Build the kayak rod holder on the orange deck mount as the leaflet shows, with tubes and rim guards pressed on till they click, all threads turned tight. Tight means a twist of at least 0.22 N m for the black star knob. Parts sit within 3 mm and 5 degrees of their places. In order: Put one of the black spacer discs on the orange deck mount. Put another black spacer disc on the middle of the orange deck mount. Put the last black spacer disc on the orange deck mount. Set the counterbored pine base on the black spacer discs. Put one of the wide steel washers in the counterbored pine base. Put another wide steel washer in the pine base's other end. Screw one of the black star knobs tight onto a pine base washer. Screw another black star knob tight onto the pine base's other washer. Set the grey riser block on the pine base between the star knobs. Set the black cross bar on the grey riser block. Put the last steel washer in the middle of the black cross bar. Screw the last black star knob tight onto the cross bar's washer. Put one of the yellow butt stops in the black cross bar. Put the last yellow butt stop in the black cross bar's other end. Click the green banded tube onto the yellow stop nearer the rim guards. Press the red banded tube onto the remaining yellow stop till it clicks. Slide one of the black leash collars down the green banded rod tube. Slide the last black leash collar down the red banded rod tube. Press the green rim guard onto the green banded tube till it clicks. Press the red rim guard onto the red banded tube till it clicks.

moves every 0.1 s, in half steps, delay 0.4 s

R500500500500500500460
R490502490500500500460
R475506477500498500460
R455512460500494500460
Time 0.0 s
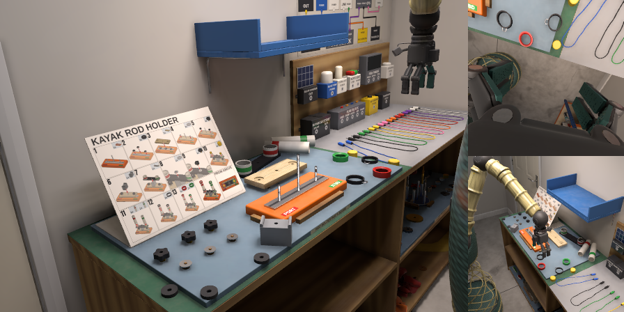C519 R643562569500600501571500571112e602446472

R438516445500492500478e490490446
R426522431500492500500e509480433
R418524423500492500500e542466432
R413524419500490500500e543468435
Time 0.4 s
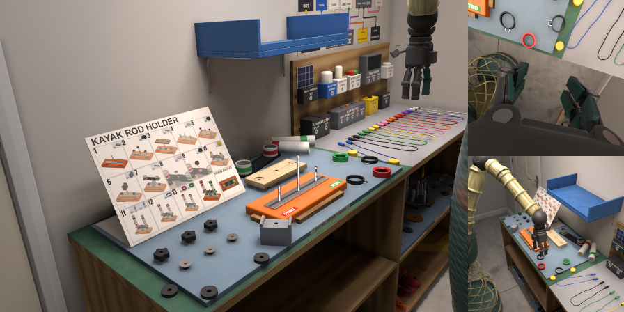C519 R637564565500600501569500572058e599445468

R412524421499490502500e537474443
R409526421499490502500e541476453
R410526420499490502500e535482459
R413526419499490502500e532484466
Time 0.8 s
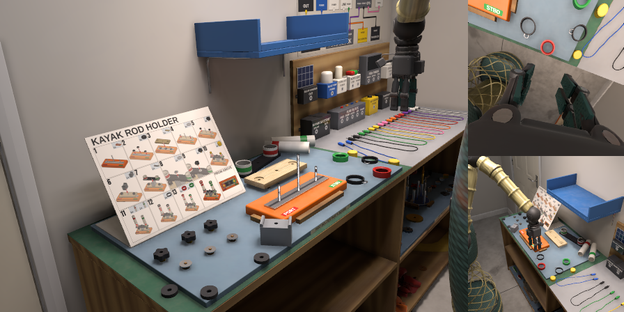C519 R620569549501600501565499576052e604440453

R410526420499490502500e537484480
R411526422498490503500e542484493
R412526421498490503500e538486503
R412526421498490503500e522492501
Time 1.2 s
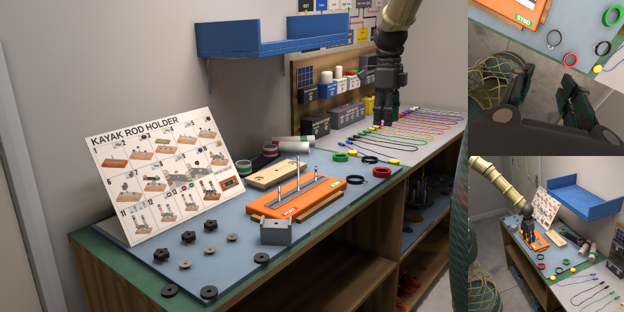C519 R601575532501600501559498581052e610437443

R409524421499490502500e511496508
R407526420499490502500e510498520
R410526420498490503500e504498528
R413526422498490503500e502502538
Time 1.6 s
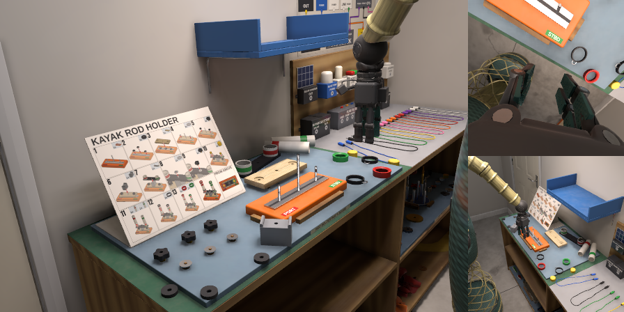C519 R582581515501600501552499585052e614435440

R410526420498490503500e494506542
R409526421498490503500e480512537
R409526421499490502500e473514544
R409528421499492502500e467518545
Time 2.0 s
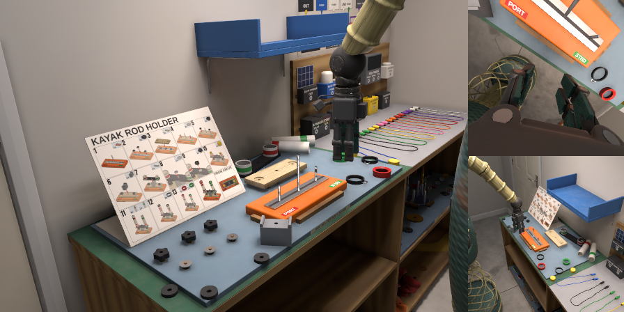C519 R563587497501600501546498589052e614435443

R411526422498492503500e458524537
R409526421498490503500e453528540
R407526420499490502500e448532541
R409528421497490500500e441538536
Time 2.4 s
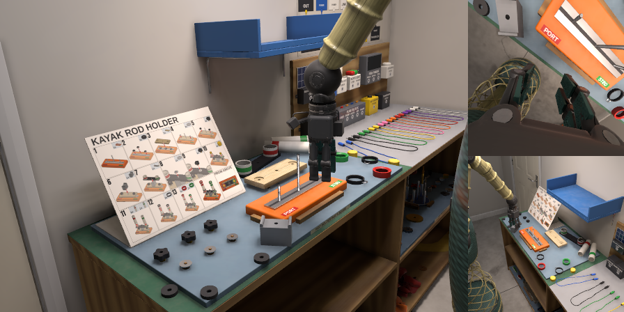C519 R543593480501600501540498592052e607438450

R411528422497490500500e438542531
R414532428499492502500e436544533
R426540436499492502500e437550538
R445546453498494503500e444550546
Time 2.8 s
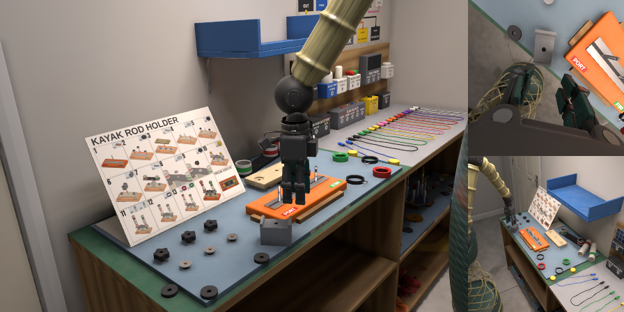C519 R524599463501600501533499595052e595445456

R462552470498496503500e450550548
R479550485e461544543
R492544494e472534529
R498526499e483518513
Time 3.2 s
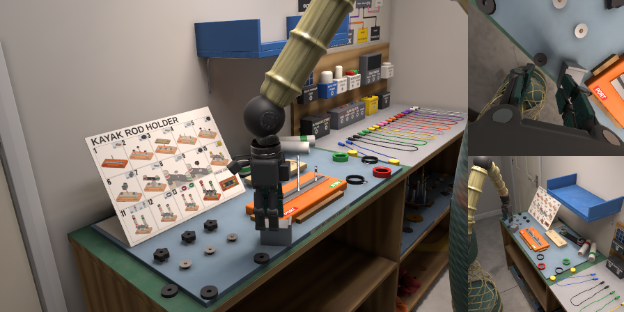C519 R509607449501600501527499596052e582455462

R500510500e493506502
hold
hold
R499500502
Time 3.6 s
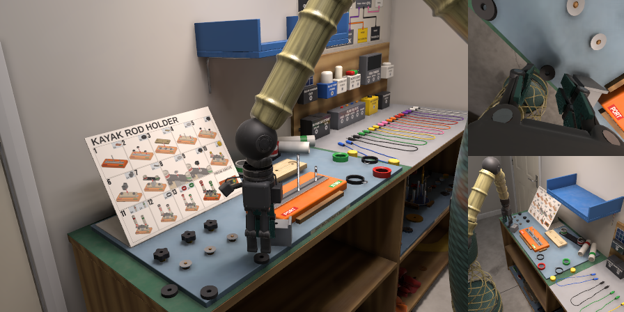C519 R506616447500600500526500597052e575463468

R499508502
R499516502
R498524503e486518512
R498528503e484524525
R499528502e484522518
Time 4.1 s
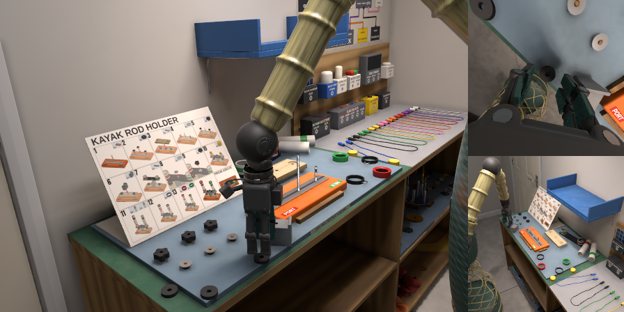C519 R506616447500600500526500597052e575463469

R500524500e486516502
R501516498e490510497
R500508500
hold
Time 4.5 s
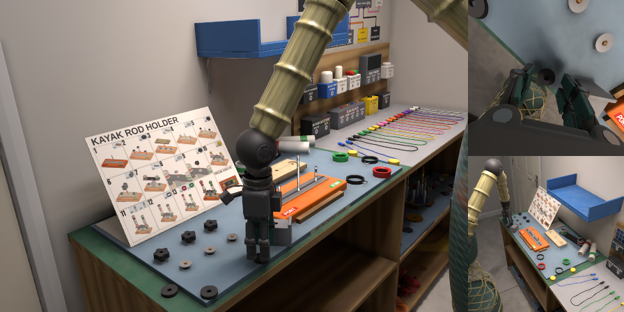C519 R505622448500600500526500597052e571467472

hold
R501500498500500500478
hold
hold
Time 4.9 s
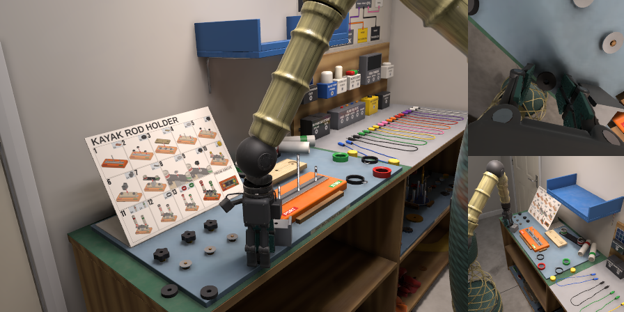C519 R505625448500600500526500597052e570469472

hold
hold
hold
R500488500
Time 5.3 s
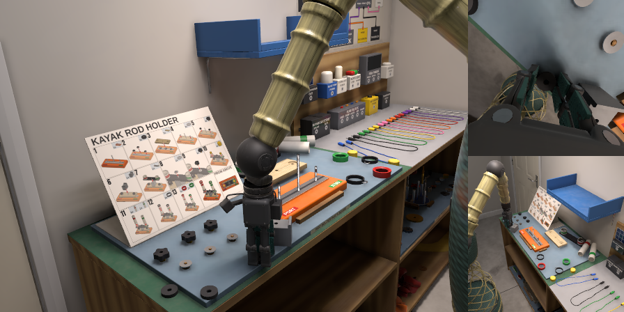C519 R505625448500600500526500597033e570469472

R500472500
R500456500
R502446501
R501440506
R503440517
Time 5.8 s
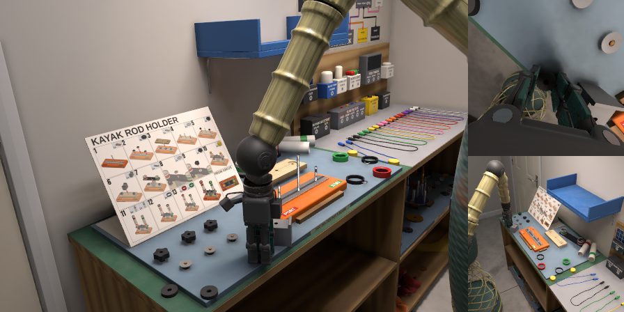C519 R505621448500600500526500597033e572467472

R506448539e545478537
R512456561e547484551
R518470587e548492563
R521476604e549496568
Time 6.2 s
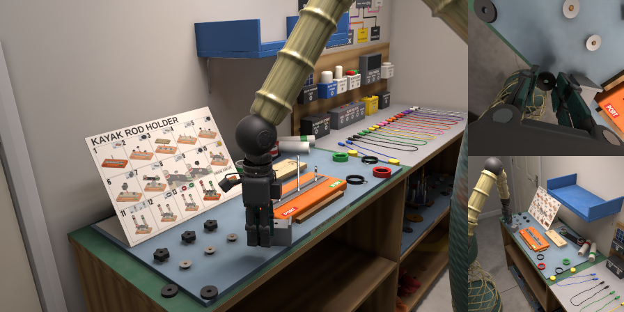C519 R506610449500600500526500597033e580461474

R524482614e553500570
R524484619e552504568
R524484619e553508566
R522484615e551508562
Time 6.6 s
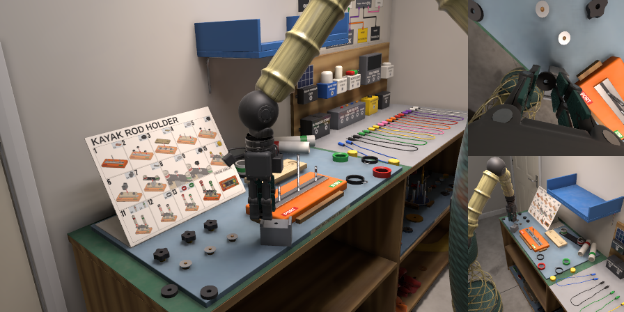C519 R509602467500600499526501597033e591459488

R521492600e541510552
R517502582e528512540
R510508557e514512525
R505512534e504510515
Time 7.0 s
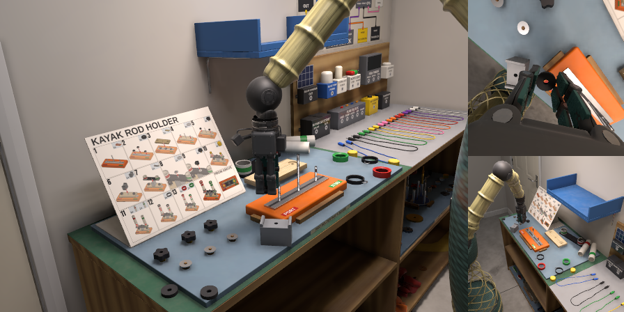C519 R514599492500600499526501597033e603460503

R502508514
hold
hold
hold
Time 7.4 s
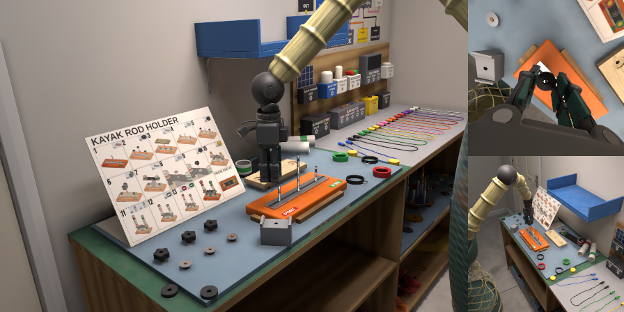C519 R517600506500600499526501597033e607463510

R508502496
R518504493
R523506492
R522510494
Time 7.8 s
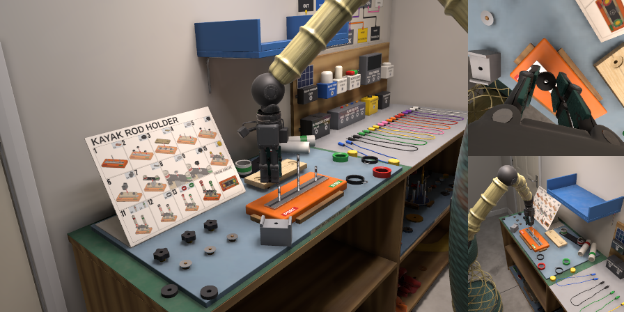C519 R517601506500600500526500597033e607463510

R514514495
R507514498
R502512497
R501508498
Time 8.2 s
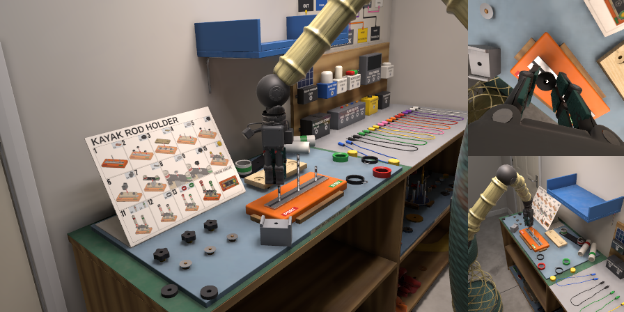C519 R521602505500600500526500597033e608461509

R500504500
hold
hold
R500514500
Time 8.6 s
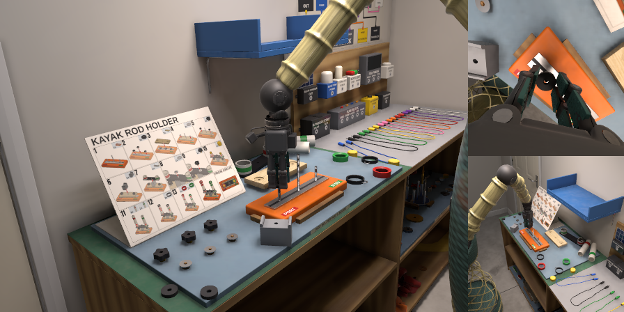C519 R522605505500600500526500597033e607462509

R500530500
R498542499
R498544499
R501536498
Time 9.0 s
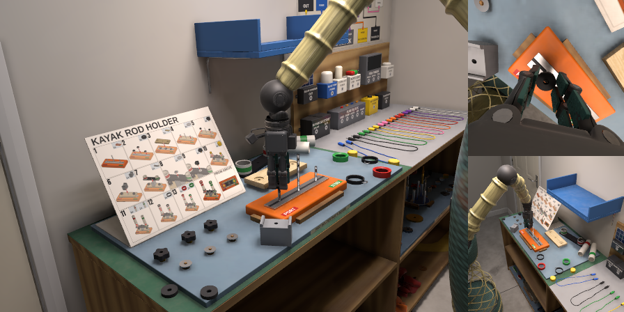C519 R522606505500600500526500597033e606463510

R501522498500500500515e488510503
R500508500e496506505
Re500502503
hold
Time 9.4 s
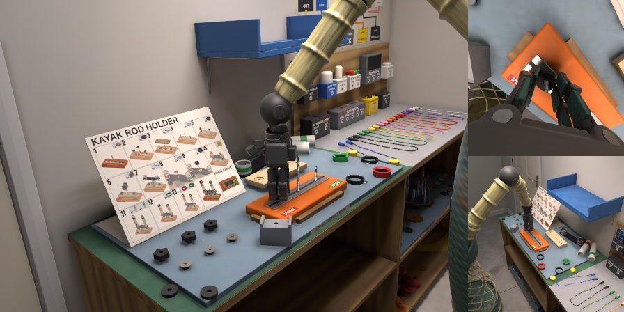C519 R522615505500600500526500597033e601466510

hold
hold
R500486500
R500472500
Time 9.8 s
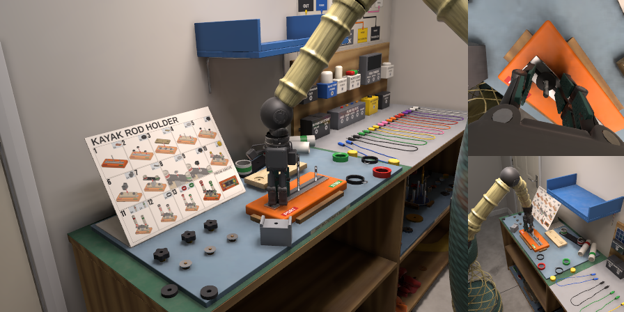C519 R522616505500600500526500597048e600467510

R501456498
R498444496e532476496
R492444487500494500500e528480493
R484454471500488500500e514484488
R472472447500482500500e489494485
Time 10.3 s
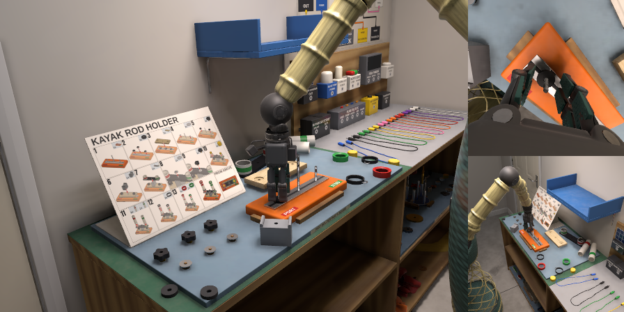C519 R522611505500600500526500597048e604464510

R460488426501474498504e466502478
R448506408500468500500e446514473
R440516392500462500500e432522468
R441520388500460500500e426526466
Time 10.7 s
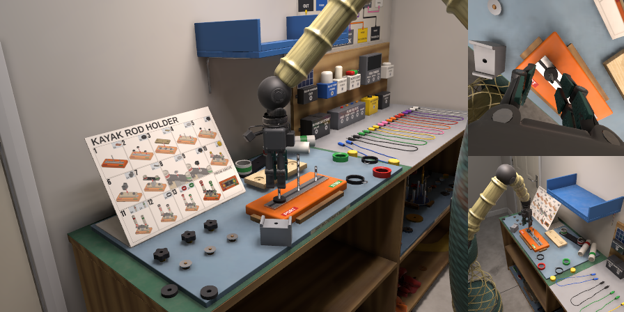C519 R519601498500600500518500598048e606461507

R441522388499460502500e427528464
R441522388499460502500e428532463
R439522386499460502500e427536461
R438520388499460502500e429538458
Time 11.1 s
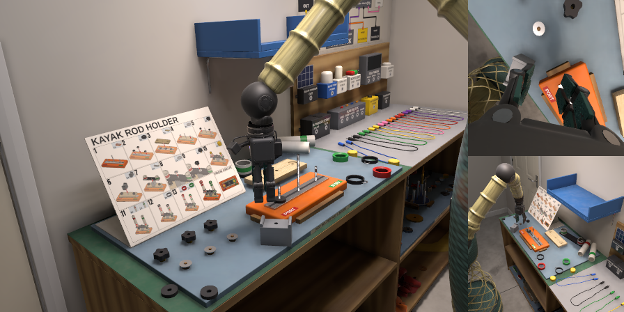C519 R507603476501600501491499600052e592465500

R440520389499460502500e430542457
R441522388499460502500e430546454
R441522390499462502500e433548453
R447524402499466502500e440548454
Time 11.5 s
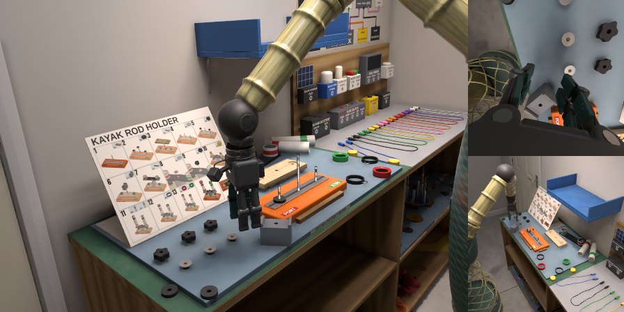C519 R492608449500600501458500591052e576472491

R456524418499472502500e449544461
R470522443499480502500
R480520466499488502500
R492512484499494502500
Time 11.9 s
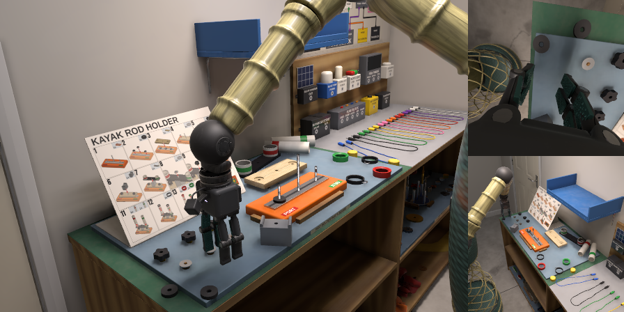C519 R481613429500600501437500578052e562482481

hold
hold
R500500500
R500502500
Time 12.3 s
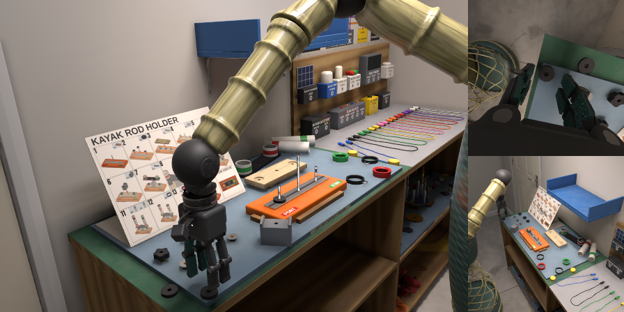C519 R477617420500600500429500571052e556488476

R500512500
R500522500
R500530500e488528513
R500532500e486538527
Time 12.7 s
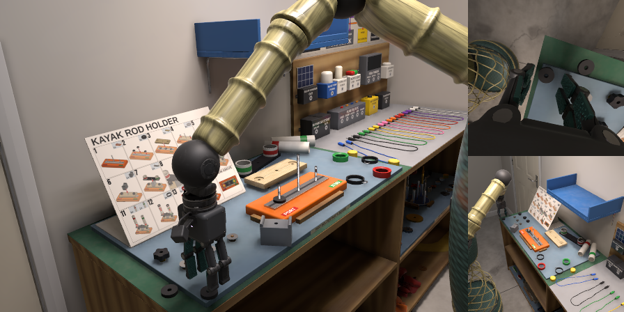C519 R477617420500600500429500571052e556488476

R500526503e489530519
R500518500e494516505
R501508498
hold
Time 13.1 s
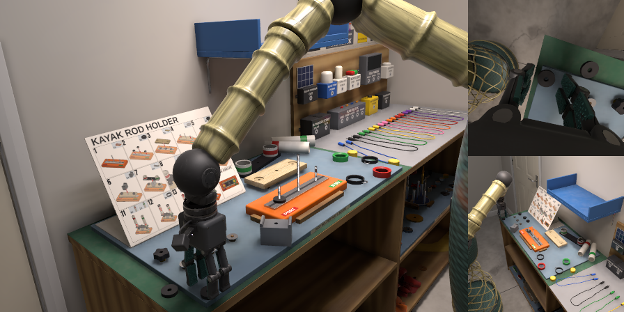C519 R477623420500600500429500571052e553493478

hold
R500500500500500500478
hold
hold
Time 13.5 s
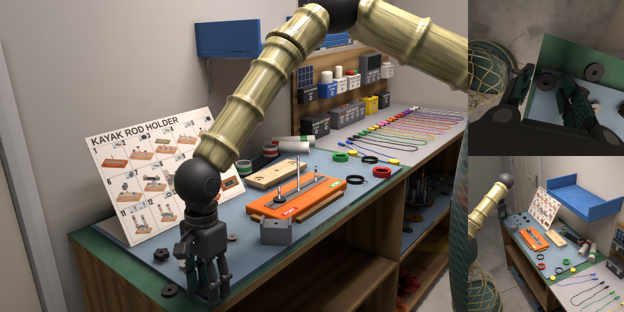C519 R477625420500600500429500571052e553495479

hold
hold
hold
R502488501
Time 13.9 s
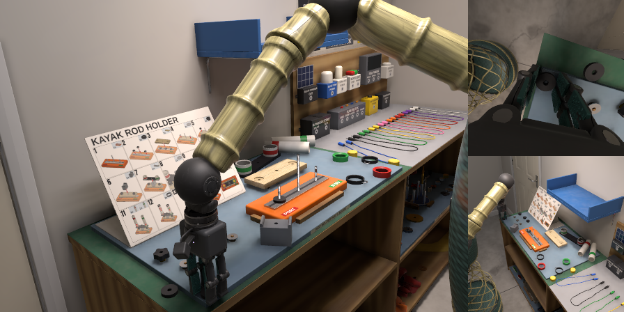C519 R477625420500600500429500571033e553495479

R504474505
R510464517
R520458534
R533456556e543466549
R545456575e557464564
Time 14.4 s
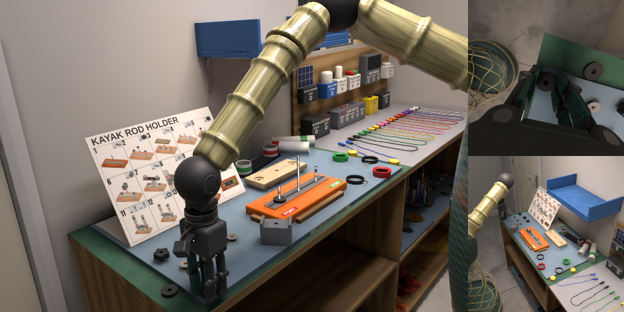C519 R477623421500600500429500571033e554494480

R554460589e565464570
R557462596e571466572
R559462600e577468571
R560464598e581472569
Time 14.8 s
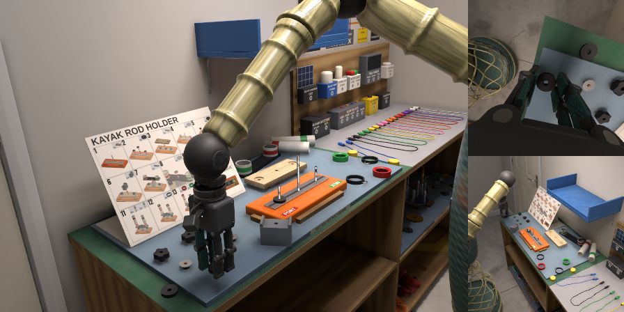C519 R483613432499600500429499571033e563486489

R560464598e582476567
R559462600e586478565
R559462600e588482562
R558464597e589486558
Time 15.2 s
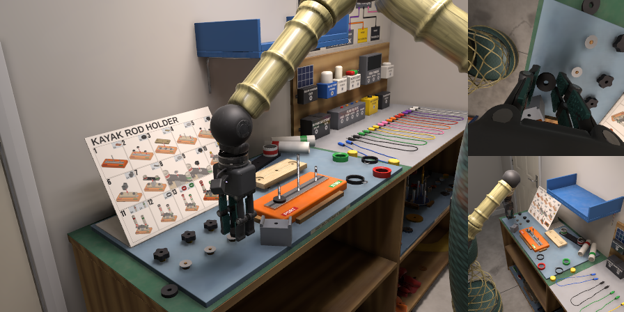C519 R496605453499600500429500571033e580479505

R559462600e593488556
R559462600e596492552
R557464598e595496547
R559464600e595498542
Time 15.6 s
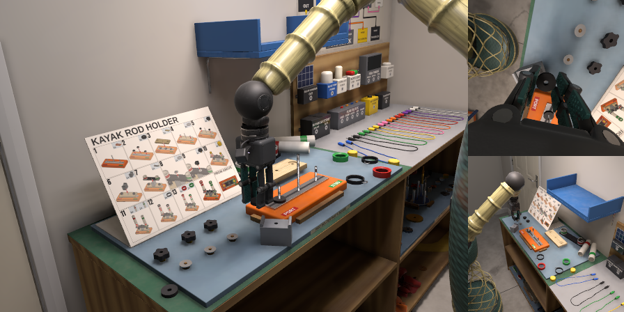C519 R509597474499600500429500571033e600475519

R560464598e595502539
R556466593e590506533
R548476584e576508528
R538486570e556510521
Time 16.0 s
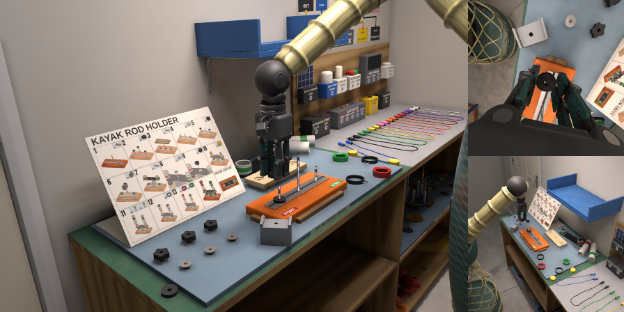C519 R522589496499600499429500571033e622473530

R526498546e534508515
R516506526
R506506512
R502502504501500498500
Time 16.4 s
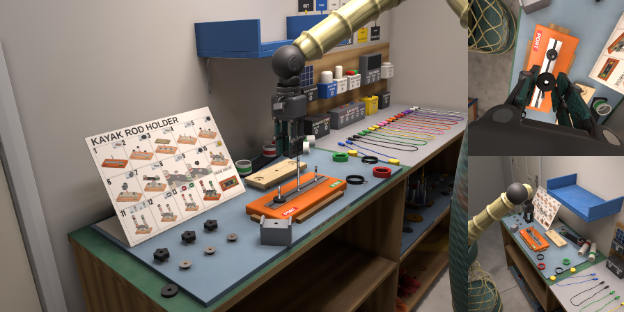C519 R532584513499600499429500571033e639475537

R500500500
hold
hold
hold
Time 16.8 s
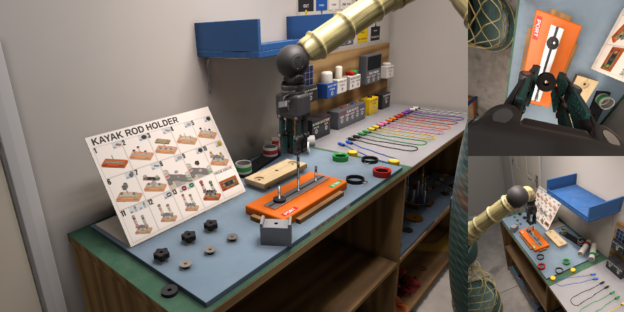C519 R535585517500600500429500571033e642476538

R506500505
R512504511
R515508513
R515512513
R510514507
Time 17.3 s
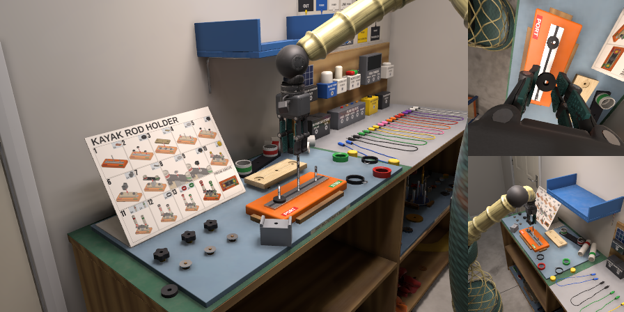C519 R535585517500600500429500571033e642476538

R503514502503500500500
R500510500
R501506498
R501504498
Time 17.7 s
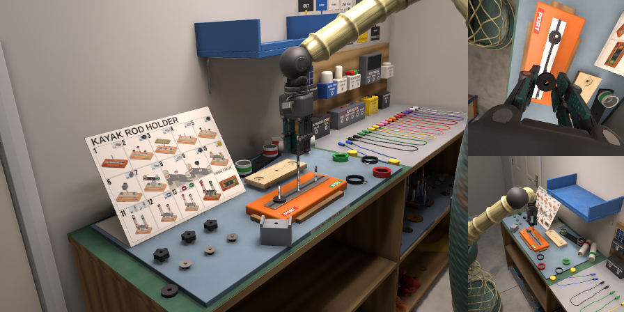C519 R538587520500600500429500571033e644477539

hold
hold
hold
R500512500
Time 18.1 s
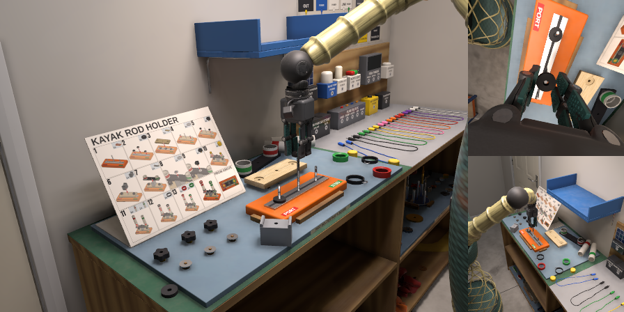C519 R538589520500600501429499571033e644477539

R500528500e492516511
R500546500
R500556500
R498560499
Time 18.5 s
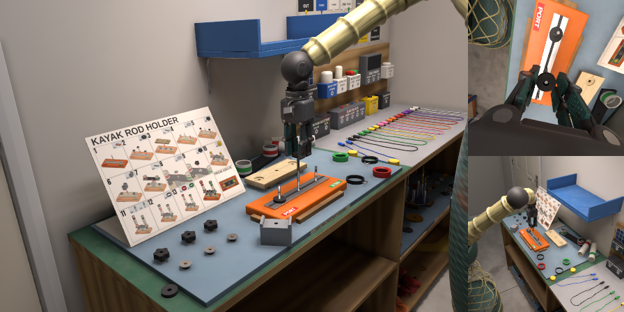C519 R538589520500600501429499571033e643477539

R498562499
R500556500e481526513
R500548500499500502500e485526514
R500532500
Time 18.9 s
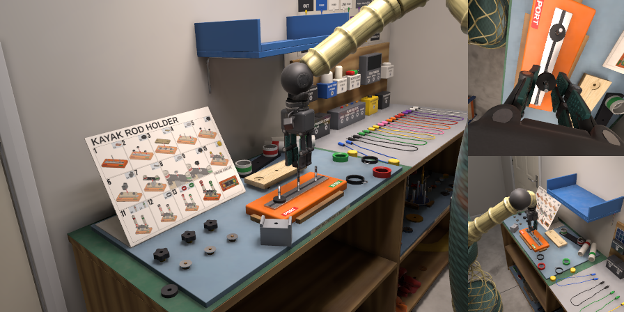C519 R538602520501600501429500571033e638482541

R501518498500500500515
hold
R500502500
hold
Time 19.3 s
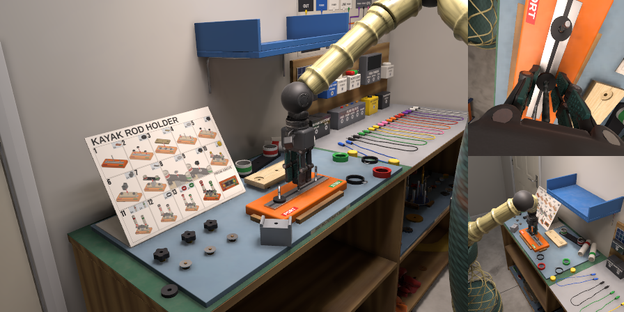C519 R538612521500600500429500571033e634486544

hold
hold
R500486497
R498472499
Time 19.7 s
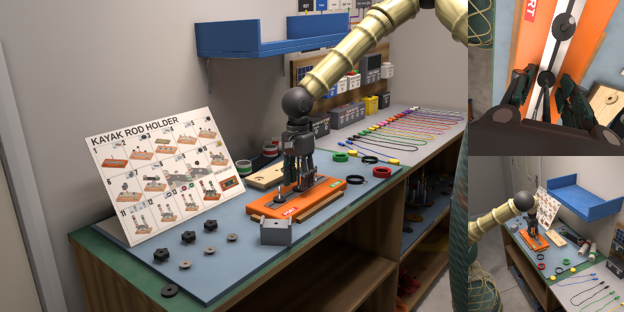C519 R538613520500600501429500571048e634486544

R500456500
R500444500e528482493
R498434499e530482492
R500432497
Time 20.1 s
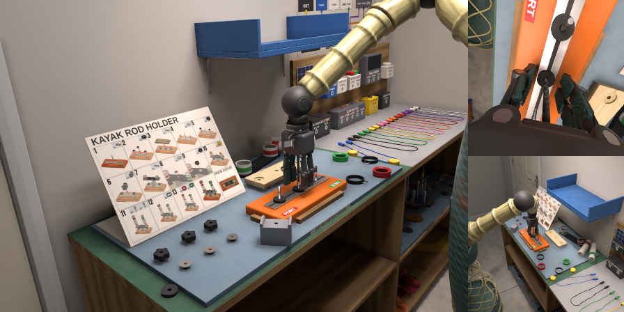C519 R538610520500600501429500571048e635485543

R493438492
R485446484
R470466466
R453486449e449488482
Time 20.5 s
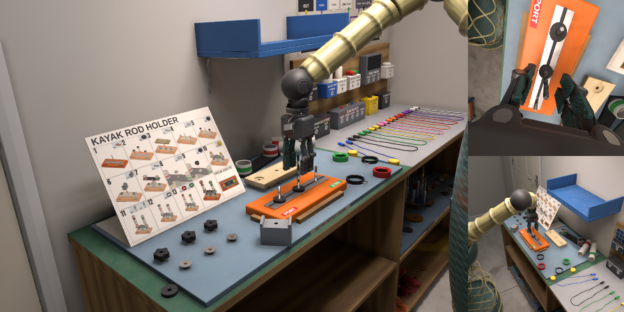C519 R538597520500600501429500571048e641481541

R436506428e419496478
R424522417500500500504e399500469
R419530411e392502461
R417528407e390506457
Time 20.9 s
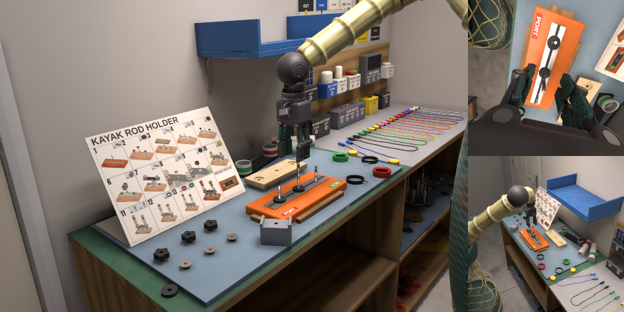C519 R532589513500600501429500571048e636476537

R418530408e394510455
R418530408e397514452
R418532408e399520449
R417530407e402522444
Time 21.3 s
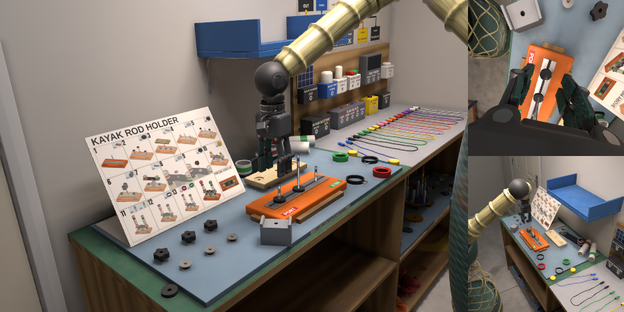C519 R515594495501600501429500571052e613477529

R420530410e408526443
R418528408e409530438
R417530410e412534438
R417530410
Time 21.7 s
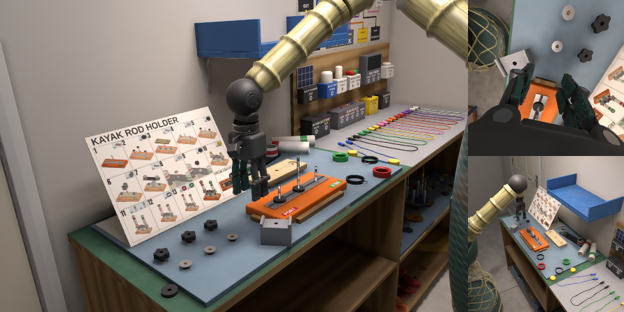C519 R497601475501600501429500571052e590481517

R417530410
R417530410e423546432
R419530411
R420532412498500503500
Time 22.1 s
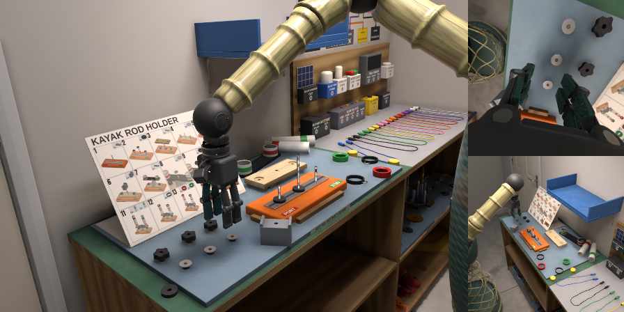C519 R480607455501600501429500571052e571488503

R429532421
R441532435e450550443
R456528455e465542462
R473522473e478538486
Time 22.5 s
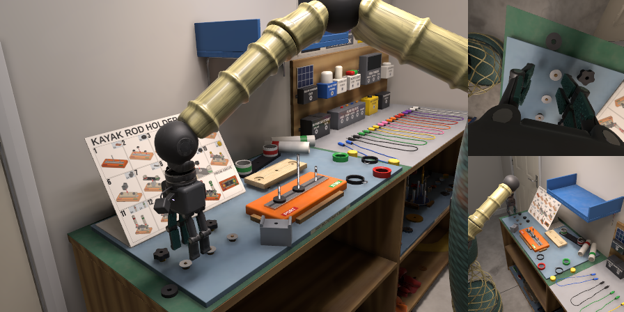C519 R462614436501600500429501571052e554498487

R488512489e490522500
Re498508503
hold
R500500500
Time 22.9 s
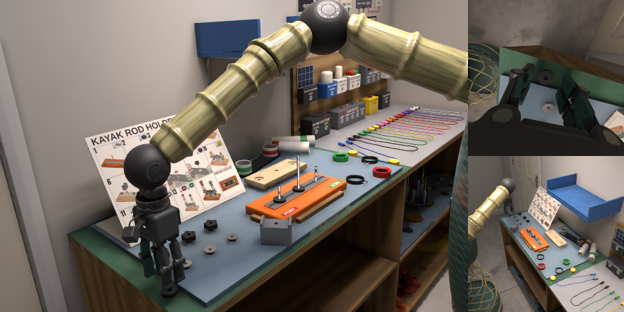C519 R452620425500600500429500571052e546508478

hold
R500512500e495514506
R500522500e493526512
R499530502e491538519
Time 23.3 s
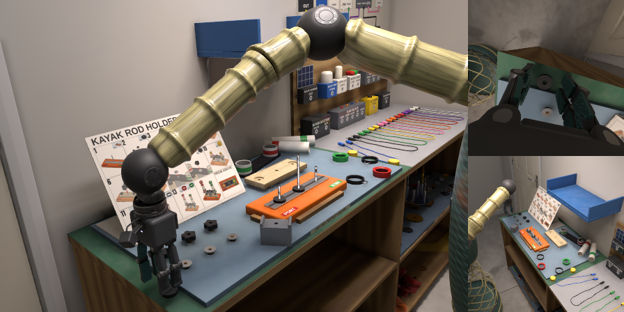C519 R452621425500600500429500571052e546509478

R499532502e492534514
R502528501e494522505
R500518500
R500508500
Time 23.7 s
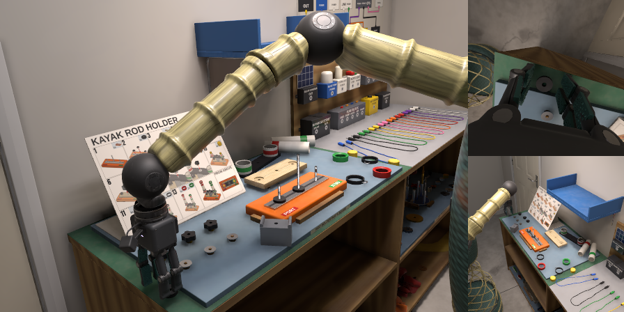C519 R452625425500600500429500571052e544514481

hold
R502500501500500500478
hold
hold
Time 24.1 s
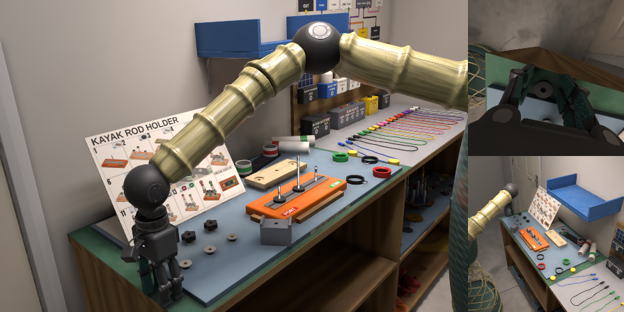C519 R452629425500600500429500571052e543517482

hold
hold
hold
R502486501
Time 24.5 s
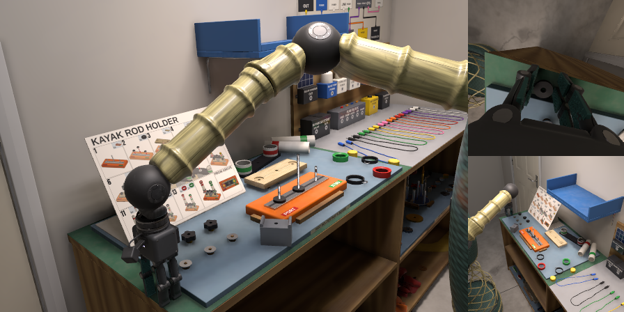C519 R452629425500600500429500571033e544517482

R505472504
R515456516
R530448534e530458534
R547438554501500498500e546448553
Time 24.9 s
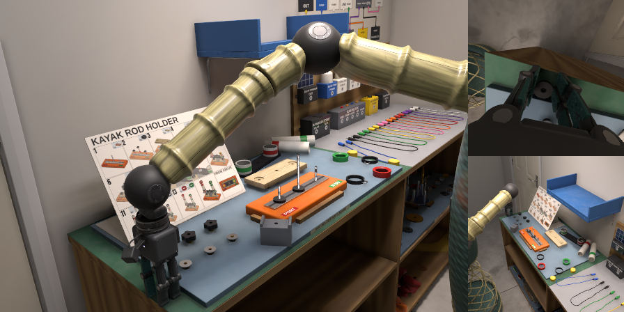C519 R452628425500600500429500571033e544517482

R561438566e557442564
R570438578e570440573
R576438583e579442575
R580438588e585444574
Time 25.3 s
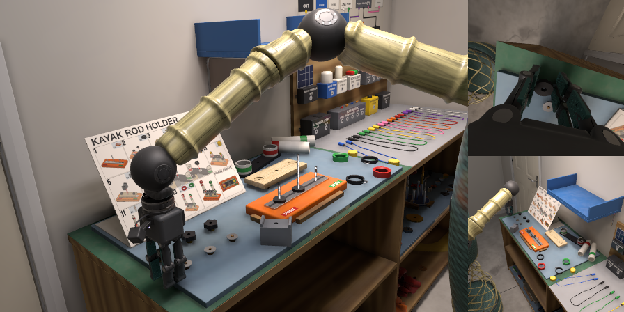C519 R458618432499600500429499571033e550508489

R580440588e589448572
R580444588e591454569
R580448588e595460567
R581452589e597468563
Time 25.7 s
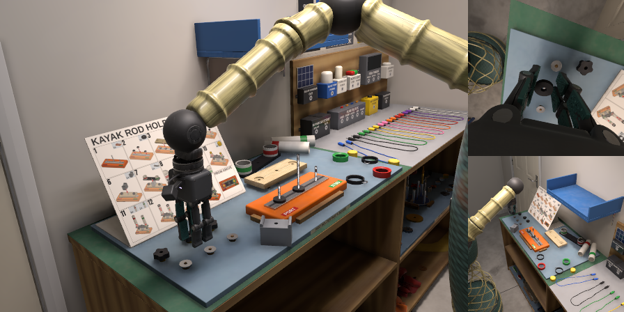C519 R474604449499600500429499571033e567494504

R582454592e603472563
R583454593e605476559
R583456593e608480556
R583460593e608486552
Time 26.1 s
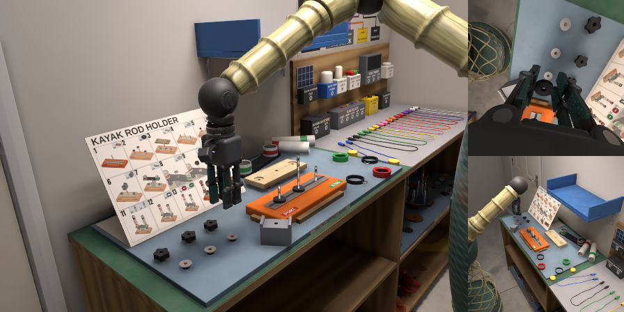C519 R491593468499600500429499571033e588485519

R585468594e609494547
R587478595e610500546
R585488594e607508543
R587496595e607514541
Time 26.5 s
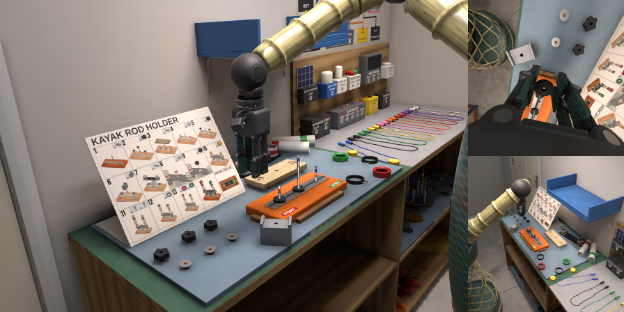C519 R509584488499600500429500571033e612481532

R587504595e606520538
R583510593e600524533
R576516585e590528529
R562532568e568530522
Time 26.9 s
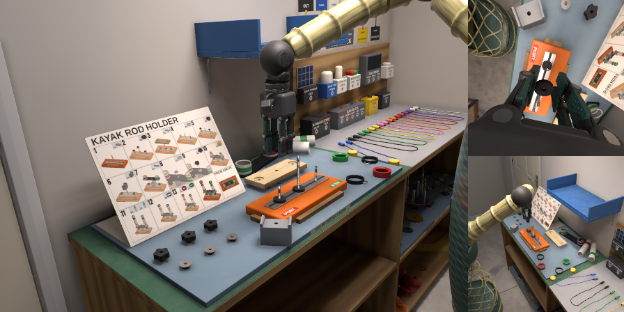C519 R527581508499600500429500571033e636482541

R546548549e540530519
R524562528e513528517
R509566511e492524514
R503558502e485520511
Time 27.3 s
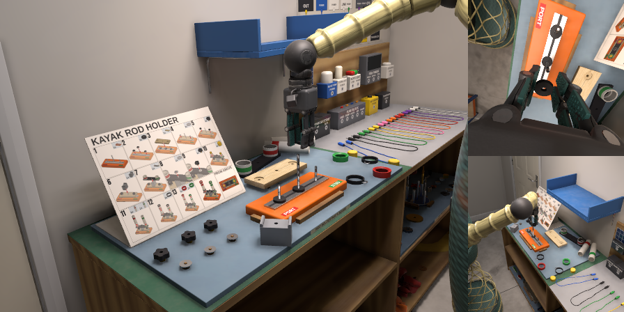C519 R544585526499600500429500571033e656489548

R500540500e487514508
R500520500
hold
hold
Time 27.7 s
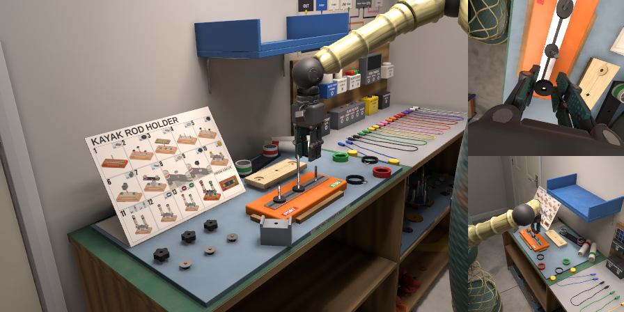C519 R547598530500600500429500571033e656494551

hold
hold
R506502505501500498500
R515506511
R518508516501500498500
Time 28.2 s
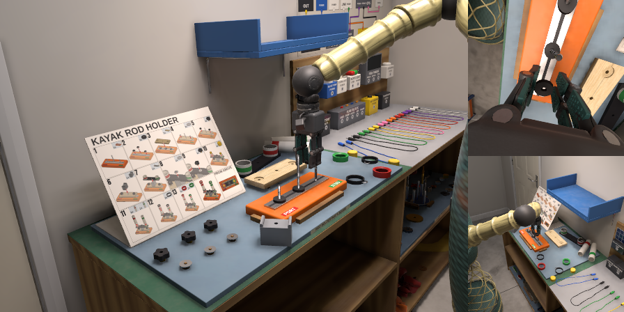C519 R547600530500600500429500571033e655495552

R518512516504500498500
R512514511
R505514504
R502510501
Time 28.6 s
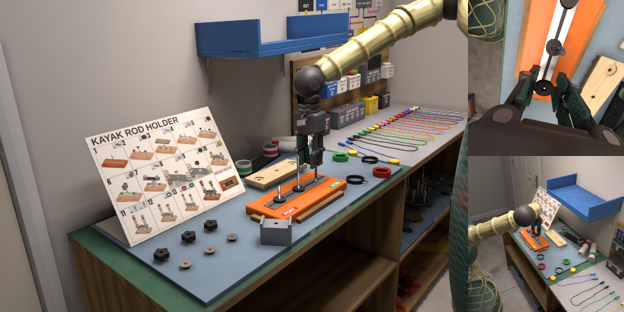C519 R550602532501600501429500571033e657495552

R502508501
hold
hold
hold
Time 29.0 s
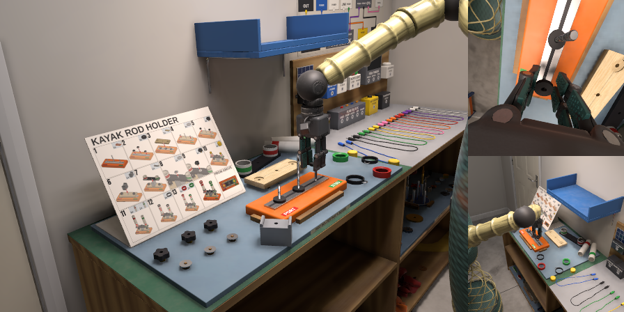C519 R551604533501600502429499571033e658496552

R500506500
R498504499
R500502497
R501504498
R500506500
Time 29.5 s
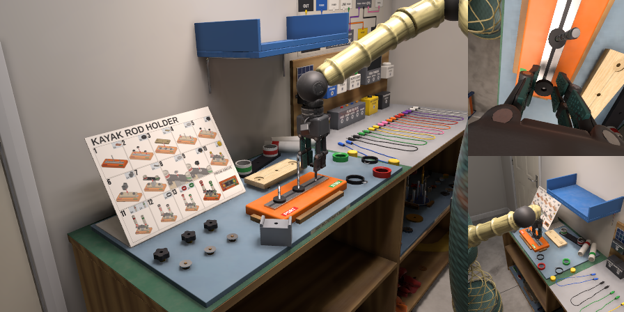C519 R552605534502600502429500571033e657496552

R498506499
R498506499
R498506499
R500506500
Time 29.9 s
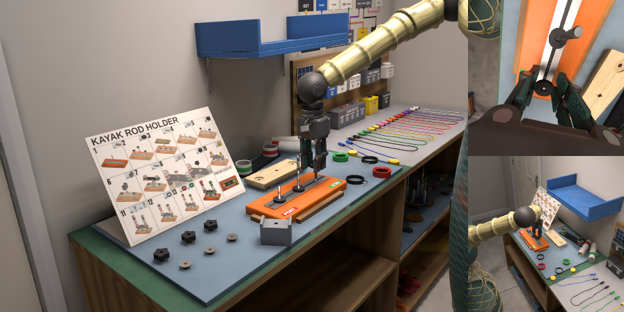C519 R552606534502600502429500571033e657496552

R500506500497500500500
R500506500
R498506499
R500506497
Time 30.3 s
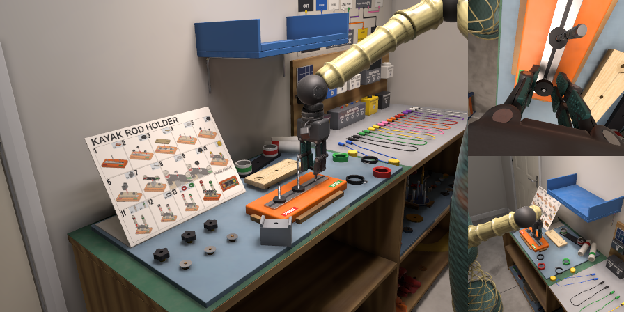C519 R552607534502600502429500571033e657497553

R500506497
R500506500499500502500
R500506500
R500506500
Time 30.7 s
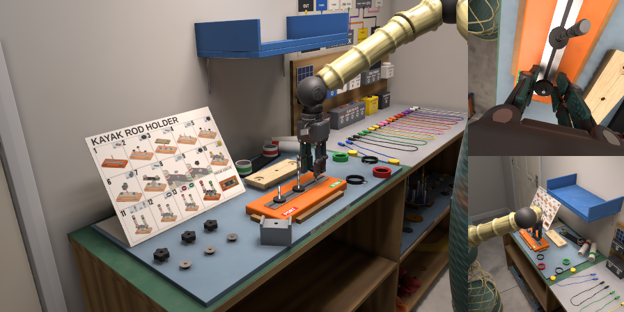C519 R552609534502600501429500571033e656498553

R500506497
R500506497
R498506499
R500508500499500502500
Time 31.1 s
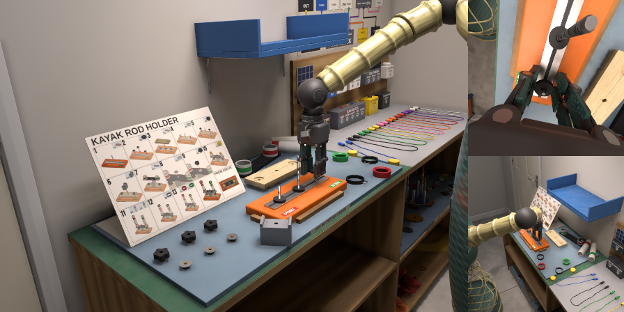C519 R552610534501600501429500571033e656498553

R500508500
R501506498
R498506499
R498506499
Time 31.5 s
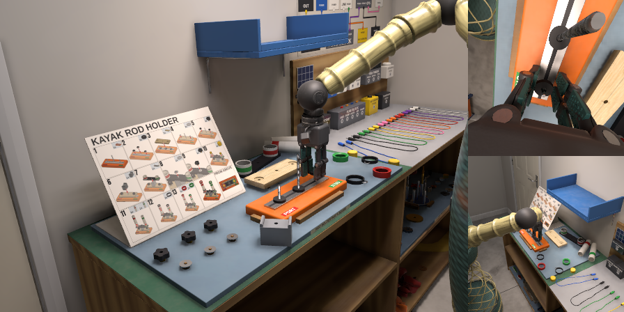C519 R552612534501600501429500571033e656499554

R498506499
R501506498499500502500
R501506498
R500506500
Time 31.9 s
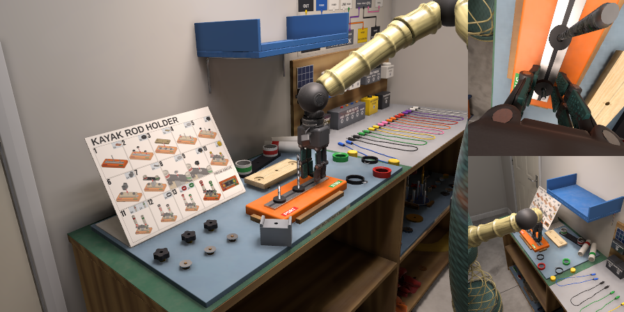C519 R552613534500600500429500571033e656500554

R498508499
R498506499
R498506499
R500508500
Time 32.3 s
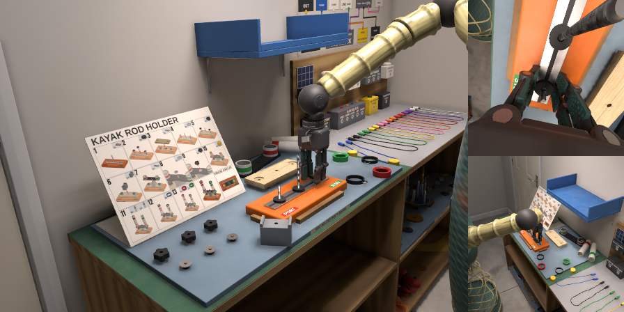C519 R552615534500600500429500571033e656500554

hold
R500506500
R500506500
R500506500
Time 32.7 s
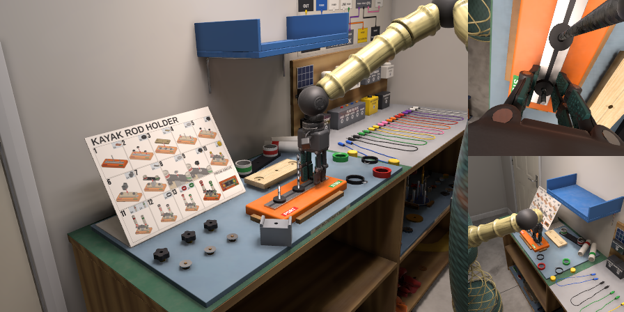C519 R552616534500600500429500571033e655501554

R500506500
R500506500
R500508500
R500500500500500500500
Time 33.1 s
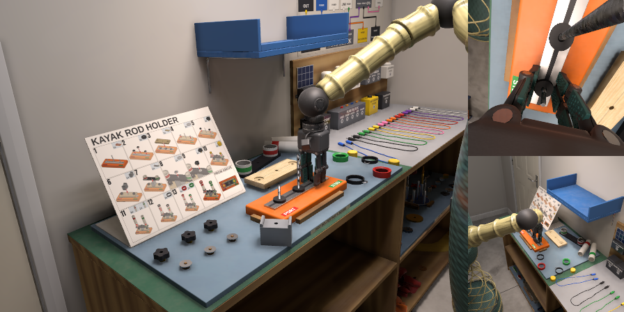C519 R552616534500600500429500571033e655501554

hold
hold
hold
hold
R500500500501500498500
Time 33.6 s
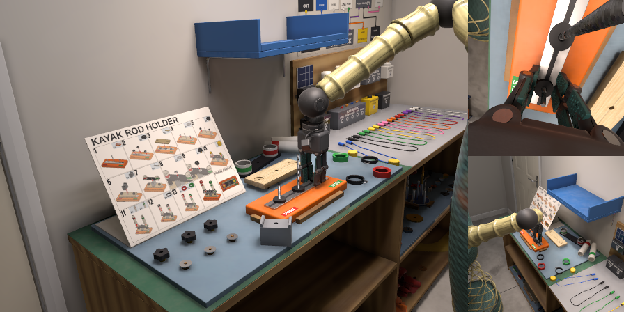C519 R552616534500600500429500571033e655500554

hold
R500498500502500497500
R500498500502500497515
hold
hold
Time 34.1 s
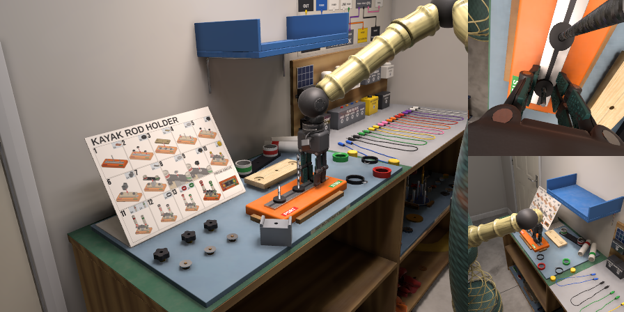C519 R552616534500600501429500571033e654500554

hold
hold
hold
R500486500
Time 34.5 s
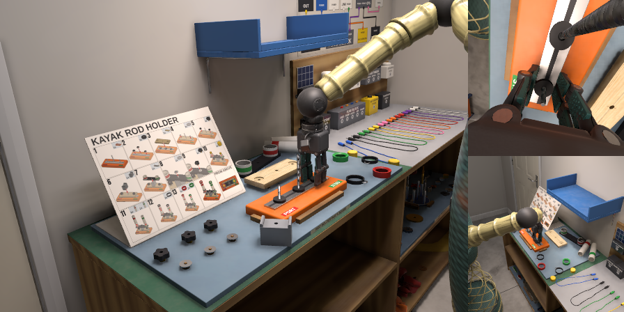C519 R552616534502600502429500571048e653499554

R498472499
R497456500
R493448502e513484492
R478446514e502488494
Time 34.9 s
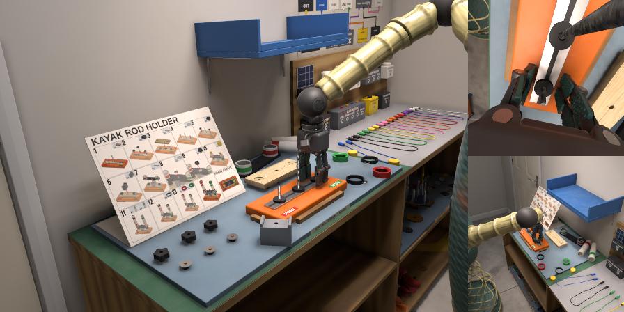C519 R552614534502600502429500571048e654499554

R463454527500500500540e486492495
R440470545500500500540e464502498
R425490559499500502540e443514503
R414516566499500502540e430528508
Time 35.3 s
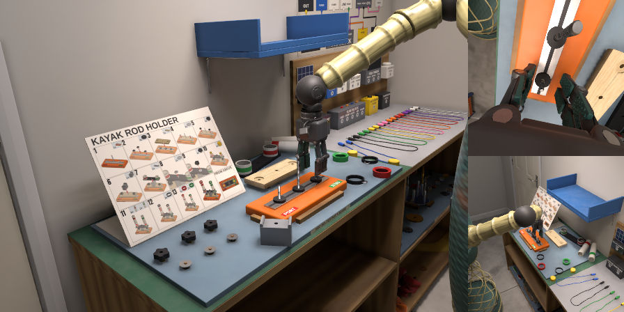C519 R550605535502600502429500571048e656495552

R413534568499500502521e421538509
R422548562e425544507
R435552552500502503500e438544507
R455546534
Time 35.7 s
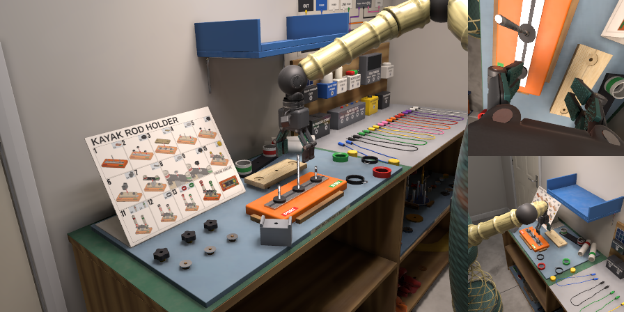C519 R534602547501600501429500571102e645498552

R472534522
R487520511
hold
hold
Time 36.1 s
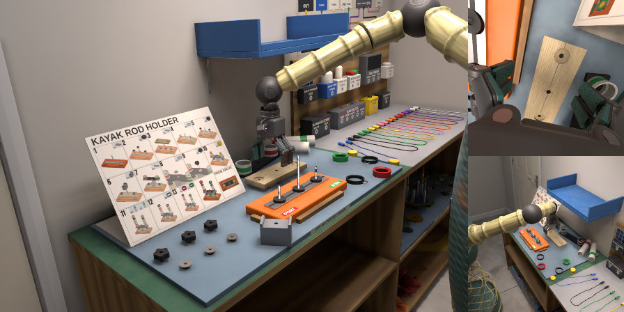C519 R520612558501600499430501571108e631507554

hold
hold
hold
R501508498
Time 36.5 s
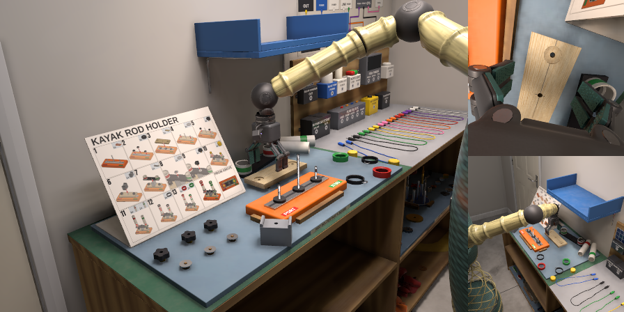C519 R519614560500600500430500571108e629508554

R500518497500498500500
R498528499
R498532499
R500530497
R501526498
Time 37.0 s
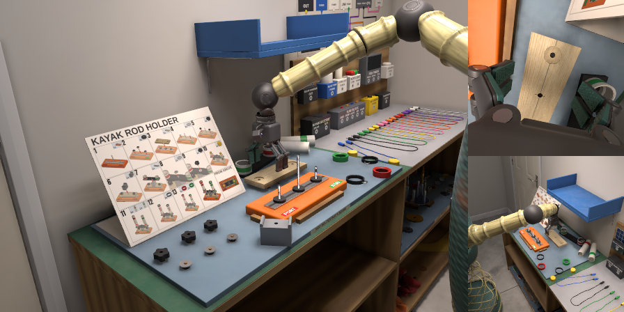C519 R519616560500600500430500571108e628509554

R500516500e501514506
R500508500e504510505
R500504500
hold
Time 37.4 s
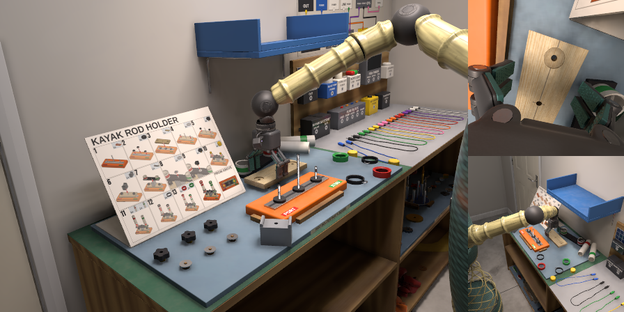C519 R519622559500600500429500570108e626512555

R498500499500500500472
hold
hold
hold
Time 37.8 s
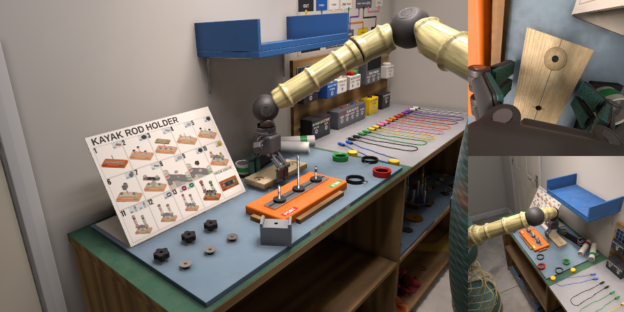C519 R519624560500600500429500570108e626513555

hold
hold
hold
hold
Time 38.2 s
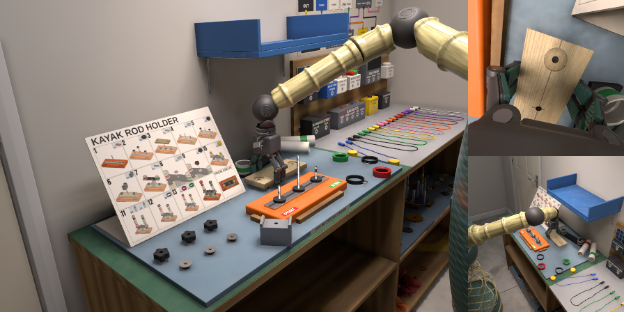C519 R519624560500600500429500571089e626513555

R501488498
R501472496
R502452487504500505500
R506436475509500509500
R509420460512500511500e539442484
R512412447513500512500e544436480
R516410435510500510500e542434476
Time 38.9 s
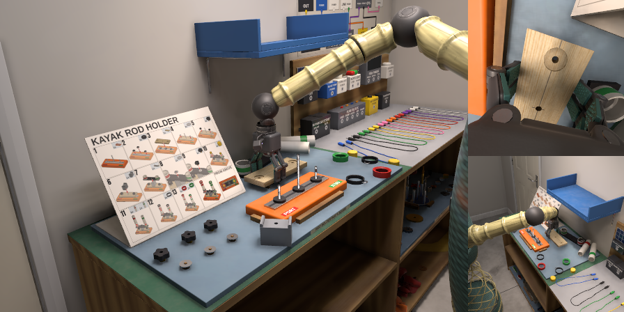C519 R519621559499600500429499571089e628510554

R517410429e534438473
R518414421496500495500e520450475
R518420417489500487500e509460477
R519438413486500485500e500470480
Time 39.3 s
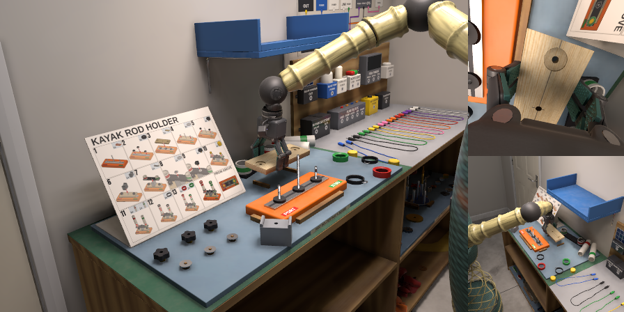C519 R521604550490599509430487570089e638496550

R520458408485500487500e495478484
R521484414490498490500e491482489
R516504427495498494500e489488492
R510518448
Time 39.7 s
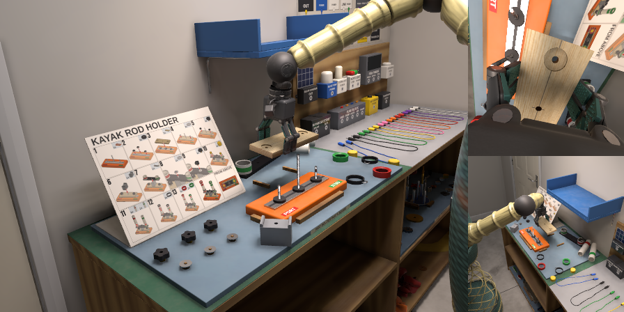C519 R525586532493600506430491571089e641487545

R508520469
R503512485
hold
hold
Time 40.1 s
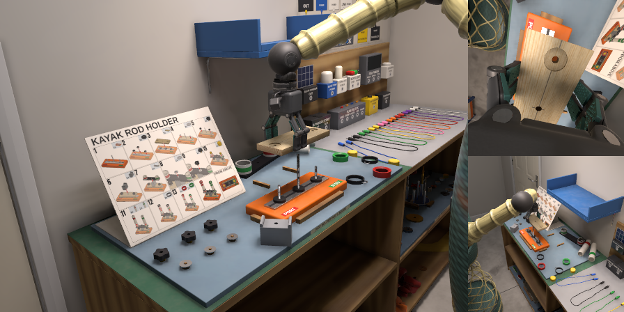C519 R529584515499600500429499570089e639484543

hold
R501506498
R501514498
R500520497501500498500
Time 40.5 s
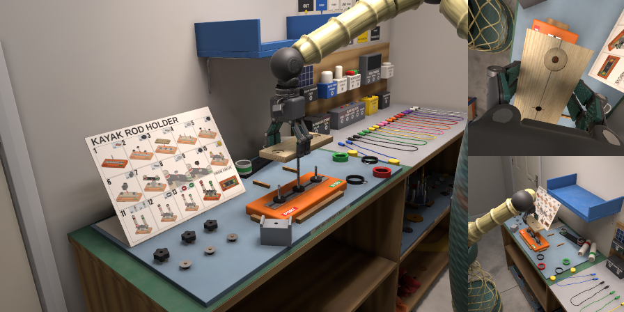C519 R530586513499600500429500570089e638484543

R498520499
R498514499
R501508498
hold
hold
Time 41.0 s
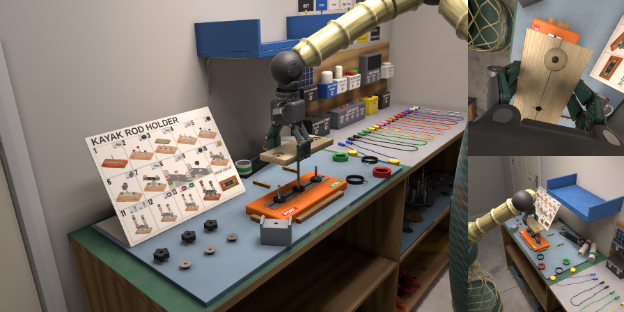C519 R530590512500600500429500570089e636484543

hold
hold
R500512500
R500528500e490514507
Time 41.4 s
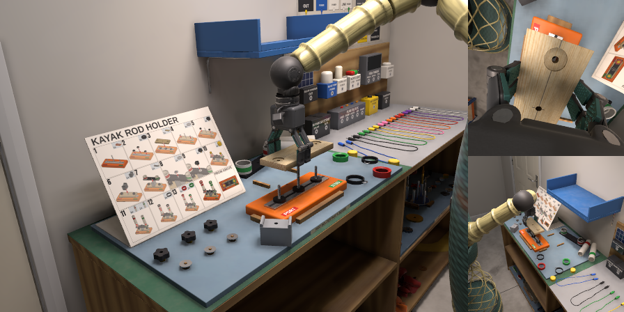C519 R530591512500600500429500570089e636485543

R500546500e483522510
R500554500e479522509
R500550500e476520505
R498540499e482514504
R500526497e489510502
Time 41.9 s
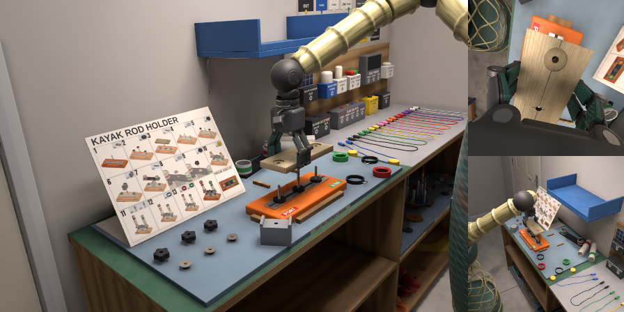C519 R530596512500600500429500570089e634487544

R501512498
R501504498501502498500
hold
hold
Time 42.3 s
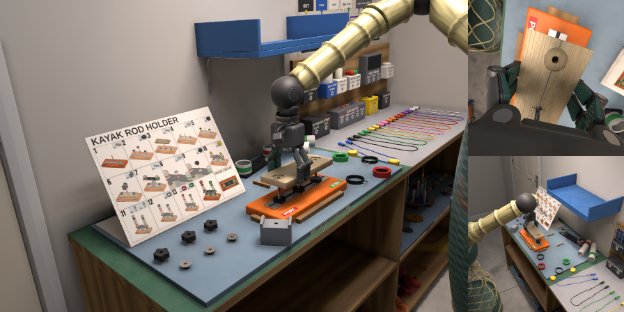C519 R530606513500600500429500570089e630491546

hold
R500510500
R500524500
R500534500
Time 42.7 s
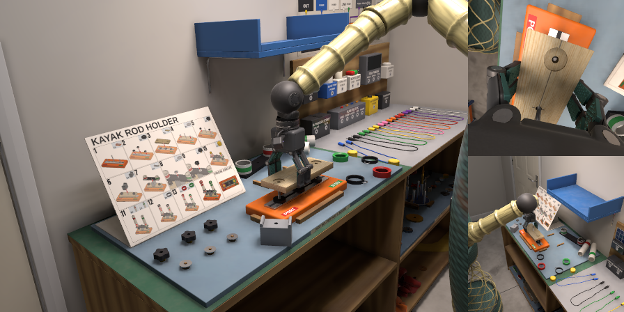C519 R530607512501600500429500571089e629491545

R500536500
R500526500e491516509
R500514500e497512508
R501506498e500504503
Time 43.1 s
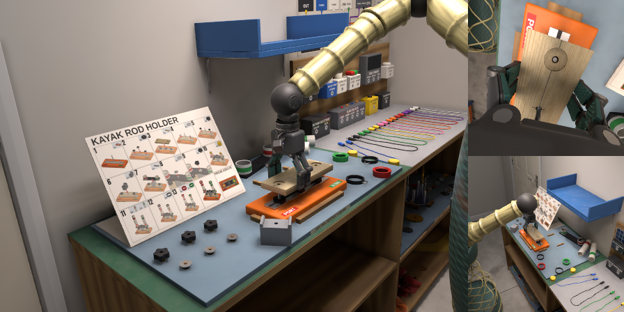C519 R530611513501600500430500571089e627493546

hold
hold
hold
R500500500500500500512
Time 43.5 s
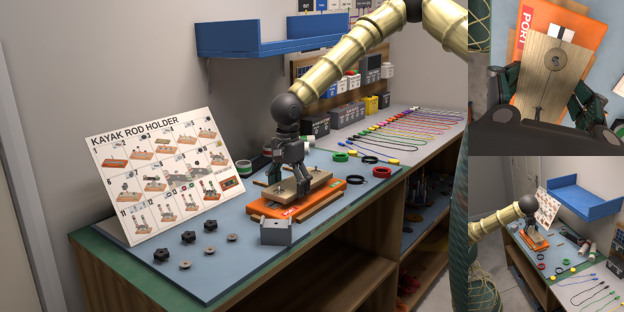C519 R530616513501600500429500571089e626495547

hold
hold
hold
hold
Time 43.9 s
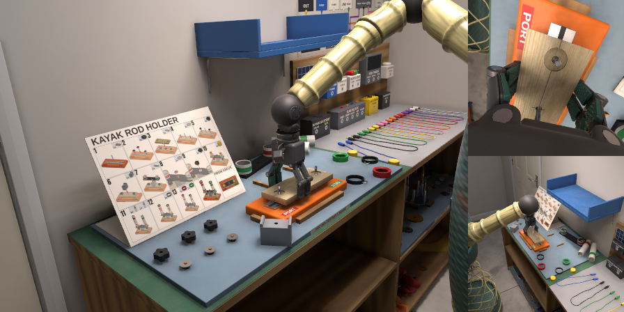C519 R530616513500600500429500571091e626495547

hold
R498486499
R497474498
R490460490
R481454479
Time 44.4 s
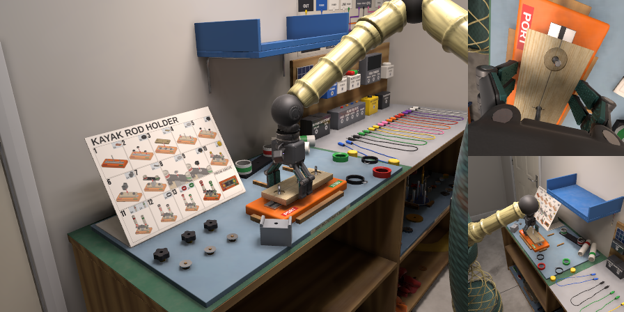C519 R530616513500600500429500571101e626495547

R463454463
R446462446e452484475
R429472431e429490468
R420486419500500500460e413494459
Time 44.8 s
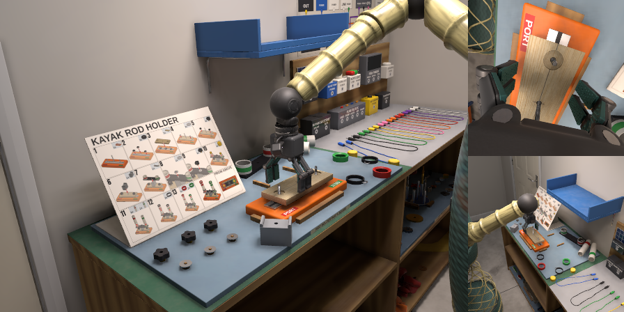C519 R528609511500600500430500571101e626491545

R415498413499500502460e403502454
R414510415499498502460e402508451
R417522420499500502460e402516451
R423532422499500502480e407524452
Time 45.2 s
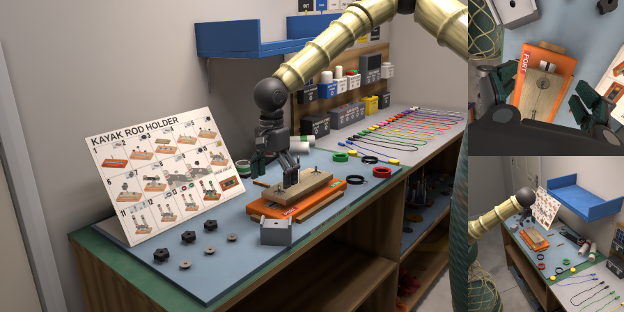C519 R514602496501600500430500571101e612488537

R434542435e419528458
R451546452e436530468
R471542472e459526482
R486532485e477520491
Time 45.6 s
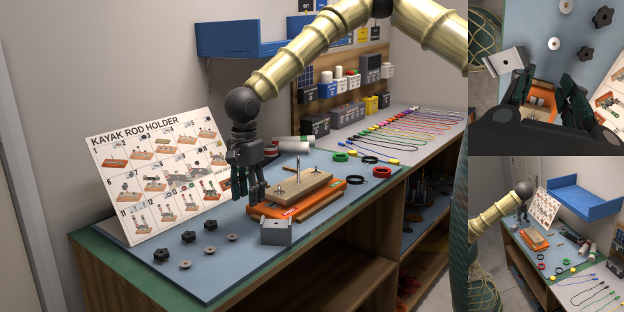C519 R496607479501600500429501571044e590492526

R495518494e490510497
Re499502502
hold
hold
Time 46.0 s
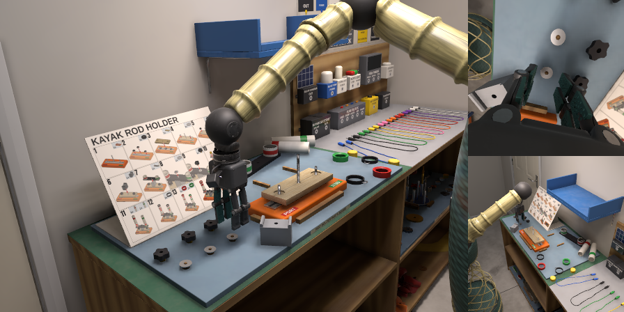C519 R489615471501600500429500571044e580497521

R500512503
R502522501
R502530501
R500530500
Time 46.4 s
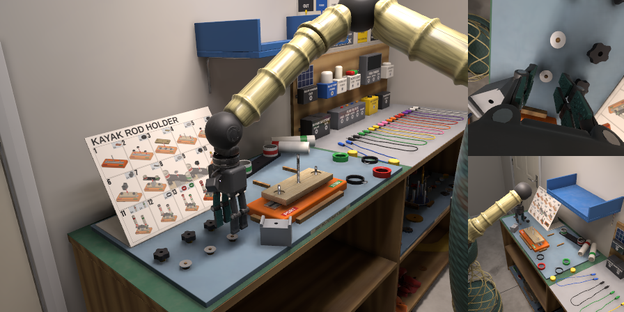C519 R488616471500600500429500571044e579498521

R498522499
R500514500
R500508500
Re500506503
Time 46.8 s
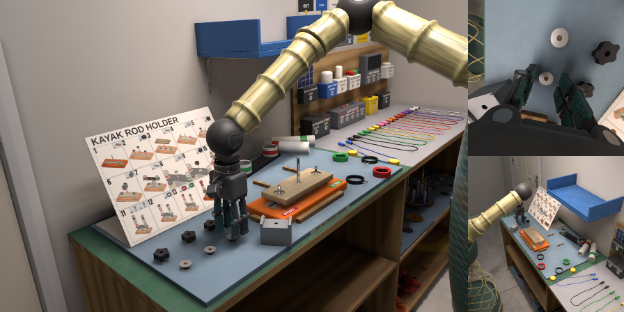C519 R489622471500600500429500571044e577500521

hold
R500498500500500500479
hold
hold
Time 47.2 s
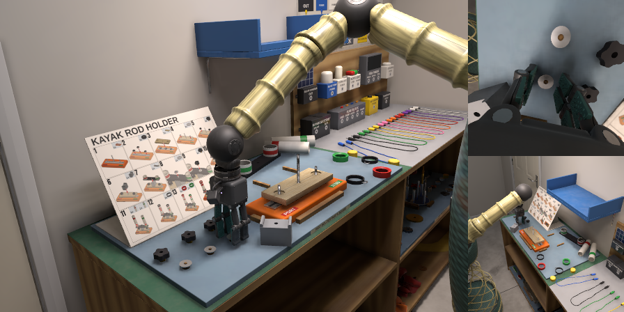C519 R488624471500600500429500571044e577501521

hold
hold
hold
R502490501
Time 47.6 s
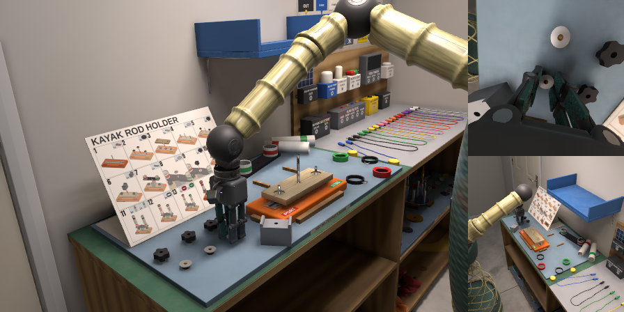C519 R488624471500600500429500571024e577501521

R503478502
R510462510
R522452521e537474517
R537448537e556470528
R551448549e568468535
R561450562e581470542
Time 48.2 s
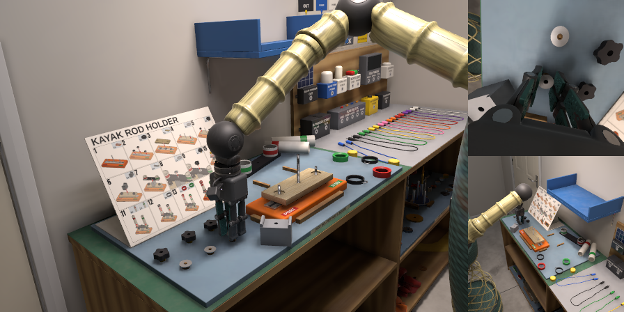C519 R489619472500600500429500571024e579499522

R568454567e588472542
R571460572e591478542
R570464571501500498500e592482540
R562476560e578490532
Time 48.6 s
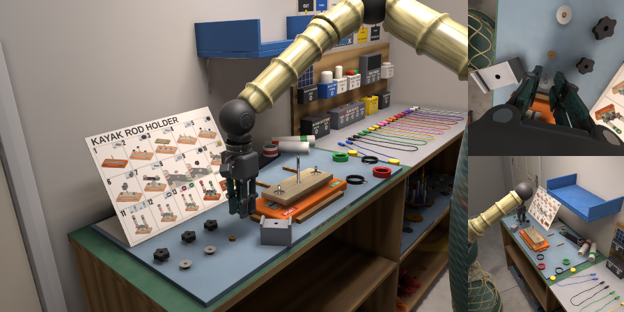C519 R500608482499600500429500571024e594492529

R551490549e561496525
R532502534e537502517
R519506519
R509506509
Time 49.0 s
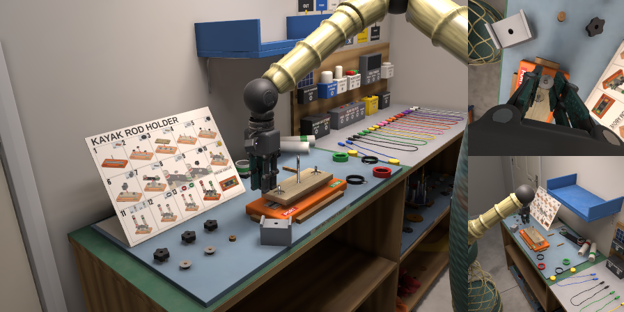C519 R514601497499600500429499571024e613488537

hold
hold
hold
R505502504
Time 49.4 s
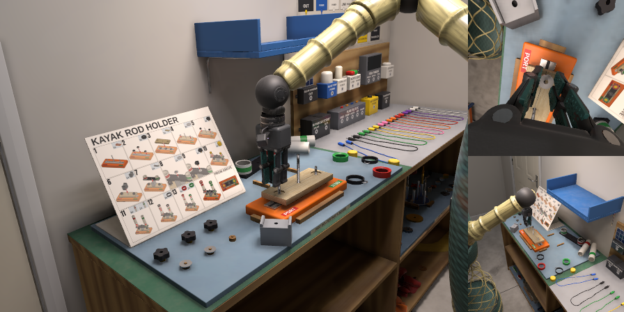C519 R519602502500600500429500571024e619488540

R511506508
R512510511
R510512510
R506514505
R503514502
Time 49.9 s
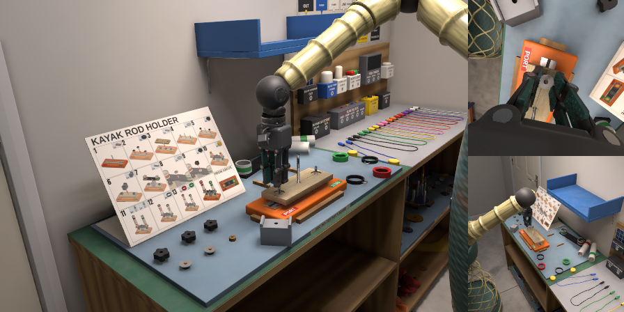C519 R521602503500600500429500571024e620488540

R502510501
R500508500
hold
hold
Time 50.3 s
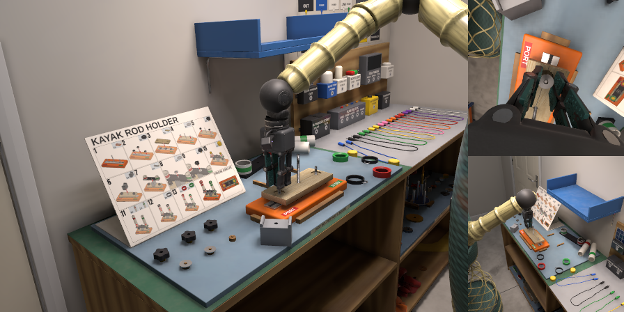C519 R522605504500600500429500571024e621489541

hold
R500508500
R500516500
R500520500e495512506
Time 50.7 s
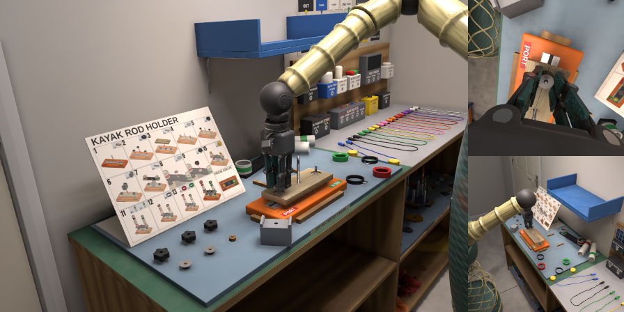C519 R522606505500600500429500571024e620490541

R500516497500500500516
hold
hold
R500500500
hold
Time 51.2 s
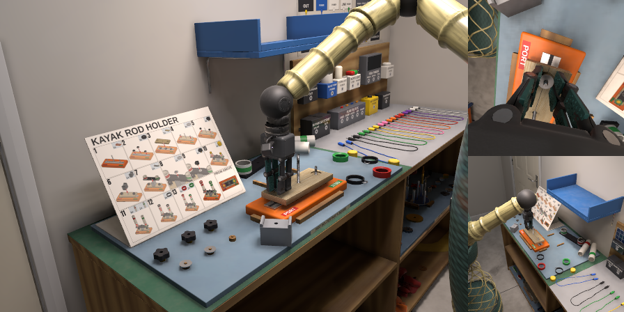C519 R522610505500600500429500571024e619492542

hold
hold
R498488499
R495478496
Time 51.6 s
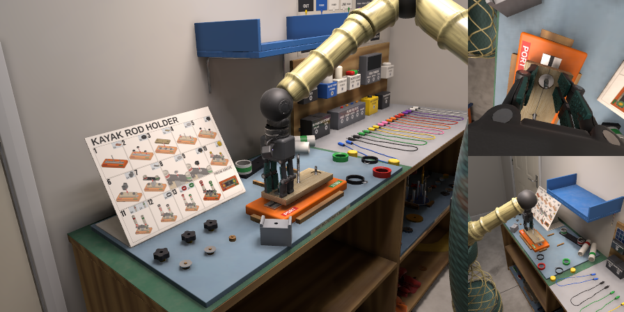C519 R522610505500600500429500571040e619492542

R486472485
R474474471
R453484453e452496477
R436498438e430504471
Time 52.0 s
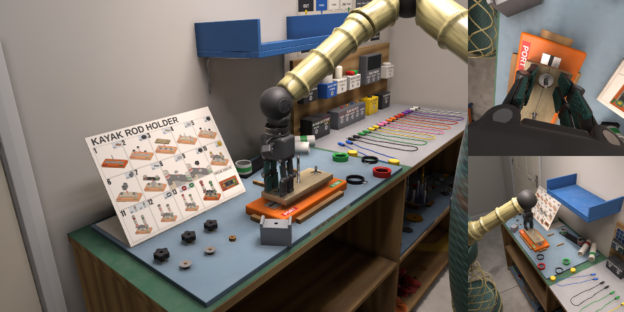C519 R522608504500600500429500571040e619490542

R425512426e412508461
R417514417499500502504e404512452
R417518417e403518449
R417520417e404520445
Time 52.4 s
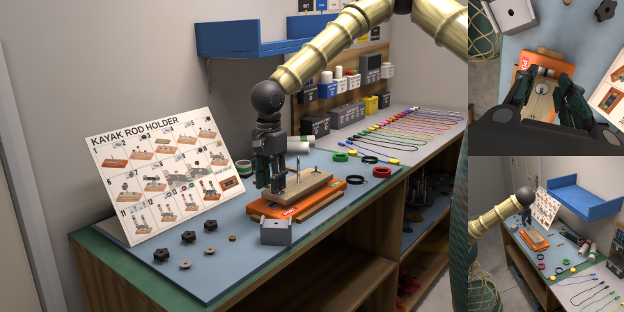C519 R510605493500600500429500571040e609489537

R415522416e405524441
R417522417e410528440
R427524427e424530445
R440526439e437530454
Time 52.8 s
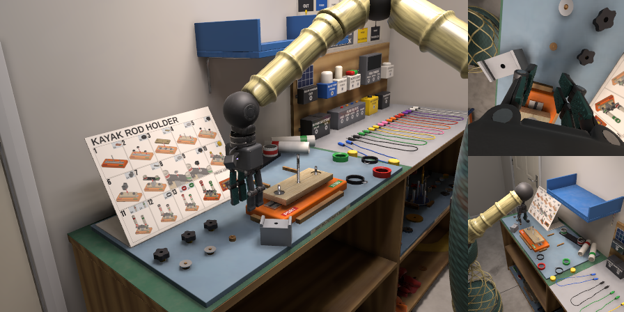C519 R495608477500600500429500571044e588493525

R457524457e455526467
R474520474e471518479
R488510489e487508491
Re497502498
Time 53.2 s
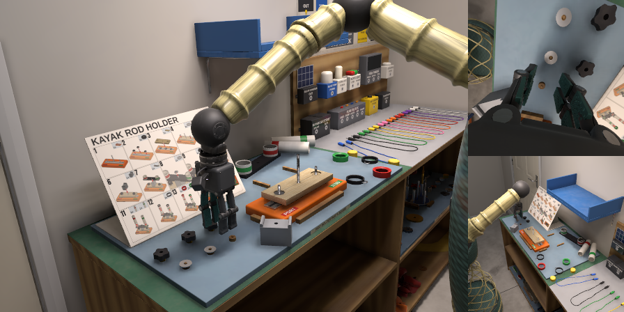C519 R479614461500600500429500571044e571499513

hold
hold
R500510500
R500522500
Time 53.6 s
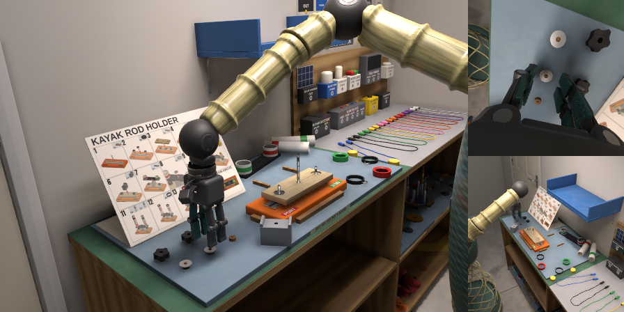C519 R475616458500600500429500571044e567501510

R502530501
R502530501
R500524500
R500514500
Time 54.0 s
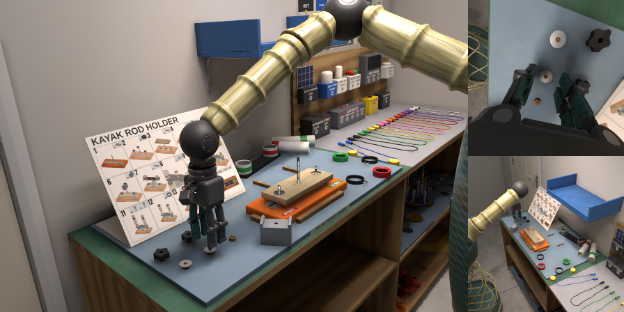C519 R475618458500600500429500571044e566502510

R500506500
Re498506503
hold
R500500500500500500478
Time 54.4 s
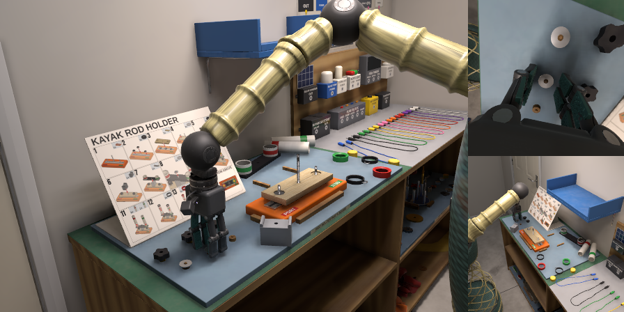C519 R475624458500600500429500571044e565505510

hold
hold
hold
hold
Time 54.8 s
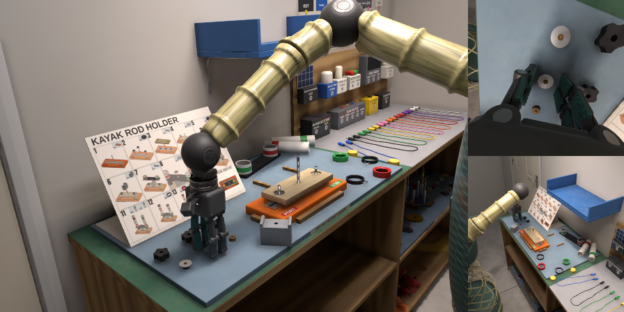C519 R475624458500600500429500571044e565505510

hold
R500488500
R503474502
R513456512
R526446526e539466521
R541438542e557462537
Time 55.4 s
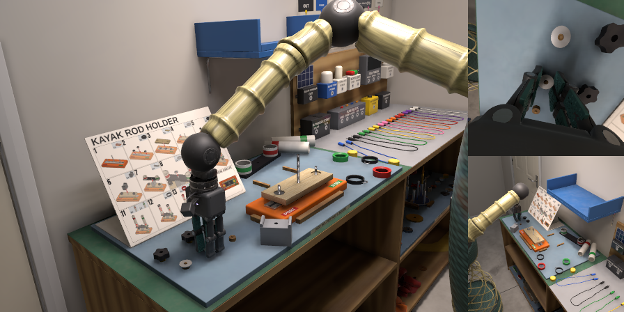C519 R475624458500600500429500571024e565505510

R554436554e571458545
R565434564e583456548
R571434569e591458549
R575436574e595462549
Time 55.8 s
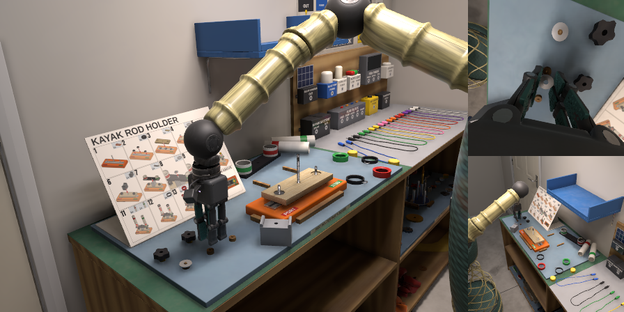C519 R479614462499600500429500571024e574497515

R576440575e598468549
R576446575e600476546
R577452578e601482544
R580458581e604486541
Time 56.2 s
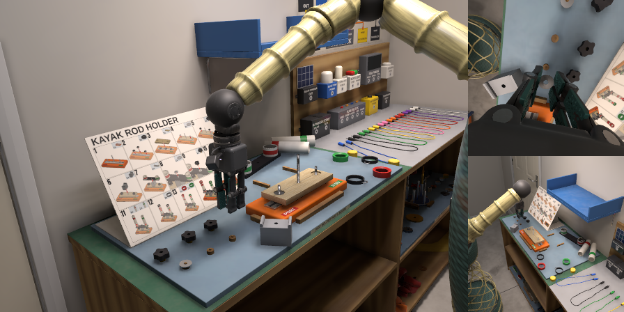C519 R493600476499600500429499571024e593488526

R582464582e605490539
R583472583e605498537
R585478584e608504535
R585492584e602514533
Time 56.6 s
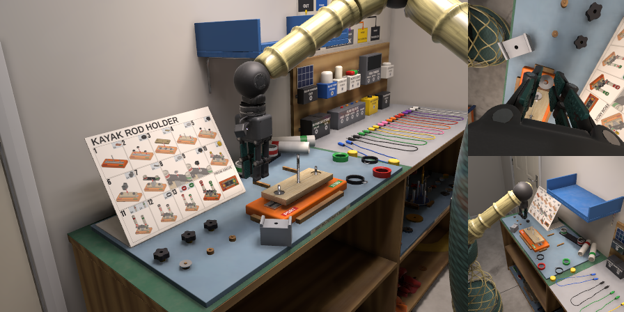C519 R510588493499600500429499571024e616483536

R583502583e599518530
R582512582e594524527
R578520579e588530525
R566532565e569530521
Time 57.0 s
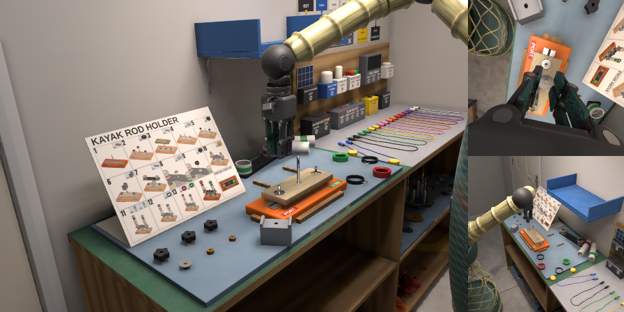C519 R530583513499600499429500571024e640484544

R551544549e546532519
R528556530e518528516
R514560515e496524512
R506552505e489518509
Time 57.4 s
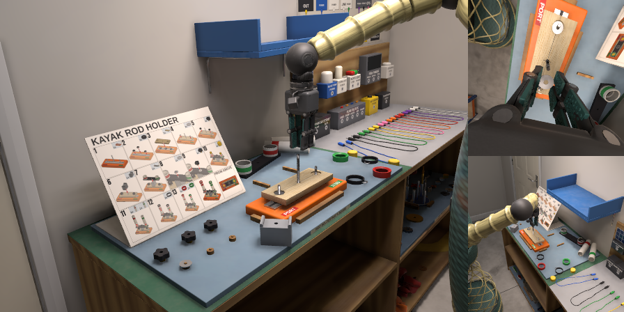C519 R545586528499600499429500571024e659490549

R503538500e488514506
R500520500e492506504
R498506499e497500500
Re498500499
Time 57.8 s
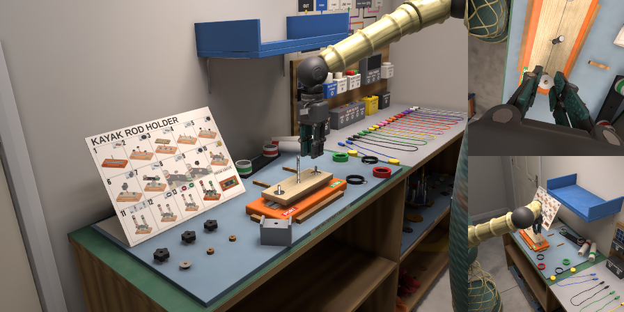C519 R551598534500600499429500571024e661496552

hold
hold
R500500500
R503502502
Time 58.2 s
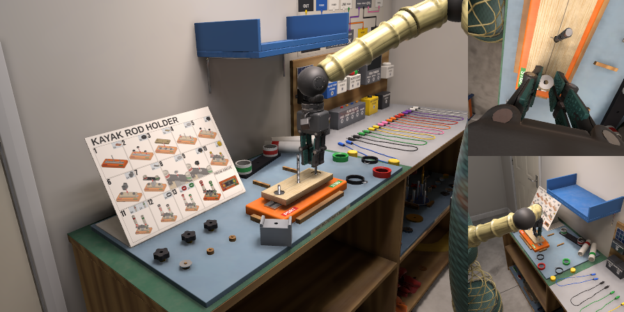C519 R551602534500600500429500571024e660497553

R508504506
R513506509
R512510511
R509514509501500498500
R505516504
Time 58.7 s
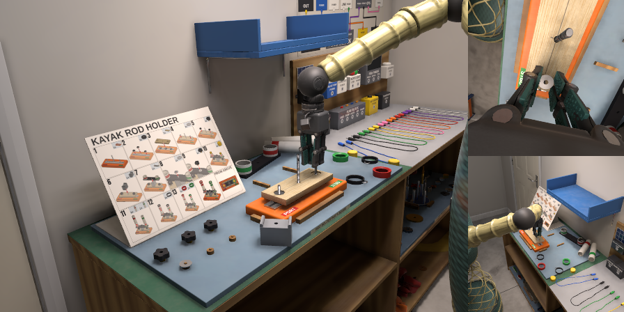C519 R552602534500600500429500571024e661497553

R502512501
R500508500
R500504500
hold
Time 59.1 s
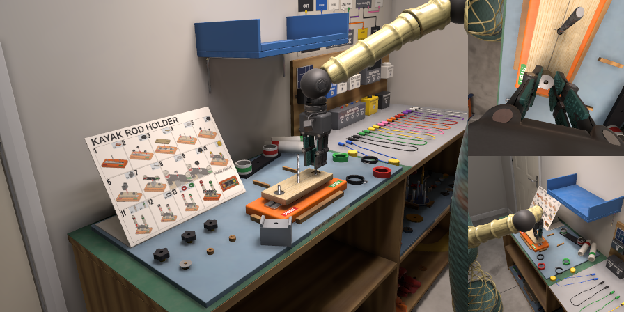C519 R554604536500600500429500571024e662498553

hold
R500508497e501510506
R500518497
R500520500
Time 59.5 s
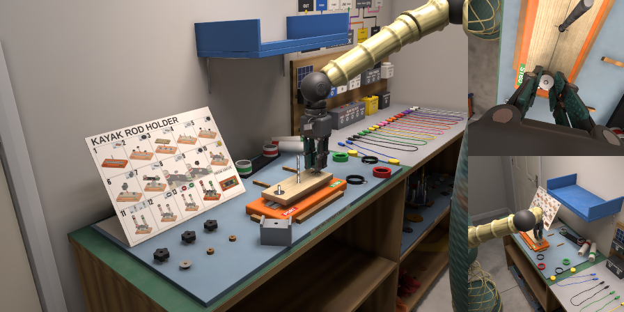C519 R554606537500600500429500571024e662498553

R500514500502500501517
hold
hold
hold
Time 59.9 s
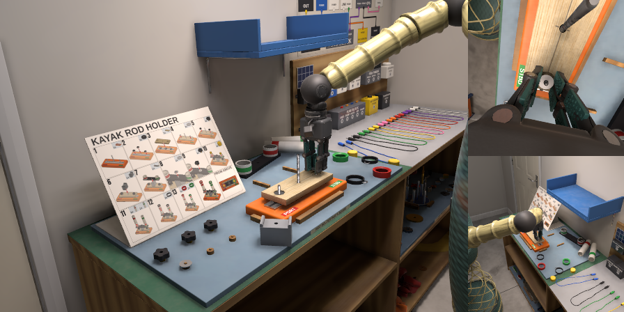C519 R554609536500600500429500571024e661500554

hold
R498500499
hold
hold
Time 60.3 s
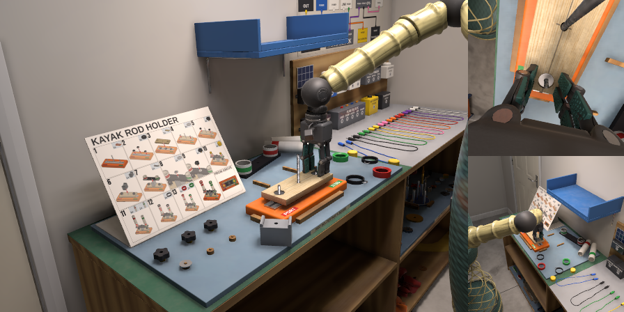C519 R554610536500600501429499571041e661500554

R500500500
R500498500
R500488500
R498474499
R494456495500498500500
R485442489500494500500e506482492
R471432482498490499500
R456424475498484499513
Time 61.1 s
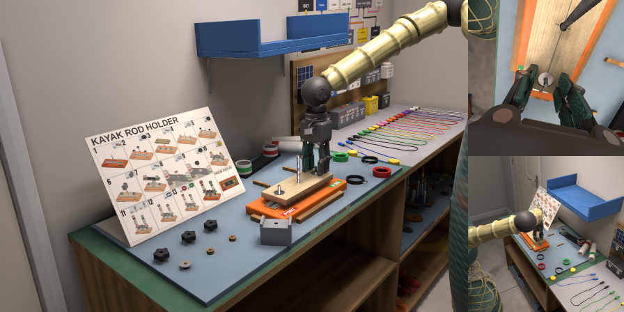C519 R554608536500600501429499571041e662499554

R440420466500478500500e457466481
R430420457500474500500e444470482
R424434452500472500500e433474481
R418452450500472500500e423480481
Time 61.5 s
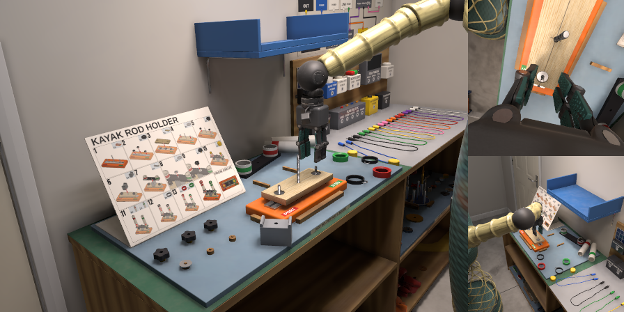C519 R548593533500600500424500565043e659494551

R414480445500472500500e411492482
R409502441500472500500e401502483
R406524439500470500500e394512482
R404536438499470502500e393520481
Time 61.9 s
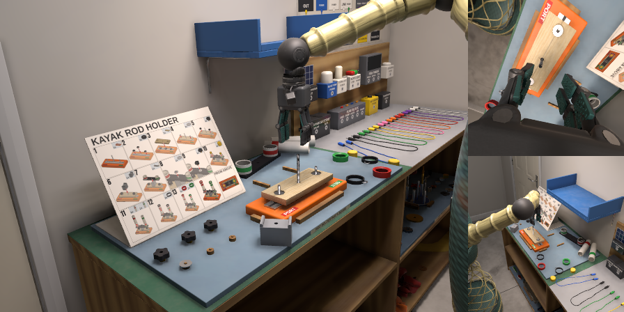C519 R532579523500600500413500548054e645488547

R409546438499472502500e395528481
R412554441500472503500e396536479
R414560442500472503500e400540477
R415564443499472502500e403546474
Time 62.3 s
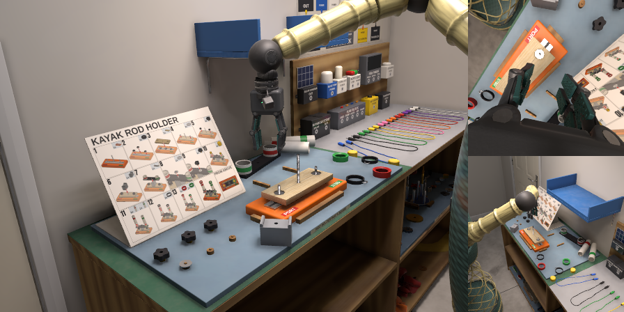C519 R512582510501600500404501528054e622490542

R418568446499472502500e407550472
R422570448500472503500e411552470
R430566454500476503500e422548471
R439560461500480503500e434548474
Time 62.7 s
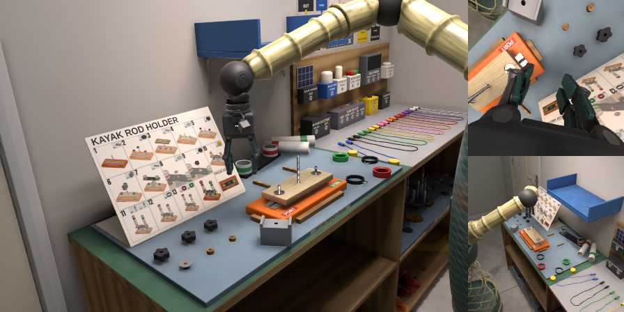C519 R493595497501600500400501507054e600498537

R459550475500486503500e453542483
R478536486500492503500
R491518496
hold
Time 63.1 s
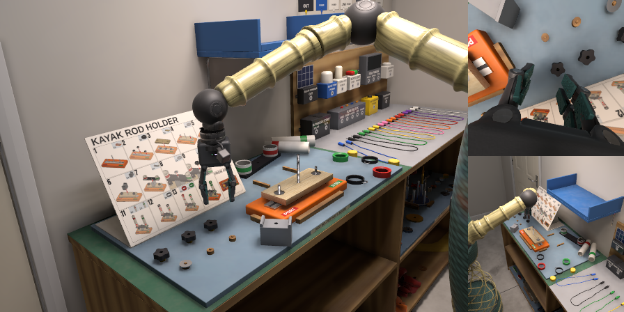C519 R478609487501600500401501488054e582509530

R500502500500500500500
hold
R500502500
R500508500
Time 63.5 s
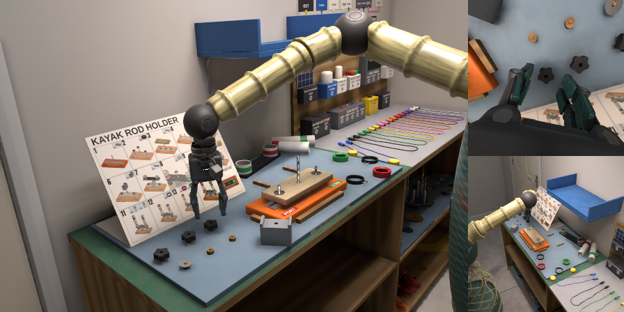C519 R474613485500600500401500485054e578513529

R500518500
R500526500500498500500
R500530500
R500530500
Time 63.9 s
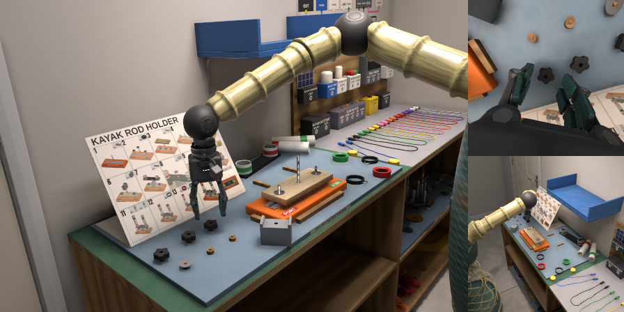C519 R474614485500600500401500485054e578513529

R500526500
R500518500
R500510500e499512504
R500504500
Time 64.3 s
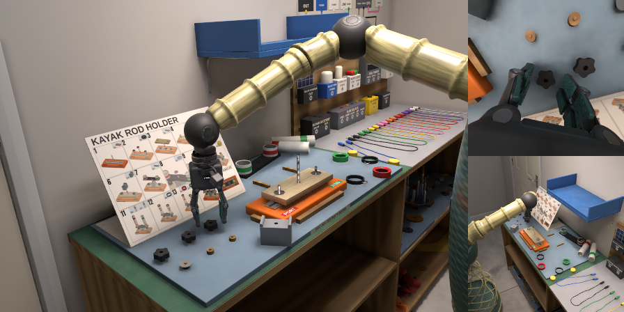C519 R474621485500600500401500484054e576516529

hold
hold
R501500498500500500473
hold
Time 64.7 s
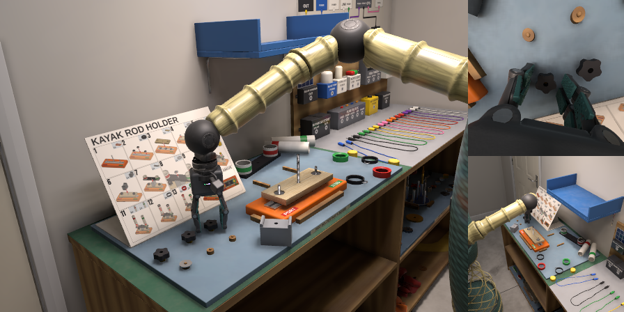C519 R474623485500600500401500484054e576518529

hold
hold
R500498500
hold
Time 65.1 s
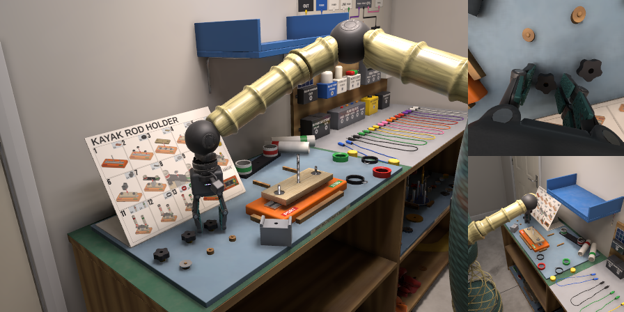C519 R474624485500600500401500484029e576518529

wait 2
R502488501
R506474502
R521460505500496500500
R542454511500490500500
R566450518500486500500e564464534
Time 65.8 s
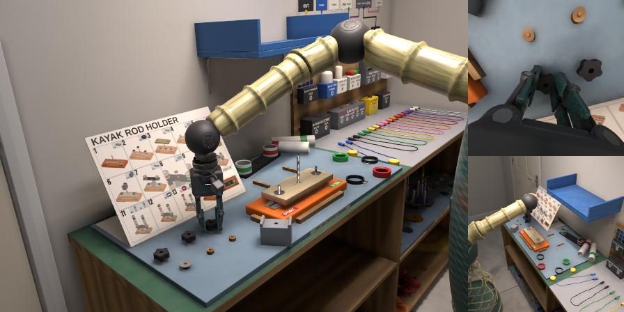C519 R475622485500600500401500484029e576518529

R586448525500482500500e583464546
R602450530500480500500e596464548
R610452533500478500500e606464548
R611454531500476497500e609470544
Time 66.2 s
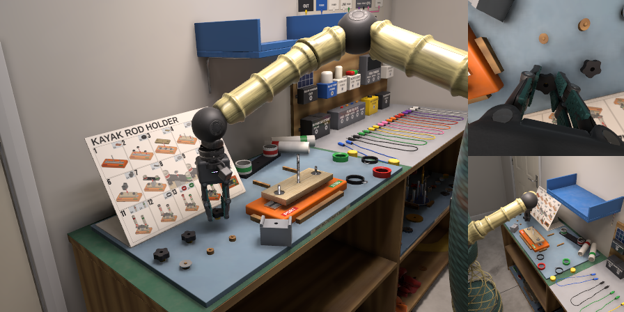C519 R486612488500600500403500476029e585510533

R610456533500476497500e609476540
R596468528500480497500e597486533
R580480523500484497500e580494526
R554494514500488497500e551500518
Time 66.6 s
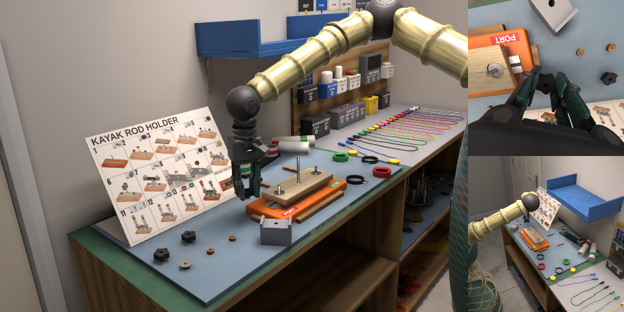C519 R506603494499600500407499462029e608503544

R531502508501494498500e529502511
R515504503501498498500e511502505
Re502502501
hold
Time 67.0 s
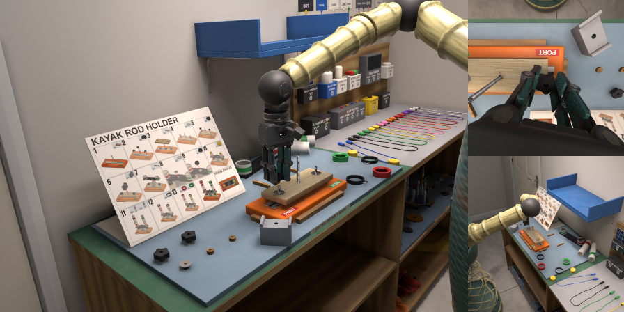C519 R524598500499600500413499450029e625501550

hold
R495502506
R491506516499500502500
R489512519
R489514519500500503500
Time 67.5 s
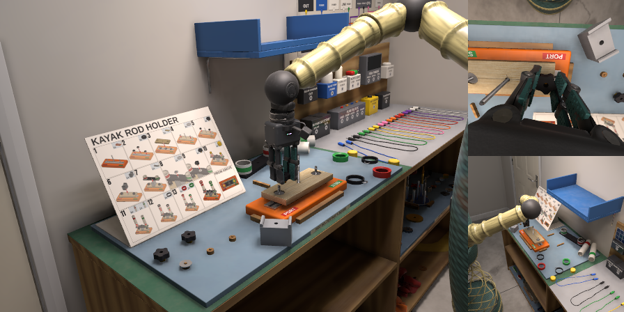C519 R525599500500600500413500450029e627501550

R492514511
R496514505
R499512502
R500508500
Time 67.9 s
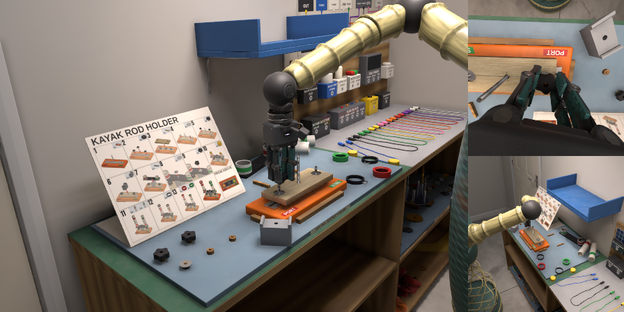C519 R523601503499600500413499450029e627503551

hold
hold
R500500500
hold
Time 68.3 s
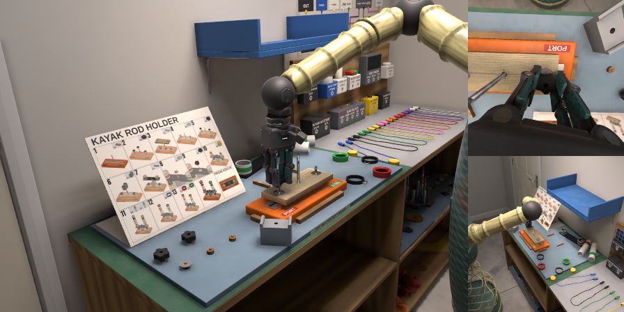C519 R522603505498600500413499450029e626504551

hold
R498506499
R498512499
R500518500
R500518500
R500512500
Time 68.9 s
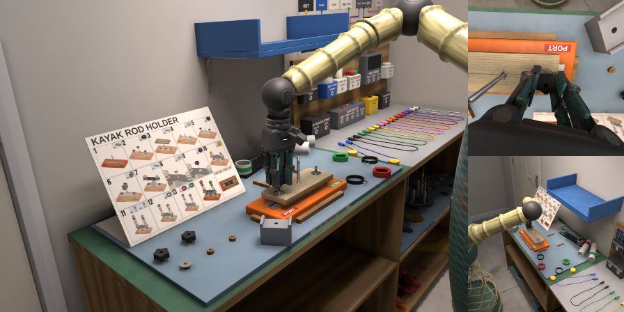C519 R522604505498600500413499450029e626504551

R500506500
hold
hold
R500502500499532502500e501496498
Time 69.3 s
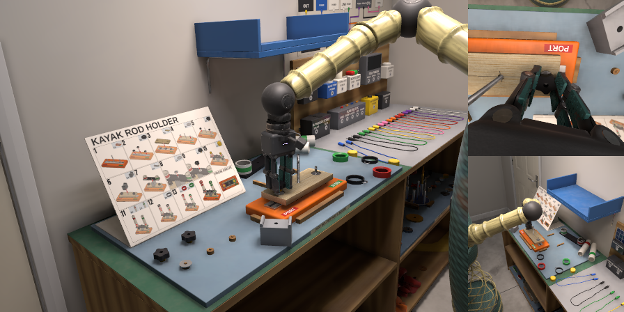C519 R522608505498600500413499450029e625505552

R498502499499566502500e498488493
R498502499500586500500
R498502499498598499500e492472484
R500502497497604500500
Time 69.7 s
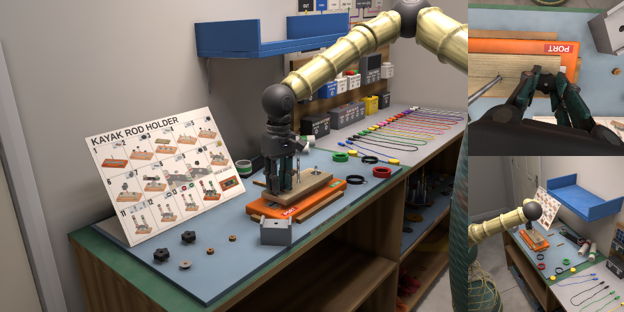C519 R522608505498600500409498458029e625505551

R501502498497604500500e493468480
R501502498497604500500e491466479
R500500497498604499500e488464476
R500500497498604499500
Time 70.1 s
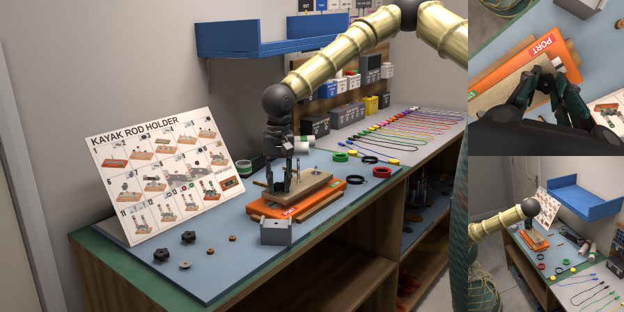C519 R522608505498600500404498527029e623499548

R500500497498604499500e485460469
R501500498498602499500
R501500498498602499500e483460465
R501500498498604499500
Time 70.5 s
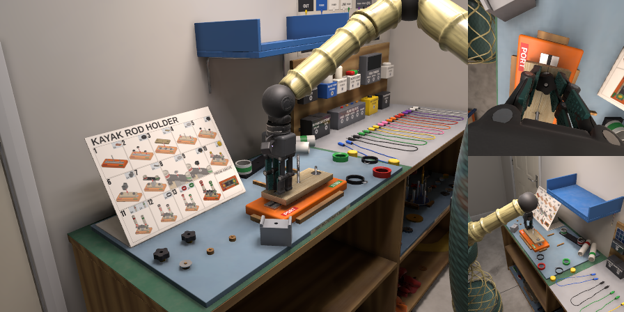C519 R522608505498600500459499591029e621491542

R500500497498602499500e482456457
R500500497498604499500
R500500497498602499500e478454449
R500500497500602500500
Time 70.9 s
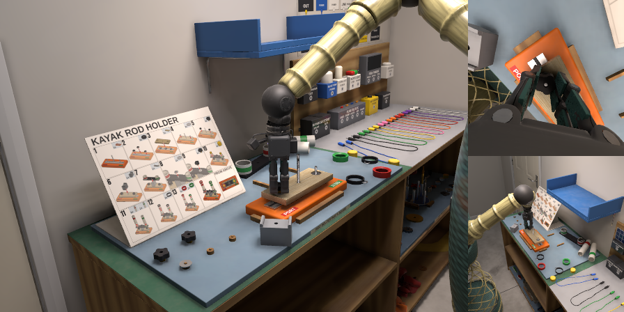C519 R522608505498600500525500597029e617482535

R500500500500604500500e472454443
R500500500497604500500
R500500500497602500500
R500498500498602499500e466460428
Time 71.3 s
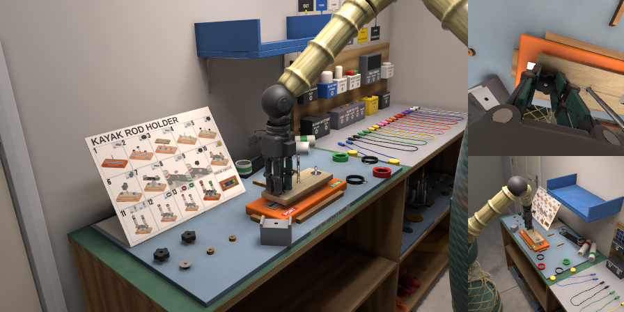C519 R522608505498600500586501552029e612472523

R500498497500602497500e466466428
R501498498500602500500
R500498500500602500500e465470422
R500498500498604499500
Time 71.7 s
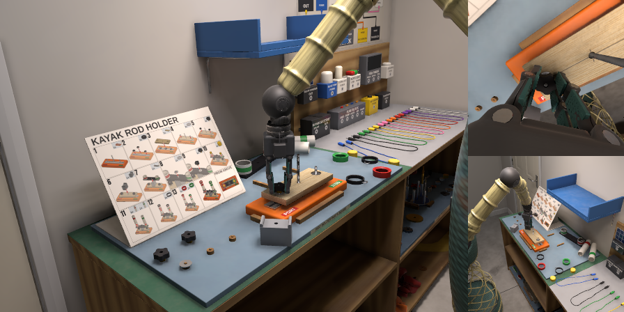C519 R522608505498600499597502477029e605463510

R500498500498602499500
R501500498500592500500e455482405
R500500497501576498500e451486400
R498498499501546498500e465494430
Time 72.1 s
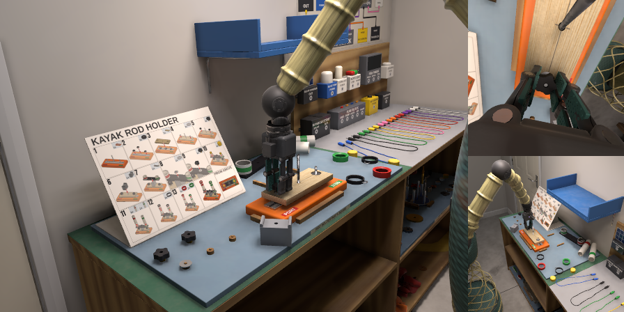C519 R522608505498600499553501415029e598457494

hold
R500498500
hold
R500498500500494500515
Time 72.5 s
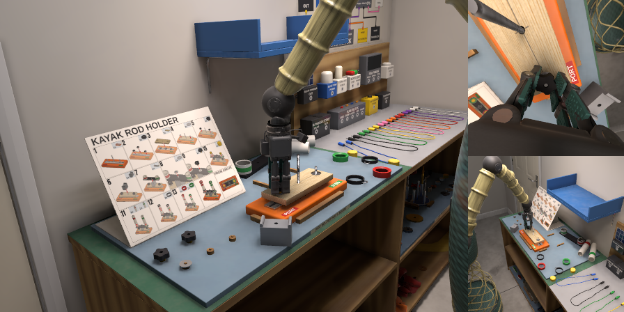C519 R522608505498600500500500400029e590454477

R500498500500468500500
R500498500502436501500
R500500500502412501500
R501502498500402500500e533512571
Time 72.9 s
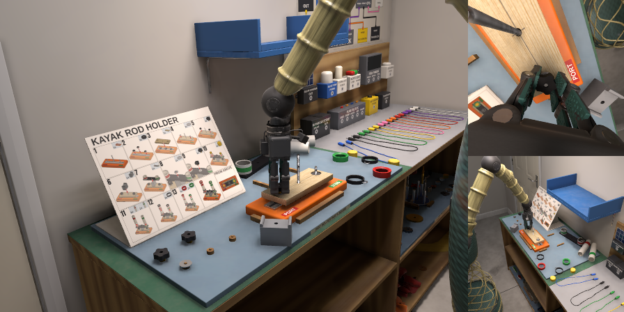C519 R522608505498600500501500400029e590454477

R500502500503396500500e535516578
R499500502502398501500
R500500500502398501500
R500500500503398500500e536528573
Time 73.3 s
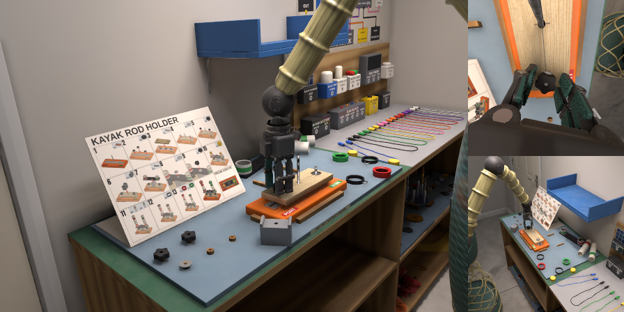C519 R522608504498600500557501418044e595456488

R501500498503396500500
R500498500500396500500
R500500500500396500500e535542575
R498500499502398501500e531544572
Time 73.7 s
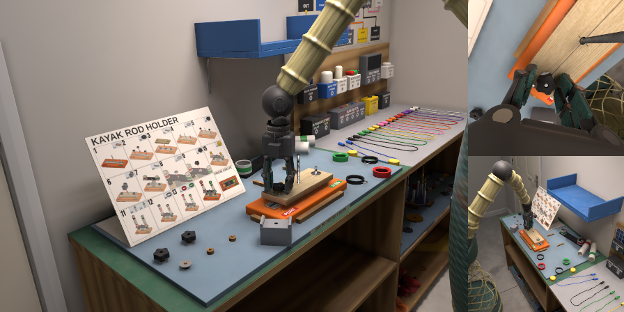C519 R522608504498600500598502482044e603460504

R498500499502398501500
R500500500503398500500e527546562
R500500500503398500500
R500500500502398501500e526550553
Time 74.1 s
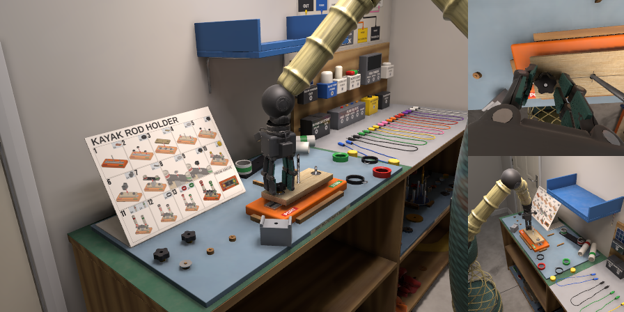C519 R522608505498600500582502557044e610469520

R500500500502396501500
R500500500503396500500e520548544
R498500499503398500500
R500502500501398498500e516544536
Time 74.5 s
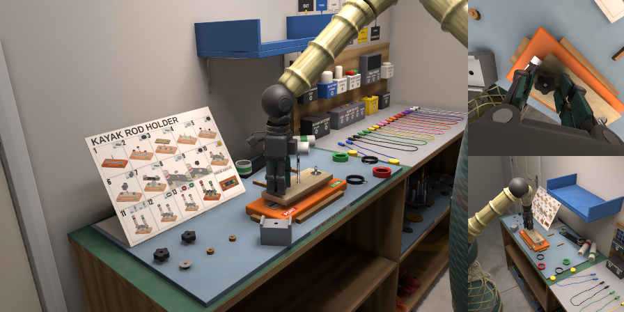C519 R522608505498600500519500598044e616479532

R501500498500396500500
R500500500502396501500e514542532
R500500500502398501500
R498500499503398500500e510542527
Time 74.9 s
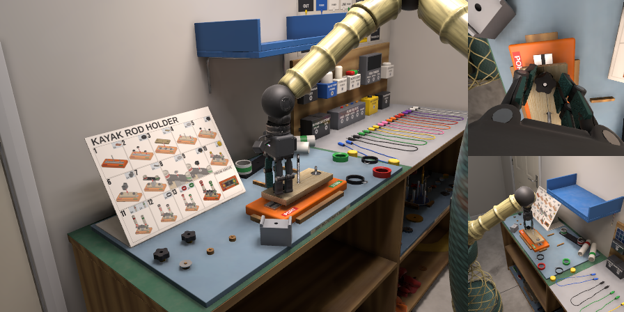C519 R522608505498600500437499577044e620489541

R498500499503396500500
R500502500502396501500
R501500498502398501500e510532520
R501500498503400500500
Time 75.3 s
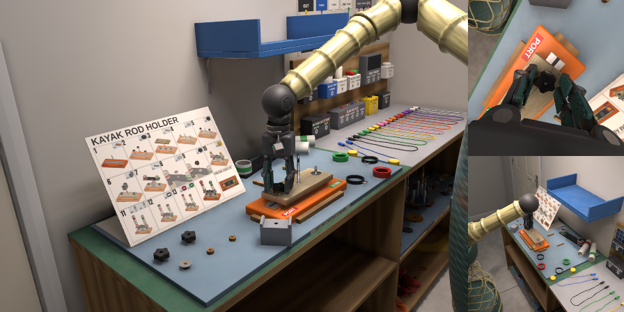C519 R522608505498600501401498511044e622498547

R500500500503406500500e507530515
R498500499500426500484
R500500500500486500500
R500500500500548500500e499484494
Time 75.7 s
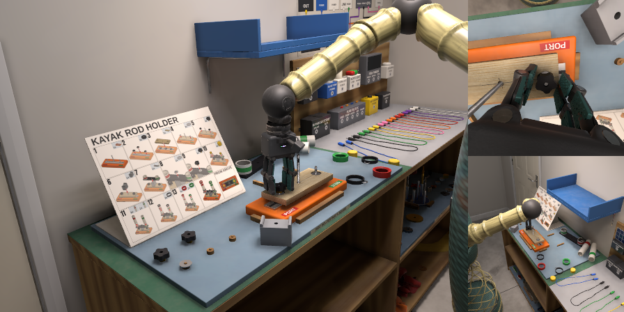C519 R522608505498600501416499446044e624504551

R501500498498586499500
R498500499497600500500e493472485
R497500500497604500500
R500500500498604499500e491468481
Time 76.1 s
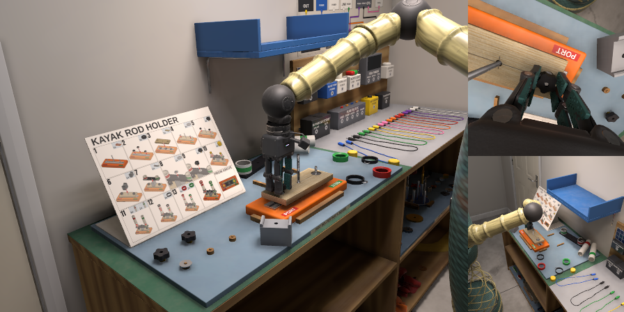C519 R522608505498600500424499435029e625506552

R500500500498604499500
R500500500498606499500e489464477
R500500500500604500500
R500500500500602500500e488462472
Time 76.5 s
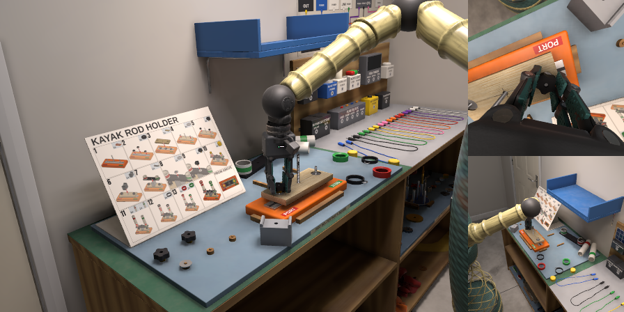C519 R522608505498600500400498505029e623499548

R500500500498604499500
R500498500497604500500e486460468
R498498499498604499500
R498498499498604499500e479456460
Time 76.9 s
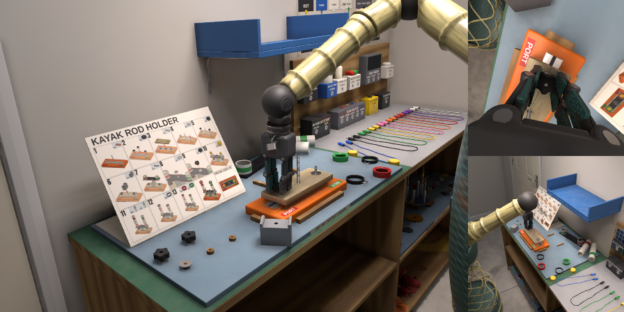C519 R522608505498600500440499580029e620491542

R498498499498604499500
R500498500500602500500e478454452
R500498500500602500500
R500498500498604499500e475454442
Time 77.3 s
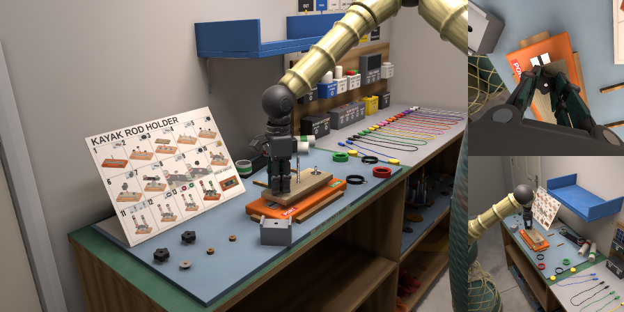C519 R522608505498600500505500600029e617482535

R501498498498606499500
R501498498498604499500e470456436
R498498499498604499500
R500498500498602499500e467462429
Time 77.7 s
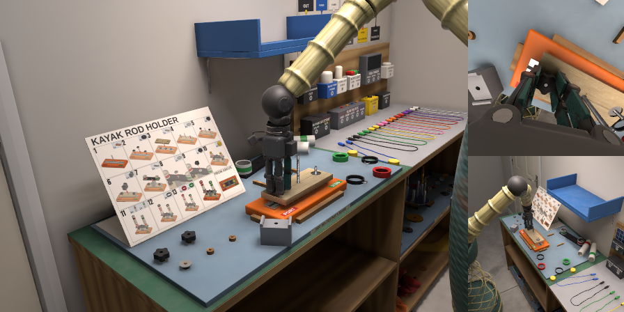C519 R522608505498600500573501568029e612472524

R500500500500602500500e465464425
R501500498500602500500
R501500498498604499500e462472423
R501500498498604499500e464478424
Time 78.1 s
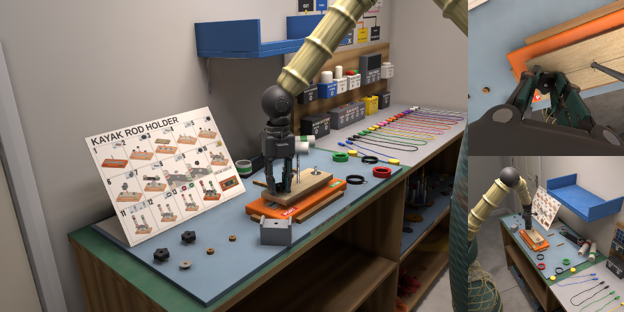C519 R522608505498600499600502496029e605463509

R500500500498604499500
R500500500500602497500e463486426
R500500500500594497500
R501500498500578500500
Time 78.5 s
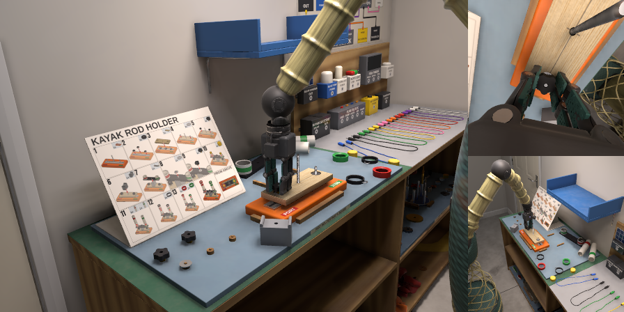C519 R522608505498600499569501427029e598457493

R501500498500544500500
R500498500501514498500
hold
hold
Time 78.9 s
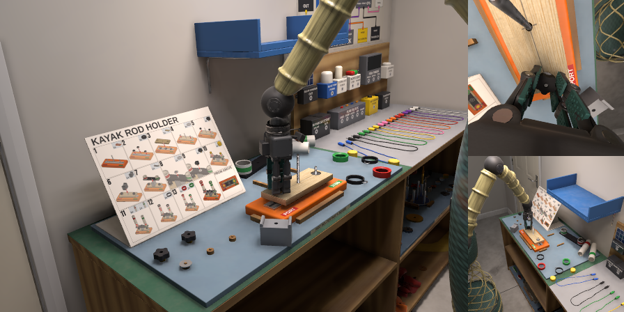C519 R522608505498600500506500400029e591455479

R500500500502466501515e514502528
R500500500502432501500
R500500500500412500500
R500500500500402500500e536512573
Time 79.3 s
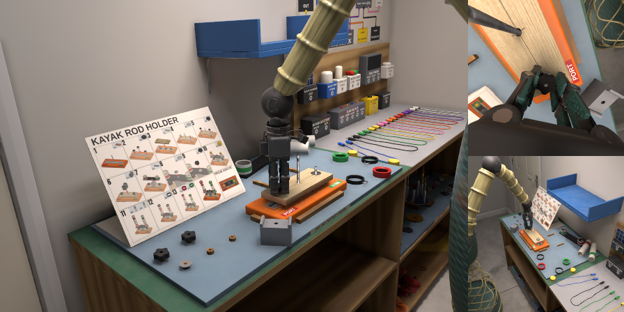C519 R522608505498600500500500400029e589455477

R498498499502396501500e538516580
R500500500502396501500
R501500498503396500500e536526576
R500500500502398501500
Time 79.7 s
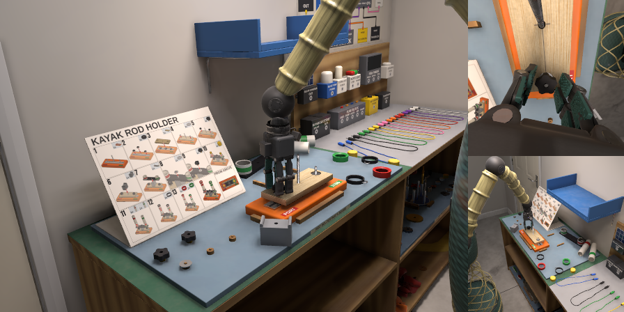C519 R522608505498600500557501418044e596456490

R500500500502398501500
R500500500502396501500e535538575
R498500499503398500500
R500500500503398500500e531546570
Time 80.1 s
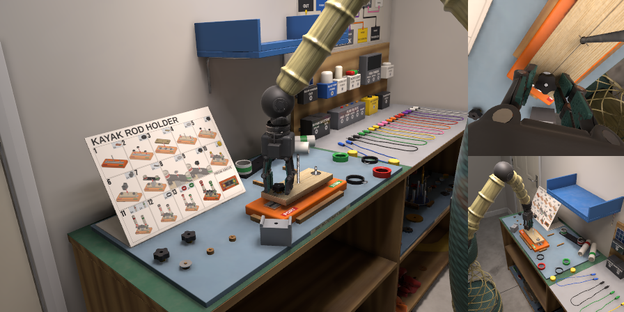C519 R522608504498600500598502482044e604462506

R500500500500398500500
R500500500500396500500e530550564
R500500500502398501500
R500500497503396500500e523548549
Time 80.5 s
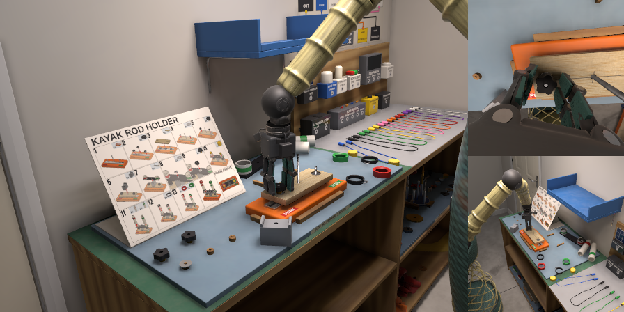C519 R522608505498600501583501556044e611470521

R501500498503396500500
R500502500502398501500e520548544
R500500500502398501500
R500500500502396501500e514544535
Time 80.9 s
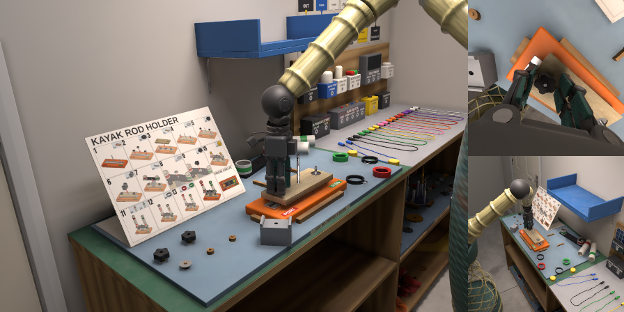C519 R522608504498600500519500598044e616481533

R498500499503396500500
R500500500503398500500e512542528
R500500500502398501500
R501500498500396500500e511540525
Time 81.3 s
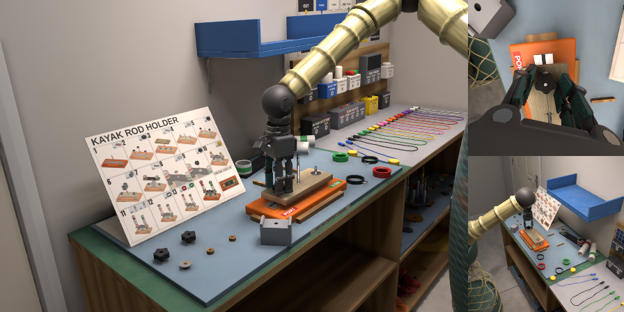C519 R522608505498600500437499577044e620490542

R500500500503396500500e508538523
R498502499503396500500
R500500500502396501500e507534518
R500498500502400501500
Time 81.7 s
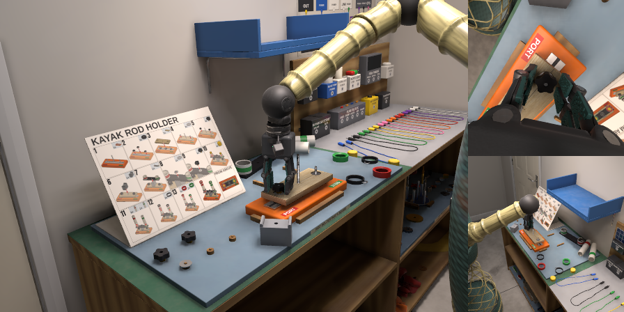C519 R522608505498600500402498520044e623499548

R501500498502408501500e507530515
R498500499501428498483
R500500500500486500500
R500500500500550500500e499488494
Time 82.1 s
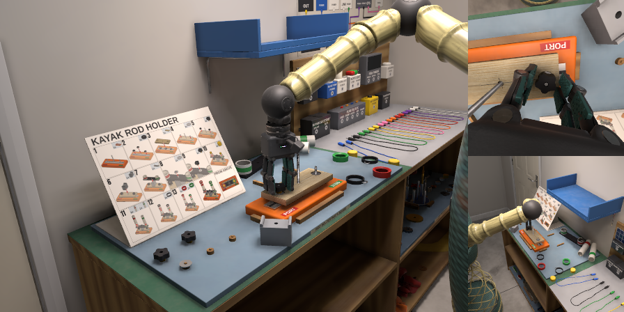C519 R522608505498600500416498446044e625505551

R501500498498588499500
R498500499498602499500e492474487
R498500499498606499500
R498500499497606500500
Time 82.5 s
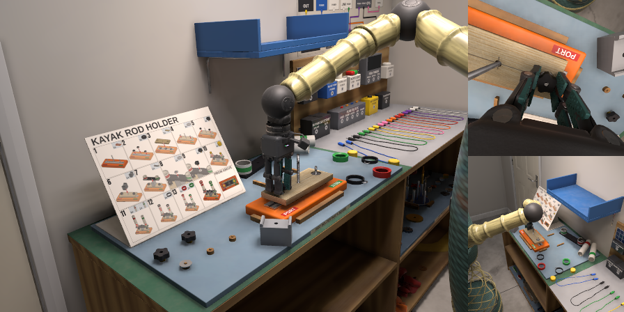C519 R522608505498600500423499436030e625507552

R498500499499608502500e491464479
R498500499500608500500
R498500499498608499500e489462475
R498500499497608500500
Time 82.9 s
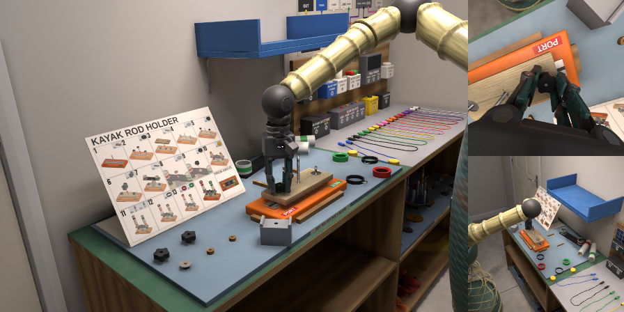C519 R522608505498600500400498508029e623500548

R498500499497608500500e488460469
R498500499498608499500e485458467
R498500499498608499500
R498500499500608500500e481452459
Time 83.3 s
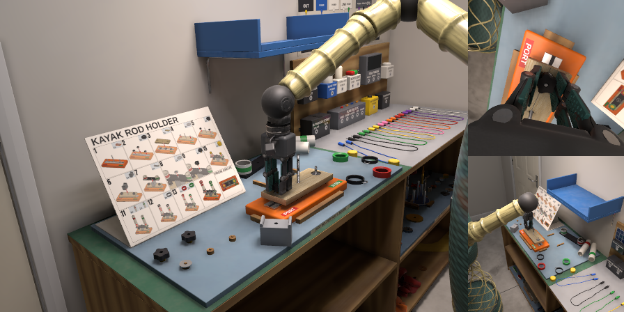C519 R522608505498600500438499578029e621492543

R498500499500608500500
R500500500498606499500e478452452
R501500498498606499500
R501500498498608499500e474452441
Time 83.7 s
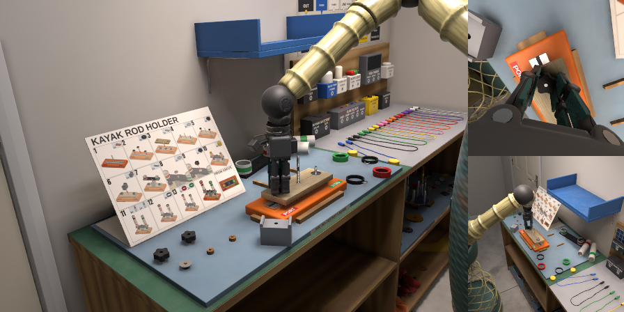C519 R522609505498600500514500599029e617482535

R501500498498606499500
R500500500498606499500e469456433
R500500500498608499500
R500500500498608499500e464460424
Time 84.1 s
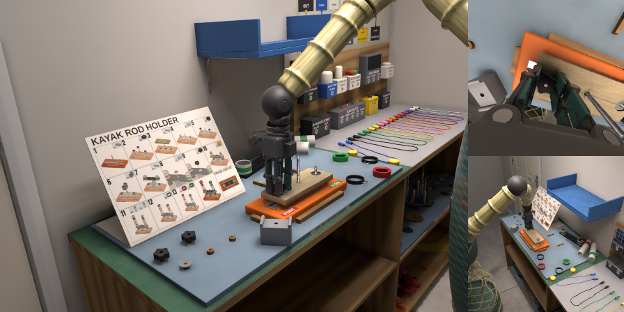C519 R522609505498600500581502559029e612472523

R498498499498608499500e462464423
R500498500500606500500e462468423
R501498498501606498500
R501500498500604497500
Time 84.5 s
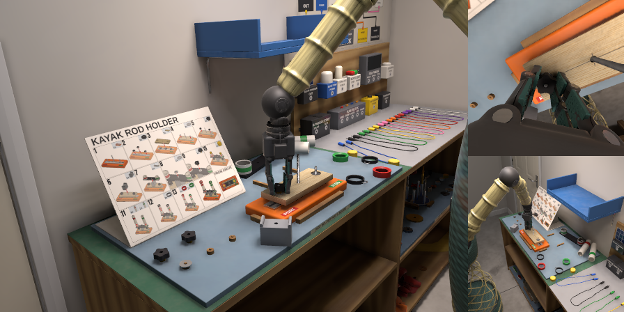C519 R522609505498600499598502482029e605463508

R498500499498596499500e466484431
R500500500500580500500
R500498500500546500500
R500498500500516500500
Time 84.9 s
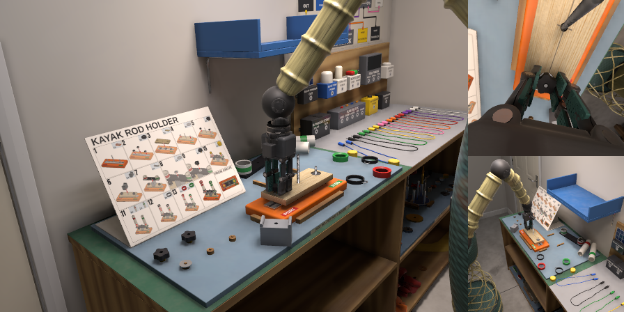C519 R522609505498600500556501417029e596457491

hold
hold
hold
R500498500501466498515e511504525
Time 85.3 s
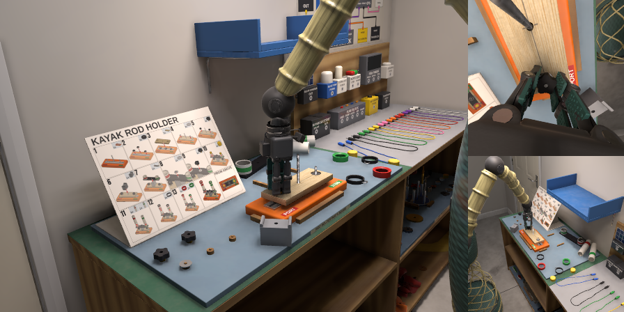C519 R522609505498600500520500402029e593455484

R500498500503432500500
R500498500502412501500e533514564
R501500498502402501500
R498502499502396501500e537526579
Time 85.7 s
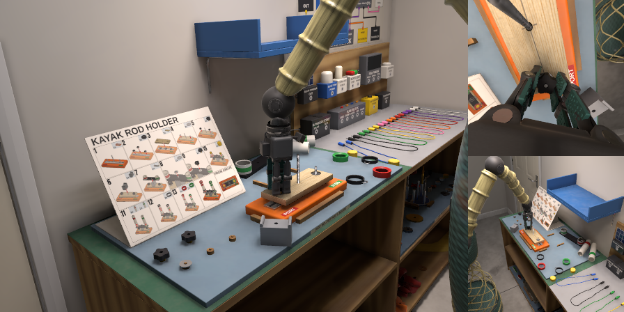C519 R522609505498600500536501407033e593456486

R498500499502396501500
R500500500503398500500e535534578
R500500500503398500500
R500500500500396500500
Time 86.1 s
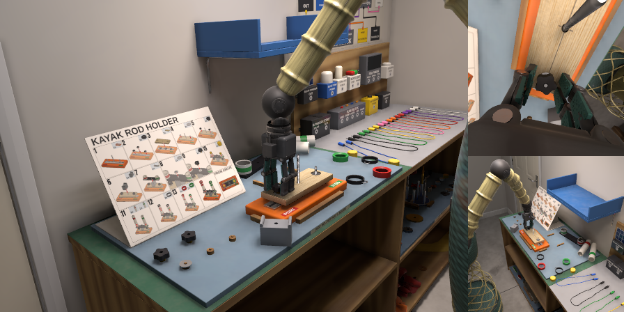C519 R522609505498600500585502447044e601459500

R500500500500398500500e534544572
R500500500502398501500
R500500500503398500500e528548563
R500500500503396500500
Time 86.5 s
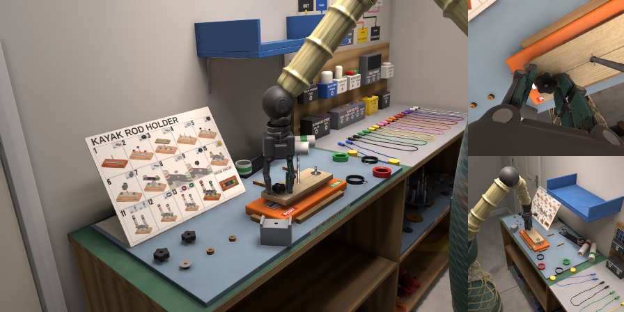C519 R522609505498600500595502532044e608467516

R500500500502396501500e526548553
R501500498502396501500
R501500498502396501500e520548544
R498500499503398500500e518550543
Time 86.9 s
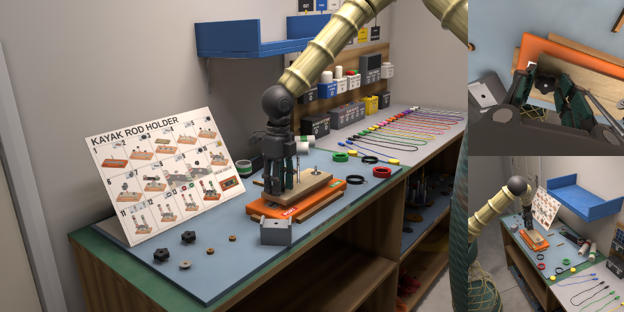C519 R522609505498600500554501584044e614477530

R500502500503396500500
R500500500502396501500e514542532
R498500499502396501500
R500500500503398500500e512540528
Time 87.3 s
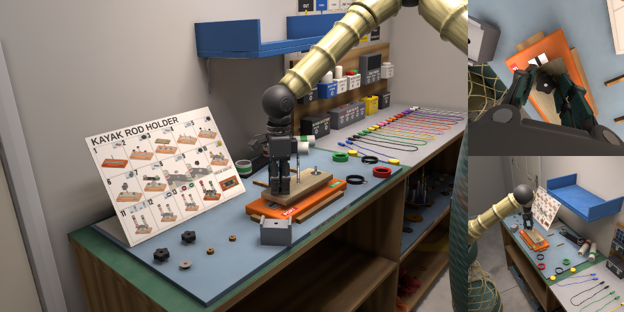C519 R522608505498600500479499598044e619487539

R500500500503398500500
R500500500502398501500e511538523
R501500498502396501500
R500500497503396500500e507536520
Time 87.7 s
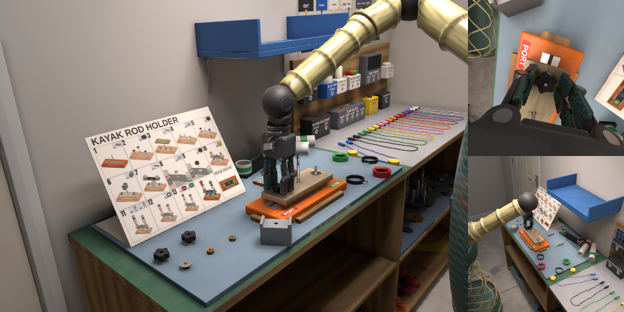C519 R522609505498600500416498555044e622496546

R498500499503398500500
R500502500500396500500e505534516
R500500500502398501500
R500500500502408501500e506526512
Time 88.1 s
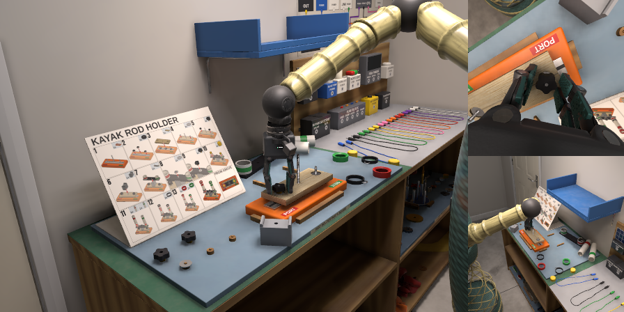C519 R522608504498600500402498480044e624503550

R500500500503428500483
R500500500500486500500e500506503
R500498497498548499500
R501500498498584499500e499478492
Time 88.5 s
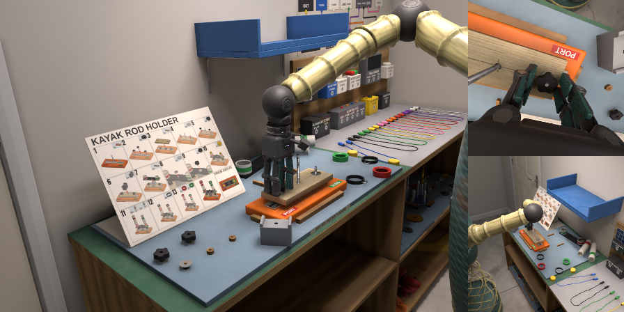C519 R522609505498600500442499419044e625509553

R500500497498598499500e495478489
R500500497497606500500
R500500497497606500500e495468484
R500500497498604499500e493470482
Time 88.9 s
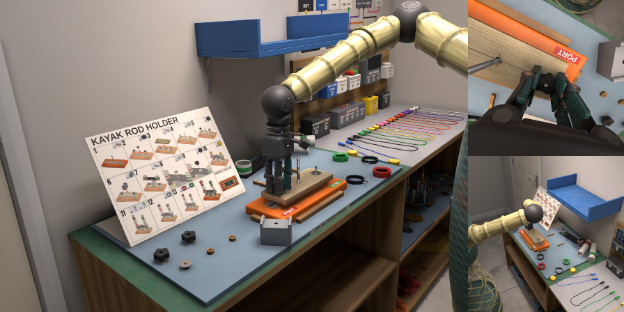C519 R522609505498600500427499432029e625508553

R498500499498604499500
R498500499497602500500e493466480
R498500499497604500500e491468481
R500498500498604499500e489464477
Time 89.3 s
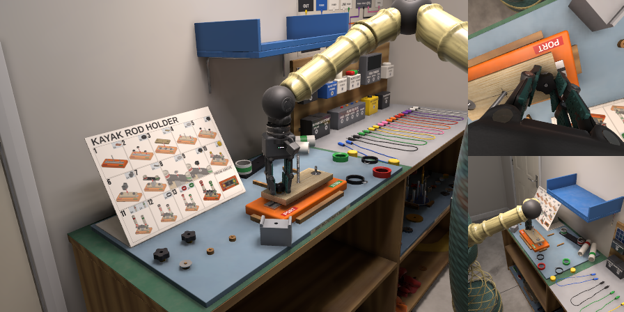C519 R522609505498600500400498504029e623501549

R500498500498604499500
R500498500498604499500e486458468
R500498500498604499500e486460468
R498498499498602499500
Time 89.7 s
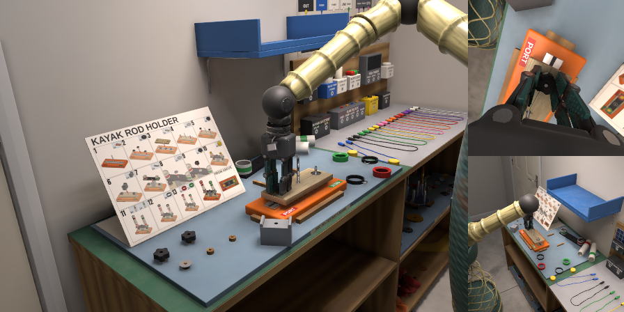C519 R522609505498600500439499579029e621494545

R498498499498604499500e482454460
R500498497498604499500
R501498498498602499500e480454453
R501498498498604499500
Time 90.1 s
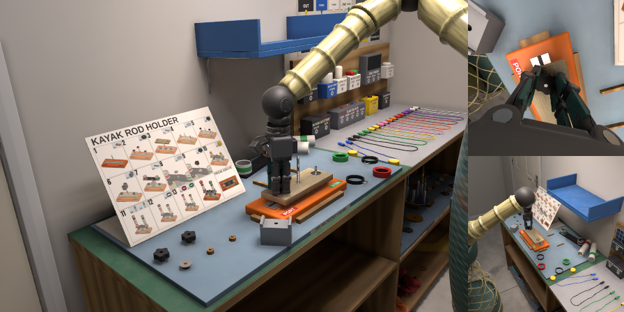C519 R522609505498600500502501600029e618485537

R501498498498604499500e474454444
R500498500498602499500
R500498500498604499500e470456436
R500498500498604499500
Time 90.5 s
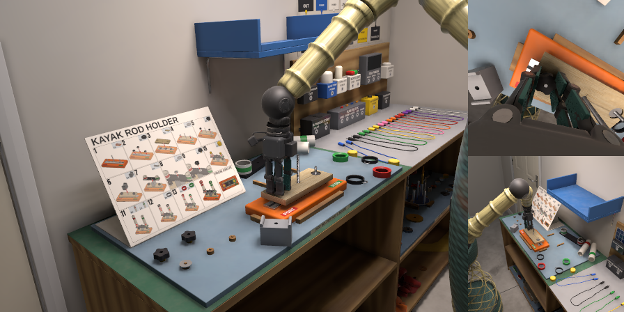C519 R522609505498600500573502569029e613474527

R500498500498604499500e466460428
R500500500500604500500e464464427
R501500498500604500500
R501500498498602499500e464472424
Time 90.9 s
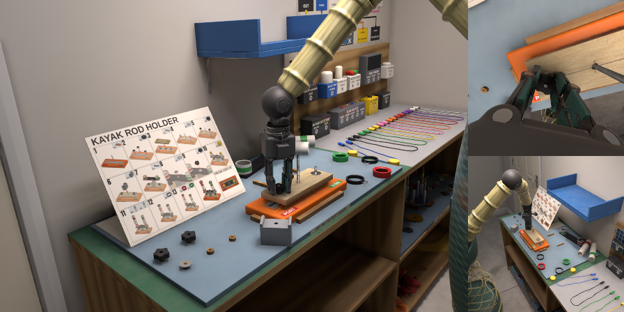C519 R522609505498600499600502498029e607465513

R501500498498602499500
R500500500500592497500e466484431
R500500500500578497500e467488434
R500498500500546500500
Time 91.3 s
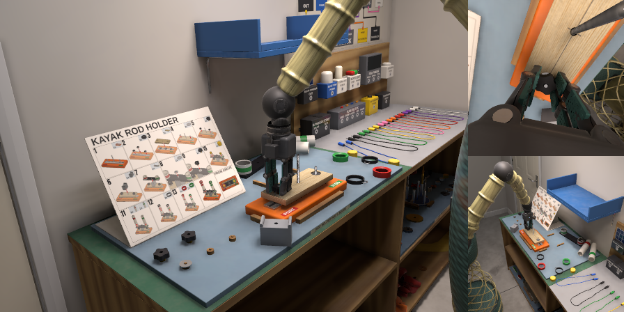C519 R522609505497600500570502428029e599458498

hold
R500498500500502500500
hold
R500498500501494498515
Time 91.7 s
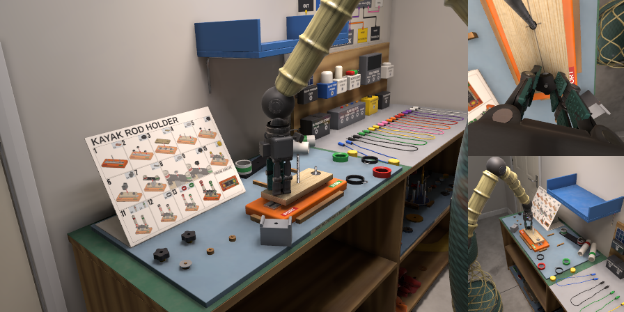C519 R522609505498600500521500402029e593456485

R500498500501466498500
R501500498502436501500
R501502498502414501500e530512561
R500500500502402501500
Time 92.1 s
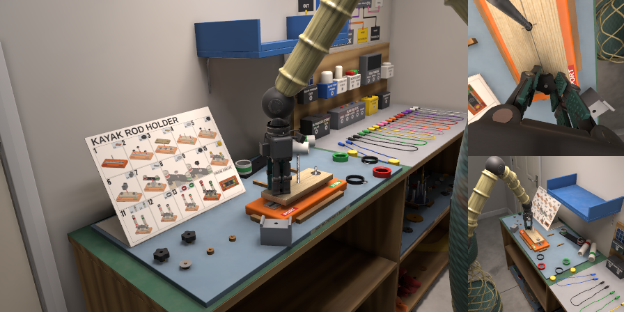C519 R522609505498600500522500402030e593456485

R497500500502398501500
R500500500503396500500e538530577
R501500498503396500500
R500500500502398501500
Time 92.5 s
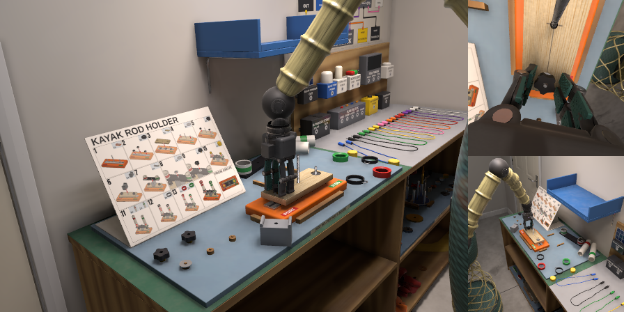C519 R522609505498600500573502431044e599458496

R500500500502398501500e535540575
R500500500503398500500
R500500500503398500500e532548568
R498500499500398500500
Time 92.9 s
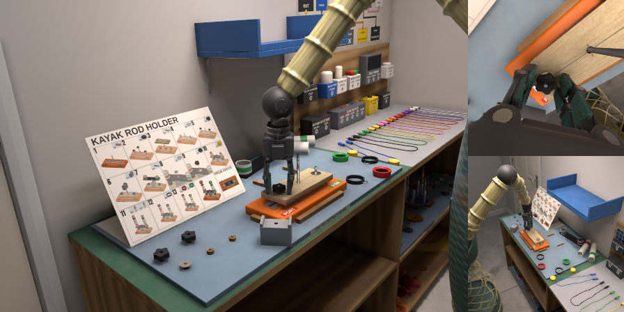C519 R522609505498600500600502503044e606465512

R500500500500398500500
R500500500502396501500e524546552
R500500497503396500500e522548551
R500500500503396500500
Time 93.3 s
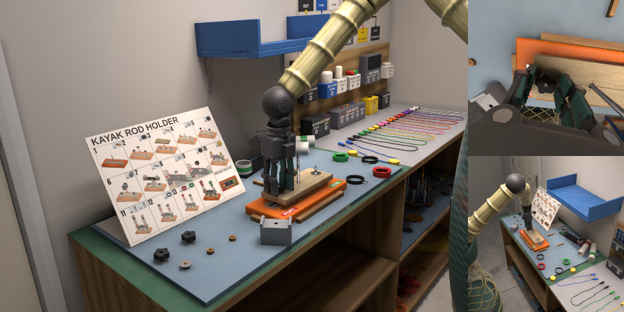C519 R522609504498600500569502572044e613475527

R500500500502398501500e519546539
R500500500502396501500
R500500500502396501500e515544533
R498500499502396501500
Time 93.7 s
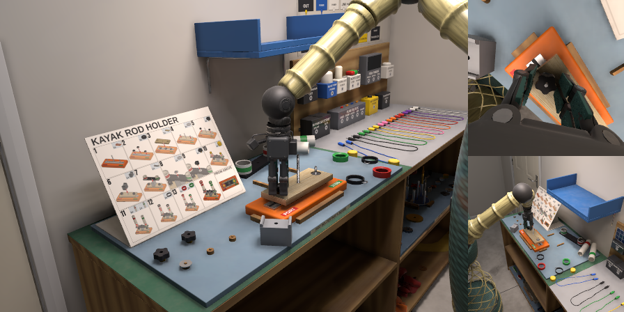C519 R522609505498600500498500600044e618485537

R500502500503396500500e510544530
R501500498503396500500
R500500500502398501500e511536523
R500500500502398501500
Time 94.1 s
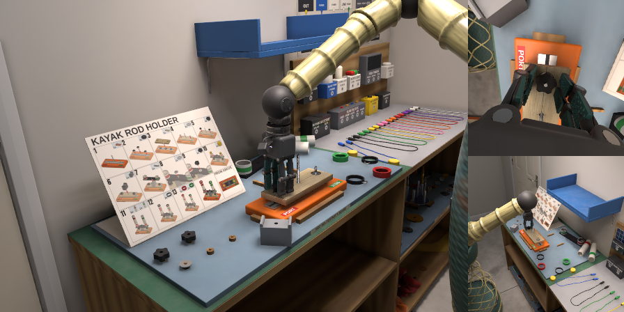C519 R522609505498600499429499570044e621494545

R501500498502396501500e509534519
R498500499502396501500
R500500500503396500500e505532516
R498500499503400500500
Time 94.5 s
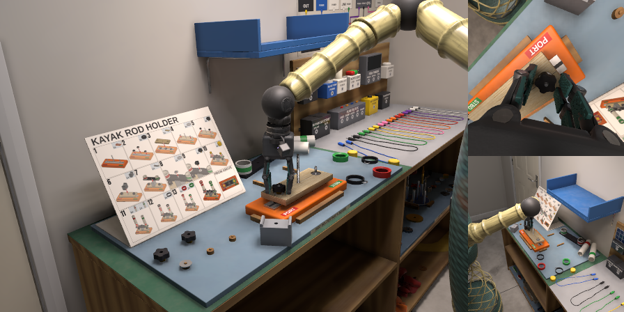C519 R522609505498600500400498500044e623502549

R500500500502408501500e506524512
R500500500502428501483
R500500500500486500500e502508504
R500500497500546500500
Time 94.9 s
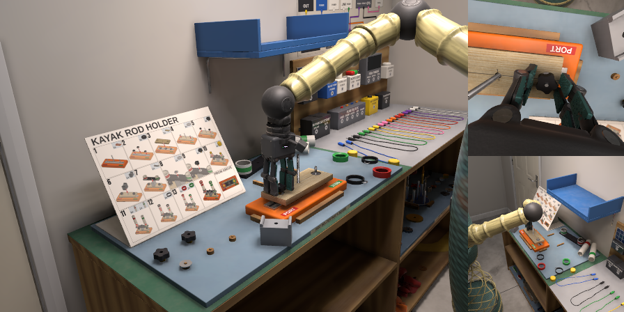C519 R522609505498600500429499430044e625508553

R500500497498584499500e497480490
R500500497497600500500
R500500500497604500500e495474486
R500500500498604499500
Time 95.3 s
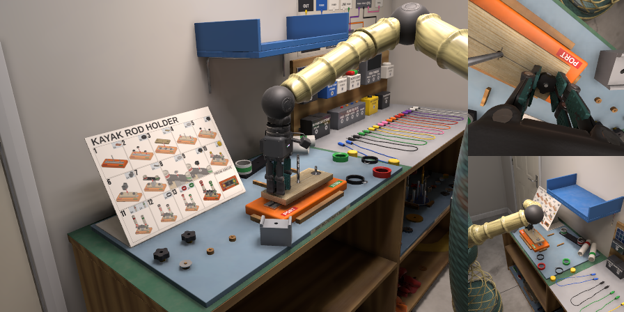C519 R522609505498600500439499421029e625509553

R498500499498604499500e492470484
R498500499497604500500
R498500499497604500500e494466481
R498500499498602499500e491466479
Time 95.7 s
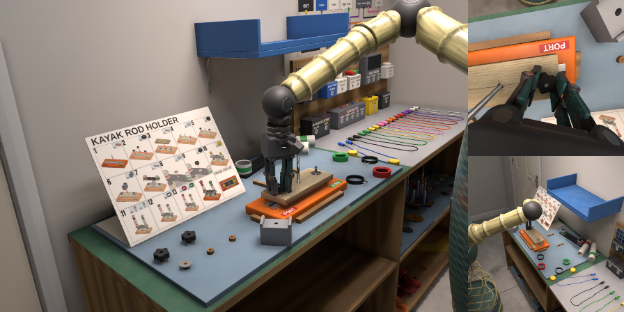C519 R522609505498600500401498485029e624503550

R498500499498602499500
R498500499498604499500e487460473
R498500499498604499500
R500500500497604500500e486458468
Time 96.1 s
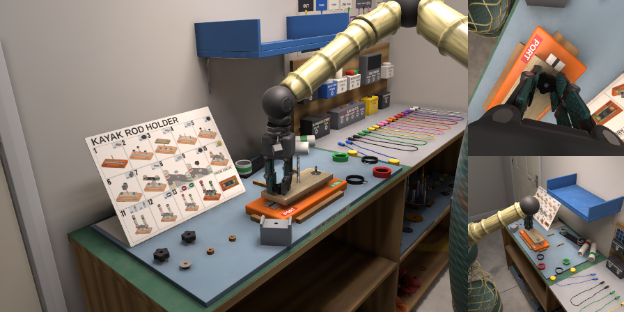C519 R522609505498600500419498558029e622496546

R501500498497604500500e486460465
R501500498498604499500e481458461
R500500497498604499500
R500500497498604499500e477454451
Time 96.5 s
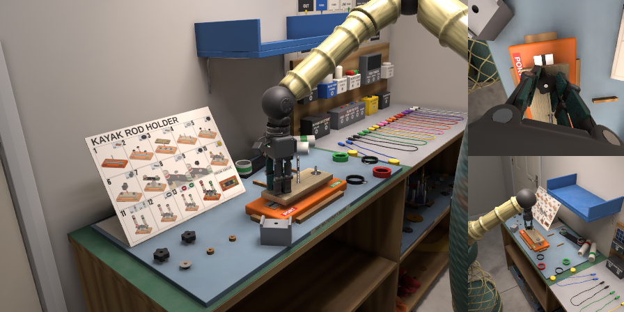C519 R522609505497600500483500599029e619487539

R500500497498604499500
R500500500498602499500e473454446
R500498500498604499500
R500498500498604499500e470456436
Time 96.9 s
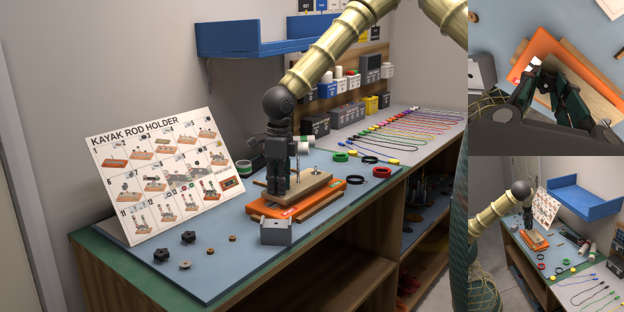C519 R522609505497600500558502582029e615477530

R501498498498604499500
R501498498497598500500
R500498500500574500500e476474448
R500500500501464498500
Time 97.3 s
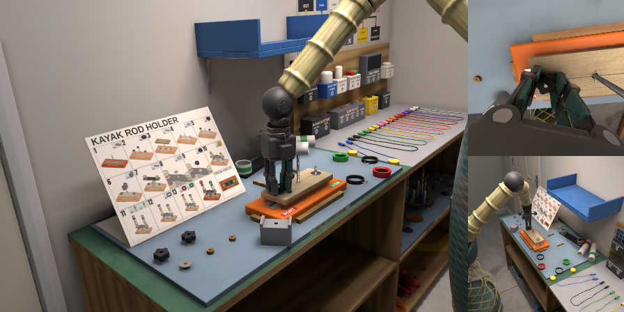C519 R522609505498600500598502517029e608468517

R500500500500438500500
hold
hold
hold
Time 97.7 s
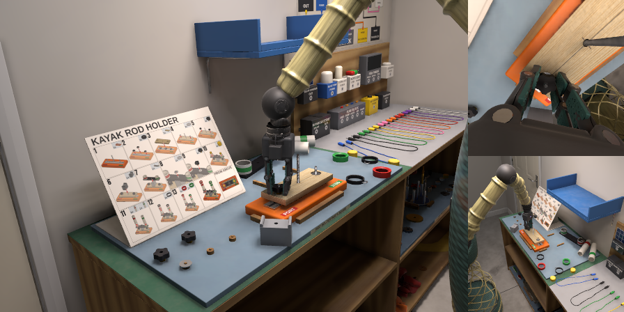C519 R522609504499600501599502485030e605464510

R500500497500502500494
R500500500500506500500
R500500500500512500500
R500500500500518500500
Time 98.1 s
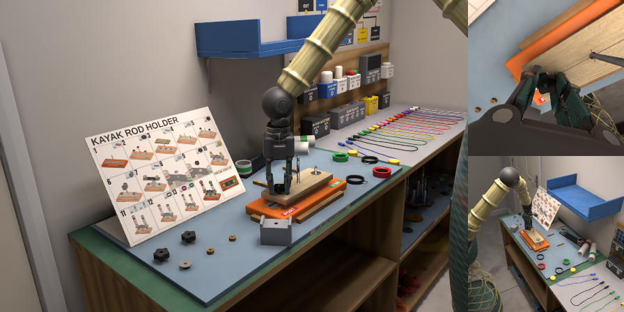C519 R522609505498600500600502495029e606465513

R500500500500518500500
R500500500500516500500
hold
R500500500499506502500
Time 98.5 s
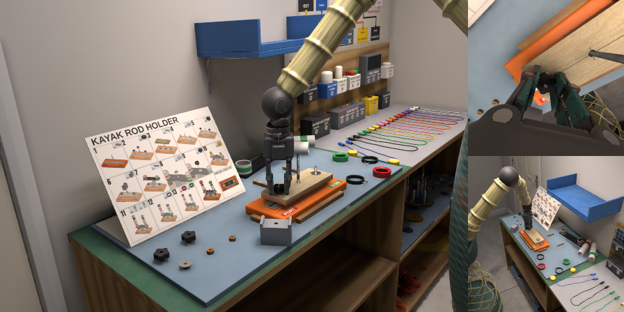C519 R522609505498600500599502487029e605464511

hold
hold
R500500500500502500517
hold
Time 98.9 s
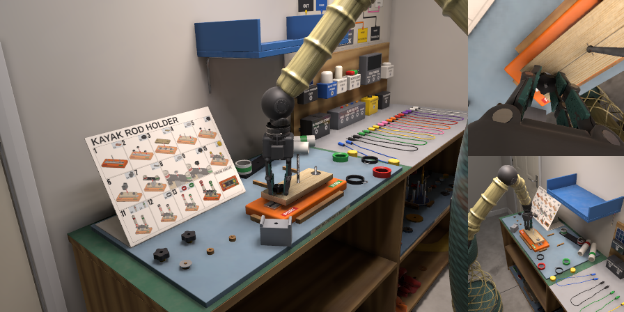C519 R522609505498600500598502482028e605463509

hold
hold
hold
hold
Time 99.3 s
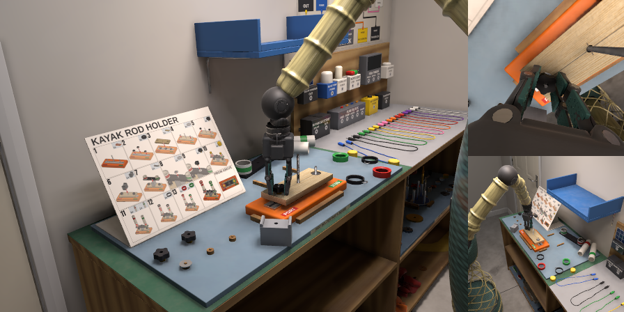C519 R522609505498600500598502481046e605464509

R500486497e509496501
R495474496e514492501
R484468491500498500500e508492496
R467468481500496500500e496496492
R442476468500490500500e469508488
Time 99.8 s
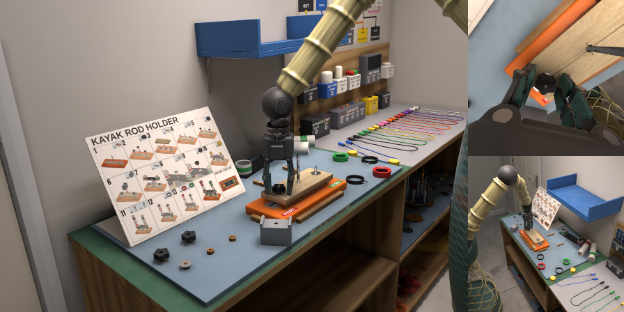C519 R522608505498600500598502481046e605463509

R420488457500486500508e446520483
R402504448501486498500e424534479
R388512443500484500500e413546476
R386520442500482500500e410552474
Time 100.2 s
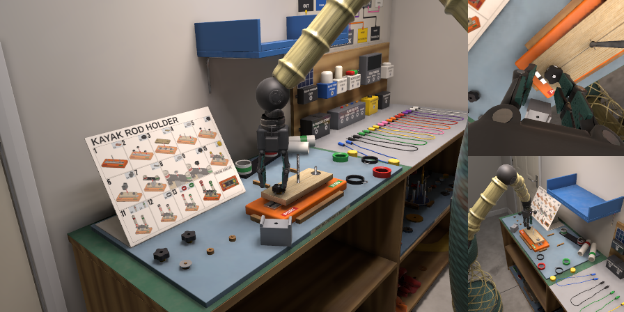C519 R515602501498600500599502485046e604463508

R388522440500482500500e410556471
R388522440500482500500e414560469
R391524443499482502500e418562467
R404526448500484503500e428558467
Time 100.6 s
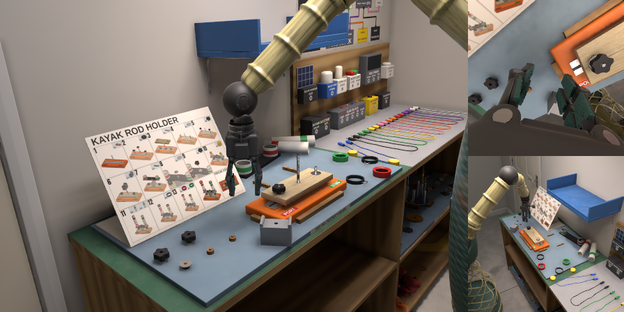C519 R492604489500600500600500497054e586472503

R421528455500488503500e438554470
R445526470502492501500e456542478
R467522484502494501500
R486512492
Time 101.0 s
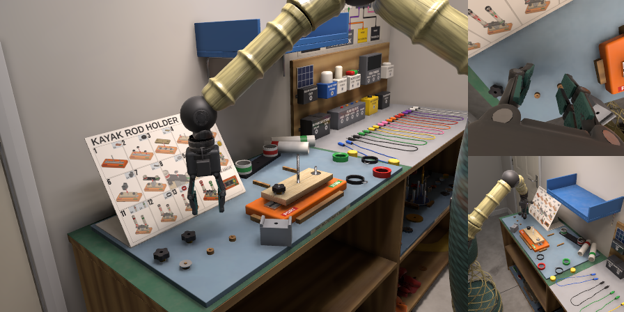C519 R469609476500600500600500510054e568485496

hold
R500500500499500502500
hold
hold
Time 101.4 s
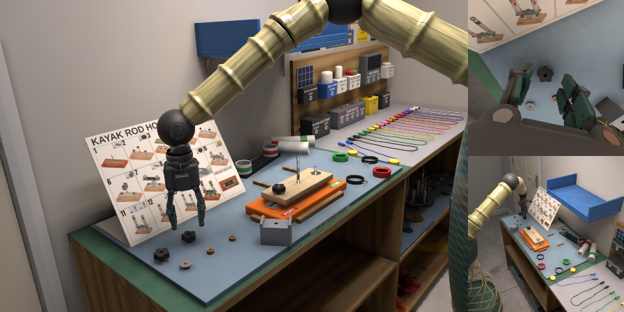C519 R461614472500600500599500514054e561492492

R500508500
R502518501
R502528501
R500532500
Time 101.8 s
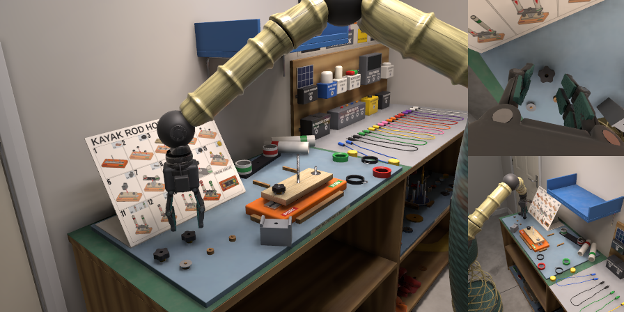C519 R461614472500600500599500514054e561492493

R500530500500498500500
R500526500
R502518501
R502508501
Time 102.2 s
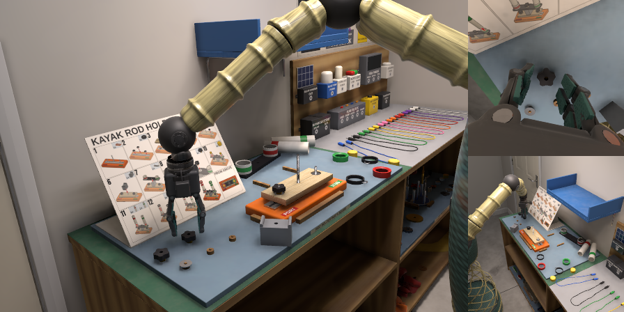C519 R461619472500600500599500514054e559495492

R500502500
R500500500500500500473
hold
hold
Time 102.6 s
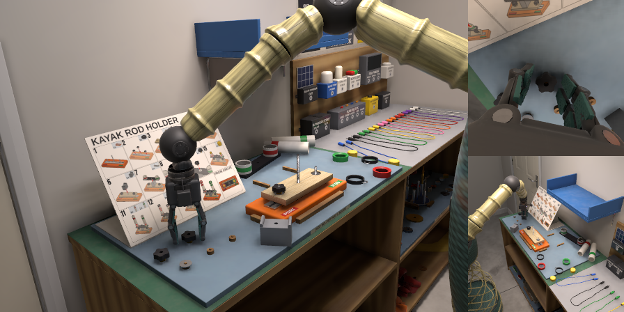C519 R461623472500600500599500515054e558497492

hold
hold
hold
R501488498
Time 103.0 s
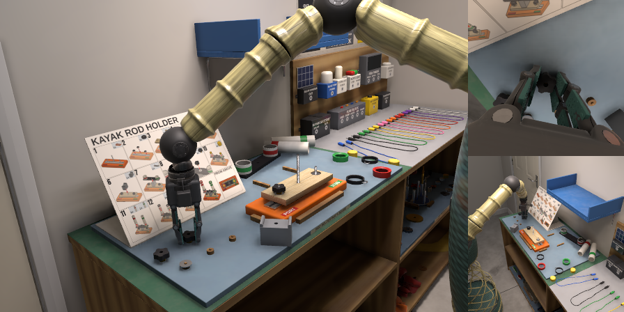C519 R461623472500600500599500515029e558497492

R504474501e512486507
R516456512500498500500e524474515
R530446524500496500500e539460521
R547440537500494500500e554450532
R562436548500492500500e568446539
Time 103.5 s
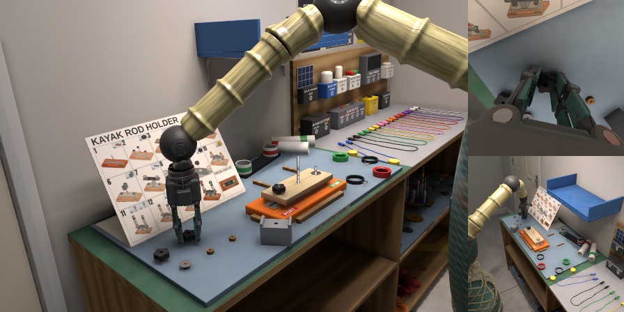C519 R461621472500600500599500515029e559495493

R573434556500490500500e580444546
R580434560498490499500e587446551
R584436564500490497500e591450552
R584442564501490498500e593456548
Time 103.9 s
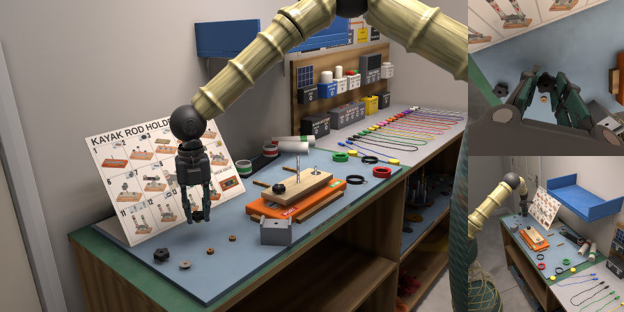C519 R471608480499600500598501520029e570485499

R588448566501490498500e597464546
R591452569500490497500e599468547
R591460569498490499500e599476547
R593464573498488499500e603480545
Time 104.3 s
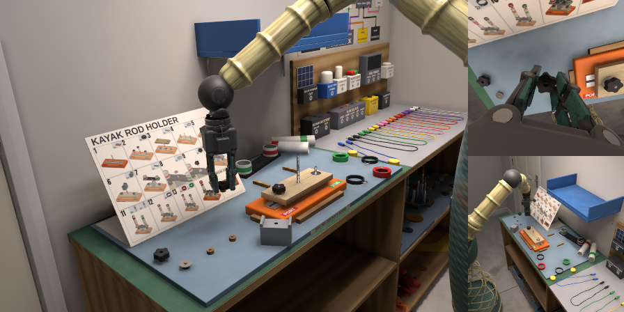C519 R489595493499600500596501527029e590474510

R595472574500488497500e603488543
R593478573501490498500e601494541
R593488573501490498500e599500540
R596498572500490497500e598506539
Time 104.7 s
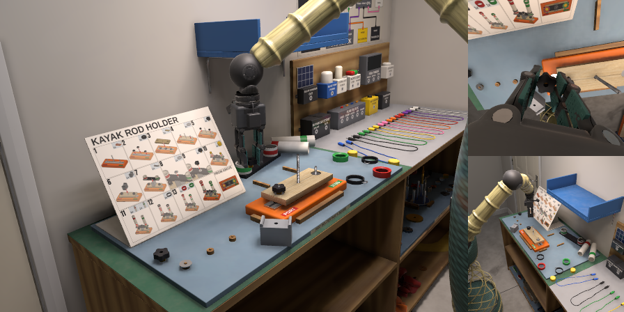C519 R511585510499600499593501536029e613468520

R597508573500490497500e596514538
R596518572501490498500e593518536
R584528564501490498500e576522531
R572536555501492498500e562524528
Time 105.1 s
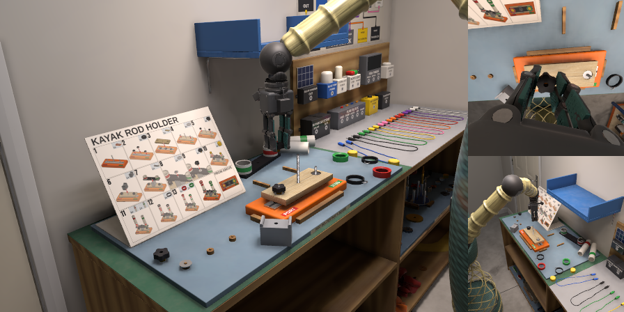C519 R529582524499600499591501542029e635468529

R551546539e535524523
R531550525501498498500
R515548511
R503536502
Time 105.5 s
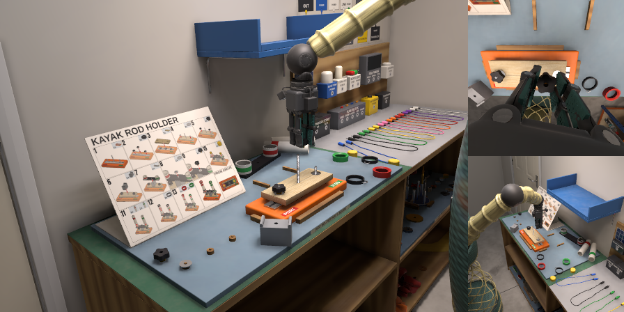C519 R547588538499600499588501548029e653472536

R498520499
hold
R500500500
hold
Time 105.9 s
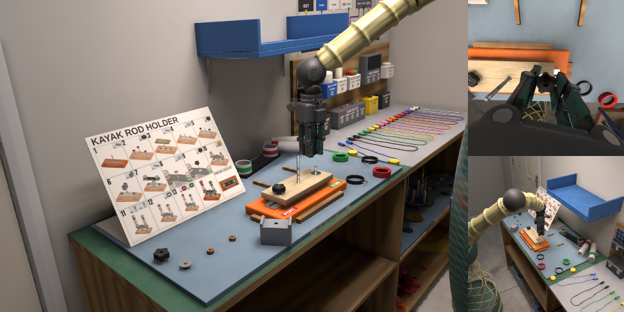C519 R551598541500600500587500549029e653476539

R501500498
R504502491
R509504484500500497500
R510508480e498500499
R510512480e498500499
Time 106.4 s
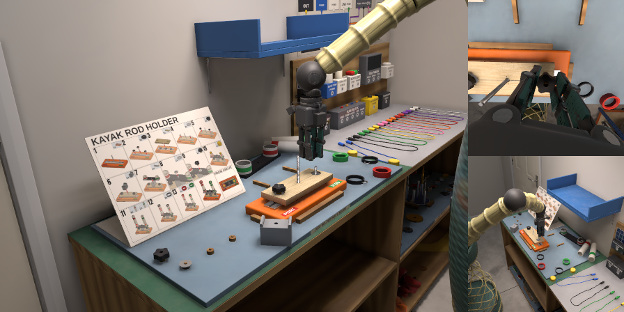C519 R551599541500600500587500549029e652476539

R508514486e496500499
R503512492501500498500e493502502
R501512496e493504502
R498508499
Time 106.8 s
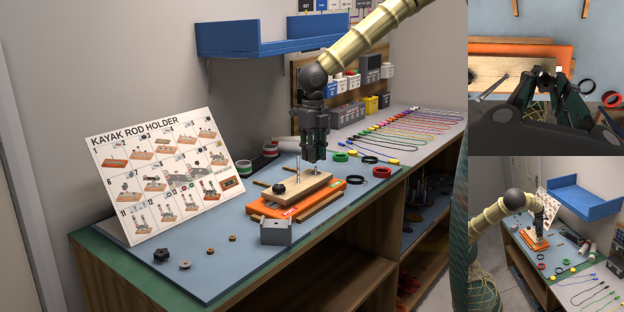C519 R554601537501600500587499549029e652475538

R500504500
hold
hold
hold
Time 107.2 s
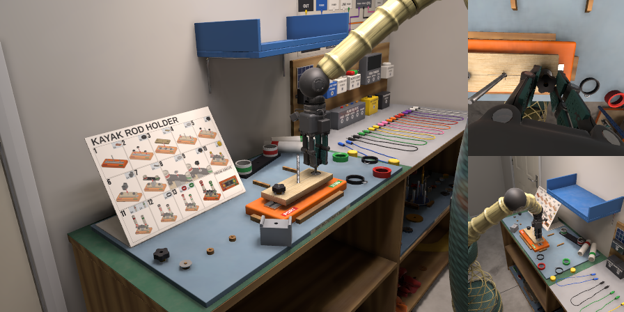C519 R554603537502600500587498549029e651476539

R500504500
R500512500
R498518499
R498518499
R501512498
R500506500
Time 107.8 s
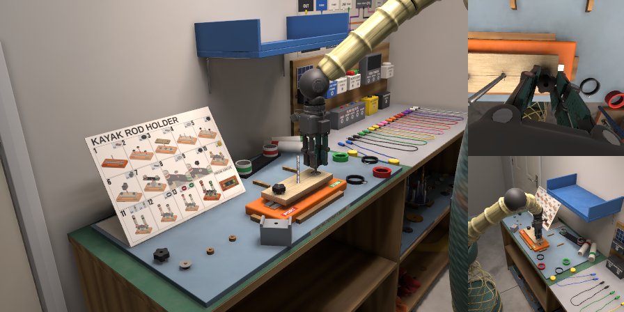C519 R554605537502600500587498549029e650476539

R500502500
hold
hold
R500502500500532500496e491490491
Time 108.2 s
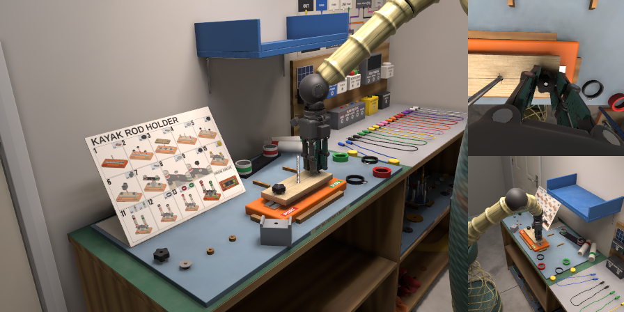C519 R554607536502600500587498549029e648477539

R500502500502566501508
R500502500503586500500e465460462
R500502500503596500500
R500502500501602498500e453456449
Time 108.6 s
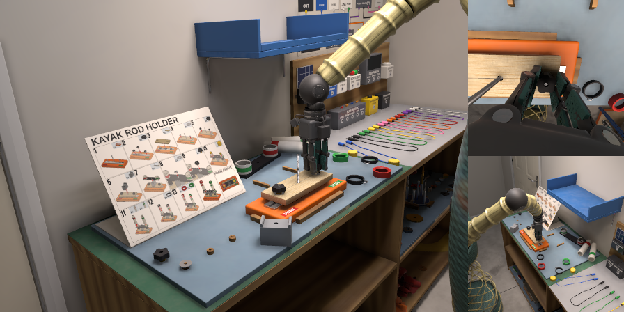C519 R554607536502600500591499541029e648476539

R500500500501602498500
R500500500503600500500e446458441
R500500500504600498500
R500500500504600498500e442464438
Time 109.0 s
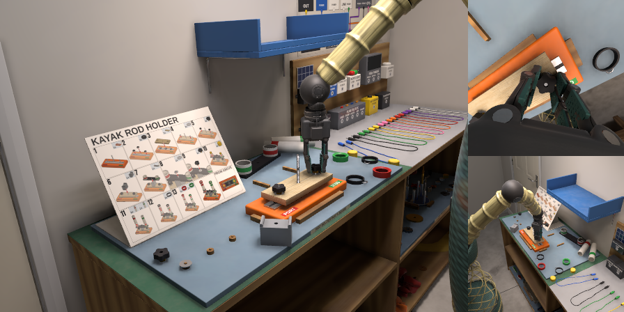C519 R554608536501600500596499473029e640467529

R500500500503600500500
R501500498503590500500e429468424
R500500500501574498500e416468409
R498500499501546498500
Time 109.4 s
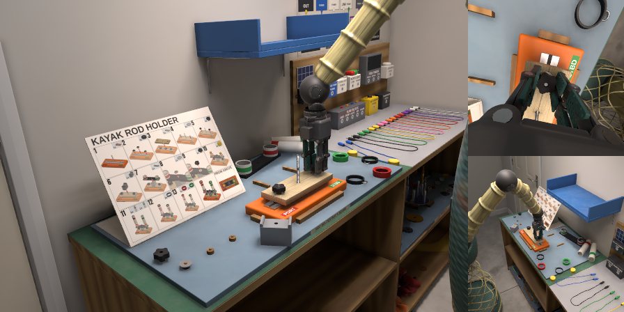C519 R554608537502600500551499414029e628459517

hold
hold
R500500500500466500515
R500500500500432500500
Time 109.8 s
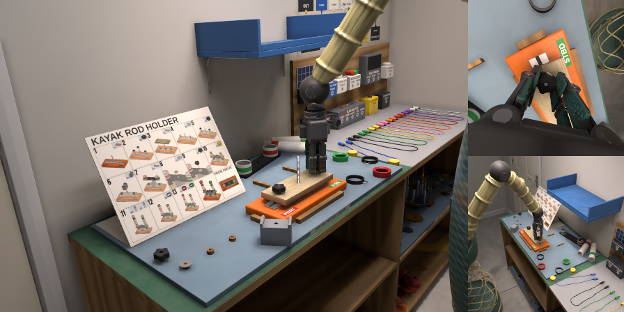C519 R554608536501600500499500400029e615453502

R500500500499412502500e548516553
R502498501497402500500
R500498500497396500500e562528568
R498500499498396499500e561534569
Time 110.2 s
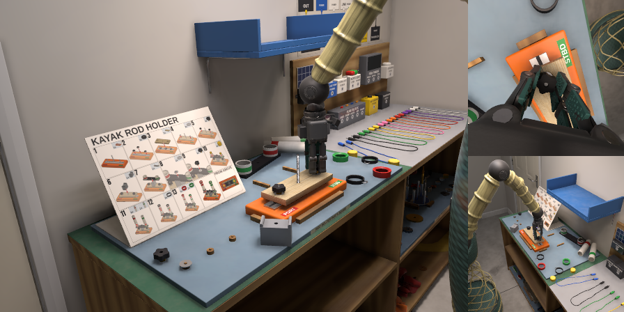C519 R554608536502600501523500403044e617454505

R501502498498396499500
R500500500497396500500e557542564
R498498499497398500500
R500500500499398502500e552548558
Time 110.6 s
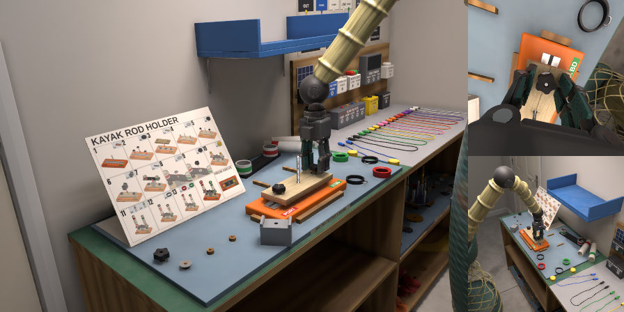C519 R554608536502600500589499454044e630460519

R500500500499398502500
R500500500497398500500e544550552
R498500499497396500500
R498502499497398500500e534550542
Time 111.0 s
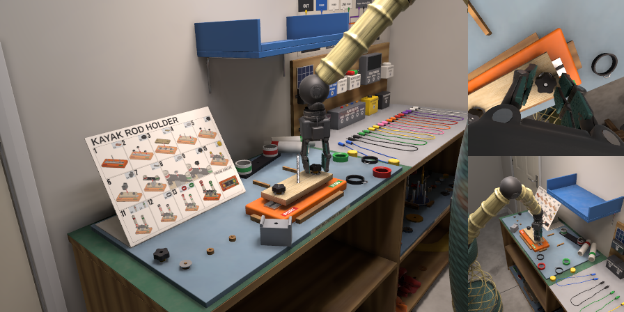C519 R554608537502600500598498520044e642469531

R498500499498396499500
R500498500500396500500e530546534
R500500497499396502500
R501500498497398500500e526544529
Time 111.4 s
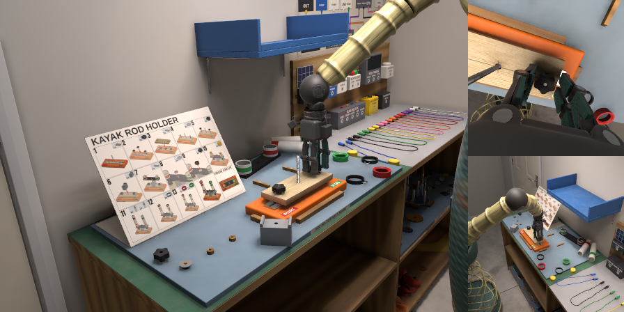C519 R554608537502600500556499583044e650479541

R500500500497398500500
R500500500497398500500e518538523
R501500498498396499500
R500500500500396500500e514534518
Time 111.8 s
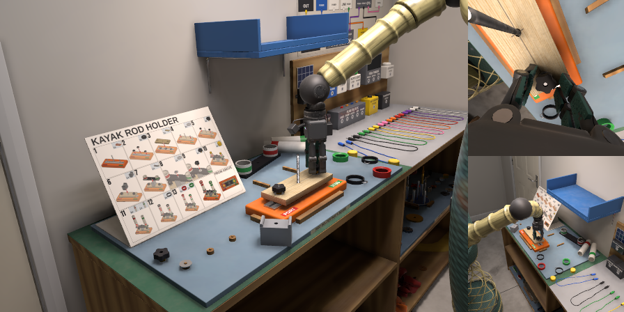C519 R554608536502600500481500598044e656489548

R498500499497396500500
R500500500497396500500e513534517
R500500500497398500500
R500500497499396502500e512530514
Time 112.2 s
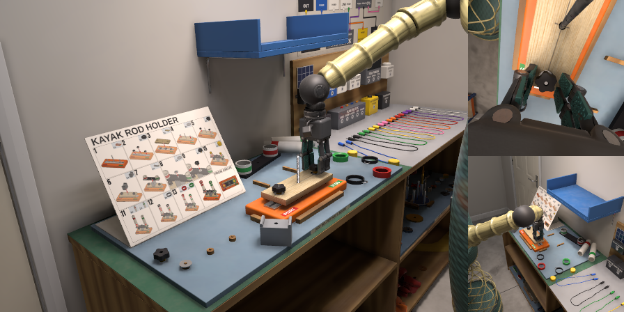C519 R554608537502600500418501557044e659496552

R500500497500396500500
R500500500498398499500e509526511
R500500500497408500500
R500500500497428500483
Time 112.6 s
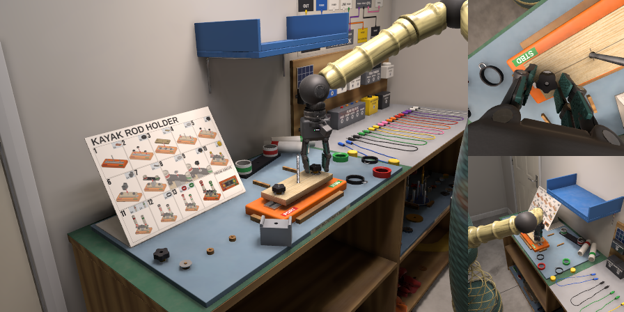C519 R554608537502600500402502483044e662503556

R498498499500486500500e502504501
R500500497503548500500
R501500498503584500500e495482494
R501500498502600501500
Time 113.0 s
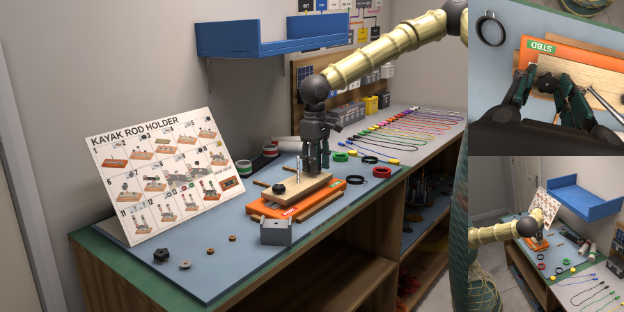C519 R554608537502600500435501424034e663507557

R500500500500606500500e491476489
R500500500501604498500
R498500499503604500500e488472486
R500500497503604500500
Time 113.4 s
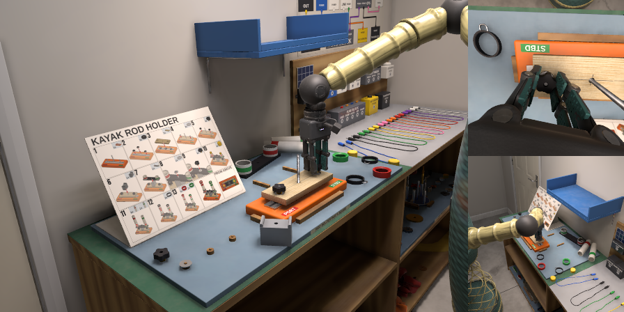C519 R554608537501600500405501468029e663504556

R501500498503604500500e486470485
R500500500501604498500
R498500499501604498500e483468483
R500500497503604500500
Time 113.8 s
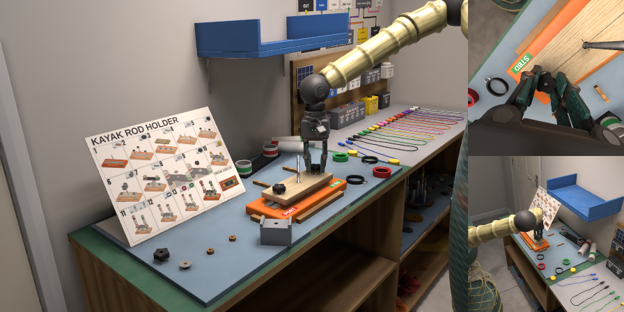C519 R554608537501600500410501544029e660498553

R500500497503604500500e479462477
R500500497501604498500
R500500500501604498500e476460472
R500500500503602500500e474460471
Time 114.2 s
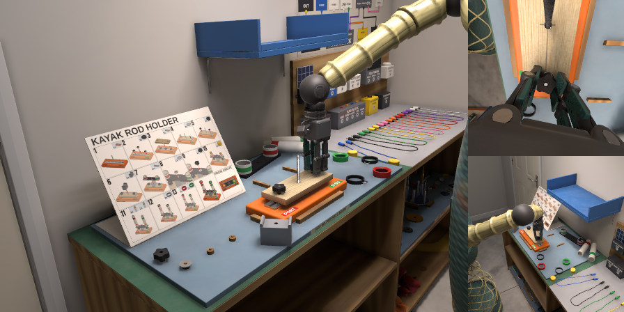C519 R554608537501600500467501595029e657491549

R498500499503602500500
R498500499501604498500e465454462
R500500497501604498500
R500500497503604500500e461452455
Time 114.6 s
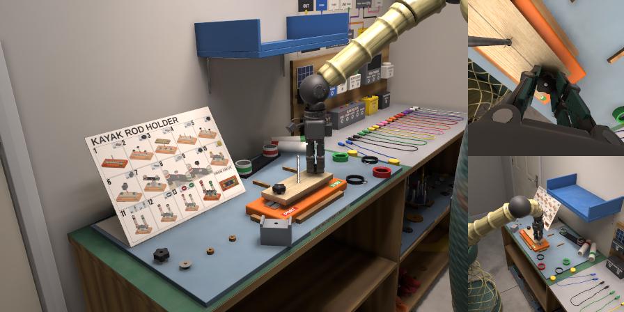C519 R554608537501600500543500590029e652482544

R500500497503604500500
R498500499501604498500e452454447
R498500499502602497500e448456445
R498500499504604498500
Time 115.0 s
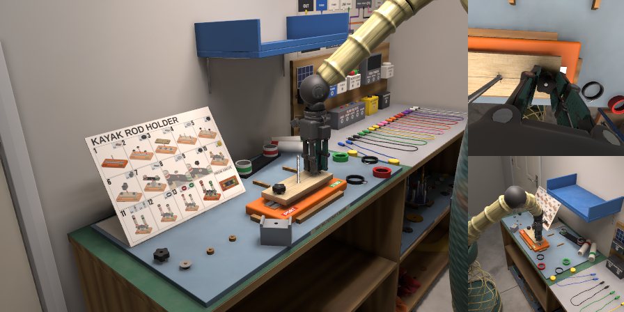C519 R554608537501600500594499534029e645472535

R498500499503602500500e443458436
R498500499503604500500
R500500500501604498500e441468435
R500500500502602497500e443474439
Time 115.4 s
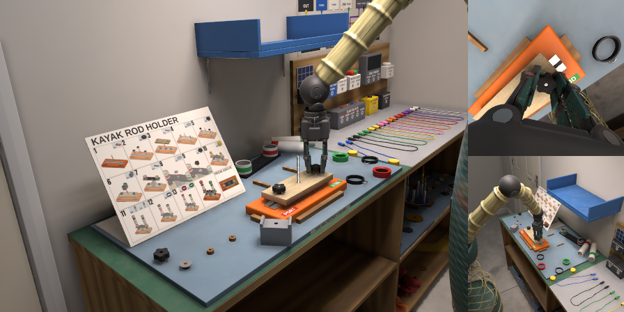C519 R554608537501600500591499458029e634462523

R500500500504592498500
R500500500503576500500e436478431
R500500500503546500500
hold
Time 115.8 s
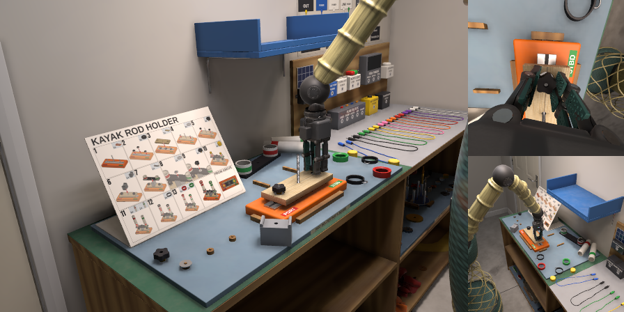C519 R554608536501600500535499406029e622456510

hold
R500498500500466500515
R500498500498432499500
R500498500497412500500e550516554
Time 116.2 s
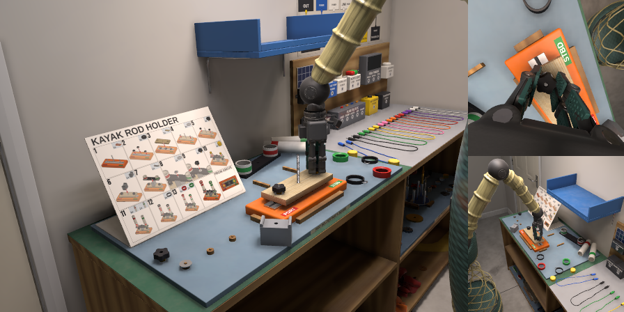C519 R554608536501600501498501400029e613453500

R500500500497400500500e559522565
R500500500499396502500
R500500500499396502500e559530565
R501500498498398499500e559538568
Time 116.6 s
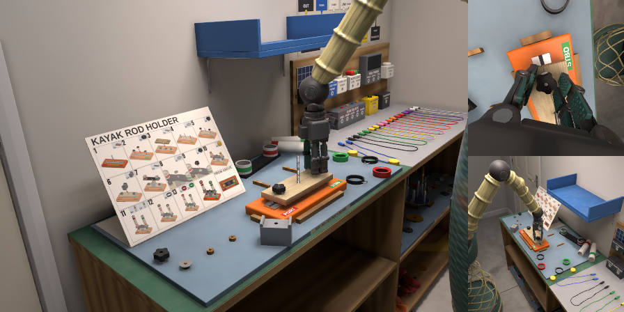C519 R554608536502600500539500408044e619454507

R500500500498396499500
R500500500497398500500e554544559
R500500500497398500500e554548559
R500500500499398502500e549548555
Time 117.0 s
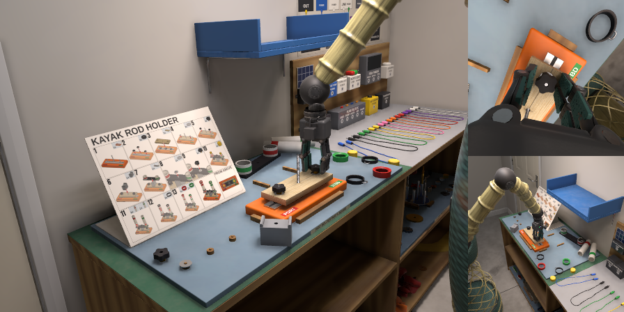C519 R554608536502600500593499462044e632461521

R500500500499396502500
R500500500498398499500e539548545
R500500497498398499500
R500500500497396500500e533548539
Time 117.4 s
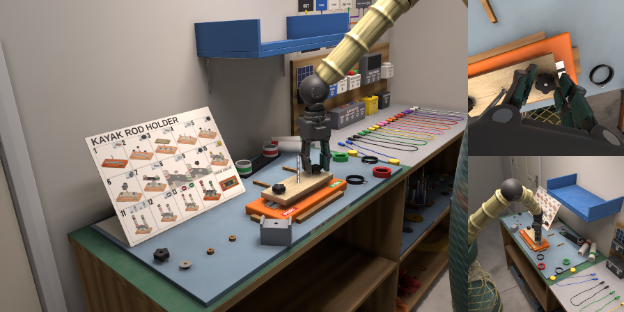C519 R554608537501600500592499538044e643471533

R500500500497396500500e532548538
R500500500500398500500
R501502498500398500500e523542529
R500500497497396500500
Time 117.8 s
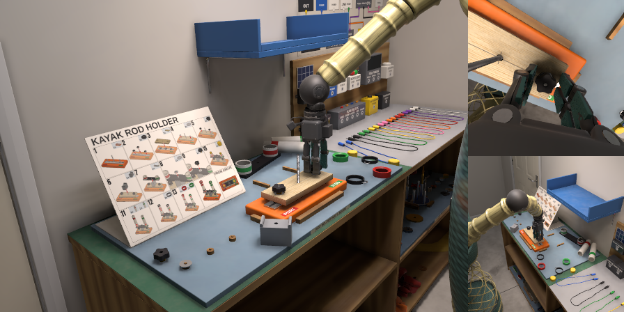C519 R554608537502600500539499592044e651481542

R500500500497398500500e520542524
R500500500498398499500
R498500499500396500500e516536519
R498500499497396500500
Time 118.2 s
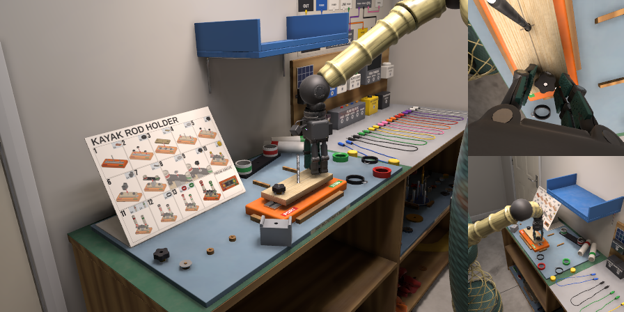C519 R554608536502600500463501593044e656490549

R502500501497398500500e515532516
R500500500497398500500
R500500497500398500500e511528513
R500500497500396500500
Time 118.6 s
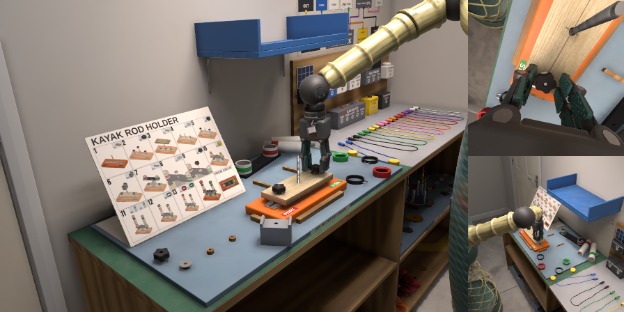C519 R554608537502600500408502539044e660498553

R500500500497398500500e511528513
R499498502497408500500
R500500500498428499483e506520509
R500500497500486500500
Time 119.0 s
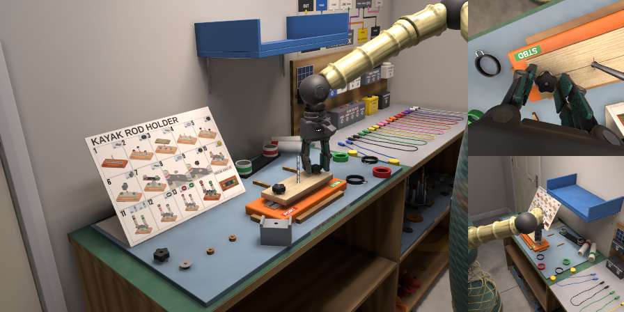C519 R554608536502600501407502464044e662503556

R500500497502548501500
R500500500502584501500e494480491
R498500499501598498500
R500500497501602498500e488476489
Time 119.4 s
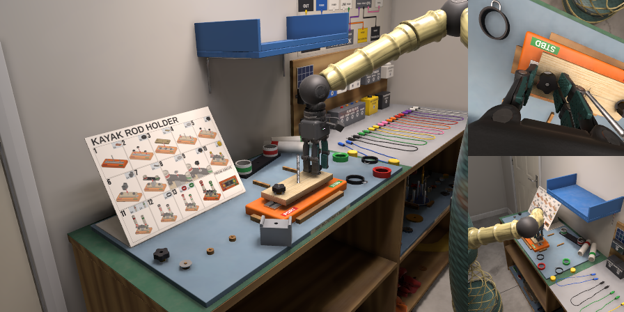C519 R554608537502600500432502427029e663507557

R500500497503606500500
R501500498503606500500e489472487
R500500497503604500500
R498500499503602500500e486470485
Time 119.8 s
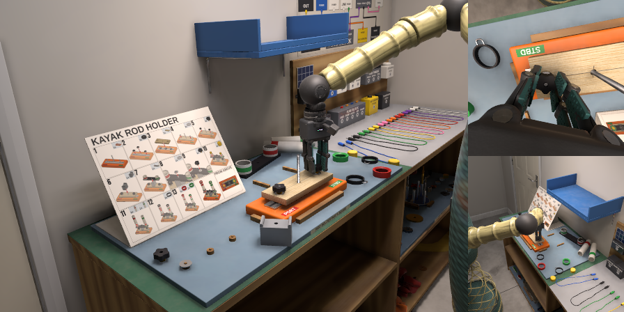C519 R554608537502600500401502487029e662502555

R498500499502604501500
R498500499502604501500e484466481
R498500499501604498500
R498500499501604498500e478462476
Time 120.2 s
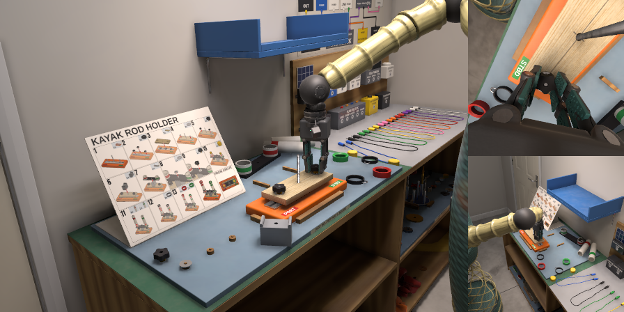C519 R554608537502600500420501560029e659496552

R500500497503604500500e480464476
R500500497503604500500
R500500497501604498500e472456467
R500500497503604500500
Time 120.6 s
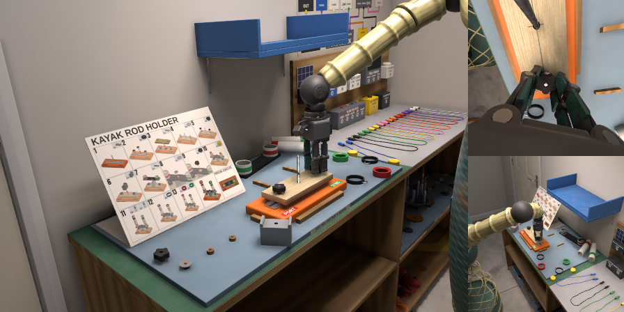C519 R554608537502600500486500599029e655488548

R498500499503604500500e465454462
R498500499503604500500
R498500499501604498500e460454456
R498500499501604498500
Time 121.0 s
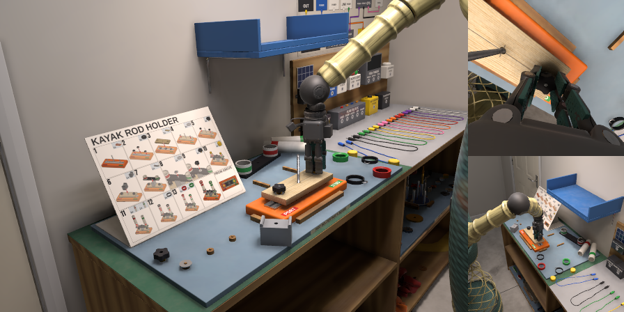C519 R554608537501600500560499580029e649478540

R500500497503602500500e453454446
R500500497503604500500
R500500497503604500500e445456440
R498500499503604500500
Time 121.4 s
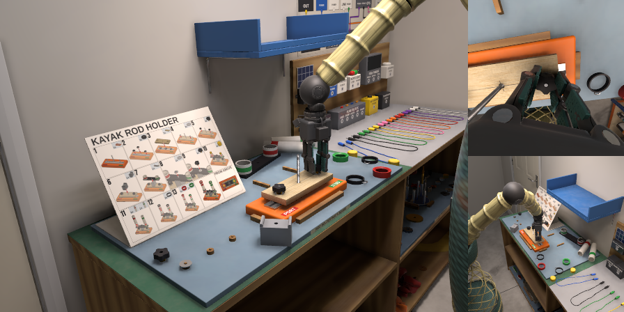C519 R554608537501600500599499515029e641469531

R500500500501604498500e441466435
R500500500501604498500e441470435
R500500500504602498500e439474434
R500500500504592498500
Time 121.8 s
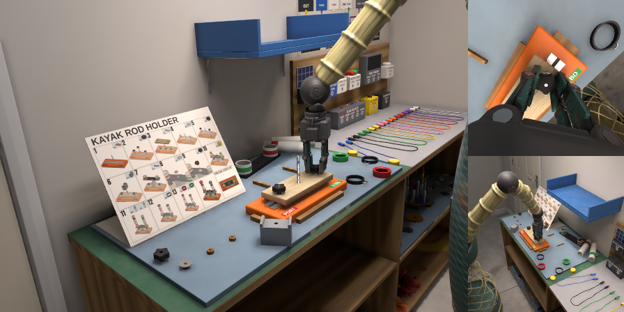C519 R554608536501600500575499434029e630459519

R500500500501576498500
R500498500501544498500e461490459
R500498500503516500500
hold
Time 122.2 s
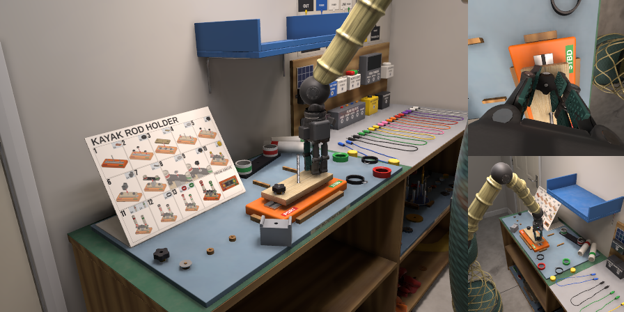C519 R554608536501600500519500402029e618454505

hold
hold
hold
R500498500498468499515
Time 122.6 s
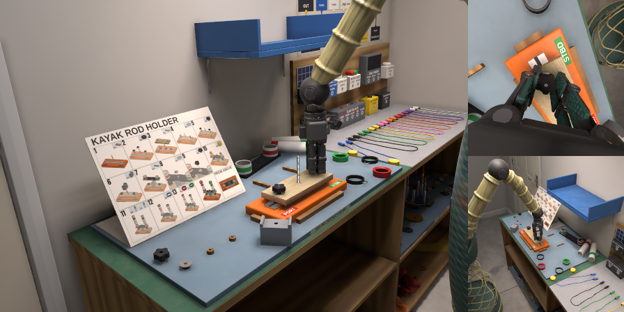C519 R554608536501600501499501400029e613453500

R500498500498432499500e537510542
R500500500499412502500
R500500500499402502500e557522561
R498500499498396499500
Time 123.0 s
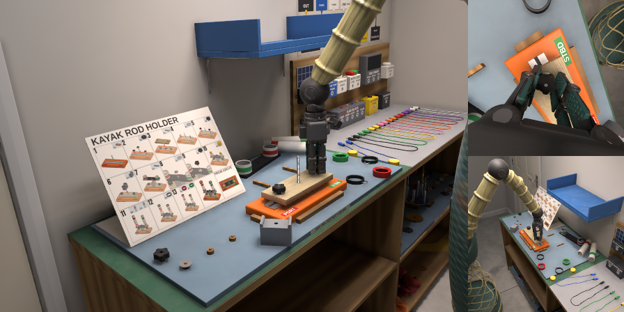C519 R554608536502600500508500400030e614453502

R500500500498398499500e559532565
R500500500497398500500
R500500500497396500500e561540566
R500500500497398500500
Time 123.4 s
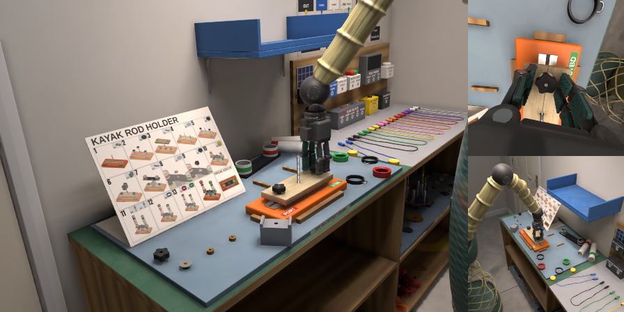C519 R554608537502600501572499430044e625457514

R501500498498398499500e552546558
R500500500500398500500
R500500500499396502500e545548550
R498500499497396500500
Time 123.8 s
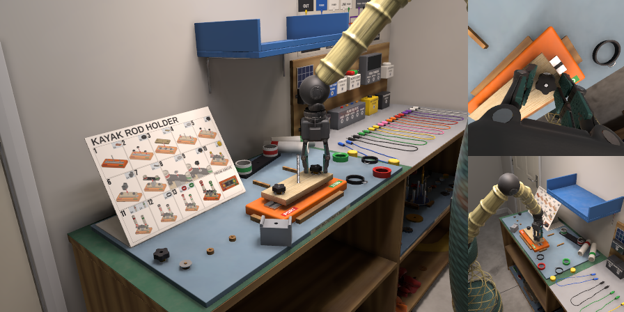C519 R554608537501600500600499500044e638466528

R501500498498396499500e537550544
R500500500498398499500
R500500500497398500500e531546535
R498500499497398500500e528546533
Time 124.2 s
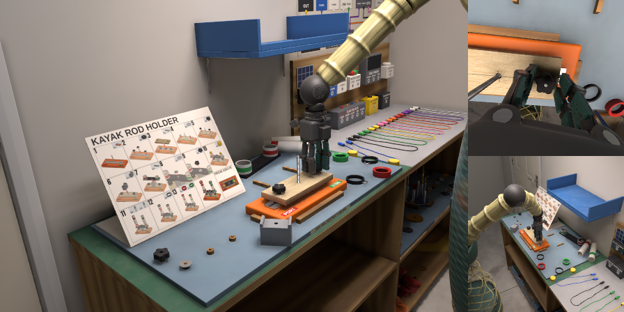C519 R554608537501600500570499571044e647476538

R501502498499398502500
R500500500500396500500e521540525
R500498500498396499500
R498500499498398499500e516538522
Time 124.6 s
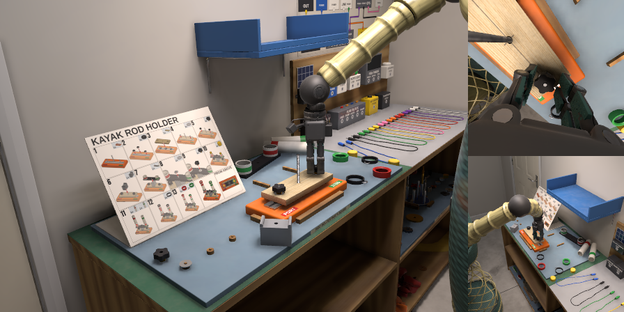C519 R554608537501600500491500600044e654486546

R498500499497398500500
R501500498497396500500e516534519
R500500500499396502500
R500502497499396502500e509532514
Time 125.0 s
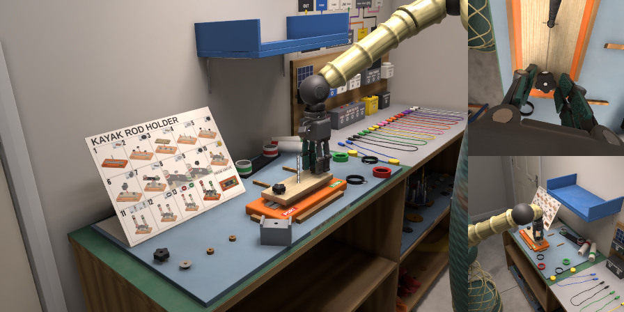C519 R554608537502600500424501565044e658494551

R498500499498398499500
R500500500498398499500e511528513
R500498500499398502500
R501500498499408502500e510524510
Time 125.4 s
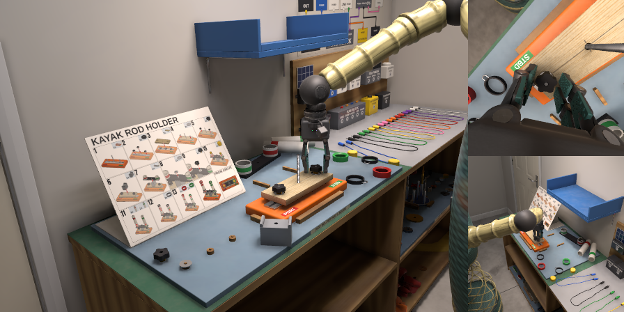C519 R554608536501600500400501502044e661501555

R500500500498426499483
R498500499500486500500
R498500499500548500500e498492496
R501500498501584498500
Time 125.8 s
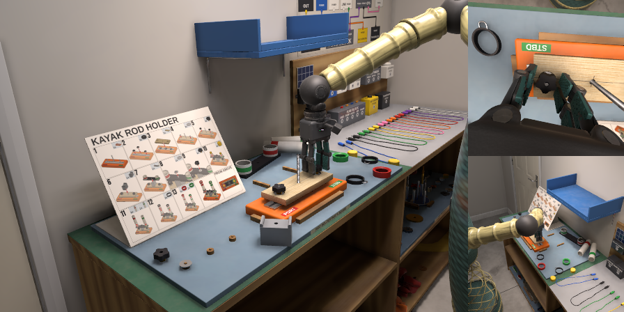C519 R554608537501600500425501434044e663506557

R501498498503598500500e491478491
R500498497503602500500
R500498497502604501500e489474487
R498498499503606500500
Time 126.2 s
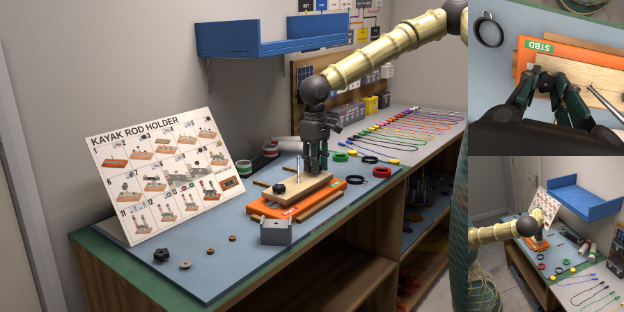C519 R554608537502600500413501451029e662505556

R498498499501604498500e486470485
R498498499501604498500
R498498499503604500500e486468482
R498498499503604500500
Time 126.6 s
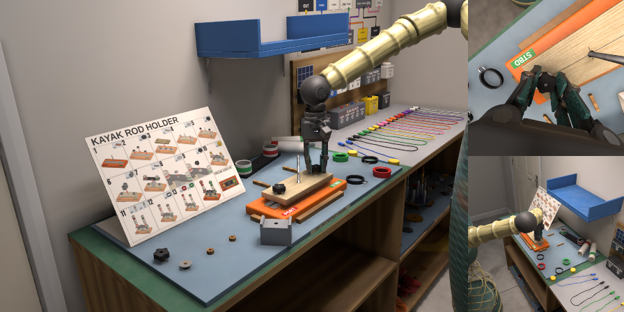C519 R554608537501600500403501526029e661499554

R498498499502602501500e485464479
R498498499503604500500
R500498500501604498500e476460475
R498498499501604498500e479462475
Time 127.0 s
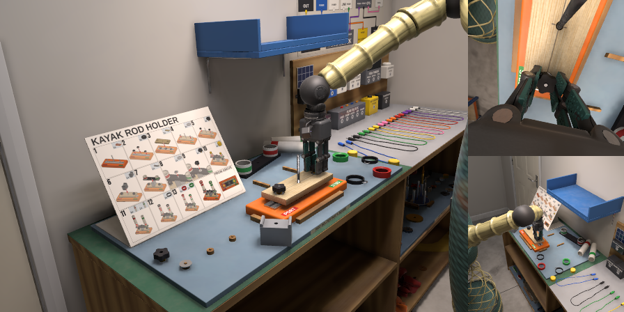C519 R554608537501600500450501586029e657492550

R500498500503604500500
R498500499503604500500e470454463
R500500497503604500500
R501500498503604500500e463454458
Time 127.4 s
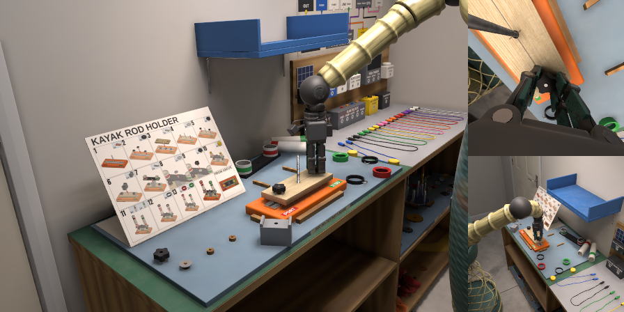C519 R554608537501600500525500597029e653484545

R501500498503604500500
R500498500503602500500e457454451
R500498500501604498500
R500498500501604498500e448454442
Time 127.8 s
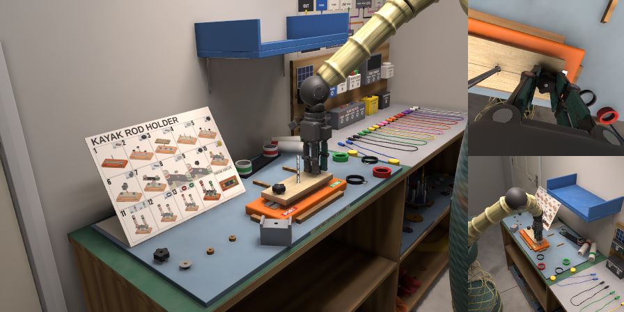C519 R554609537501600500586499551029e645474536

R501500498503604500500e445456440
R501500498503604500500
R501500498501602498500e439464434
R500500500502602497500e439470434
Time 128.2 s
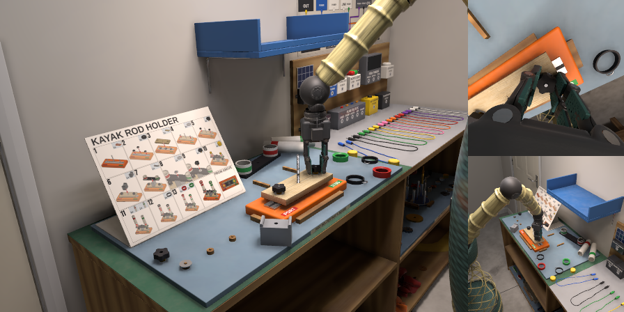C519 R554609537501600500597499476029e636464525

R500500500502602497500
R500500500504592498500e445478440
R501500498503576500500e447482444
R500498500501546498500
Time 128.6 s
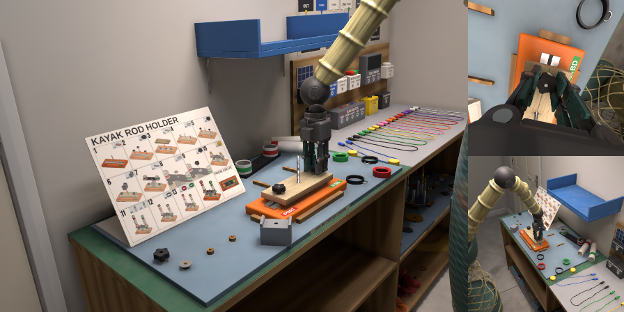C519 R554609537501600500552499415029e624457512

R500498500501516498500
hold
hold
R500498500500466500515
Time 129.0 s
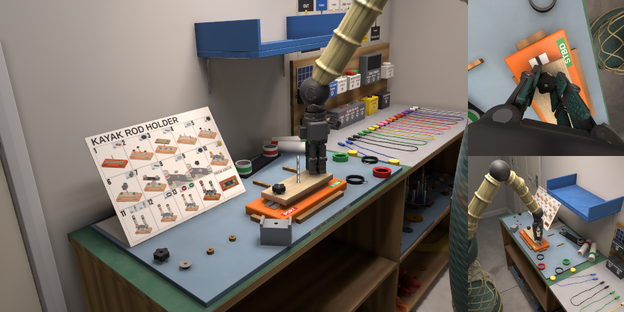C519 R554609537501600500500500400029e614453502

R500498500500432500500
R500500500499412502500e551516552
R500500497497402500500
R501500498498396499500e561528566
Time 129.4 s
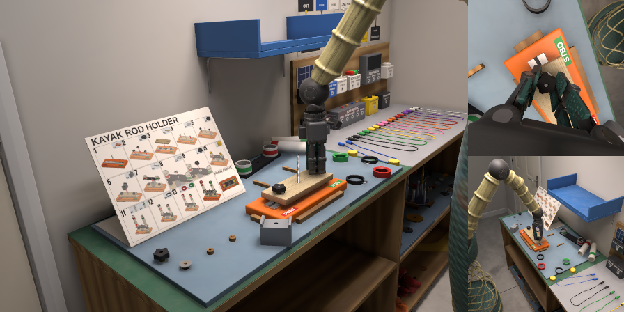C519 R554608536502600500508500400034e614453502

R500500500500396500500
R500500500497398500500e558538567
R500500500497398500500e559542565
R500500500497398500500e554544562
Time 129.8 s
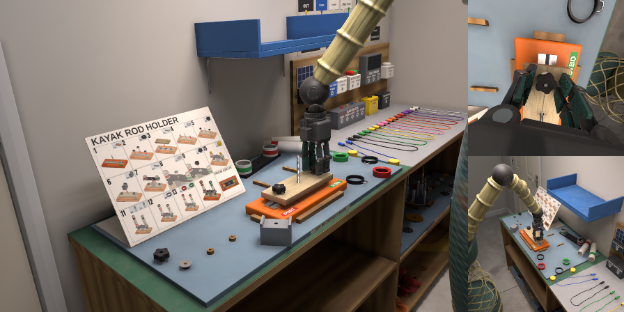C519 R554608536502600501571499430044e626458514

R500500500498398499500e549546558
R498500499500398500500
R500502500497398500500e543550549
R500500500497398500500e543552549
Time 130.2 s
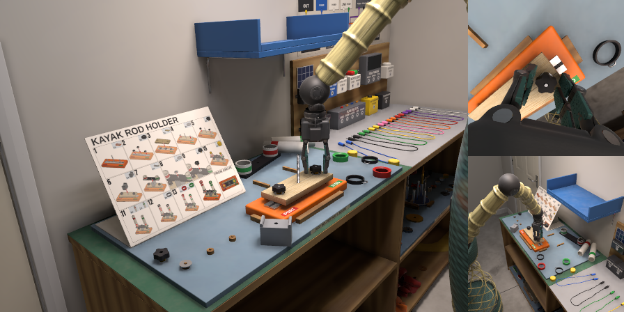C519 R554608536501600500600499501044e638466528

R500500500497398500500
R500500497500396500500e532546538
R500500497500398500500
R500500500497398500500e528544530
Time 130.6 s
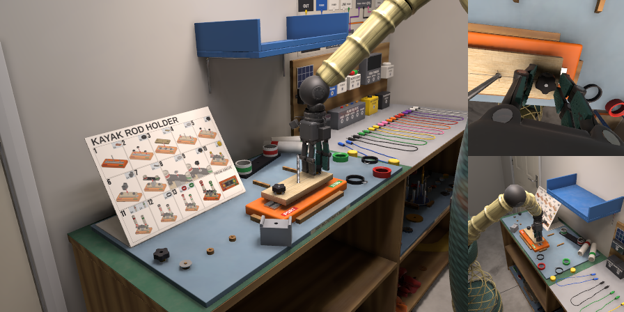C519 R554608537501600500571499570044e648477539

R499500502497396500500e526544529
R500500500498396499500
R500500500498396499500e518538523
R500500497497396500500
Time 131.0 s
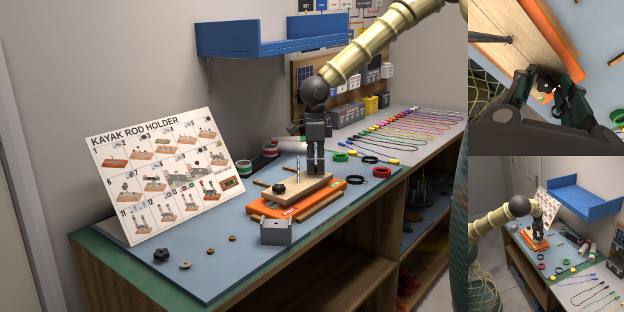C519 R554608536501600500501500600044e654486546

R500500500499396502500e517536520
R500500500499398502500
R500500497498398499500e513532517
R500500497498396499500
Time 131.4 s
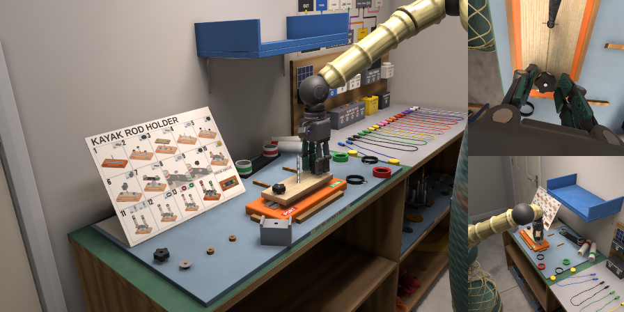C519 R554608537502600500430501572044e658494551

R500500500497396500500e512530514
R500500500497396500500
R500500500499398502500e512526511
R498500499500408500500
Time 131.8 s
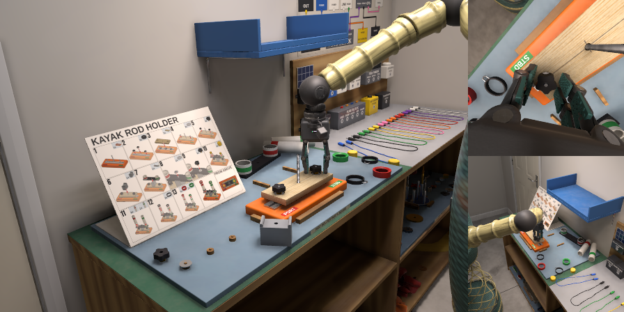C519 R554608536502600500400502502044e661501555

R500500500498428499483e504518508
R498498499500488500500
R500500497502548501500
R501500498502584501500e496484492
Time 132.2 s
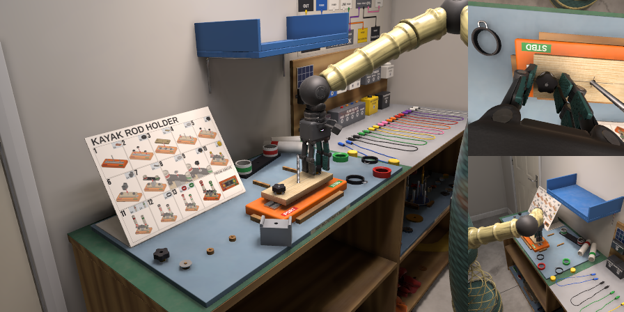C519 R554609537502600501425502433044e663506557

R500500497500598500500
R498500499501604498500e490476490
R498500499501604498500
R498500499503604500500e489472487
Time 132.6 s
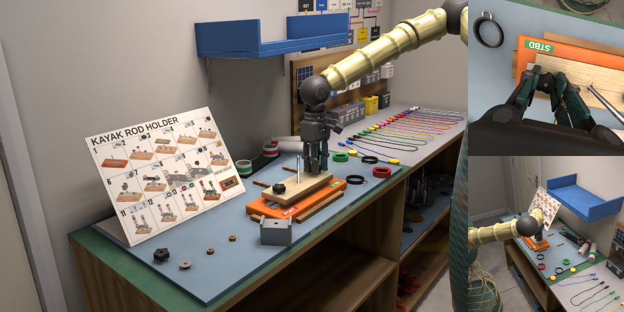C519 R554609537501600501413501451029e663505557

R498500499503604500500
R498500499503604500500e486468485
R498500499503604500500
R498500499503604500500e484466481
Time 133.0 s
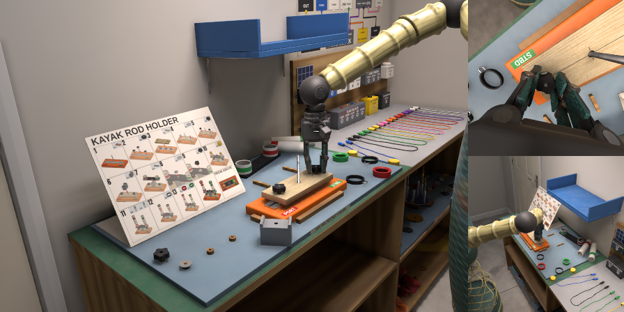C519 R554609537502600500403502526029e661500554

R498500499502604501500
R498498499500604500500e482464477
R498498499501604498500
R498498499503604500500e476458472
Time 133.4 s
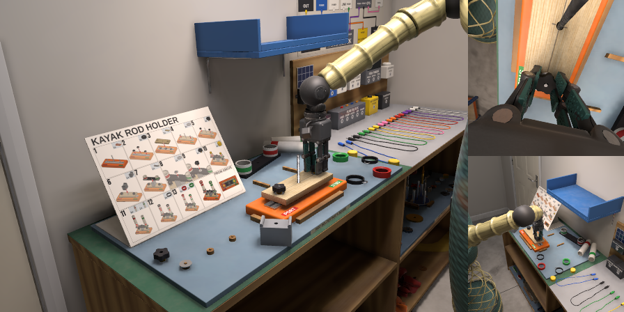C519 R554609537501600500458500591029e657492550

R500498497503604500500
R501498498503604500500e470456466
R501498498501604498500
R500498497501604498500e463454458
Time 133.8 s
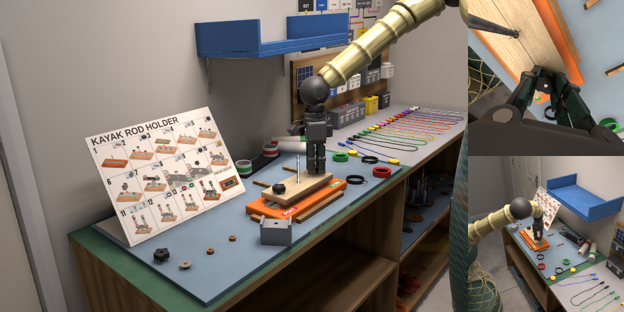C519 R554609537501600500525500597029e653484545

R498500499503604500500
R498500499503604500500e455452450
R498498499503604500500
R500498500503602500500e450454443
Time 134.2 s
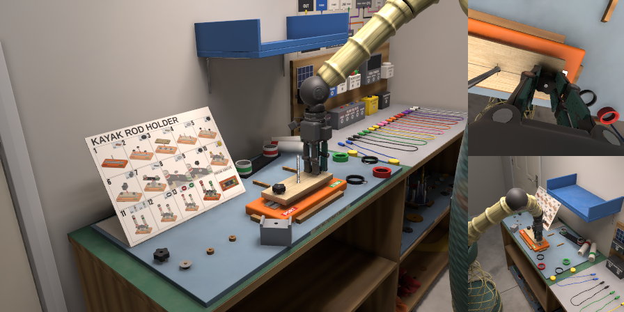C519 R554609537501600500586499551029e646474537

R500498500501604498500
R500498500501604498500e443462439
R500498500504604498500e441464435
R498500499504602498500
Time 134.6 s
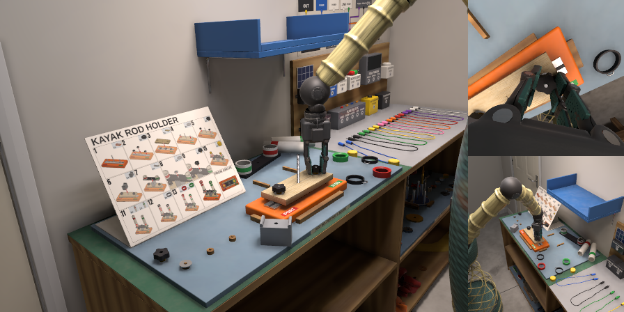C519 R554609537501600500597499476029e636464526

R500500500503602500500
R500500500503592500500
R501500498501576498500e441482435
R500498500501546498500
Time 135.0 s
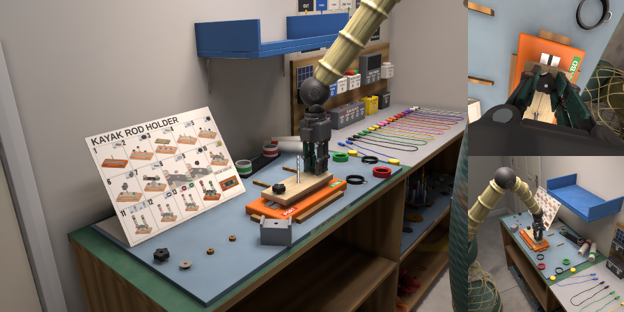C519 R554609537501600500552499415029e624457513

hold
hold
hold
hold
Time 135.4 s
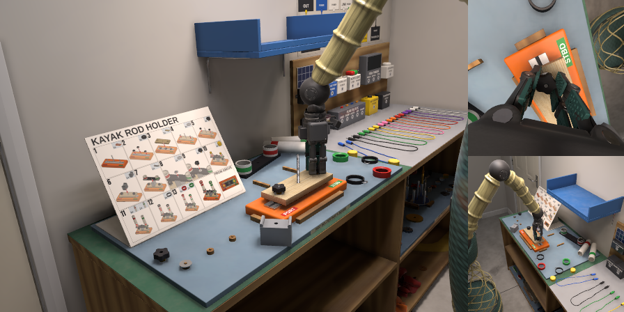C519 R554609537501600500499500400029e613453501

R500498500500468500515
R500498500500436500500
R500498500500416500500e545512547
R500500497498406499500
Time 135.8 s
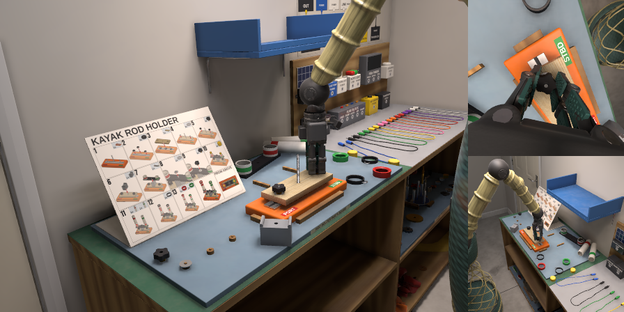C519 R554609537502600500499500400029e612453500

R500502500497402500500
R500502500497402500500e559528565
R500500500497404500500
R500498500499404502500e557536561
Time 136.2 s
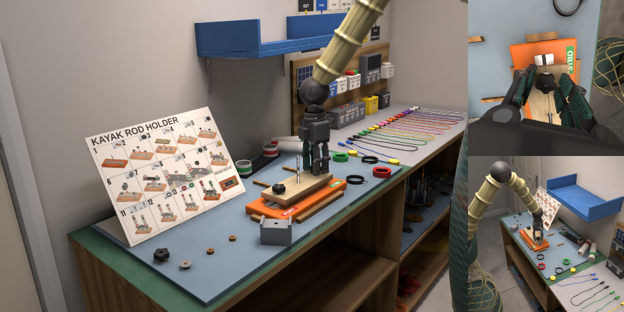C519 R554609536502600501553500415044e621455509

R498498499499402502500
R501500498498402499500e550544557
R500500500498402499500
R500500500497402500500e544546552
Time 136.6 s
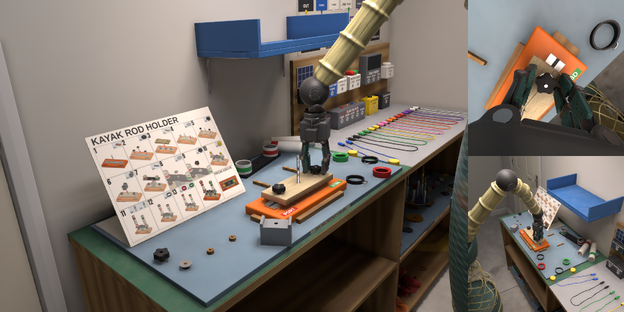C519 R554609537501600500596499473044e633462522

R498500499497402500500e542546548
R498500499499404502500e535548543
R500502500500404500500
R501500498498404499500e530544537
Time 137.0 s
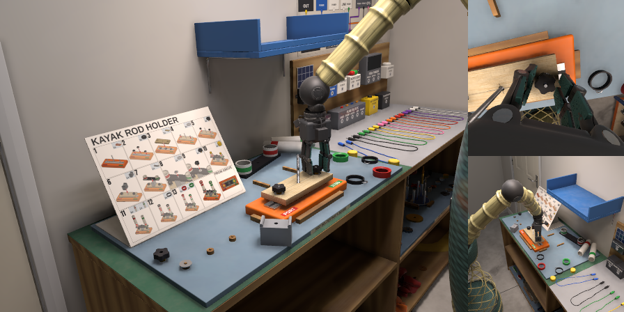C519 R554609537502600500589499546044e643471534

R501500498498412499500
R500500500499432502484
R498500499499488502500e505508506
R498498499500544500500
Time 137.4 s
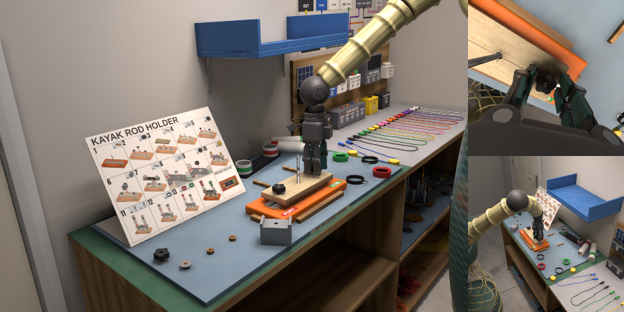C519 R554609536502600500535499594044e651481543

R498498499501580498500e479468475
R498498499503594500500
R498498499503598500500e468456462
R500500500503598500500
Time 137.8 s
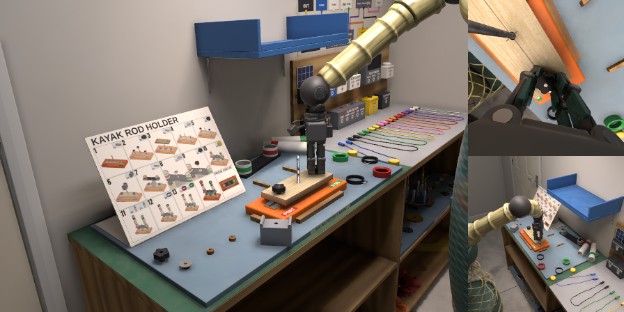C519 R554609537501600500531500595030e652483544

R500500500503598500500e462454457
R500500500503598500500
R500500500501598498500
R500498500501592498500e453460449
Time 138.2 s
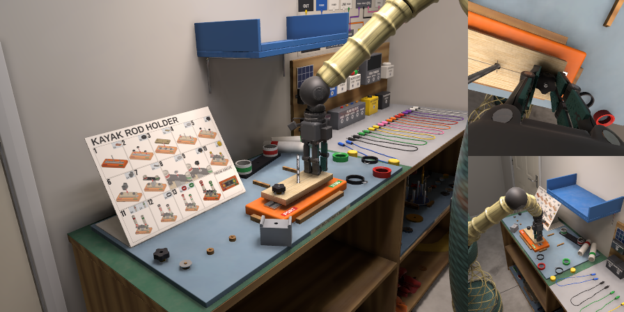C519 R554609536501600500582499557030e645474536

R500498500503572500500
R500500500500486500500
hold
hold
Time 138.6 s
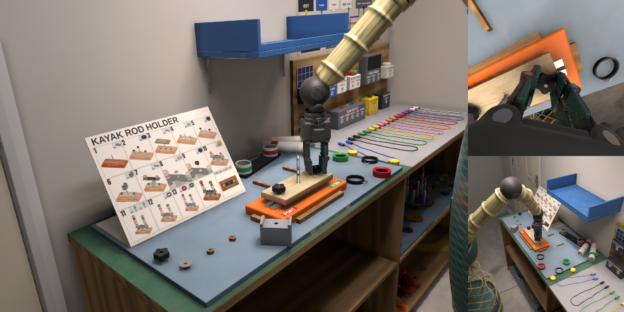C519 R554609537501600500599499489030e636465526

hold
hold
R498500499500502500493
R498500499500506500500
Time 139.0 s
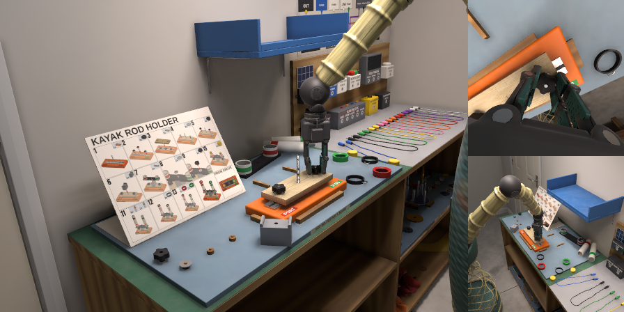C519 R554609537501600499600499495029e636465527

R498500499500512500500
R498500499500518500500
R498500499500520500500e493494492
R498500499500516500500
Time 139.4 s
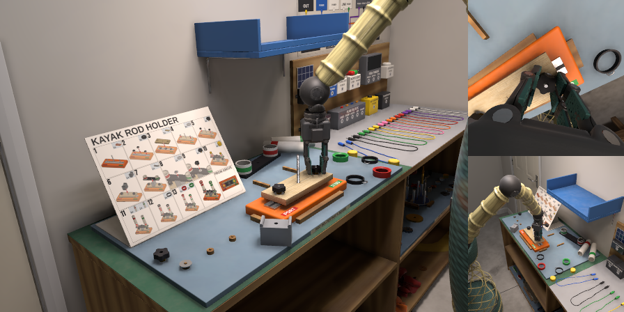C519 R554609537501600500600499493029e636465526

R500500500500510500500
hold
hold
R498500499500504500518
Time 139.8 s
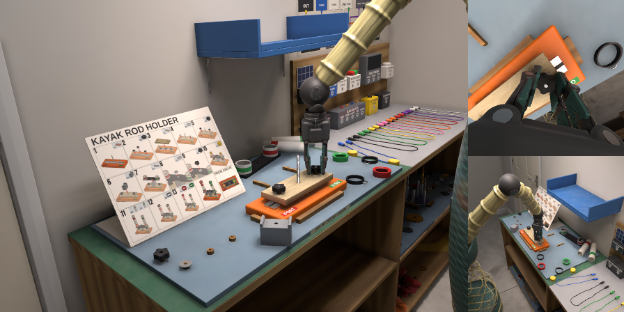C519 R554609537501600499598499483028e635464525

hold
hold
hold
hold
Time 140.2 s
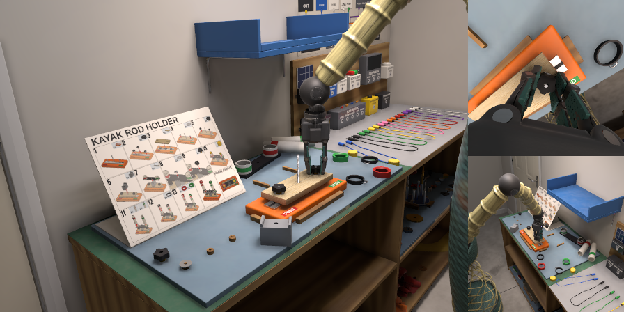C519 R554609537501600499598499481029e635464525

hold
R501486498
R501472498
R500458500
R498450499e530484490
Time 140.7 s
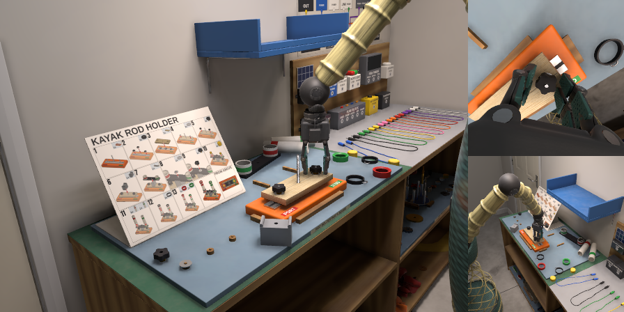C519 R554609537501600499598499480046e634464525

R493442492e529482487
R489440482501500498540e523478479
R480442463501500498540
R470450443500500500540
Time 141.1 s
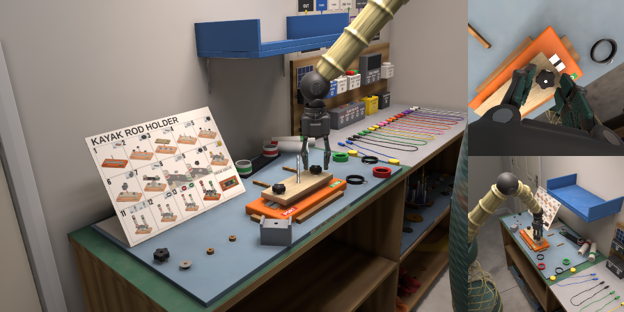C519 R554602537501600499598499480046e639460522

R458458425500500500522
R452466410e462476457
R447478402e453480459
R446492401e445484457
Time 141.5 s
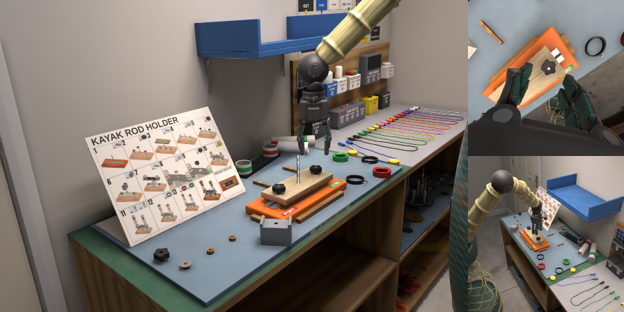C519 R551590531501600500598499480082e641455516

R446508401499500502500e436490456
R445520398e427496454
R446530401e421502455
R447540402e416508456
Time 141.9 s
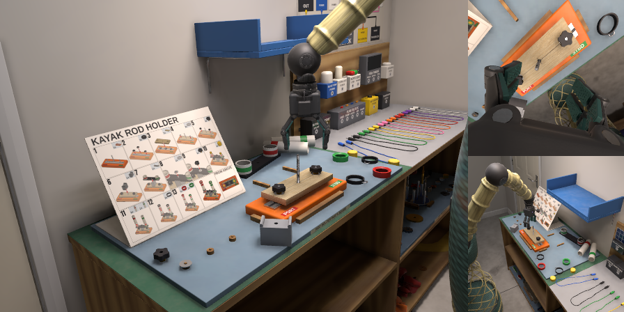C519 R540584511501600501598499480092e631450506

R450550406e413514456
R452556410e413518454
R456556421e419522456
R464554434e428524463
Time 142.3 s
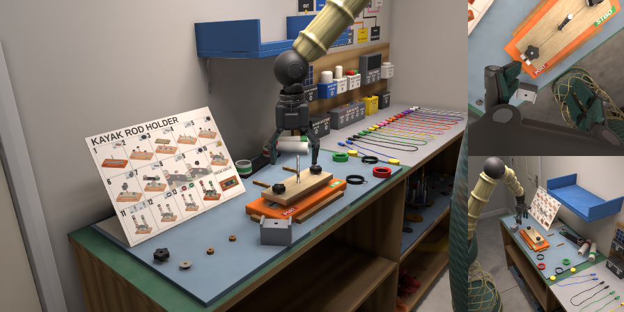C519 R529588490501600501598499480092e613449495

R476544455e449520475
R487534473e465516484
R494518488e484508495
R498504496500502503500e496502502
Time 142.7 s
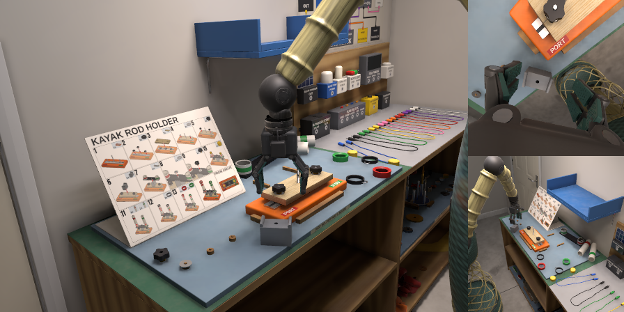C519 R518601470501600500598499480092e596454484

Re500500503
R500500500
R500502500
R499510502
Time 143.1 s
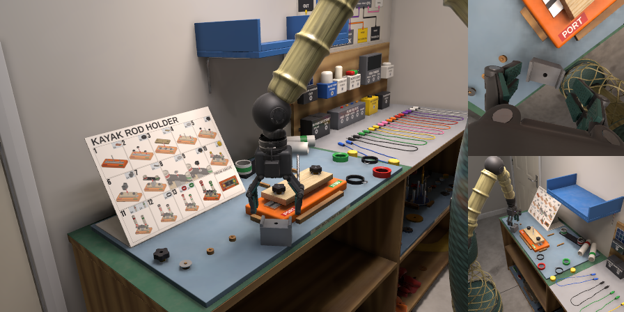C519 R516606466501600500598499480092e591456482

R500522503500498500500
R499534502
R500542500
R500540500
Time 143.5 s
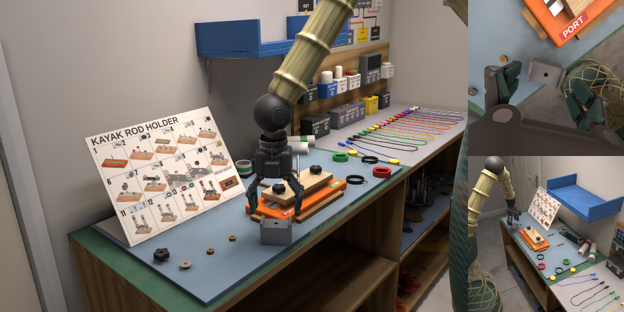C519 R516606466500600500598500479092e590456482

R500534500
R500524500
R500514500
R500504500500500500500
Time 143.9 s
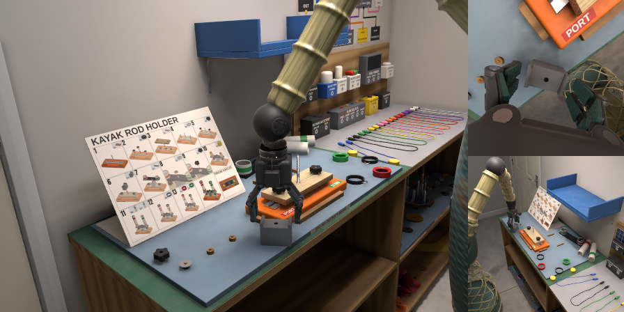C519 R516614467500600500598500480092e585460482

hold
R500500500
R500500500500500500473
hold
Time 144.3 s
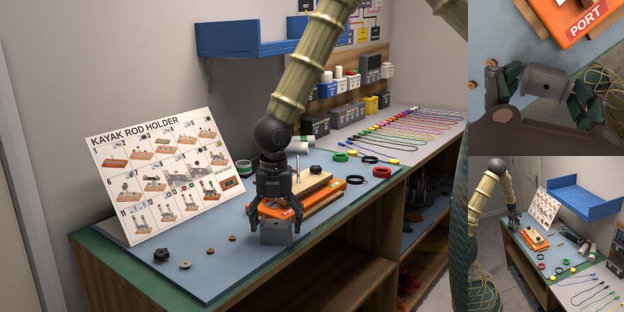C519 R516619467500600500598500480092e582462481

hold
hold
hold
hold
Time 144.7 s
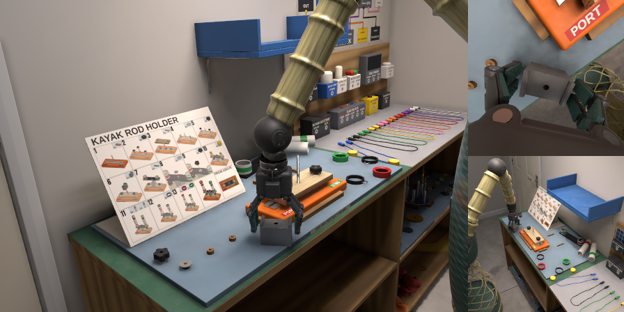C519 R516619467500600500598500480087e582462481

R502488501
R502472504500502500500
R505452516500506500500e541478518
R514438532500510500500
R521426553498516499500
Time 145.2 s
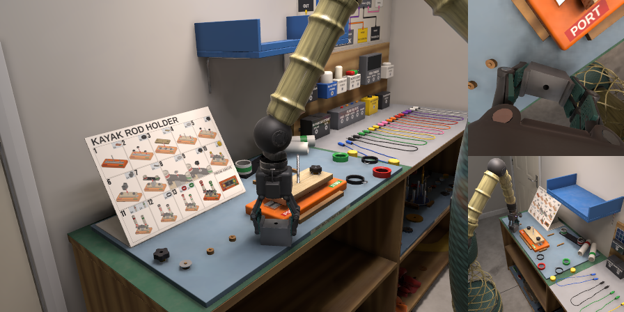C519 R516619467500600500598500480074e582461481

R528420567498524499500
R532418578500528500500e585464530
R534418586501530498500e588468529
R534422592500530497500
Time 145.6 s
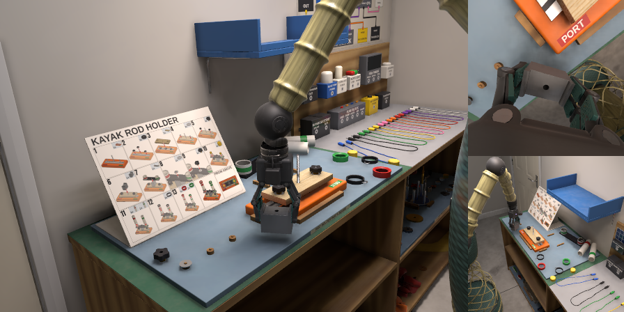C519 R518608472500600500597500474074e594455485

R535428595498530499500
R540438598500530500500
R541450599501530498500e561488518
R537470592501526498500e546496521
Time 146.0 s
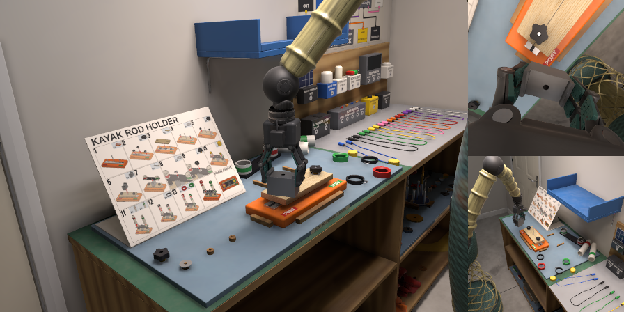C519 R525590489500600499589500455074e613448492

R534490579501522498500e530500520
R523502554501516498500
R514506532501508498500
R505506514
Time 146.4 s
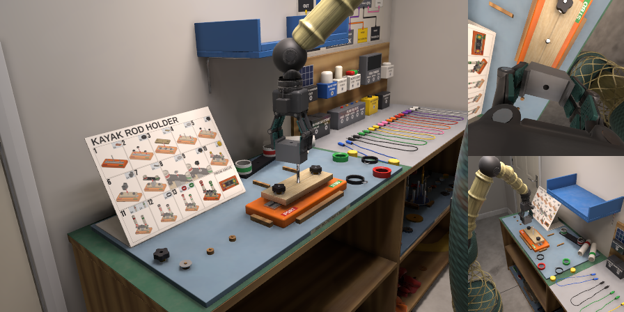C519 R534578510500600498577499436074e627445496

hold
R500500500
hold
hold
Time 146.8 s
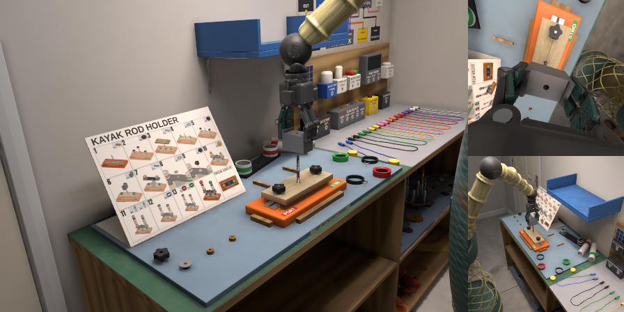C519 R538578521500600498571499429074e629446499

R500504500502502501500
R501510498
R501514498
R500516500
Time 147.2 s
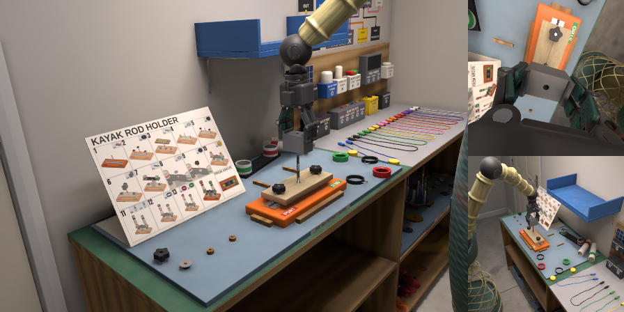C519 R538578521500600499571499429074e629446499

R500512500
R498508499
hold
hold
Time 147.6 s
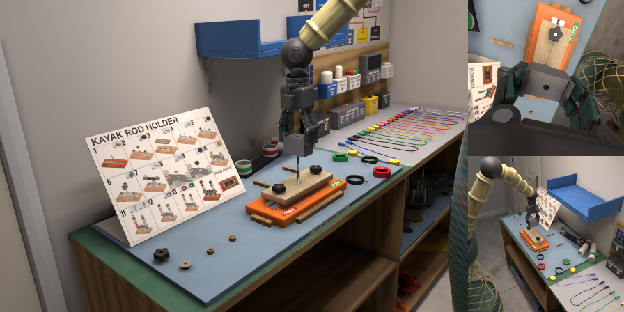C519 R538582521500600499570500429074e627446498

hold
R501510498
R501522498
R500538500e482514514
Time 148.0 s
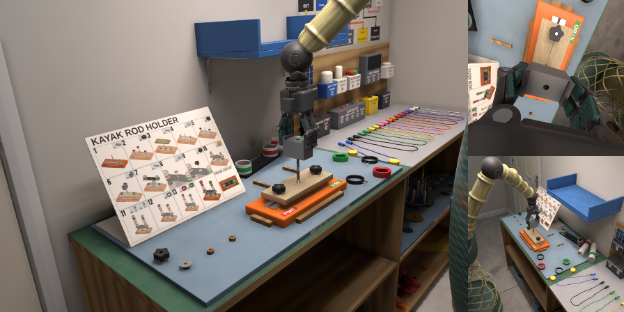C519 R538583521500600499570500429074e626447499

R498548499e475520517
R500554500e469520515
R500554500e469518512
R500548497
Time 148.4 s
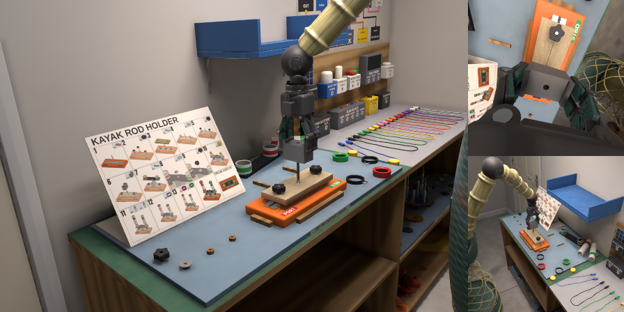C519 R538587521500600499570500429074e624448500

R501540498
R500526500
R500512500502500501512
R501504498
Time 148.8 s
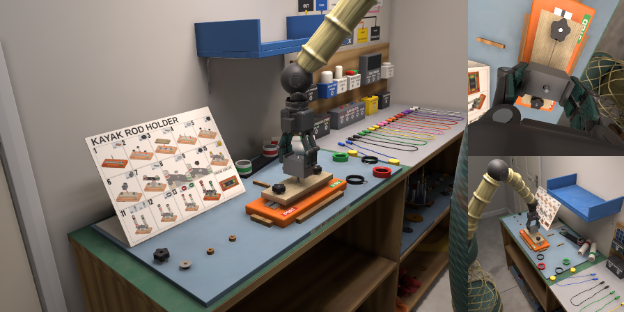C519 R538600521500600499570499429074e617453503

hold
hold
hold
hold
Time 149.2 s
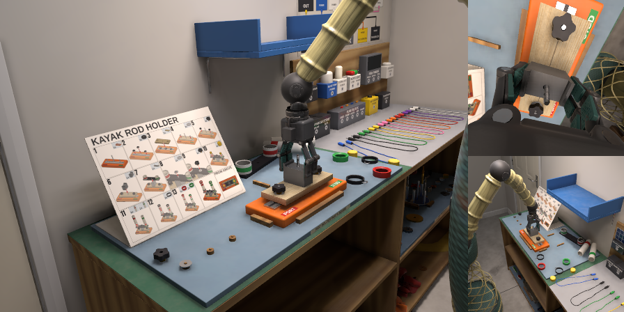C519 R538603521500600500570500429086e614454503

R500488500
R500478500
R500464500
R500456500e533486499
R498454499e534488500
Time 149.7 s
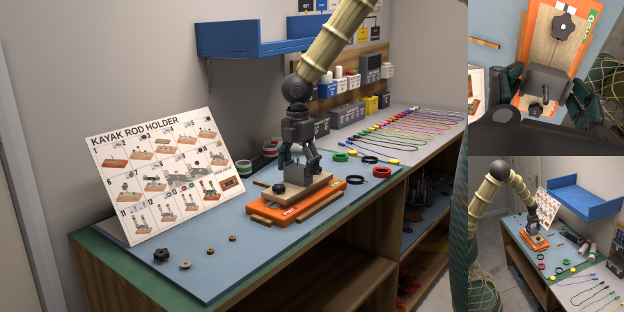C519 R538602521500600500570500429086e614454502

R500456500e529486494
R500464500e520488493
R498476499e515492496
R500488500e507496498
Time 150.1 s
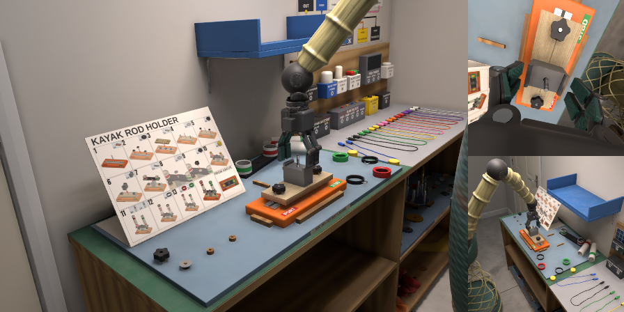C519 R538594521499600500570501429086e620451502

Re503498500
hold
hold
hold
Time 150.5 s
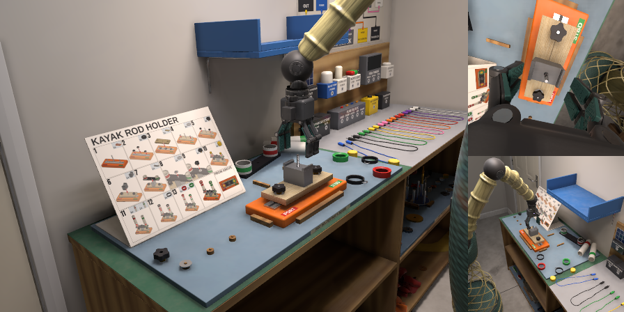C519 R538588521499600500570500429086e624449500

hold
Re504506498
Re508510496
R500498500e511512495
Re512514497
Re514516495
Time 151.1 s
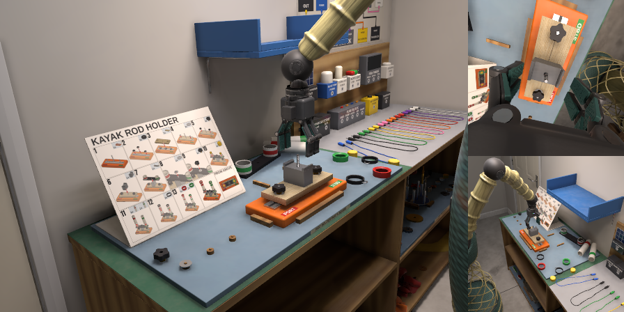C519 R538588521500600500570500429086e624449500

Re515520493
Re518522493
Re519524491
R500498500e519526491
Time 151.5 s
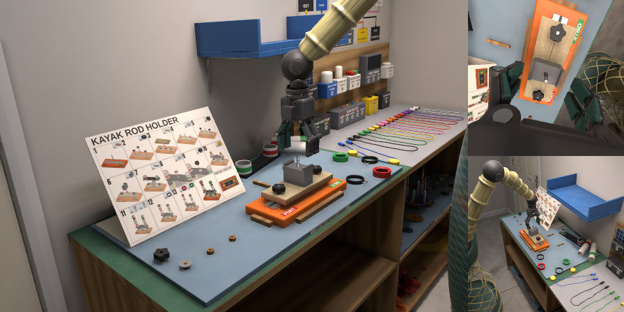C519 R538588521500600500570500429086e627452499

Re519528491
Re520530490
Re520532490
Re519532491
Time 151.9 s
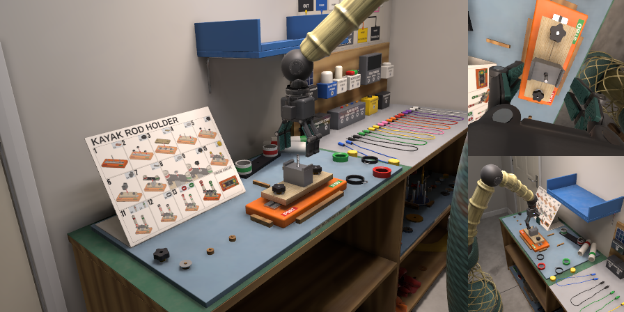C519 R538588521499600500570500429086e631457497

Re519532491
Re517532490
Re517534490
Re517534490
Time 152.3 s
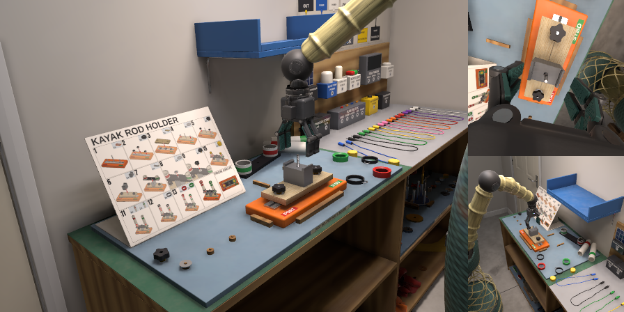C519 R538588521499600500570500429086e635464495

Re516534492
Re514534491
Re514534491
R498500499e514536491
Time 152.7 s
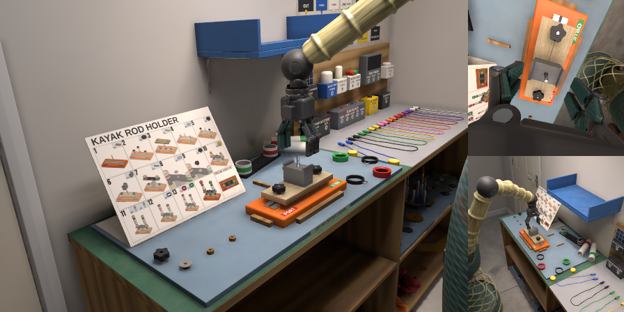C519 R538588521499600500570500429086e639471493

Re513536492
Re513536492
Re513536492
R500500500e513536492
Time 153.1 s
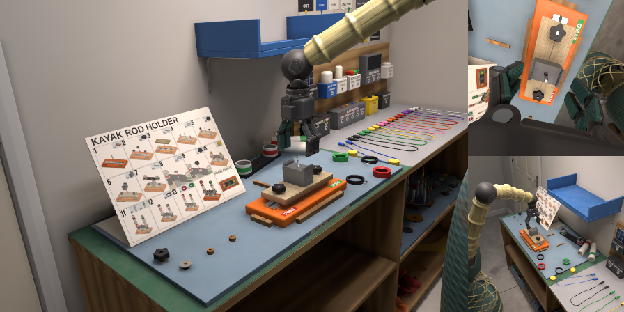C519 R538588521499600500570500429086e643478491

Re510534493
Re506528495
Re505522496
Re502516497
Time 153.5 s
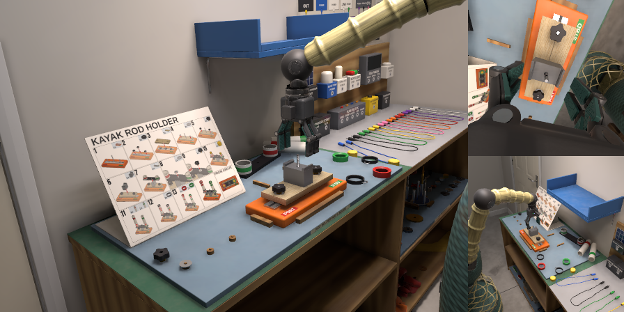C519 R538588521499600500570501429086e646486489

R500502500e502514497
Re501510498
hold
hold
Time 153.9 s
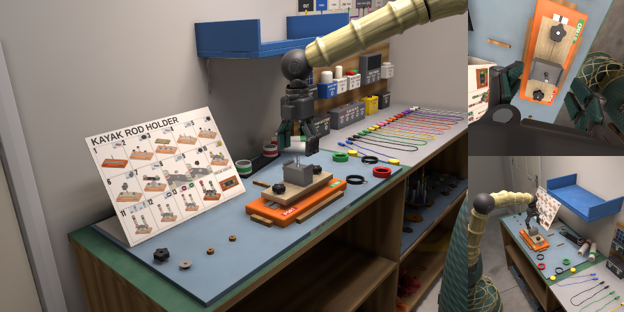C519 R538588521500600500570500429086e647491488

hold
R500490500500498500492
R499478504
R496476519502498504500
R491482540507498508500
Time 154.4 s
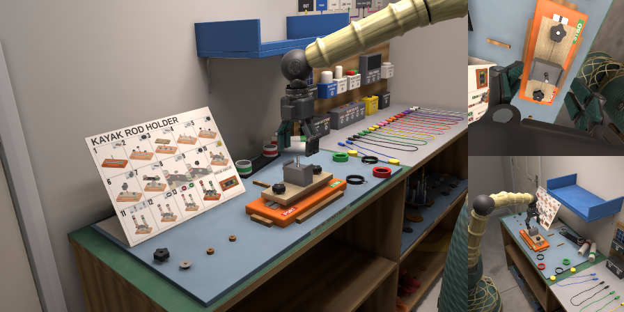C519 R538588521500600500570500429086e647492488

R488500568512496511500
R484516590515496513500e500516530
R481530605517494515500e497524542
R481540615517494515500e493526547
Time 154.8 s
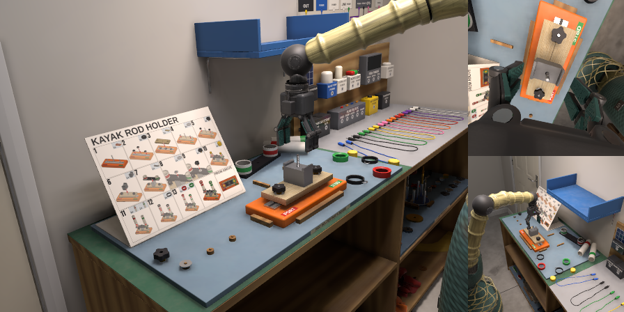C519 R537584524498600501571503430085e649492489

R480546616515492513500e487530552
R480552616513492509500e481536560
R482556616510494507500e474542566
R482554613506494502500e469548569
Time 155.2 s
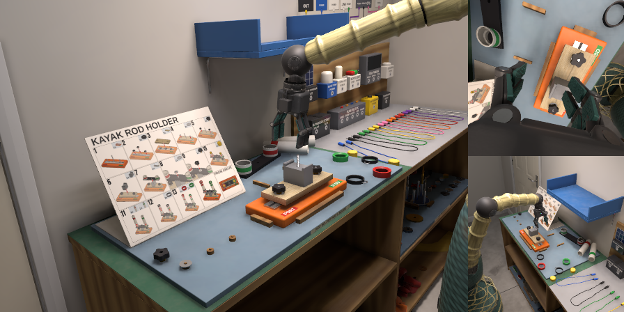C519 R534588544488599511573516434078e648497497

R481546615501492498500
R477538617496492492500
R473526619491492486500
R470516616486492482500e415594572
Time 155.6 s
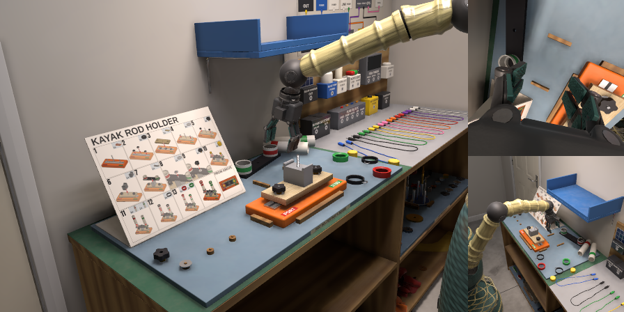C519 R530599569482597517575525439078e642506511

R472512603483494483500e411600564
R475512588485494484500e410596548
R479512559491496489500e429576530
R487512538496498492500e453552517
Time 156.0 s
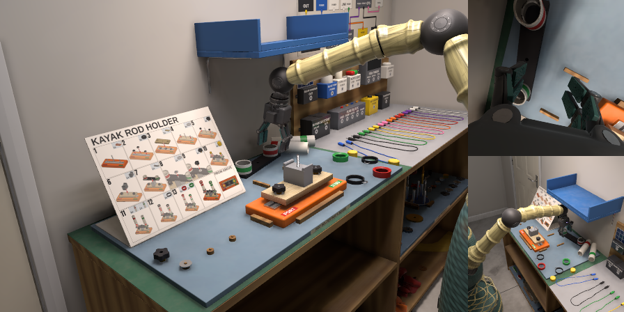C519 R525605594489599511581515443078e627523527

R495508516498498496500
hold
hold
hold
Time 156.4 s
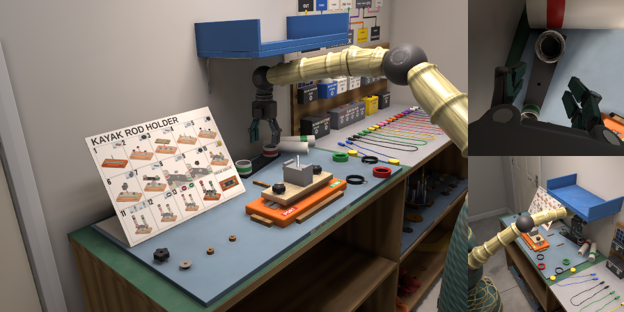C519 R520608611499600500583501445078e612541535

hold
R500500500
R500504500
R500514500
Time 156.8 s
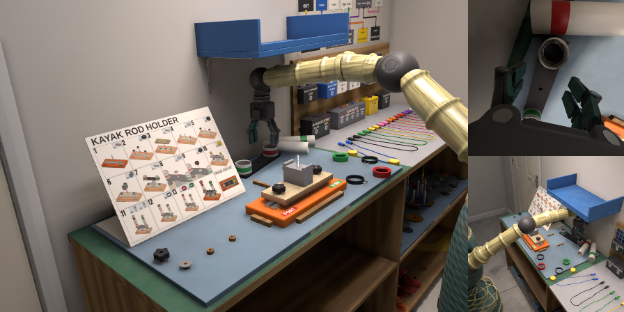C519 R520608612500600499584500446078e611541536

R500526497
R500538497
R501544498
R500548500
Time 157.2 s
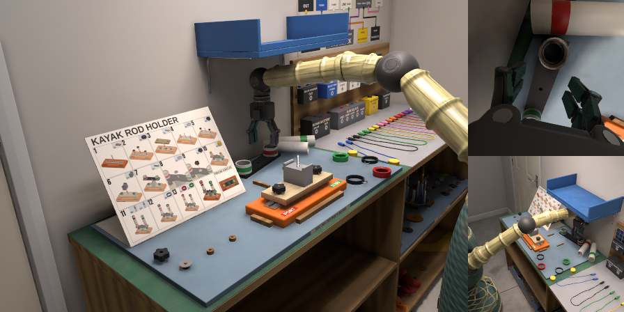C519 R520610612500600499584500446078e611542536

R501542498
R501534498
R501524498
R498516499
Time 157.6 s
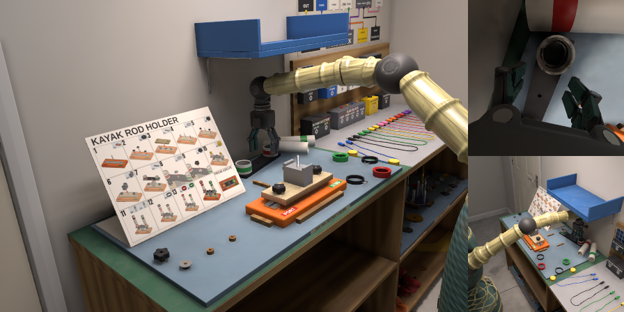C519 R520619612500600499584499446078e611543537

hold
hold
R500498500500500500471
R500500500
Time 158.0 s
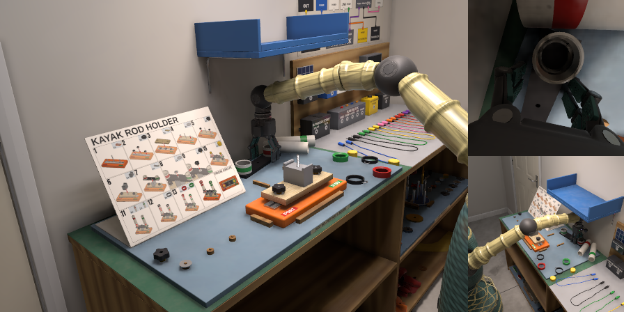C519 R520625612500600499584500446078e611545538

hold
hold
hold
hold
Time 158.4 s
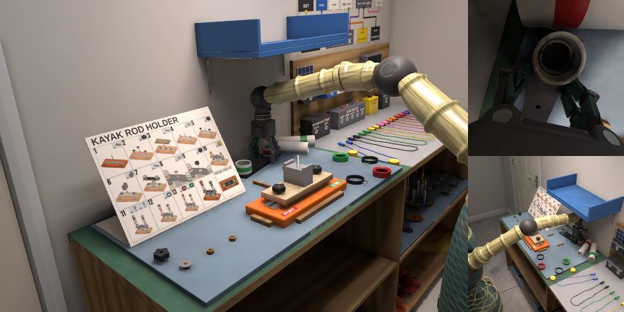C519 R520625612500600499584500446058e611545538

R501488498
R505476496500498500500e510492500
R517460490500488500500e528480498
R536452484500478500500
R563450474499466502500
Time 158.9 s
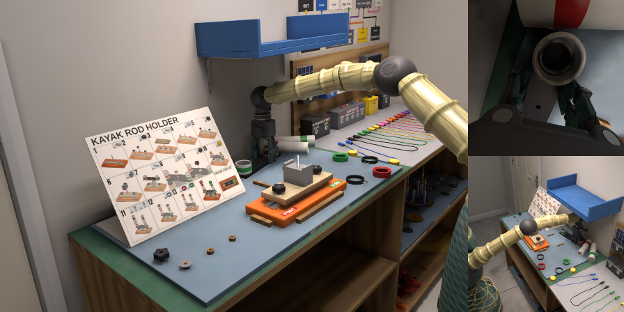C519 R520625612500600500584500446058e611544538

R584456467499454502500
R601460460497444500500e623454501
R610464454498436499500e635462502
R614466452498434499500e639472500
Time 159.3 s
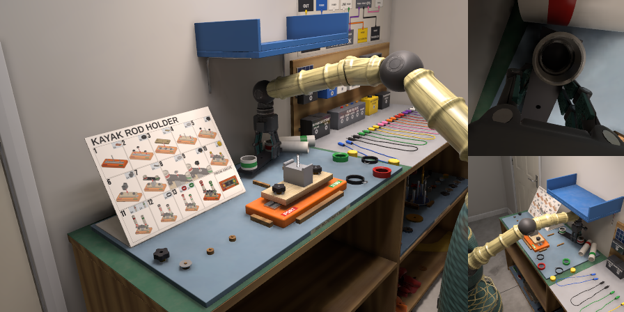C519 R526618610500600500590500456058e622537537

R611466450497434498500e636482497
R598464443497434498500e625490492
R578462433497434498500e610494489
R550460418498436499500e587496486
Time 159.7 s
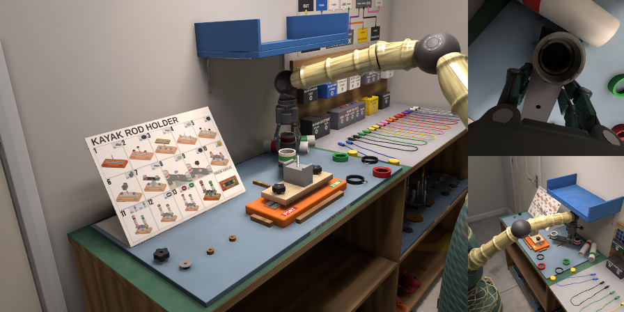C519 R547610601500600501600500499058e650528536

R528456404498434499500e568494485
R508454394498432499500e548494485
R494452386498432499500e532492486
R489452383498432499500e522492487
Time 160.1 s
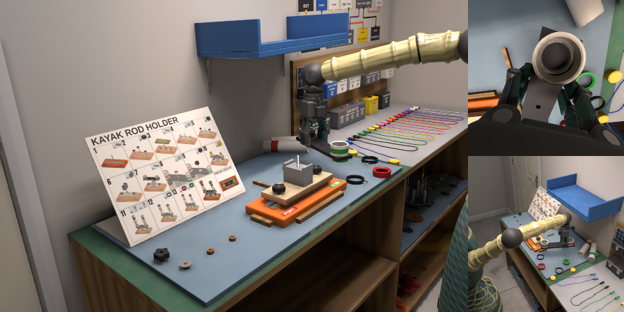C519 R567603588500600501588499547058e675526534

R487452382500432497500e514492488
R479456386500432497500
R468460390498432499500
R450464399497434498500e464488498
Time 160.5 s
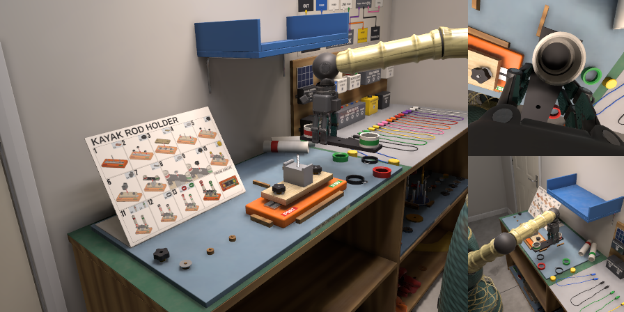C519 R568594565499600502555499584058e684524530

R434470407497434498500e439488502
R416478414497434498500e419488503
R406482419498434499500e404488502
R402486424498436499500e398492500
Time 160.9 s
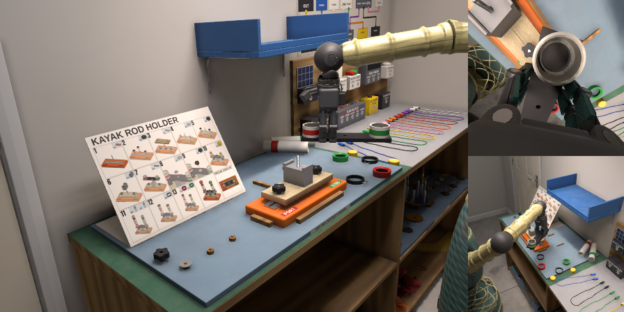C519 R563585542499600503507497600058e681521528

R406494429498440499500e401498500
R424506442498452499500e418504500
R443516456500464500500e438506504
R466522472499478502500e461508506
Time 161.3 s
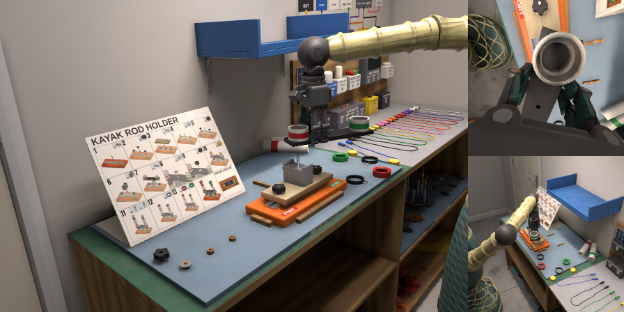C519 R543580522500600502453499588058e663519528

R483524485499490502500
R494516495
hold
hold
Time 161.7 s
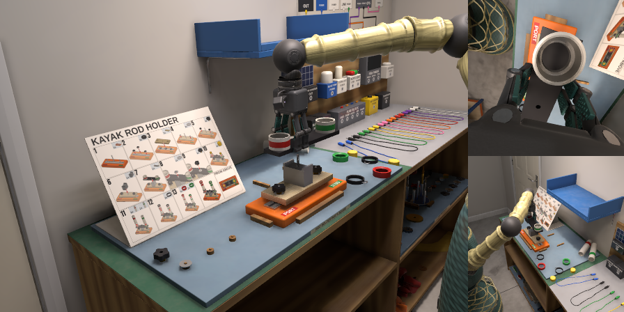C519 R530583512500600501430499571058e649520529

R500498500501500498500
R500500500
R498504499
R497510498
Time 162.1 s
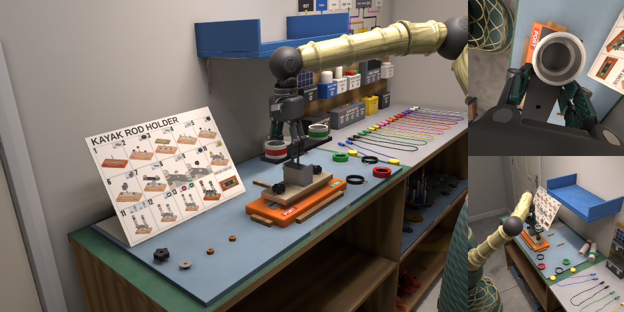C519 R529585511499600501429499571058e648520529

R497516498501500498500
R498516499
R500512500
R501508498
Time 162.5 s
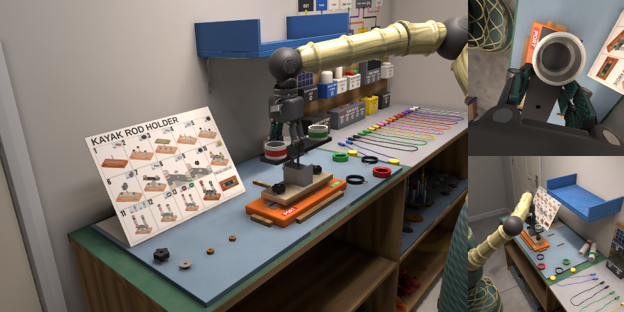C519 R529587511500600501429499571058e647521529

hold
hold
hold
hold
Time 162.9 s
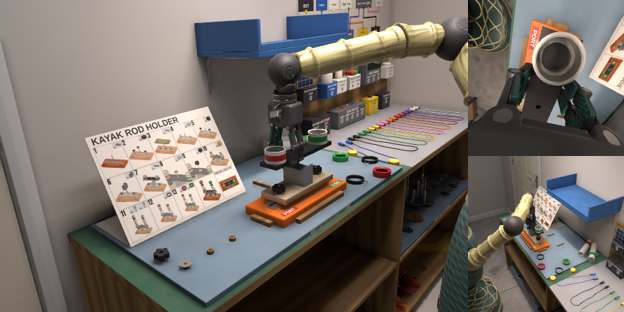C519 R529590511500600501429499571058e647521530

R498510499
R500522500
R500530500
R500530500e496512509
R500524500
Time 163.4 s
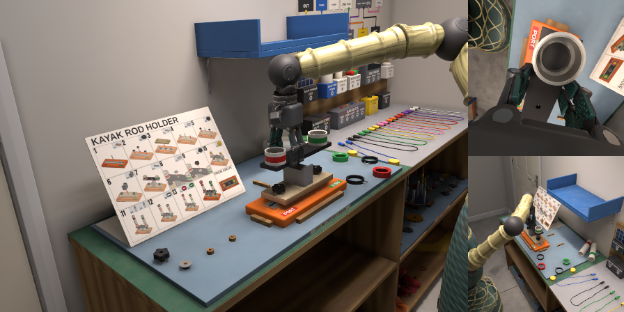C519 R529591511500600501429499571058e647521530

R500514500
hold
hold
hold
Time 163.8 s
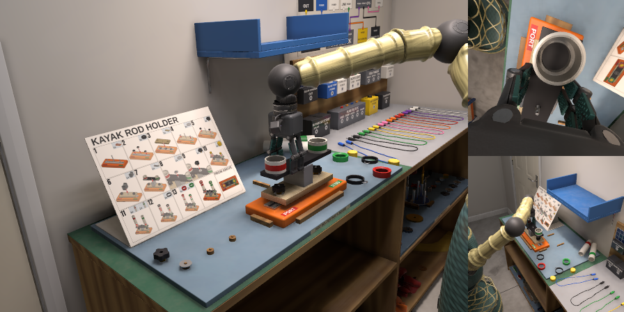C519 R529597511500600501429500571058e646523532

R500500500500500500512
hold
hold
hold
hold
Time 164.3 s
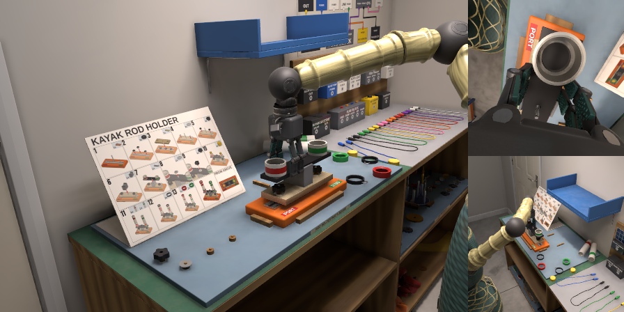C519 R529598511500600501429499571058e646524532

hold
R500486497
R500472497
R495458494
R488452489
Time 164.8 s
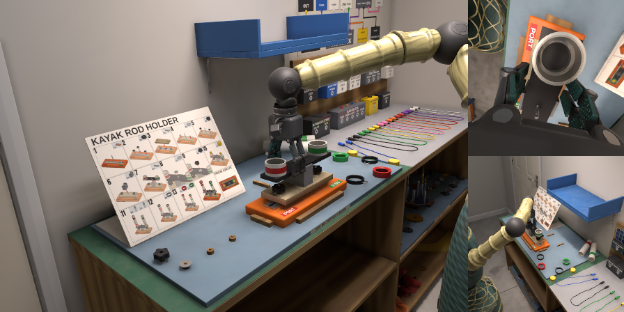C519 R529598511500600501429499571070e646524532

R473452473e475484480
R457456454e457482474
R437468437e434478464
R422478423500500500474e416480456
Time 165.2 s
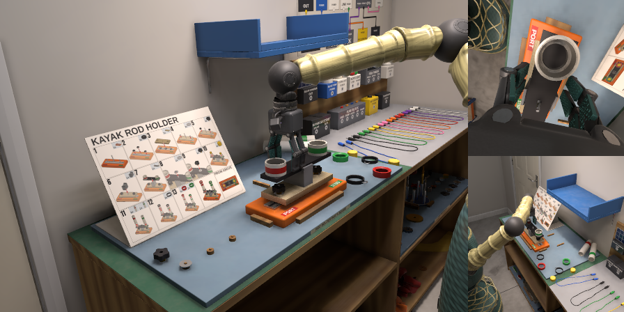C519 R528591510500600501429499571070e646521529

R414492415e408486453
R413502412e407492452
R413514412e405496450
R415526413499500502500e407504452
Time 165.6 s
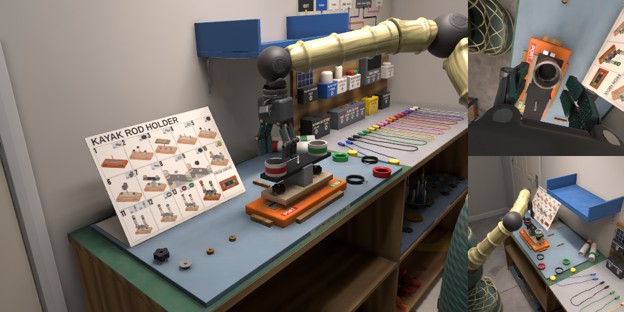C519 R517583500500600501429499571069e632516521

R415538416e408512453
R418546418e408518450
R420552420e411522452
R423560422e411528452
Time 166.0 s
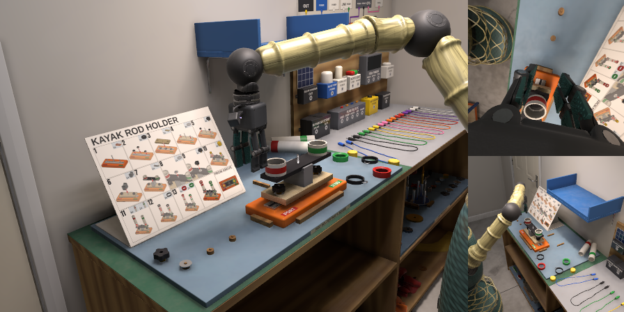C519 R498584481501600501429500571044e611516510

R424568427e415532453
R429574431e419538456
R437572437
R447566447
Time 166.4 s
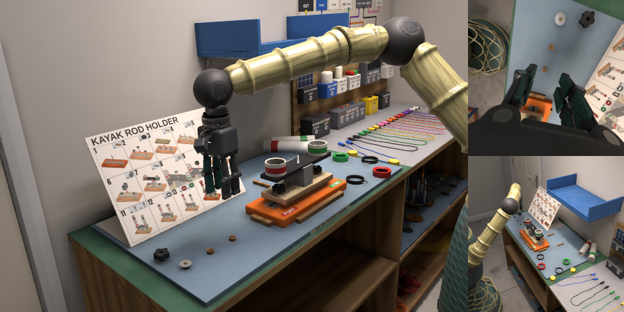C519 R481594463501600501429500571044e591520499

R464552464
R477538481
R489520492
R497506498499500502500
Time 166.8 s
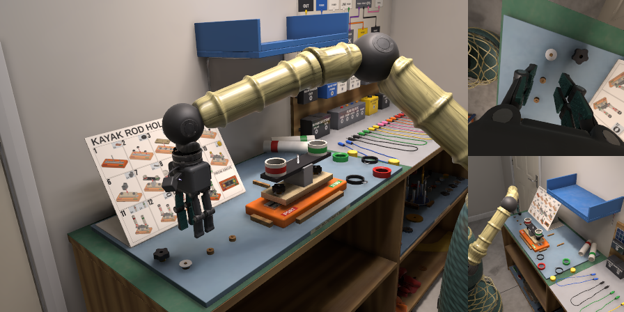C519 R466609448501600501429500571044e574528489

hold
hold
R500510500
R500520500
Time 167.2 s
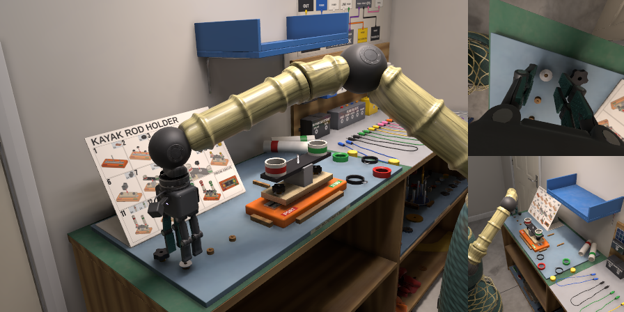C519 R462616444501600501429500571044e570531487

R502528501
R502530501
R502524501e495512511
R500516500e497510510
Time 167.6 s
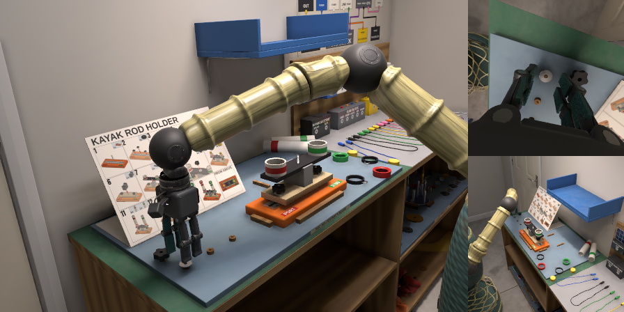C519 R462618444500600501429500571044e570532487

R500508500e499504504
hold
hold
R500500500500502500479
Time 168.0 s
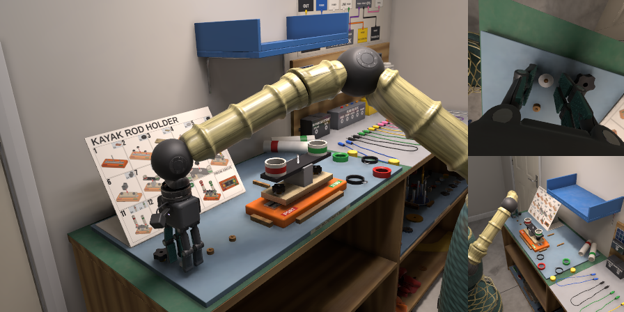C519 R462623444500600500429500571044e569534489

hold
hold
hold
hold
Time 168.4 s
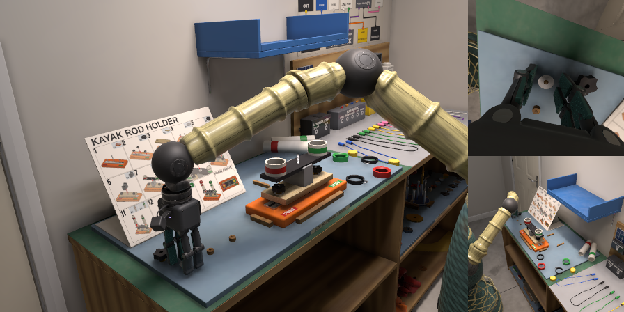C519 R462624444500600500430500571042e569534489

hold
R502486501
R505470506
R515454516
R527442527
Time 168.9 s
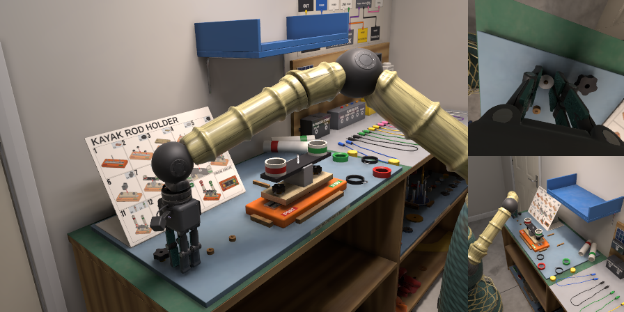C519 R462624444500600500430500571024e569534489

R543430543
R558424557e571464545
R568422567
R573424573498498499500
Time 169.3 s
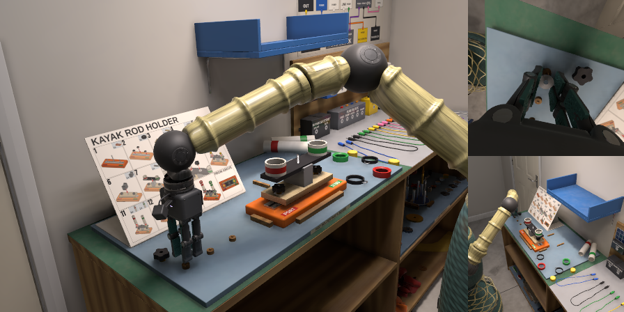C519 R466613449500600501430499571024e574529490

R576428575e591470552
R578436579e593476553
R583446583e596480552
R586452585e597484551
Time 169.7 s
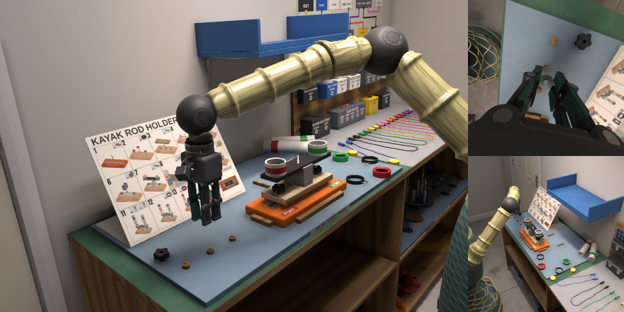C519 R481597463499600500429500571024e591521500

R587460588e597492551
R587468591e598498549
R588476589e597504546
R590484588e597510546
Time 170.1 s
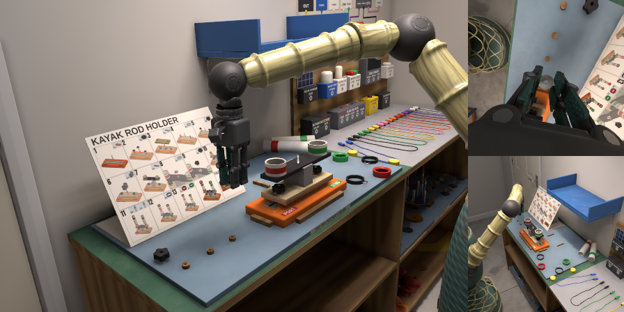C519 R497586479499600500429500571024e612516512

R590494590e597516546
R588502589e593520543
R576512575e580522536
R560520561e563522529
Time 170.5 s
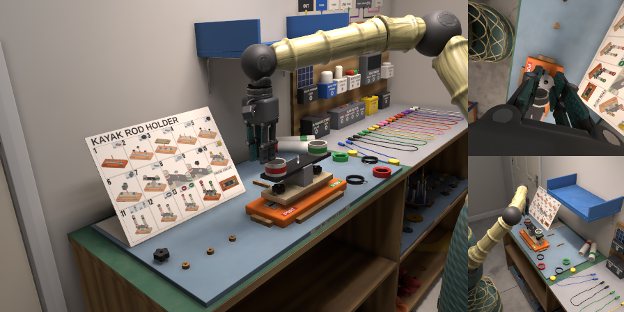C519 R516581498499600500429500571024e634517522

R539522541
R522522524
R509512509
R502504501
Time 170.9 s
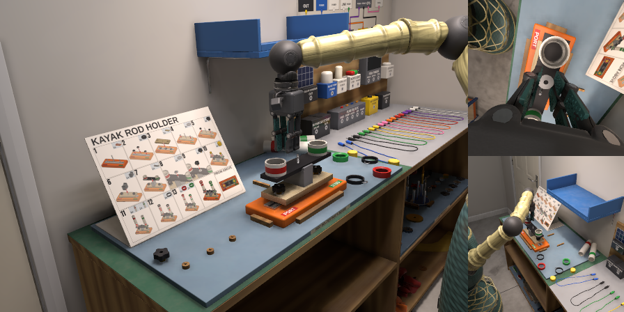C519 R532583514499600499429500571024e652522531

hold
hold
R505502504
R511506508
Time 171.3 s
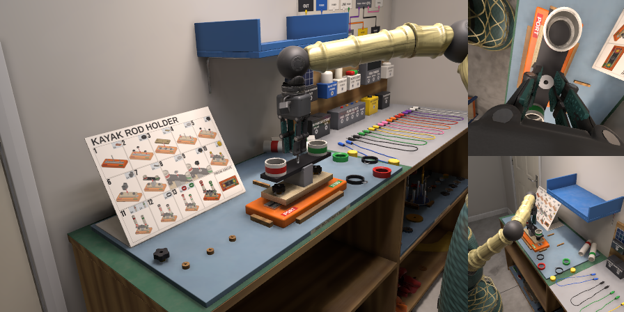C519 R535586518500600500429500571024e655523532

R513510512
R512514511
R507514508
R503514502
R500510500
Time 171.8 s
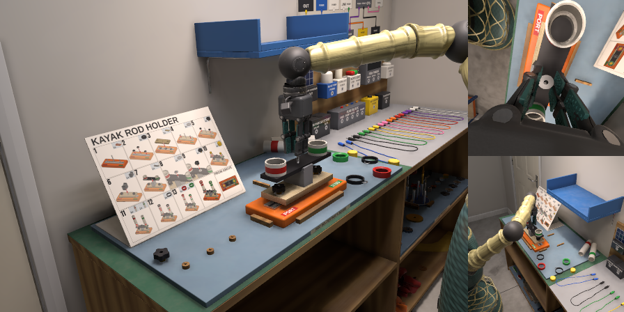C519 R537587519500600500429500571024e657524533

R498508499
hold
hold
hold
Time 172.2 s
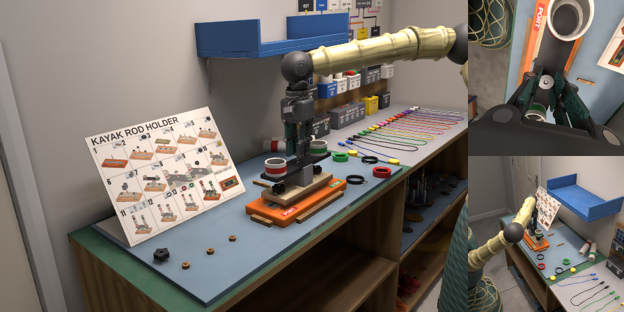C519 R538590520500600500429500571024e657525534

hold
R500508500
R500518500
R500520500
R501514498500500500516e501508508
R501506498
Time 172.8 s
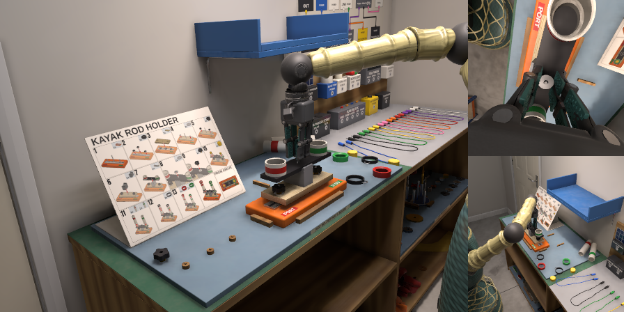C519 R538590520500600500429500571024e657525534

hold
hold
R498500499
hold
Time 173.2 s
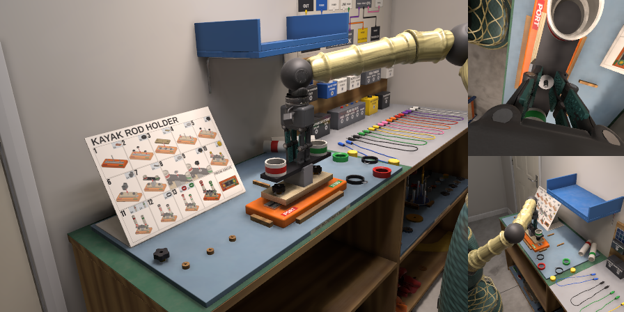C519 R538594520500600500429500571038e657526535

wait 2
R500488500
R498474499
R490460490502496501500
R475456480502490501500
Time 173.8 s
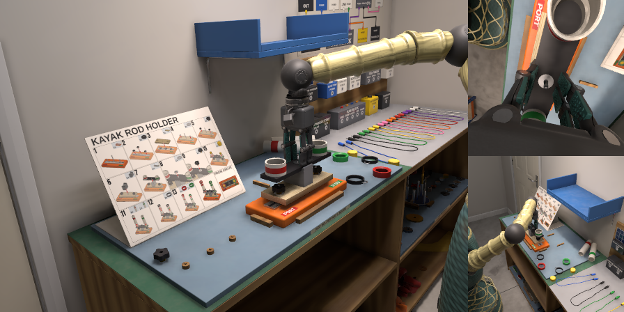C519 R538594520500600500429500571040e657526535

R453458466500484500500e455488484
R434464454500478500514e433490483
R418472440500472500500e412488478
R407478427500468500500e398490473
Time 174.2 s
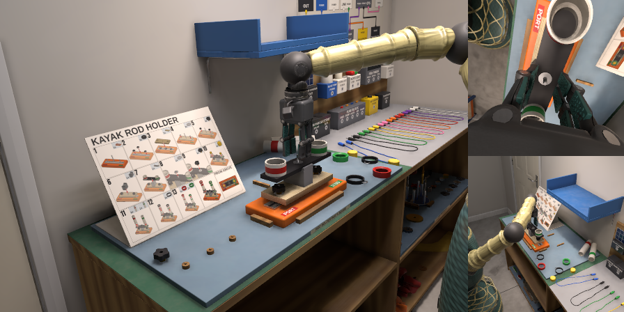C519 R536587518499600500427499568040e655523533

R401488425500466500500e395498471
R400498427500466500500e394504469
R401508428499466502500e395510468
R400516427499464502500e395518468
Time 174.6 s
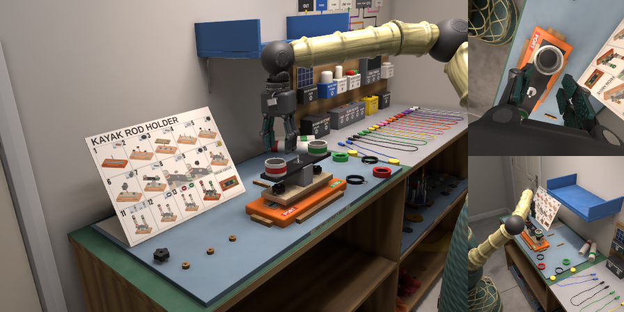C519 R519580506500600500415500552054e637521528

R401524428499464502500e396524466
R401530428500466503500e397528462
R404538428500466503500e399532461
R407546430499466502500e401538460
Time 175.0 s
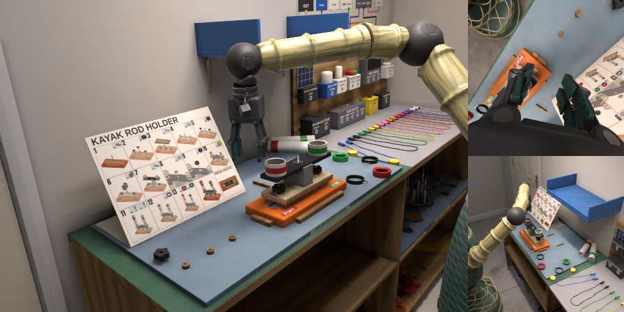C519 R497581490501600500404501528054e613523521

R408554433499466502500e403544459
R411560435500464503500e407550457
R413564436500464503500e411552455
R414566438500466503500e413556454
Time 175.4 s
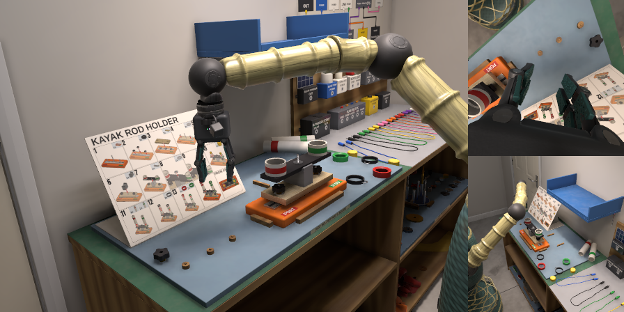C519 R477589475501600500400501502054e591530512

R424566445500470503500e425554457
R439562455500474503500e438550462
R458548469500482503500
R471534482500490503500
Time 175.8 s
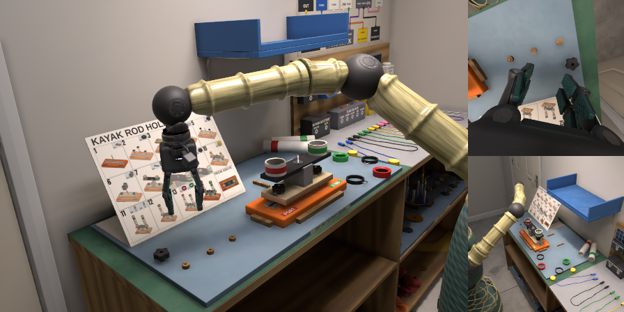C519 R458602461501600500403501476054e571541501

R486518492
hold
R502500501500500500500
hold
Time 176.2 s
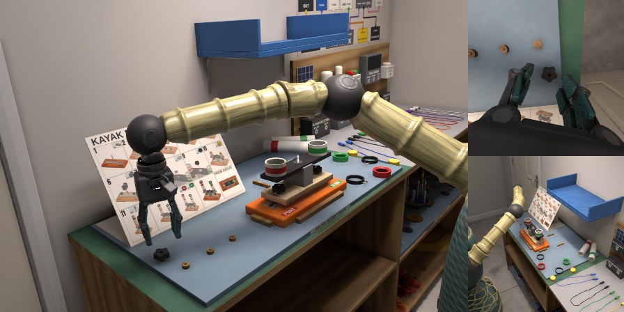C519 R447613453500600500407500463054e560550495

hold
R500510500
R500518500
R500528500500498500500
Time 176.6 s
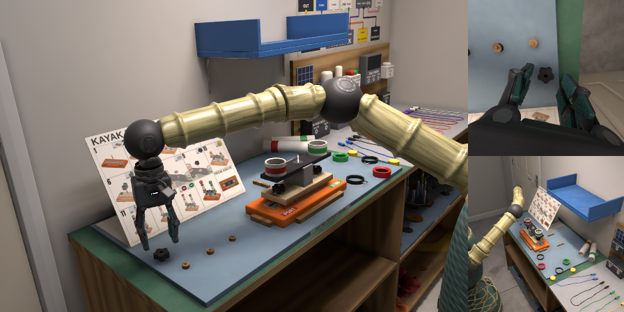C519 R447613453500600500407500462054e560550494

R501530498
R501530498
R500526500
R500520500e499512509
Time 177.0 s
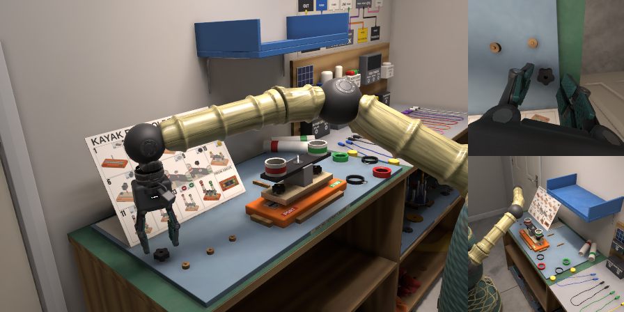C519 R447617453500600500408500462054e560552495

R500510500
R500504500
hold
R500500500500500500473
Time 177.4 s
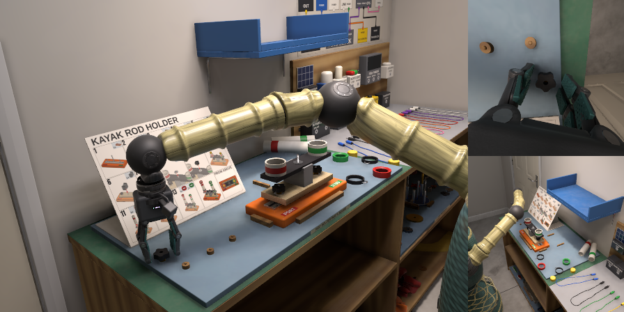C519 R447623453500600500408500461054e559554496

hold
hold
hold
hold
hold
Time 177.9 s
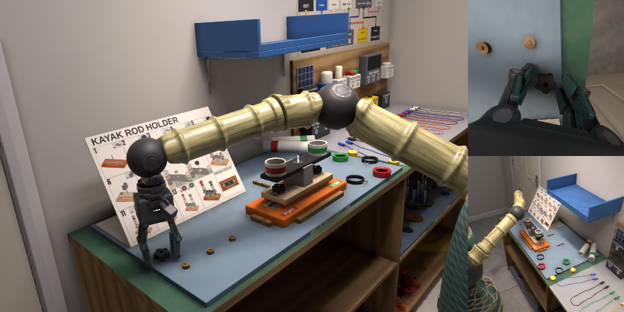C519 R447624453500600500408500462048e559554497

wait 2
R502486501
R506472502
R517456510
R530446520
R550436534500498500500e549464538
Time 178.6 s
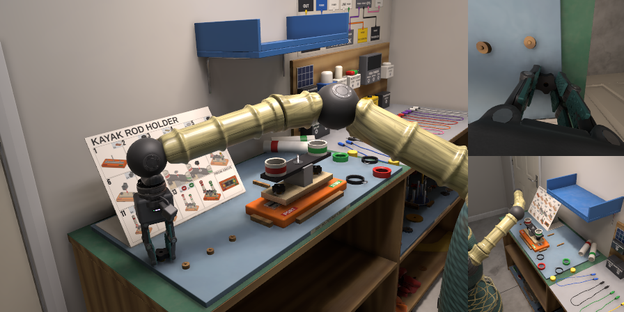C519 R447623453500600500408500461031e559554496

R565432543e564462552
R577432554e576458555
R583432556498498499500e583456556
R588434556e586460555
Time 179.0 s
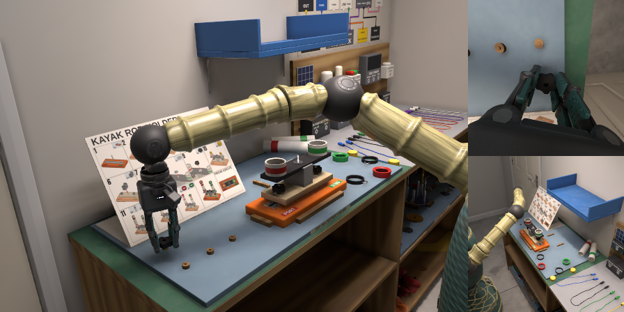C519 R452613456500600500408500461031e566547501

R590436560500498497500e589466555
R591444562501498498500e589472550
R593452563501498498500e592478550
R596454565500496497500e597482551
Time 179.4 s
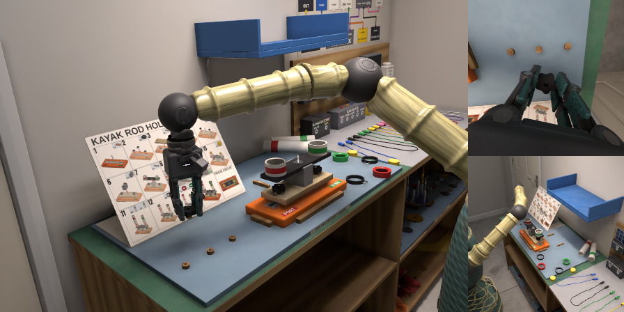C519 R469599467499600500408499460031e584538513

R596458565e596486548
R598464566500498497500e599492547
R601470566e600498546
R599478567501498498500e603504543
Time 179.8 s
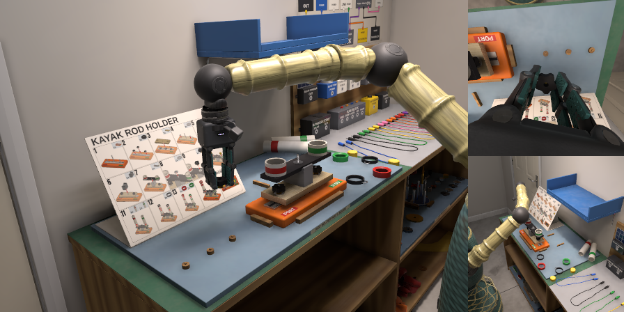C519 R488587481499600500409499458031e605532524

R599486567e604512541
R599496567500498497500e604518541
R599502567e603522538
R588510559500498497500e590526533
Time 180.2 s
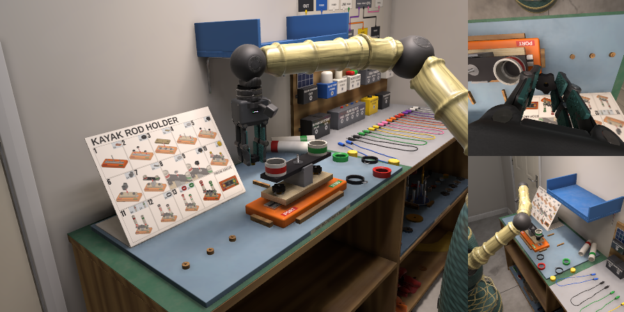C519 R510580495499600500410499457031e627532535

R572516547
R548518533501498498500
R530516520
R511510508
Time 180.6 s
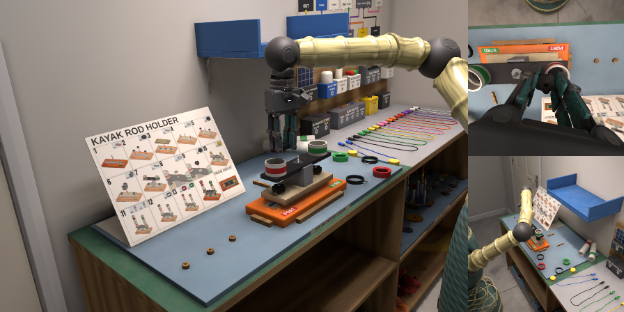C519 R531579509499600500410499456031e649536543

R502504501
hold
hold
R497502508
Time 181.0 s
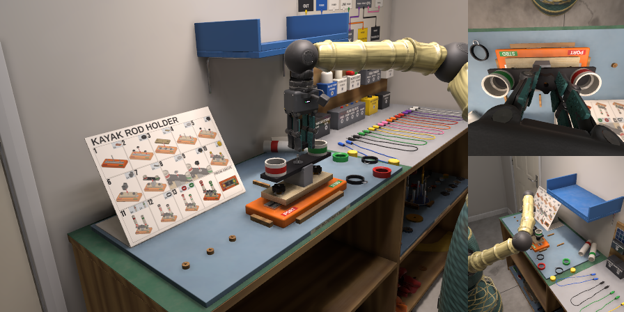C519 R541583516499600500411500454031e657539545

R491504516500500497500
R489510519
R489514519502500497500
R493514512
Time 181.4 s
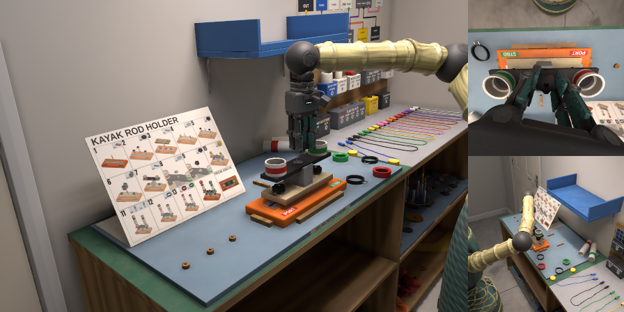C519 R541583516500600500411500454031e657539545

R496514505
R499512502
R500508500e498510506
hold
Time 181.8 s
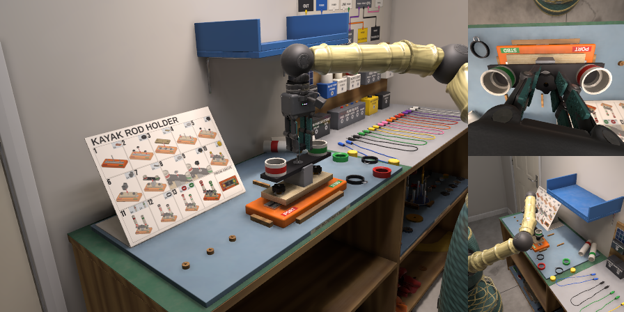C519 R538585520502600501411502455031e654540546

hold
hold
hold
R500506500498500499500
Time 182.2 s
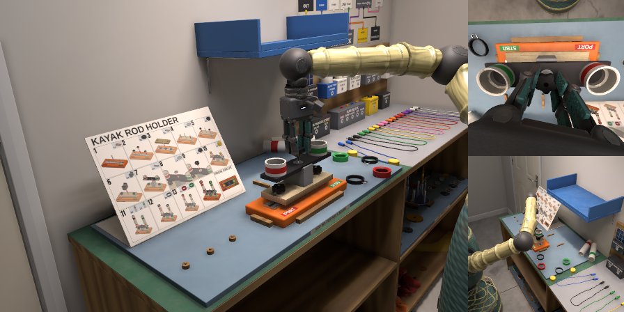C519 R538588520502600501411502454031e654542547

R498512499
R498516499
R500514500
R500510500
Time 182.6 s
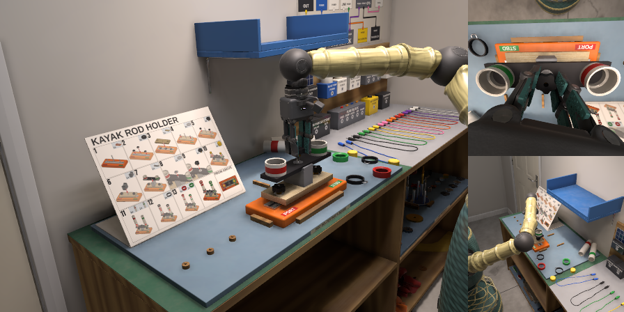C519 R538588520502600501411502454031e654542547

R500506500
hold
hold
R501502498502534501500
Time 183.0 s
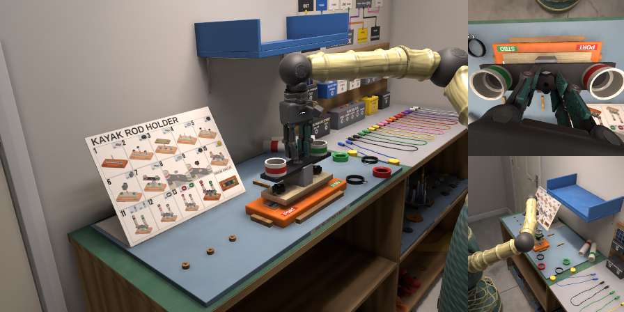C519 R538591520502600500411502454031e654543547

R501502498502568501500e506476485
R500502497503590500500
R500502497503602500500e504462474
R500502497503608500500
R498502499503608500500e504458468
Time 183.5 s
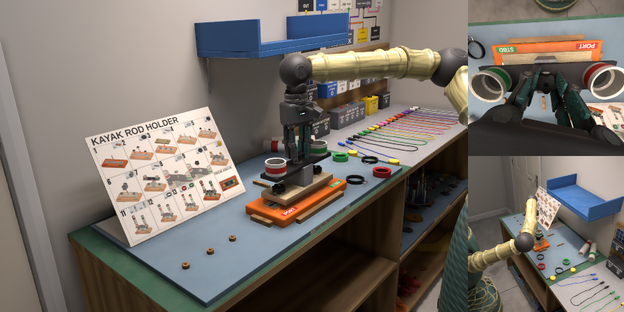C519 R538591521501600500405502470031e655540546

R498502499503608500500
R498502499503608500500e503454462
R498500499503608500500
R498500499503608500500e500452456
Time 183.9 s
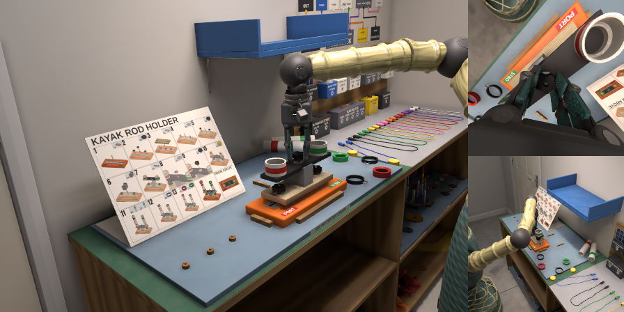C519 R538591521502600500410501544031e656532539

R498500499504608501500
R498500499504608501500e494450446
R498500499504606498500
R498500499504606498500e486448441
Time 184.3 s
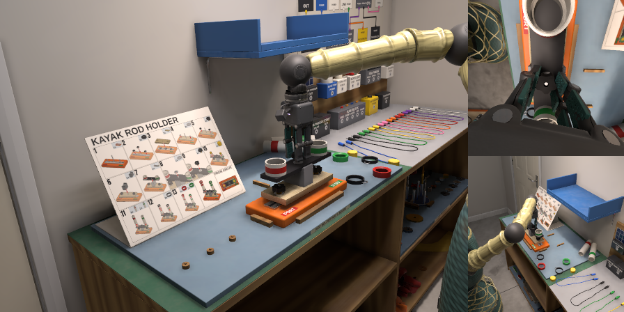C519 R538591520502600500469501595031e656522531

R498500499504608498500
R498500499503606500500e483448431
R498500499506606499500
R498500499506606499500e476452421
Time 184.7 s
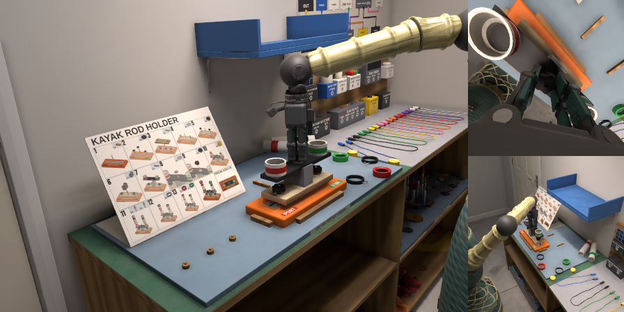C519 R538591520502600500548499588031e655511519

R498500499504606498500
R500500500503606500500e468458415
R500500500504608498500
R500500500504608498500e457464407
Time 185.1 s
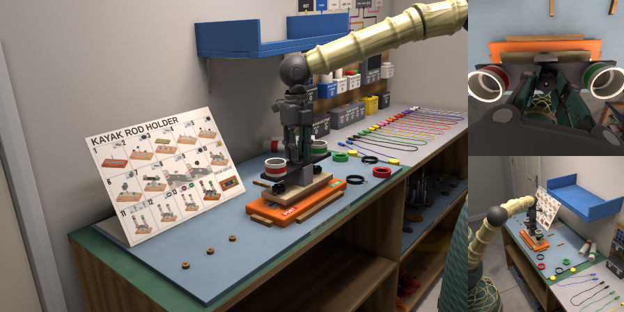C519 R538591520502600501597498526030e651500503

R501500498504606498500
R501500498506606499500e452476403
R501500498506606499500
R501500498503604500500
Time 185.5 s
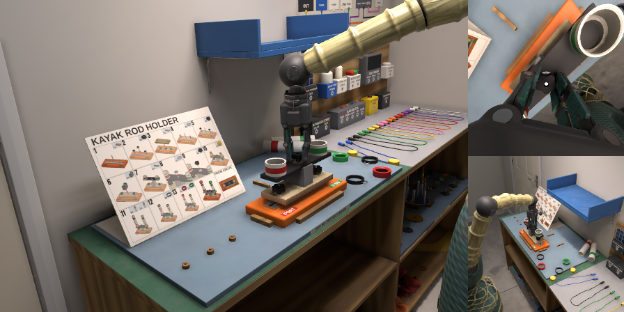C519 R538592520502600500580498440030e643492484

R501500498503596500500e443492412
R501500498504580498500
R501498498504548498500
hold
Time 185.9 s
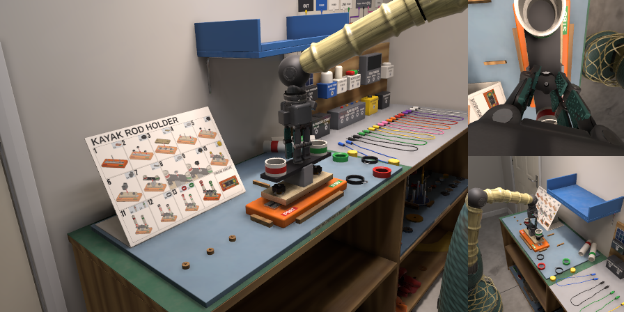C519 R538592521502600500522500403030e632488464

hold
R500500500
hold
R500500500500500500500
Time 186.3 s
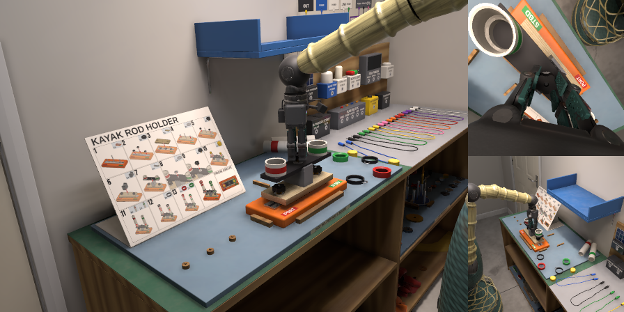C519 R538591521502600501474501403030e625487453

hold
R500500500500498500514
R501500498498472499500
R501500496497440500500
R501500498497418500500e552502575
R500500500497404500500
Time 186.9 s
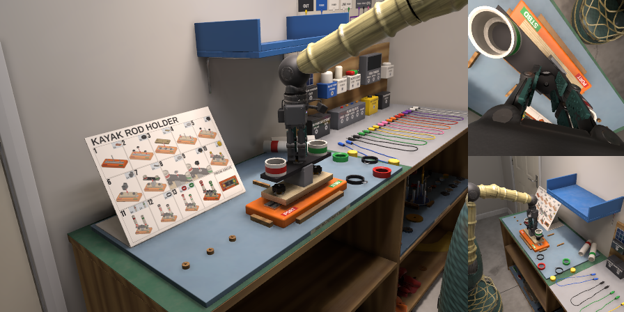C519 R538591521502600501474501403031e625487454

R500498500497398500500e555514594
R500498500497396500500
R500500500497398500500e548524594
R498500499498398499500
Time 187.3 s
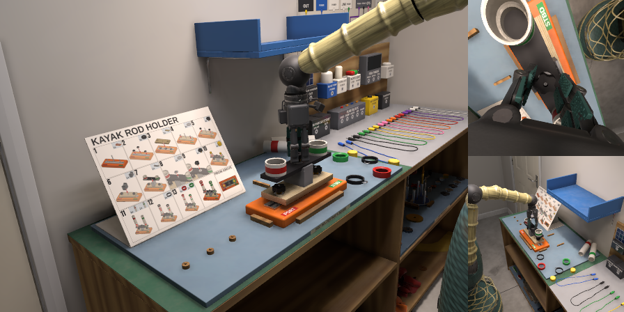C519 R538592520502600501521500402044e634488468

R500500500498396499500e539534593
R500500500497396500500
R500500500496398499500e532544588
R500500497496398499500
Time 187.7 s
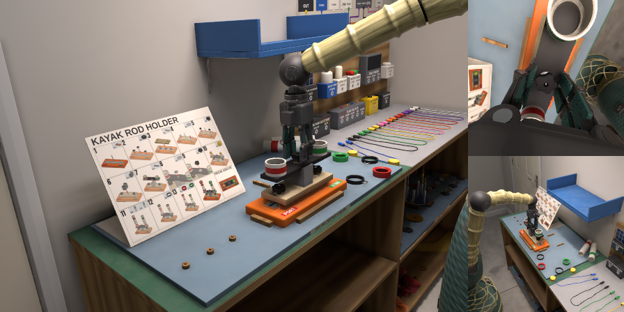C519 R538591520502600501589498454044e645493487

R498500499497398500500e522548575
R500500500497398500500
R502500501498396499500e515550571
R500500500498398499500
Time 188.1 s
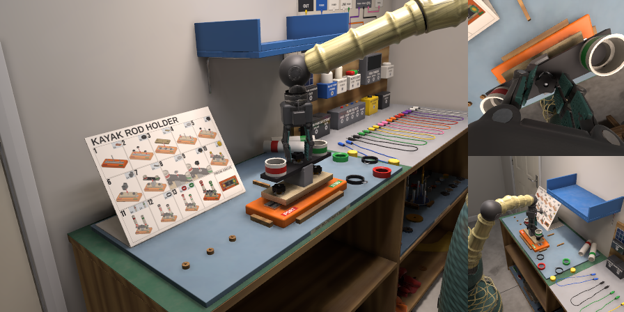C519 R538591520502600501598498520044e652502506

R498502499497398500500
R498502499496398499500e506552556
R500500500498396499500
R500500500498396499500e503550550
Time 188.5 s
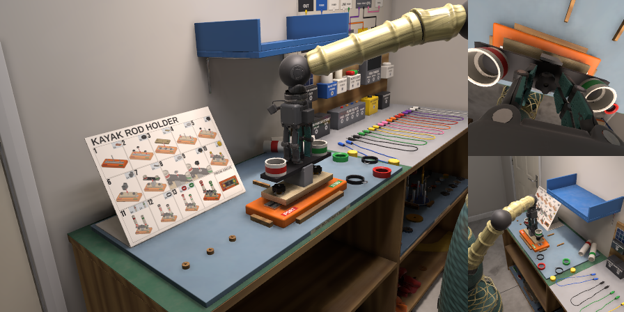C519 R538591520502600501555498583044e655512521

R500498497497396500500
R500500500496398499500
R500502500498396499500e496546539
R498500499498396499500
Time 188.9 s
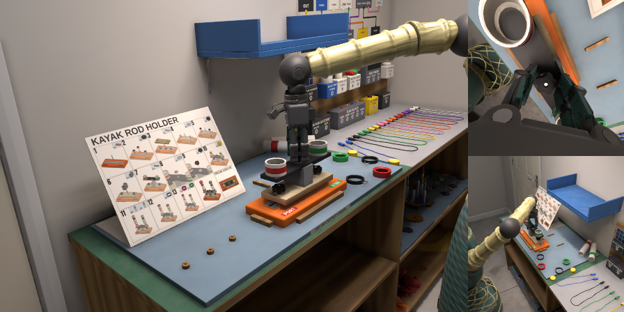C519 R538591521502600501481499598044e656523532

R500500500497396500500e495546534
R501500498497396500500
R500502500497396500500e493542530
R500500500498398499500
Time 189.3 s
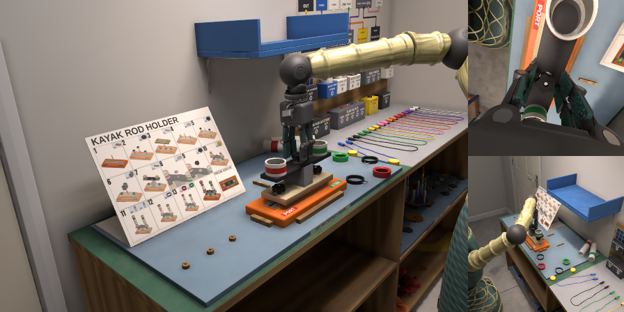C519 R538591520502600501417501556044e656532540

R500500500498406499500e491536523
R500500497498420499483
R500500500498474499500
R500500500500536500500e502488494
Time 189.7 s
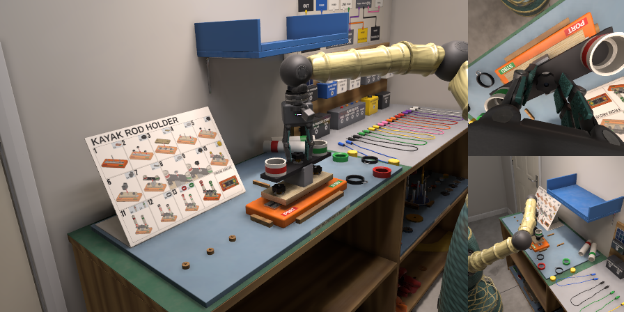C519 R538591520501600500402502482044e655541546

R500498497502578501500
R500498497503598500500e506464478
R500498497503604500500
R500498497503602500500e506460472
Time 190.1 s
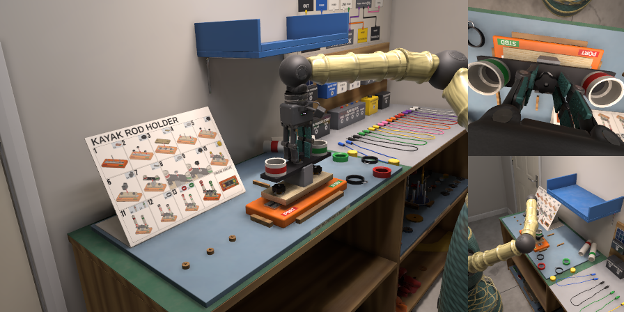C519 R538592521502600500414502448030e654543548

R500498497503602500500
R500498497503604500500e505458466
R500500497503604500500
R498500499503604500500e501456461
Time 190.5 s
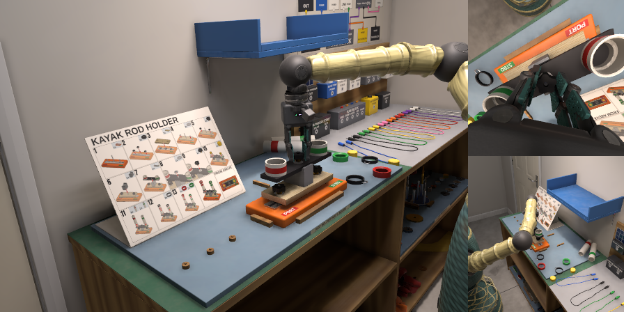C519 R538592521502600500402502518031e655535542

R498498499503604500500
R498498499503604500500e497452456
R498500499504604501500
R498500499504604501500e495450449
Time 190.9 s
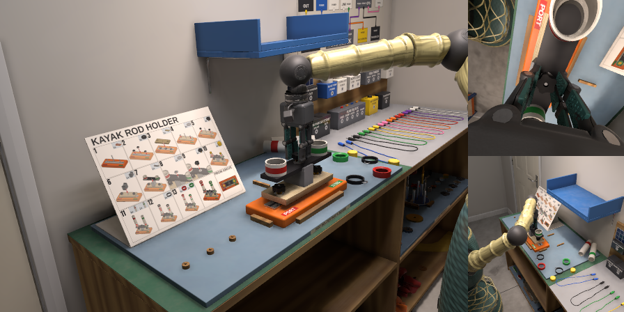C519 R538592521502600500442501581031e656526535

R498498499504604498500
R498498499503604500500e488452442
R500500497503602500500
R500500497503604500500e482452433
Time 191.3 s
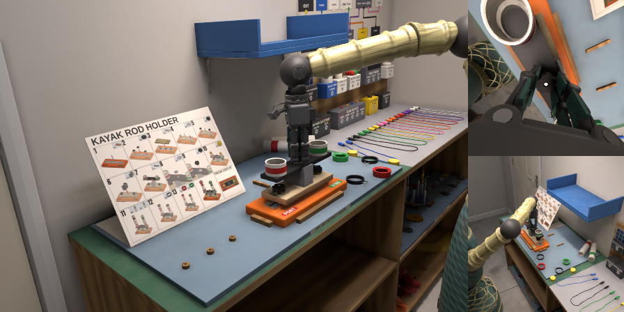C519 R538592520501600500516500599031e656516525

R500500497504602498500
R500500497504604498500e475452422
R500500497504604498500
R500500497504604498500e467458416
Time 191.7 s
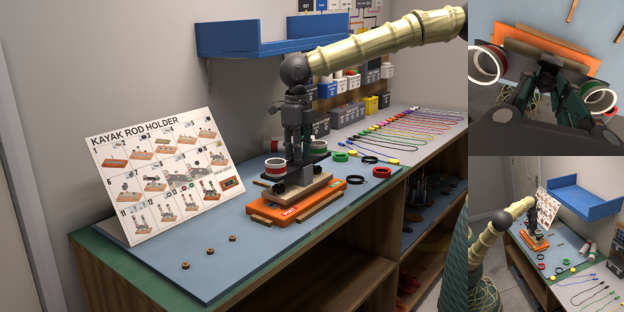C519 R538592520502600500581499559031e654505512

R500500497504604498500
R500500497503602500500
R500500497503602500500e457470409
R500500497504604498500
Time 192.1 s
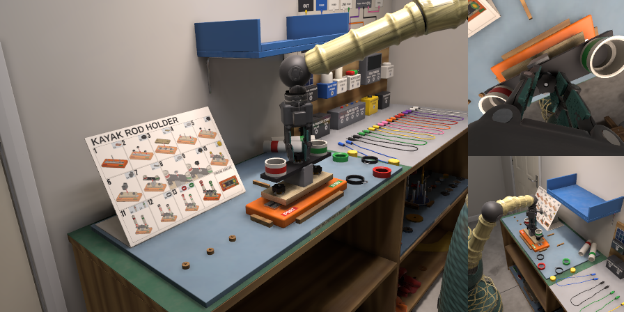C519 R538592521502600500599498484031e648496495

R500500497504604498500e448480405
R500500497504604498500
R501500498503594500500
R501500498503582500500e451496425
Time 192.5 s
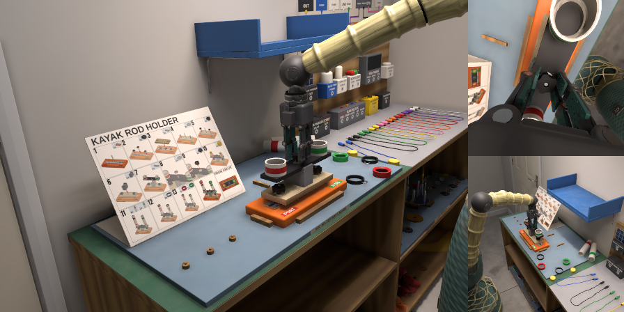C519 R538592520502600500560499420031e639489475

R501500498504552498500
R501500498501520498500
hold
hold
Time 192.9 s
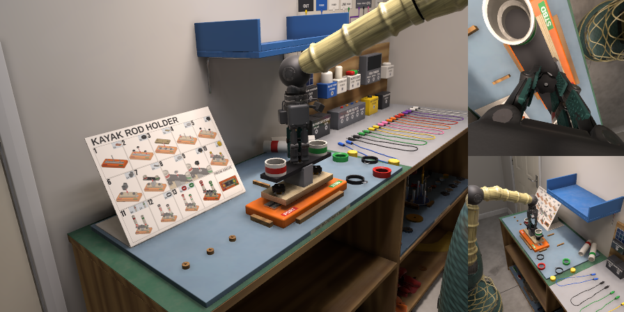C519 R538592520501600500490500400031e628487458

R501500498500466500513
R501500498498432499500e540502561
R500500500498410499500
R499500502498402499500e554510592
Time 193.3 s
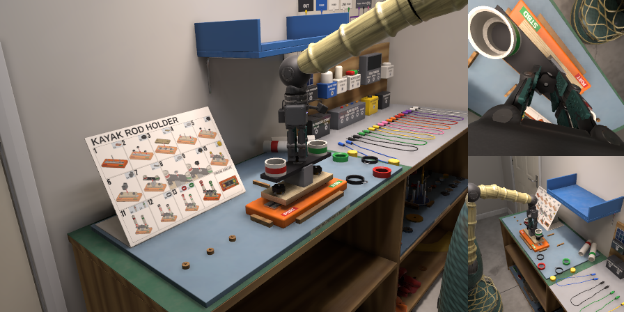C519 R538592520502600500474501403030e626487455

R498498499497396500500
R500500500497398500500e551522597
R500502500497398500500
R498500499497396500500e542532592
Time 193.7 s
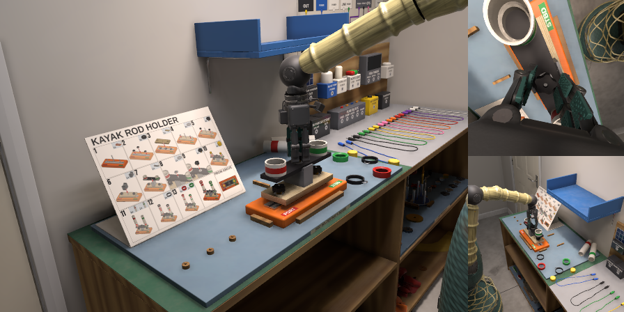C519 R538592520502600501525500403044e636488470

R500498500497396500500
R500500500498398499500e532542588
R501500498498398499500
R500500500496398499500
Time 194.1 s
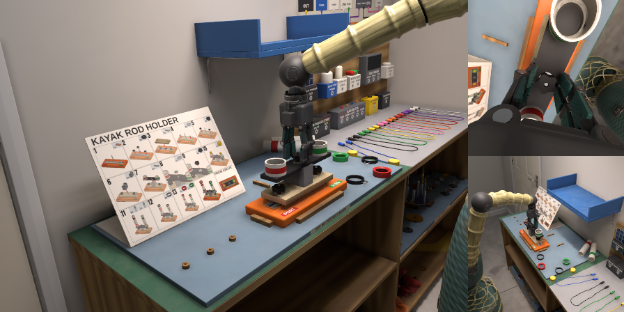C519 R538592520502600501586499449044e646494490

R500500500496398499500e519548576
R498500499497398500500
R500500500497398500500e513552567
R501500498498396499500
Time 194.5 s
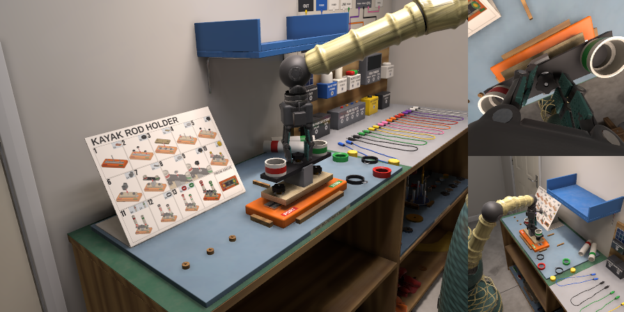C519 R538592520502600501597498524044e653503508

R500502500498396499500e506552559
R498500499497396500500
R500500500497396500500e504550552
R500500500497398500500
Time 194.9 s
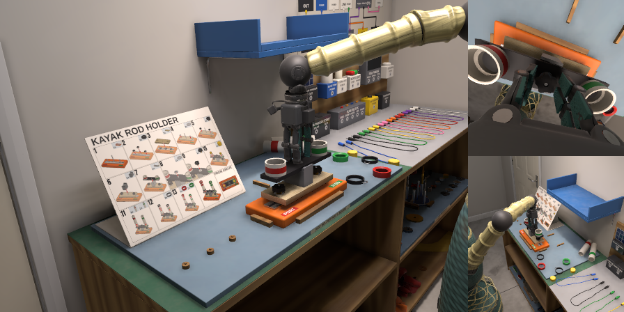C519 R538591520502600500552499585044e656513522

R498502499498398499500e498546543
R498500499498396499500
R500500500498396499500e496546536
R501500498497396500500
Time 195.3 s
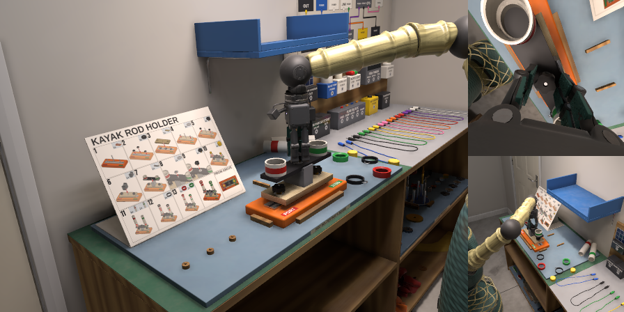C519 R538592520502600501477500597044e657524533

R500502500497396500500e494544532
R498500499498396499500
R498500499498396499500e490540527
R501500498497398500500
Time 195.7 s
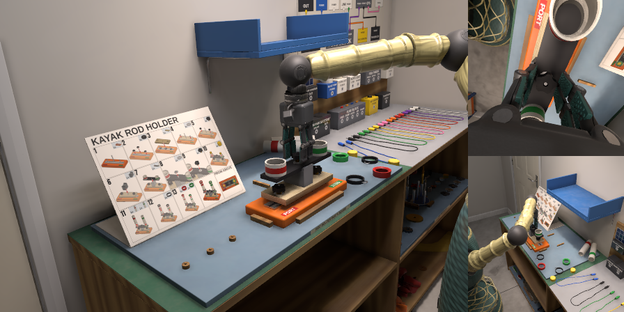C519 R538592520502600501415501553044e656534541

R500500500497408500500e494536522
R500500500498428499484
R498500499500486497500
R500500497500548500500e503484490
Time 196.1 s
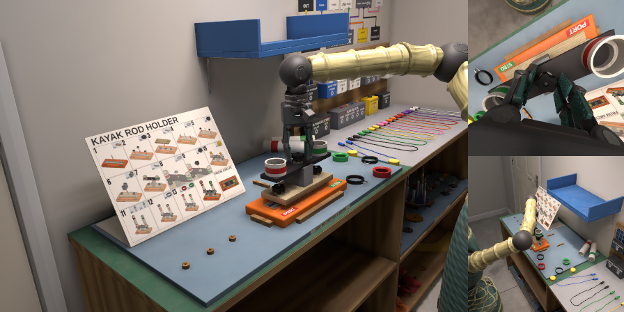C519 R538592520502600501402502478044e654542547

R501500498502584501500
R501500498503600500500e506466478
R500500497503606500500
R500500497503606500500e506458472
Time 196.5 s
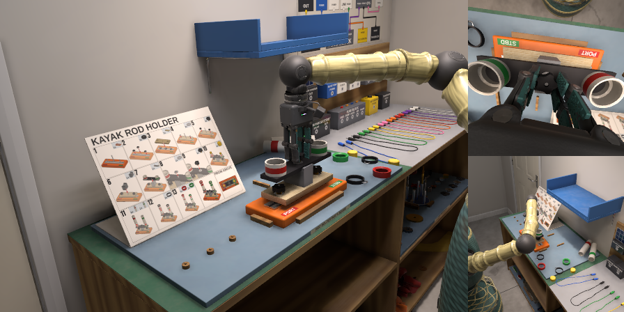C519 R538592520502600500413502450031e654544548

R500500497503606500500
R500500497503602500500e504458468
R500500497503604500500
R498500499503604500500e500456463
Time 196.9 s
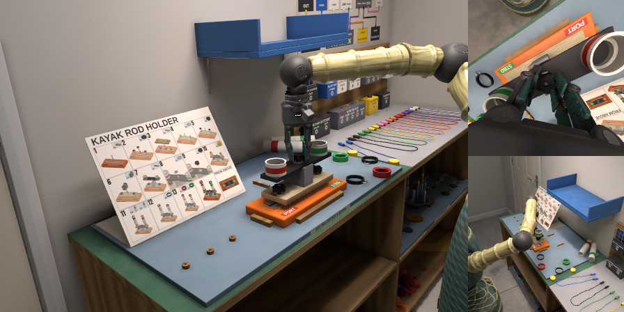C519 R538592521501600500402501521031e656536543

R498500499503604500500
R497500498503604500500e497454456
R497500498503602500500
R498500499503604500500e495452449
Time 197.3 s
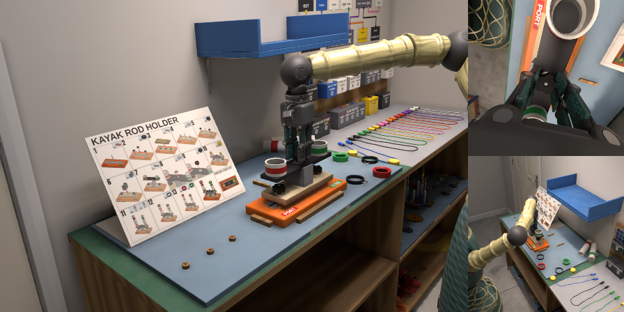C519 R538592520501600500446501584031e657526535

R498500499503604500500
R498500499503602500500e491450441
R498500499503602500500
R498500499503604500500e482450433
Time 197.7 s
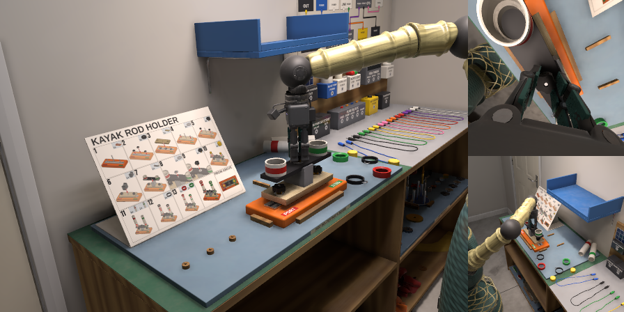C519 R538592520502600500520500598030e656516525

R498500499504604498500e479452430
R498500499504604498500
R498500499506602499500e471454417
R498500499506604499500
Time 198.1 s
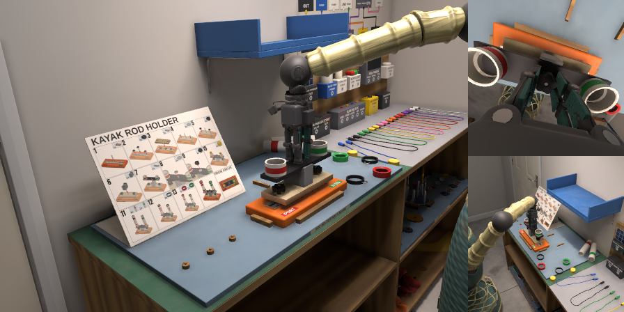C519 R538592520502600499583499556030e654506512

R500500500504602498500e464460414
R500500500504602498500
R500500500503604500500e456470408
R500500500503604500500
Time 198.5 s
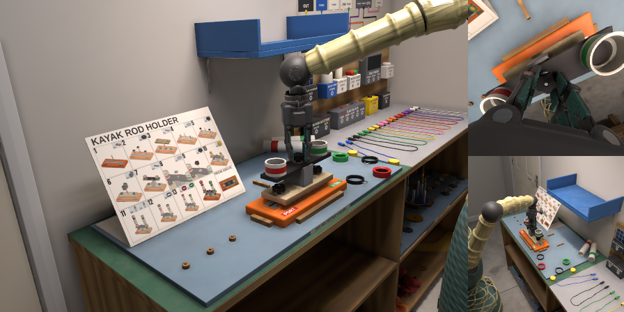C519 R538592520501600500598499481031e648496495

R500500500504602498500e448480405
R501500498504602498500
R501500498504592498500e448490415
R501500498504576498500
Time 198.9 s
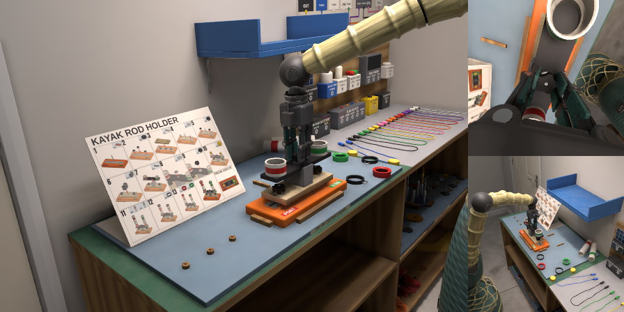C519 R538592520501600500556499417030e639489476

R501500498501544498500
R501500498501516498500
hold
hold
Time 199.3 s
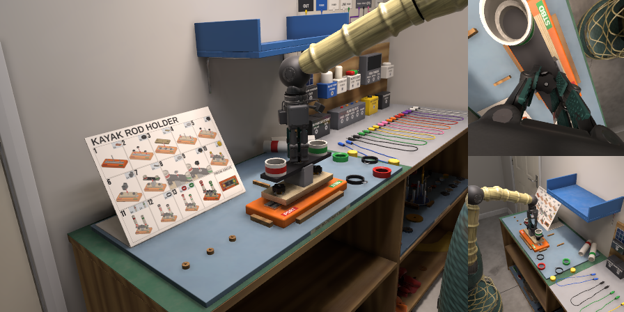C519 R538592521502600500487500401030e628487459

R501500498500464500514
R501500498500430500500e541502559
R502500501498410499500
R500500500497402500500e554512589
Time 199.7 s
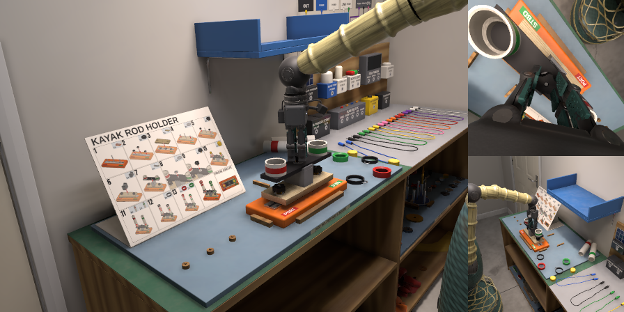C519 R538592521502600500473500404030e627487456

R498498499497396500500e557518596
R503498500497396500500
R500500500497398500500e546528593
R498500499497398500500
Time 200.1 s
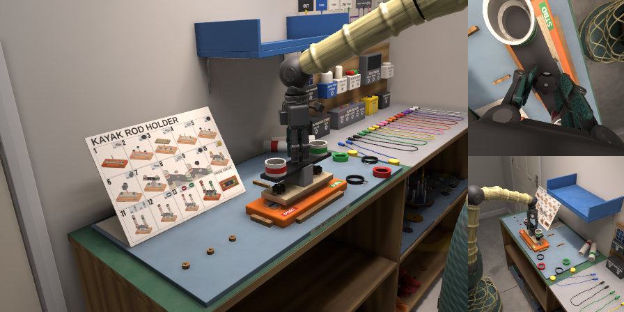C519 R538592520502600501525500403045e637488472

R500500500497398500500e536538590
R500500500497396500500
R500500500497396500500e528546584
R498500499497396500500
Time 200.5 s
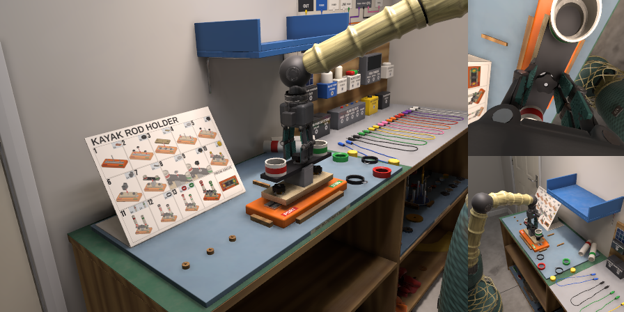C519 R538592520502600501586499449045e647494491

R500500500497398500500e519550576
R500500500498398499500
R500500500498398499500e512552565
R498500499497396500500
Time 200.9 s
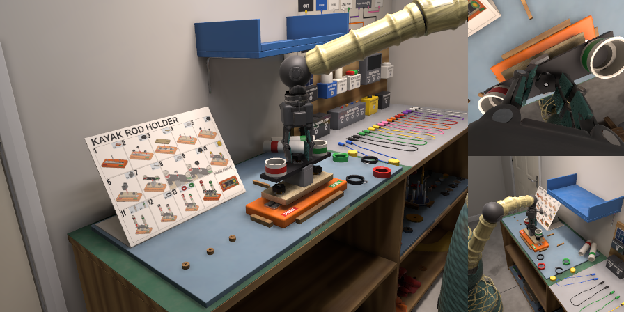C519 R538592520502600500597498524045e653504509

R500502500497396500500e508552558
R500500500497396500500
R498500499497398500500e502548548
R500500500498398499500
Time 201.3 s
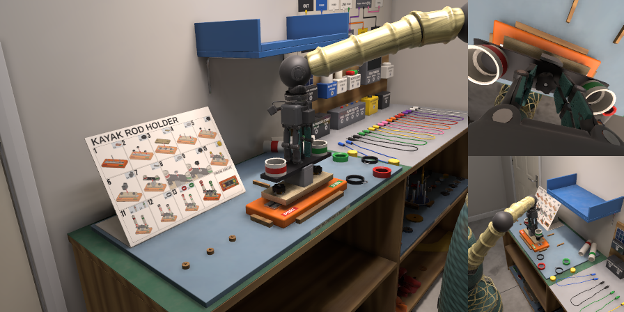C519 R538592520502600501552499585045e656515523

R501502498498396499500e498548543
R500500497497396500500
R500500500497396500500
R500500500497398500500e495544534
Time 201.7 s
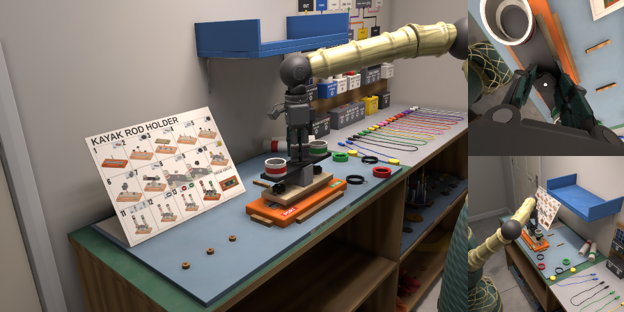C519 R538592520502600500477500597045e656525534

R498500499498398499500
R500502500498396499500e490542530
R501500498497396500500
R500500500497398500500e494540525
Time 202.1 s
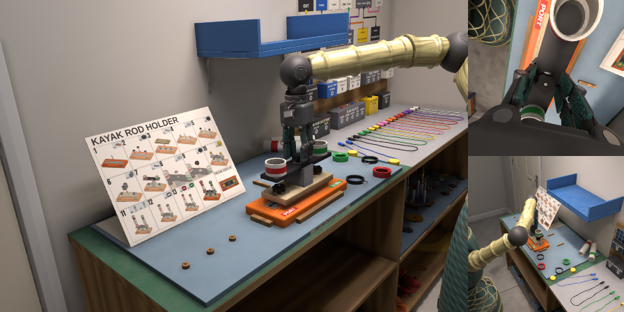C519 R538592520502600500415501553045e656534542

R500500500498408499500
R498500499498428499483
R498500499500486500500e499508504
R500500500502548501500
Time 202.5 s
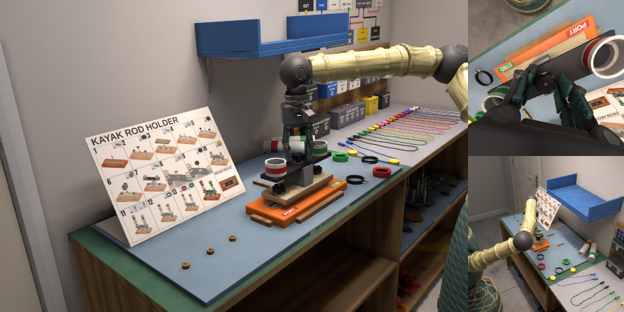C519 R538592520502600500405502469045e654543547

R500500500502584501500
R501500498503600500500e508466479
R501500498501606498500
R500500497501604498500
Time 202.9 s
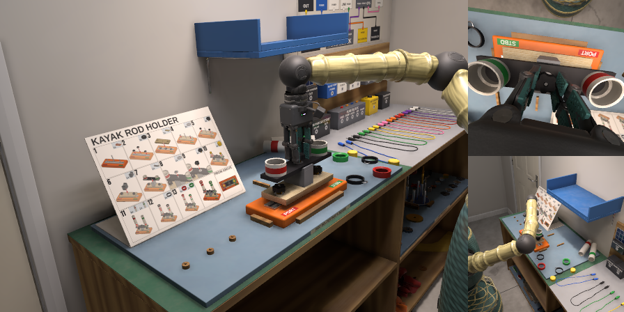C519 R538592520502600500413502450031e654544548

R500500497503604500500e504458471
R500500497503604500500
R498500499503604500500e504458468
R498500499503604500500
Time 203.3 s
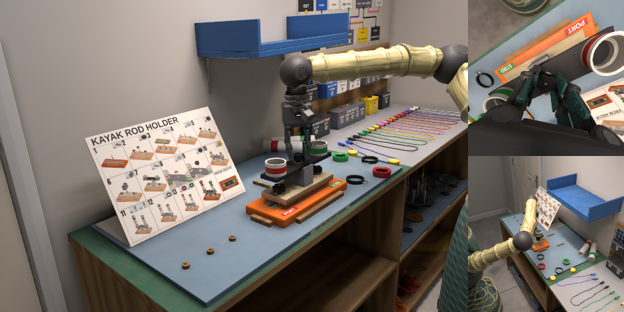C519 R538592521502600499402502521031e655536543

R498500499503604500500e501454461
R497500498503602500500
R497500498503604500500e497452453
R498500499503604500500
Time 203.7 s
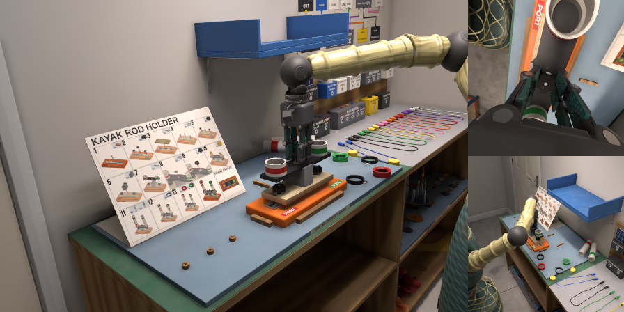C519 R538592520502600500446501584031e656527536

R498500499503604500500e493452448
R498500499504604498500
R498500499504604498500e486450438
R498500499506604499500
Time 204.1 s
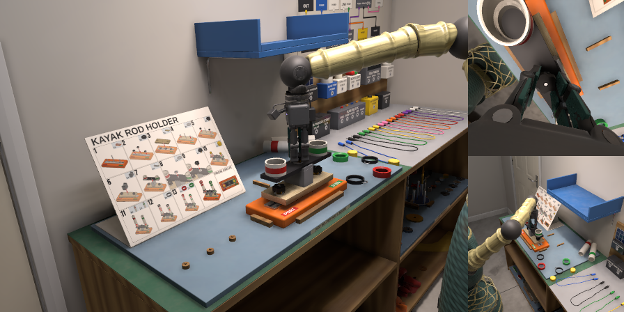C519 R538592520502600499529500596031e656517526

R497500500504604501500e481450427
R497500500504604498500
R497500500504604498500e472454420
R498500499504602498500
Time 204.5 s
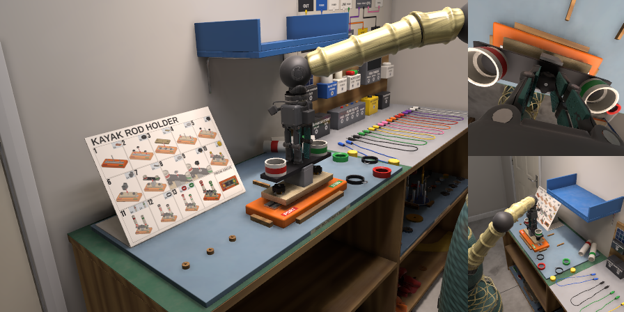C519 R538592520502600499583499555031e654506513

R500500500504602498500e464458414
R500500500504604498500
R500500500504604498500e457466407
R500500500504604498500
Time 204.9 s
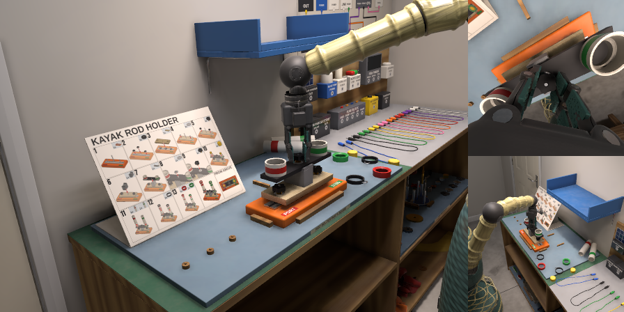C519 R538592520502600500598498481031e649497497

R500500500504602498500e448478405
R500500500504600498500
R501500498504592498500e448490415
R501500498504578498500
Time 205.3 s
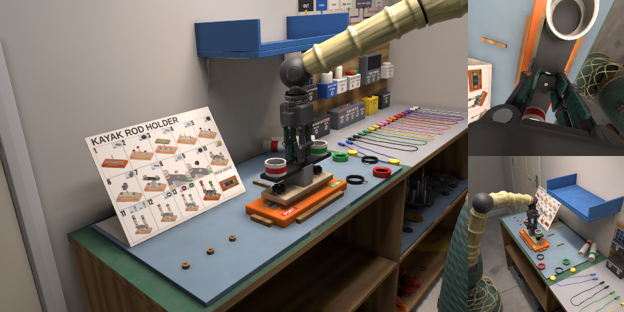C519 R538592520502600500556499417030e640489477

R501500498503546500500
hold
hold
R501500498498466499514
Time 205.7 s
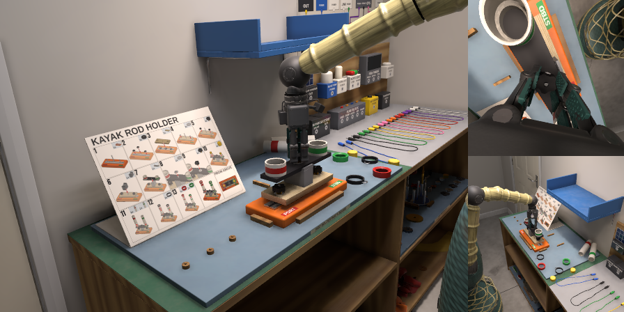C519 R538592520502600500487500401030e629487460

R501500498498430499500e538504563
R501500498498406499500
R500500500497396500500e557514596
R498500499497392500500
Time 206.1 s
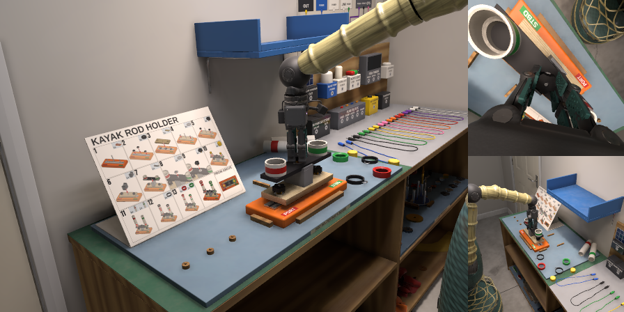C519 R538592520502600501476501403030e629487460

R502500501497392500500e552528602
R501498498497392500500
R500500500497394500500e540538594
R498500499497394500500
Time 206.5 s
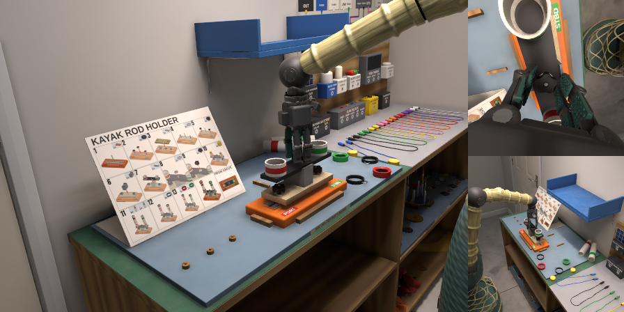C519 R538592520502600501545500411045e640490478

R500500500497394500500e530546588
R500500500497394500500
R500500500497394500500e520552581
R498500499498392499500
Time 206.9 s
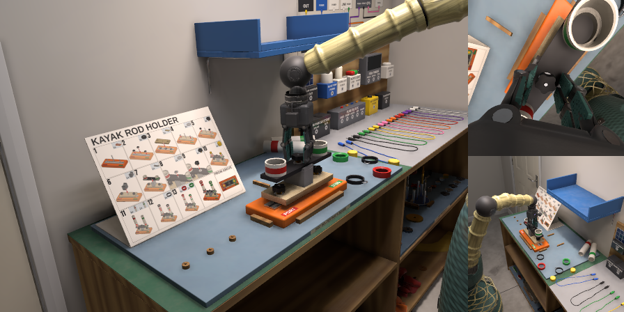C519 R538592520502600501598499481044e649497498

R500500500498392499500e513554571
R500500500497394500500
R500502500497394500500e508554560
R498500499497394500500
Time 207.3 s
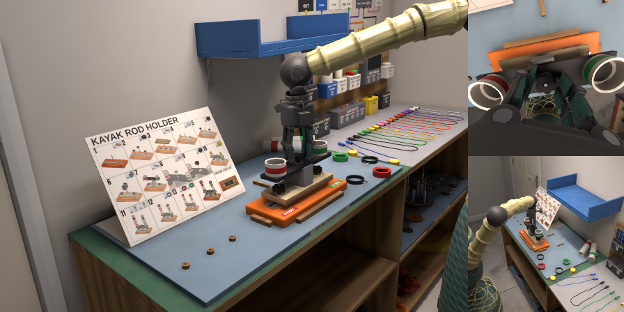C519 R538592520501600500587499550045e654508516

R498500499498394499500e501550550
R500500500498394499500
R500502500497394500500e498548543
R501500498497392500500
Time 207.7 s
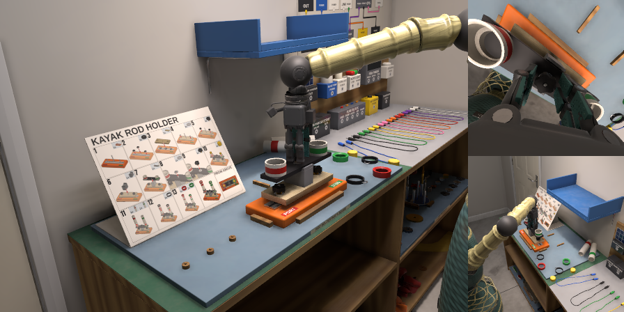C519 R538592520501600500524499597045e656519529

R501500498498392499500e495548538
R498500499498394499500
R497502500497394500500e492544531
R500500500497394500500
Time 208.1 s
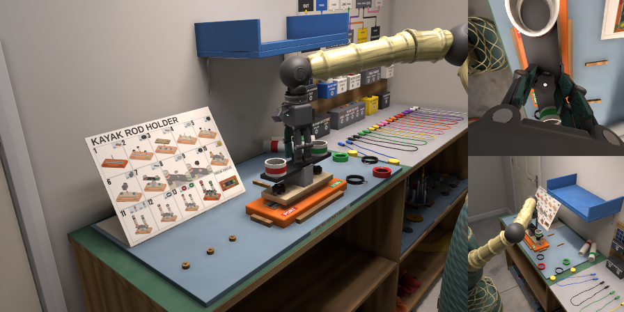C519 R538592520501600500447501585044e656529538

R501500498498394499500e492542529
R498500499498404499500
R500502500498426499483
R501500498500486500500
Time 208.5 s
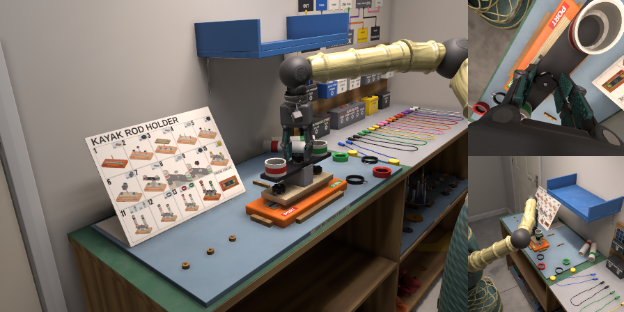C519 R538592520502600500401502511044e655539545

R501500498500546500500e503488492
R498498499501584498500
R500498500503598500500e506464478
R500498500503604500500
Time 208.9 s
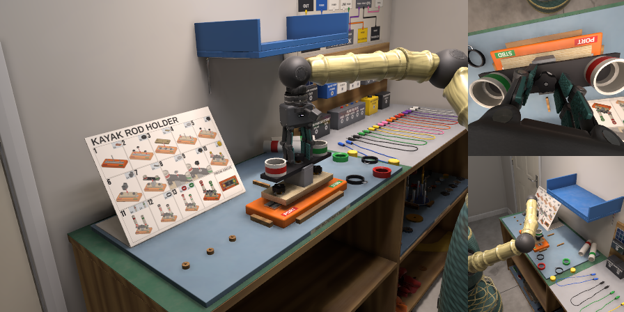C519 R538592520502600500408502461031e654544548

R500498500503604500500e506460472
R498498499503604500500
R498498499503604500500e505458466
R500498500503602500500
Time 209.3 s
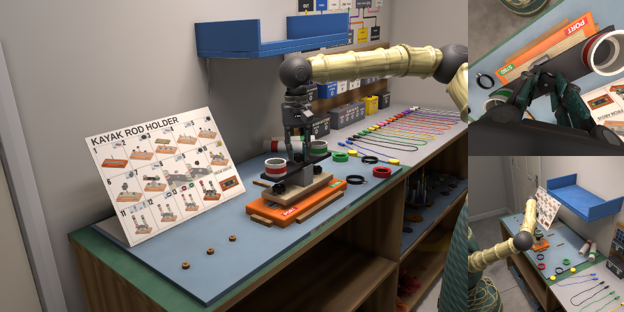C519 R538592520502600500402502522030e655537544

R500498500503604500500e501454461
R500498500503604500500
R498498499503602500500e497454456
R498498499503602500500
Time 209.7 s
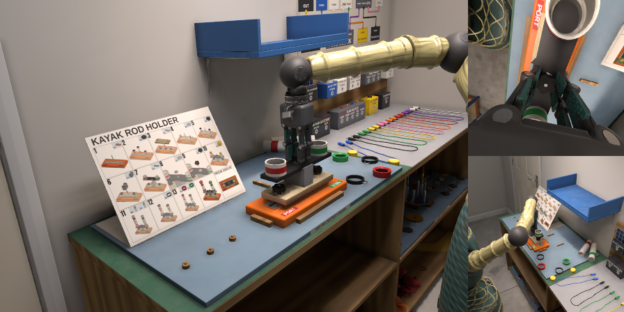C519 R538593520502600500446501584029e656528537

R498498499503604500500e495452449
R498498499503604500500
R500498500503602500500
R498498499503604500500e487450433
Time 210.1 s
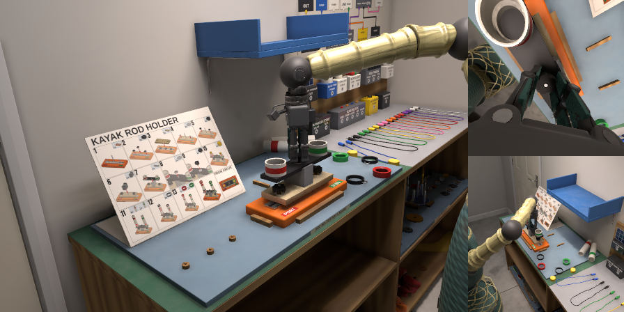C519 R538593520502600500520500598029e656518527

R498498499503602500500
R498498499503604500500e480452429
R498498499504602498500
R498498499504604498500e470456419
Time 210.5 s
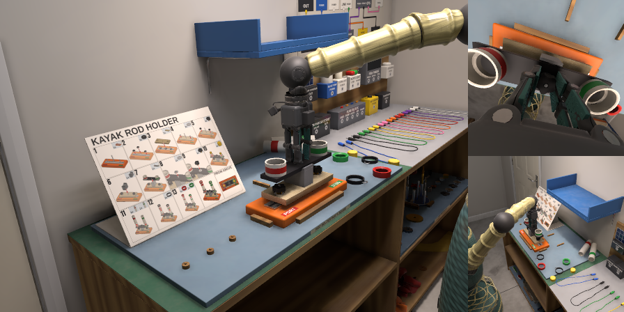C519 R538593520501600500583499556029e654507514

R498498499503598500500
R500498500503576500500
R500500500500468500500e510512527
hold
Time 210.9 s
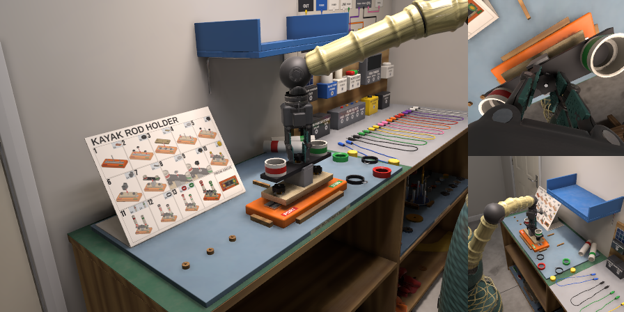C519 R538593520502600500598498482030e649497498

hold
hold
hold
R500500500500502500494
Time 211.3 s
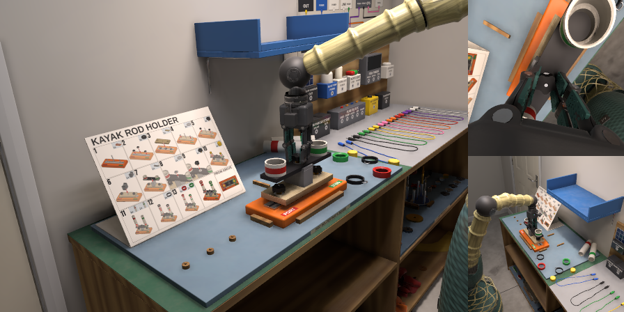C519 R538593520502600500594498466029e649497497

R500500500501508498500
R500500500501512498494
R500500500500516500500
R500500500500518500500
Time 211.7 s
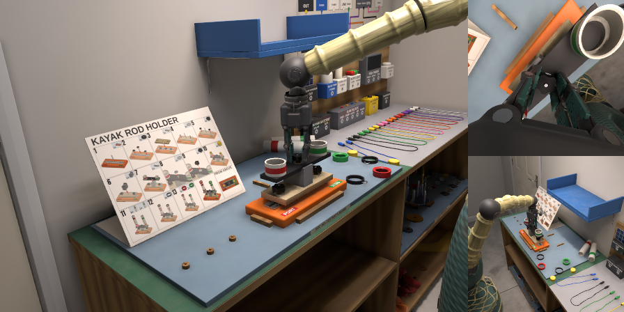C519 R538593520502600500595498468029e649497497

R500500500501516498500
R500500500501510498500
hold
hold
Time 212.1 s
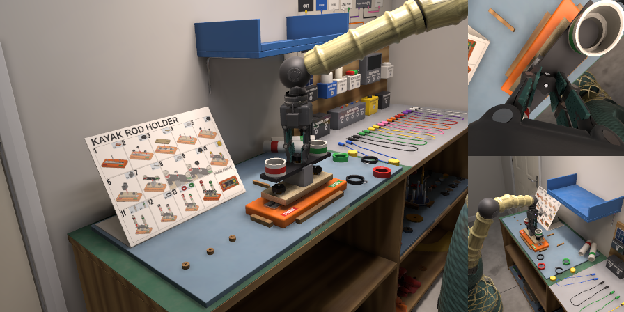C519 R538593520502600500591499460029e648496495

R500500500500504500518
hold
hold
hold
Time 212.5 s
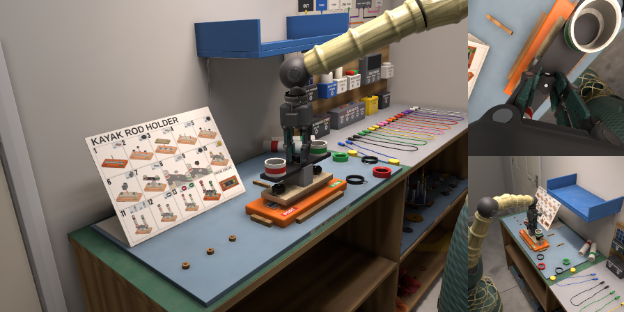C519 R538593520502600500589498455028e647495494

hold
hold
R500488500
R503474502e512500501
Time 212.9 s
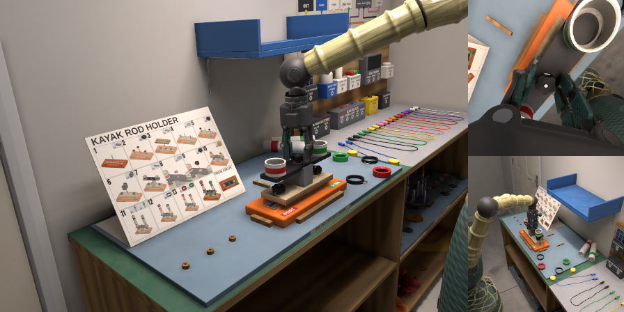C519 R538593520502600500589498454047e647495493

R517464510500498500500
R534462522
R555466537500496500500
R574470551500494500507e575508520
R590476563500494500500e587514526
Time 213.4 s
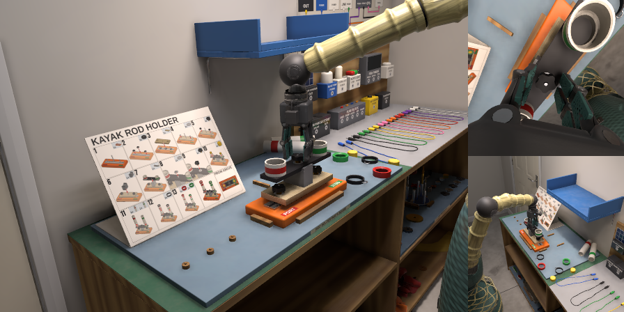C519 R539589521502600500589498454047e650495493

R601484569500494500500e593518526
R602494567501494498500e591522524
R601502569501494498500e594532531
R598512569500494500500e599554555
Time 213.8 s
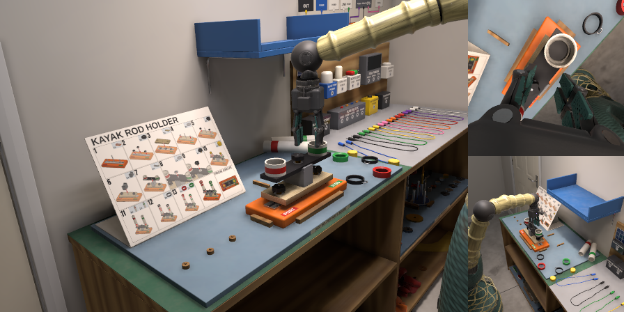C519 R552582530501600500590499457050e666496497

R593520566500494500500e606578575
R594528564501494498500e608596583
R594532564500494497500e603608580
R596538565500494497500e600618573
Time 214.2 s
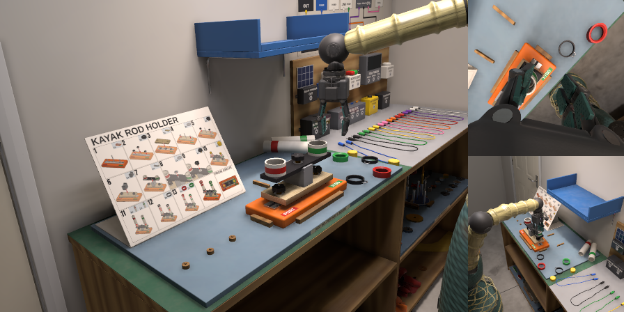C519 R574581545501600500592499461054e687504505

R595546567501494498500e596626565
R593552566501494498500e590630556
R591558562501494498500e582634547
R590564560501494498500e573636539
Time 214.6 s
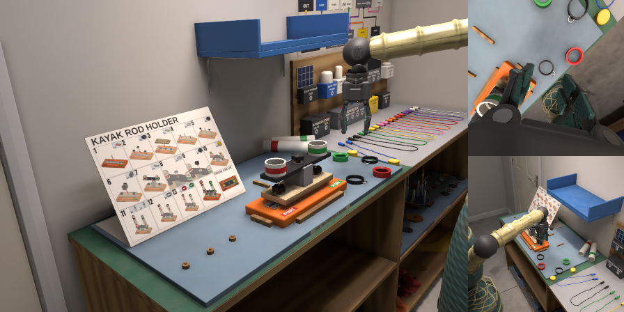C519 R594587559500600500594500466054e711527522

R587566561501494498500e564638532
R579566555501496498500e556646528
R569562548501496498500e541642525
R551552535e528614516
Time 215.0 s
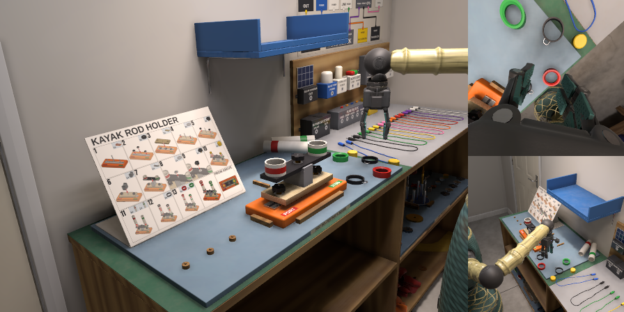C519 R615599573500600500595500470054e729557532

R533538522501498498500e514574508
R516520509e508538503
R503506500e502512501
Re499504502
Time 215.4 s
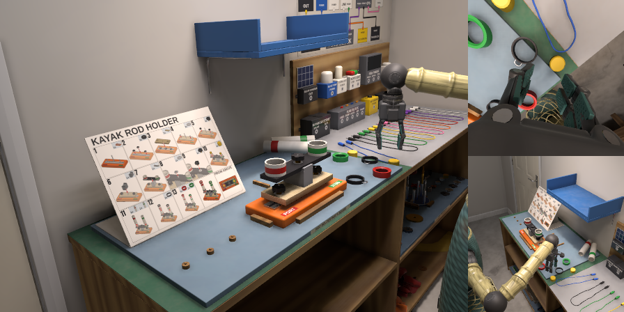C519 R631612584499600500596501474054e738586537

hold
hold
hold
hold
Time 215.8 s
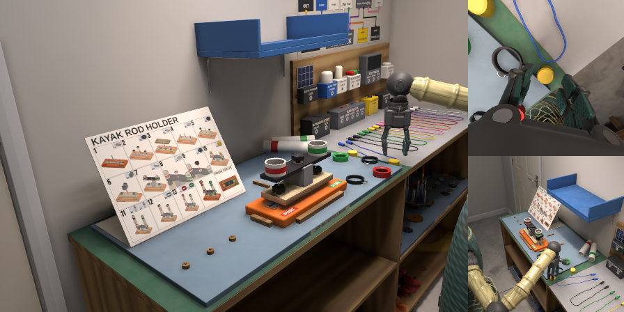C519 R635617587500600500597500474054e739590538

R504504505
R505506506
hold
hold
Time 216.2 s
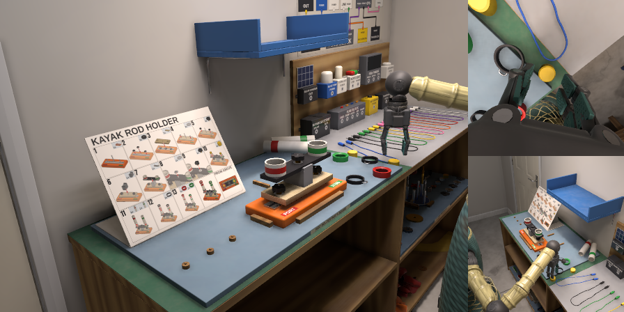C519 R634616586501600501597500474054e739590538

hold
hold
R500510500
R502522501
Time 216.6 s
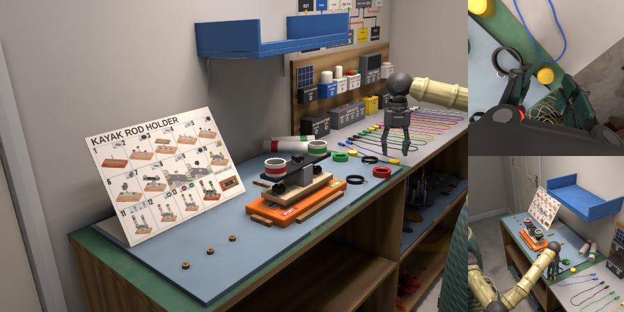C519 R635617587500600500597500474054e740591538

R502530501497500500500e503526502
R500528497e502532504
R500522497e500522503
R498514499e502514501
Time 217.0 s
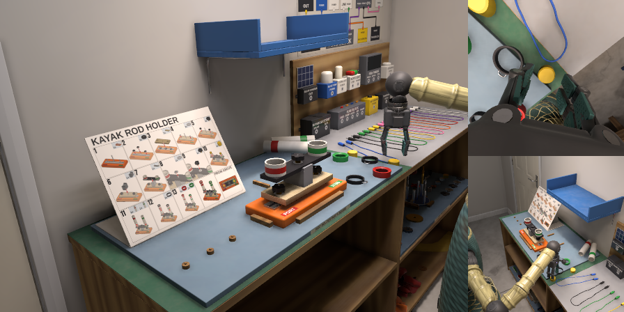C519 R635619587500600501597500474054e740592538

R498506499
hold
hold
R498498499500500500479
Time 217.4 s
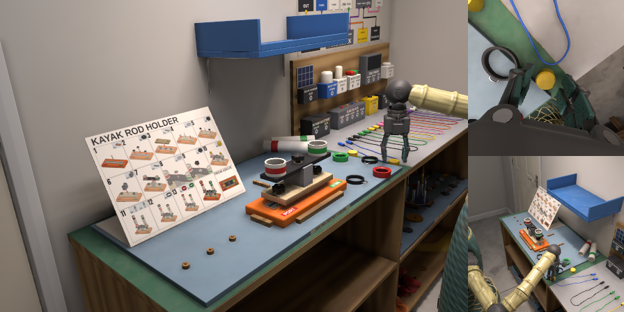C519 R634624587500600499597500474054e740597538

hold
hold
hold
hold
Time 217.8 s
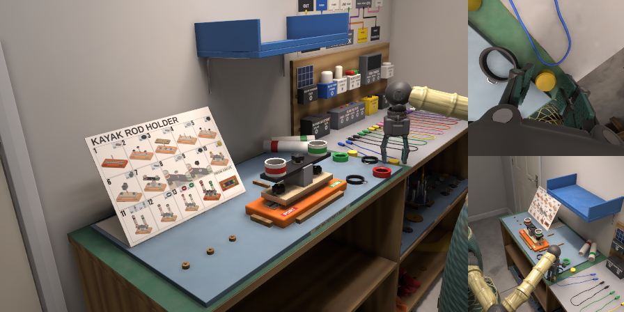C519 R634625587500600499597500474053e740598538

R500500497500500500496
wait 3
R498488499
R495474496
R484458491
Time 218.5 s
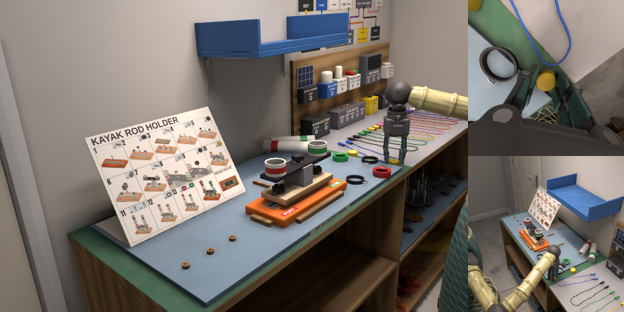C519 R634625587500600499597500474036e740598538

R471446482
R451436469
R435434460
R421432455
R415432450
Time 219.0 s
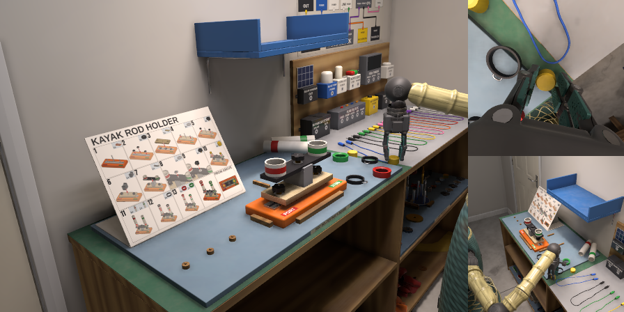C519 R632617585500600499597500474036e738592539

R413434449500498500500
R415436450e439424505
R420436454e435430505
R418438453
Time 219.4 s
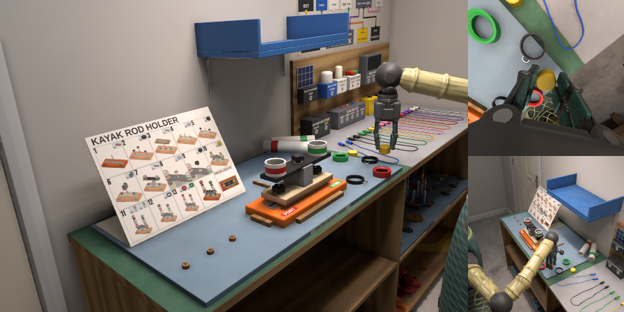C519 R618604577501600500597499474036e727573542

R413434449
R413438446e426428493
R412450448e423438493
R407462447e421442492
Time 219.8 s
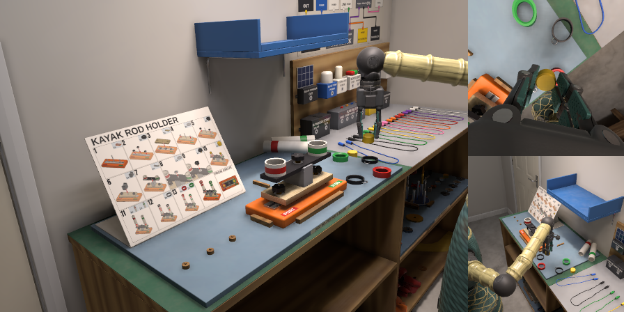C519 R600590567501600500597499475036e713556542

R405472443499498502500e420446491
R405484443e417452492
R415498450e426466493
R432508461e441478496
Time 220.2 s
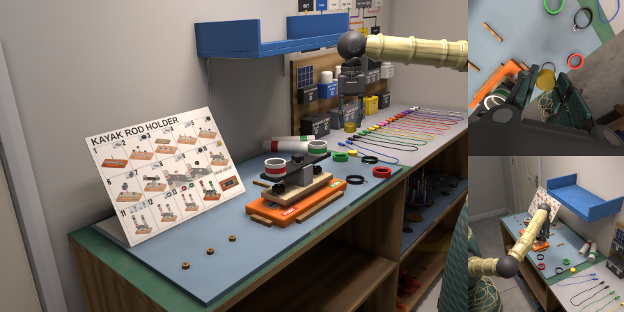C519 R581578556501600500597499475036e695541540

R453512473
R473514483
R490510493
R498504499
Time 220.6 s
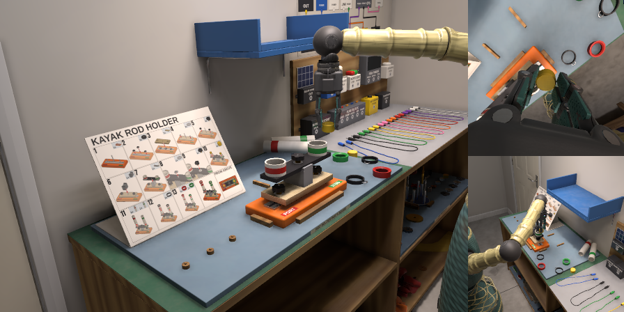C519 R562576544501600499597499476036e679533539

hold
hold
hold
hold
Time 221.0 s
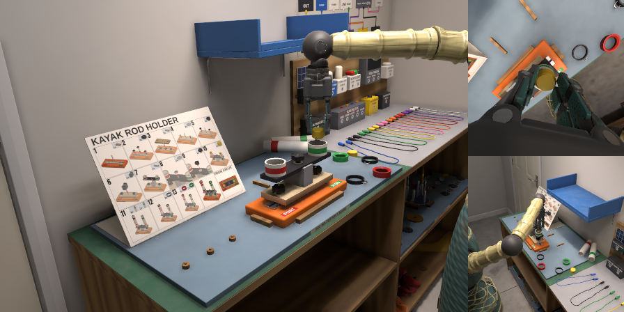C519 R557578541500600499597500476036e676532538

R498496496
hold
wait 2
R498510496494500501500
R495520489492500501500
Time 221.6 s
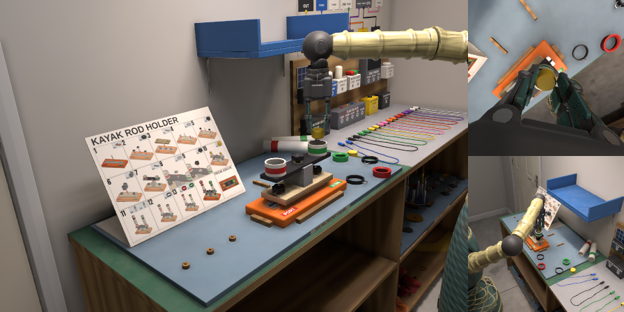C519 R556578541500600499597500476036e676532538

R495528489490500503500
R497530490493500502500e504520515
R499524494496500502500
R500516497497500500514
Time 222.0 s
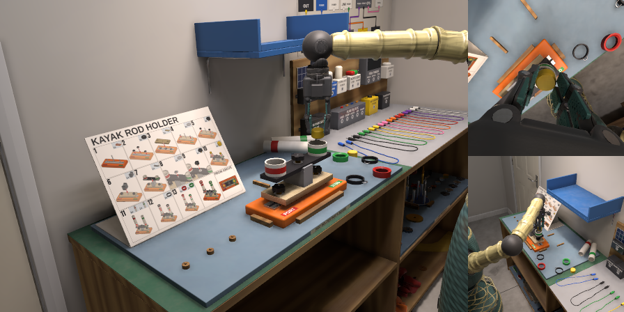C519 R556579540500600497597499476036e676533539

R500508497
hold
R500500500
hold
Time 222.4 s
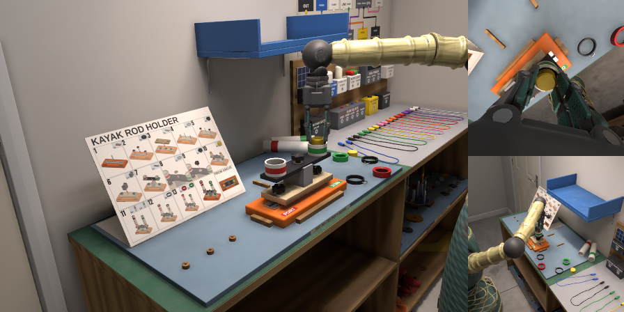C519 R556585539498600493597500476036e677536541

hold
hold
R502490504
R506482512
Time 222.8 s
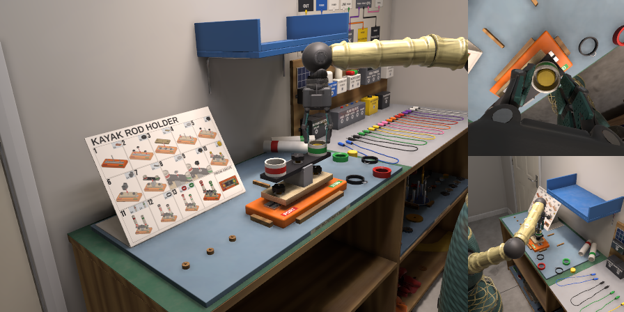C519 R556586539499600492597499476050e677536541

R519482529502498501500
R530488547503496500504e525516506
R545498570503494500500e535528513
R554508589503492500500e544536515
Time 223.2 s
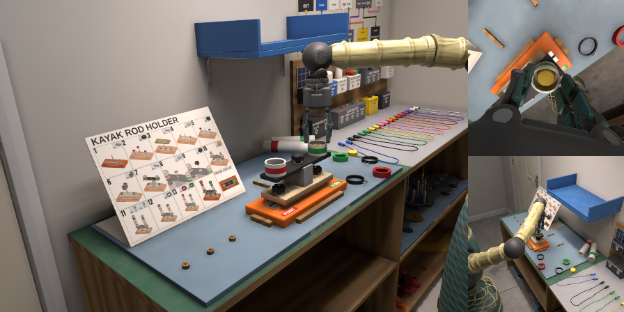C519 R556584539499600492597499476050e677535541

R561518596503492500500e545540516
R564526599503492500500e545544516
R564532599504490498500e544544515
R563536600506490499500e541544512
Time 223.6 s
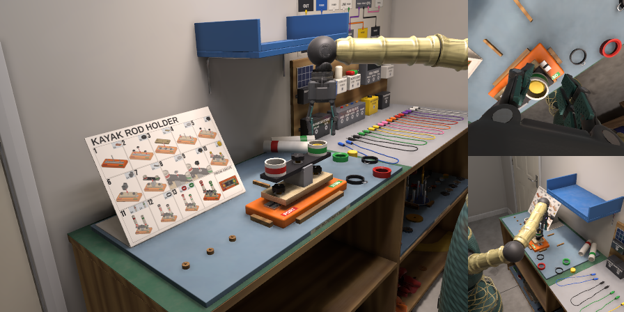C519 R564583551499600493598500479054e685541543

R561540599506492499500e539542511
R561544596504492498500e535542510
R560548594504492498500e530540510
R560552594506492499500e530542510
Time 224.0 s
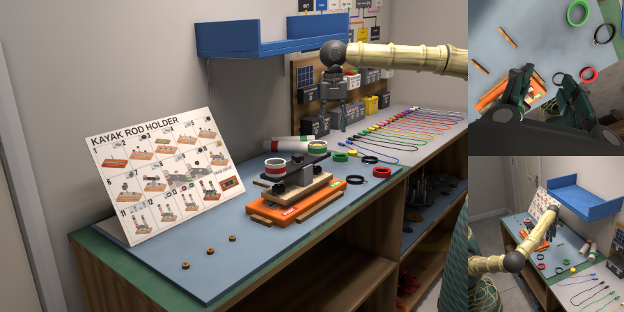C519 R577589573499600495599500486054e694551547

R559554592506492499500e526540509
R557558588504492498500e521538508
R551558579503492500500
R542552565504492501500
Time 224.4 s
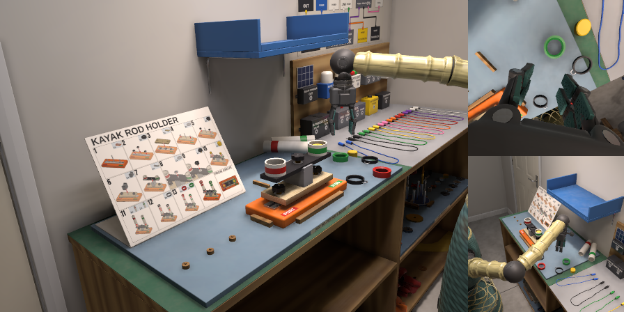C519 R591599594500600497600500492054e701560549

R529542546
R517532527504498498500
R506516512
hold
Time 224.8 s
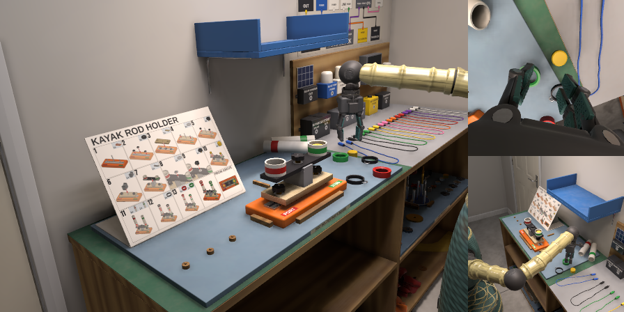C519 R604612614499600499600501499054e705567551

hold
hold
hold
hold
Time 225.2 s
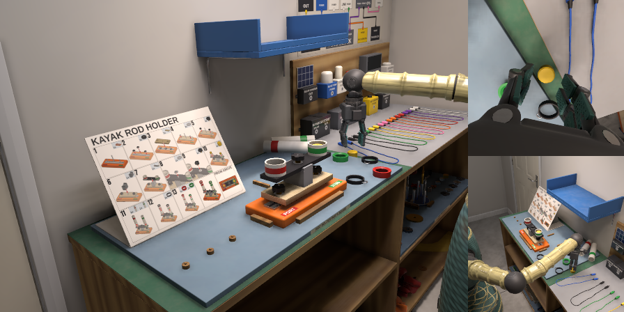C519 R606617618500600500600500500054e706569551

hold
hold
R498498499
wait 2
R500510497
R500522500
R500530500
R500530500499500502500e504518505
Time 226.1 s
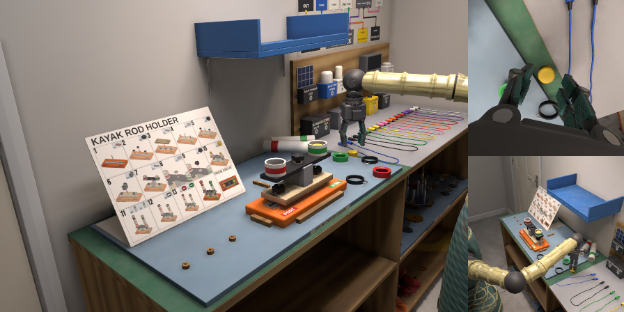C519 R606616618500600501600500500054e706569551

R500524500
R500516500
R500506497
hold
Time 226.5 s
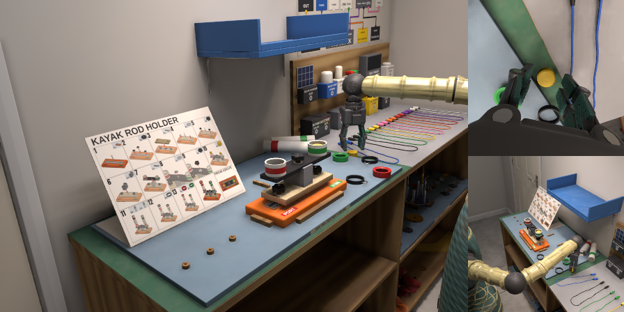C519 R606622618500600500600500500054e706571551

hold
R498498499500500500478
hold
hold
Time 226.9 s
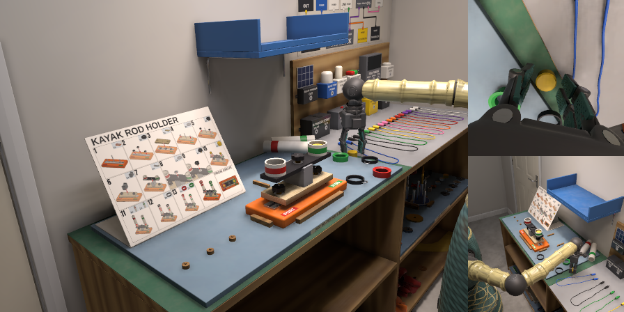C519 R606625618500600500600500500054e707572552

hold
hold
hold
R498486499
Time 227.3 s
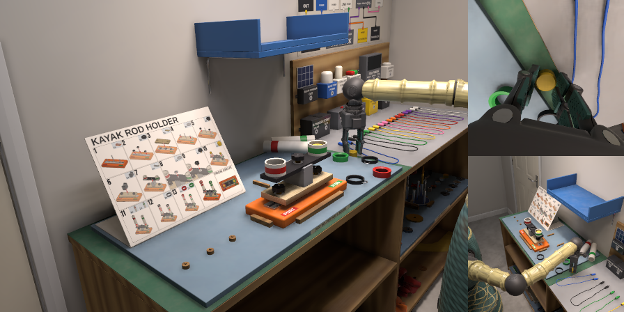C519 R606624618500600500600500500036e707572552

R498472496
R489456485
R478446472
R465442452e488476496
R453440436e482472497
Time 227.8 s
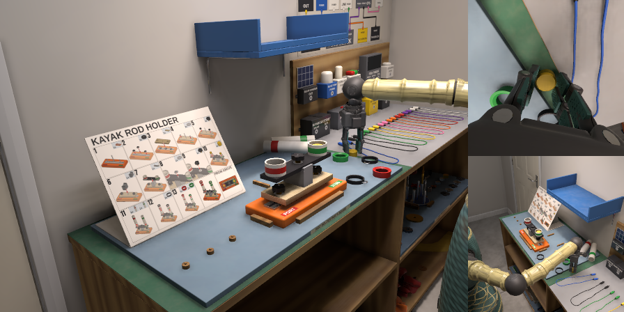C519 R606622618499600500600501500036e706571551

R442440420498498499500e476464495
R434440410e470458493
R432444406e466458492
R433444409e463456490
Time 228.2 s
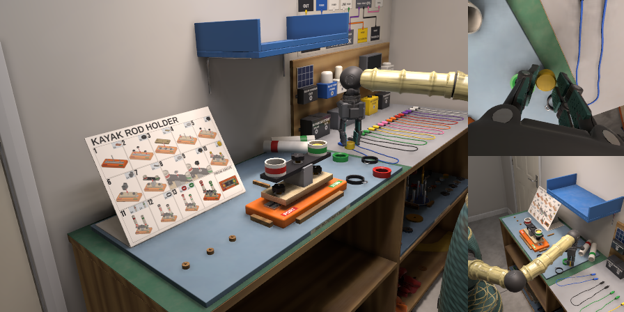C519 R599610608500600500600500500036e704565550

R430444409e458454489
R430444407e454452489
R430446407e452452487
R428448408e446450486
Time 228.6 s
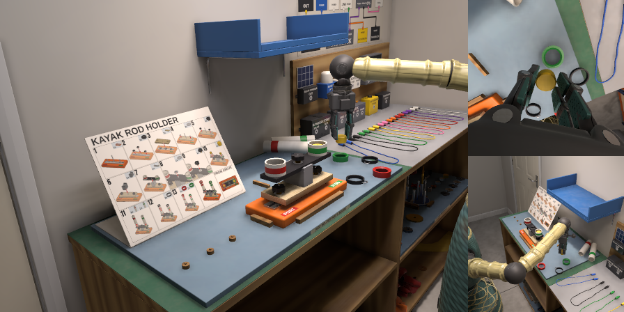C519 R585598589500600500600500500036e697556549

R427450410e443450483
R427450407499498502500e440450481
R427450407e436452478
R427454407e435454477
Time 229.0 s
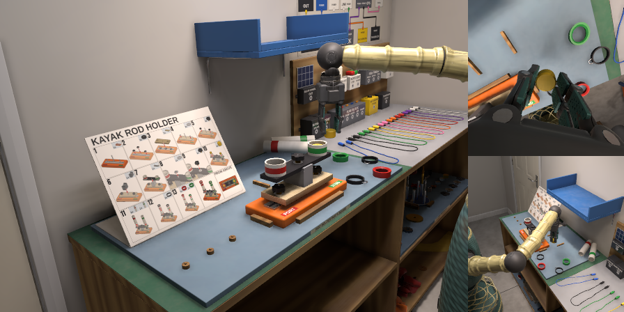C519 R570586569500600500600500501036e686545546

R425466406e432456475
R423476405e429458475
R423488402e427464474
R421498401497498500500e423468473
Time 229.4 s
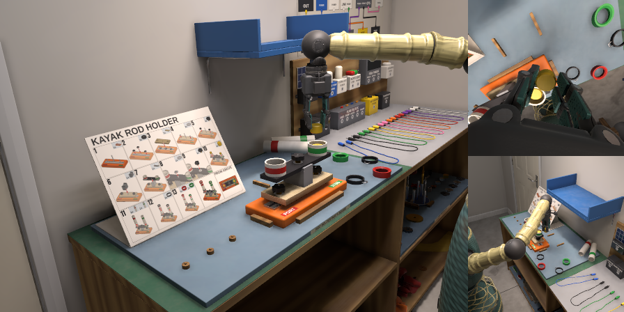C519 R554576549500600500600500501036e673534541

R421504401e421472472
R425508403e422474471
R434514415e430480474
R446518431e443488480
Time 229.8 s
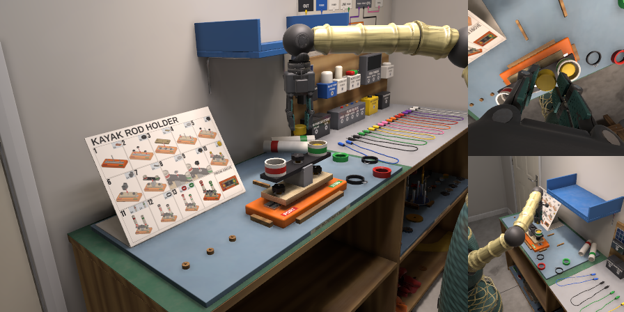C519 R538573528500600500600500502036e657526535

R463520453e459496488
R478518472e478500494
R489510487e488502499
R497504498500500500500
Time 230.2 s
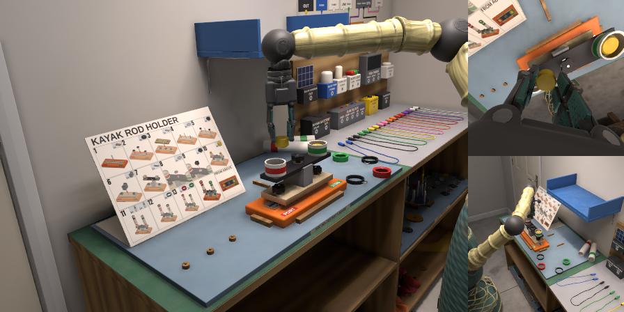C519 R523575510501600499600499502036e642521529

R500500500
hold
hold
hold
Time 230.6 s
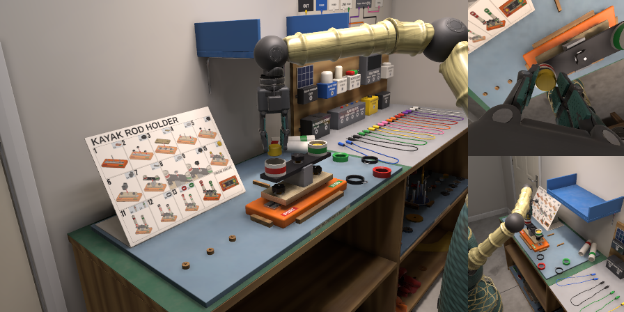C519 R520578506500600499600500502036e638521528

R502500501
R502502501
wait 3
R499504494
R499510487
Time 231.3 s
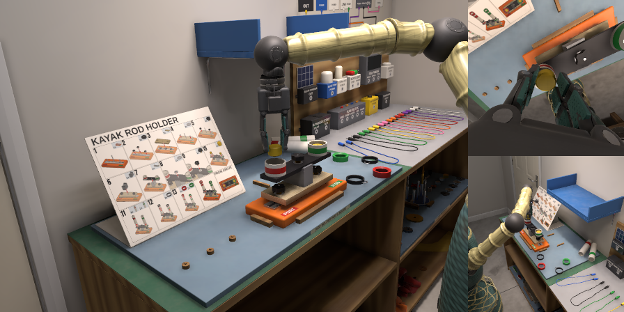C519 R520578506500600499600500502036e639521528

R497518483502500501500
R498524486
R500526490
R501524496e499510509
R498518499
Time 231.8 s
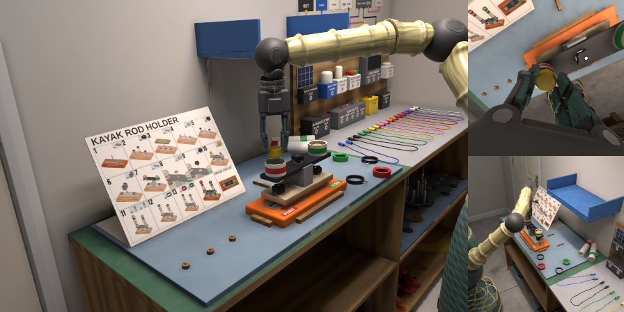C519 R520580504500600499600500502036e638521528

R500510500500500500514
hold
R501500498
hold
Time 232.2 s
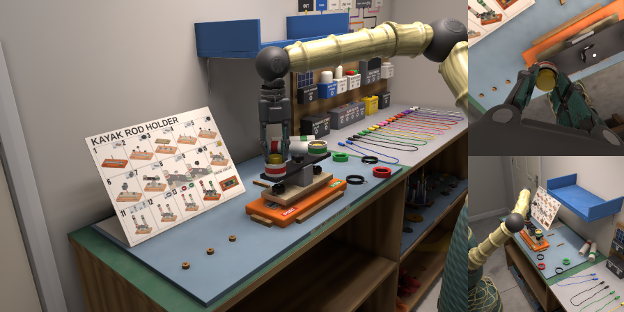C519 R520585503500600500600500502036e637522529

hold
hold
R501490506500498500500
R505480516502496501500
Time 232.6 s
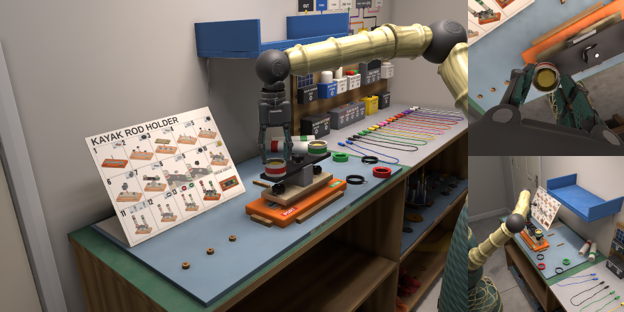C519 R520586503500600500600500502050e638522529

R514476535504490505500
R523480556505484506516e542516523
R533488584507476508500e554528534
R538494604509470509500e567536541
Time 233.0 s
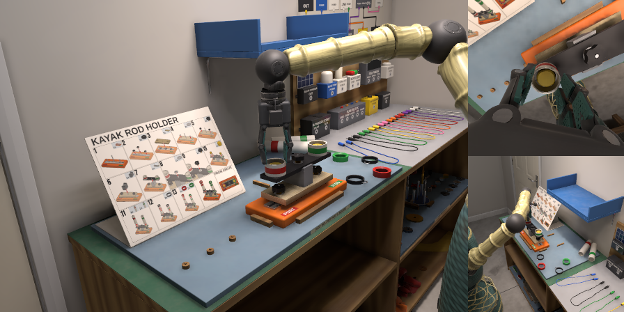C519 R520585504500600500600500503050e639522529

R544494613510468510500e574540541
R546496617512468511500e575544540
R547502616513468509500e575548537
R546506617515468511500e573552536
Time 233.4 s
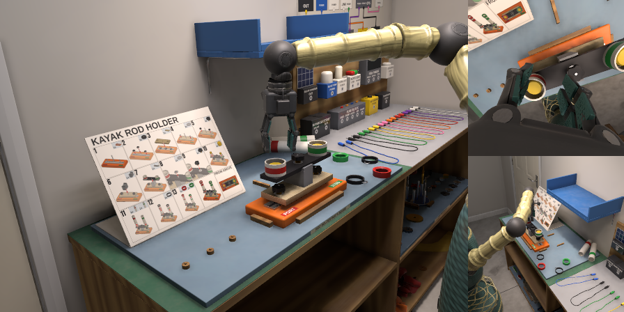C519 R526581518494600504598505518066e650527536

R544512616513468512500e571554532
R545518615512468511500e569558531
R545524615513466509500e566562528
R545528615512466511500e563562526
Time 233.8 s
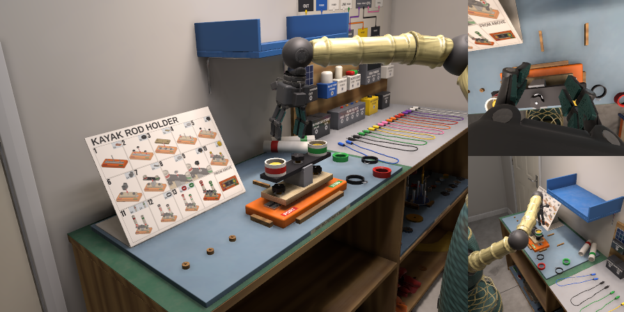C519 R536581544485598509590510542066e666538544

R545532612512468511500e561562522
R545532612513468512500e556562518
R545532612512468511500e548560515
R545530612513468509500e542556513
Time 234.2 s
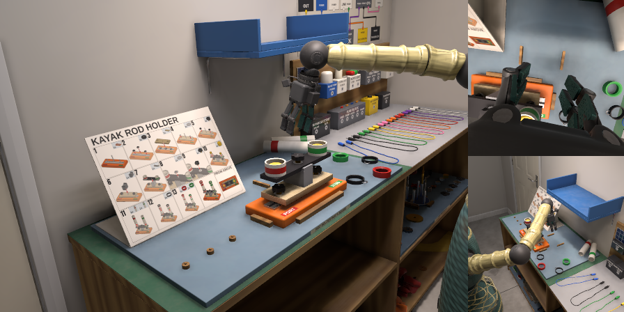C519 R546585569474596512576512564066e681551550

R542530612512468511500e535554513
R542530612512468511500e529550511
R544528613513468512500e522548511
R542526612513468512500e513542509
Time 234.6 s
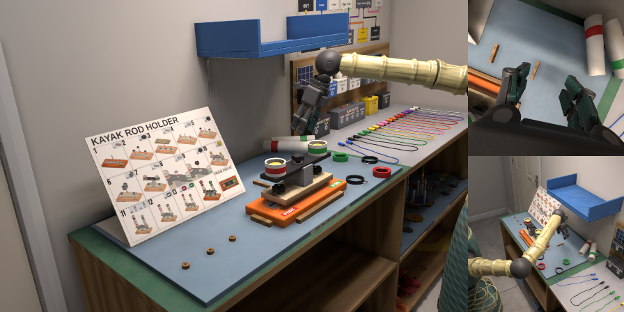C519 R556592594463592512557512582066e691564554

R544526613512468511500e502540511
R540526611512470511500e489536515
R534528599510472510500
R524528582510476507500
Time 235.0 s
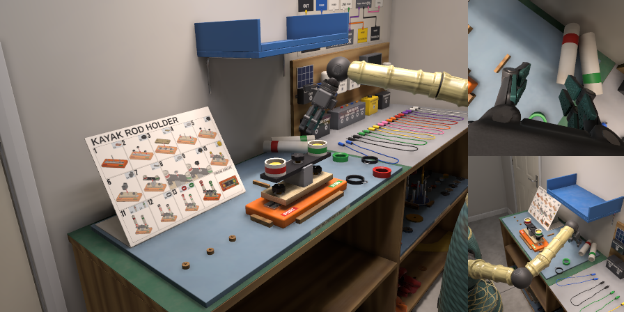C519 R565599618453588509534508594066e696574556

R512524555508484506500
R502518534506490505500
R499506514
R498500503
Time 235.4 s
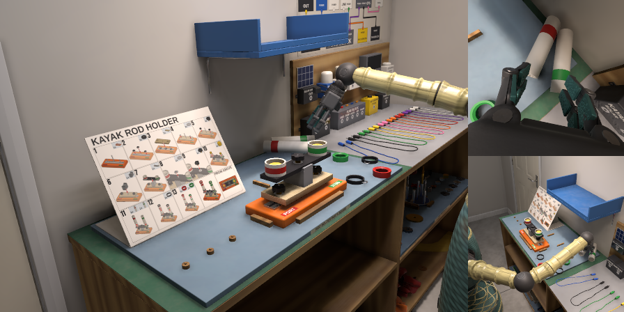C519 R574605641445583503511503599066e692581559

hold
hold
hold
hold
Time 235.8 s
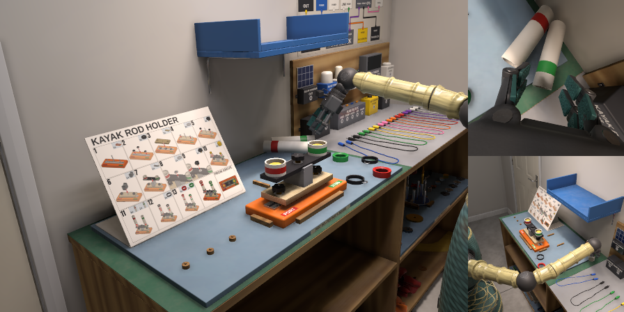C519 R575608648443582502504500600066e689582560

R498496496
hold
hold
hold
R493506500
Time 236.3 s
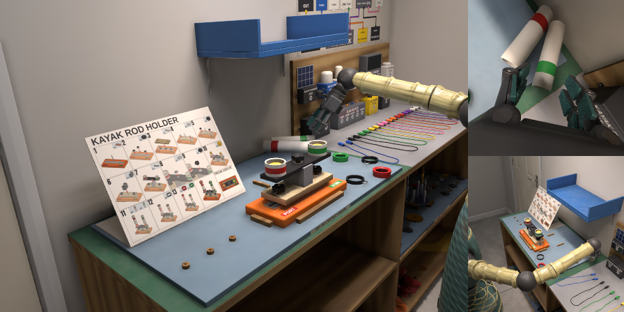C519 R575608648443582503505500600066e689582560

R486514499
R478526499
R476532500
R471538499
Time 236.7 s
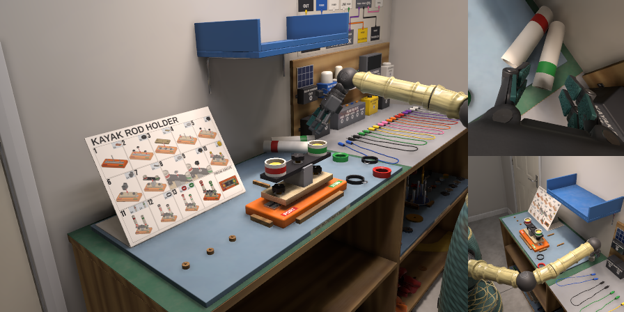C519 R574609648442582503505500600066e689582560

R471538499e481516509
R477532501e485516507
R482524501
R488514499
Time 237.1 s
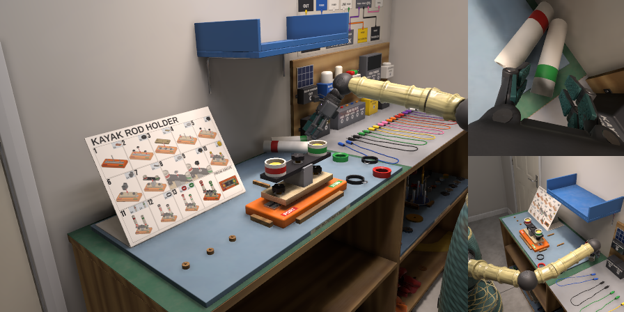C519 R569615648443582503505500600066e686584562

R492508497
hold
hold
R498498499500500500472
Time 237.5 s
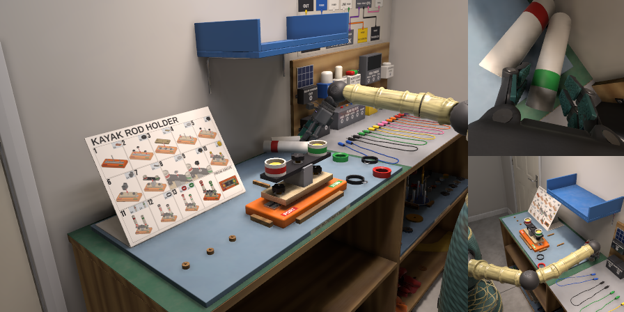C519 R565621649443582503505500600066e683586563

hold
hold
hold
hold
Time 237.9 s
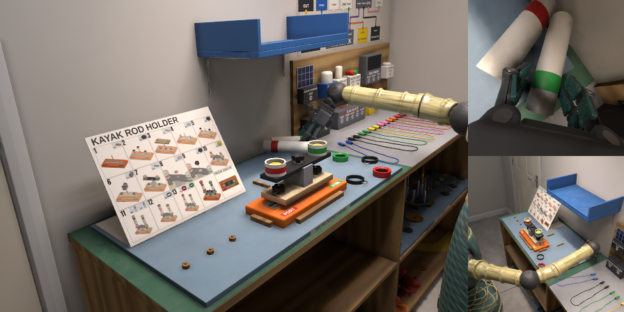C519 R565622649443582503505500600065e683586563

hold
R500486497
R500470497
R499452492503498500500
R499440482507494498500
R497432463518488493500
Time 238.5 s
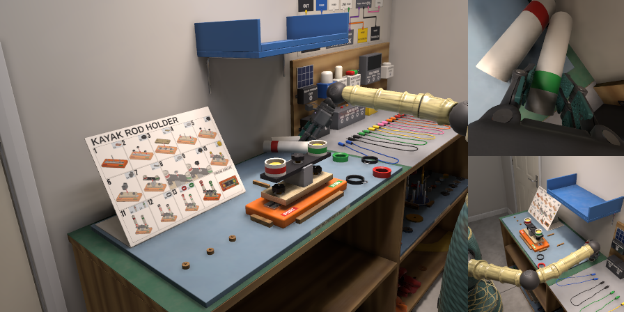C519 R565622649443582503505500600047e683586563

R495428442528482488500e529470487
R493428418538476485500
R491430404546470481500
R492428395548468478500
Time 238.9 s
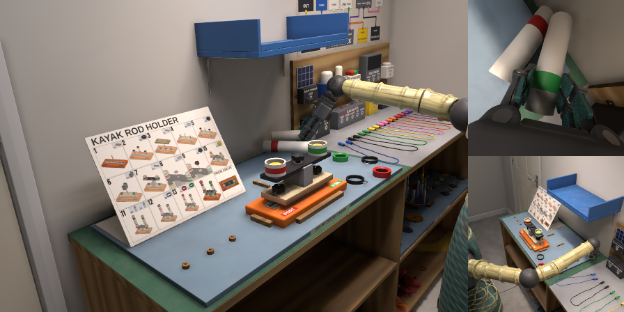C519 R565612646444583504502496600047e684580561

R490428391548468475500e528460478
R492428393546468471500e511456481
R491426397541470468500e496450482
R491422397535472462500
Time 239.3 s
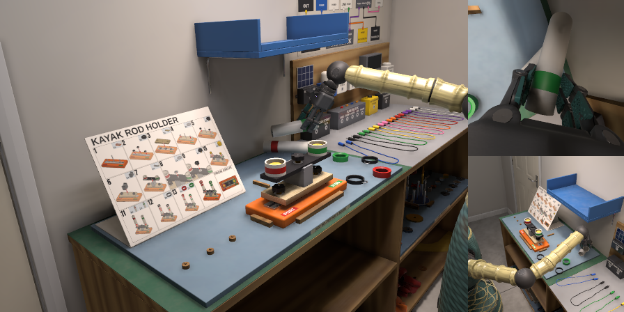C519 R563597628452585521481467592047e693572557

R490420399531472458500
R490418399527470456500
R491418400526470457500e458426472
R491422397527470456500e461430469
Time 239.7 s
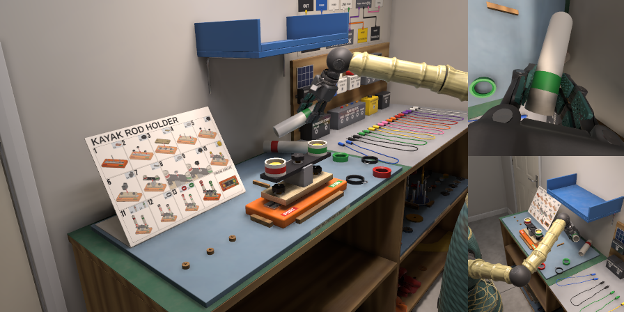C519 R562581606464584540452447570047e694562552

R491430394529468457500e462428465
R488440390531466458500e468432462
R489448383532464459500e472434460
R487460382533464462500e475440460
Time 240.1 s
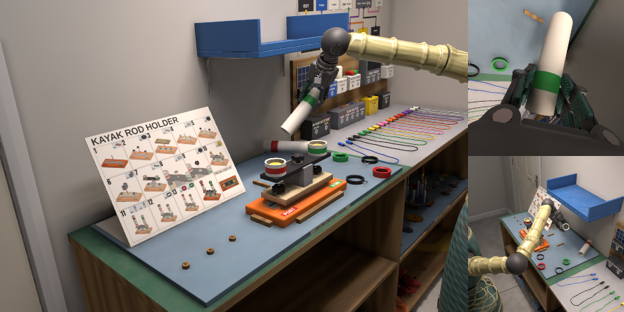C519 R560564584481583552423454544047e686546546

R487468382534464463500e478444459
R489480393531466468500e480452463
R490492411524472473500e484462471
R494502441516482482500
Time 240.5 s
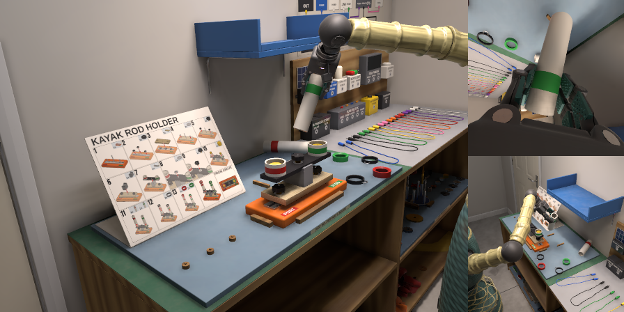C519 R558552560489573568404474513047e681532537

R494508464509488487500
R496506485
R499502494
R500500500
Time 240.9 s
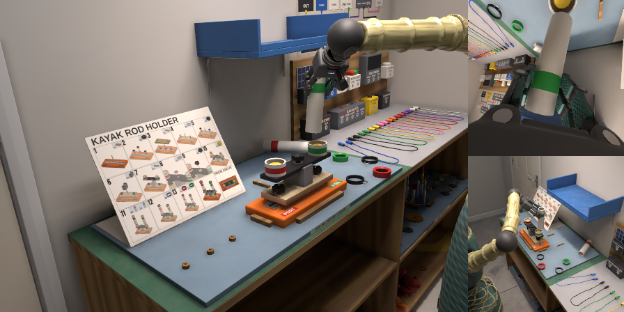C519 R556549539487559580401496487047e677523531

hold
hold
hold
R500500500
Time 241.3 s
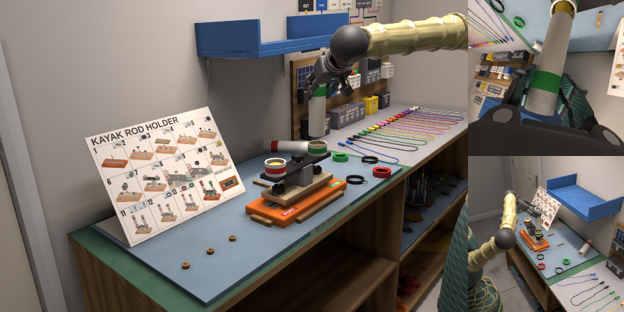C519 R556550536486557581401500483047e677522530

hold
R500500500
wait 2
R501508498
R500520497501500498500
R500526497
R500526497e496510509
R501520498
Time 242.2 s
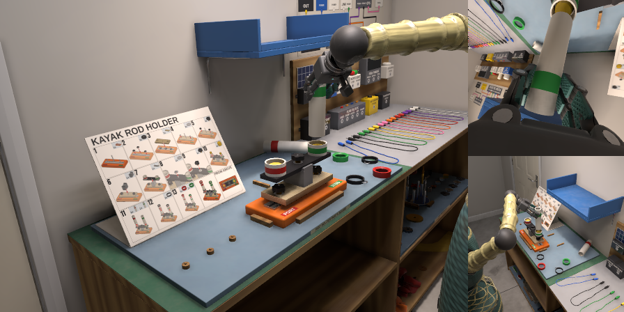C519 R556550536486557581401500483047e677523530

R500512500
hold
hold
R500500500
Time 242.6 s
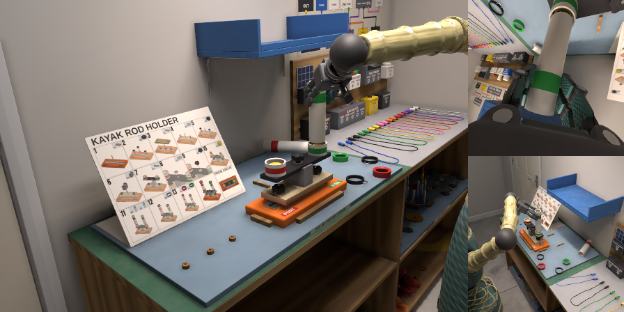C519 R556556536487557581401501483047e676524532

hold
R498500499
R498506499
R501514498
R501518498
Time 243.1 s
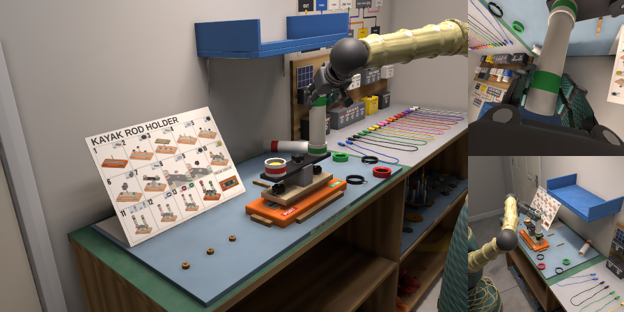C519 R556557536487557581401501483047e676524532

R500520500
R498518499
R498516499
R500516500498500499500
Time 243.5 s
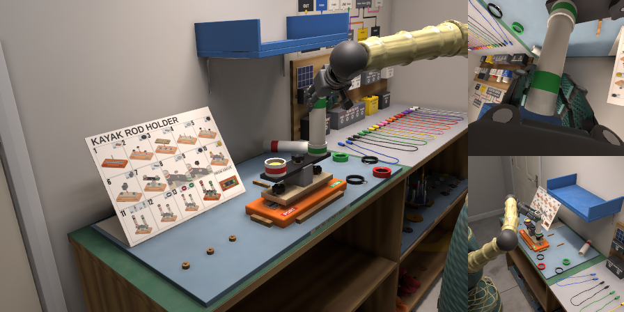C519 R556559536487557581401501483047e676525532

R499518502
hold
Re496510509
hold
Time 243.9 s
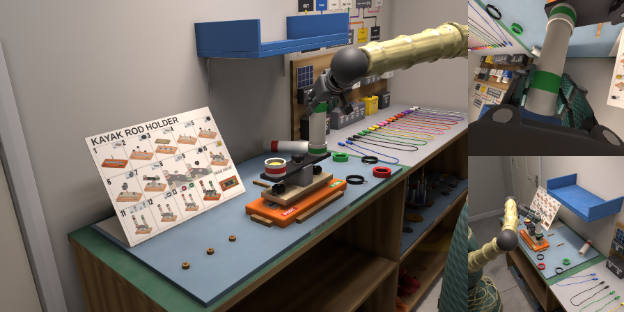C519 R556561535486556582401500483047e676525532

hold
R500510500
R500504500
R500500500
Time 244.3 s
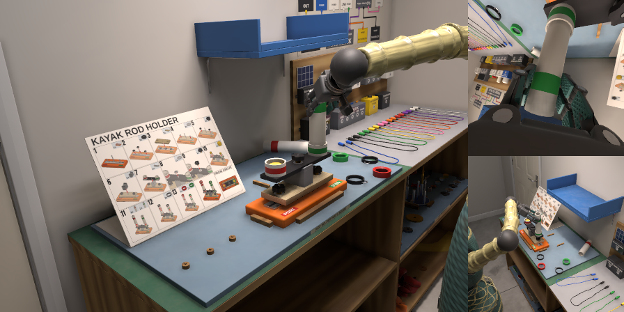C519 R556562536486556582401500484047e675525533

R500496500
hold
hold
R500498500500500500500
hold
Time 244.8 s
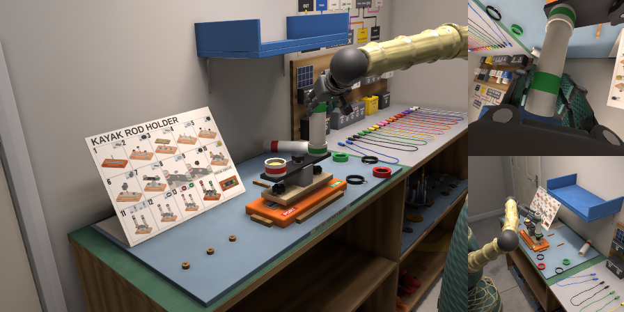C519 R556562536487557581401500484047e676525533

hold
hold
R500500500500500500513
hold
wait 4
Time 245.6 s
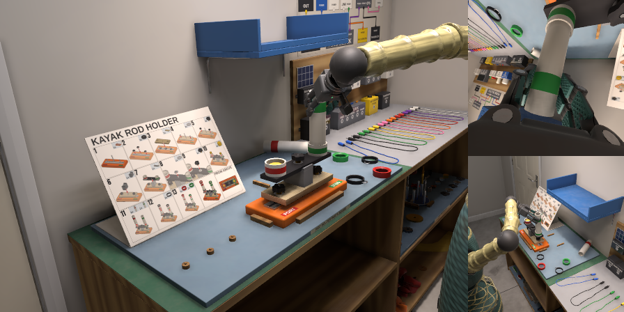C519 R556562536487557581401500484052e676525533

R501490488
R503480475
R507470460
R507466453e497480480
R507462446e495476476
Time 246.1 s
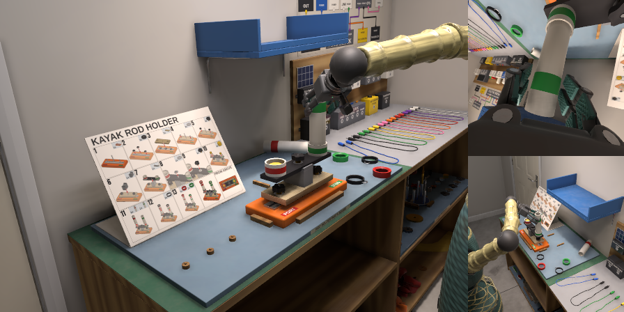C519 R556561535487557581401500484060e676525533

R510460443e496472472
R521466454497506500500e503478475
R533478475494514505506e512488484
R552496503490528510500e527502497
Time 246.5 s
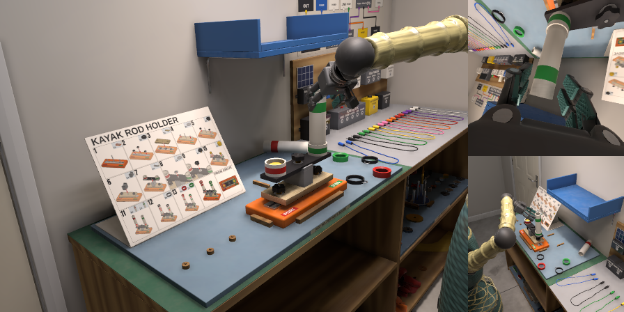C519 R558554526487557581401500483060e675520528

R570510526487538515500e541516508
R587526551483548520500e555532520
R595538569479556522500e563546529
R583546580480554520500e558554532
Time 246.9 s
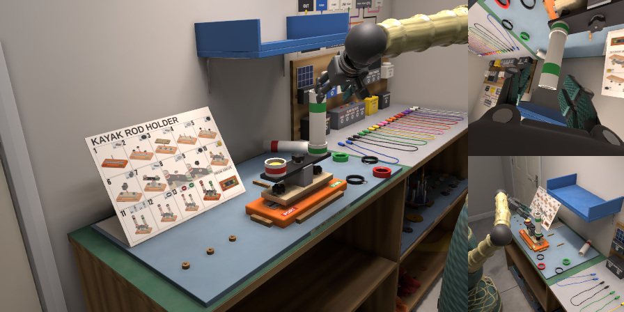C519 R565549520493560580400496494066e678517525

R564552586483550520500e547556534
R537558591485544517500e530542527
R517566599488538513500e518524513
R499570603489532512500
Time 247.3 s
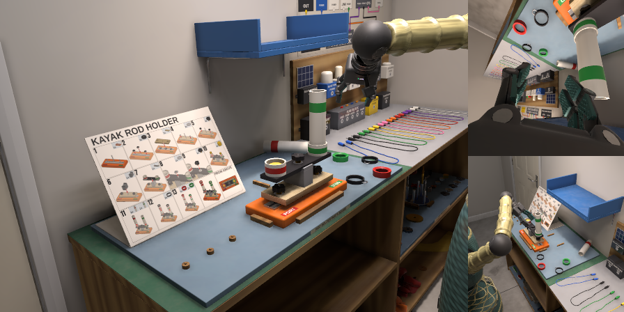C519 R584556533510571570407482532066e691527530

R492570606489530512500
R488574608491528513500
R485574608492528511500e480540537
R484572607492528511500e473530530
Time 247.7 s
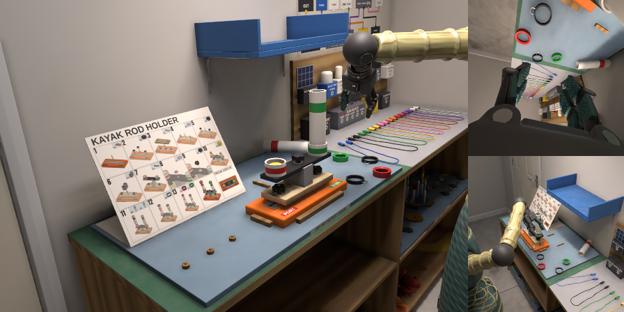C519 R588570554521579558423477559066e696534535

R479570606491530513500e467508515
R469560601489532515500
R454546597489534515500
R437538597488538516500e414518529
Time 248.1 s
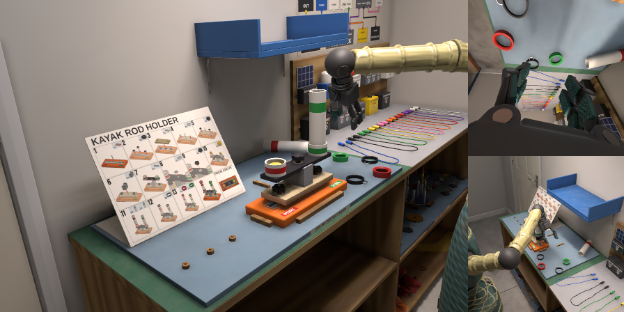C519 R586586577525585546440477576066e691541542

R422530594487542518500e397522529
R411524591486544519500e384524524
R407518590487546521500e376530521
R410516586487544521500e377540519
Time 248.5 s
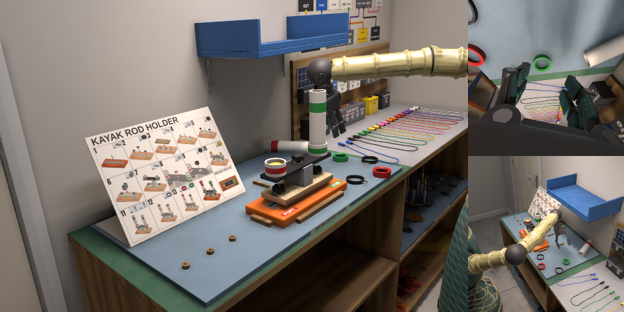C519 R576596599526592530465480591066e677543546

R413518582489542519500e373546514
R420522576490538517500e377552509
R427522566491534516500e383558504
R447522548493526512500
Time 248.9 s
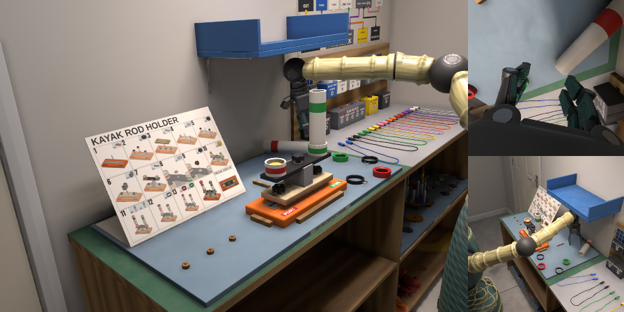C519 R558600618520597510500489599066e650550551

R466522532497516508500
R483512517500508503500
R492504504
hold
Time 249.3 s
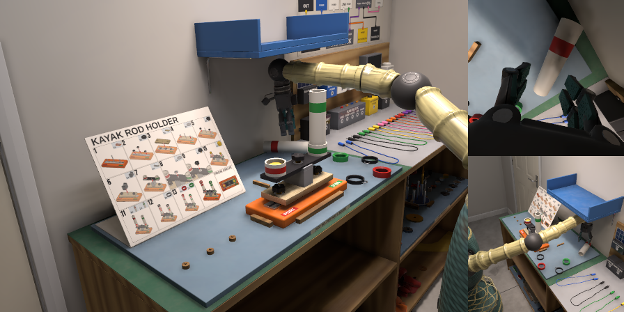C519 R543605632510599498526500597066e625562552

R500498500502500501500
hold
R498508499
R501516498
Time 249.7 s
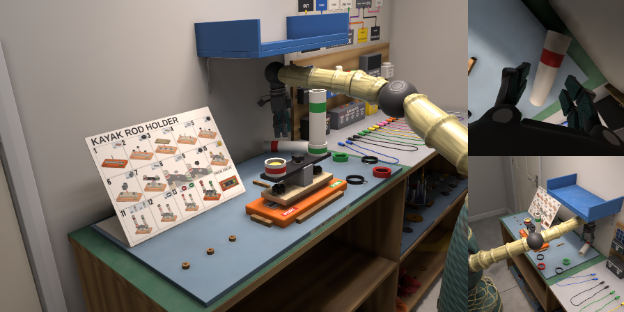C519 R541607634509600497530500596066e621564552

R503530500
R504540501
R504546498
R504546498
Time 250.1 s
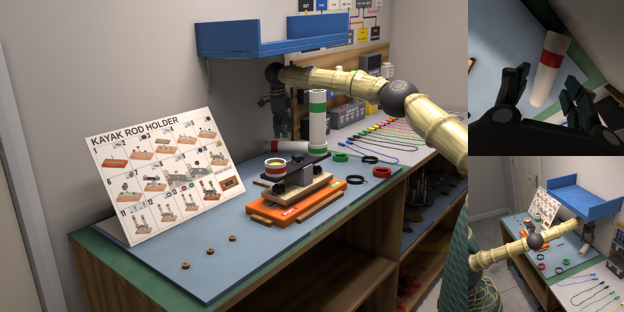C519 R541608634508600497530500596066e622564552

R504540498
R503534500e516516509
R501522498
R501514498
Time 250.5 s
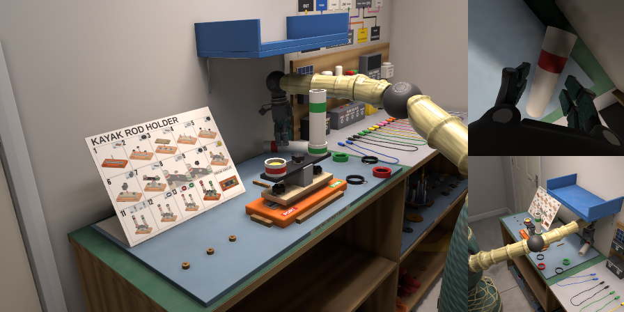C519 R541618634509600497529500596066e625567554

hold
hold
R498498499500500503471
hold
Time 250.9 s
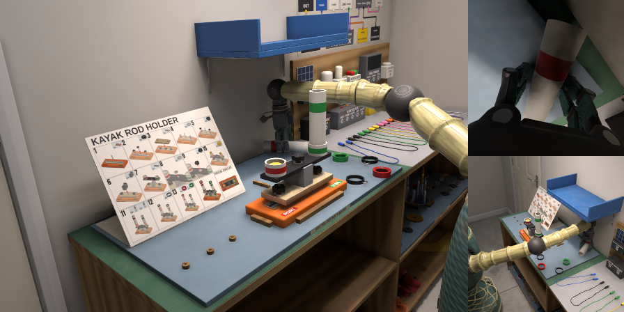C519 R542624634509600497530500596066e627569556

R501498498500500500500
hold
hold
hold
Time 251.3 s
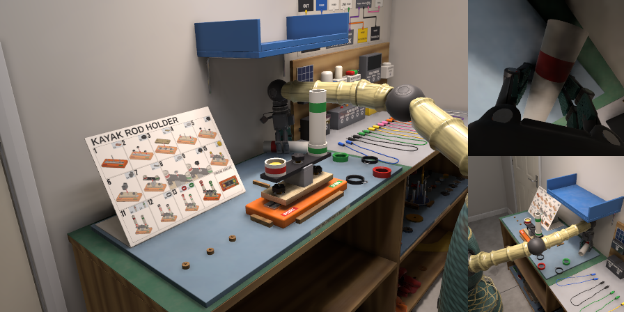C519 R542624634507600498529500596046e628569556

R500486500
R500472497
R495456484502500504500
R489446467505500511500
R486440445507500520500e580456499
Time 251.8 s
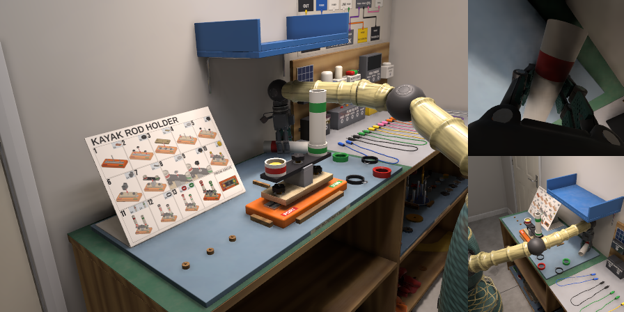C519 R542624634507600497529500596046e628568556

R481440421509500529500e609456500
R475444402510500537500e624460496
R470446389512500541500e625470495
R470446382513500544500e619480493
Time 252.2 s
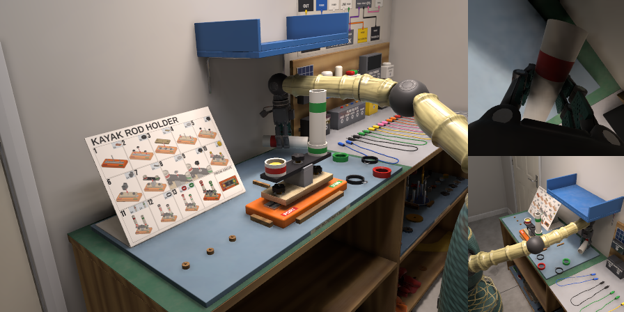C519 R541614630502600500530499595046e637561555

R469446383513500544500e606486491
R465442385511500543500e584490490
R460440389512498538500e561488488
R453438399510498534500e533482485
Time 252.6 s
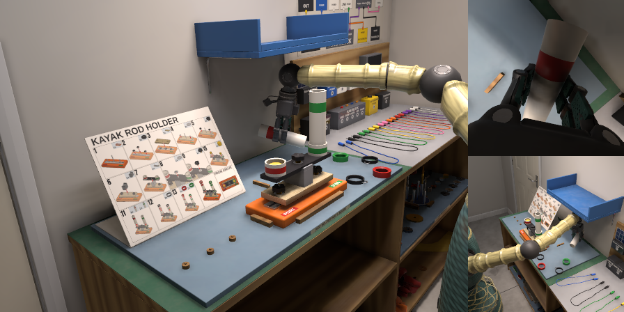C519 R535603608476597510530497595046e662554554

R444432404508498530500e511476485
R436426411506498526500e489470485
R432424416507500525500e477462481
R431424418507500525500e471460479
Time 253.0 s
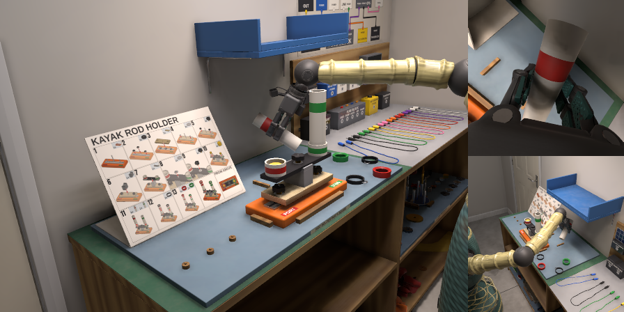C519 R527591584449584519531497595046e675550551

R435424416505500524500e470458476
R449432411507500525500e482460474
R467440406509500529500e500464476
R493454401509500531500e525470476
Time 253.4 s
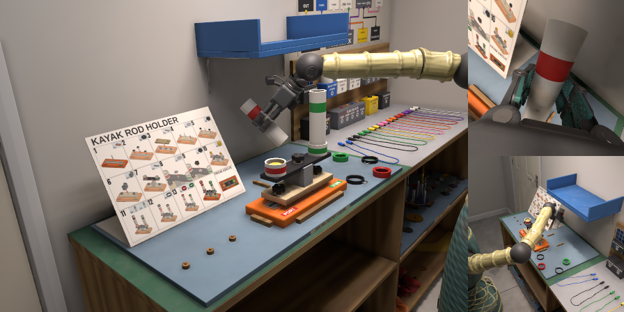C519 R514575566434571523531498595046e671542546

R516466393511498533500e543478479
R535476387511498535500e551496488
R546480385512500538500e548514503
R548488387511500535500e531528515
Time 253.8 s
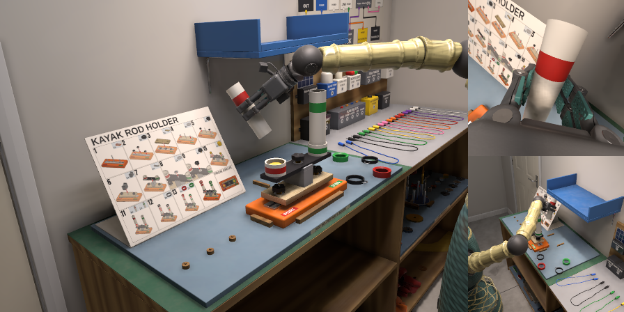C519 R504561546421556527532499595046e670534541

R545492391510500534500
R535502412509500529500
R527514433508498523500
R515522459505498514500
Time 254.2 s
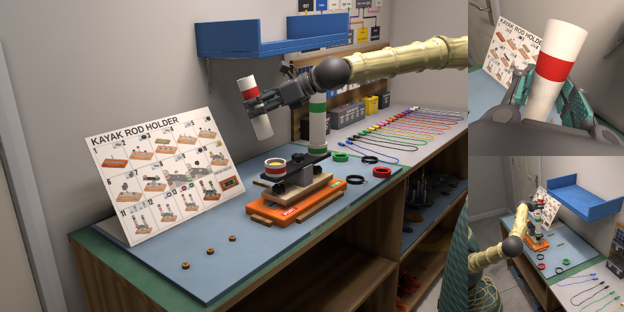C519 R512557522410530531532499595046e679536541

R507524480502500507500
R500516493
hold
hold
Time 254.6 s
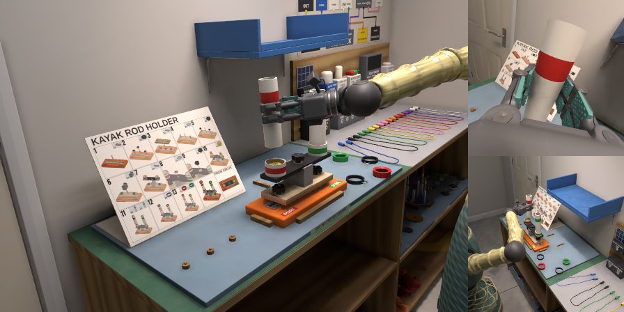C519 R520559504406510531531500595046e679541545

hold
R498510499
R500520497
R500526497
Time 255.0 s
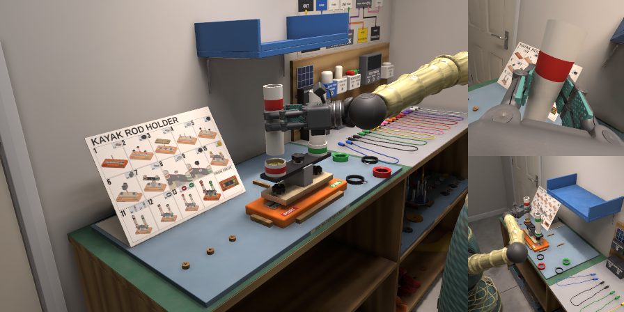C519 R520561503405509532532500595046e678542545

R500524497
R498518499
R498512499502500501500
hold
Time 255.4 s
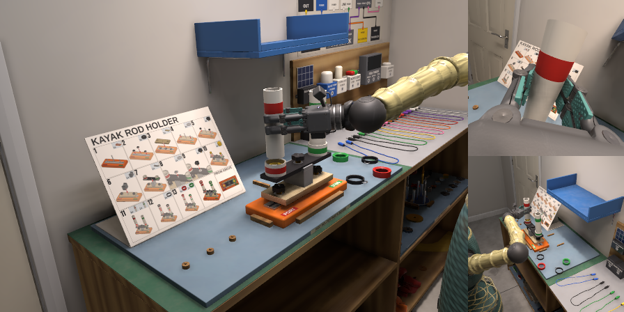C519 R520565502405509532532500595046e676543546

hold
hold
R500506500
R500514500
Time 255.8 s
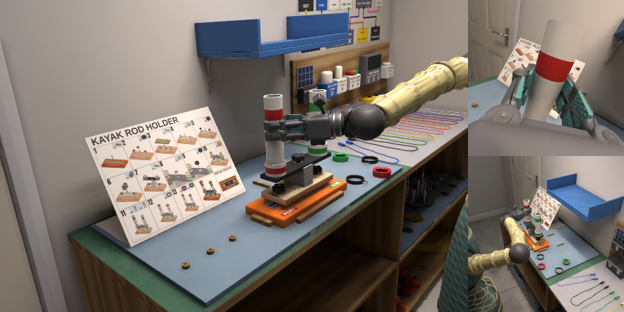C519 R520568502405508532532499595046e675545548

R500520500
R501520498
R501518498
R498516499
R498516499498500499500
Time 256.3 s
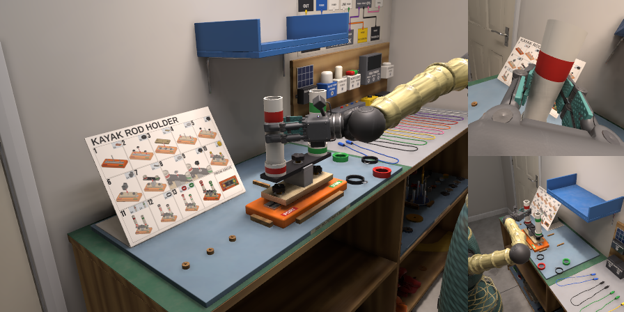C519 R520570503405508532532499595046e674546549

R497518500
hold
hold
R498510499
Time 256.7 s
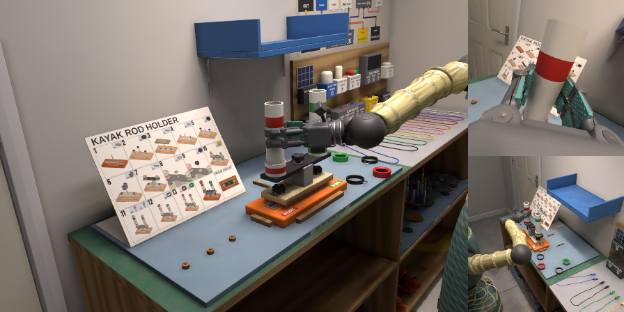C519 R520572502405507532532499595046e674548550

R500506500
R500500500
R500496500
R498494499
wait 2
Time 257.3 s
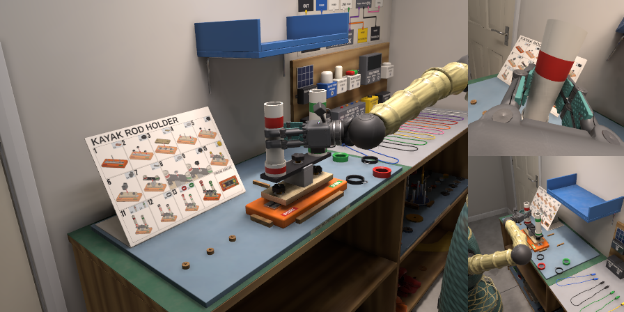C519 R520572502405507532532500595046e674548550

R501498498500500500500
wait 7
R501500498500500500514
hold
R500500500
hold
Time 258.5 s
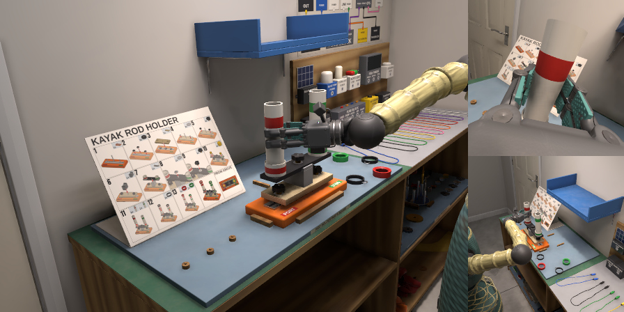C519 R520572503405507532532500595046e674548550

hold
hold
R512498494500500497500
R525494489
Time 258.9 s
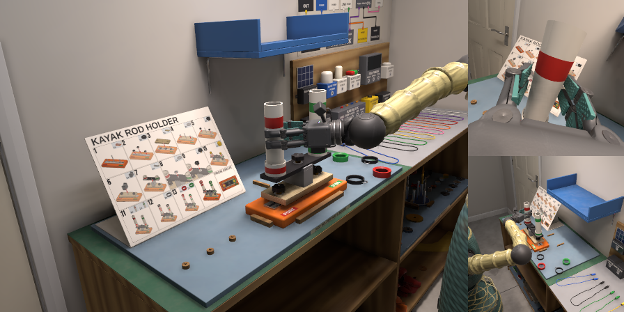C519 R520572503405507532532500595060e674548550

R544492487502496497500
R556494491506492495500
R572494503512482487500
R581494512518474479500
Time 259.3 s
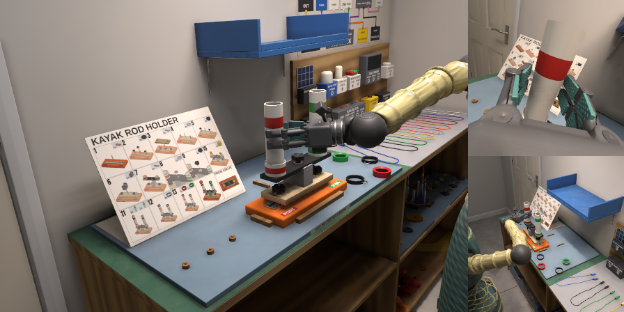C519 R523572501406508532532499595060e676547549

R568494515520474480500
R547498514517476483500
R532502514515478483500
R537500514513480485500
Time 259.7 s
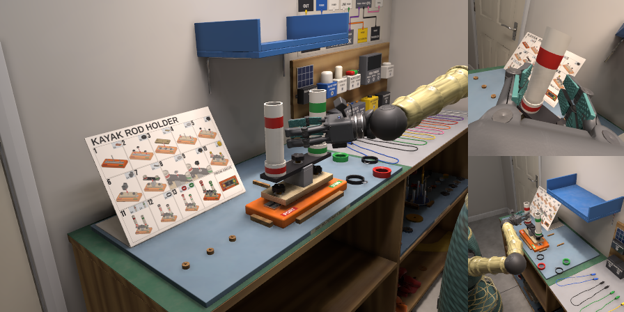C519 R538571502403515521520488597060e699552546

R537500514513480485500
R534500515515480483508
R530502517513482485500e540502475
R528508516513482485500e528530498
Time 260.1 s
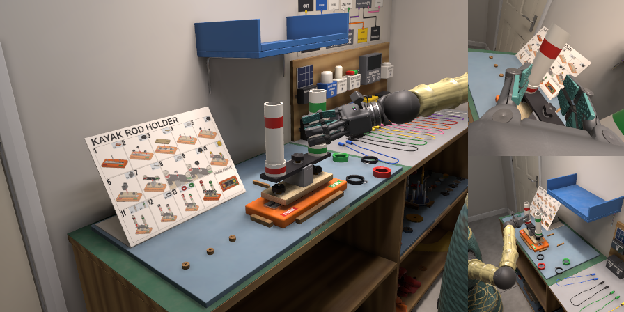C519 R547571505403524508501476597060e717555539

R528512516513482485500e517552517
R528510513513482485500e512558524
R528512513513482485500e509556521
R528512513513480485500e506552519
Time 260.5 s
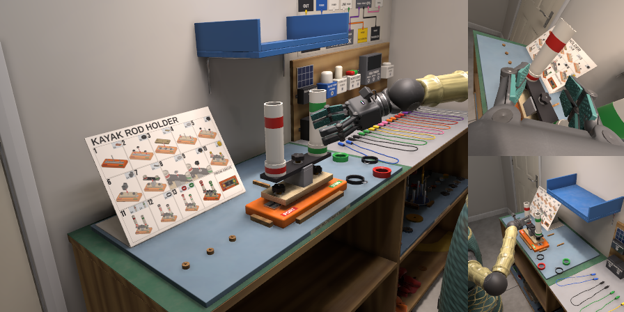C519 R554571509406534497485467593068e726557535

R536520519517474483500e506556519
R547532527524468478500e507552515
R554542532527464473500
R556550538532456466500
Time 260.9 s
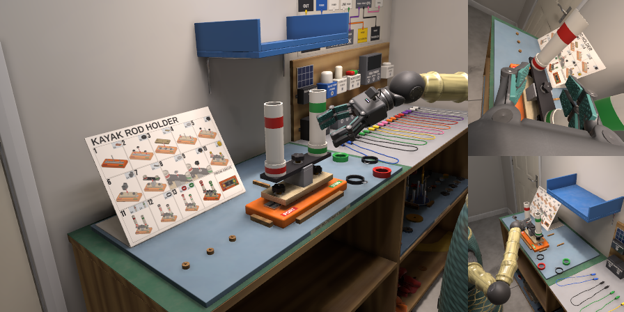C519 R560574512411545488468460586068e728570539

R560562551537448460500
R558572567543442455500
R549576578546440454500
R535576585546440454500
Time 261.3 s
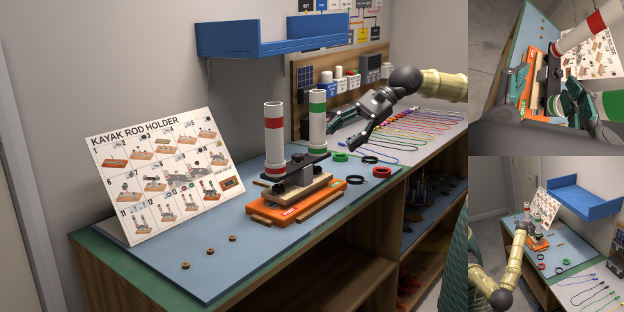C519 R574584520430567476434454560068e729578542

R524576592545440451500
R520574591543444455500
R515568581541452461500
R514558562532464469500
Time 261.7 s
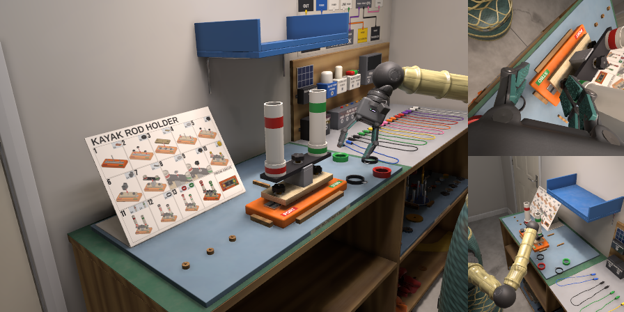C519 R583600537467592478406468509068e722573545

R508544543523476479500
R504528525514486488500
R502512511
hold
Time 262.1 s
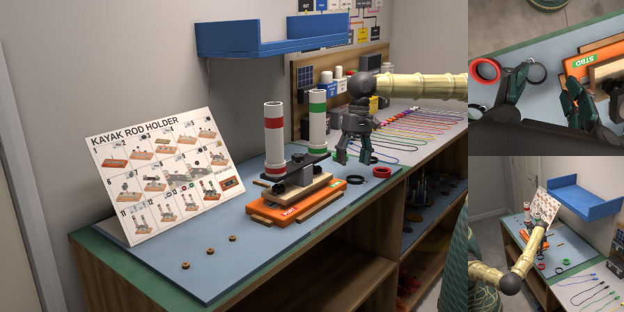C519 R587613551494600494403493475068e710565548

R498498499503500500500
hold
hold
R502508501
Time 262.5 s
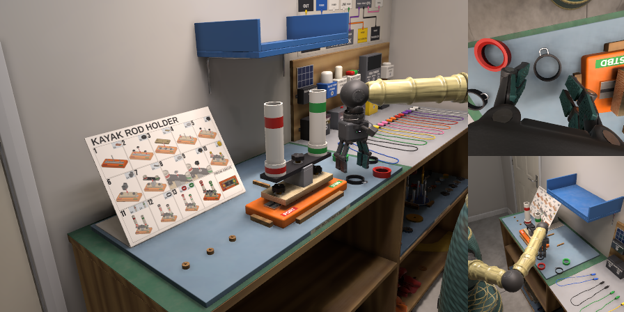C519 R587616555500600499405500469068e708564548

R502518501
R502526501
R500528500
R500526500
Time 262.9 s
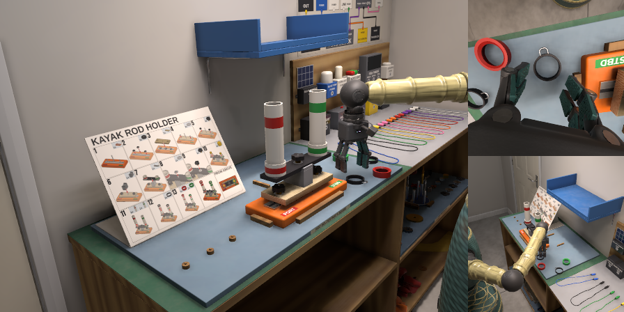C519 R587617555500600500405500469068e708564548

R500524500
R500518500
R498510499
hold
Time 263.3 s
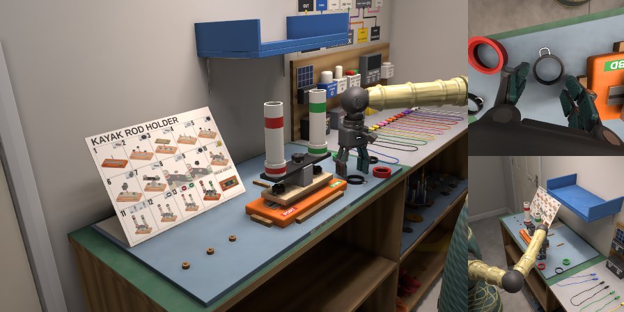C519 R588623555500600500405500469068e708566549

hold
R501498498500500500485
hold
hold
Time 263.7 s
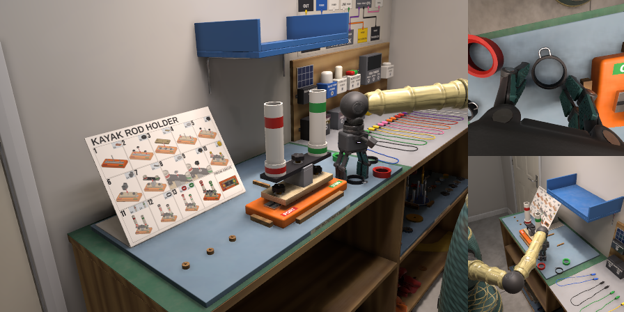C519 R588626555500600500405500469068e708567549

hold
hold
hold
R498486499
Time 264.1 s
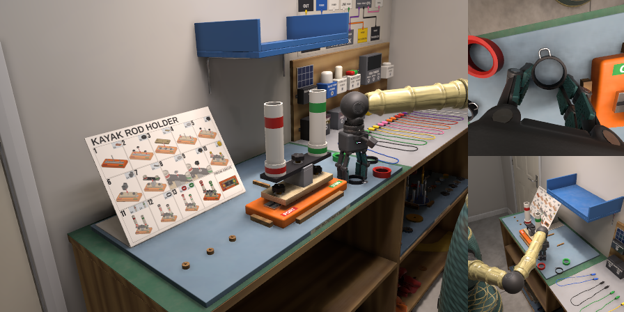C519 R588625555500600500405500469057e708567549

R498468499
R497444498
R492422497501502498500
R486400495e483460490
R483386493500502500500
R483376493500502500500
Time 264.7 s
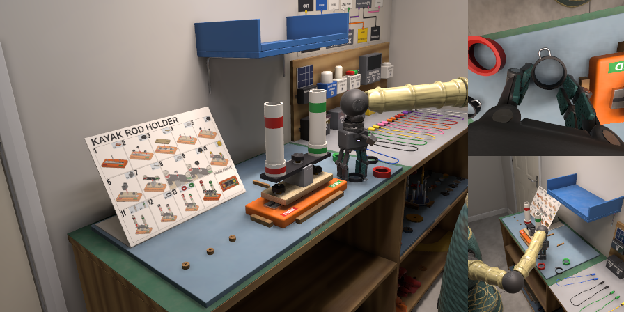C519 R588621555500600500405500469057e708564548

R480372493500502500500
R479374492e467444481
R480372493501502498500e463446480
R482372494
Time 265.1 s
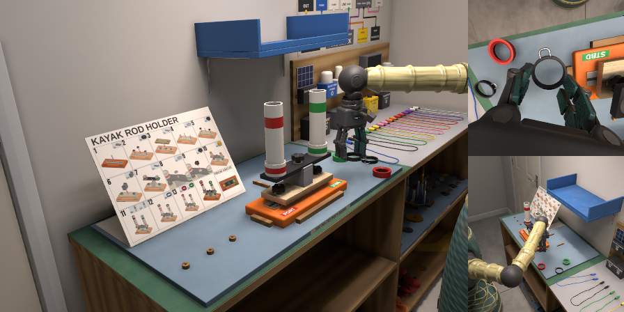C519 R585598554500600500405500470057e703554545

R479372492500502500500
R472382487500502500500
R462392485500502500500e442442475
R441412479501502498500e428446477
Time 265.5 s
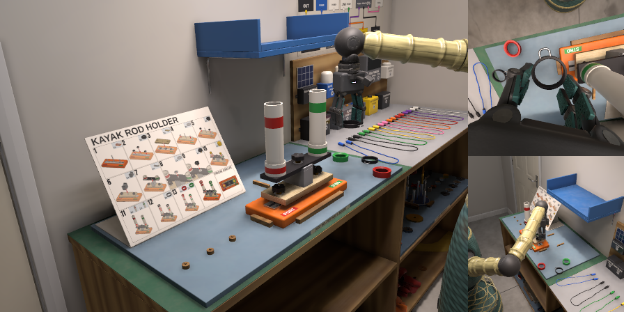C519 R581571553500600500404500472057e696541540

R424440472501502498500e419452478
R418474470500502500500
R422500471500502500500
R444518479
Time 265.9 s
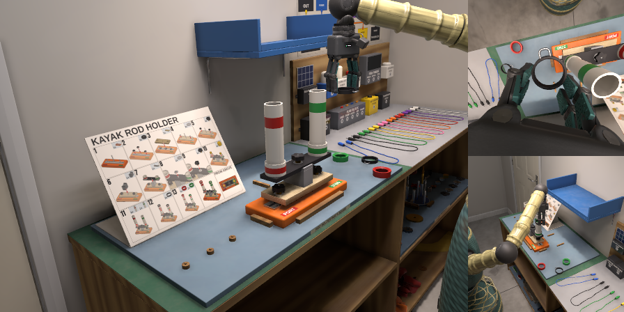C519 R574545550500600500404500473057e683529534

R465522487
R485514494
hold
hold
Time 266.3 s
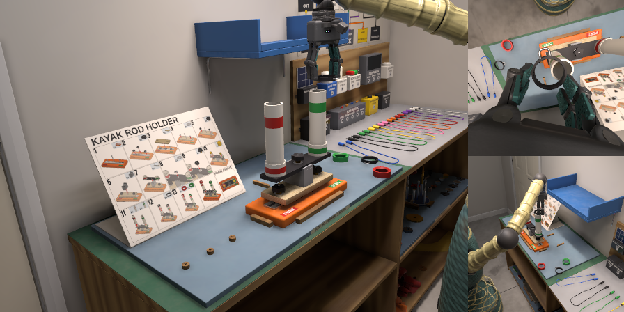C519 R558541544501600500403501474057e669523531

hold
R498506499
R500512497502502501500
R500516497
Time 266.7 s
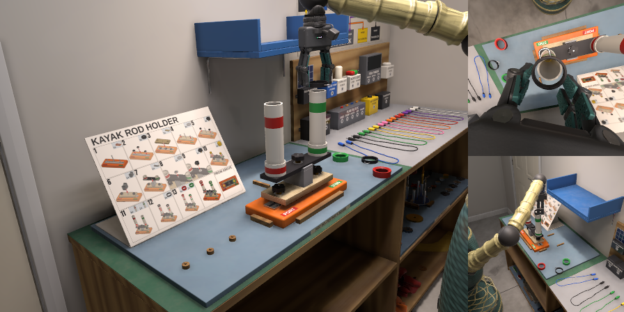C519 R555543542501600500403501474057e668523531

R500514497
R498512499
R498508499
hold
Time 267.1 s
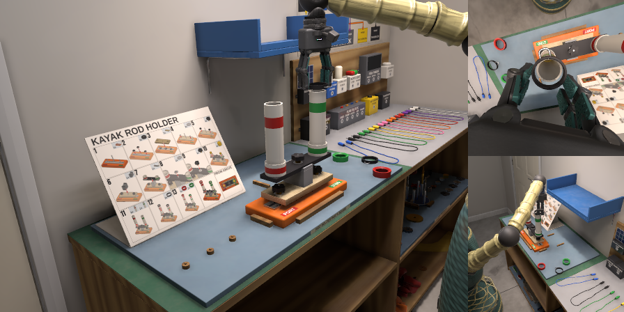C519 R555545542500600501403500475057e669523532

hold
R500500500
hold
R500502500
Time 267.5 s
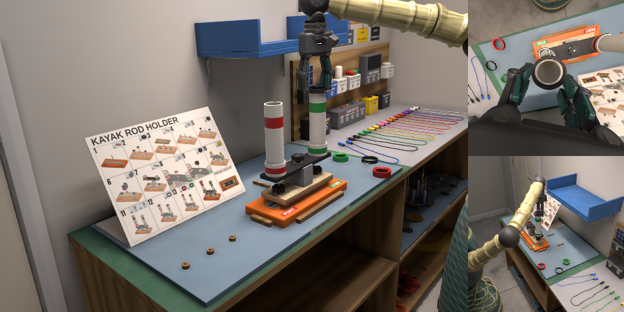C519 R554547542500600501403500475057e670524532

R500506497504500501500
R500514497510498503500
R501520496518498506500e520504500
R501522496526500509500e527502497
R501520496530500510500
R500518493533500509500
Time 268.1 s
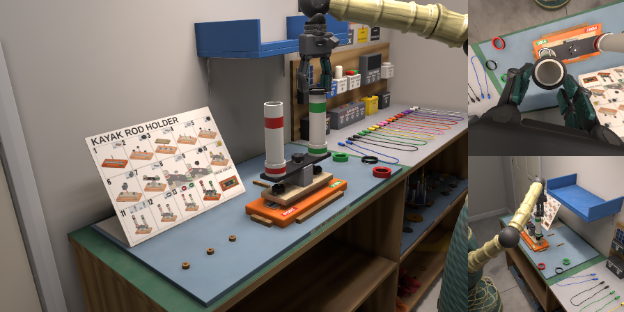C519 R554549542499600504403500475057e671524532

R500520493536500509500
R502518494536500509500
R502518494533500509500
R502520494533500509500e520494490
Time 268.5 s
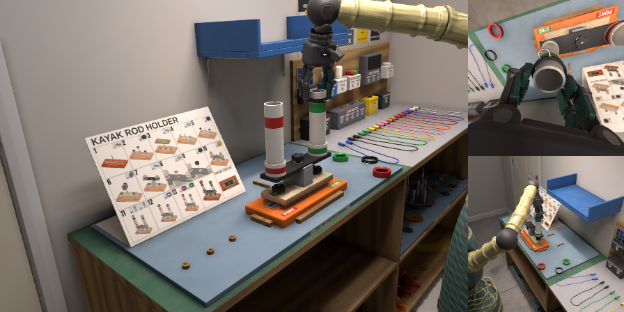C519 R555554541493596525403500474057e676523530

R500520493533500509500e517494490
R500520493535500510500e513492489
R501520491536500509500e506502502
R503524492534500508500e499514514
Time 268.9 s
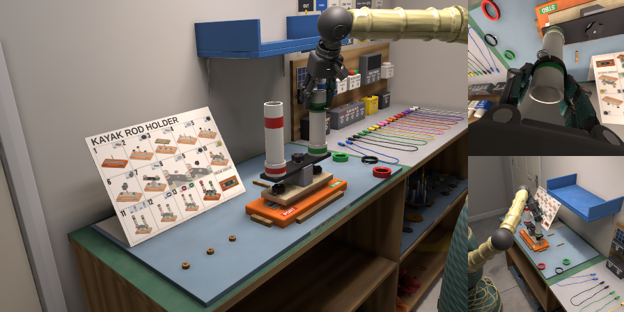C519 R555558540487586549403500475057e681521527

R500528493529500508500e497512510
R500526493529500508500e494500501
R500532493525500506500
R501542496515500503500
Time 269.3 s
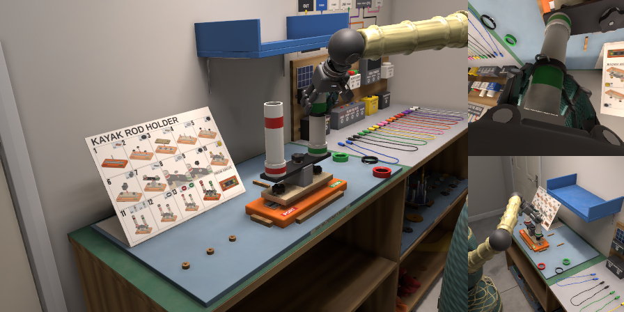C519 R556563539482569570403500475057e683521527

R500550497506500502500
R500552497e488512513
R500548500e488514516
R500542500e489510515
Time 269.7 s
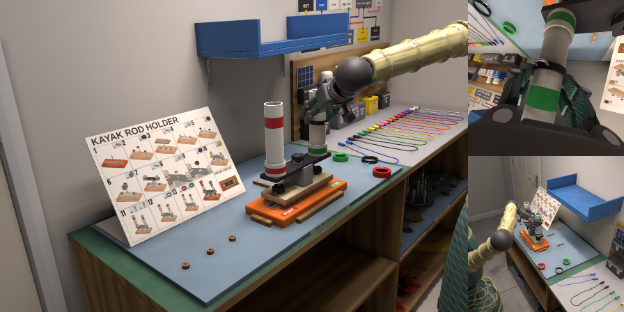C519 R556570538479555581403500475057e681521527

R500528497e491506509
R500518497500500500513
R500508500
hold
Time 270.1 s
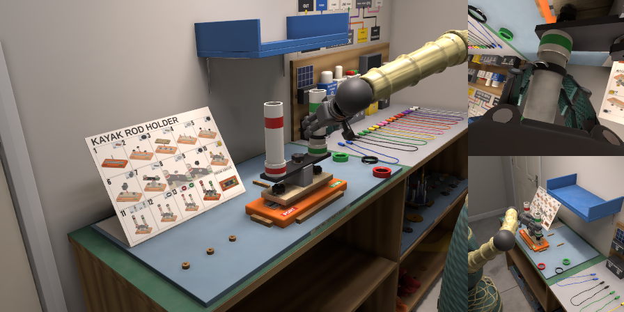C519 R556580538478554581403499475057e679523530

hold
hold
hold
R500500497500500500483
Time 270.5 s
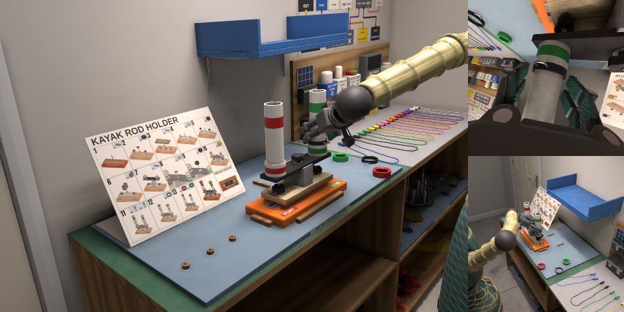C519 R556583538478554581403499475070e678523531

hold
R500498500
hold
hold
R498500499500504500500
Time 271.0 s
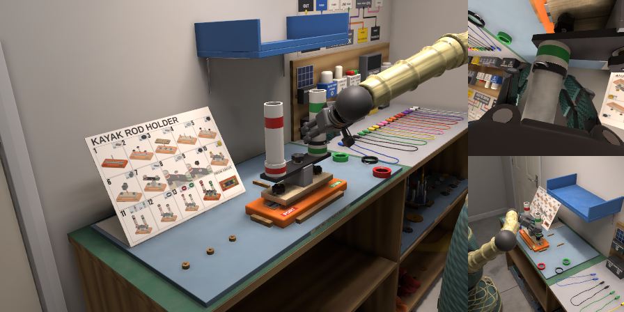C519 R556583537478554581403499475056e678523531

R498500499501506498500
R498500499501508498500
R500500500500506500514
hold
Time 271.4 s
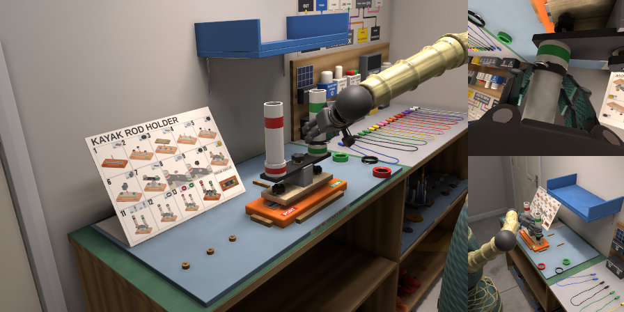C519 R556583538479554581403499476056e677523530

hold
hold
hold
hold
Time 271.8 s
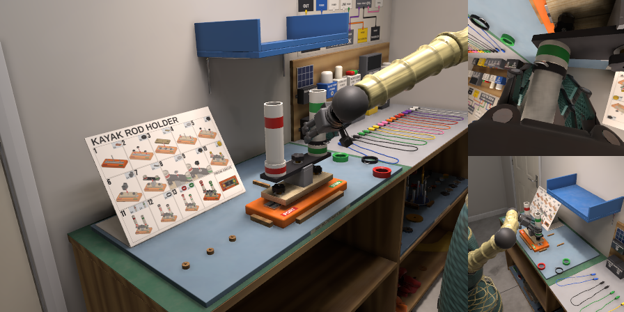C519 R556583538483554582402500480070e675522530

R503492490
R504486478
R507476463
R509470454e501482481
R510464445e501480478
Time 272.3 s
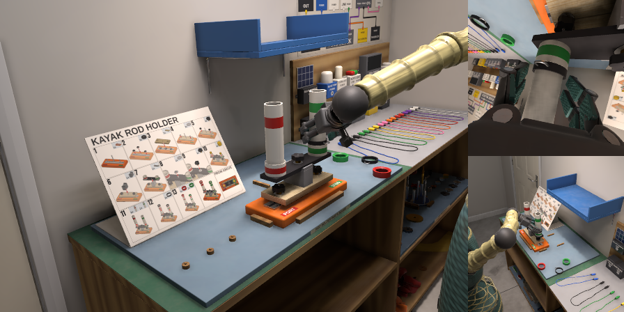C519 R556582537483554582402500480070e675521529

R511464444e503476472
R516466447498502499500e507478473
R522474456496502499504
R535490479490504500500
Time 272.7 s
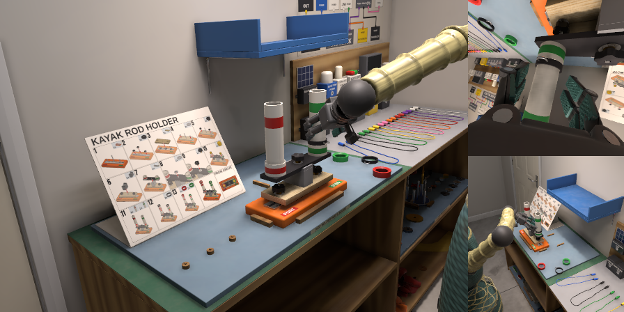C519 R558576528482554582402500479070e676517525

R550508502484508501500
R569528528477512501500e570548533
R582544547472514502500e586572548
R582552564469516502500e591586552
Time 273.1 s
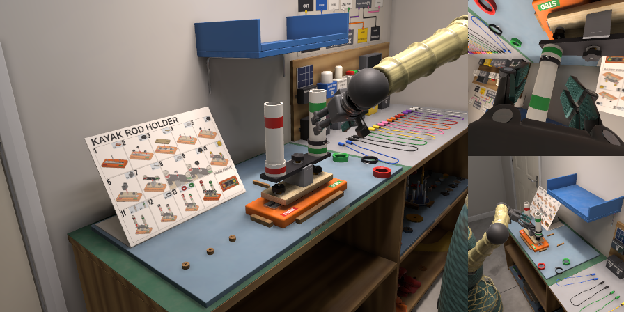C519 R564571519484558580402498482074e680515521

R576554573469516502500e586592545
R563552583470516500500e575594543
R555548594468516499500e565592537
R543546601467516501500e551586532
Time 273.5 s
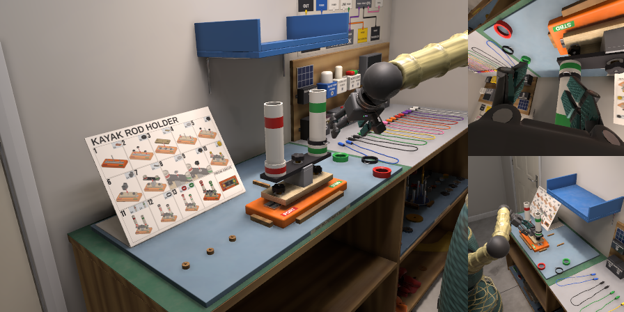C519 R579579528490571569401494491074e697529530

R539544603469516502500e543578526
R538544604472516502500e536570522
R540544601472516502500e529564518
R545546602470516500500e527558514
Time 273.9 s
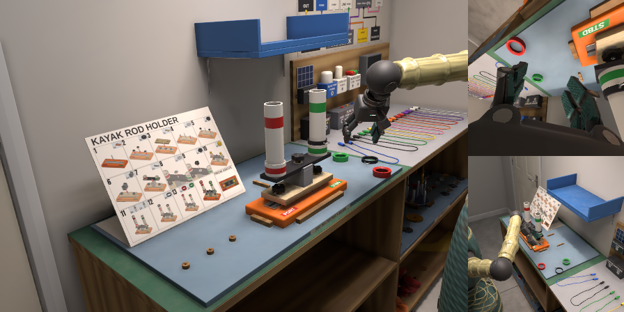C519 R591590548496586551400493504074e712549538

R549546600470516500500e522556514
R552546595472516502500
R554546592472514502500
R552544582474514501500
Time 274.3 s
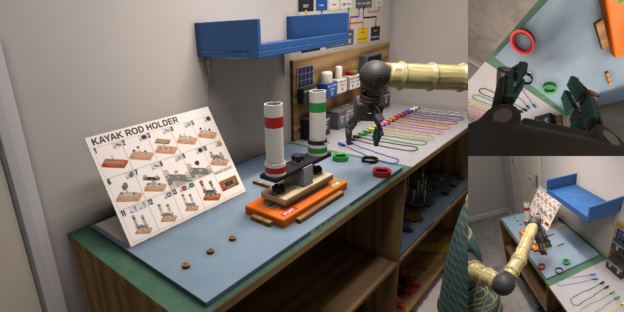C519 R601600571500596529402494518074e719563542

R541542567480512500500
R527536547487508501500
R516526529492504501500
R508514513497502500500
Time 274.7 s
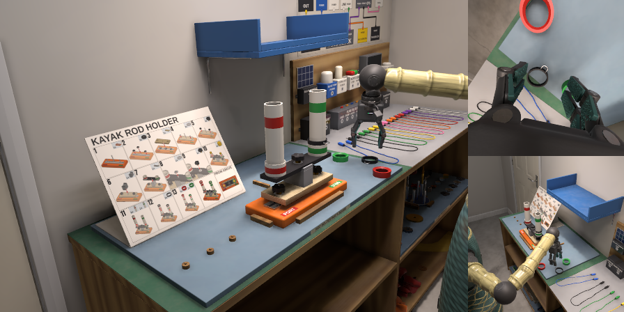C519 R612611590500600507404498529074e723573544

hold
hold
hold
hold
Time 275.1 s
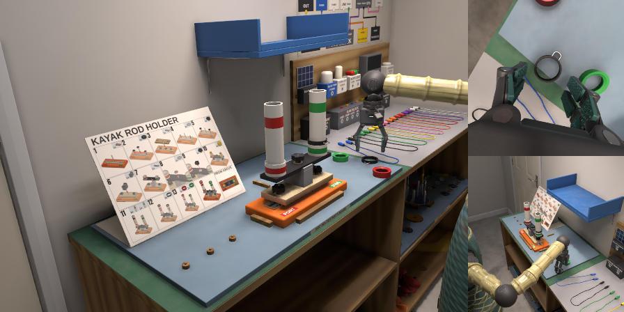C519 R617617598500600499406500533074e723576545

hold
hold
hold
R498498499
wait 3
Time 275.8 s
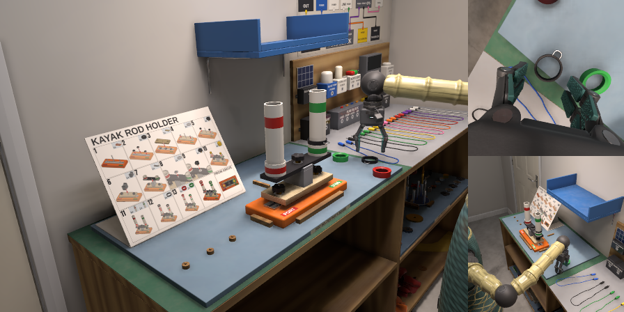C519 R616617598500600500406500533074e723576545

R500506500
R500516500
R500524500
R500528500
R500526500
R500522497
R500514497
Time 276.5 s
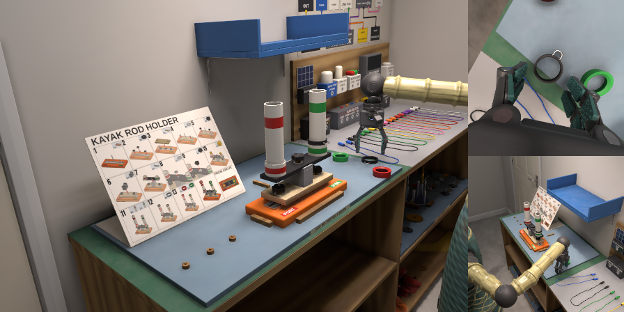C519 R617620598500600500406500533074e724577545

R500508500
hold
hold
R500498497500500500479
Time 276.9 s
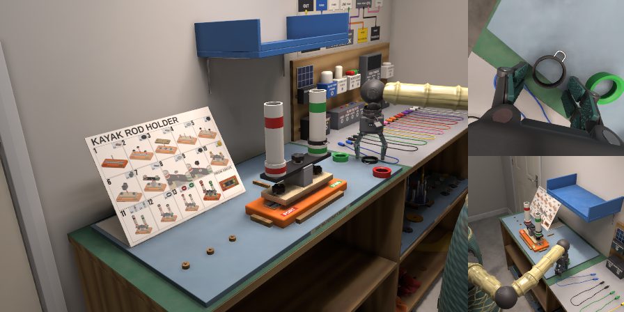C519 R617625598500600500406500533074e724579545

hold
R498500499
hold
hold
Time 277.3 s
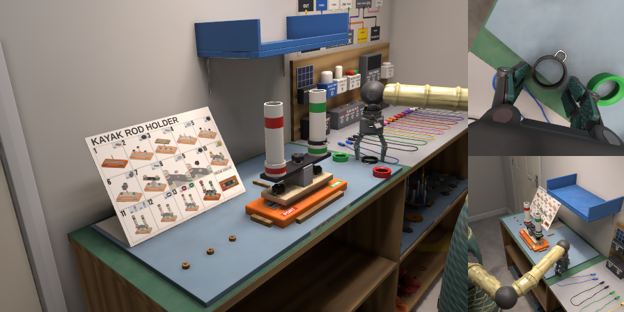C519 R617625598500600500406500533074e724579545

hold
R498486499e499504502
R497472498
R490450490500496500500
R481432481500490500500
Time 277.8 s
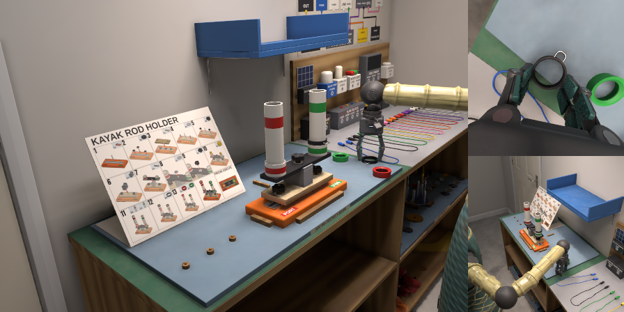C519 R617625598500600500406500533057e724579545

R470414470501482498500
R461404462501478498500
R455398457500476500500e461444499
R451398455498474499500e460444498
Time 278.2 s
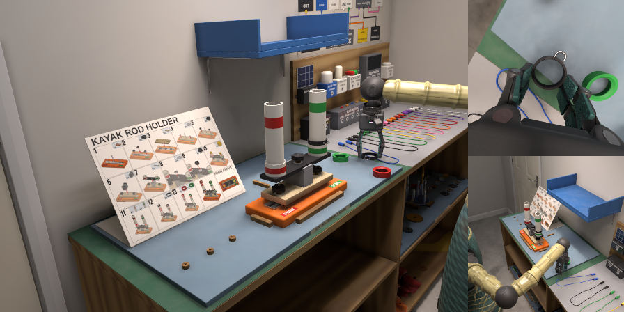C519 R615618597500600500405500531057e722575545

R447396454500472500500e454440496
R448396452500472500500
R451396452499472502500
R450396453499472502500
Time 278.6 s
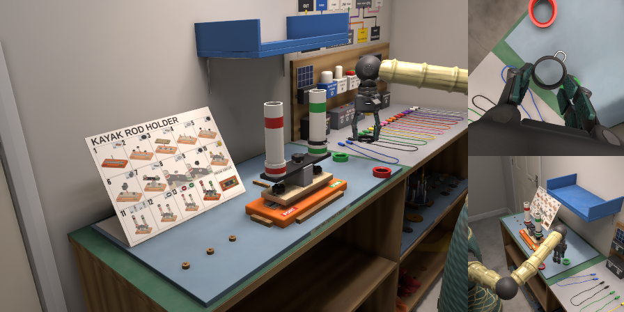C519 R607597589500600500401500515057e715563545

R448396452500472500500e445440487
R448400452500472500500e442444488
R445406450500472500500e441446486
R441416445500472500500
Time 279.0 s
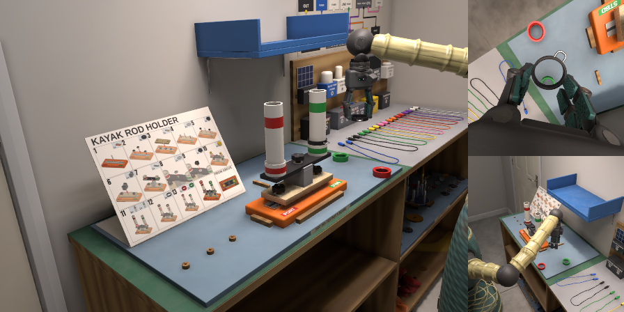C519 R596575579500600500400500494057e704549542

R430430437500472500500
R423444429500474500500
R418456423500474500500e429460485
R416466422500472500500e426466486
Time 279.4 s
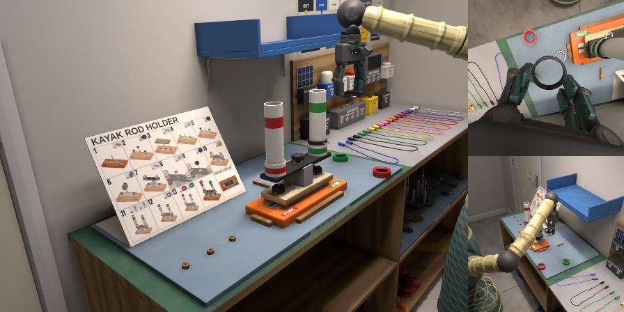C519 R585553568500600500404500473057e692537539

R413470419500472500500e424466482
R411472418499472502500e423468481
R410480417499472502500e421472479
R411490418499472502500e421476479
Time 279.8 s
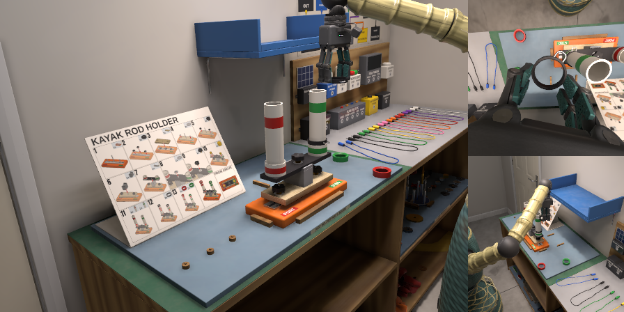C519 R568542553500600501412501453057e676528535

R410498417499472502500e421480479
R411504415500474500500e418484480
R412508416500474500500
R415512420499474502500
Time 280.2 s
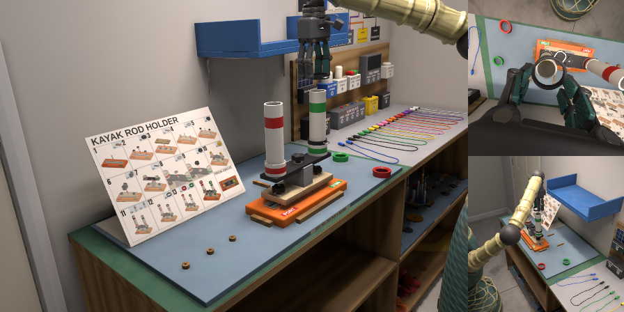C519 R549537535500600500423501436057e659521530

R423518429499476502500
R436522441499480502500
R455522460499486502500
R475518477499492502500e477508501
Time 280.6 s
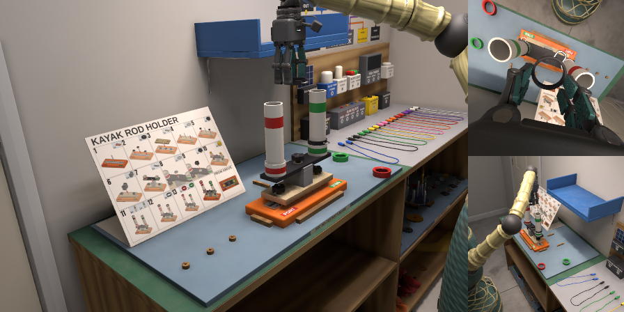C519 R529538517501600501438501422057e641518525

R490510490e491508506
hold
R501500498500500500500
hold
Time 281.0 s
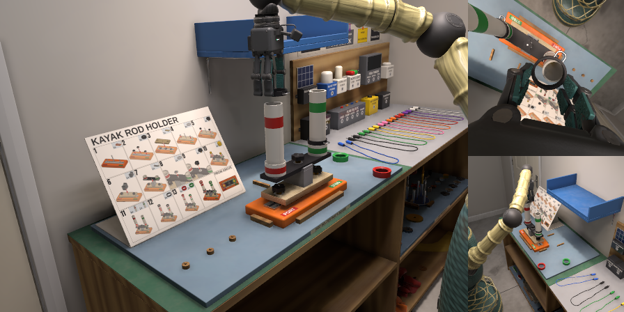C519 R517542506500600500449500414057e631518522

hold
hold
R500500500
hold
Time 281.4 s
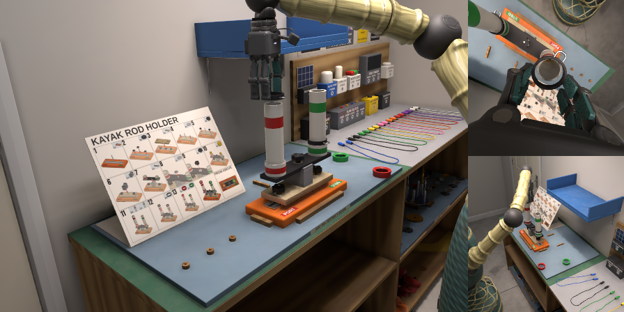C519 R516543505500600500450500414057e631518523

hold
R500506500
R498512499
R498516499
R500516497
R501512498
R500508500
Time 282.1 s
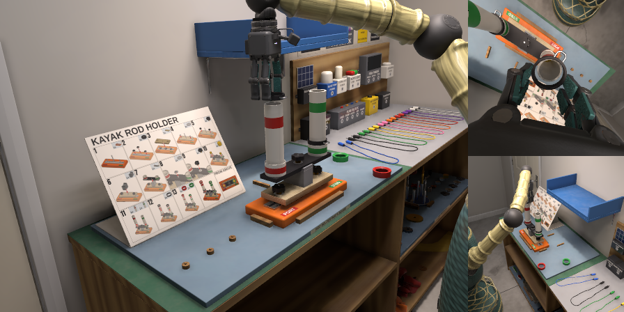C519 R516544505500600500450500414057e631519523

hold
hold
hold
R501506498505500504500
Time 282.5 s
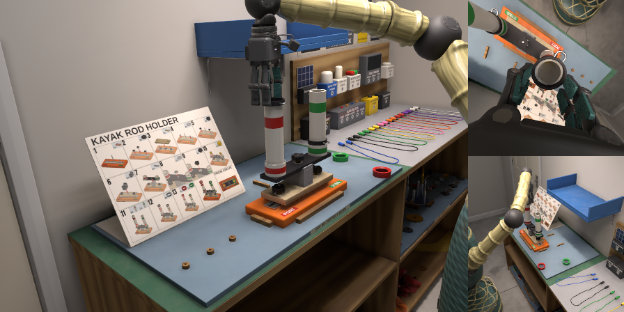C519 R516547505500600500450500414057e631519524

R501514498507500510500
R504520498510500517500
R504524498514500522500
R504524498517500527500
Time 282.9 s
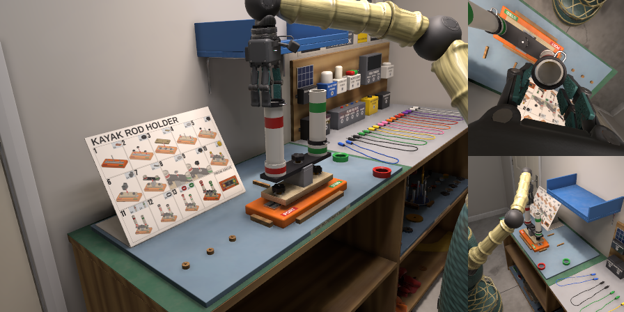C519 R516548505500600500449500414057e632519524

R504520498518500530500e557504517
R505518496516500532500
R504520498516498532500
R505520496518498530500
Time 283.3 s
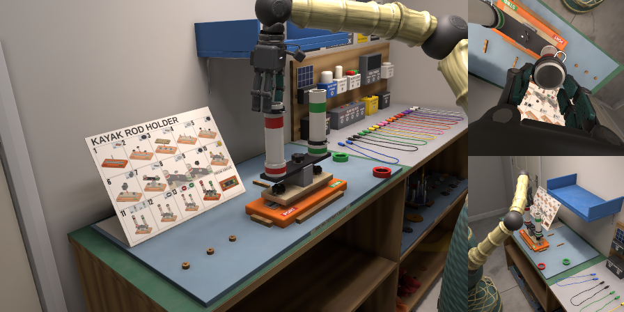C519 R517552505486599509449501414057e641519526

R505518496518500530500
R505520496519500531500
R507518498519500531500e547506507
R507520498518500530500
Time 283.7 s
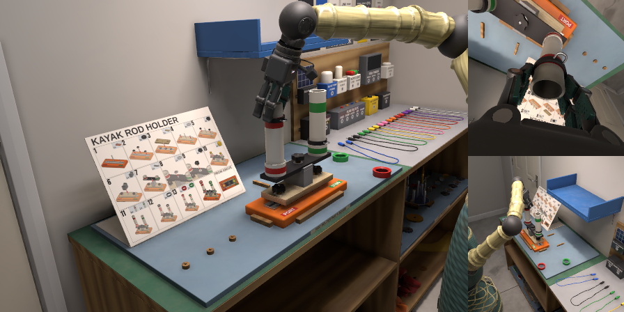C519 R518557504464591522450501414057e653520529

R505524496516500529500
R505524496516500529500
R505528496516498526500
R504536498512498521500
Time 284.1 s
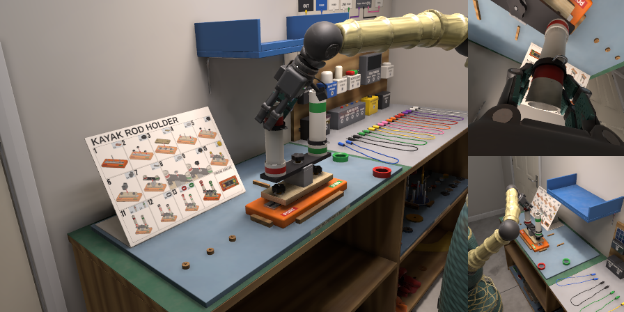C519 R519561503444576534449501414057e663520530

R504542498508500513500e502516514
R501548498e492516514
R501554498e488514513
R501550498500500500500e486512512
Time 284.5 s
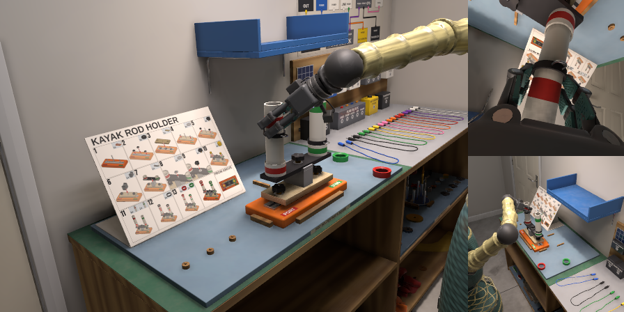C519 R520567503430559541450501414057e669521530

R500542500
R500528500
R500518500500500500513
hold
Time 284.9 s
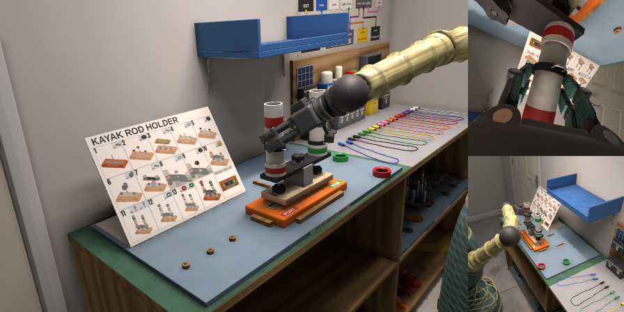C519 R520577503428555543449501414057e666525533

hold
hold
hold
hold
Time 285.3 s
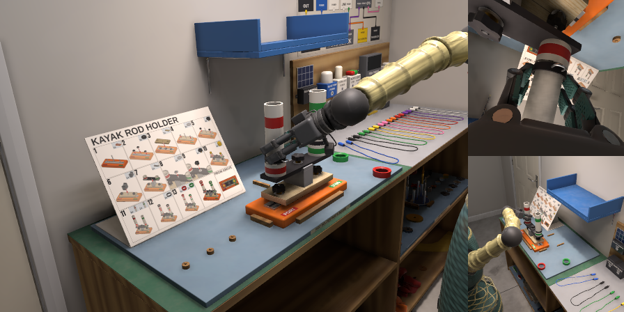C519 R520583503428554543450500414069e665526534

R500500500500500500483
hold
hold
hold
R498500499500502500500
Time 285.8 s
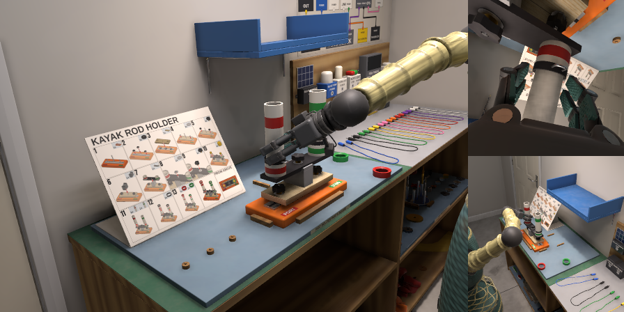C519 R520583503428554543450500414069e665526534

R498500499500506500500
R498500499501508498500
R501500498501510498500
R501500498500508500514
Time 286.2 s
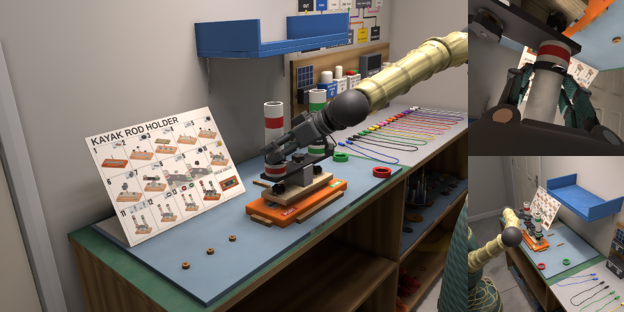C519 R520583503428554543449500414056e665525534

hold
hold
hold
hold
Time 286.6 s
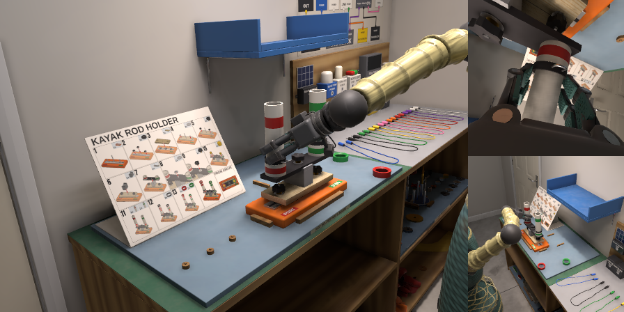C519 R520583503431554548444501417057e663523532

hold
R506494495
R517486487e514498498
R530476480e526494494
R538470475e535490489
R545468476498502499500e544492487
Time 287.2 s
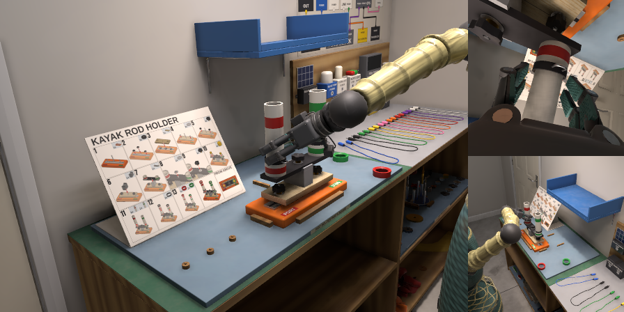C519 R521583502431554548444501417070e663522532

R555472483497502498500e551498490
R566480501492506494500e566508498
R576490521489510492500e575522505
R585504542484512488500e585540515
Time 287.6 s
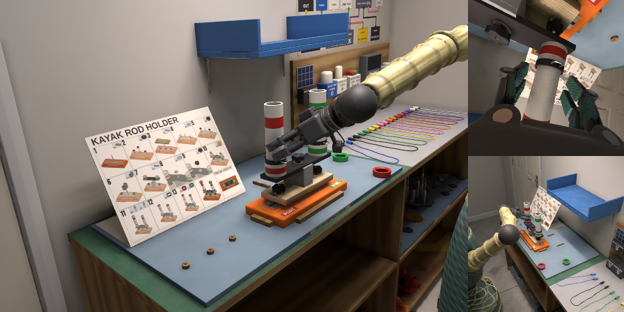C519 R527578498431554548444501417070e670521530

R592512557481514486505e593554521
R598516566479516485500e593566526
R598518569480518483500e581588539
R592522577480518483500e571596539
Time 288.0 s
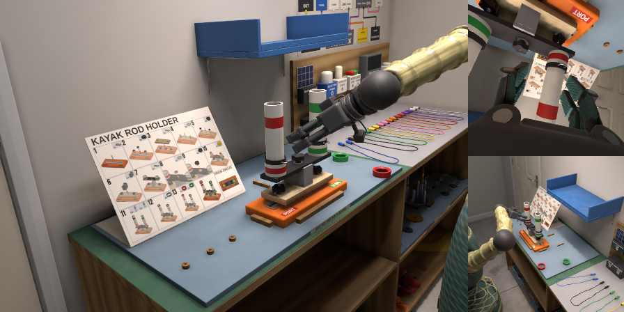C519 R542574500436560547439498420070e687526531

R583526583477518484500e567584527
R574526589477518484500e558570515
R567528596480518483500e549564514
R560532601480518483500e539558511
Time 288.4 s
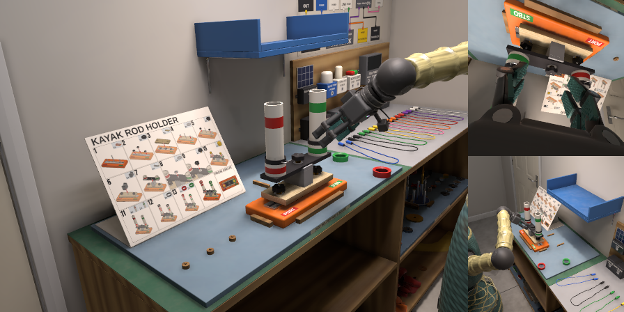C519 R563578514448573544430493429075e705544538

R555534604480518483500e530552510
R545536605480518483500e517542510
R535540608480518483500
R521544610480518483500
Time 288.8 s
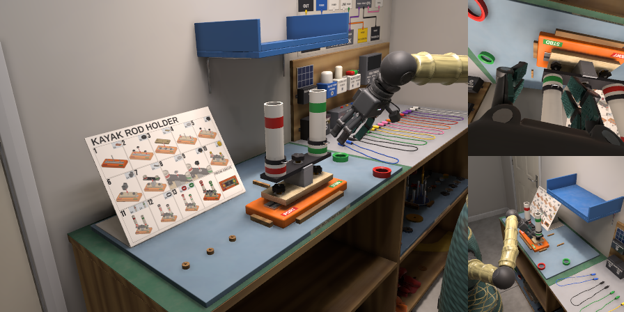C519 R579584534461585537421491439075e717559541

R513546608480518483500
R506550611479518485500
R505550612481516486500
R502550613482516484500
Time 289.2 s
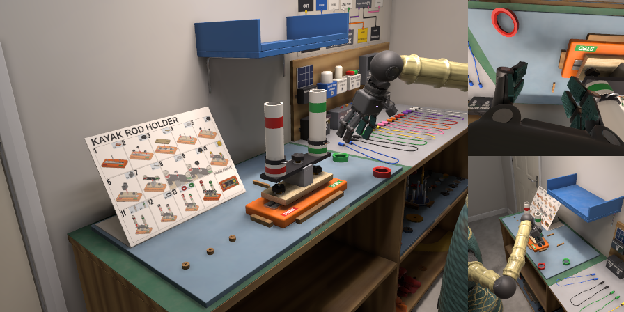C519 R588592556475593526414491450075e719566544

R502550610482518484500
R501548597483516485500
R503546581488512489500
R502540556493508492500
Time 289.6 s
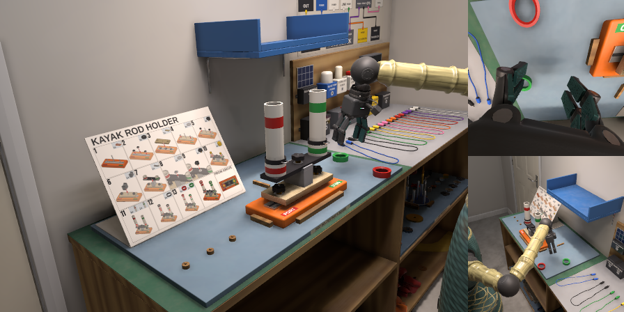C519 R590602580488598513408494462075e711565547

R500530534496506495500
R500516517
hold
hold
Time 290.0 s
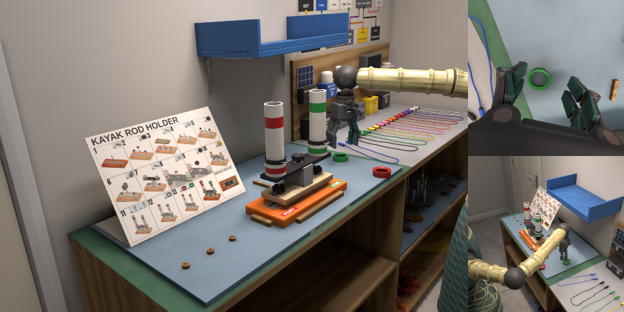C519 R590612599498600501404499472075e701564551

R498498499500500500500
hold
R498500499
R500508500
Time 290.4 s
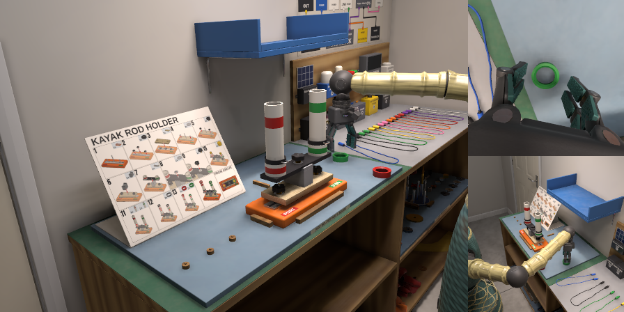C519 R590615602500600500403500474075e699565552

R500516500
R500526500
R500530500
R500530500
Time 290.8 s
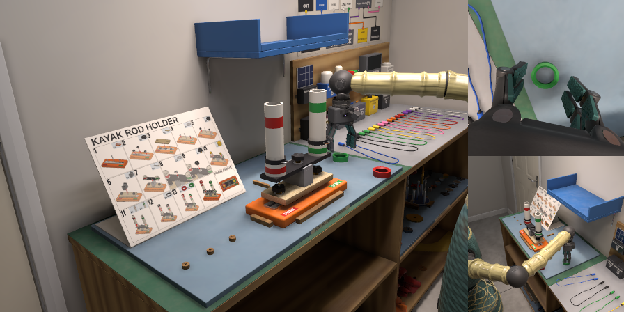C519 R590615602500600500403500474075e699565552

R500524500
R501516498
R501508498
hold
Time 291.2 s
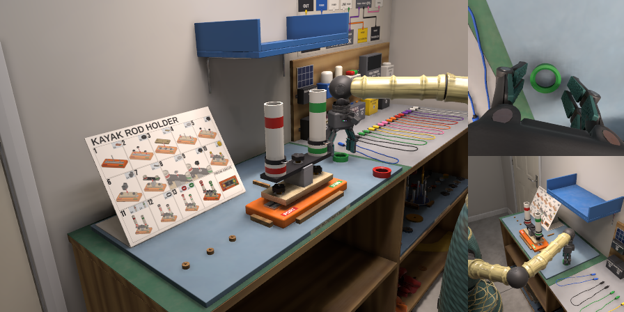C519 R590621603500600500403500474075e699566552

R498500499
R498500499500500500472
hold
hold
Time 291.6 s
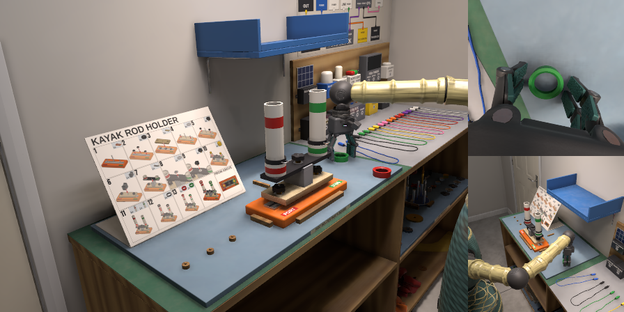C519 R591624603500600500403500474075e700567552

hold
hold
hold
R498486499500500500492
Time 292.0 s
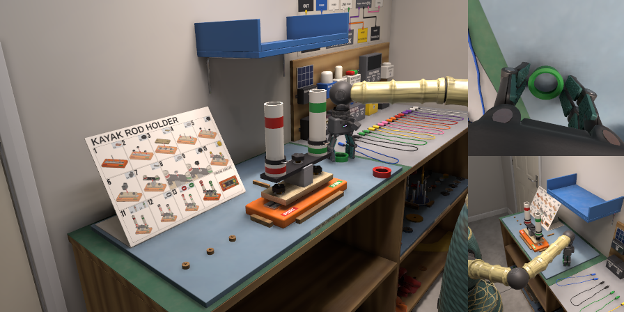C519 R590625603500600500403500474055e700567553

R500472497e501496498
R498450489e500490497
R496434478e499478492
R492416464e497470488
R490404453e495466486
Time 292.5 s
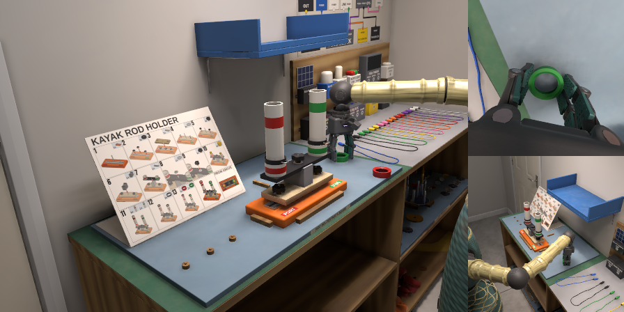C519 R590623603500600500403500474055e700567552

R490398446e495460484
R488396442e493456482
R488396439501498498500e489456482
R488396439e487454481
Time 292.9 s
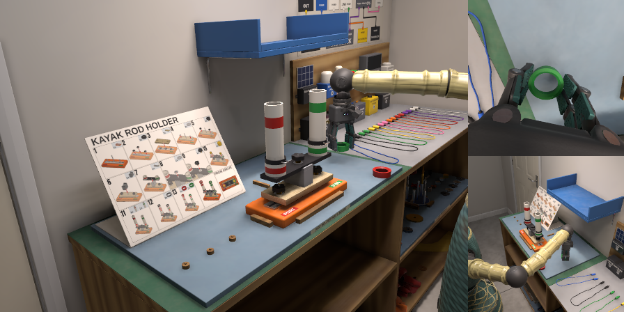C519 R589608597500600500403500474055e700561550

R485396439498498499500e483452480
R480398439e478450479
R474402437e472448477
R468404435e466446475
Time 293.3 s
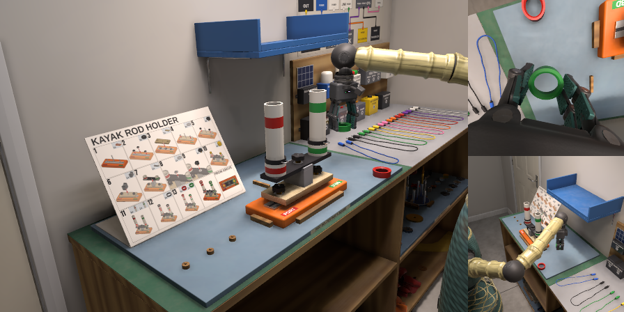C519 R587583583500600501404500473055e698552546

R462404433500498500500e460444473
R458410432e456446473
R453420429
R448432425
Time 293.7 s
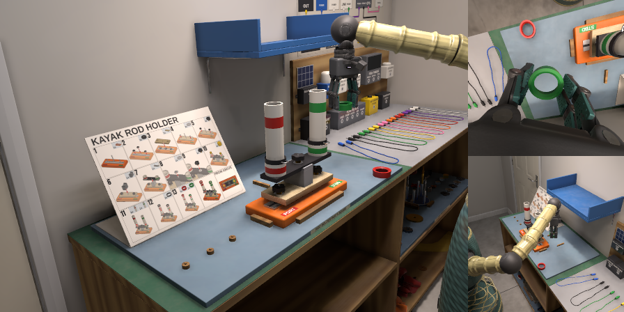C519 R582561570500600500404500473055e693540541

R441450422500498500500
R437466420
R441488425e455474484
R452504437
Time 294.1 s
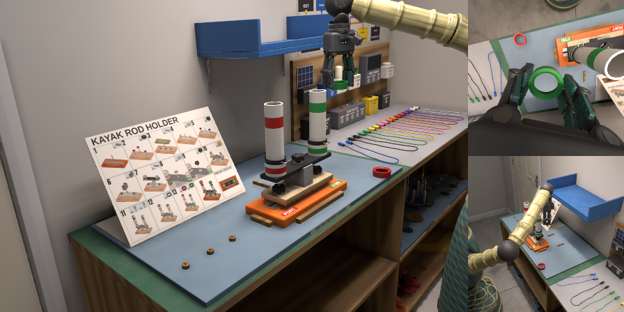C519 R573545556500600500404500472055e683529534

R465514460
R479514475
R489510487
hold
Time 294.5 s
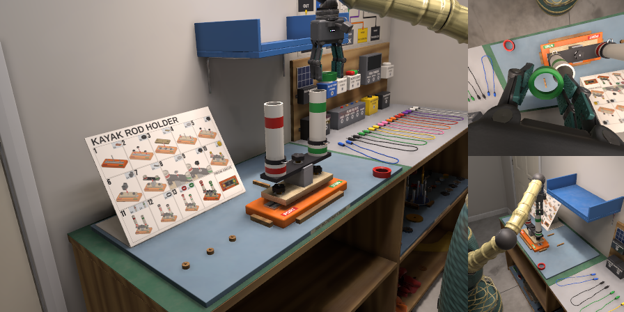C519 R561540540501600501404501471055e673522530

R500500500
hold
R500500500
R496504505
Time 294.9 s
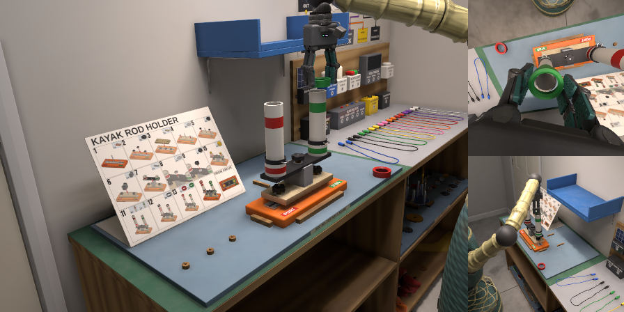C519 R557542535500600500404500471055e671521530

R495510511
R495516511
R496518509
R499514504
R500510500
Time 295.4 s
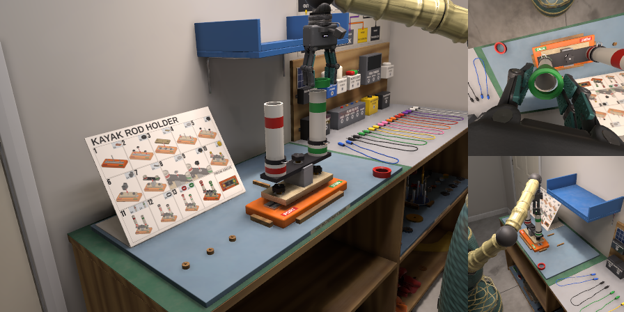C519 R556543536500600500404500471055e671522530

hold
hold
R500500500
R500500500
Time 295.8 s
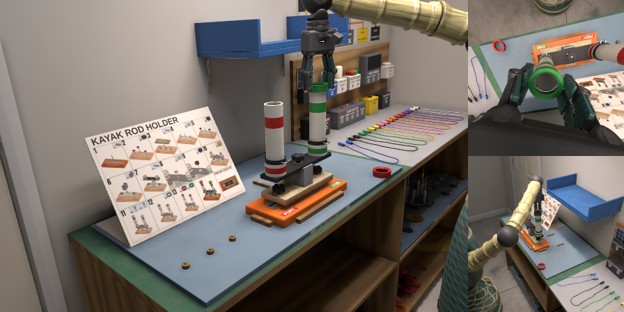C519 R556546538500600500404500471055e671523531

hold
R498506499497500500500
R498512499
R500516500500500500500
R501516498
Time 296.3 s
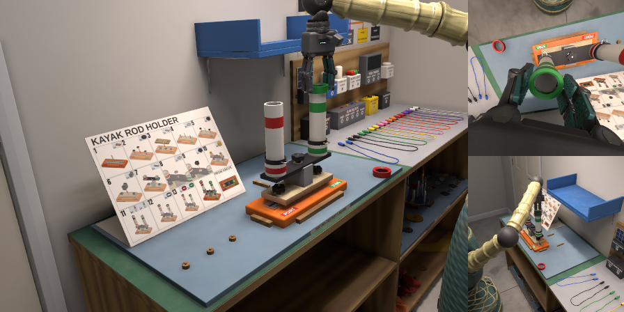C519 R556547538500600500404500471055e671523531

R500514497
R500518500
R500520500
hold
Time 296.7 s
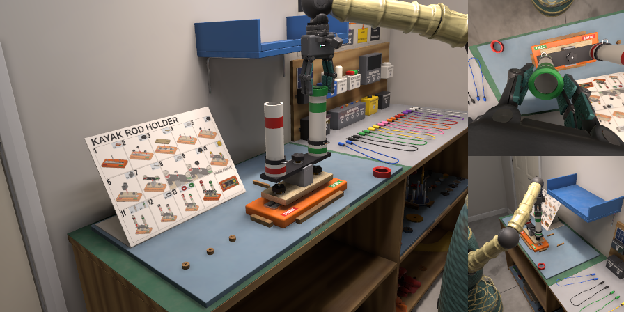C519 R556549538500600500404500471055e672524532

hold
R498512499
R498506499
R500500500
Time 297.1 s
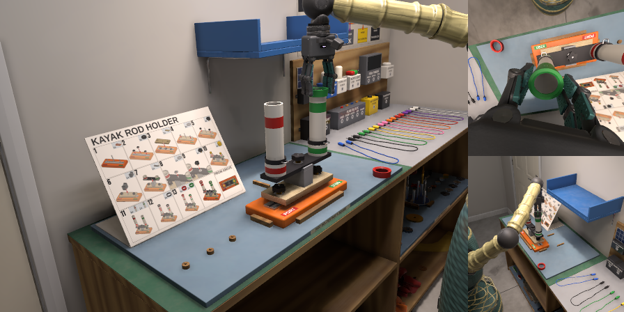C519 R556549538499600500404499471055e672524532

R500496500
hold
hold
R500500500
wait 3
R498500499500500500516
hold
hold
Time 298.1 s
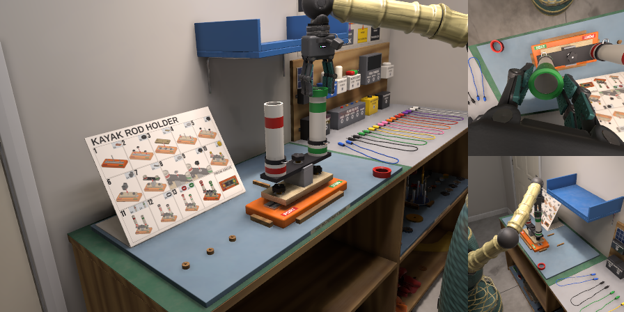C519 R556549538500600500404500471055e672523532

hold
hold
hold
R504486501
R512472504
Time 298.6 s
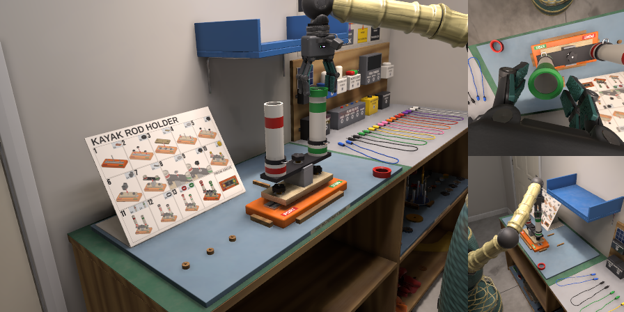C519 R556549538500600500404500471071e672523532

R530462510
R547462517
R568470525
R582484530500500500504
R586510531e571538515
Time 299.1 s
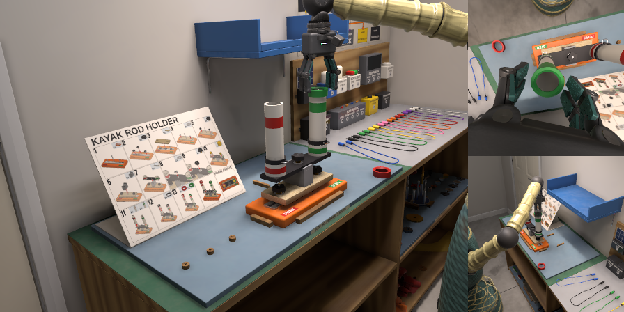C519 R558545538500600500404500471071e674523531

R584536531500502497500e574548521
R576562528e573556521
R568580525e575562523
R565592523e573570521
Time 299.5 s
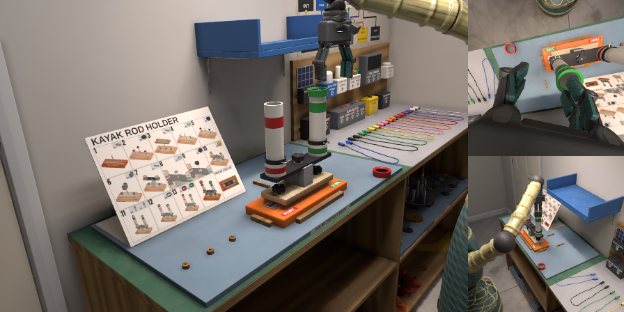C519 R573540544499600500404499471075e687527532

R561598522e569570521
R553600519500502500500e563572519
R547602517e557572517
R545604516e552574513
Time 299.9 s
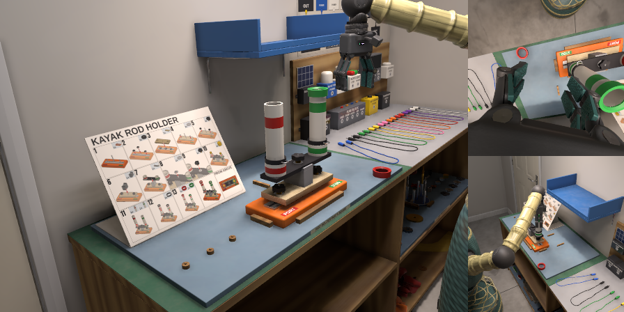C519 R589555550500600500404500472075e703541537

R543606516e549576511
R542606513e547578510
R542606513501502498500e547578507
R536598512
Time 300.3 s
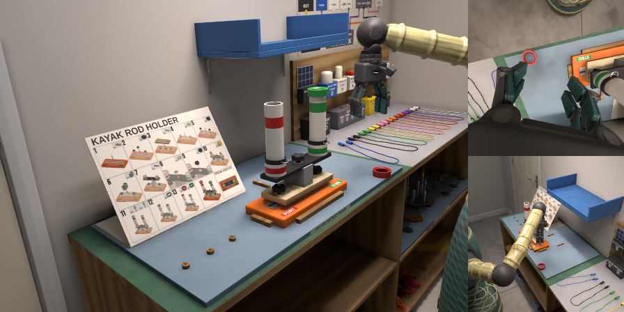C519 R601578555500600500404500473075e717557540

R527586510
R520564507
R515546503
R507524500
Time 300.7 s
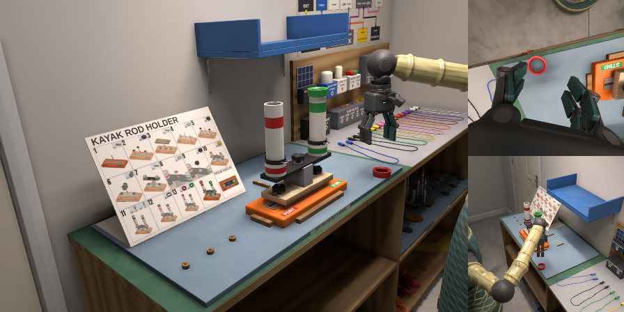C519 R610601558500600500403500474075e727574542

hold
R498498499
hold
hold
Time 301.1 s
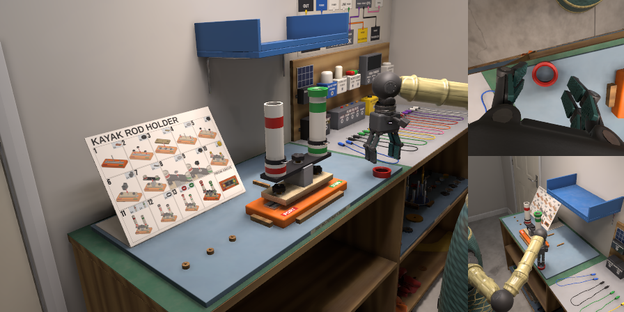C519 R614614560500600500403500474075e731581542

hold
R498508499
R499518502
R499528502
R499532502499502502500
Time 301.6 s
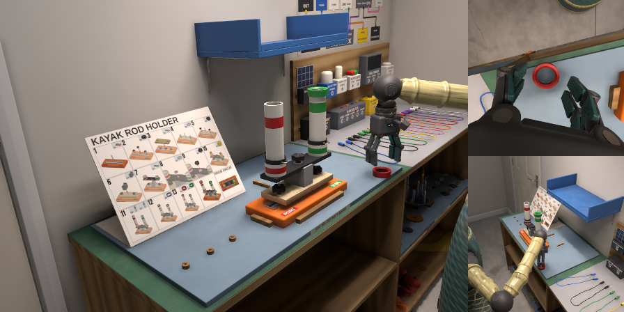C519 R614614560500600500403500474075e731581542

R498532499
R498528499
R498518499
R500510500
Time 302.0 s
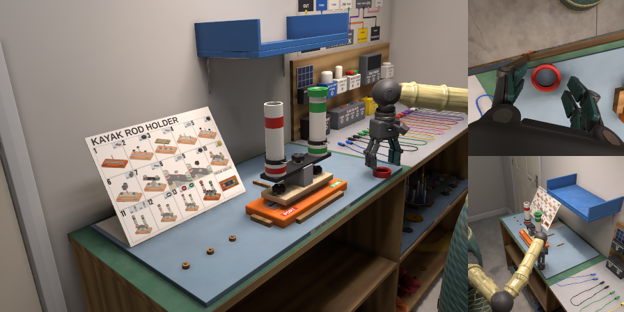C519 R614620560500600500403500474075e731583542

hold
hold
R500498497500500500472
hold
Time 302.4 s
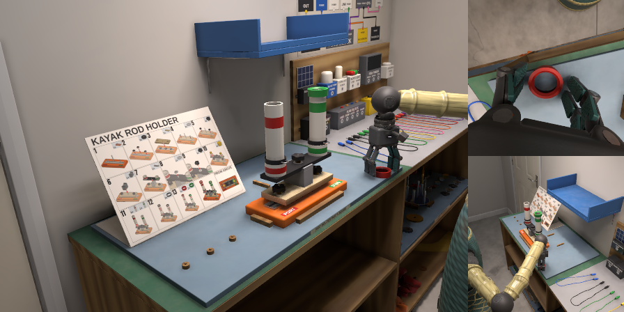C519 R614624560500600500403500475075e732585542

R498500499
hold
hold
hold
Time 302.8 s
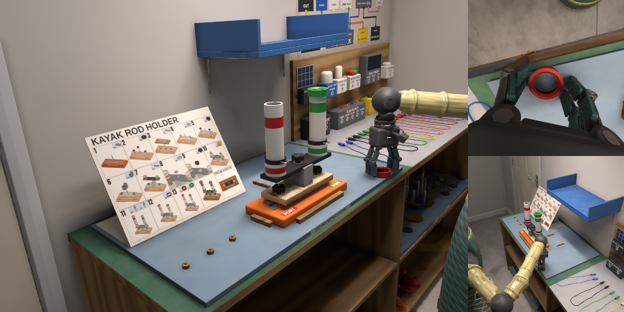C519 R614624560500600499403500475056e732585542

R498488499
R497474498
R489454487
R481438479
R467424464e468446504
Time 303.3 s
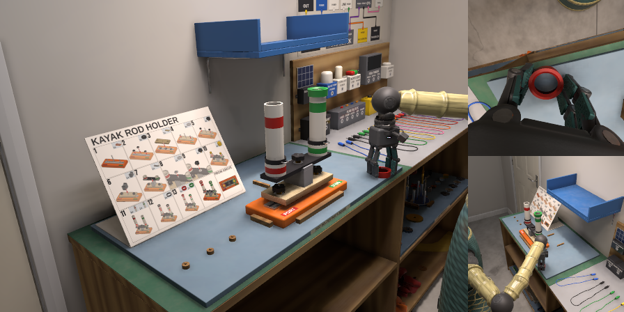C519 R614624560500600499403500475056e732584542

R455420453
R448416445
R445412440
R440412436
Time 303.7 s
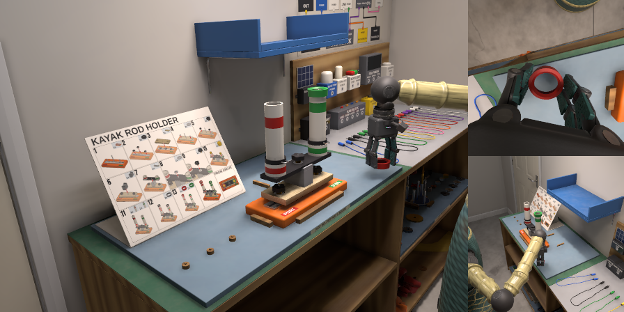C519 R609609554500600500403500475056e727576542

R439416438
R438416440e436422486
R432416441e432424485
R427420444500502500500e427422481
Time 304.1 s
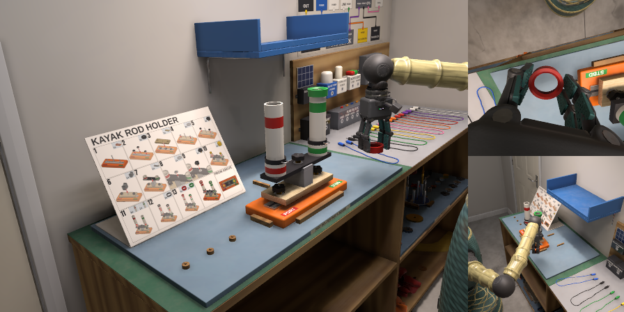C519 R598593543500600500403500475056e716558541

R424422445
R423424446
R422426448
R419428448
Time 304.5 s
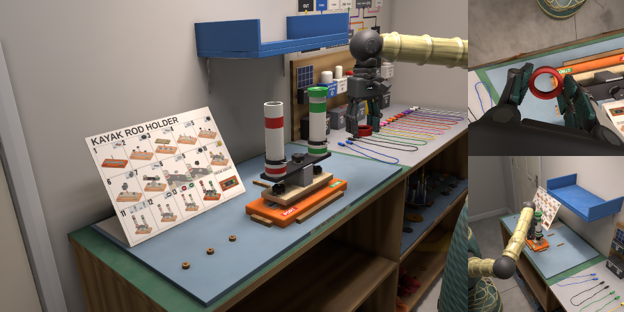C519 R582573529500600500403500476056e701540537

R415432450e414446469
R410438454e408452470
R403446457e403454467
R397450457499502502500e400458464
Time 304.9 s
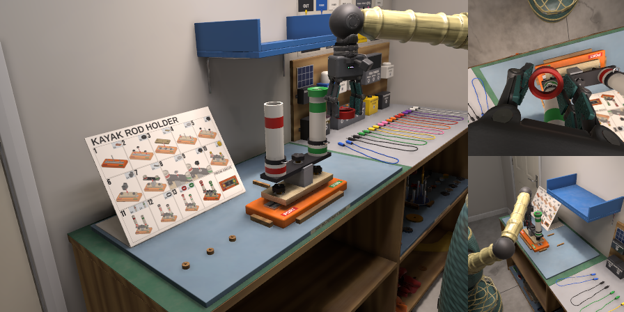C519 R567558519500600500403500476056e684524530

R396454459e397464462
R398462463e399472461
R404468465e404478462
R420482471e422488471
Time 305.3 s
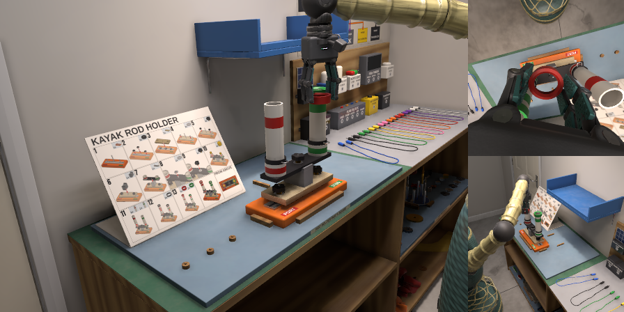C519 R546546509501600500403500476056e662514523

R441500479e446496483
R468514489
R486520495
R496516499
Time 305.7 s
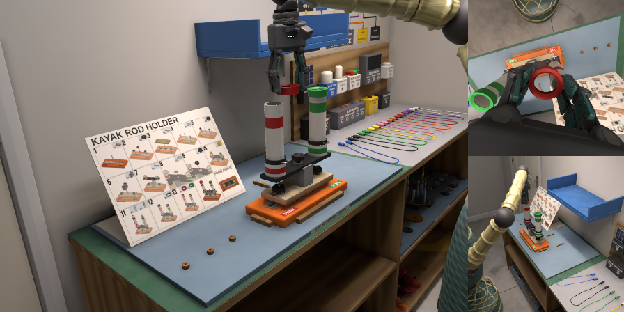C519 R526539501501600499403500476056e642509515

hold
hold
hold
R498502506
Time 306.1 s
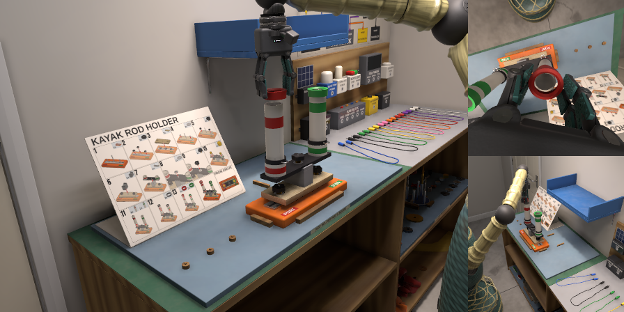C519 R521542500500600500403500476056e638510514

R496508512
R496514512
R499516509
R499514504
R499510502
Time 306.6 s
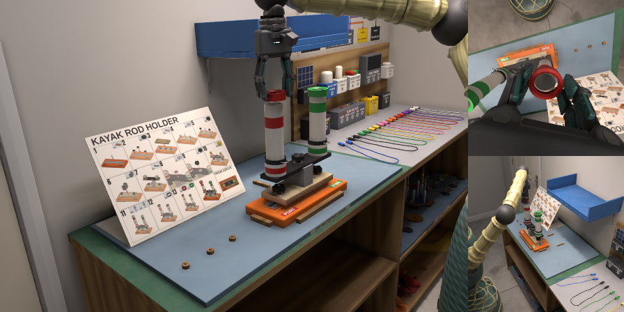C519 R521543501500600499403500476056e638510515

hold
hold
hold
R501506498
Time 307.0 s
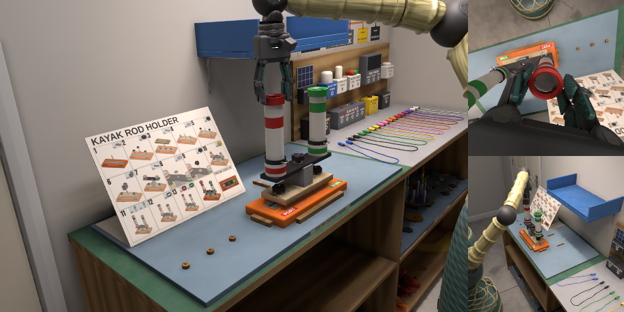C519 R520546503500600499403500476056e638511516

R501514498
R500518500
R500516500
R500514500
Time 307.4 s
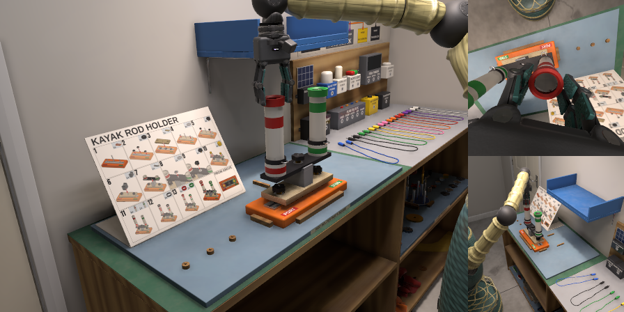C519 R520547502500600499403500476056e638511516

R500518500
R500518500
hold
hold
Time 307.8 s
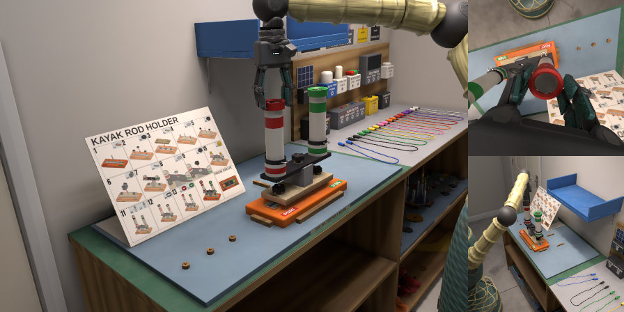C519 R520549502499600500403499477056e639511517

R499516502
R499518502
R499520502
hold
hold
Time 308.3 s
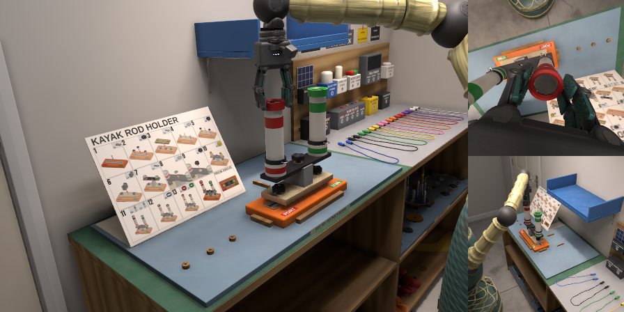C519 R520549502499600500403499477056e639511517

R500512500
R500508500
R500502500
R500496500
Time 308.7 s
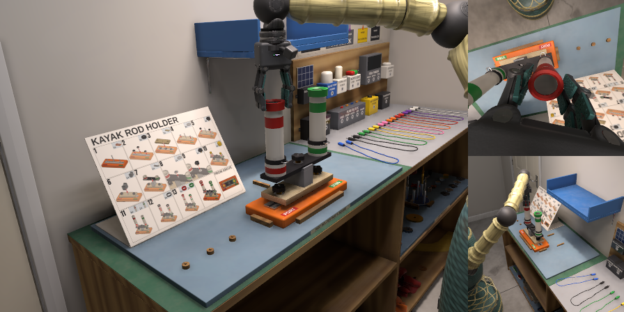C519 R520550502499600500403499477056e639511517

hold
hold
R500500500500500500500
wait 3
R500500500500500500515
hold
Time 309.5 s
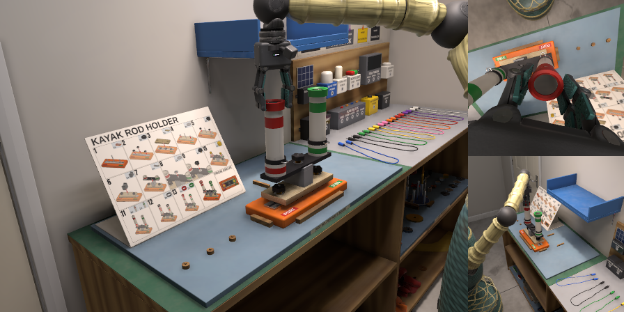C519 R520550502499600499403498477056e639511517

hold
hold
hold
hold
R499486494501500498500
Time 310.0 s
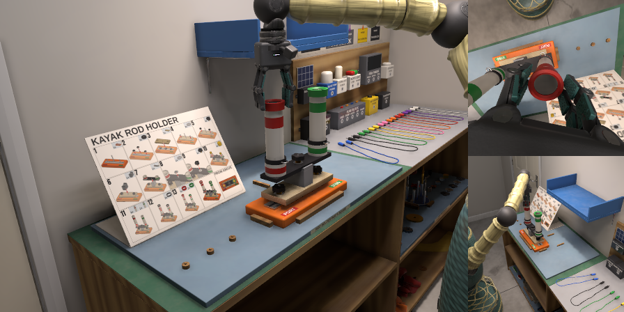C519 R520550502498600499403498477071e639511517

R498470489
R496456472501500498500
R496450455
R493446428
R490444411500500500529
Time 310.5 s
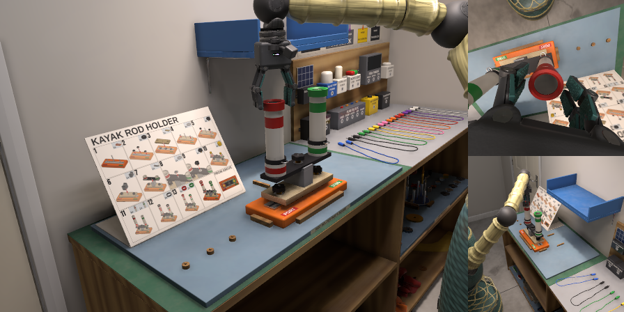C519 R520548502499600500403499477071e638510515

R489452403e475476452
R489460410
R490472429
R494480446
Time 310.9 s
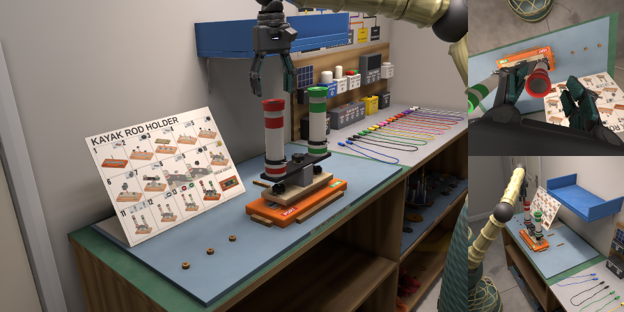C519 R519537490500600500403500477071e635504506

R497490473
hold
R500500500
hold
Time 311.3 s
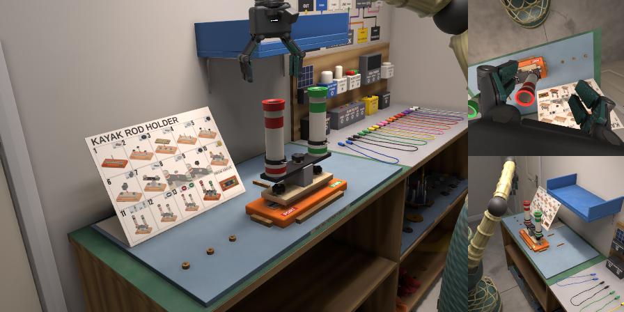C519 R517529472500600500403500477100e631501498

hold
hold
hold
hold
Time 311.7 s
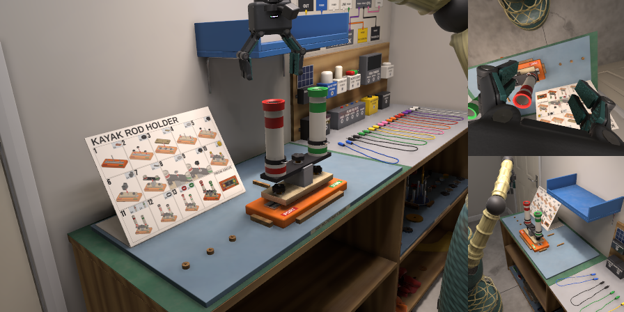C519 R517528470500600500403500477100e630500497

hold
hold
hold
hold
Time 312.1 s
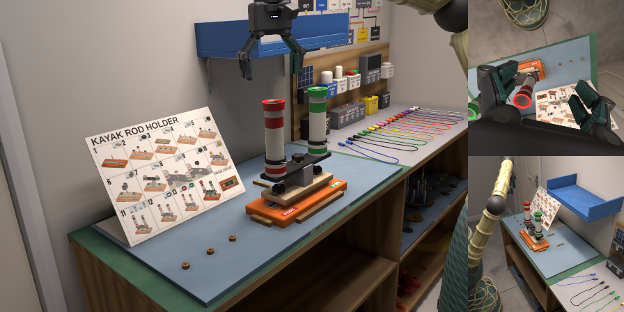C519 R517528470500600500403500477100e630500497

hold
hold
hold
hold
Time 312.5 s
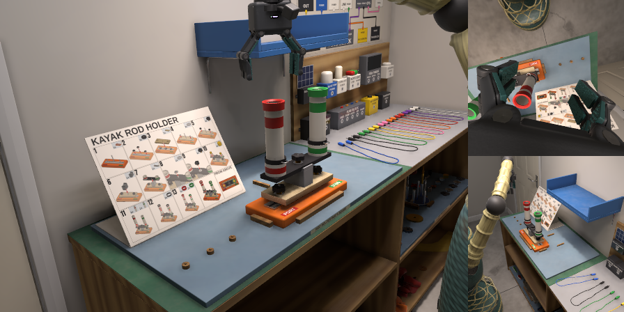C519 R517528470500600500403500477100e630500497

done
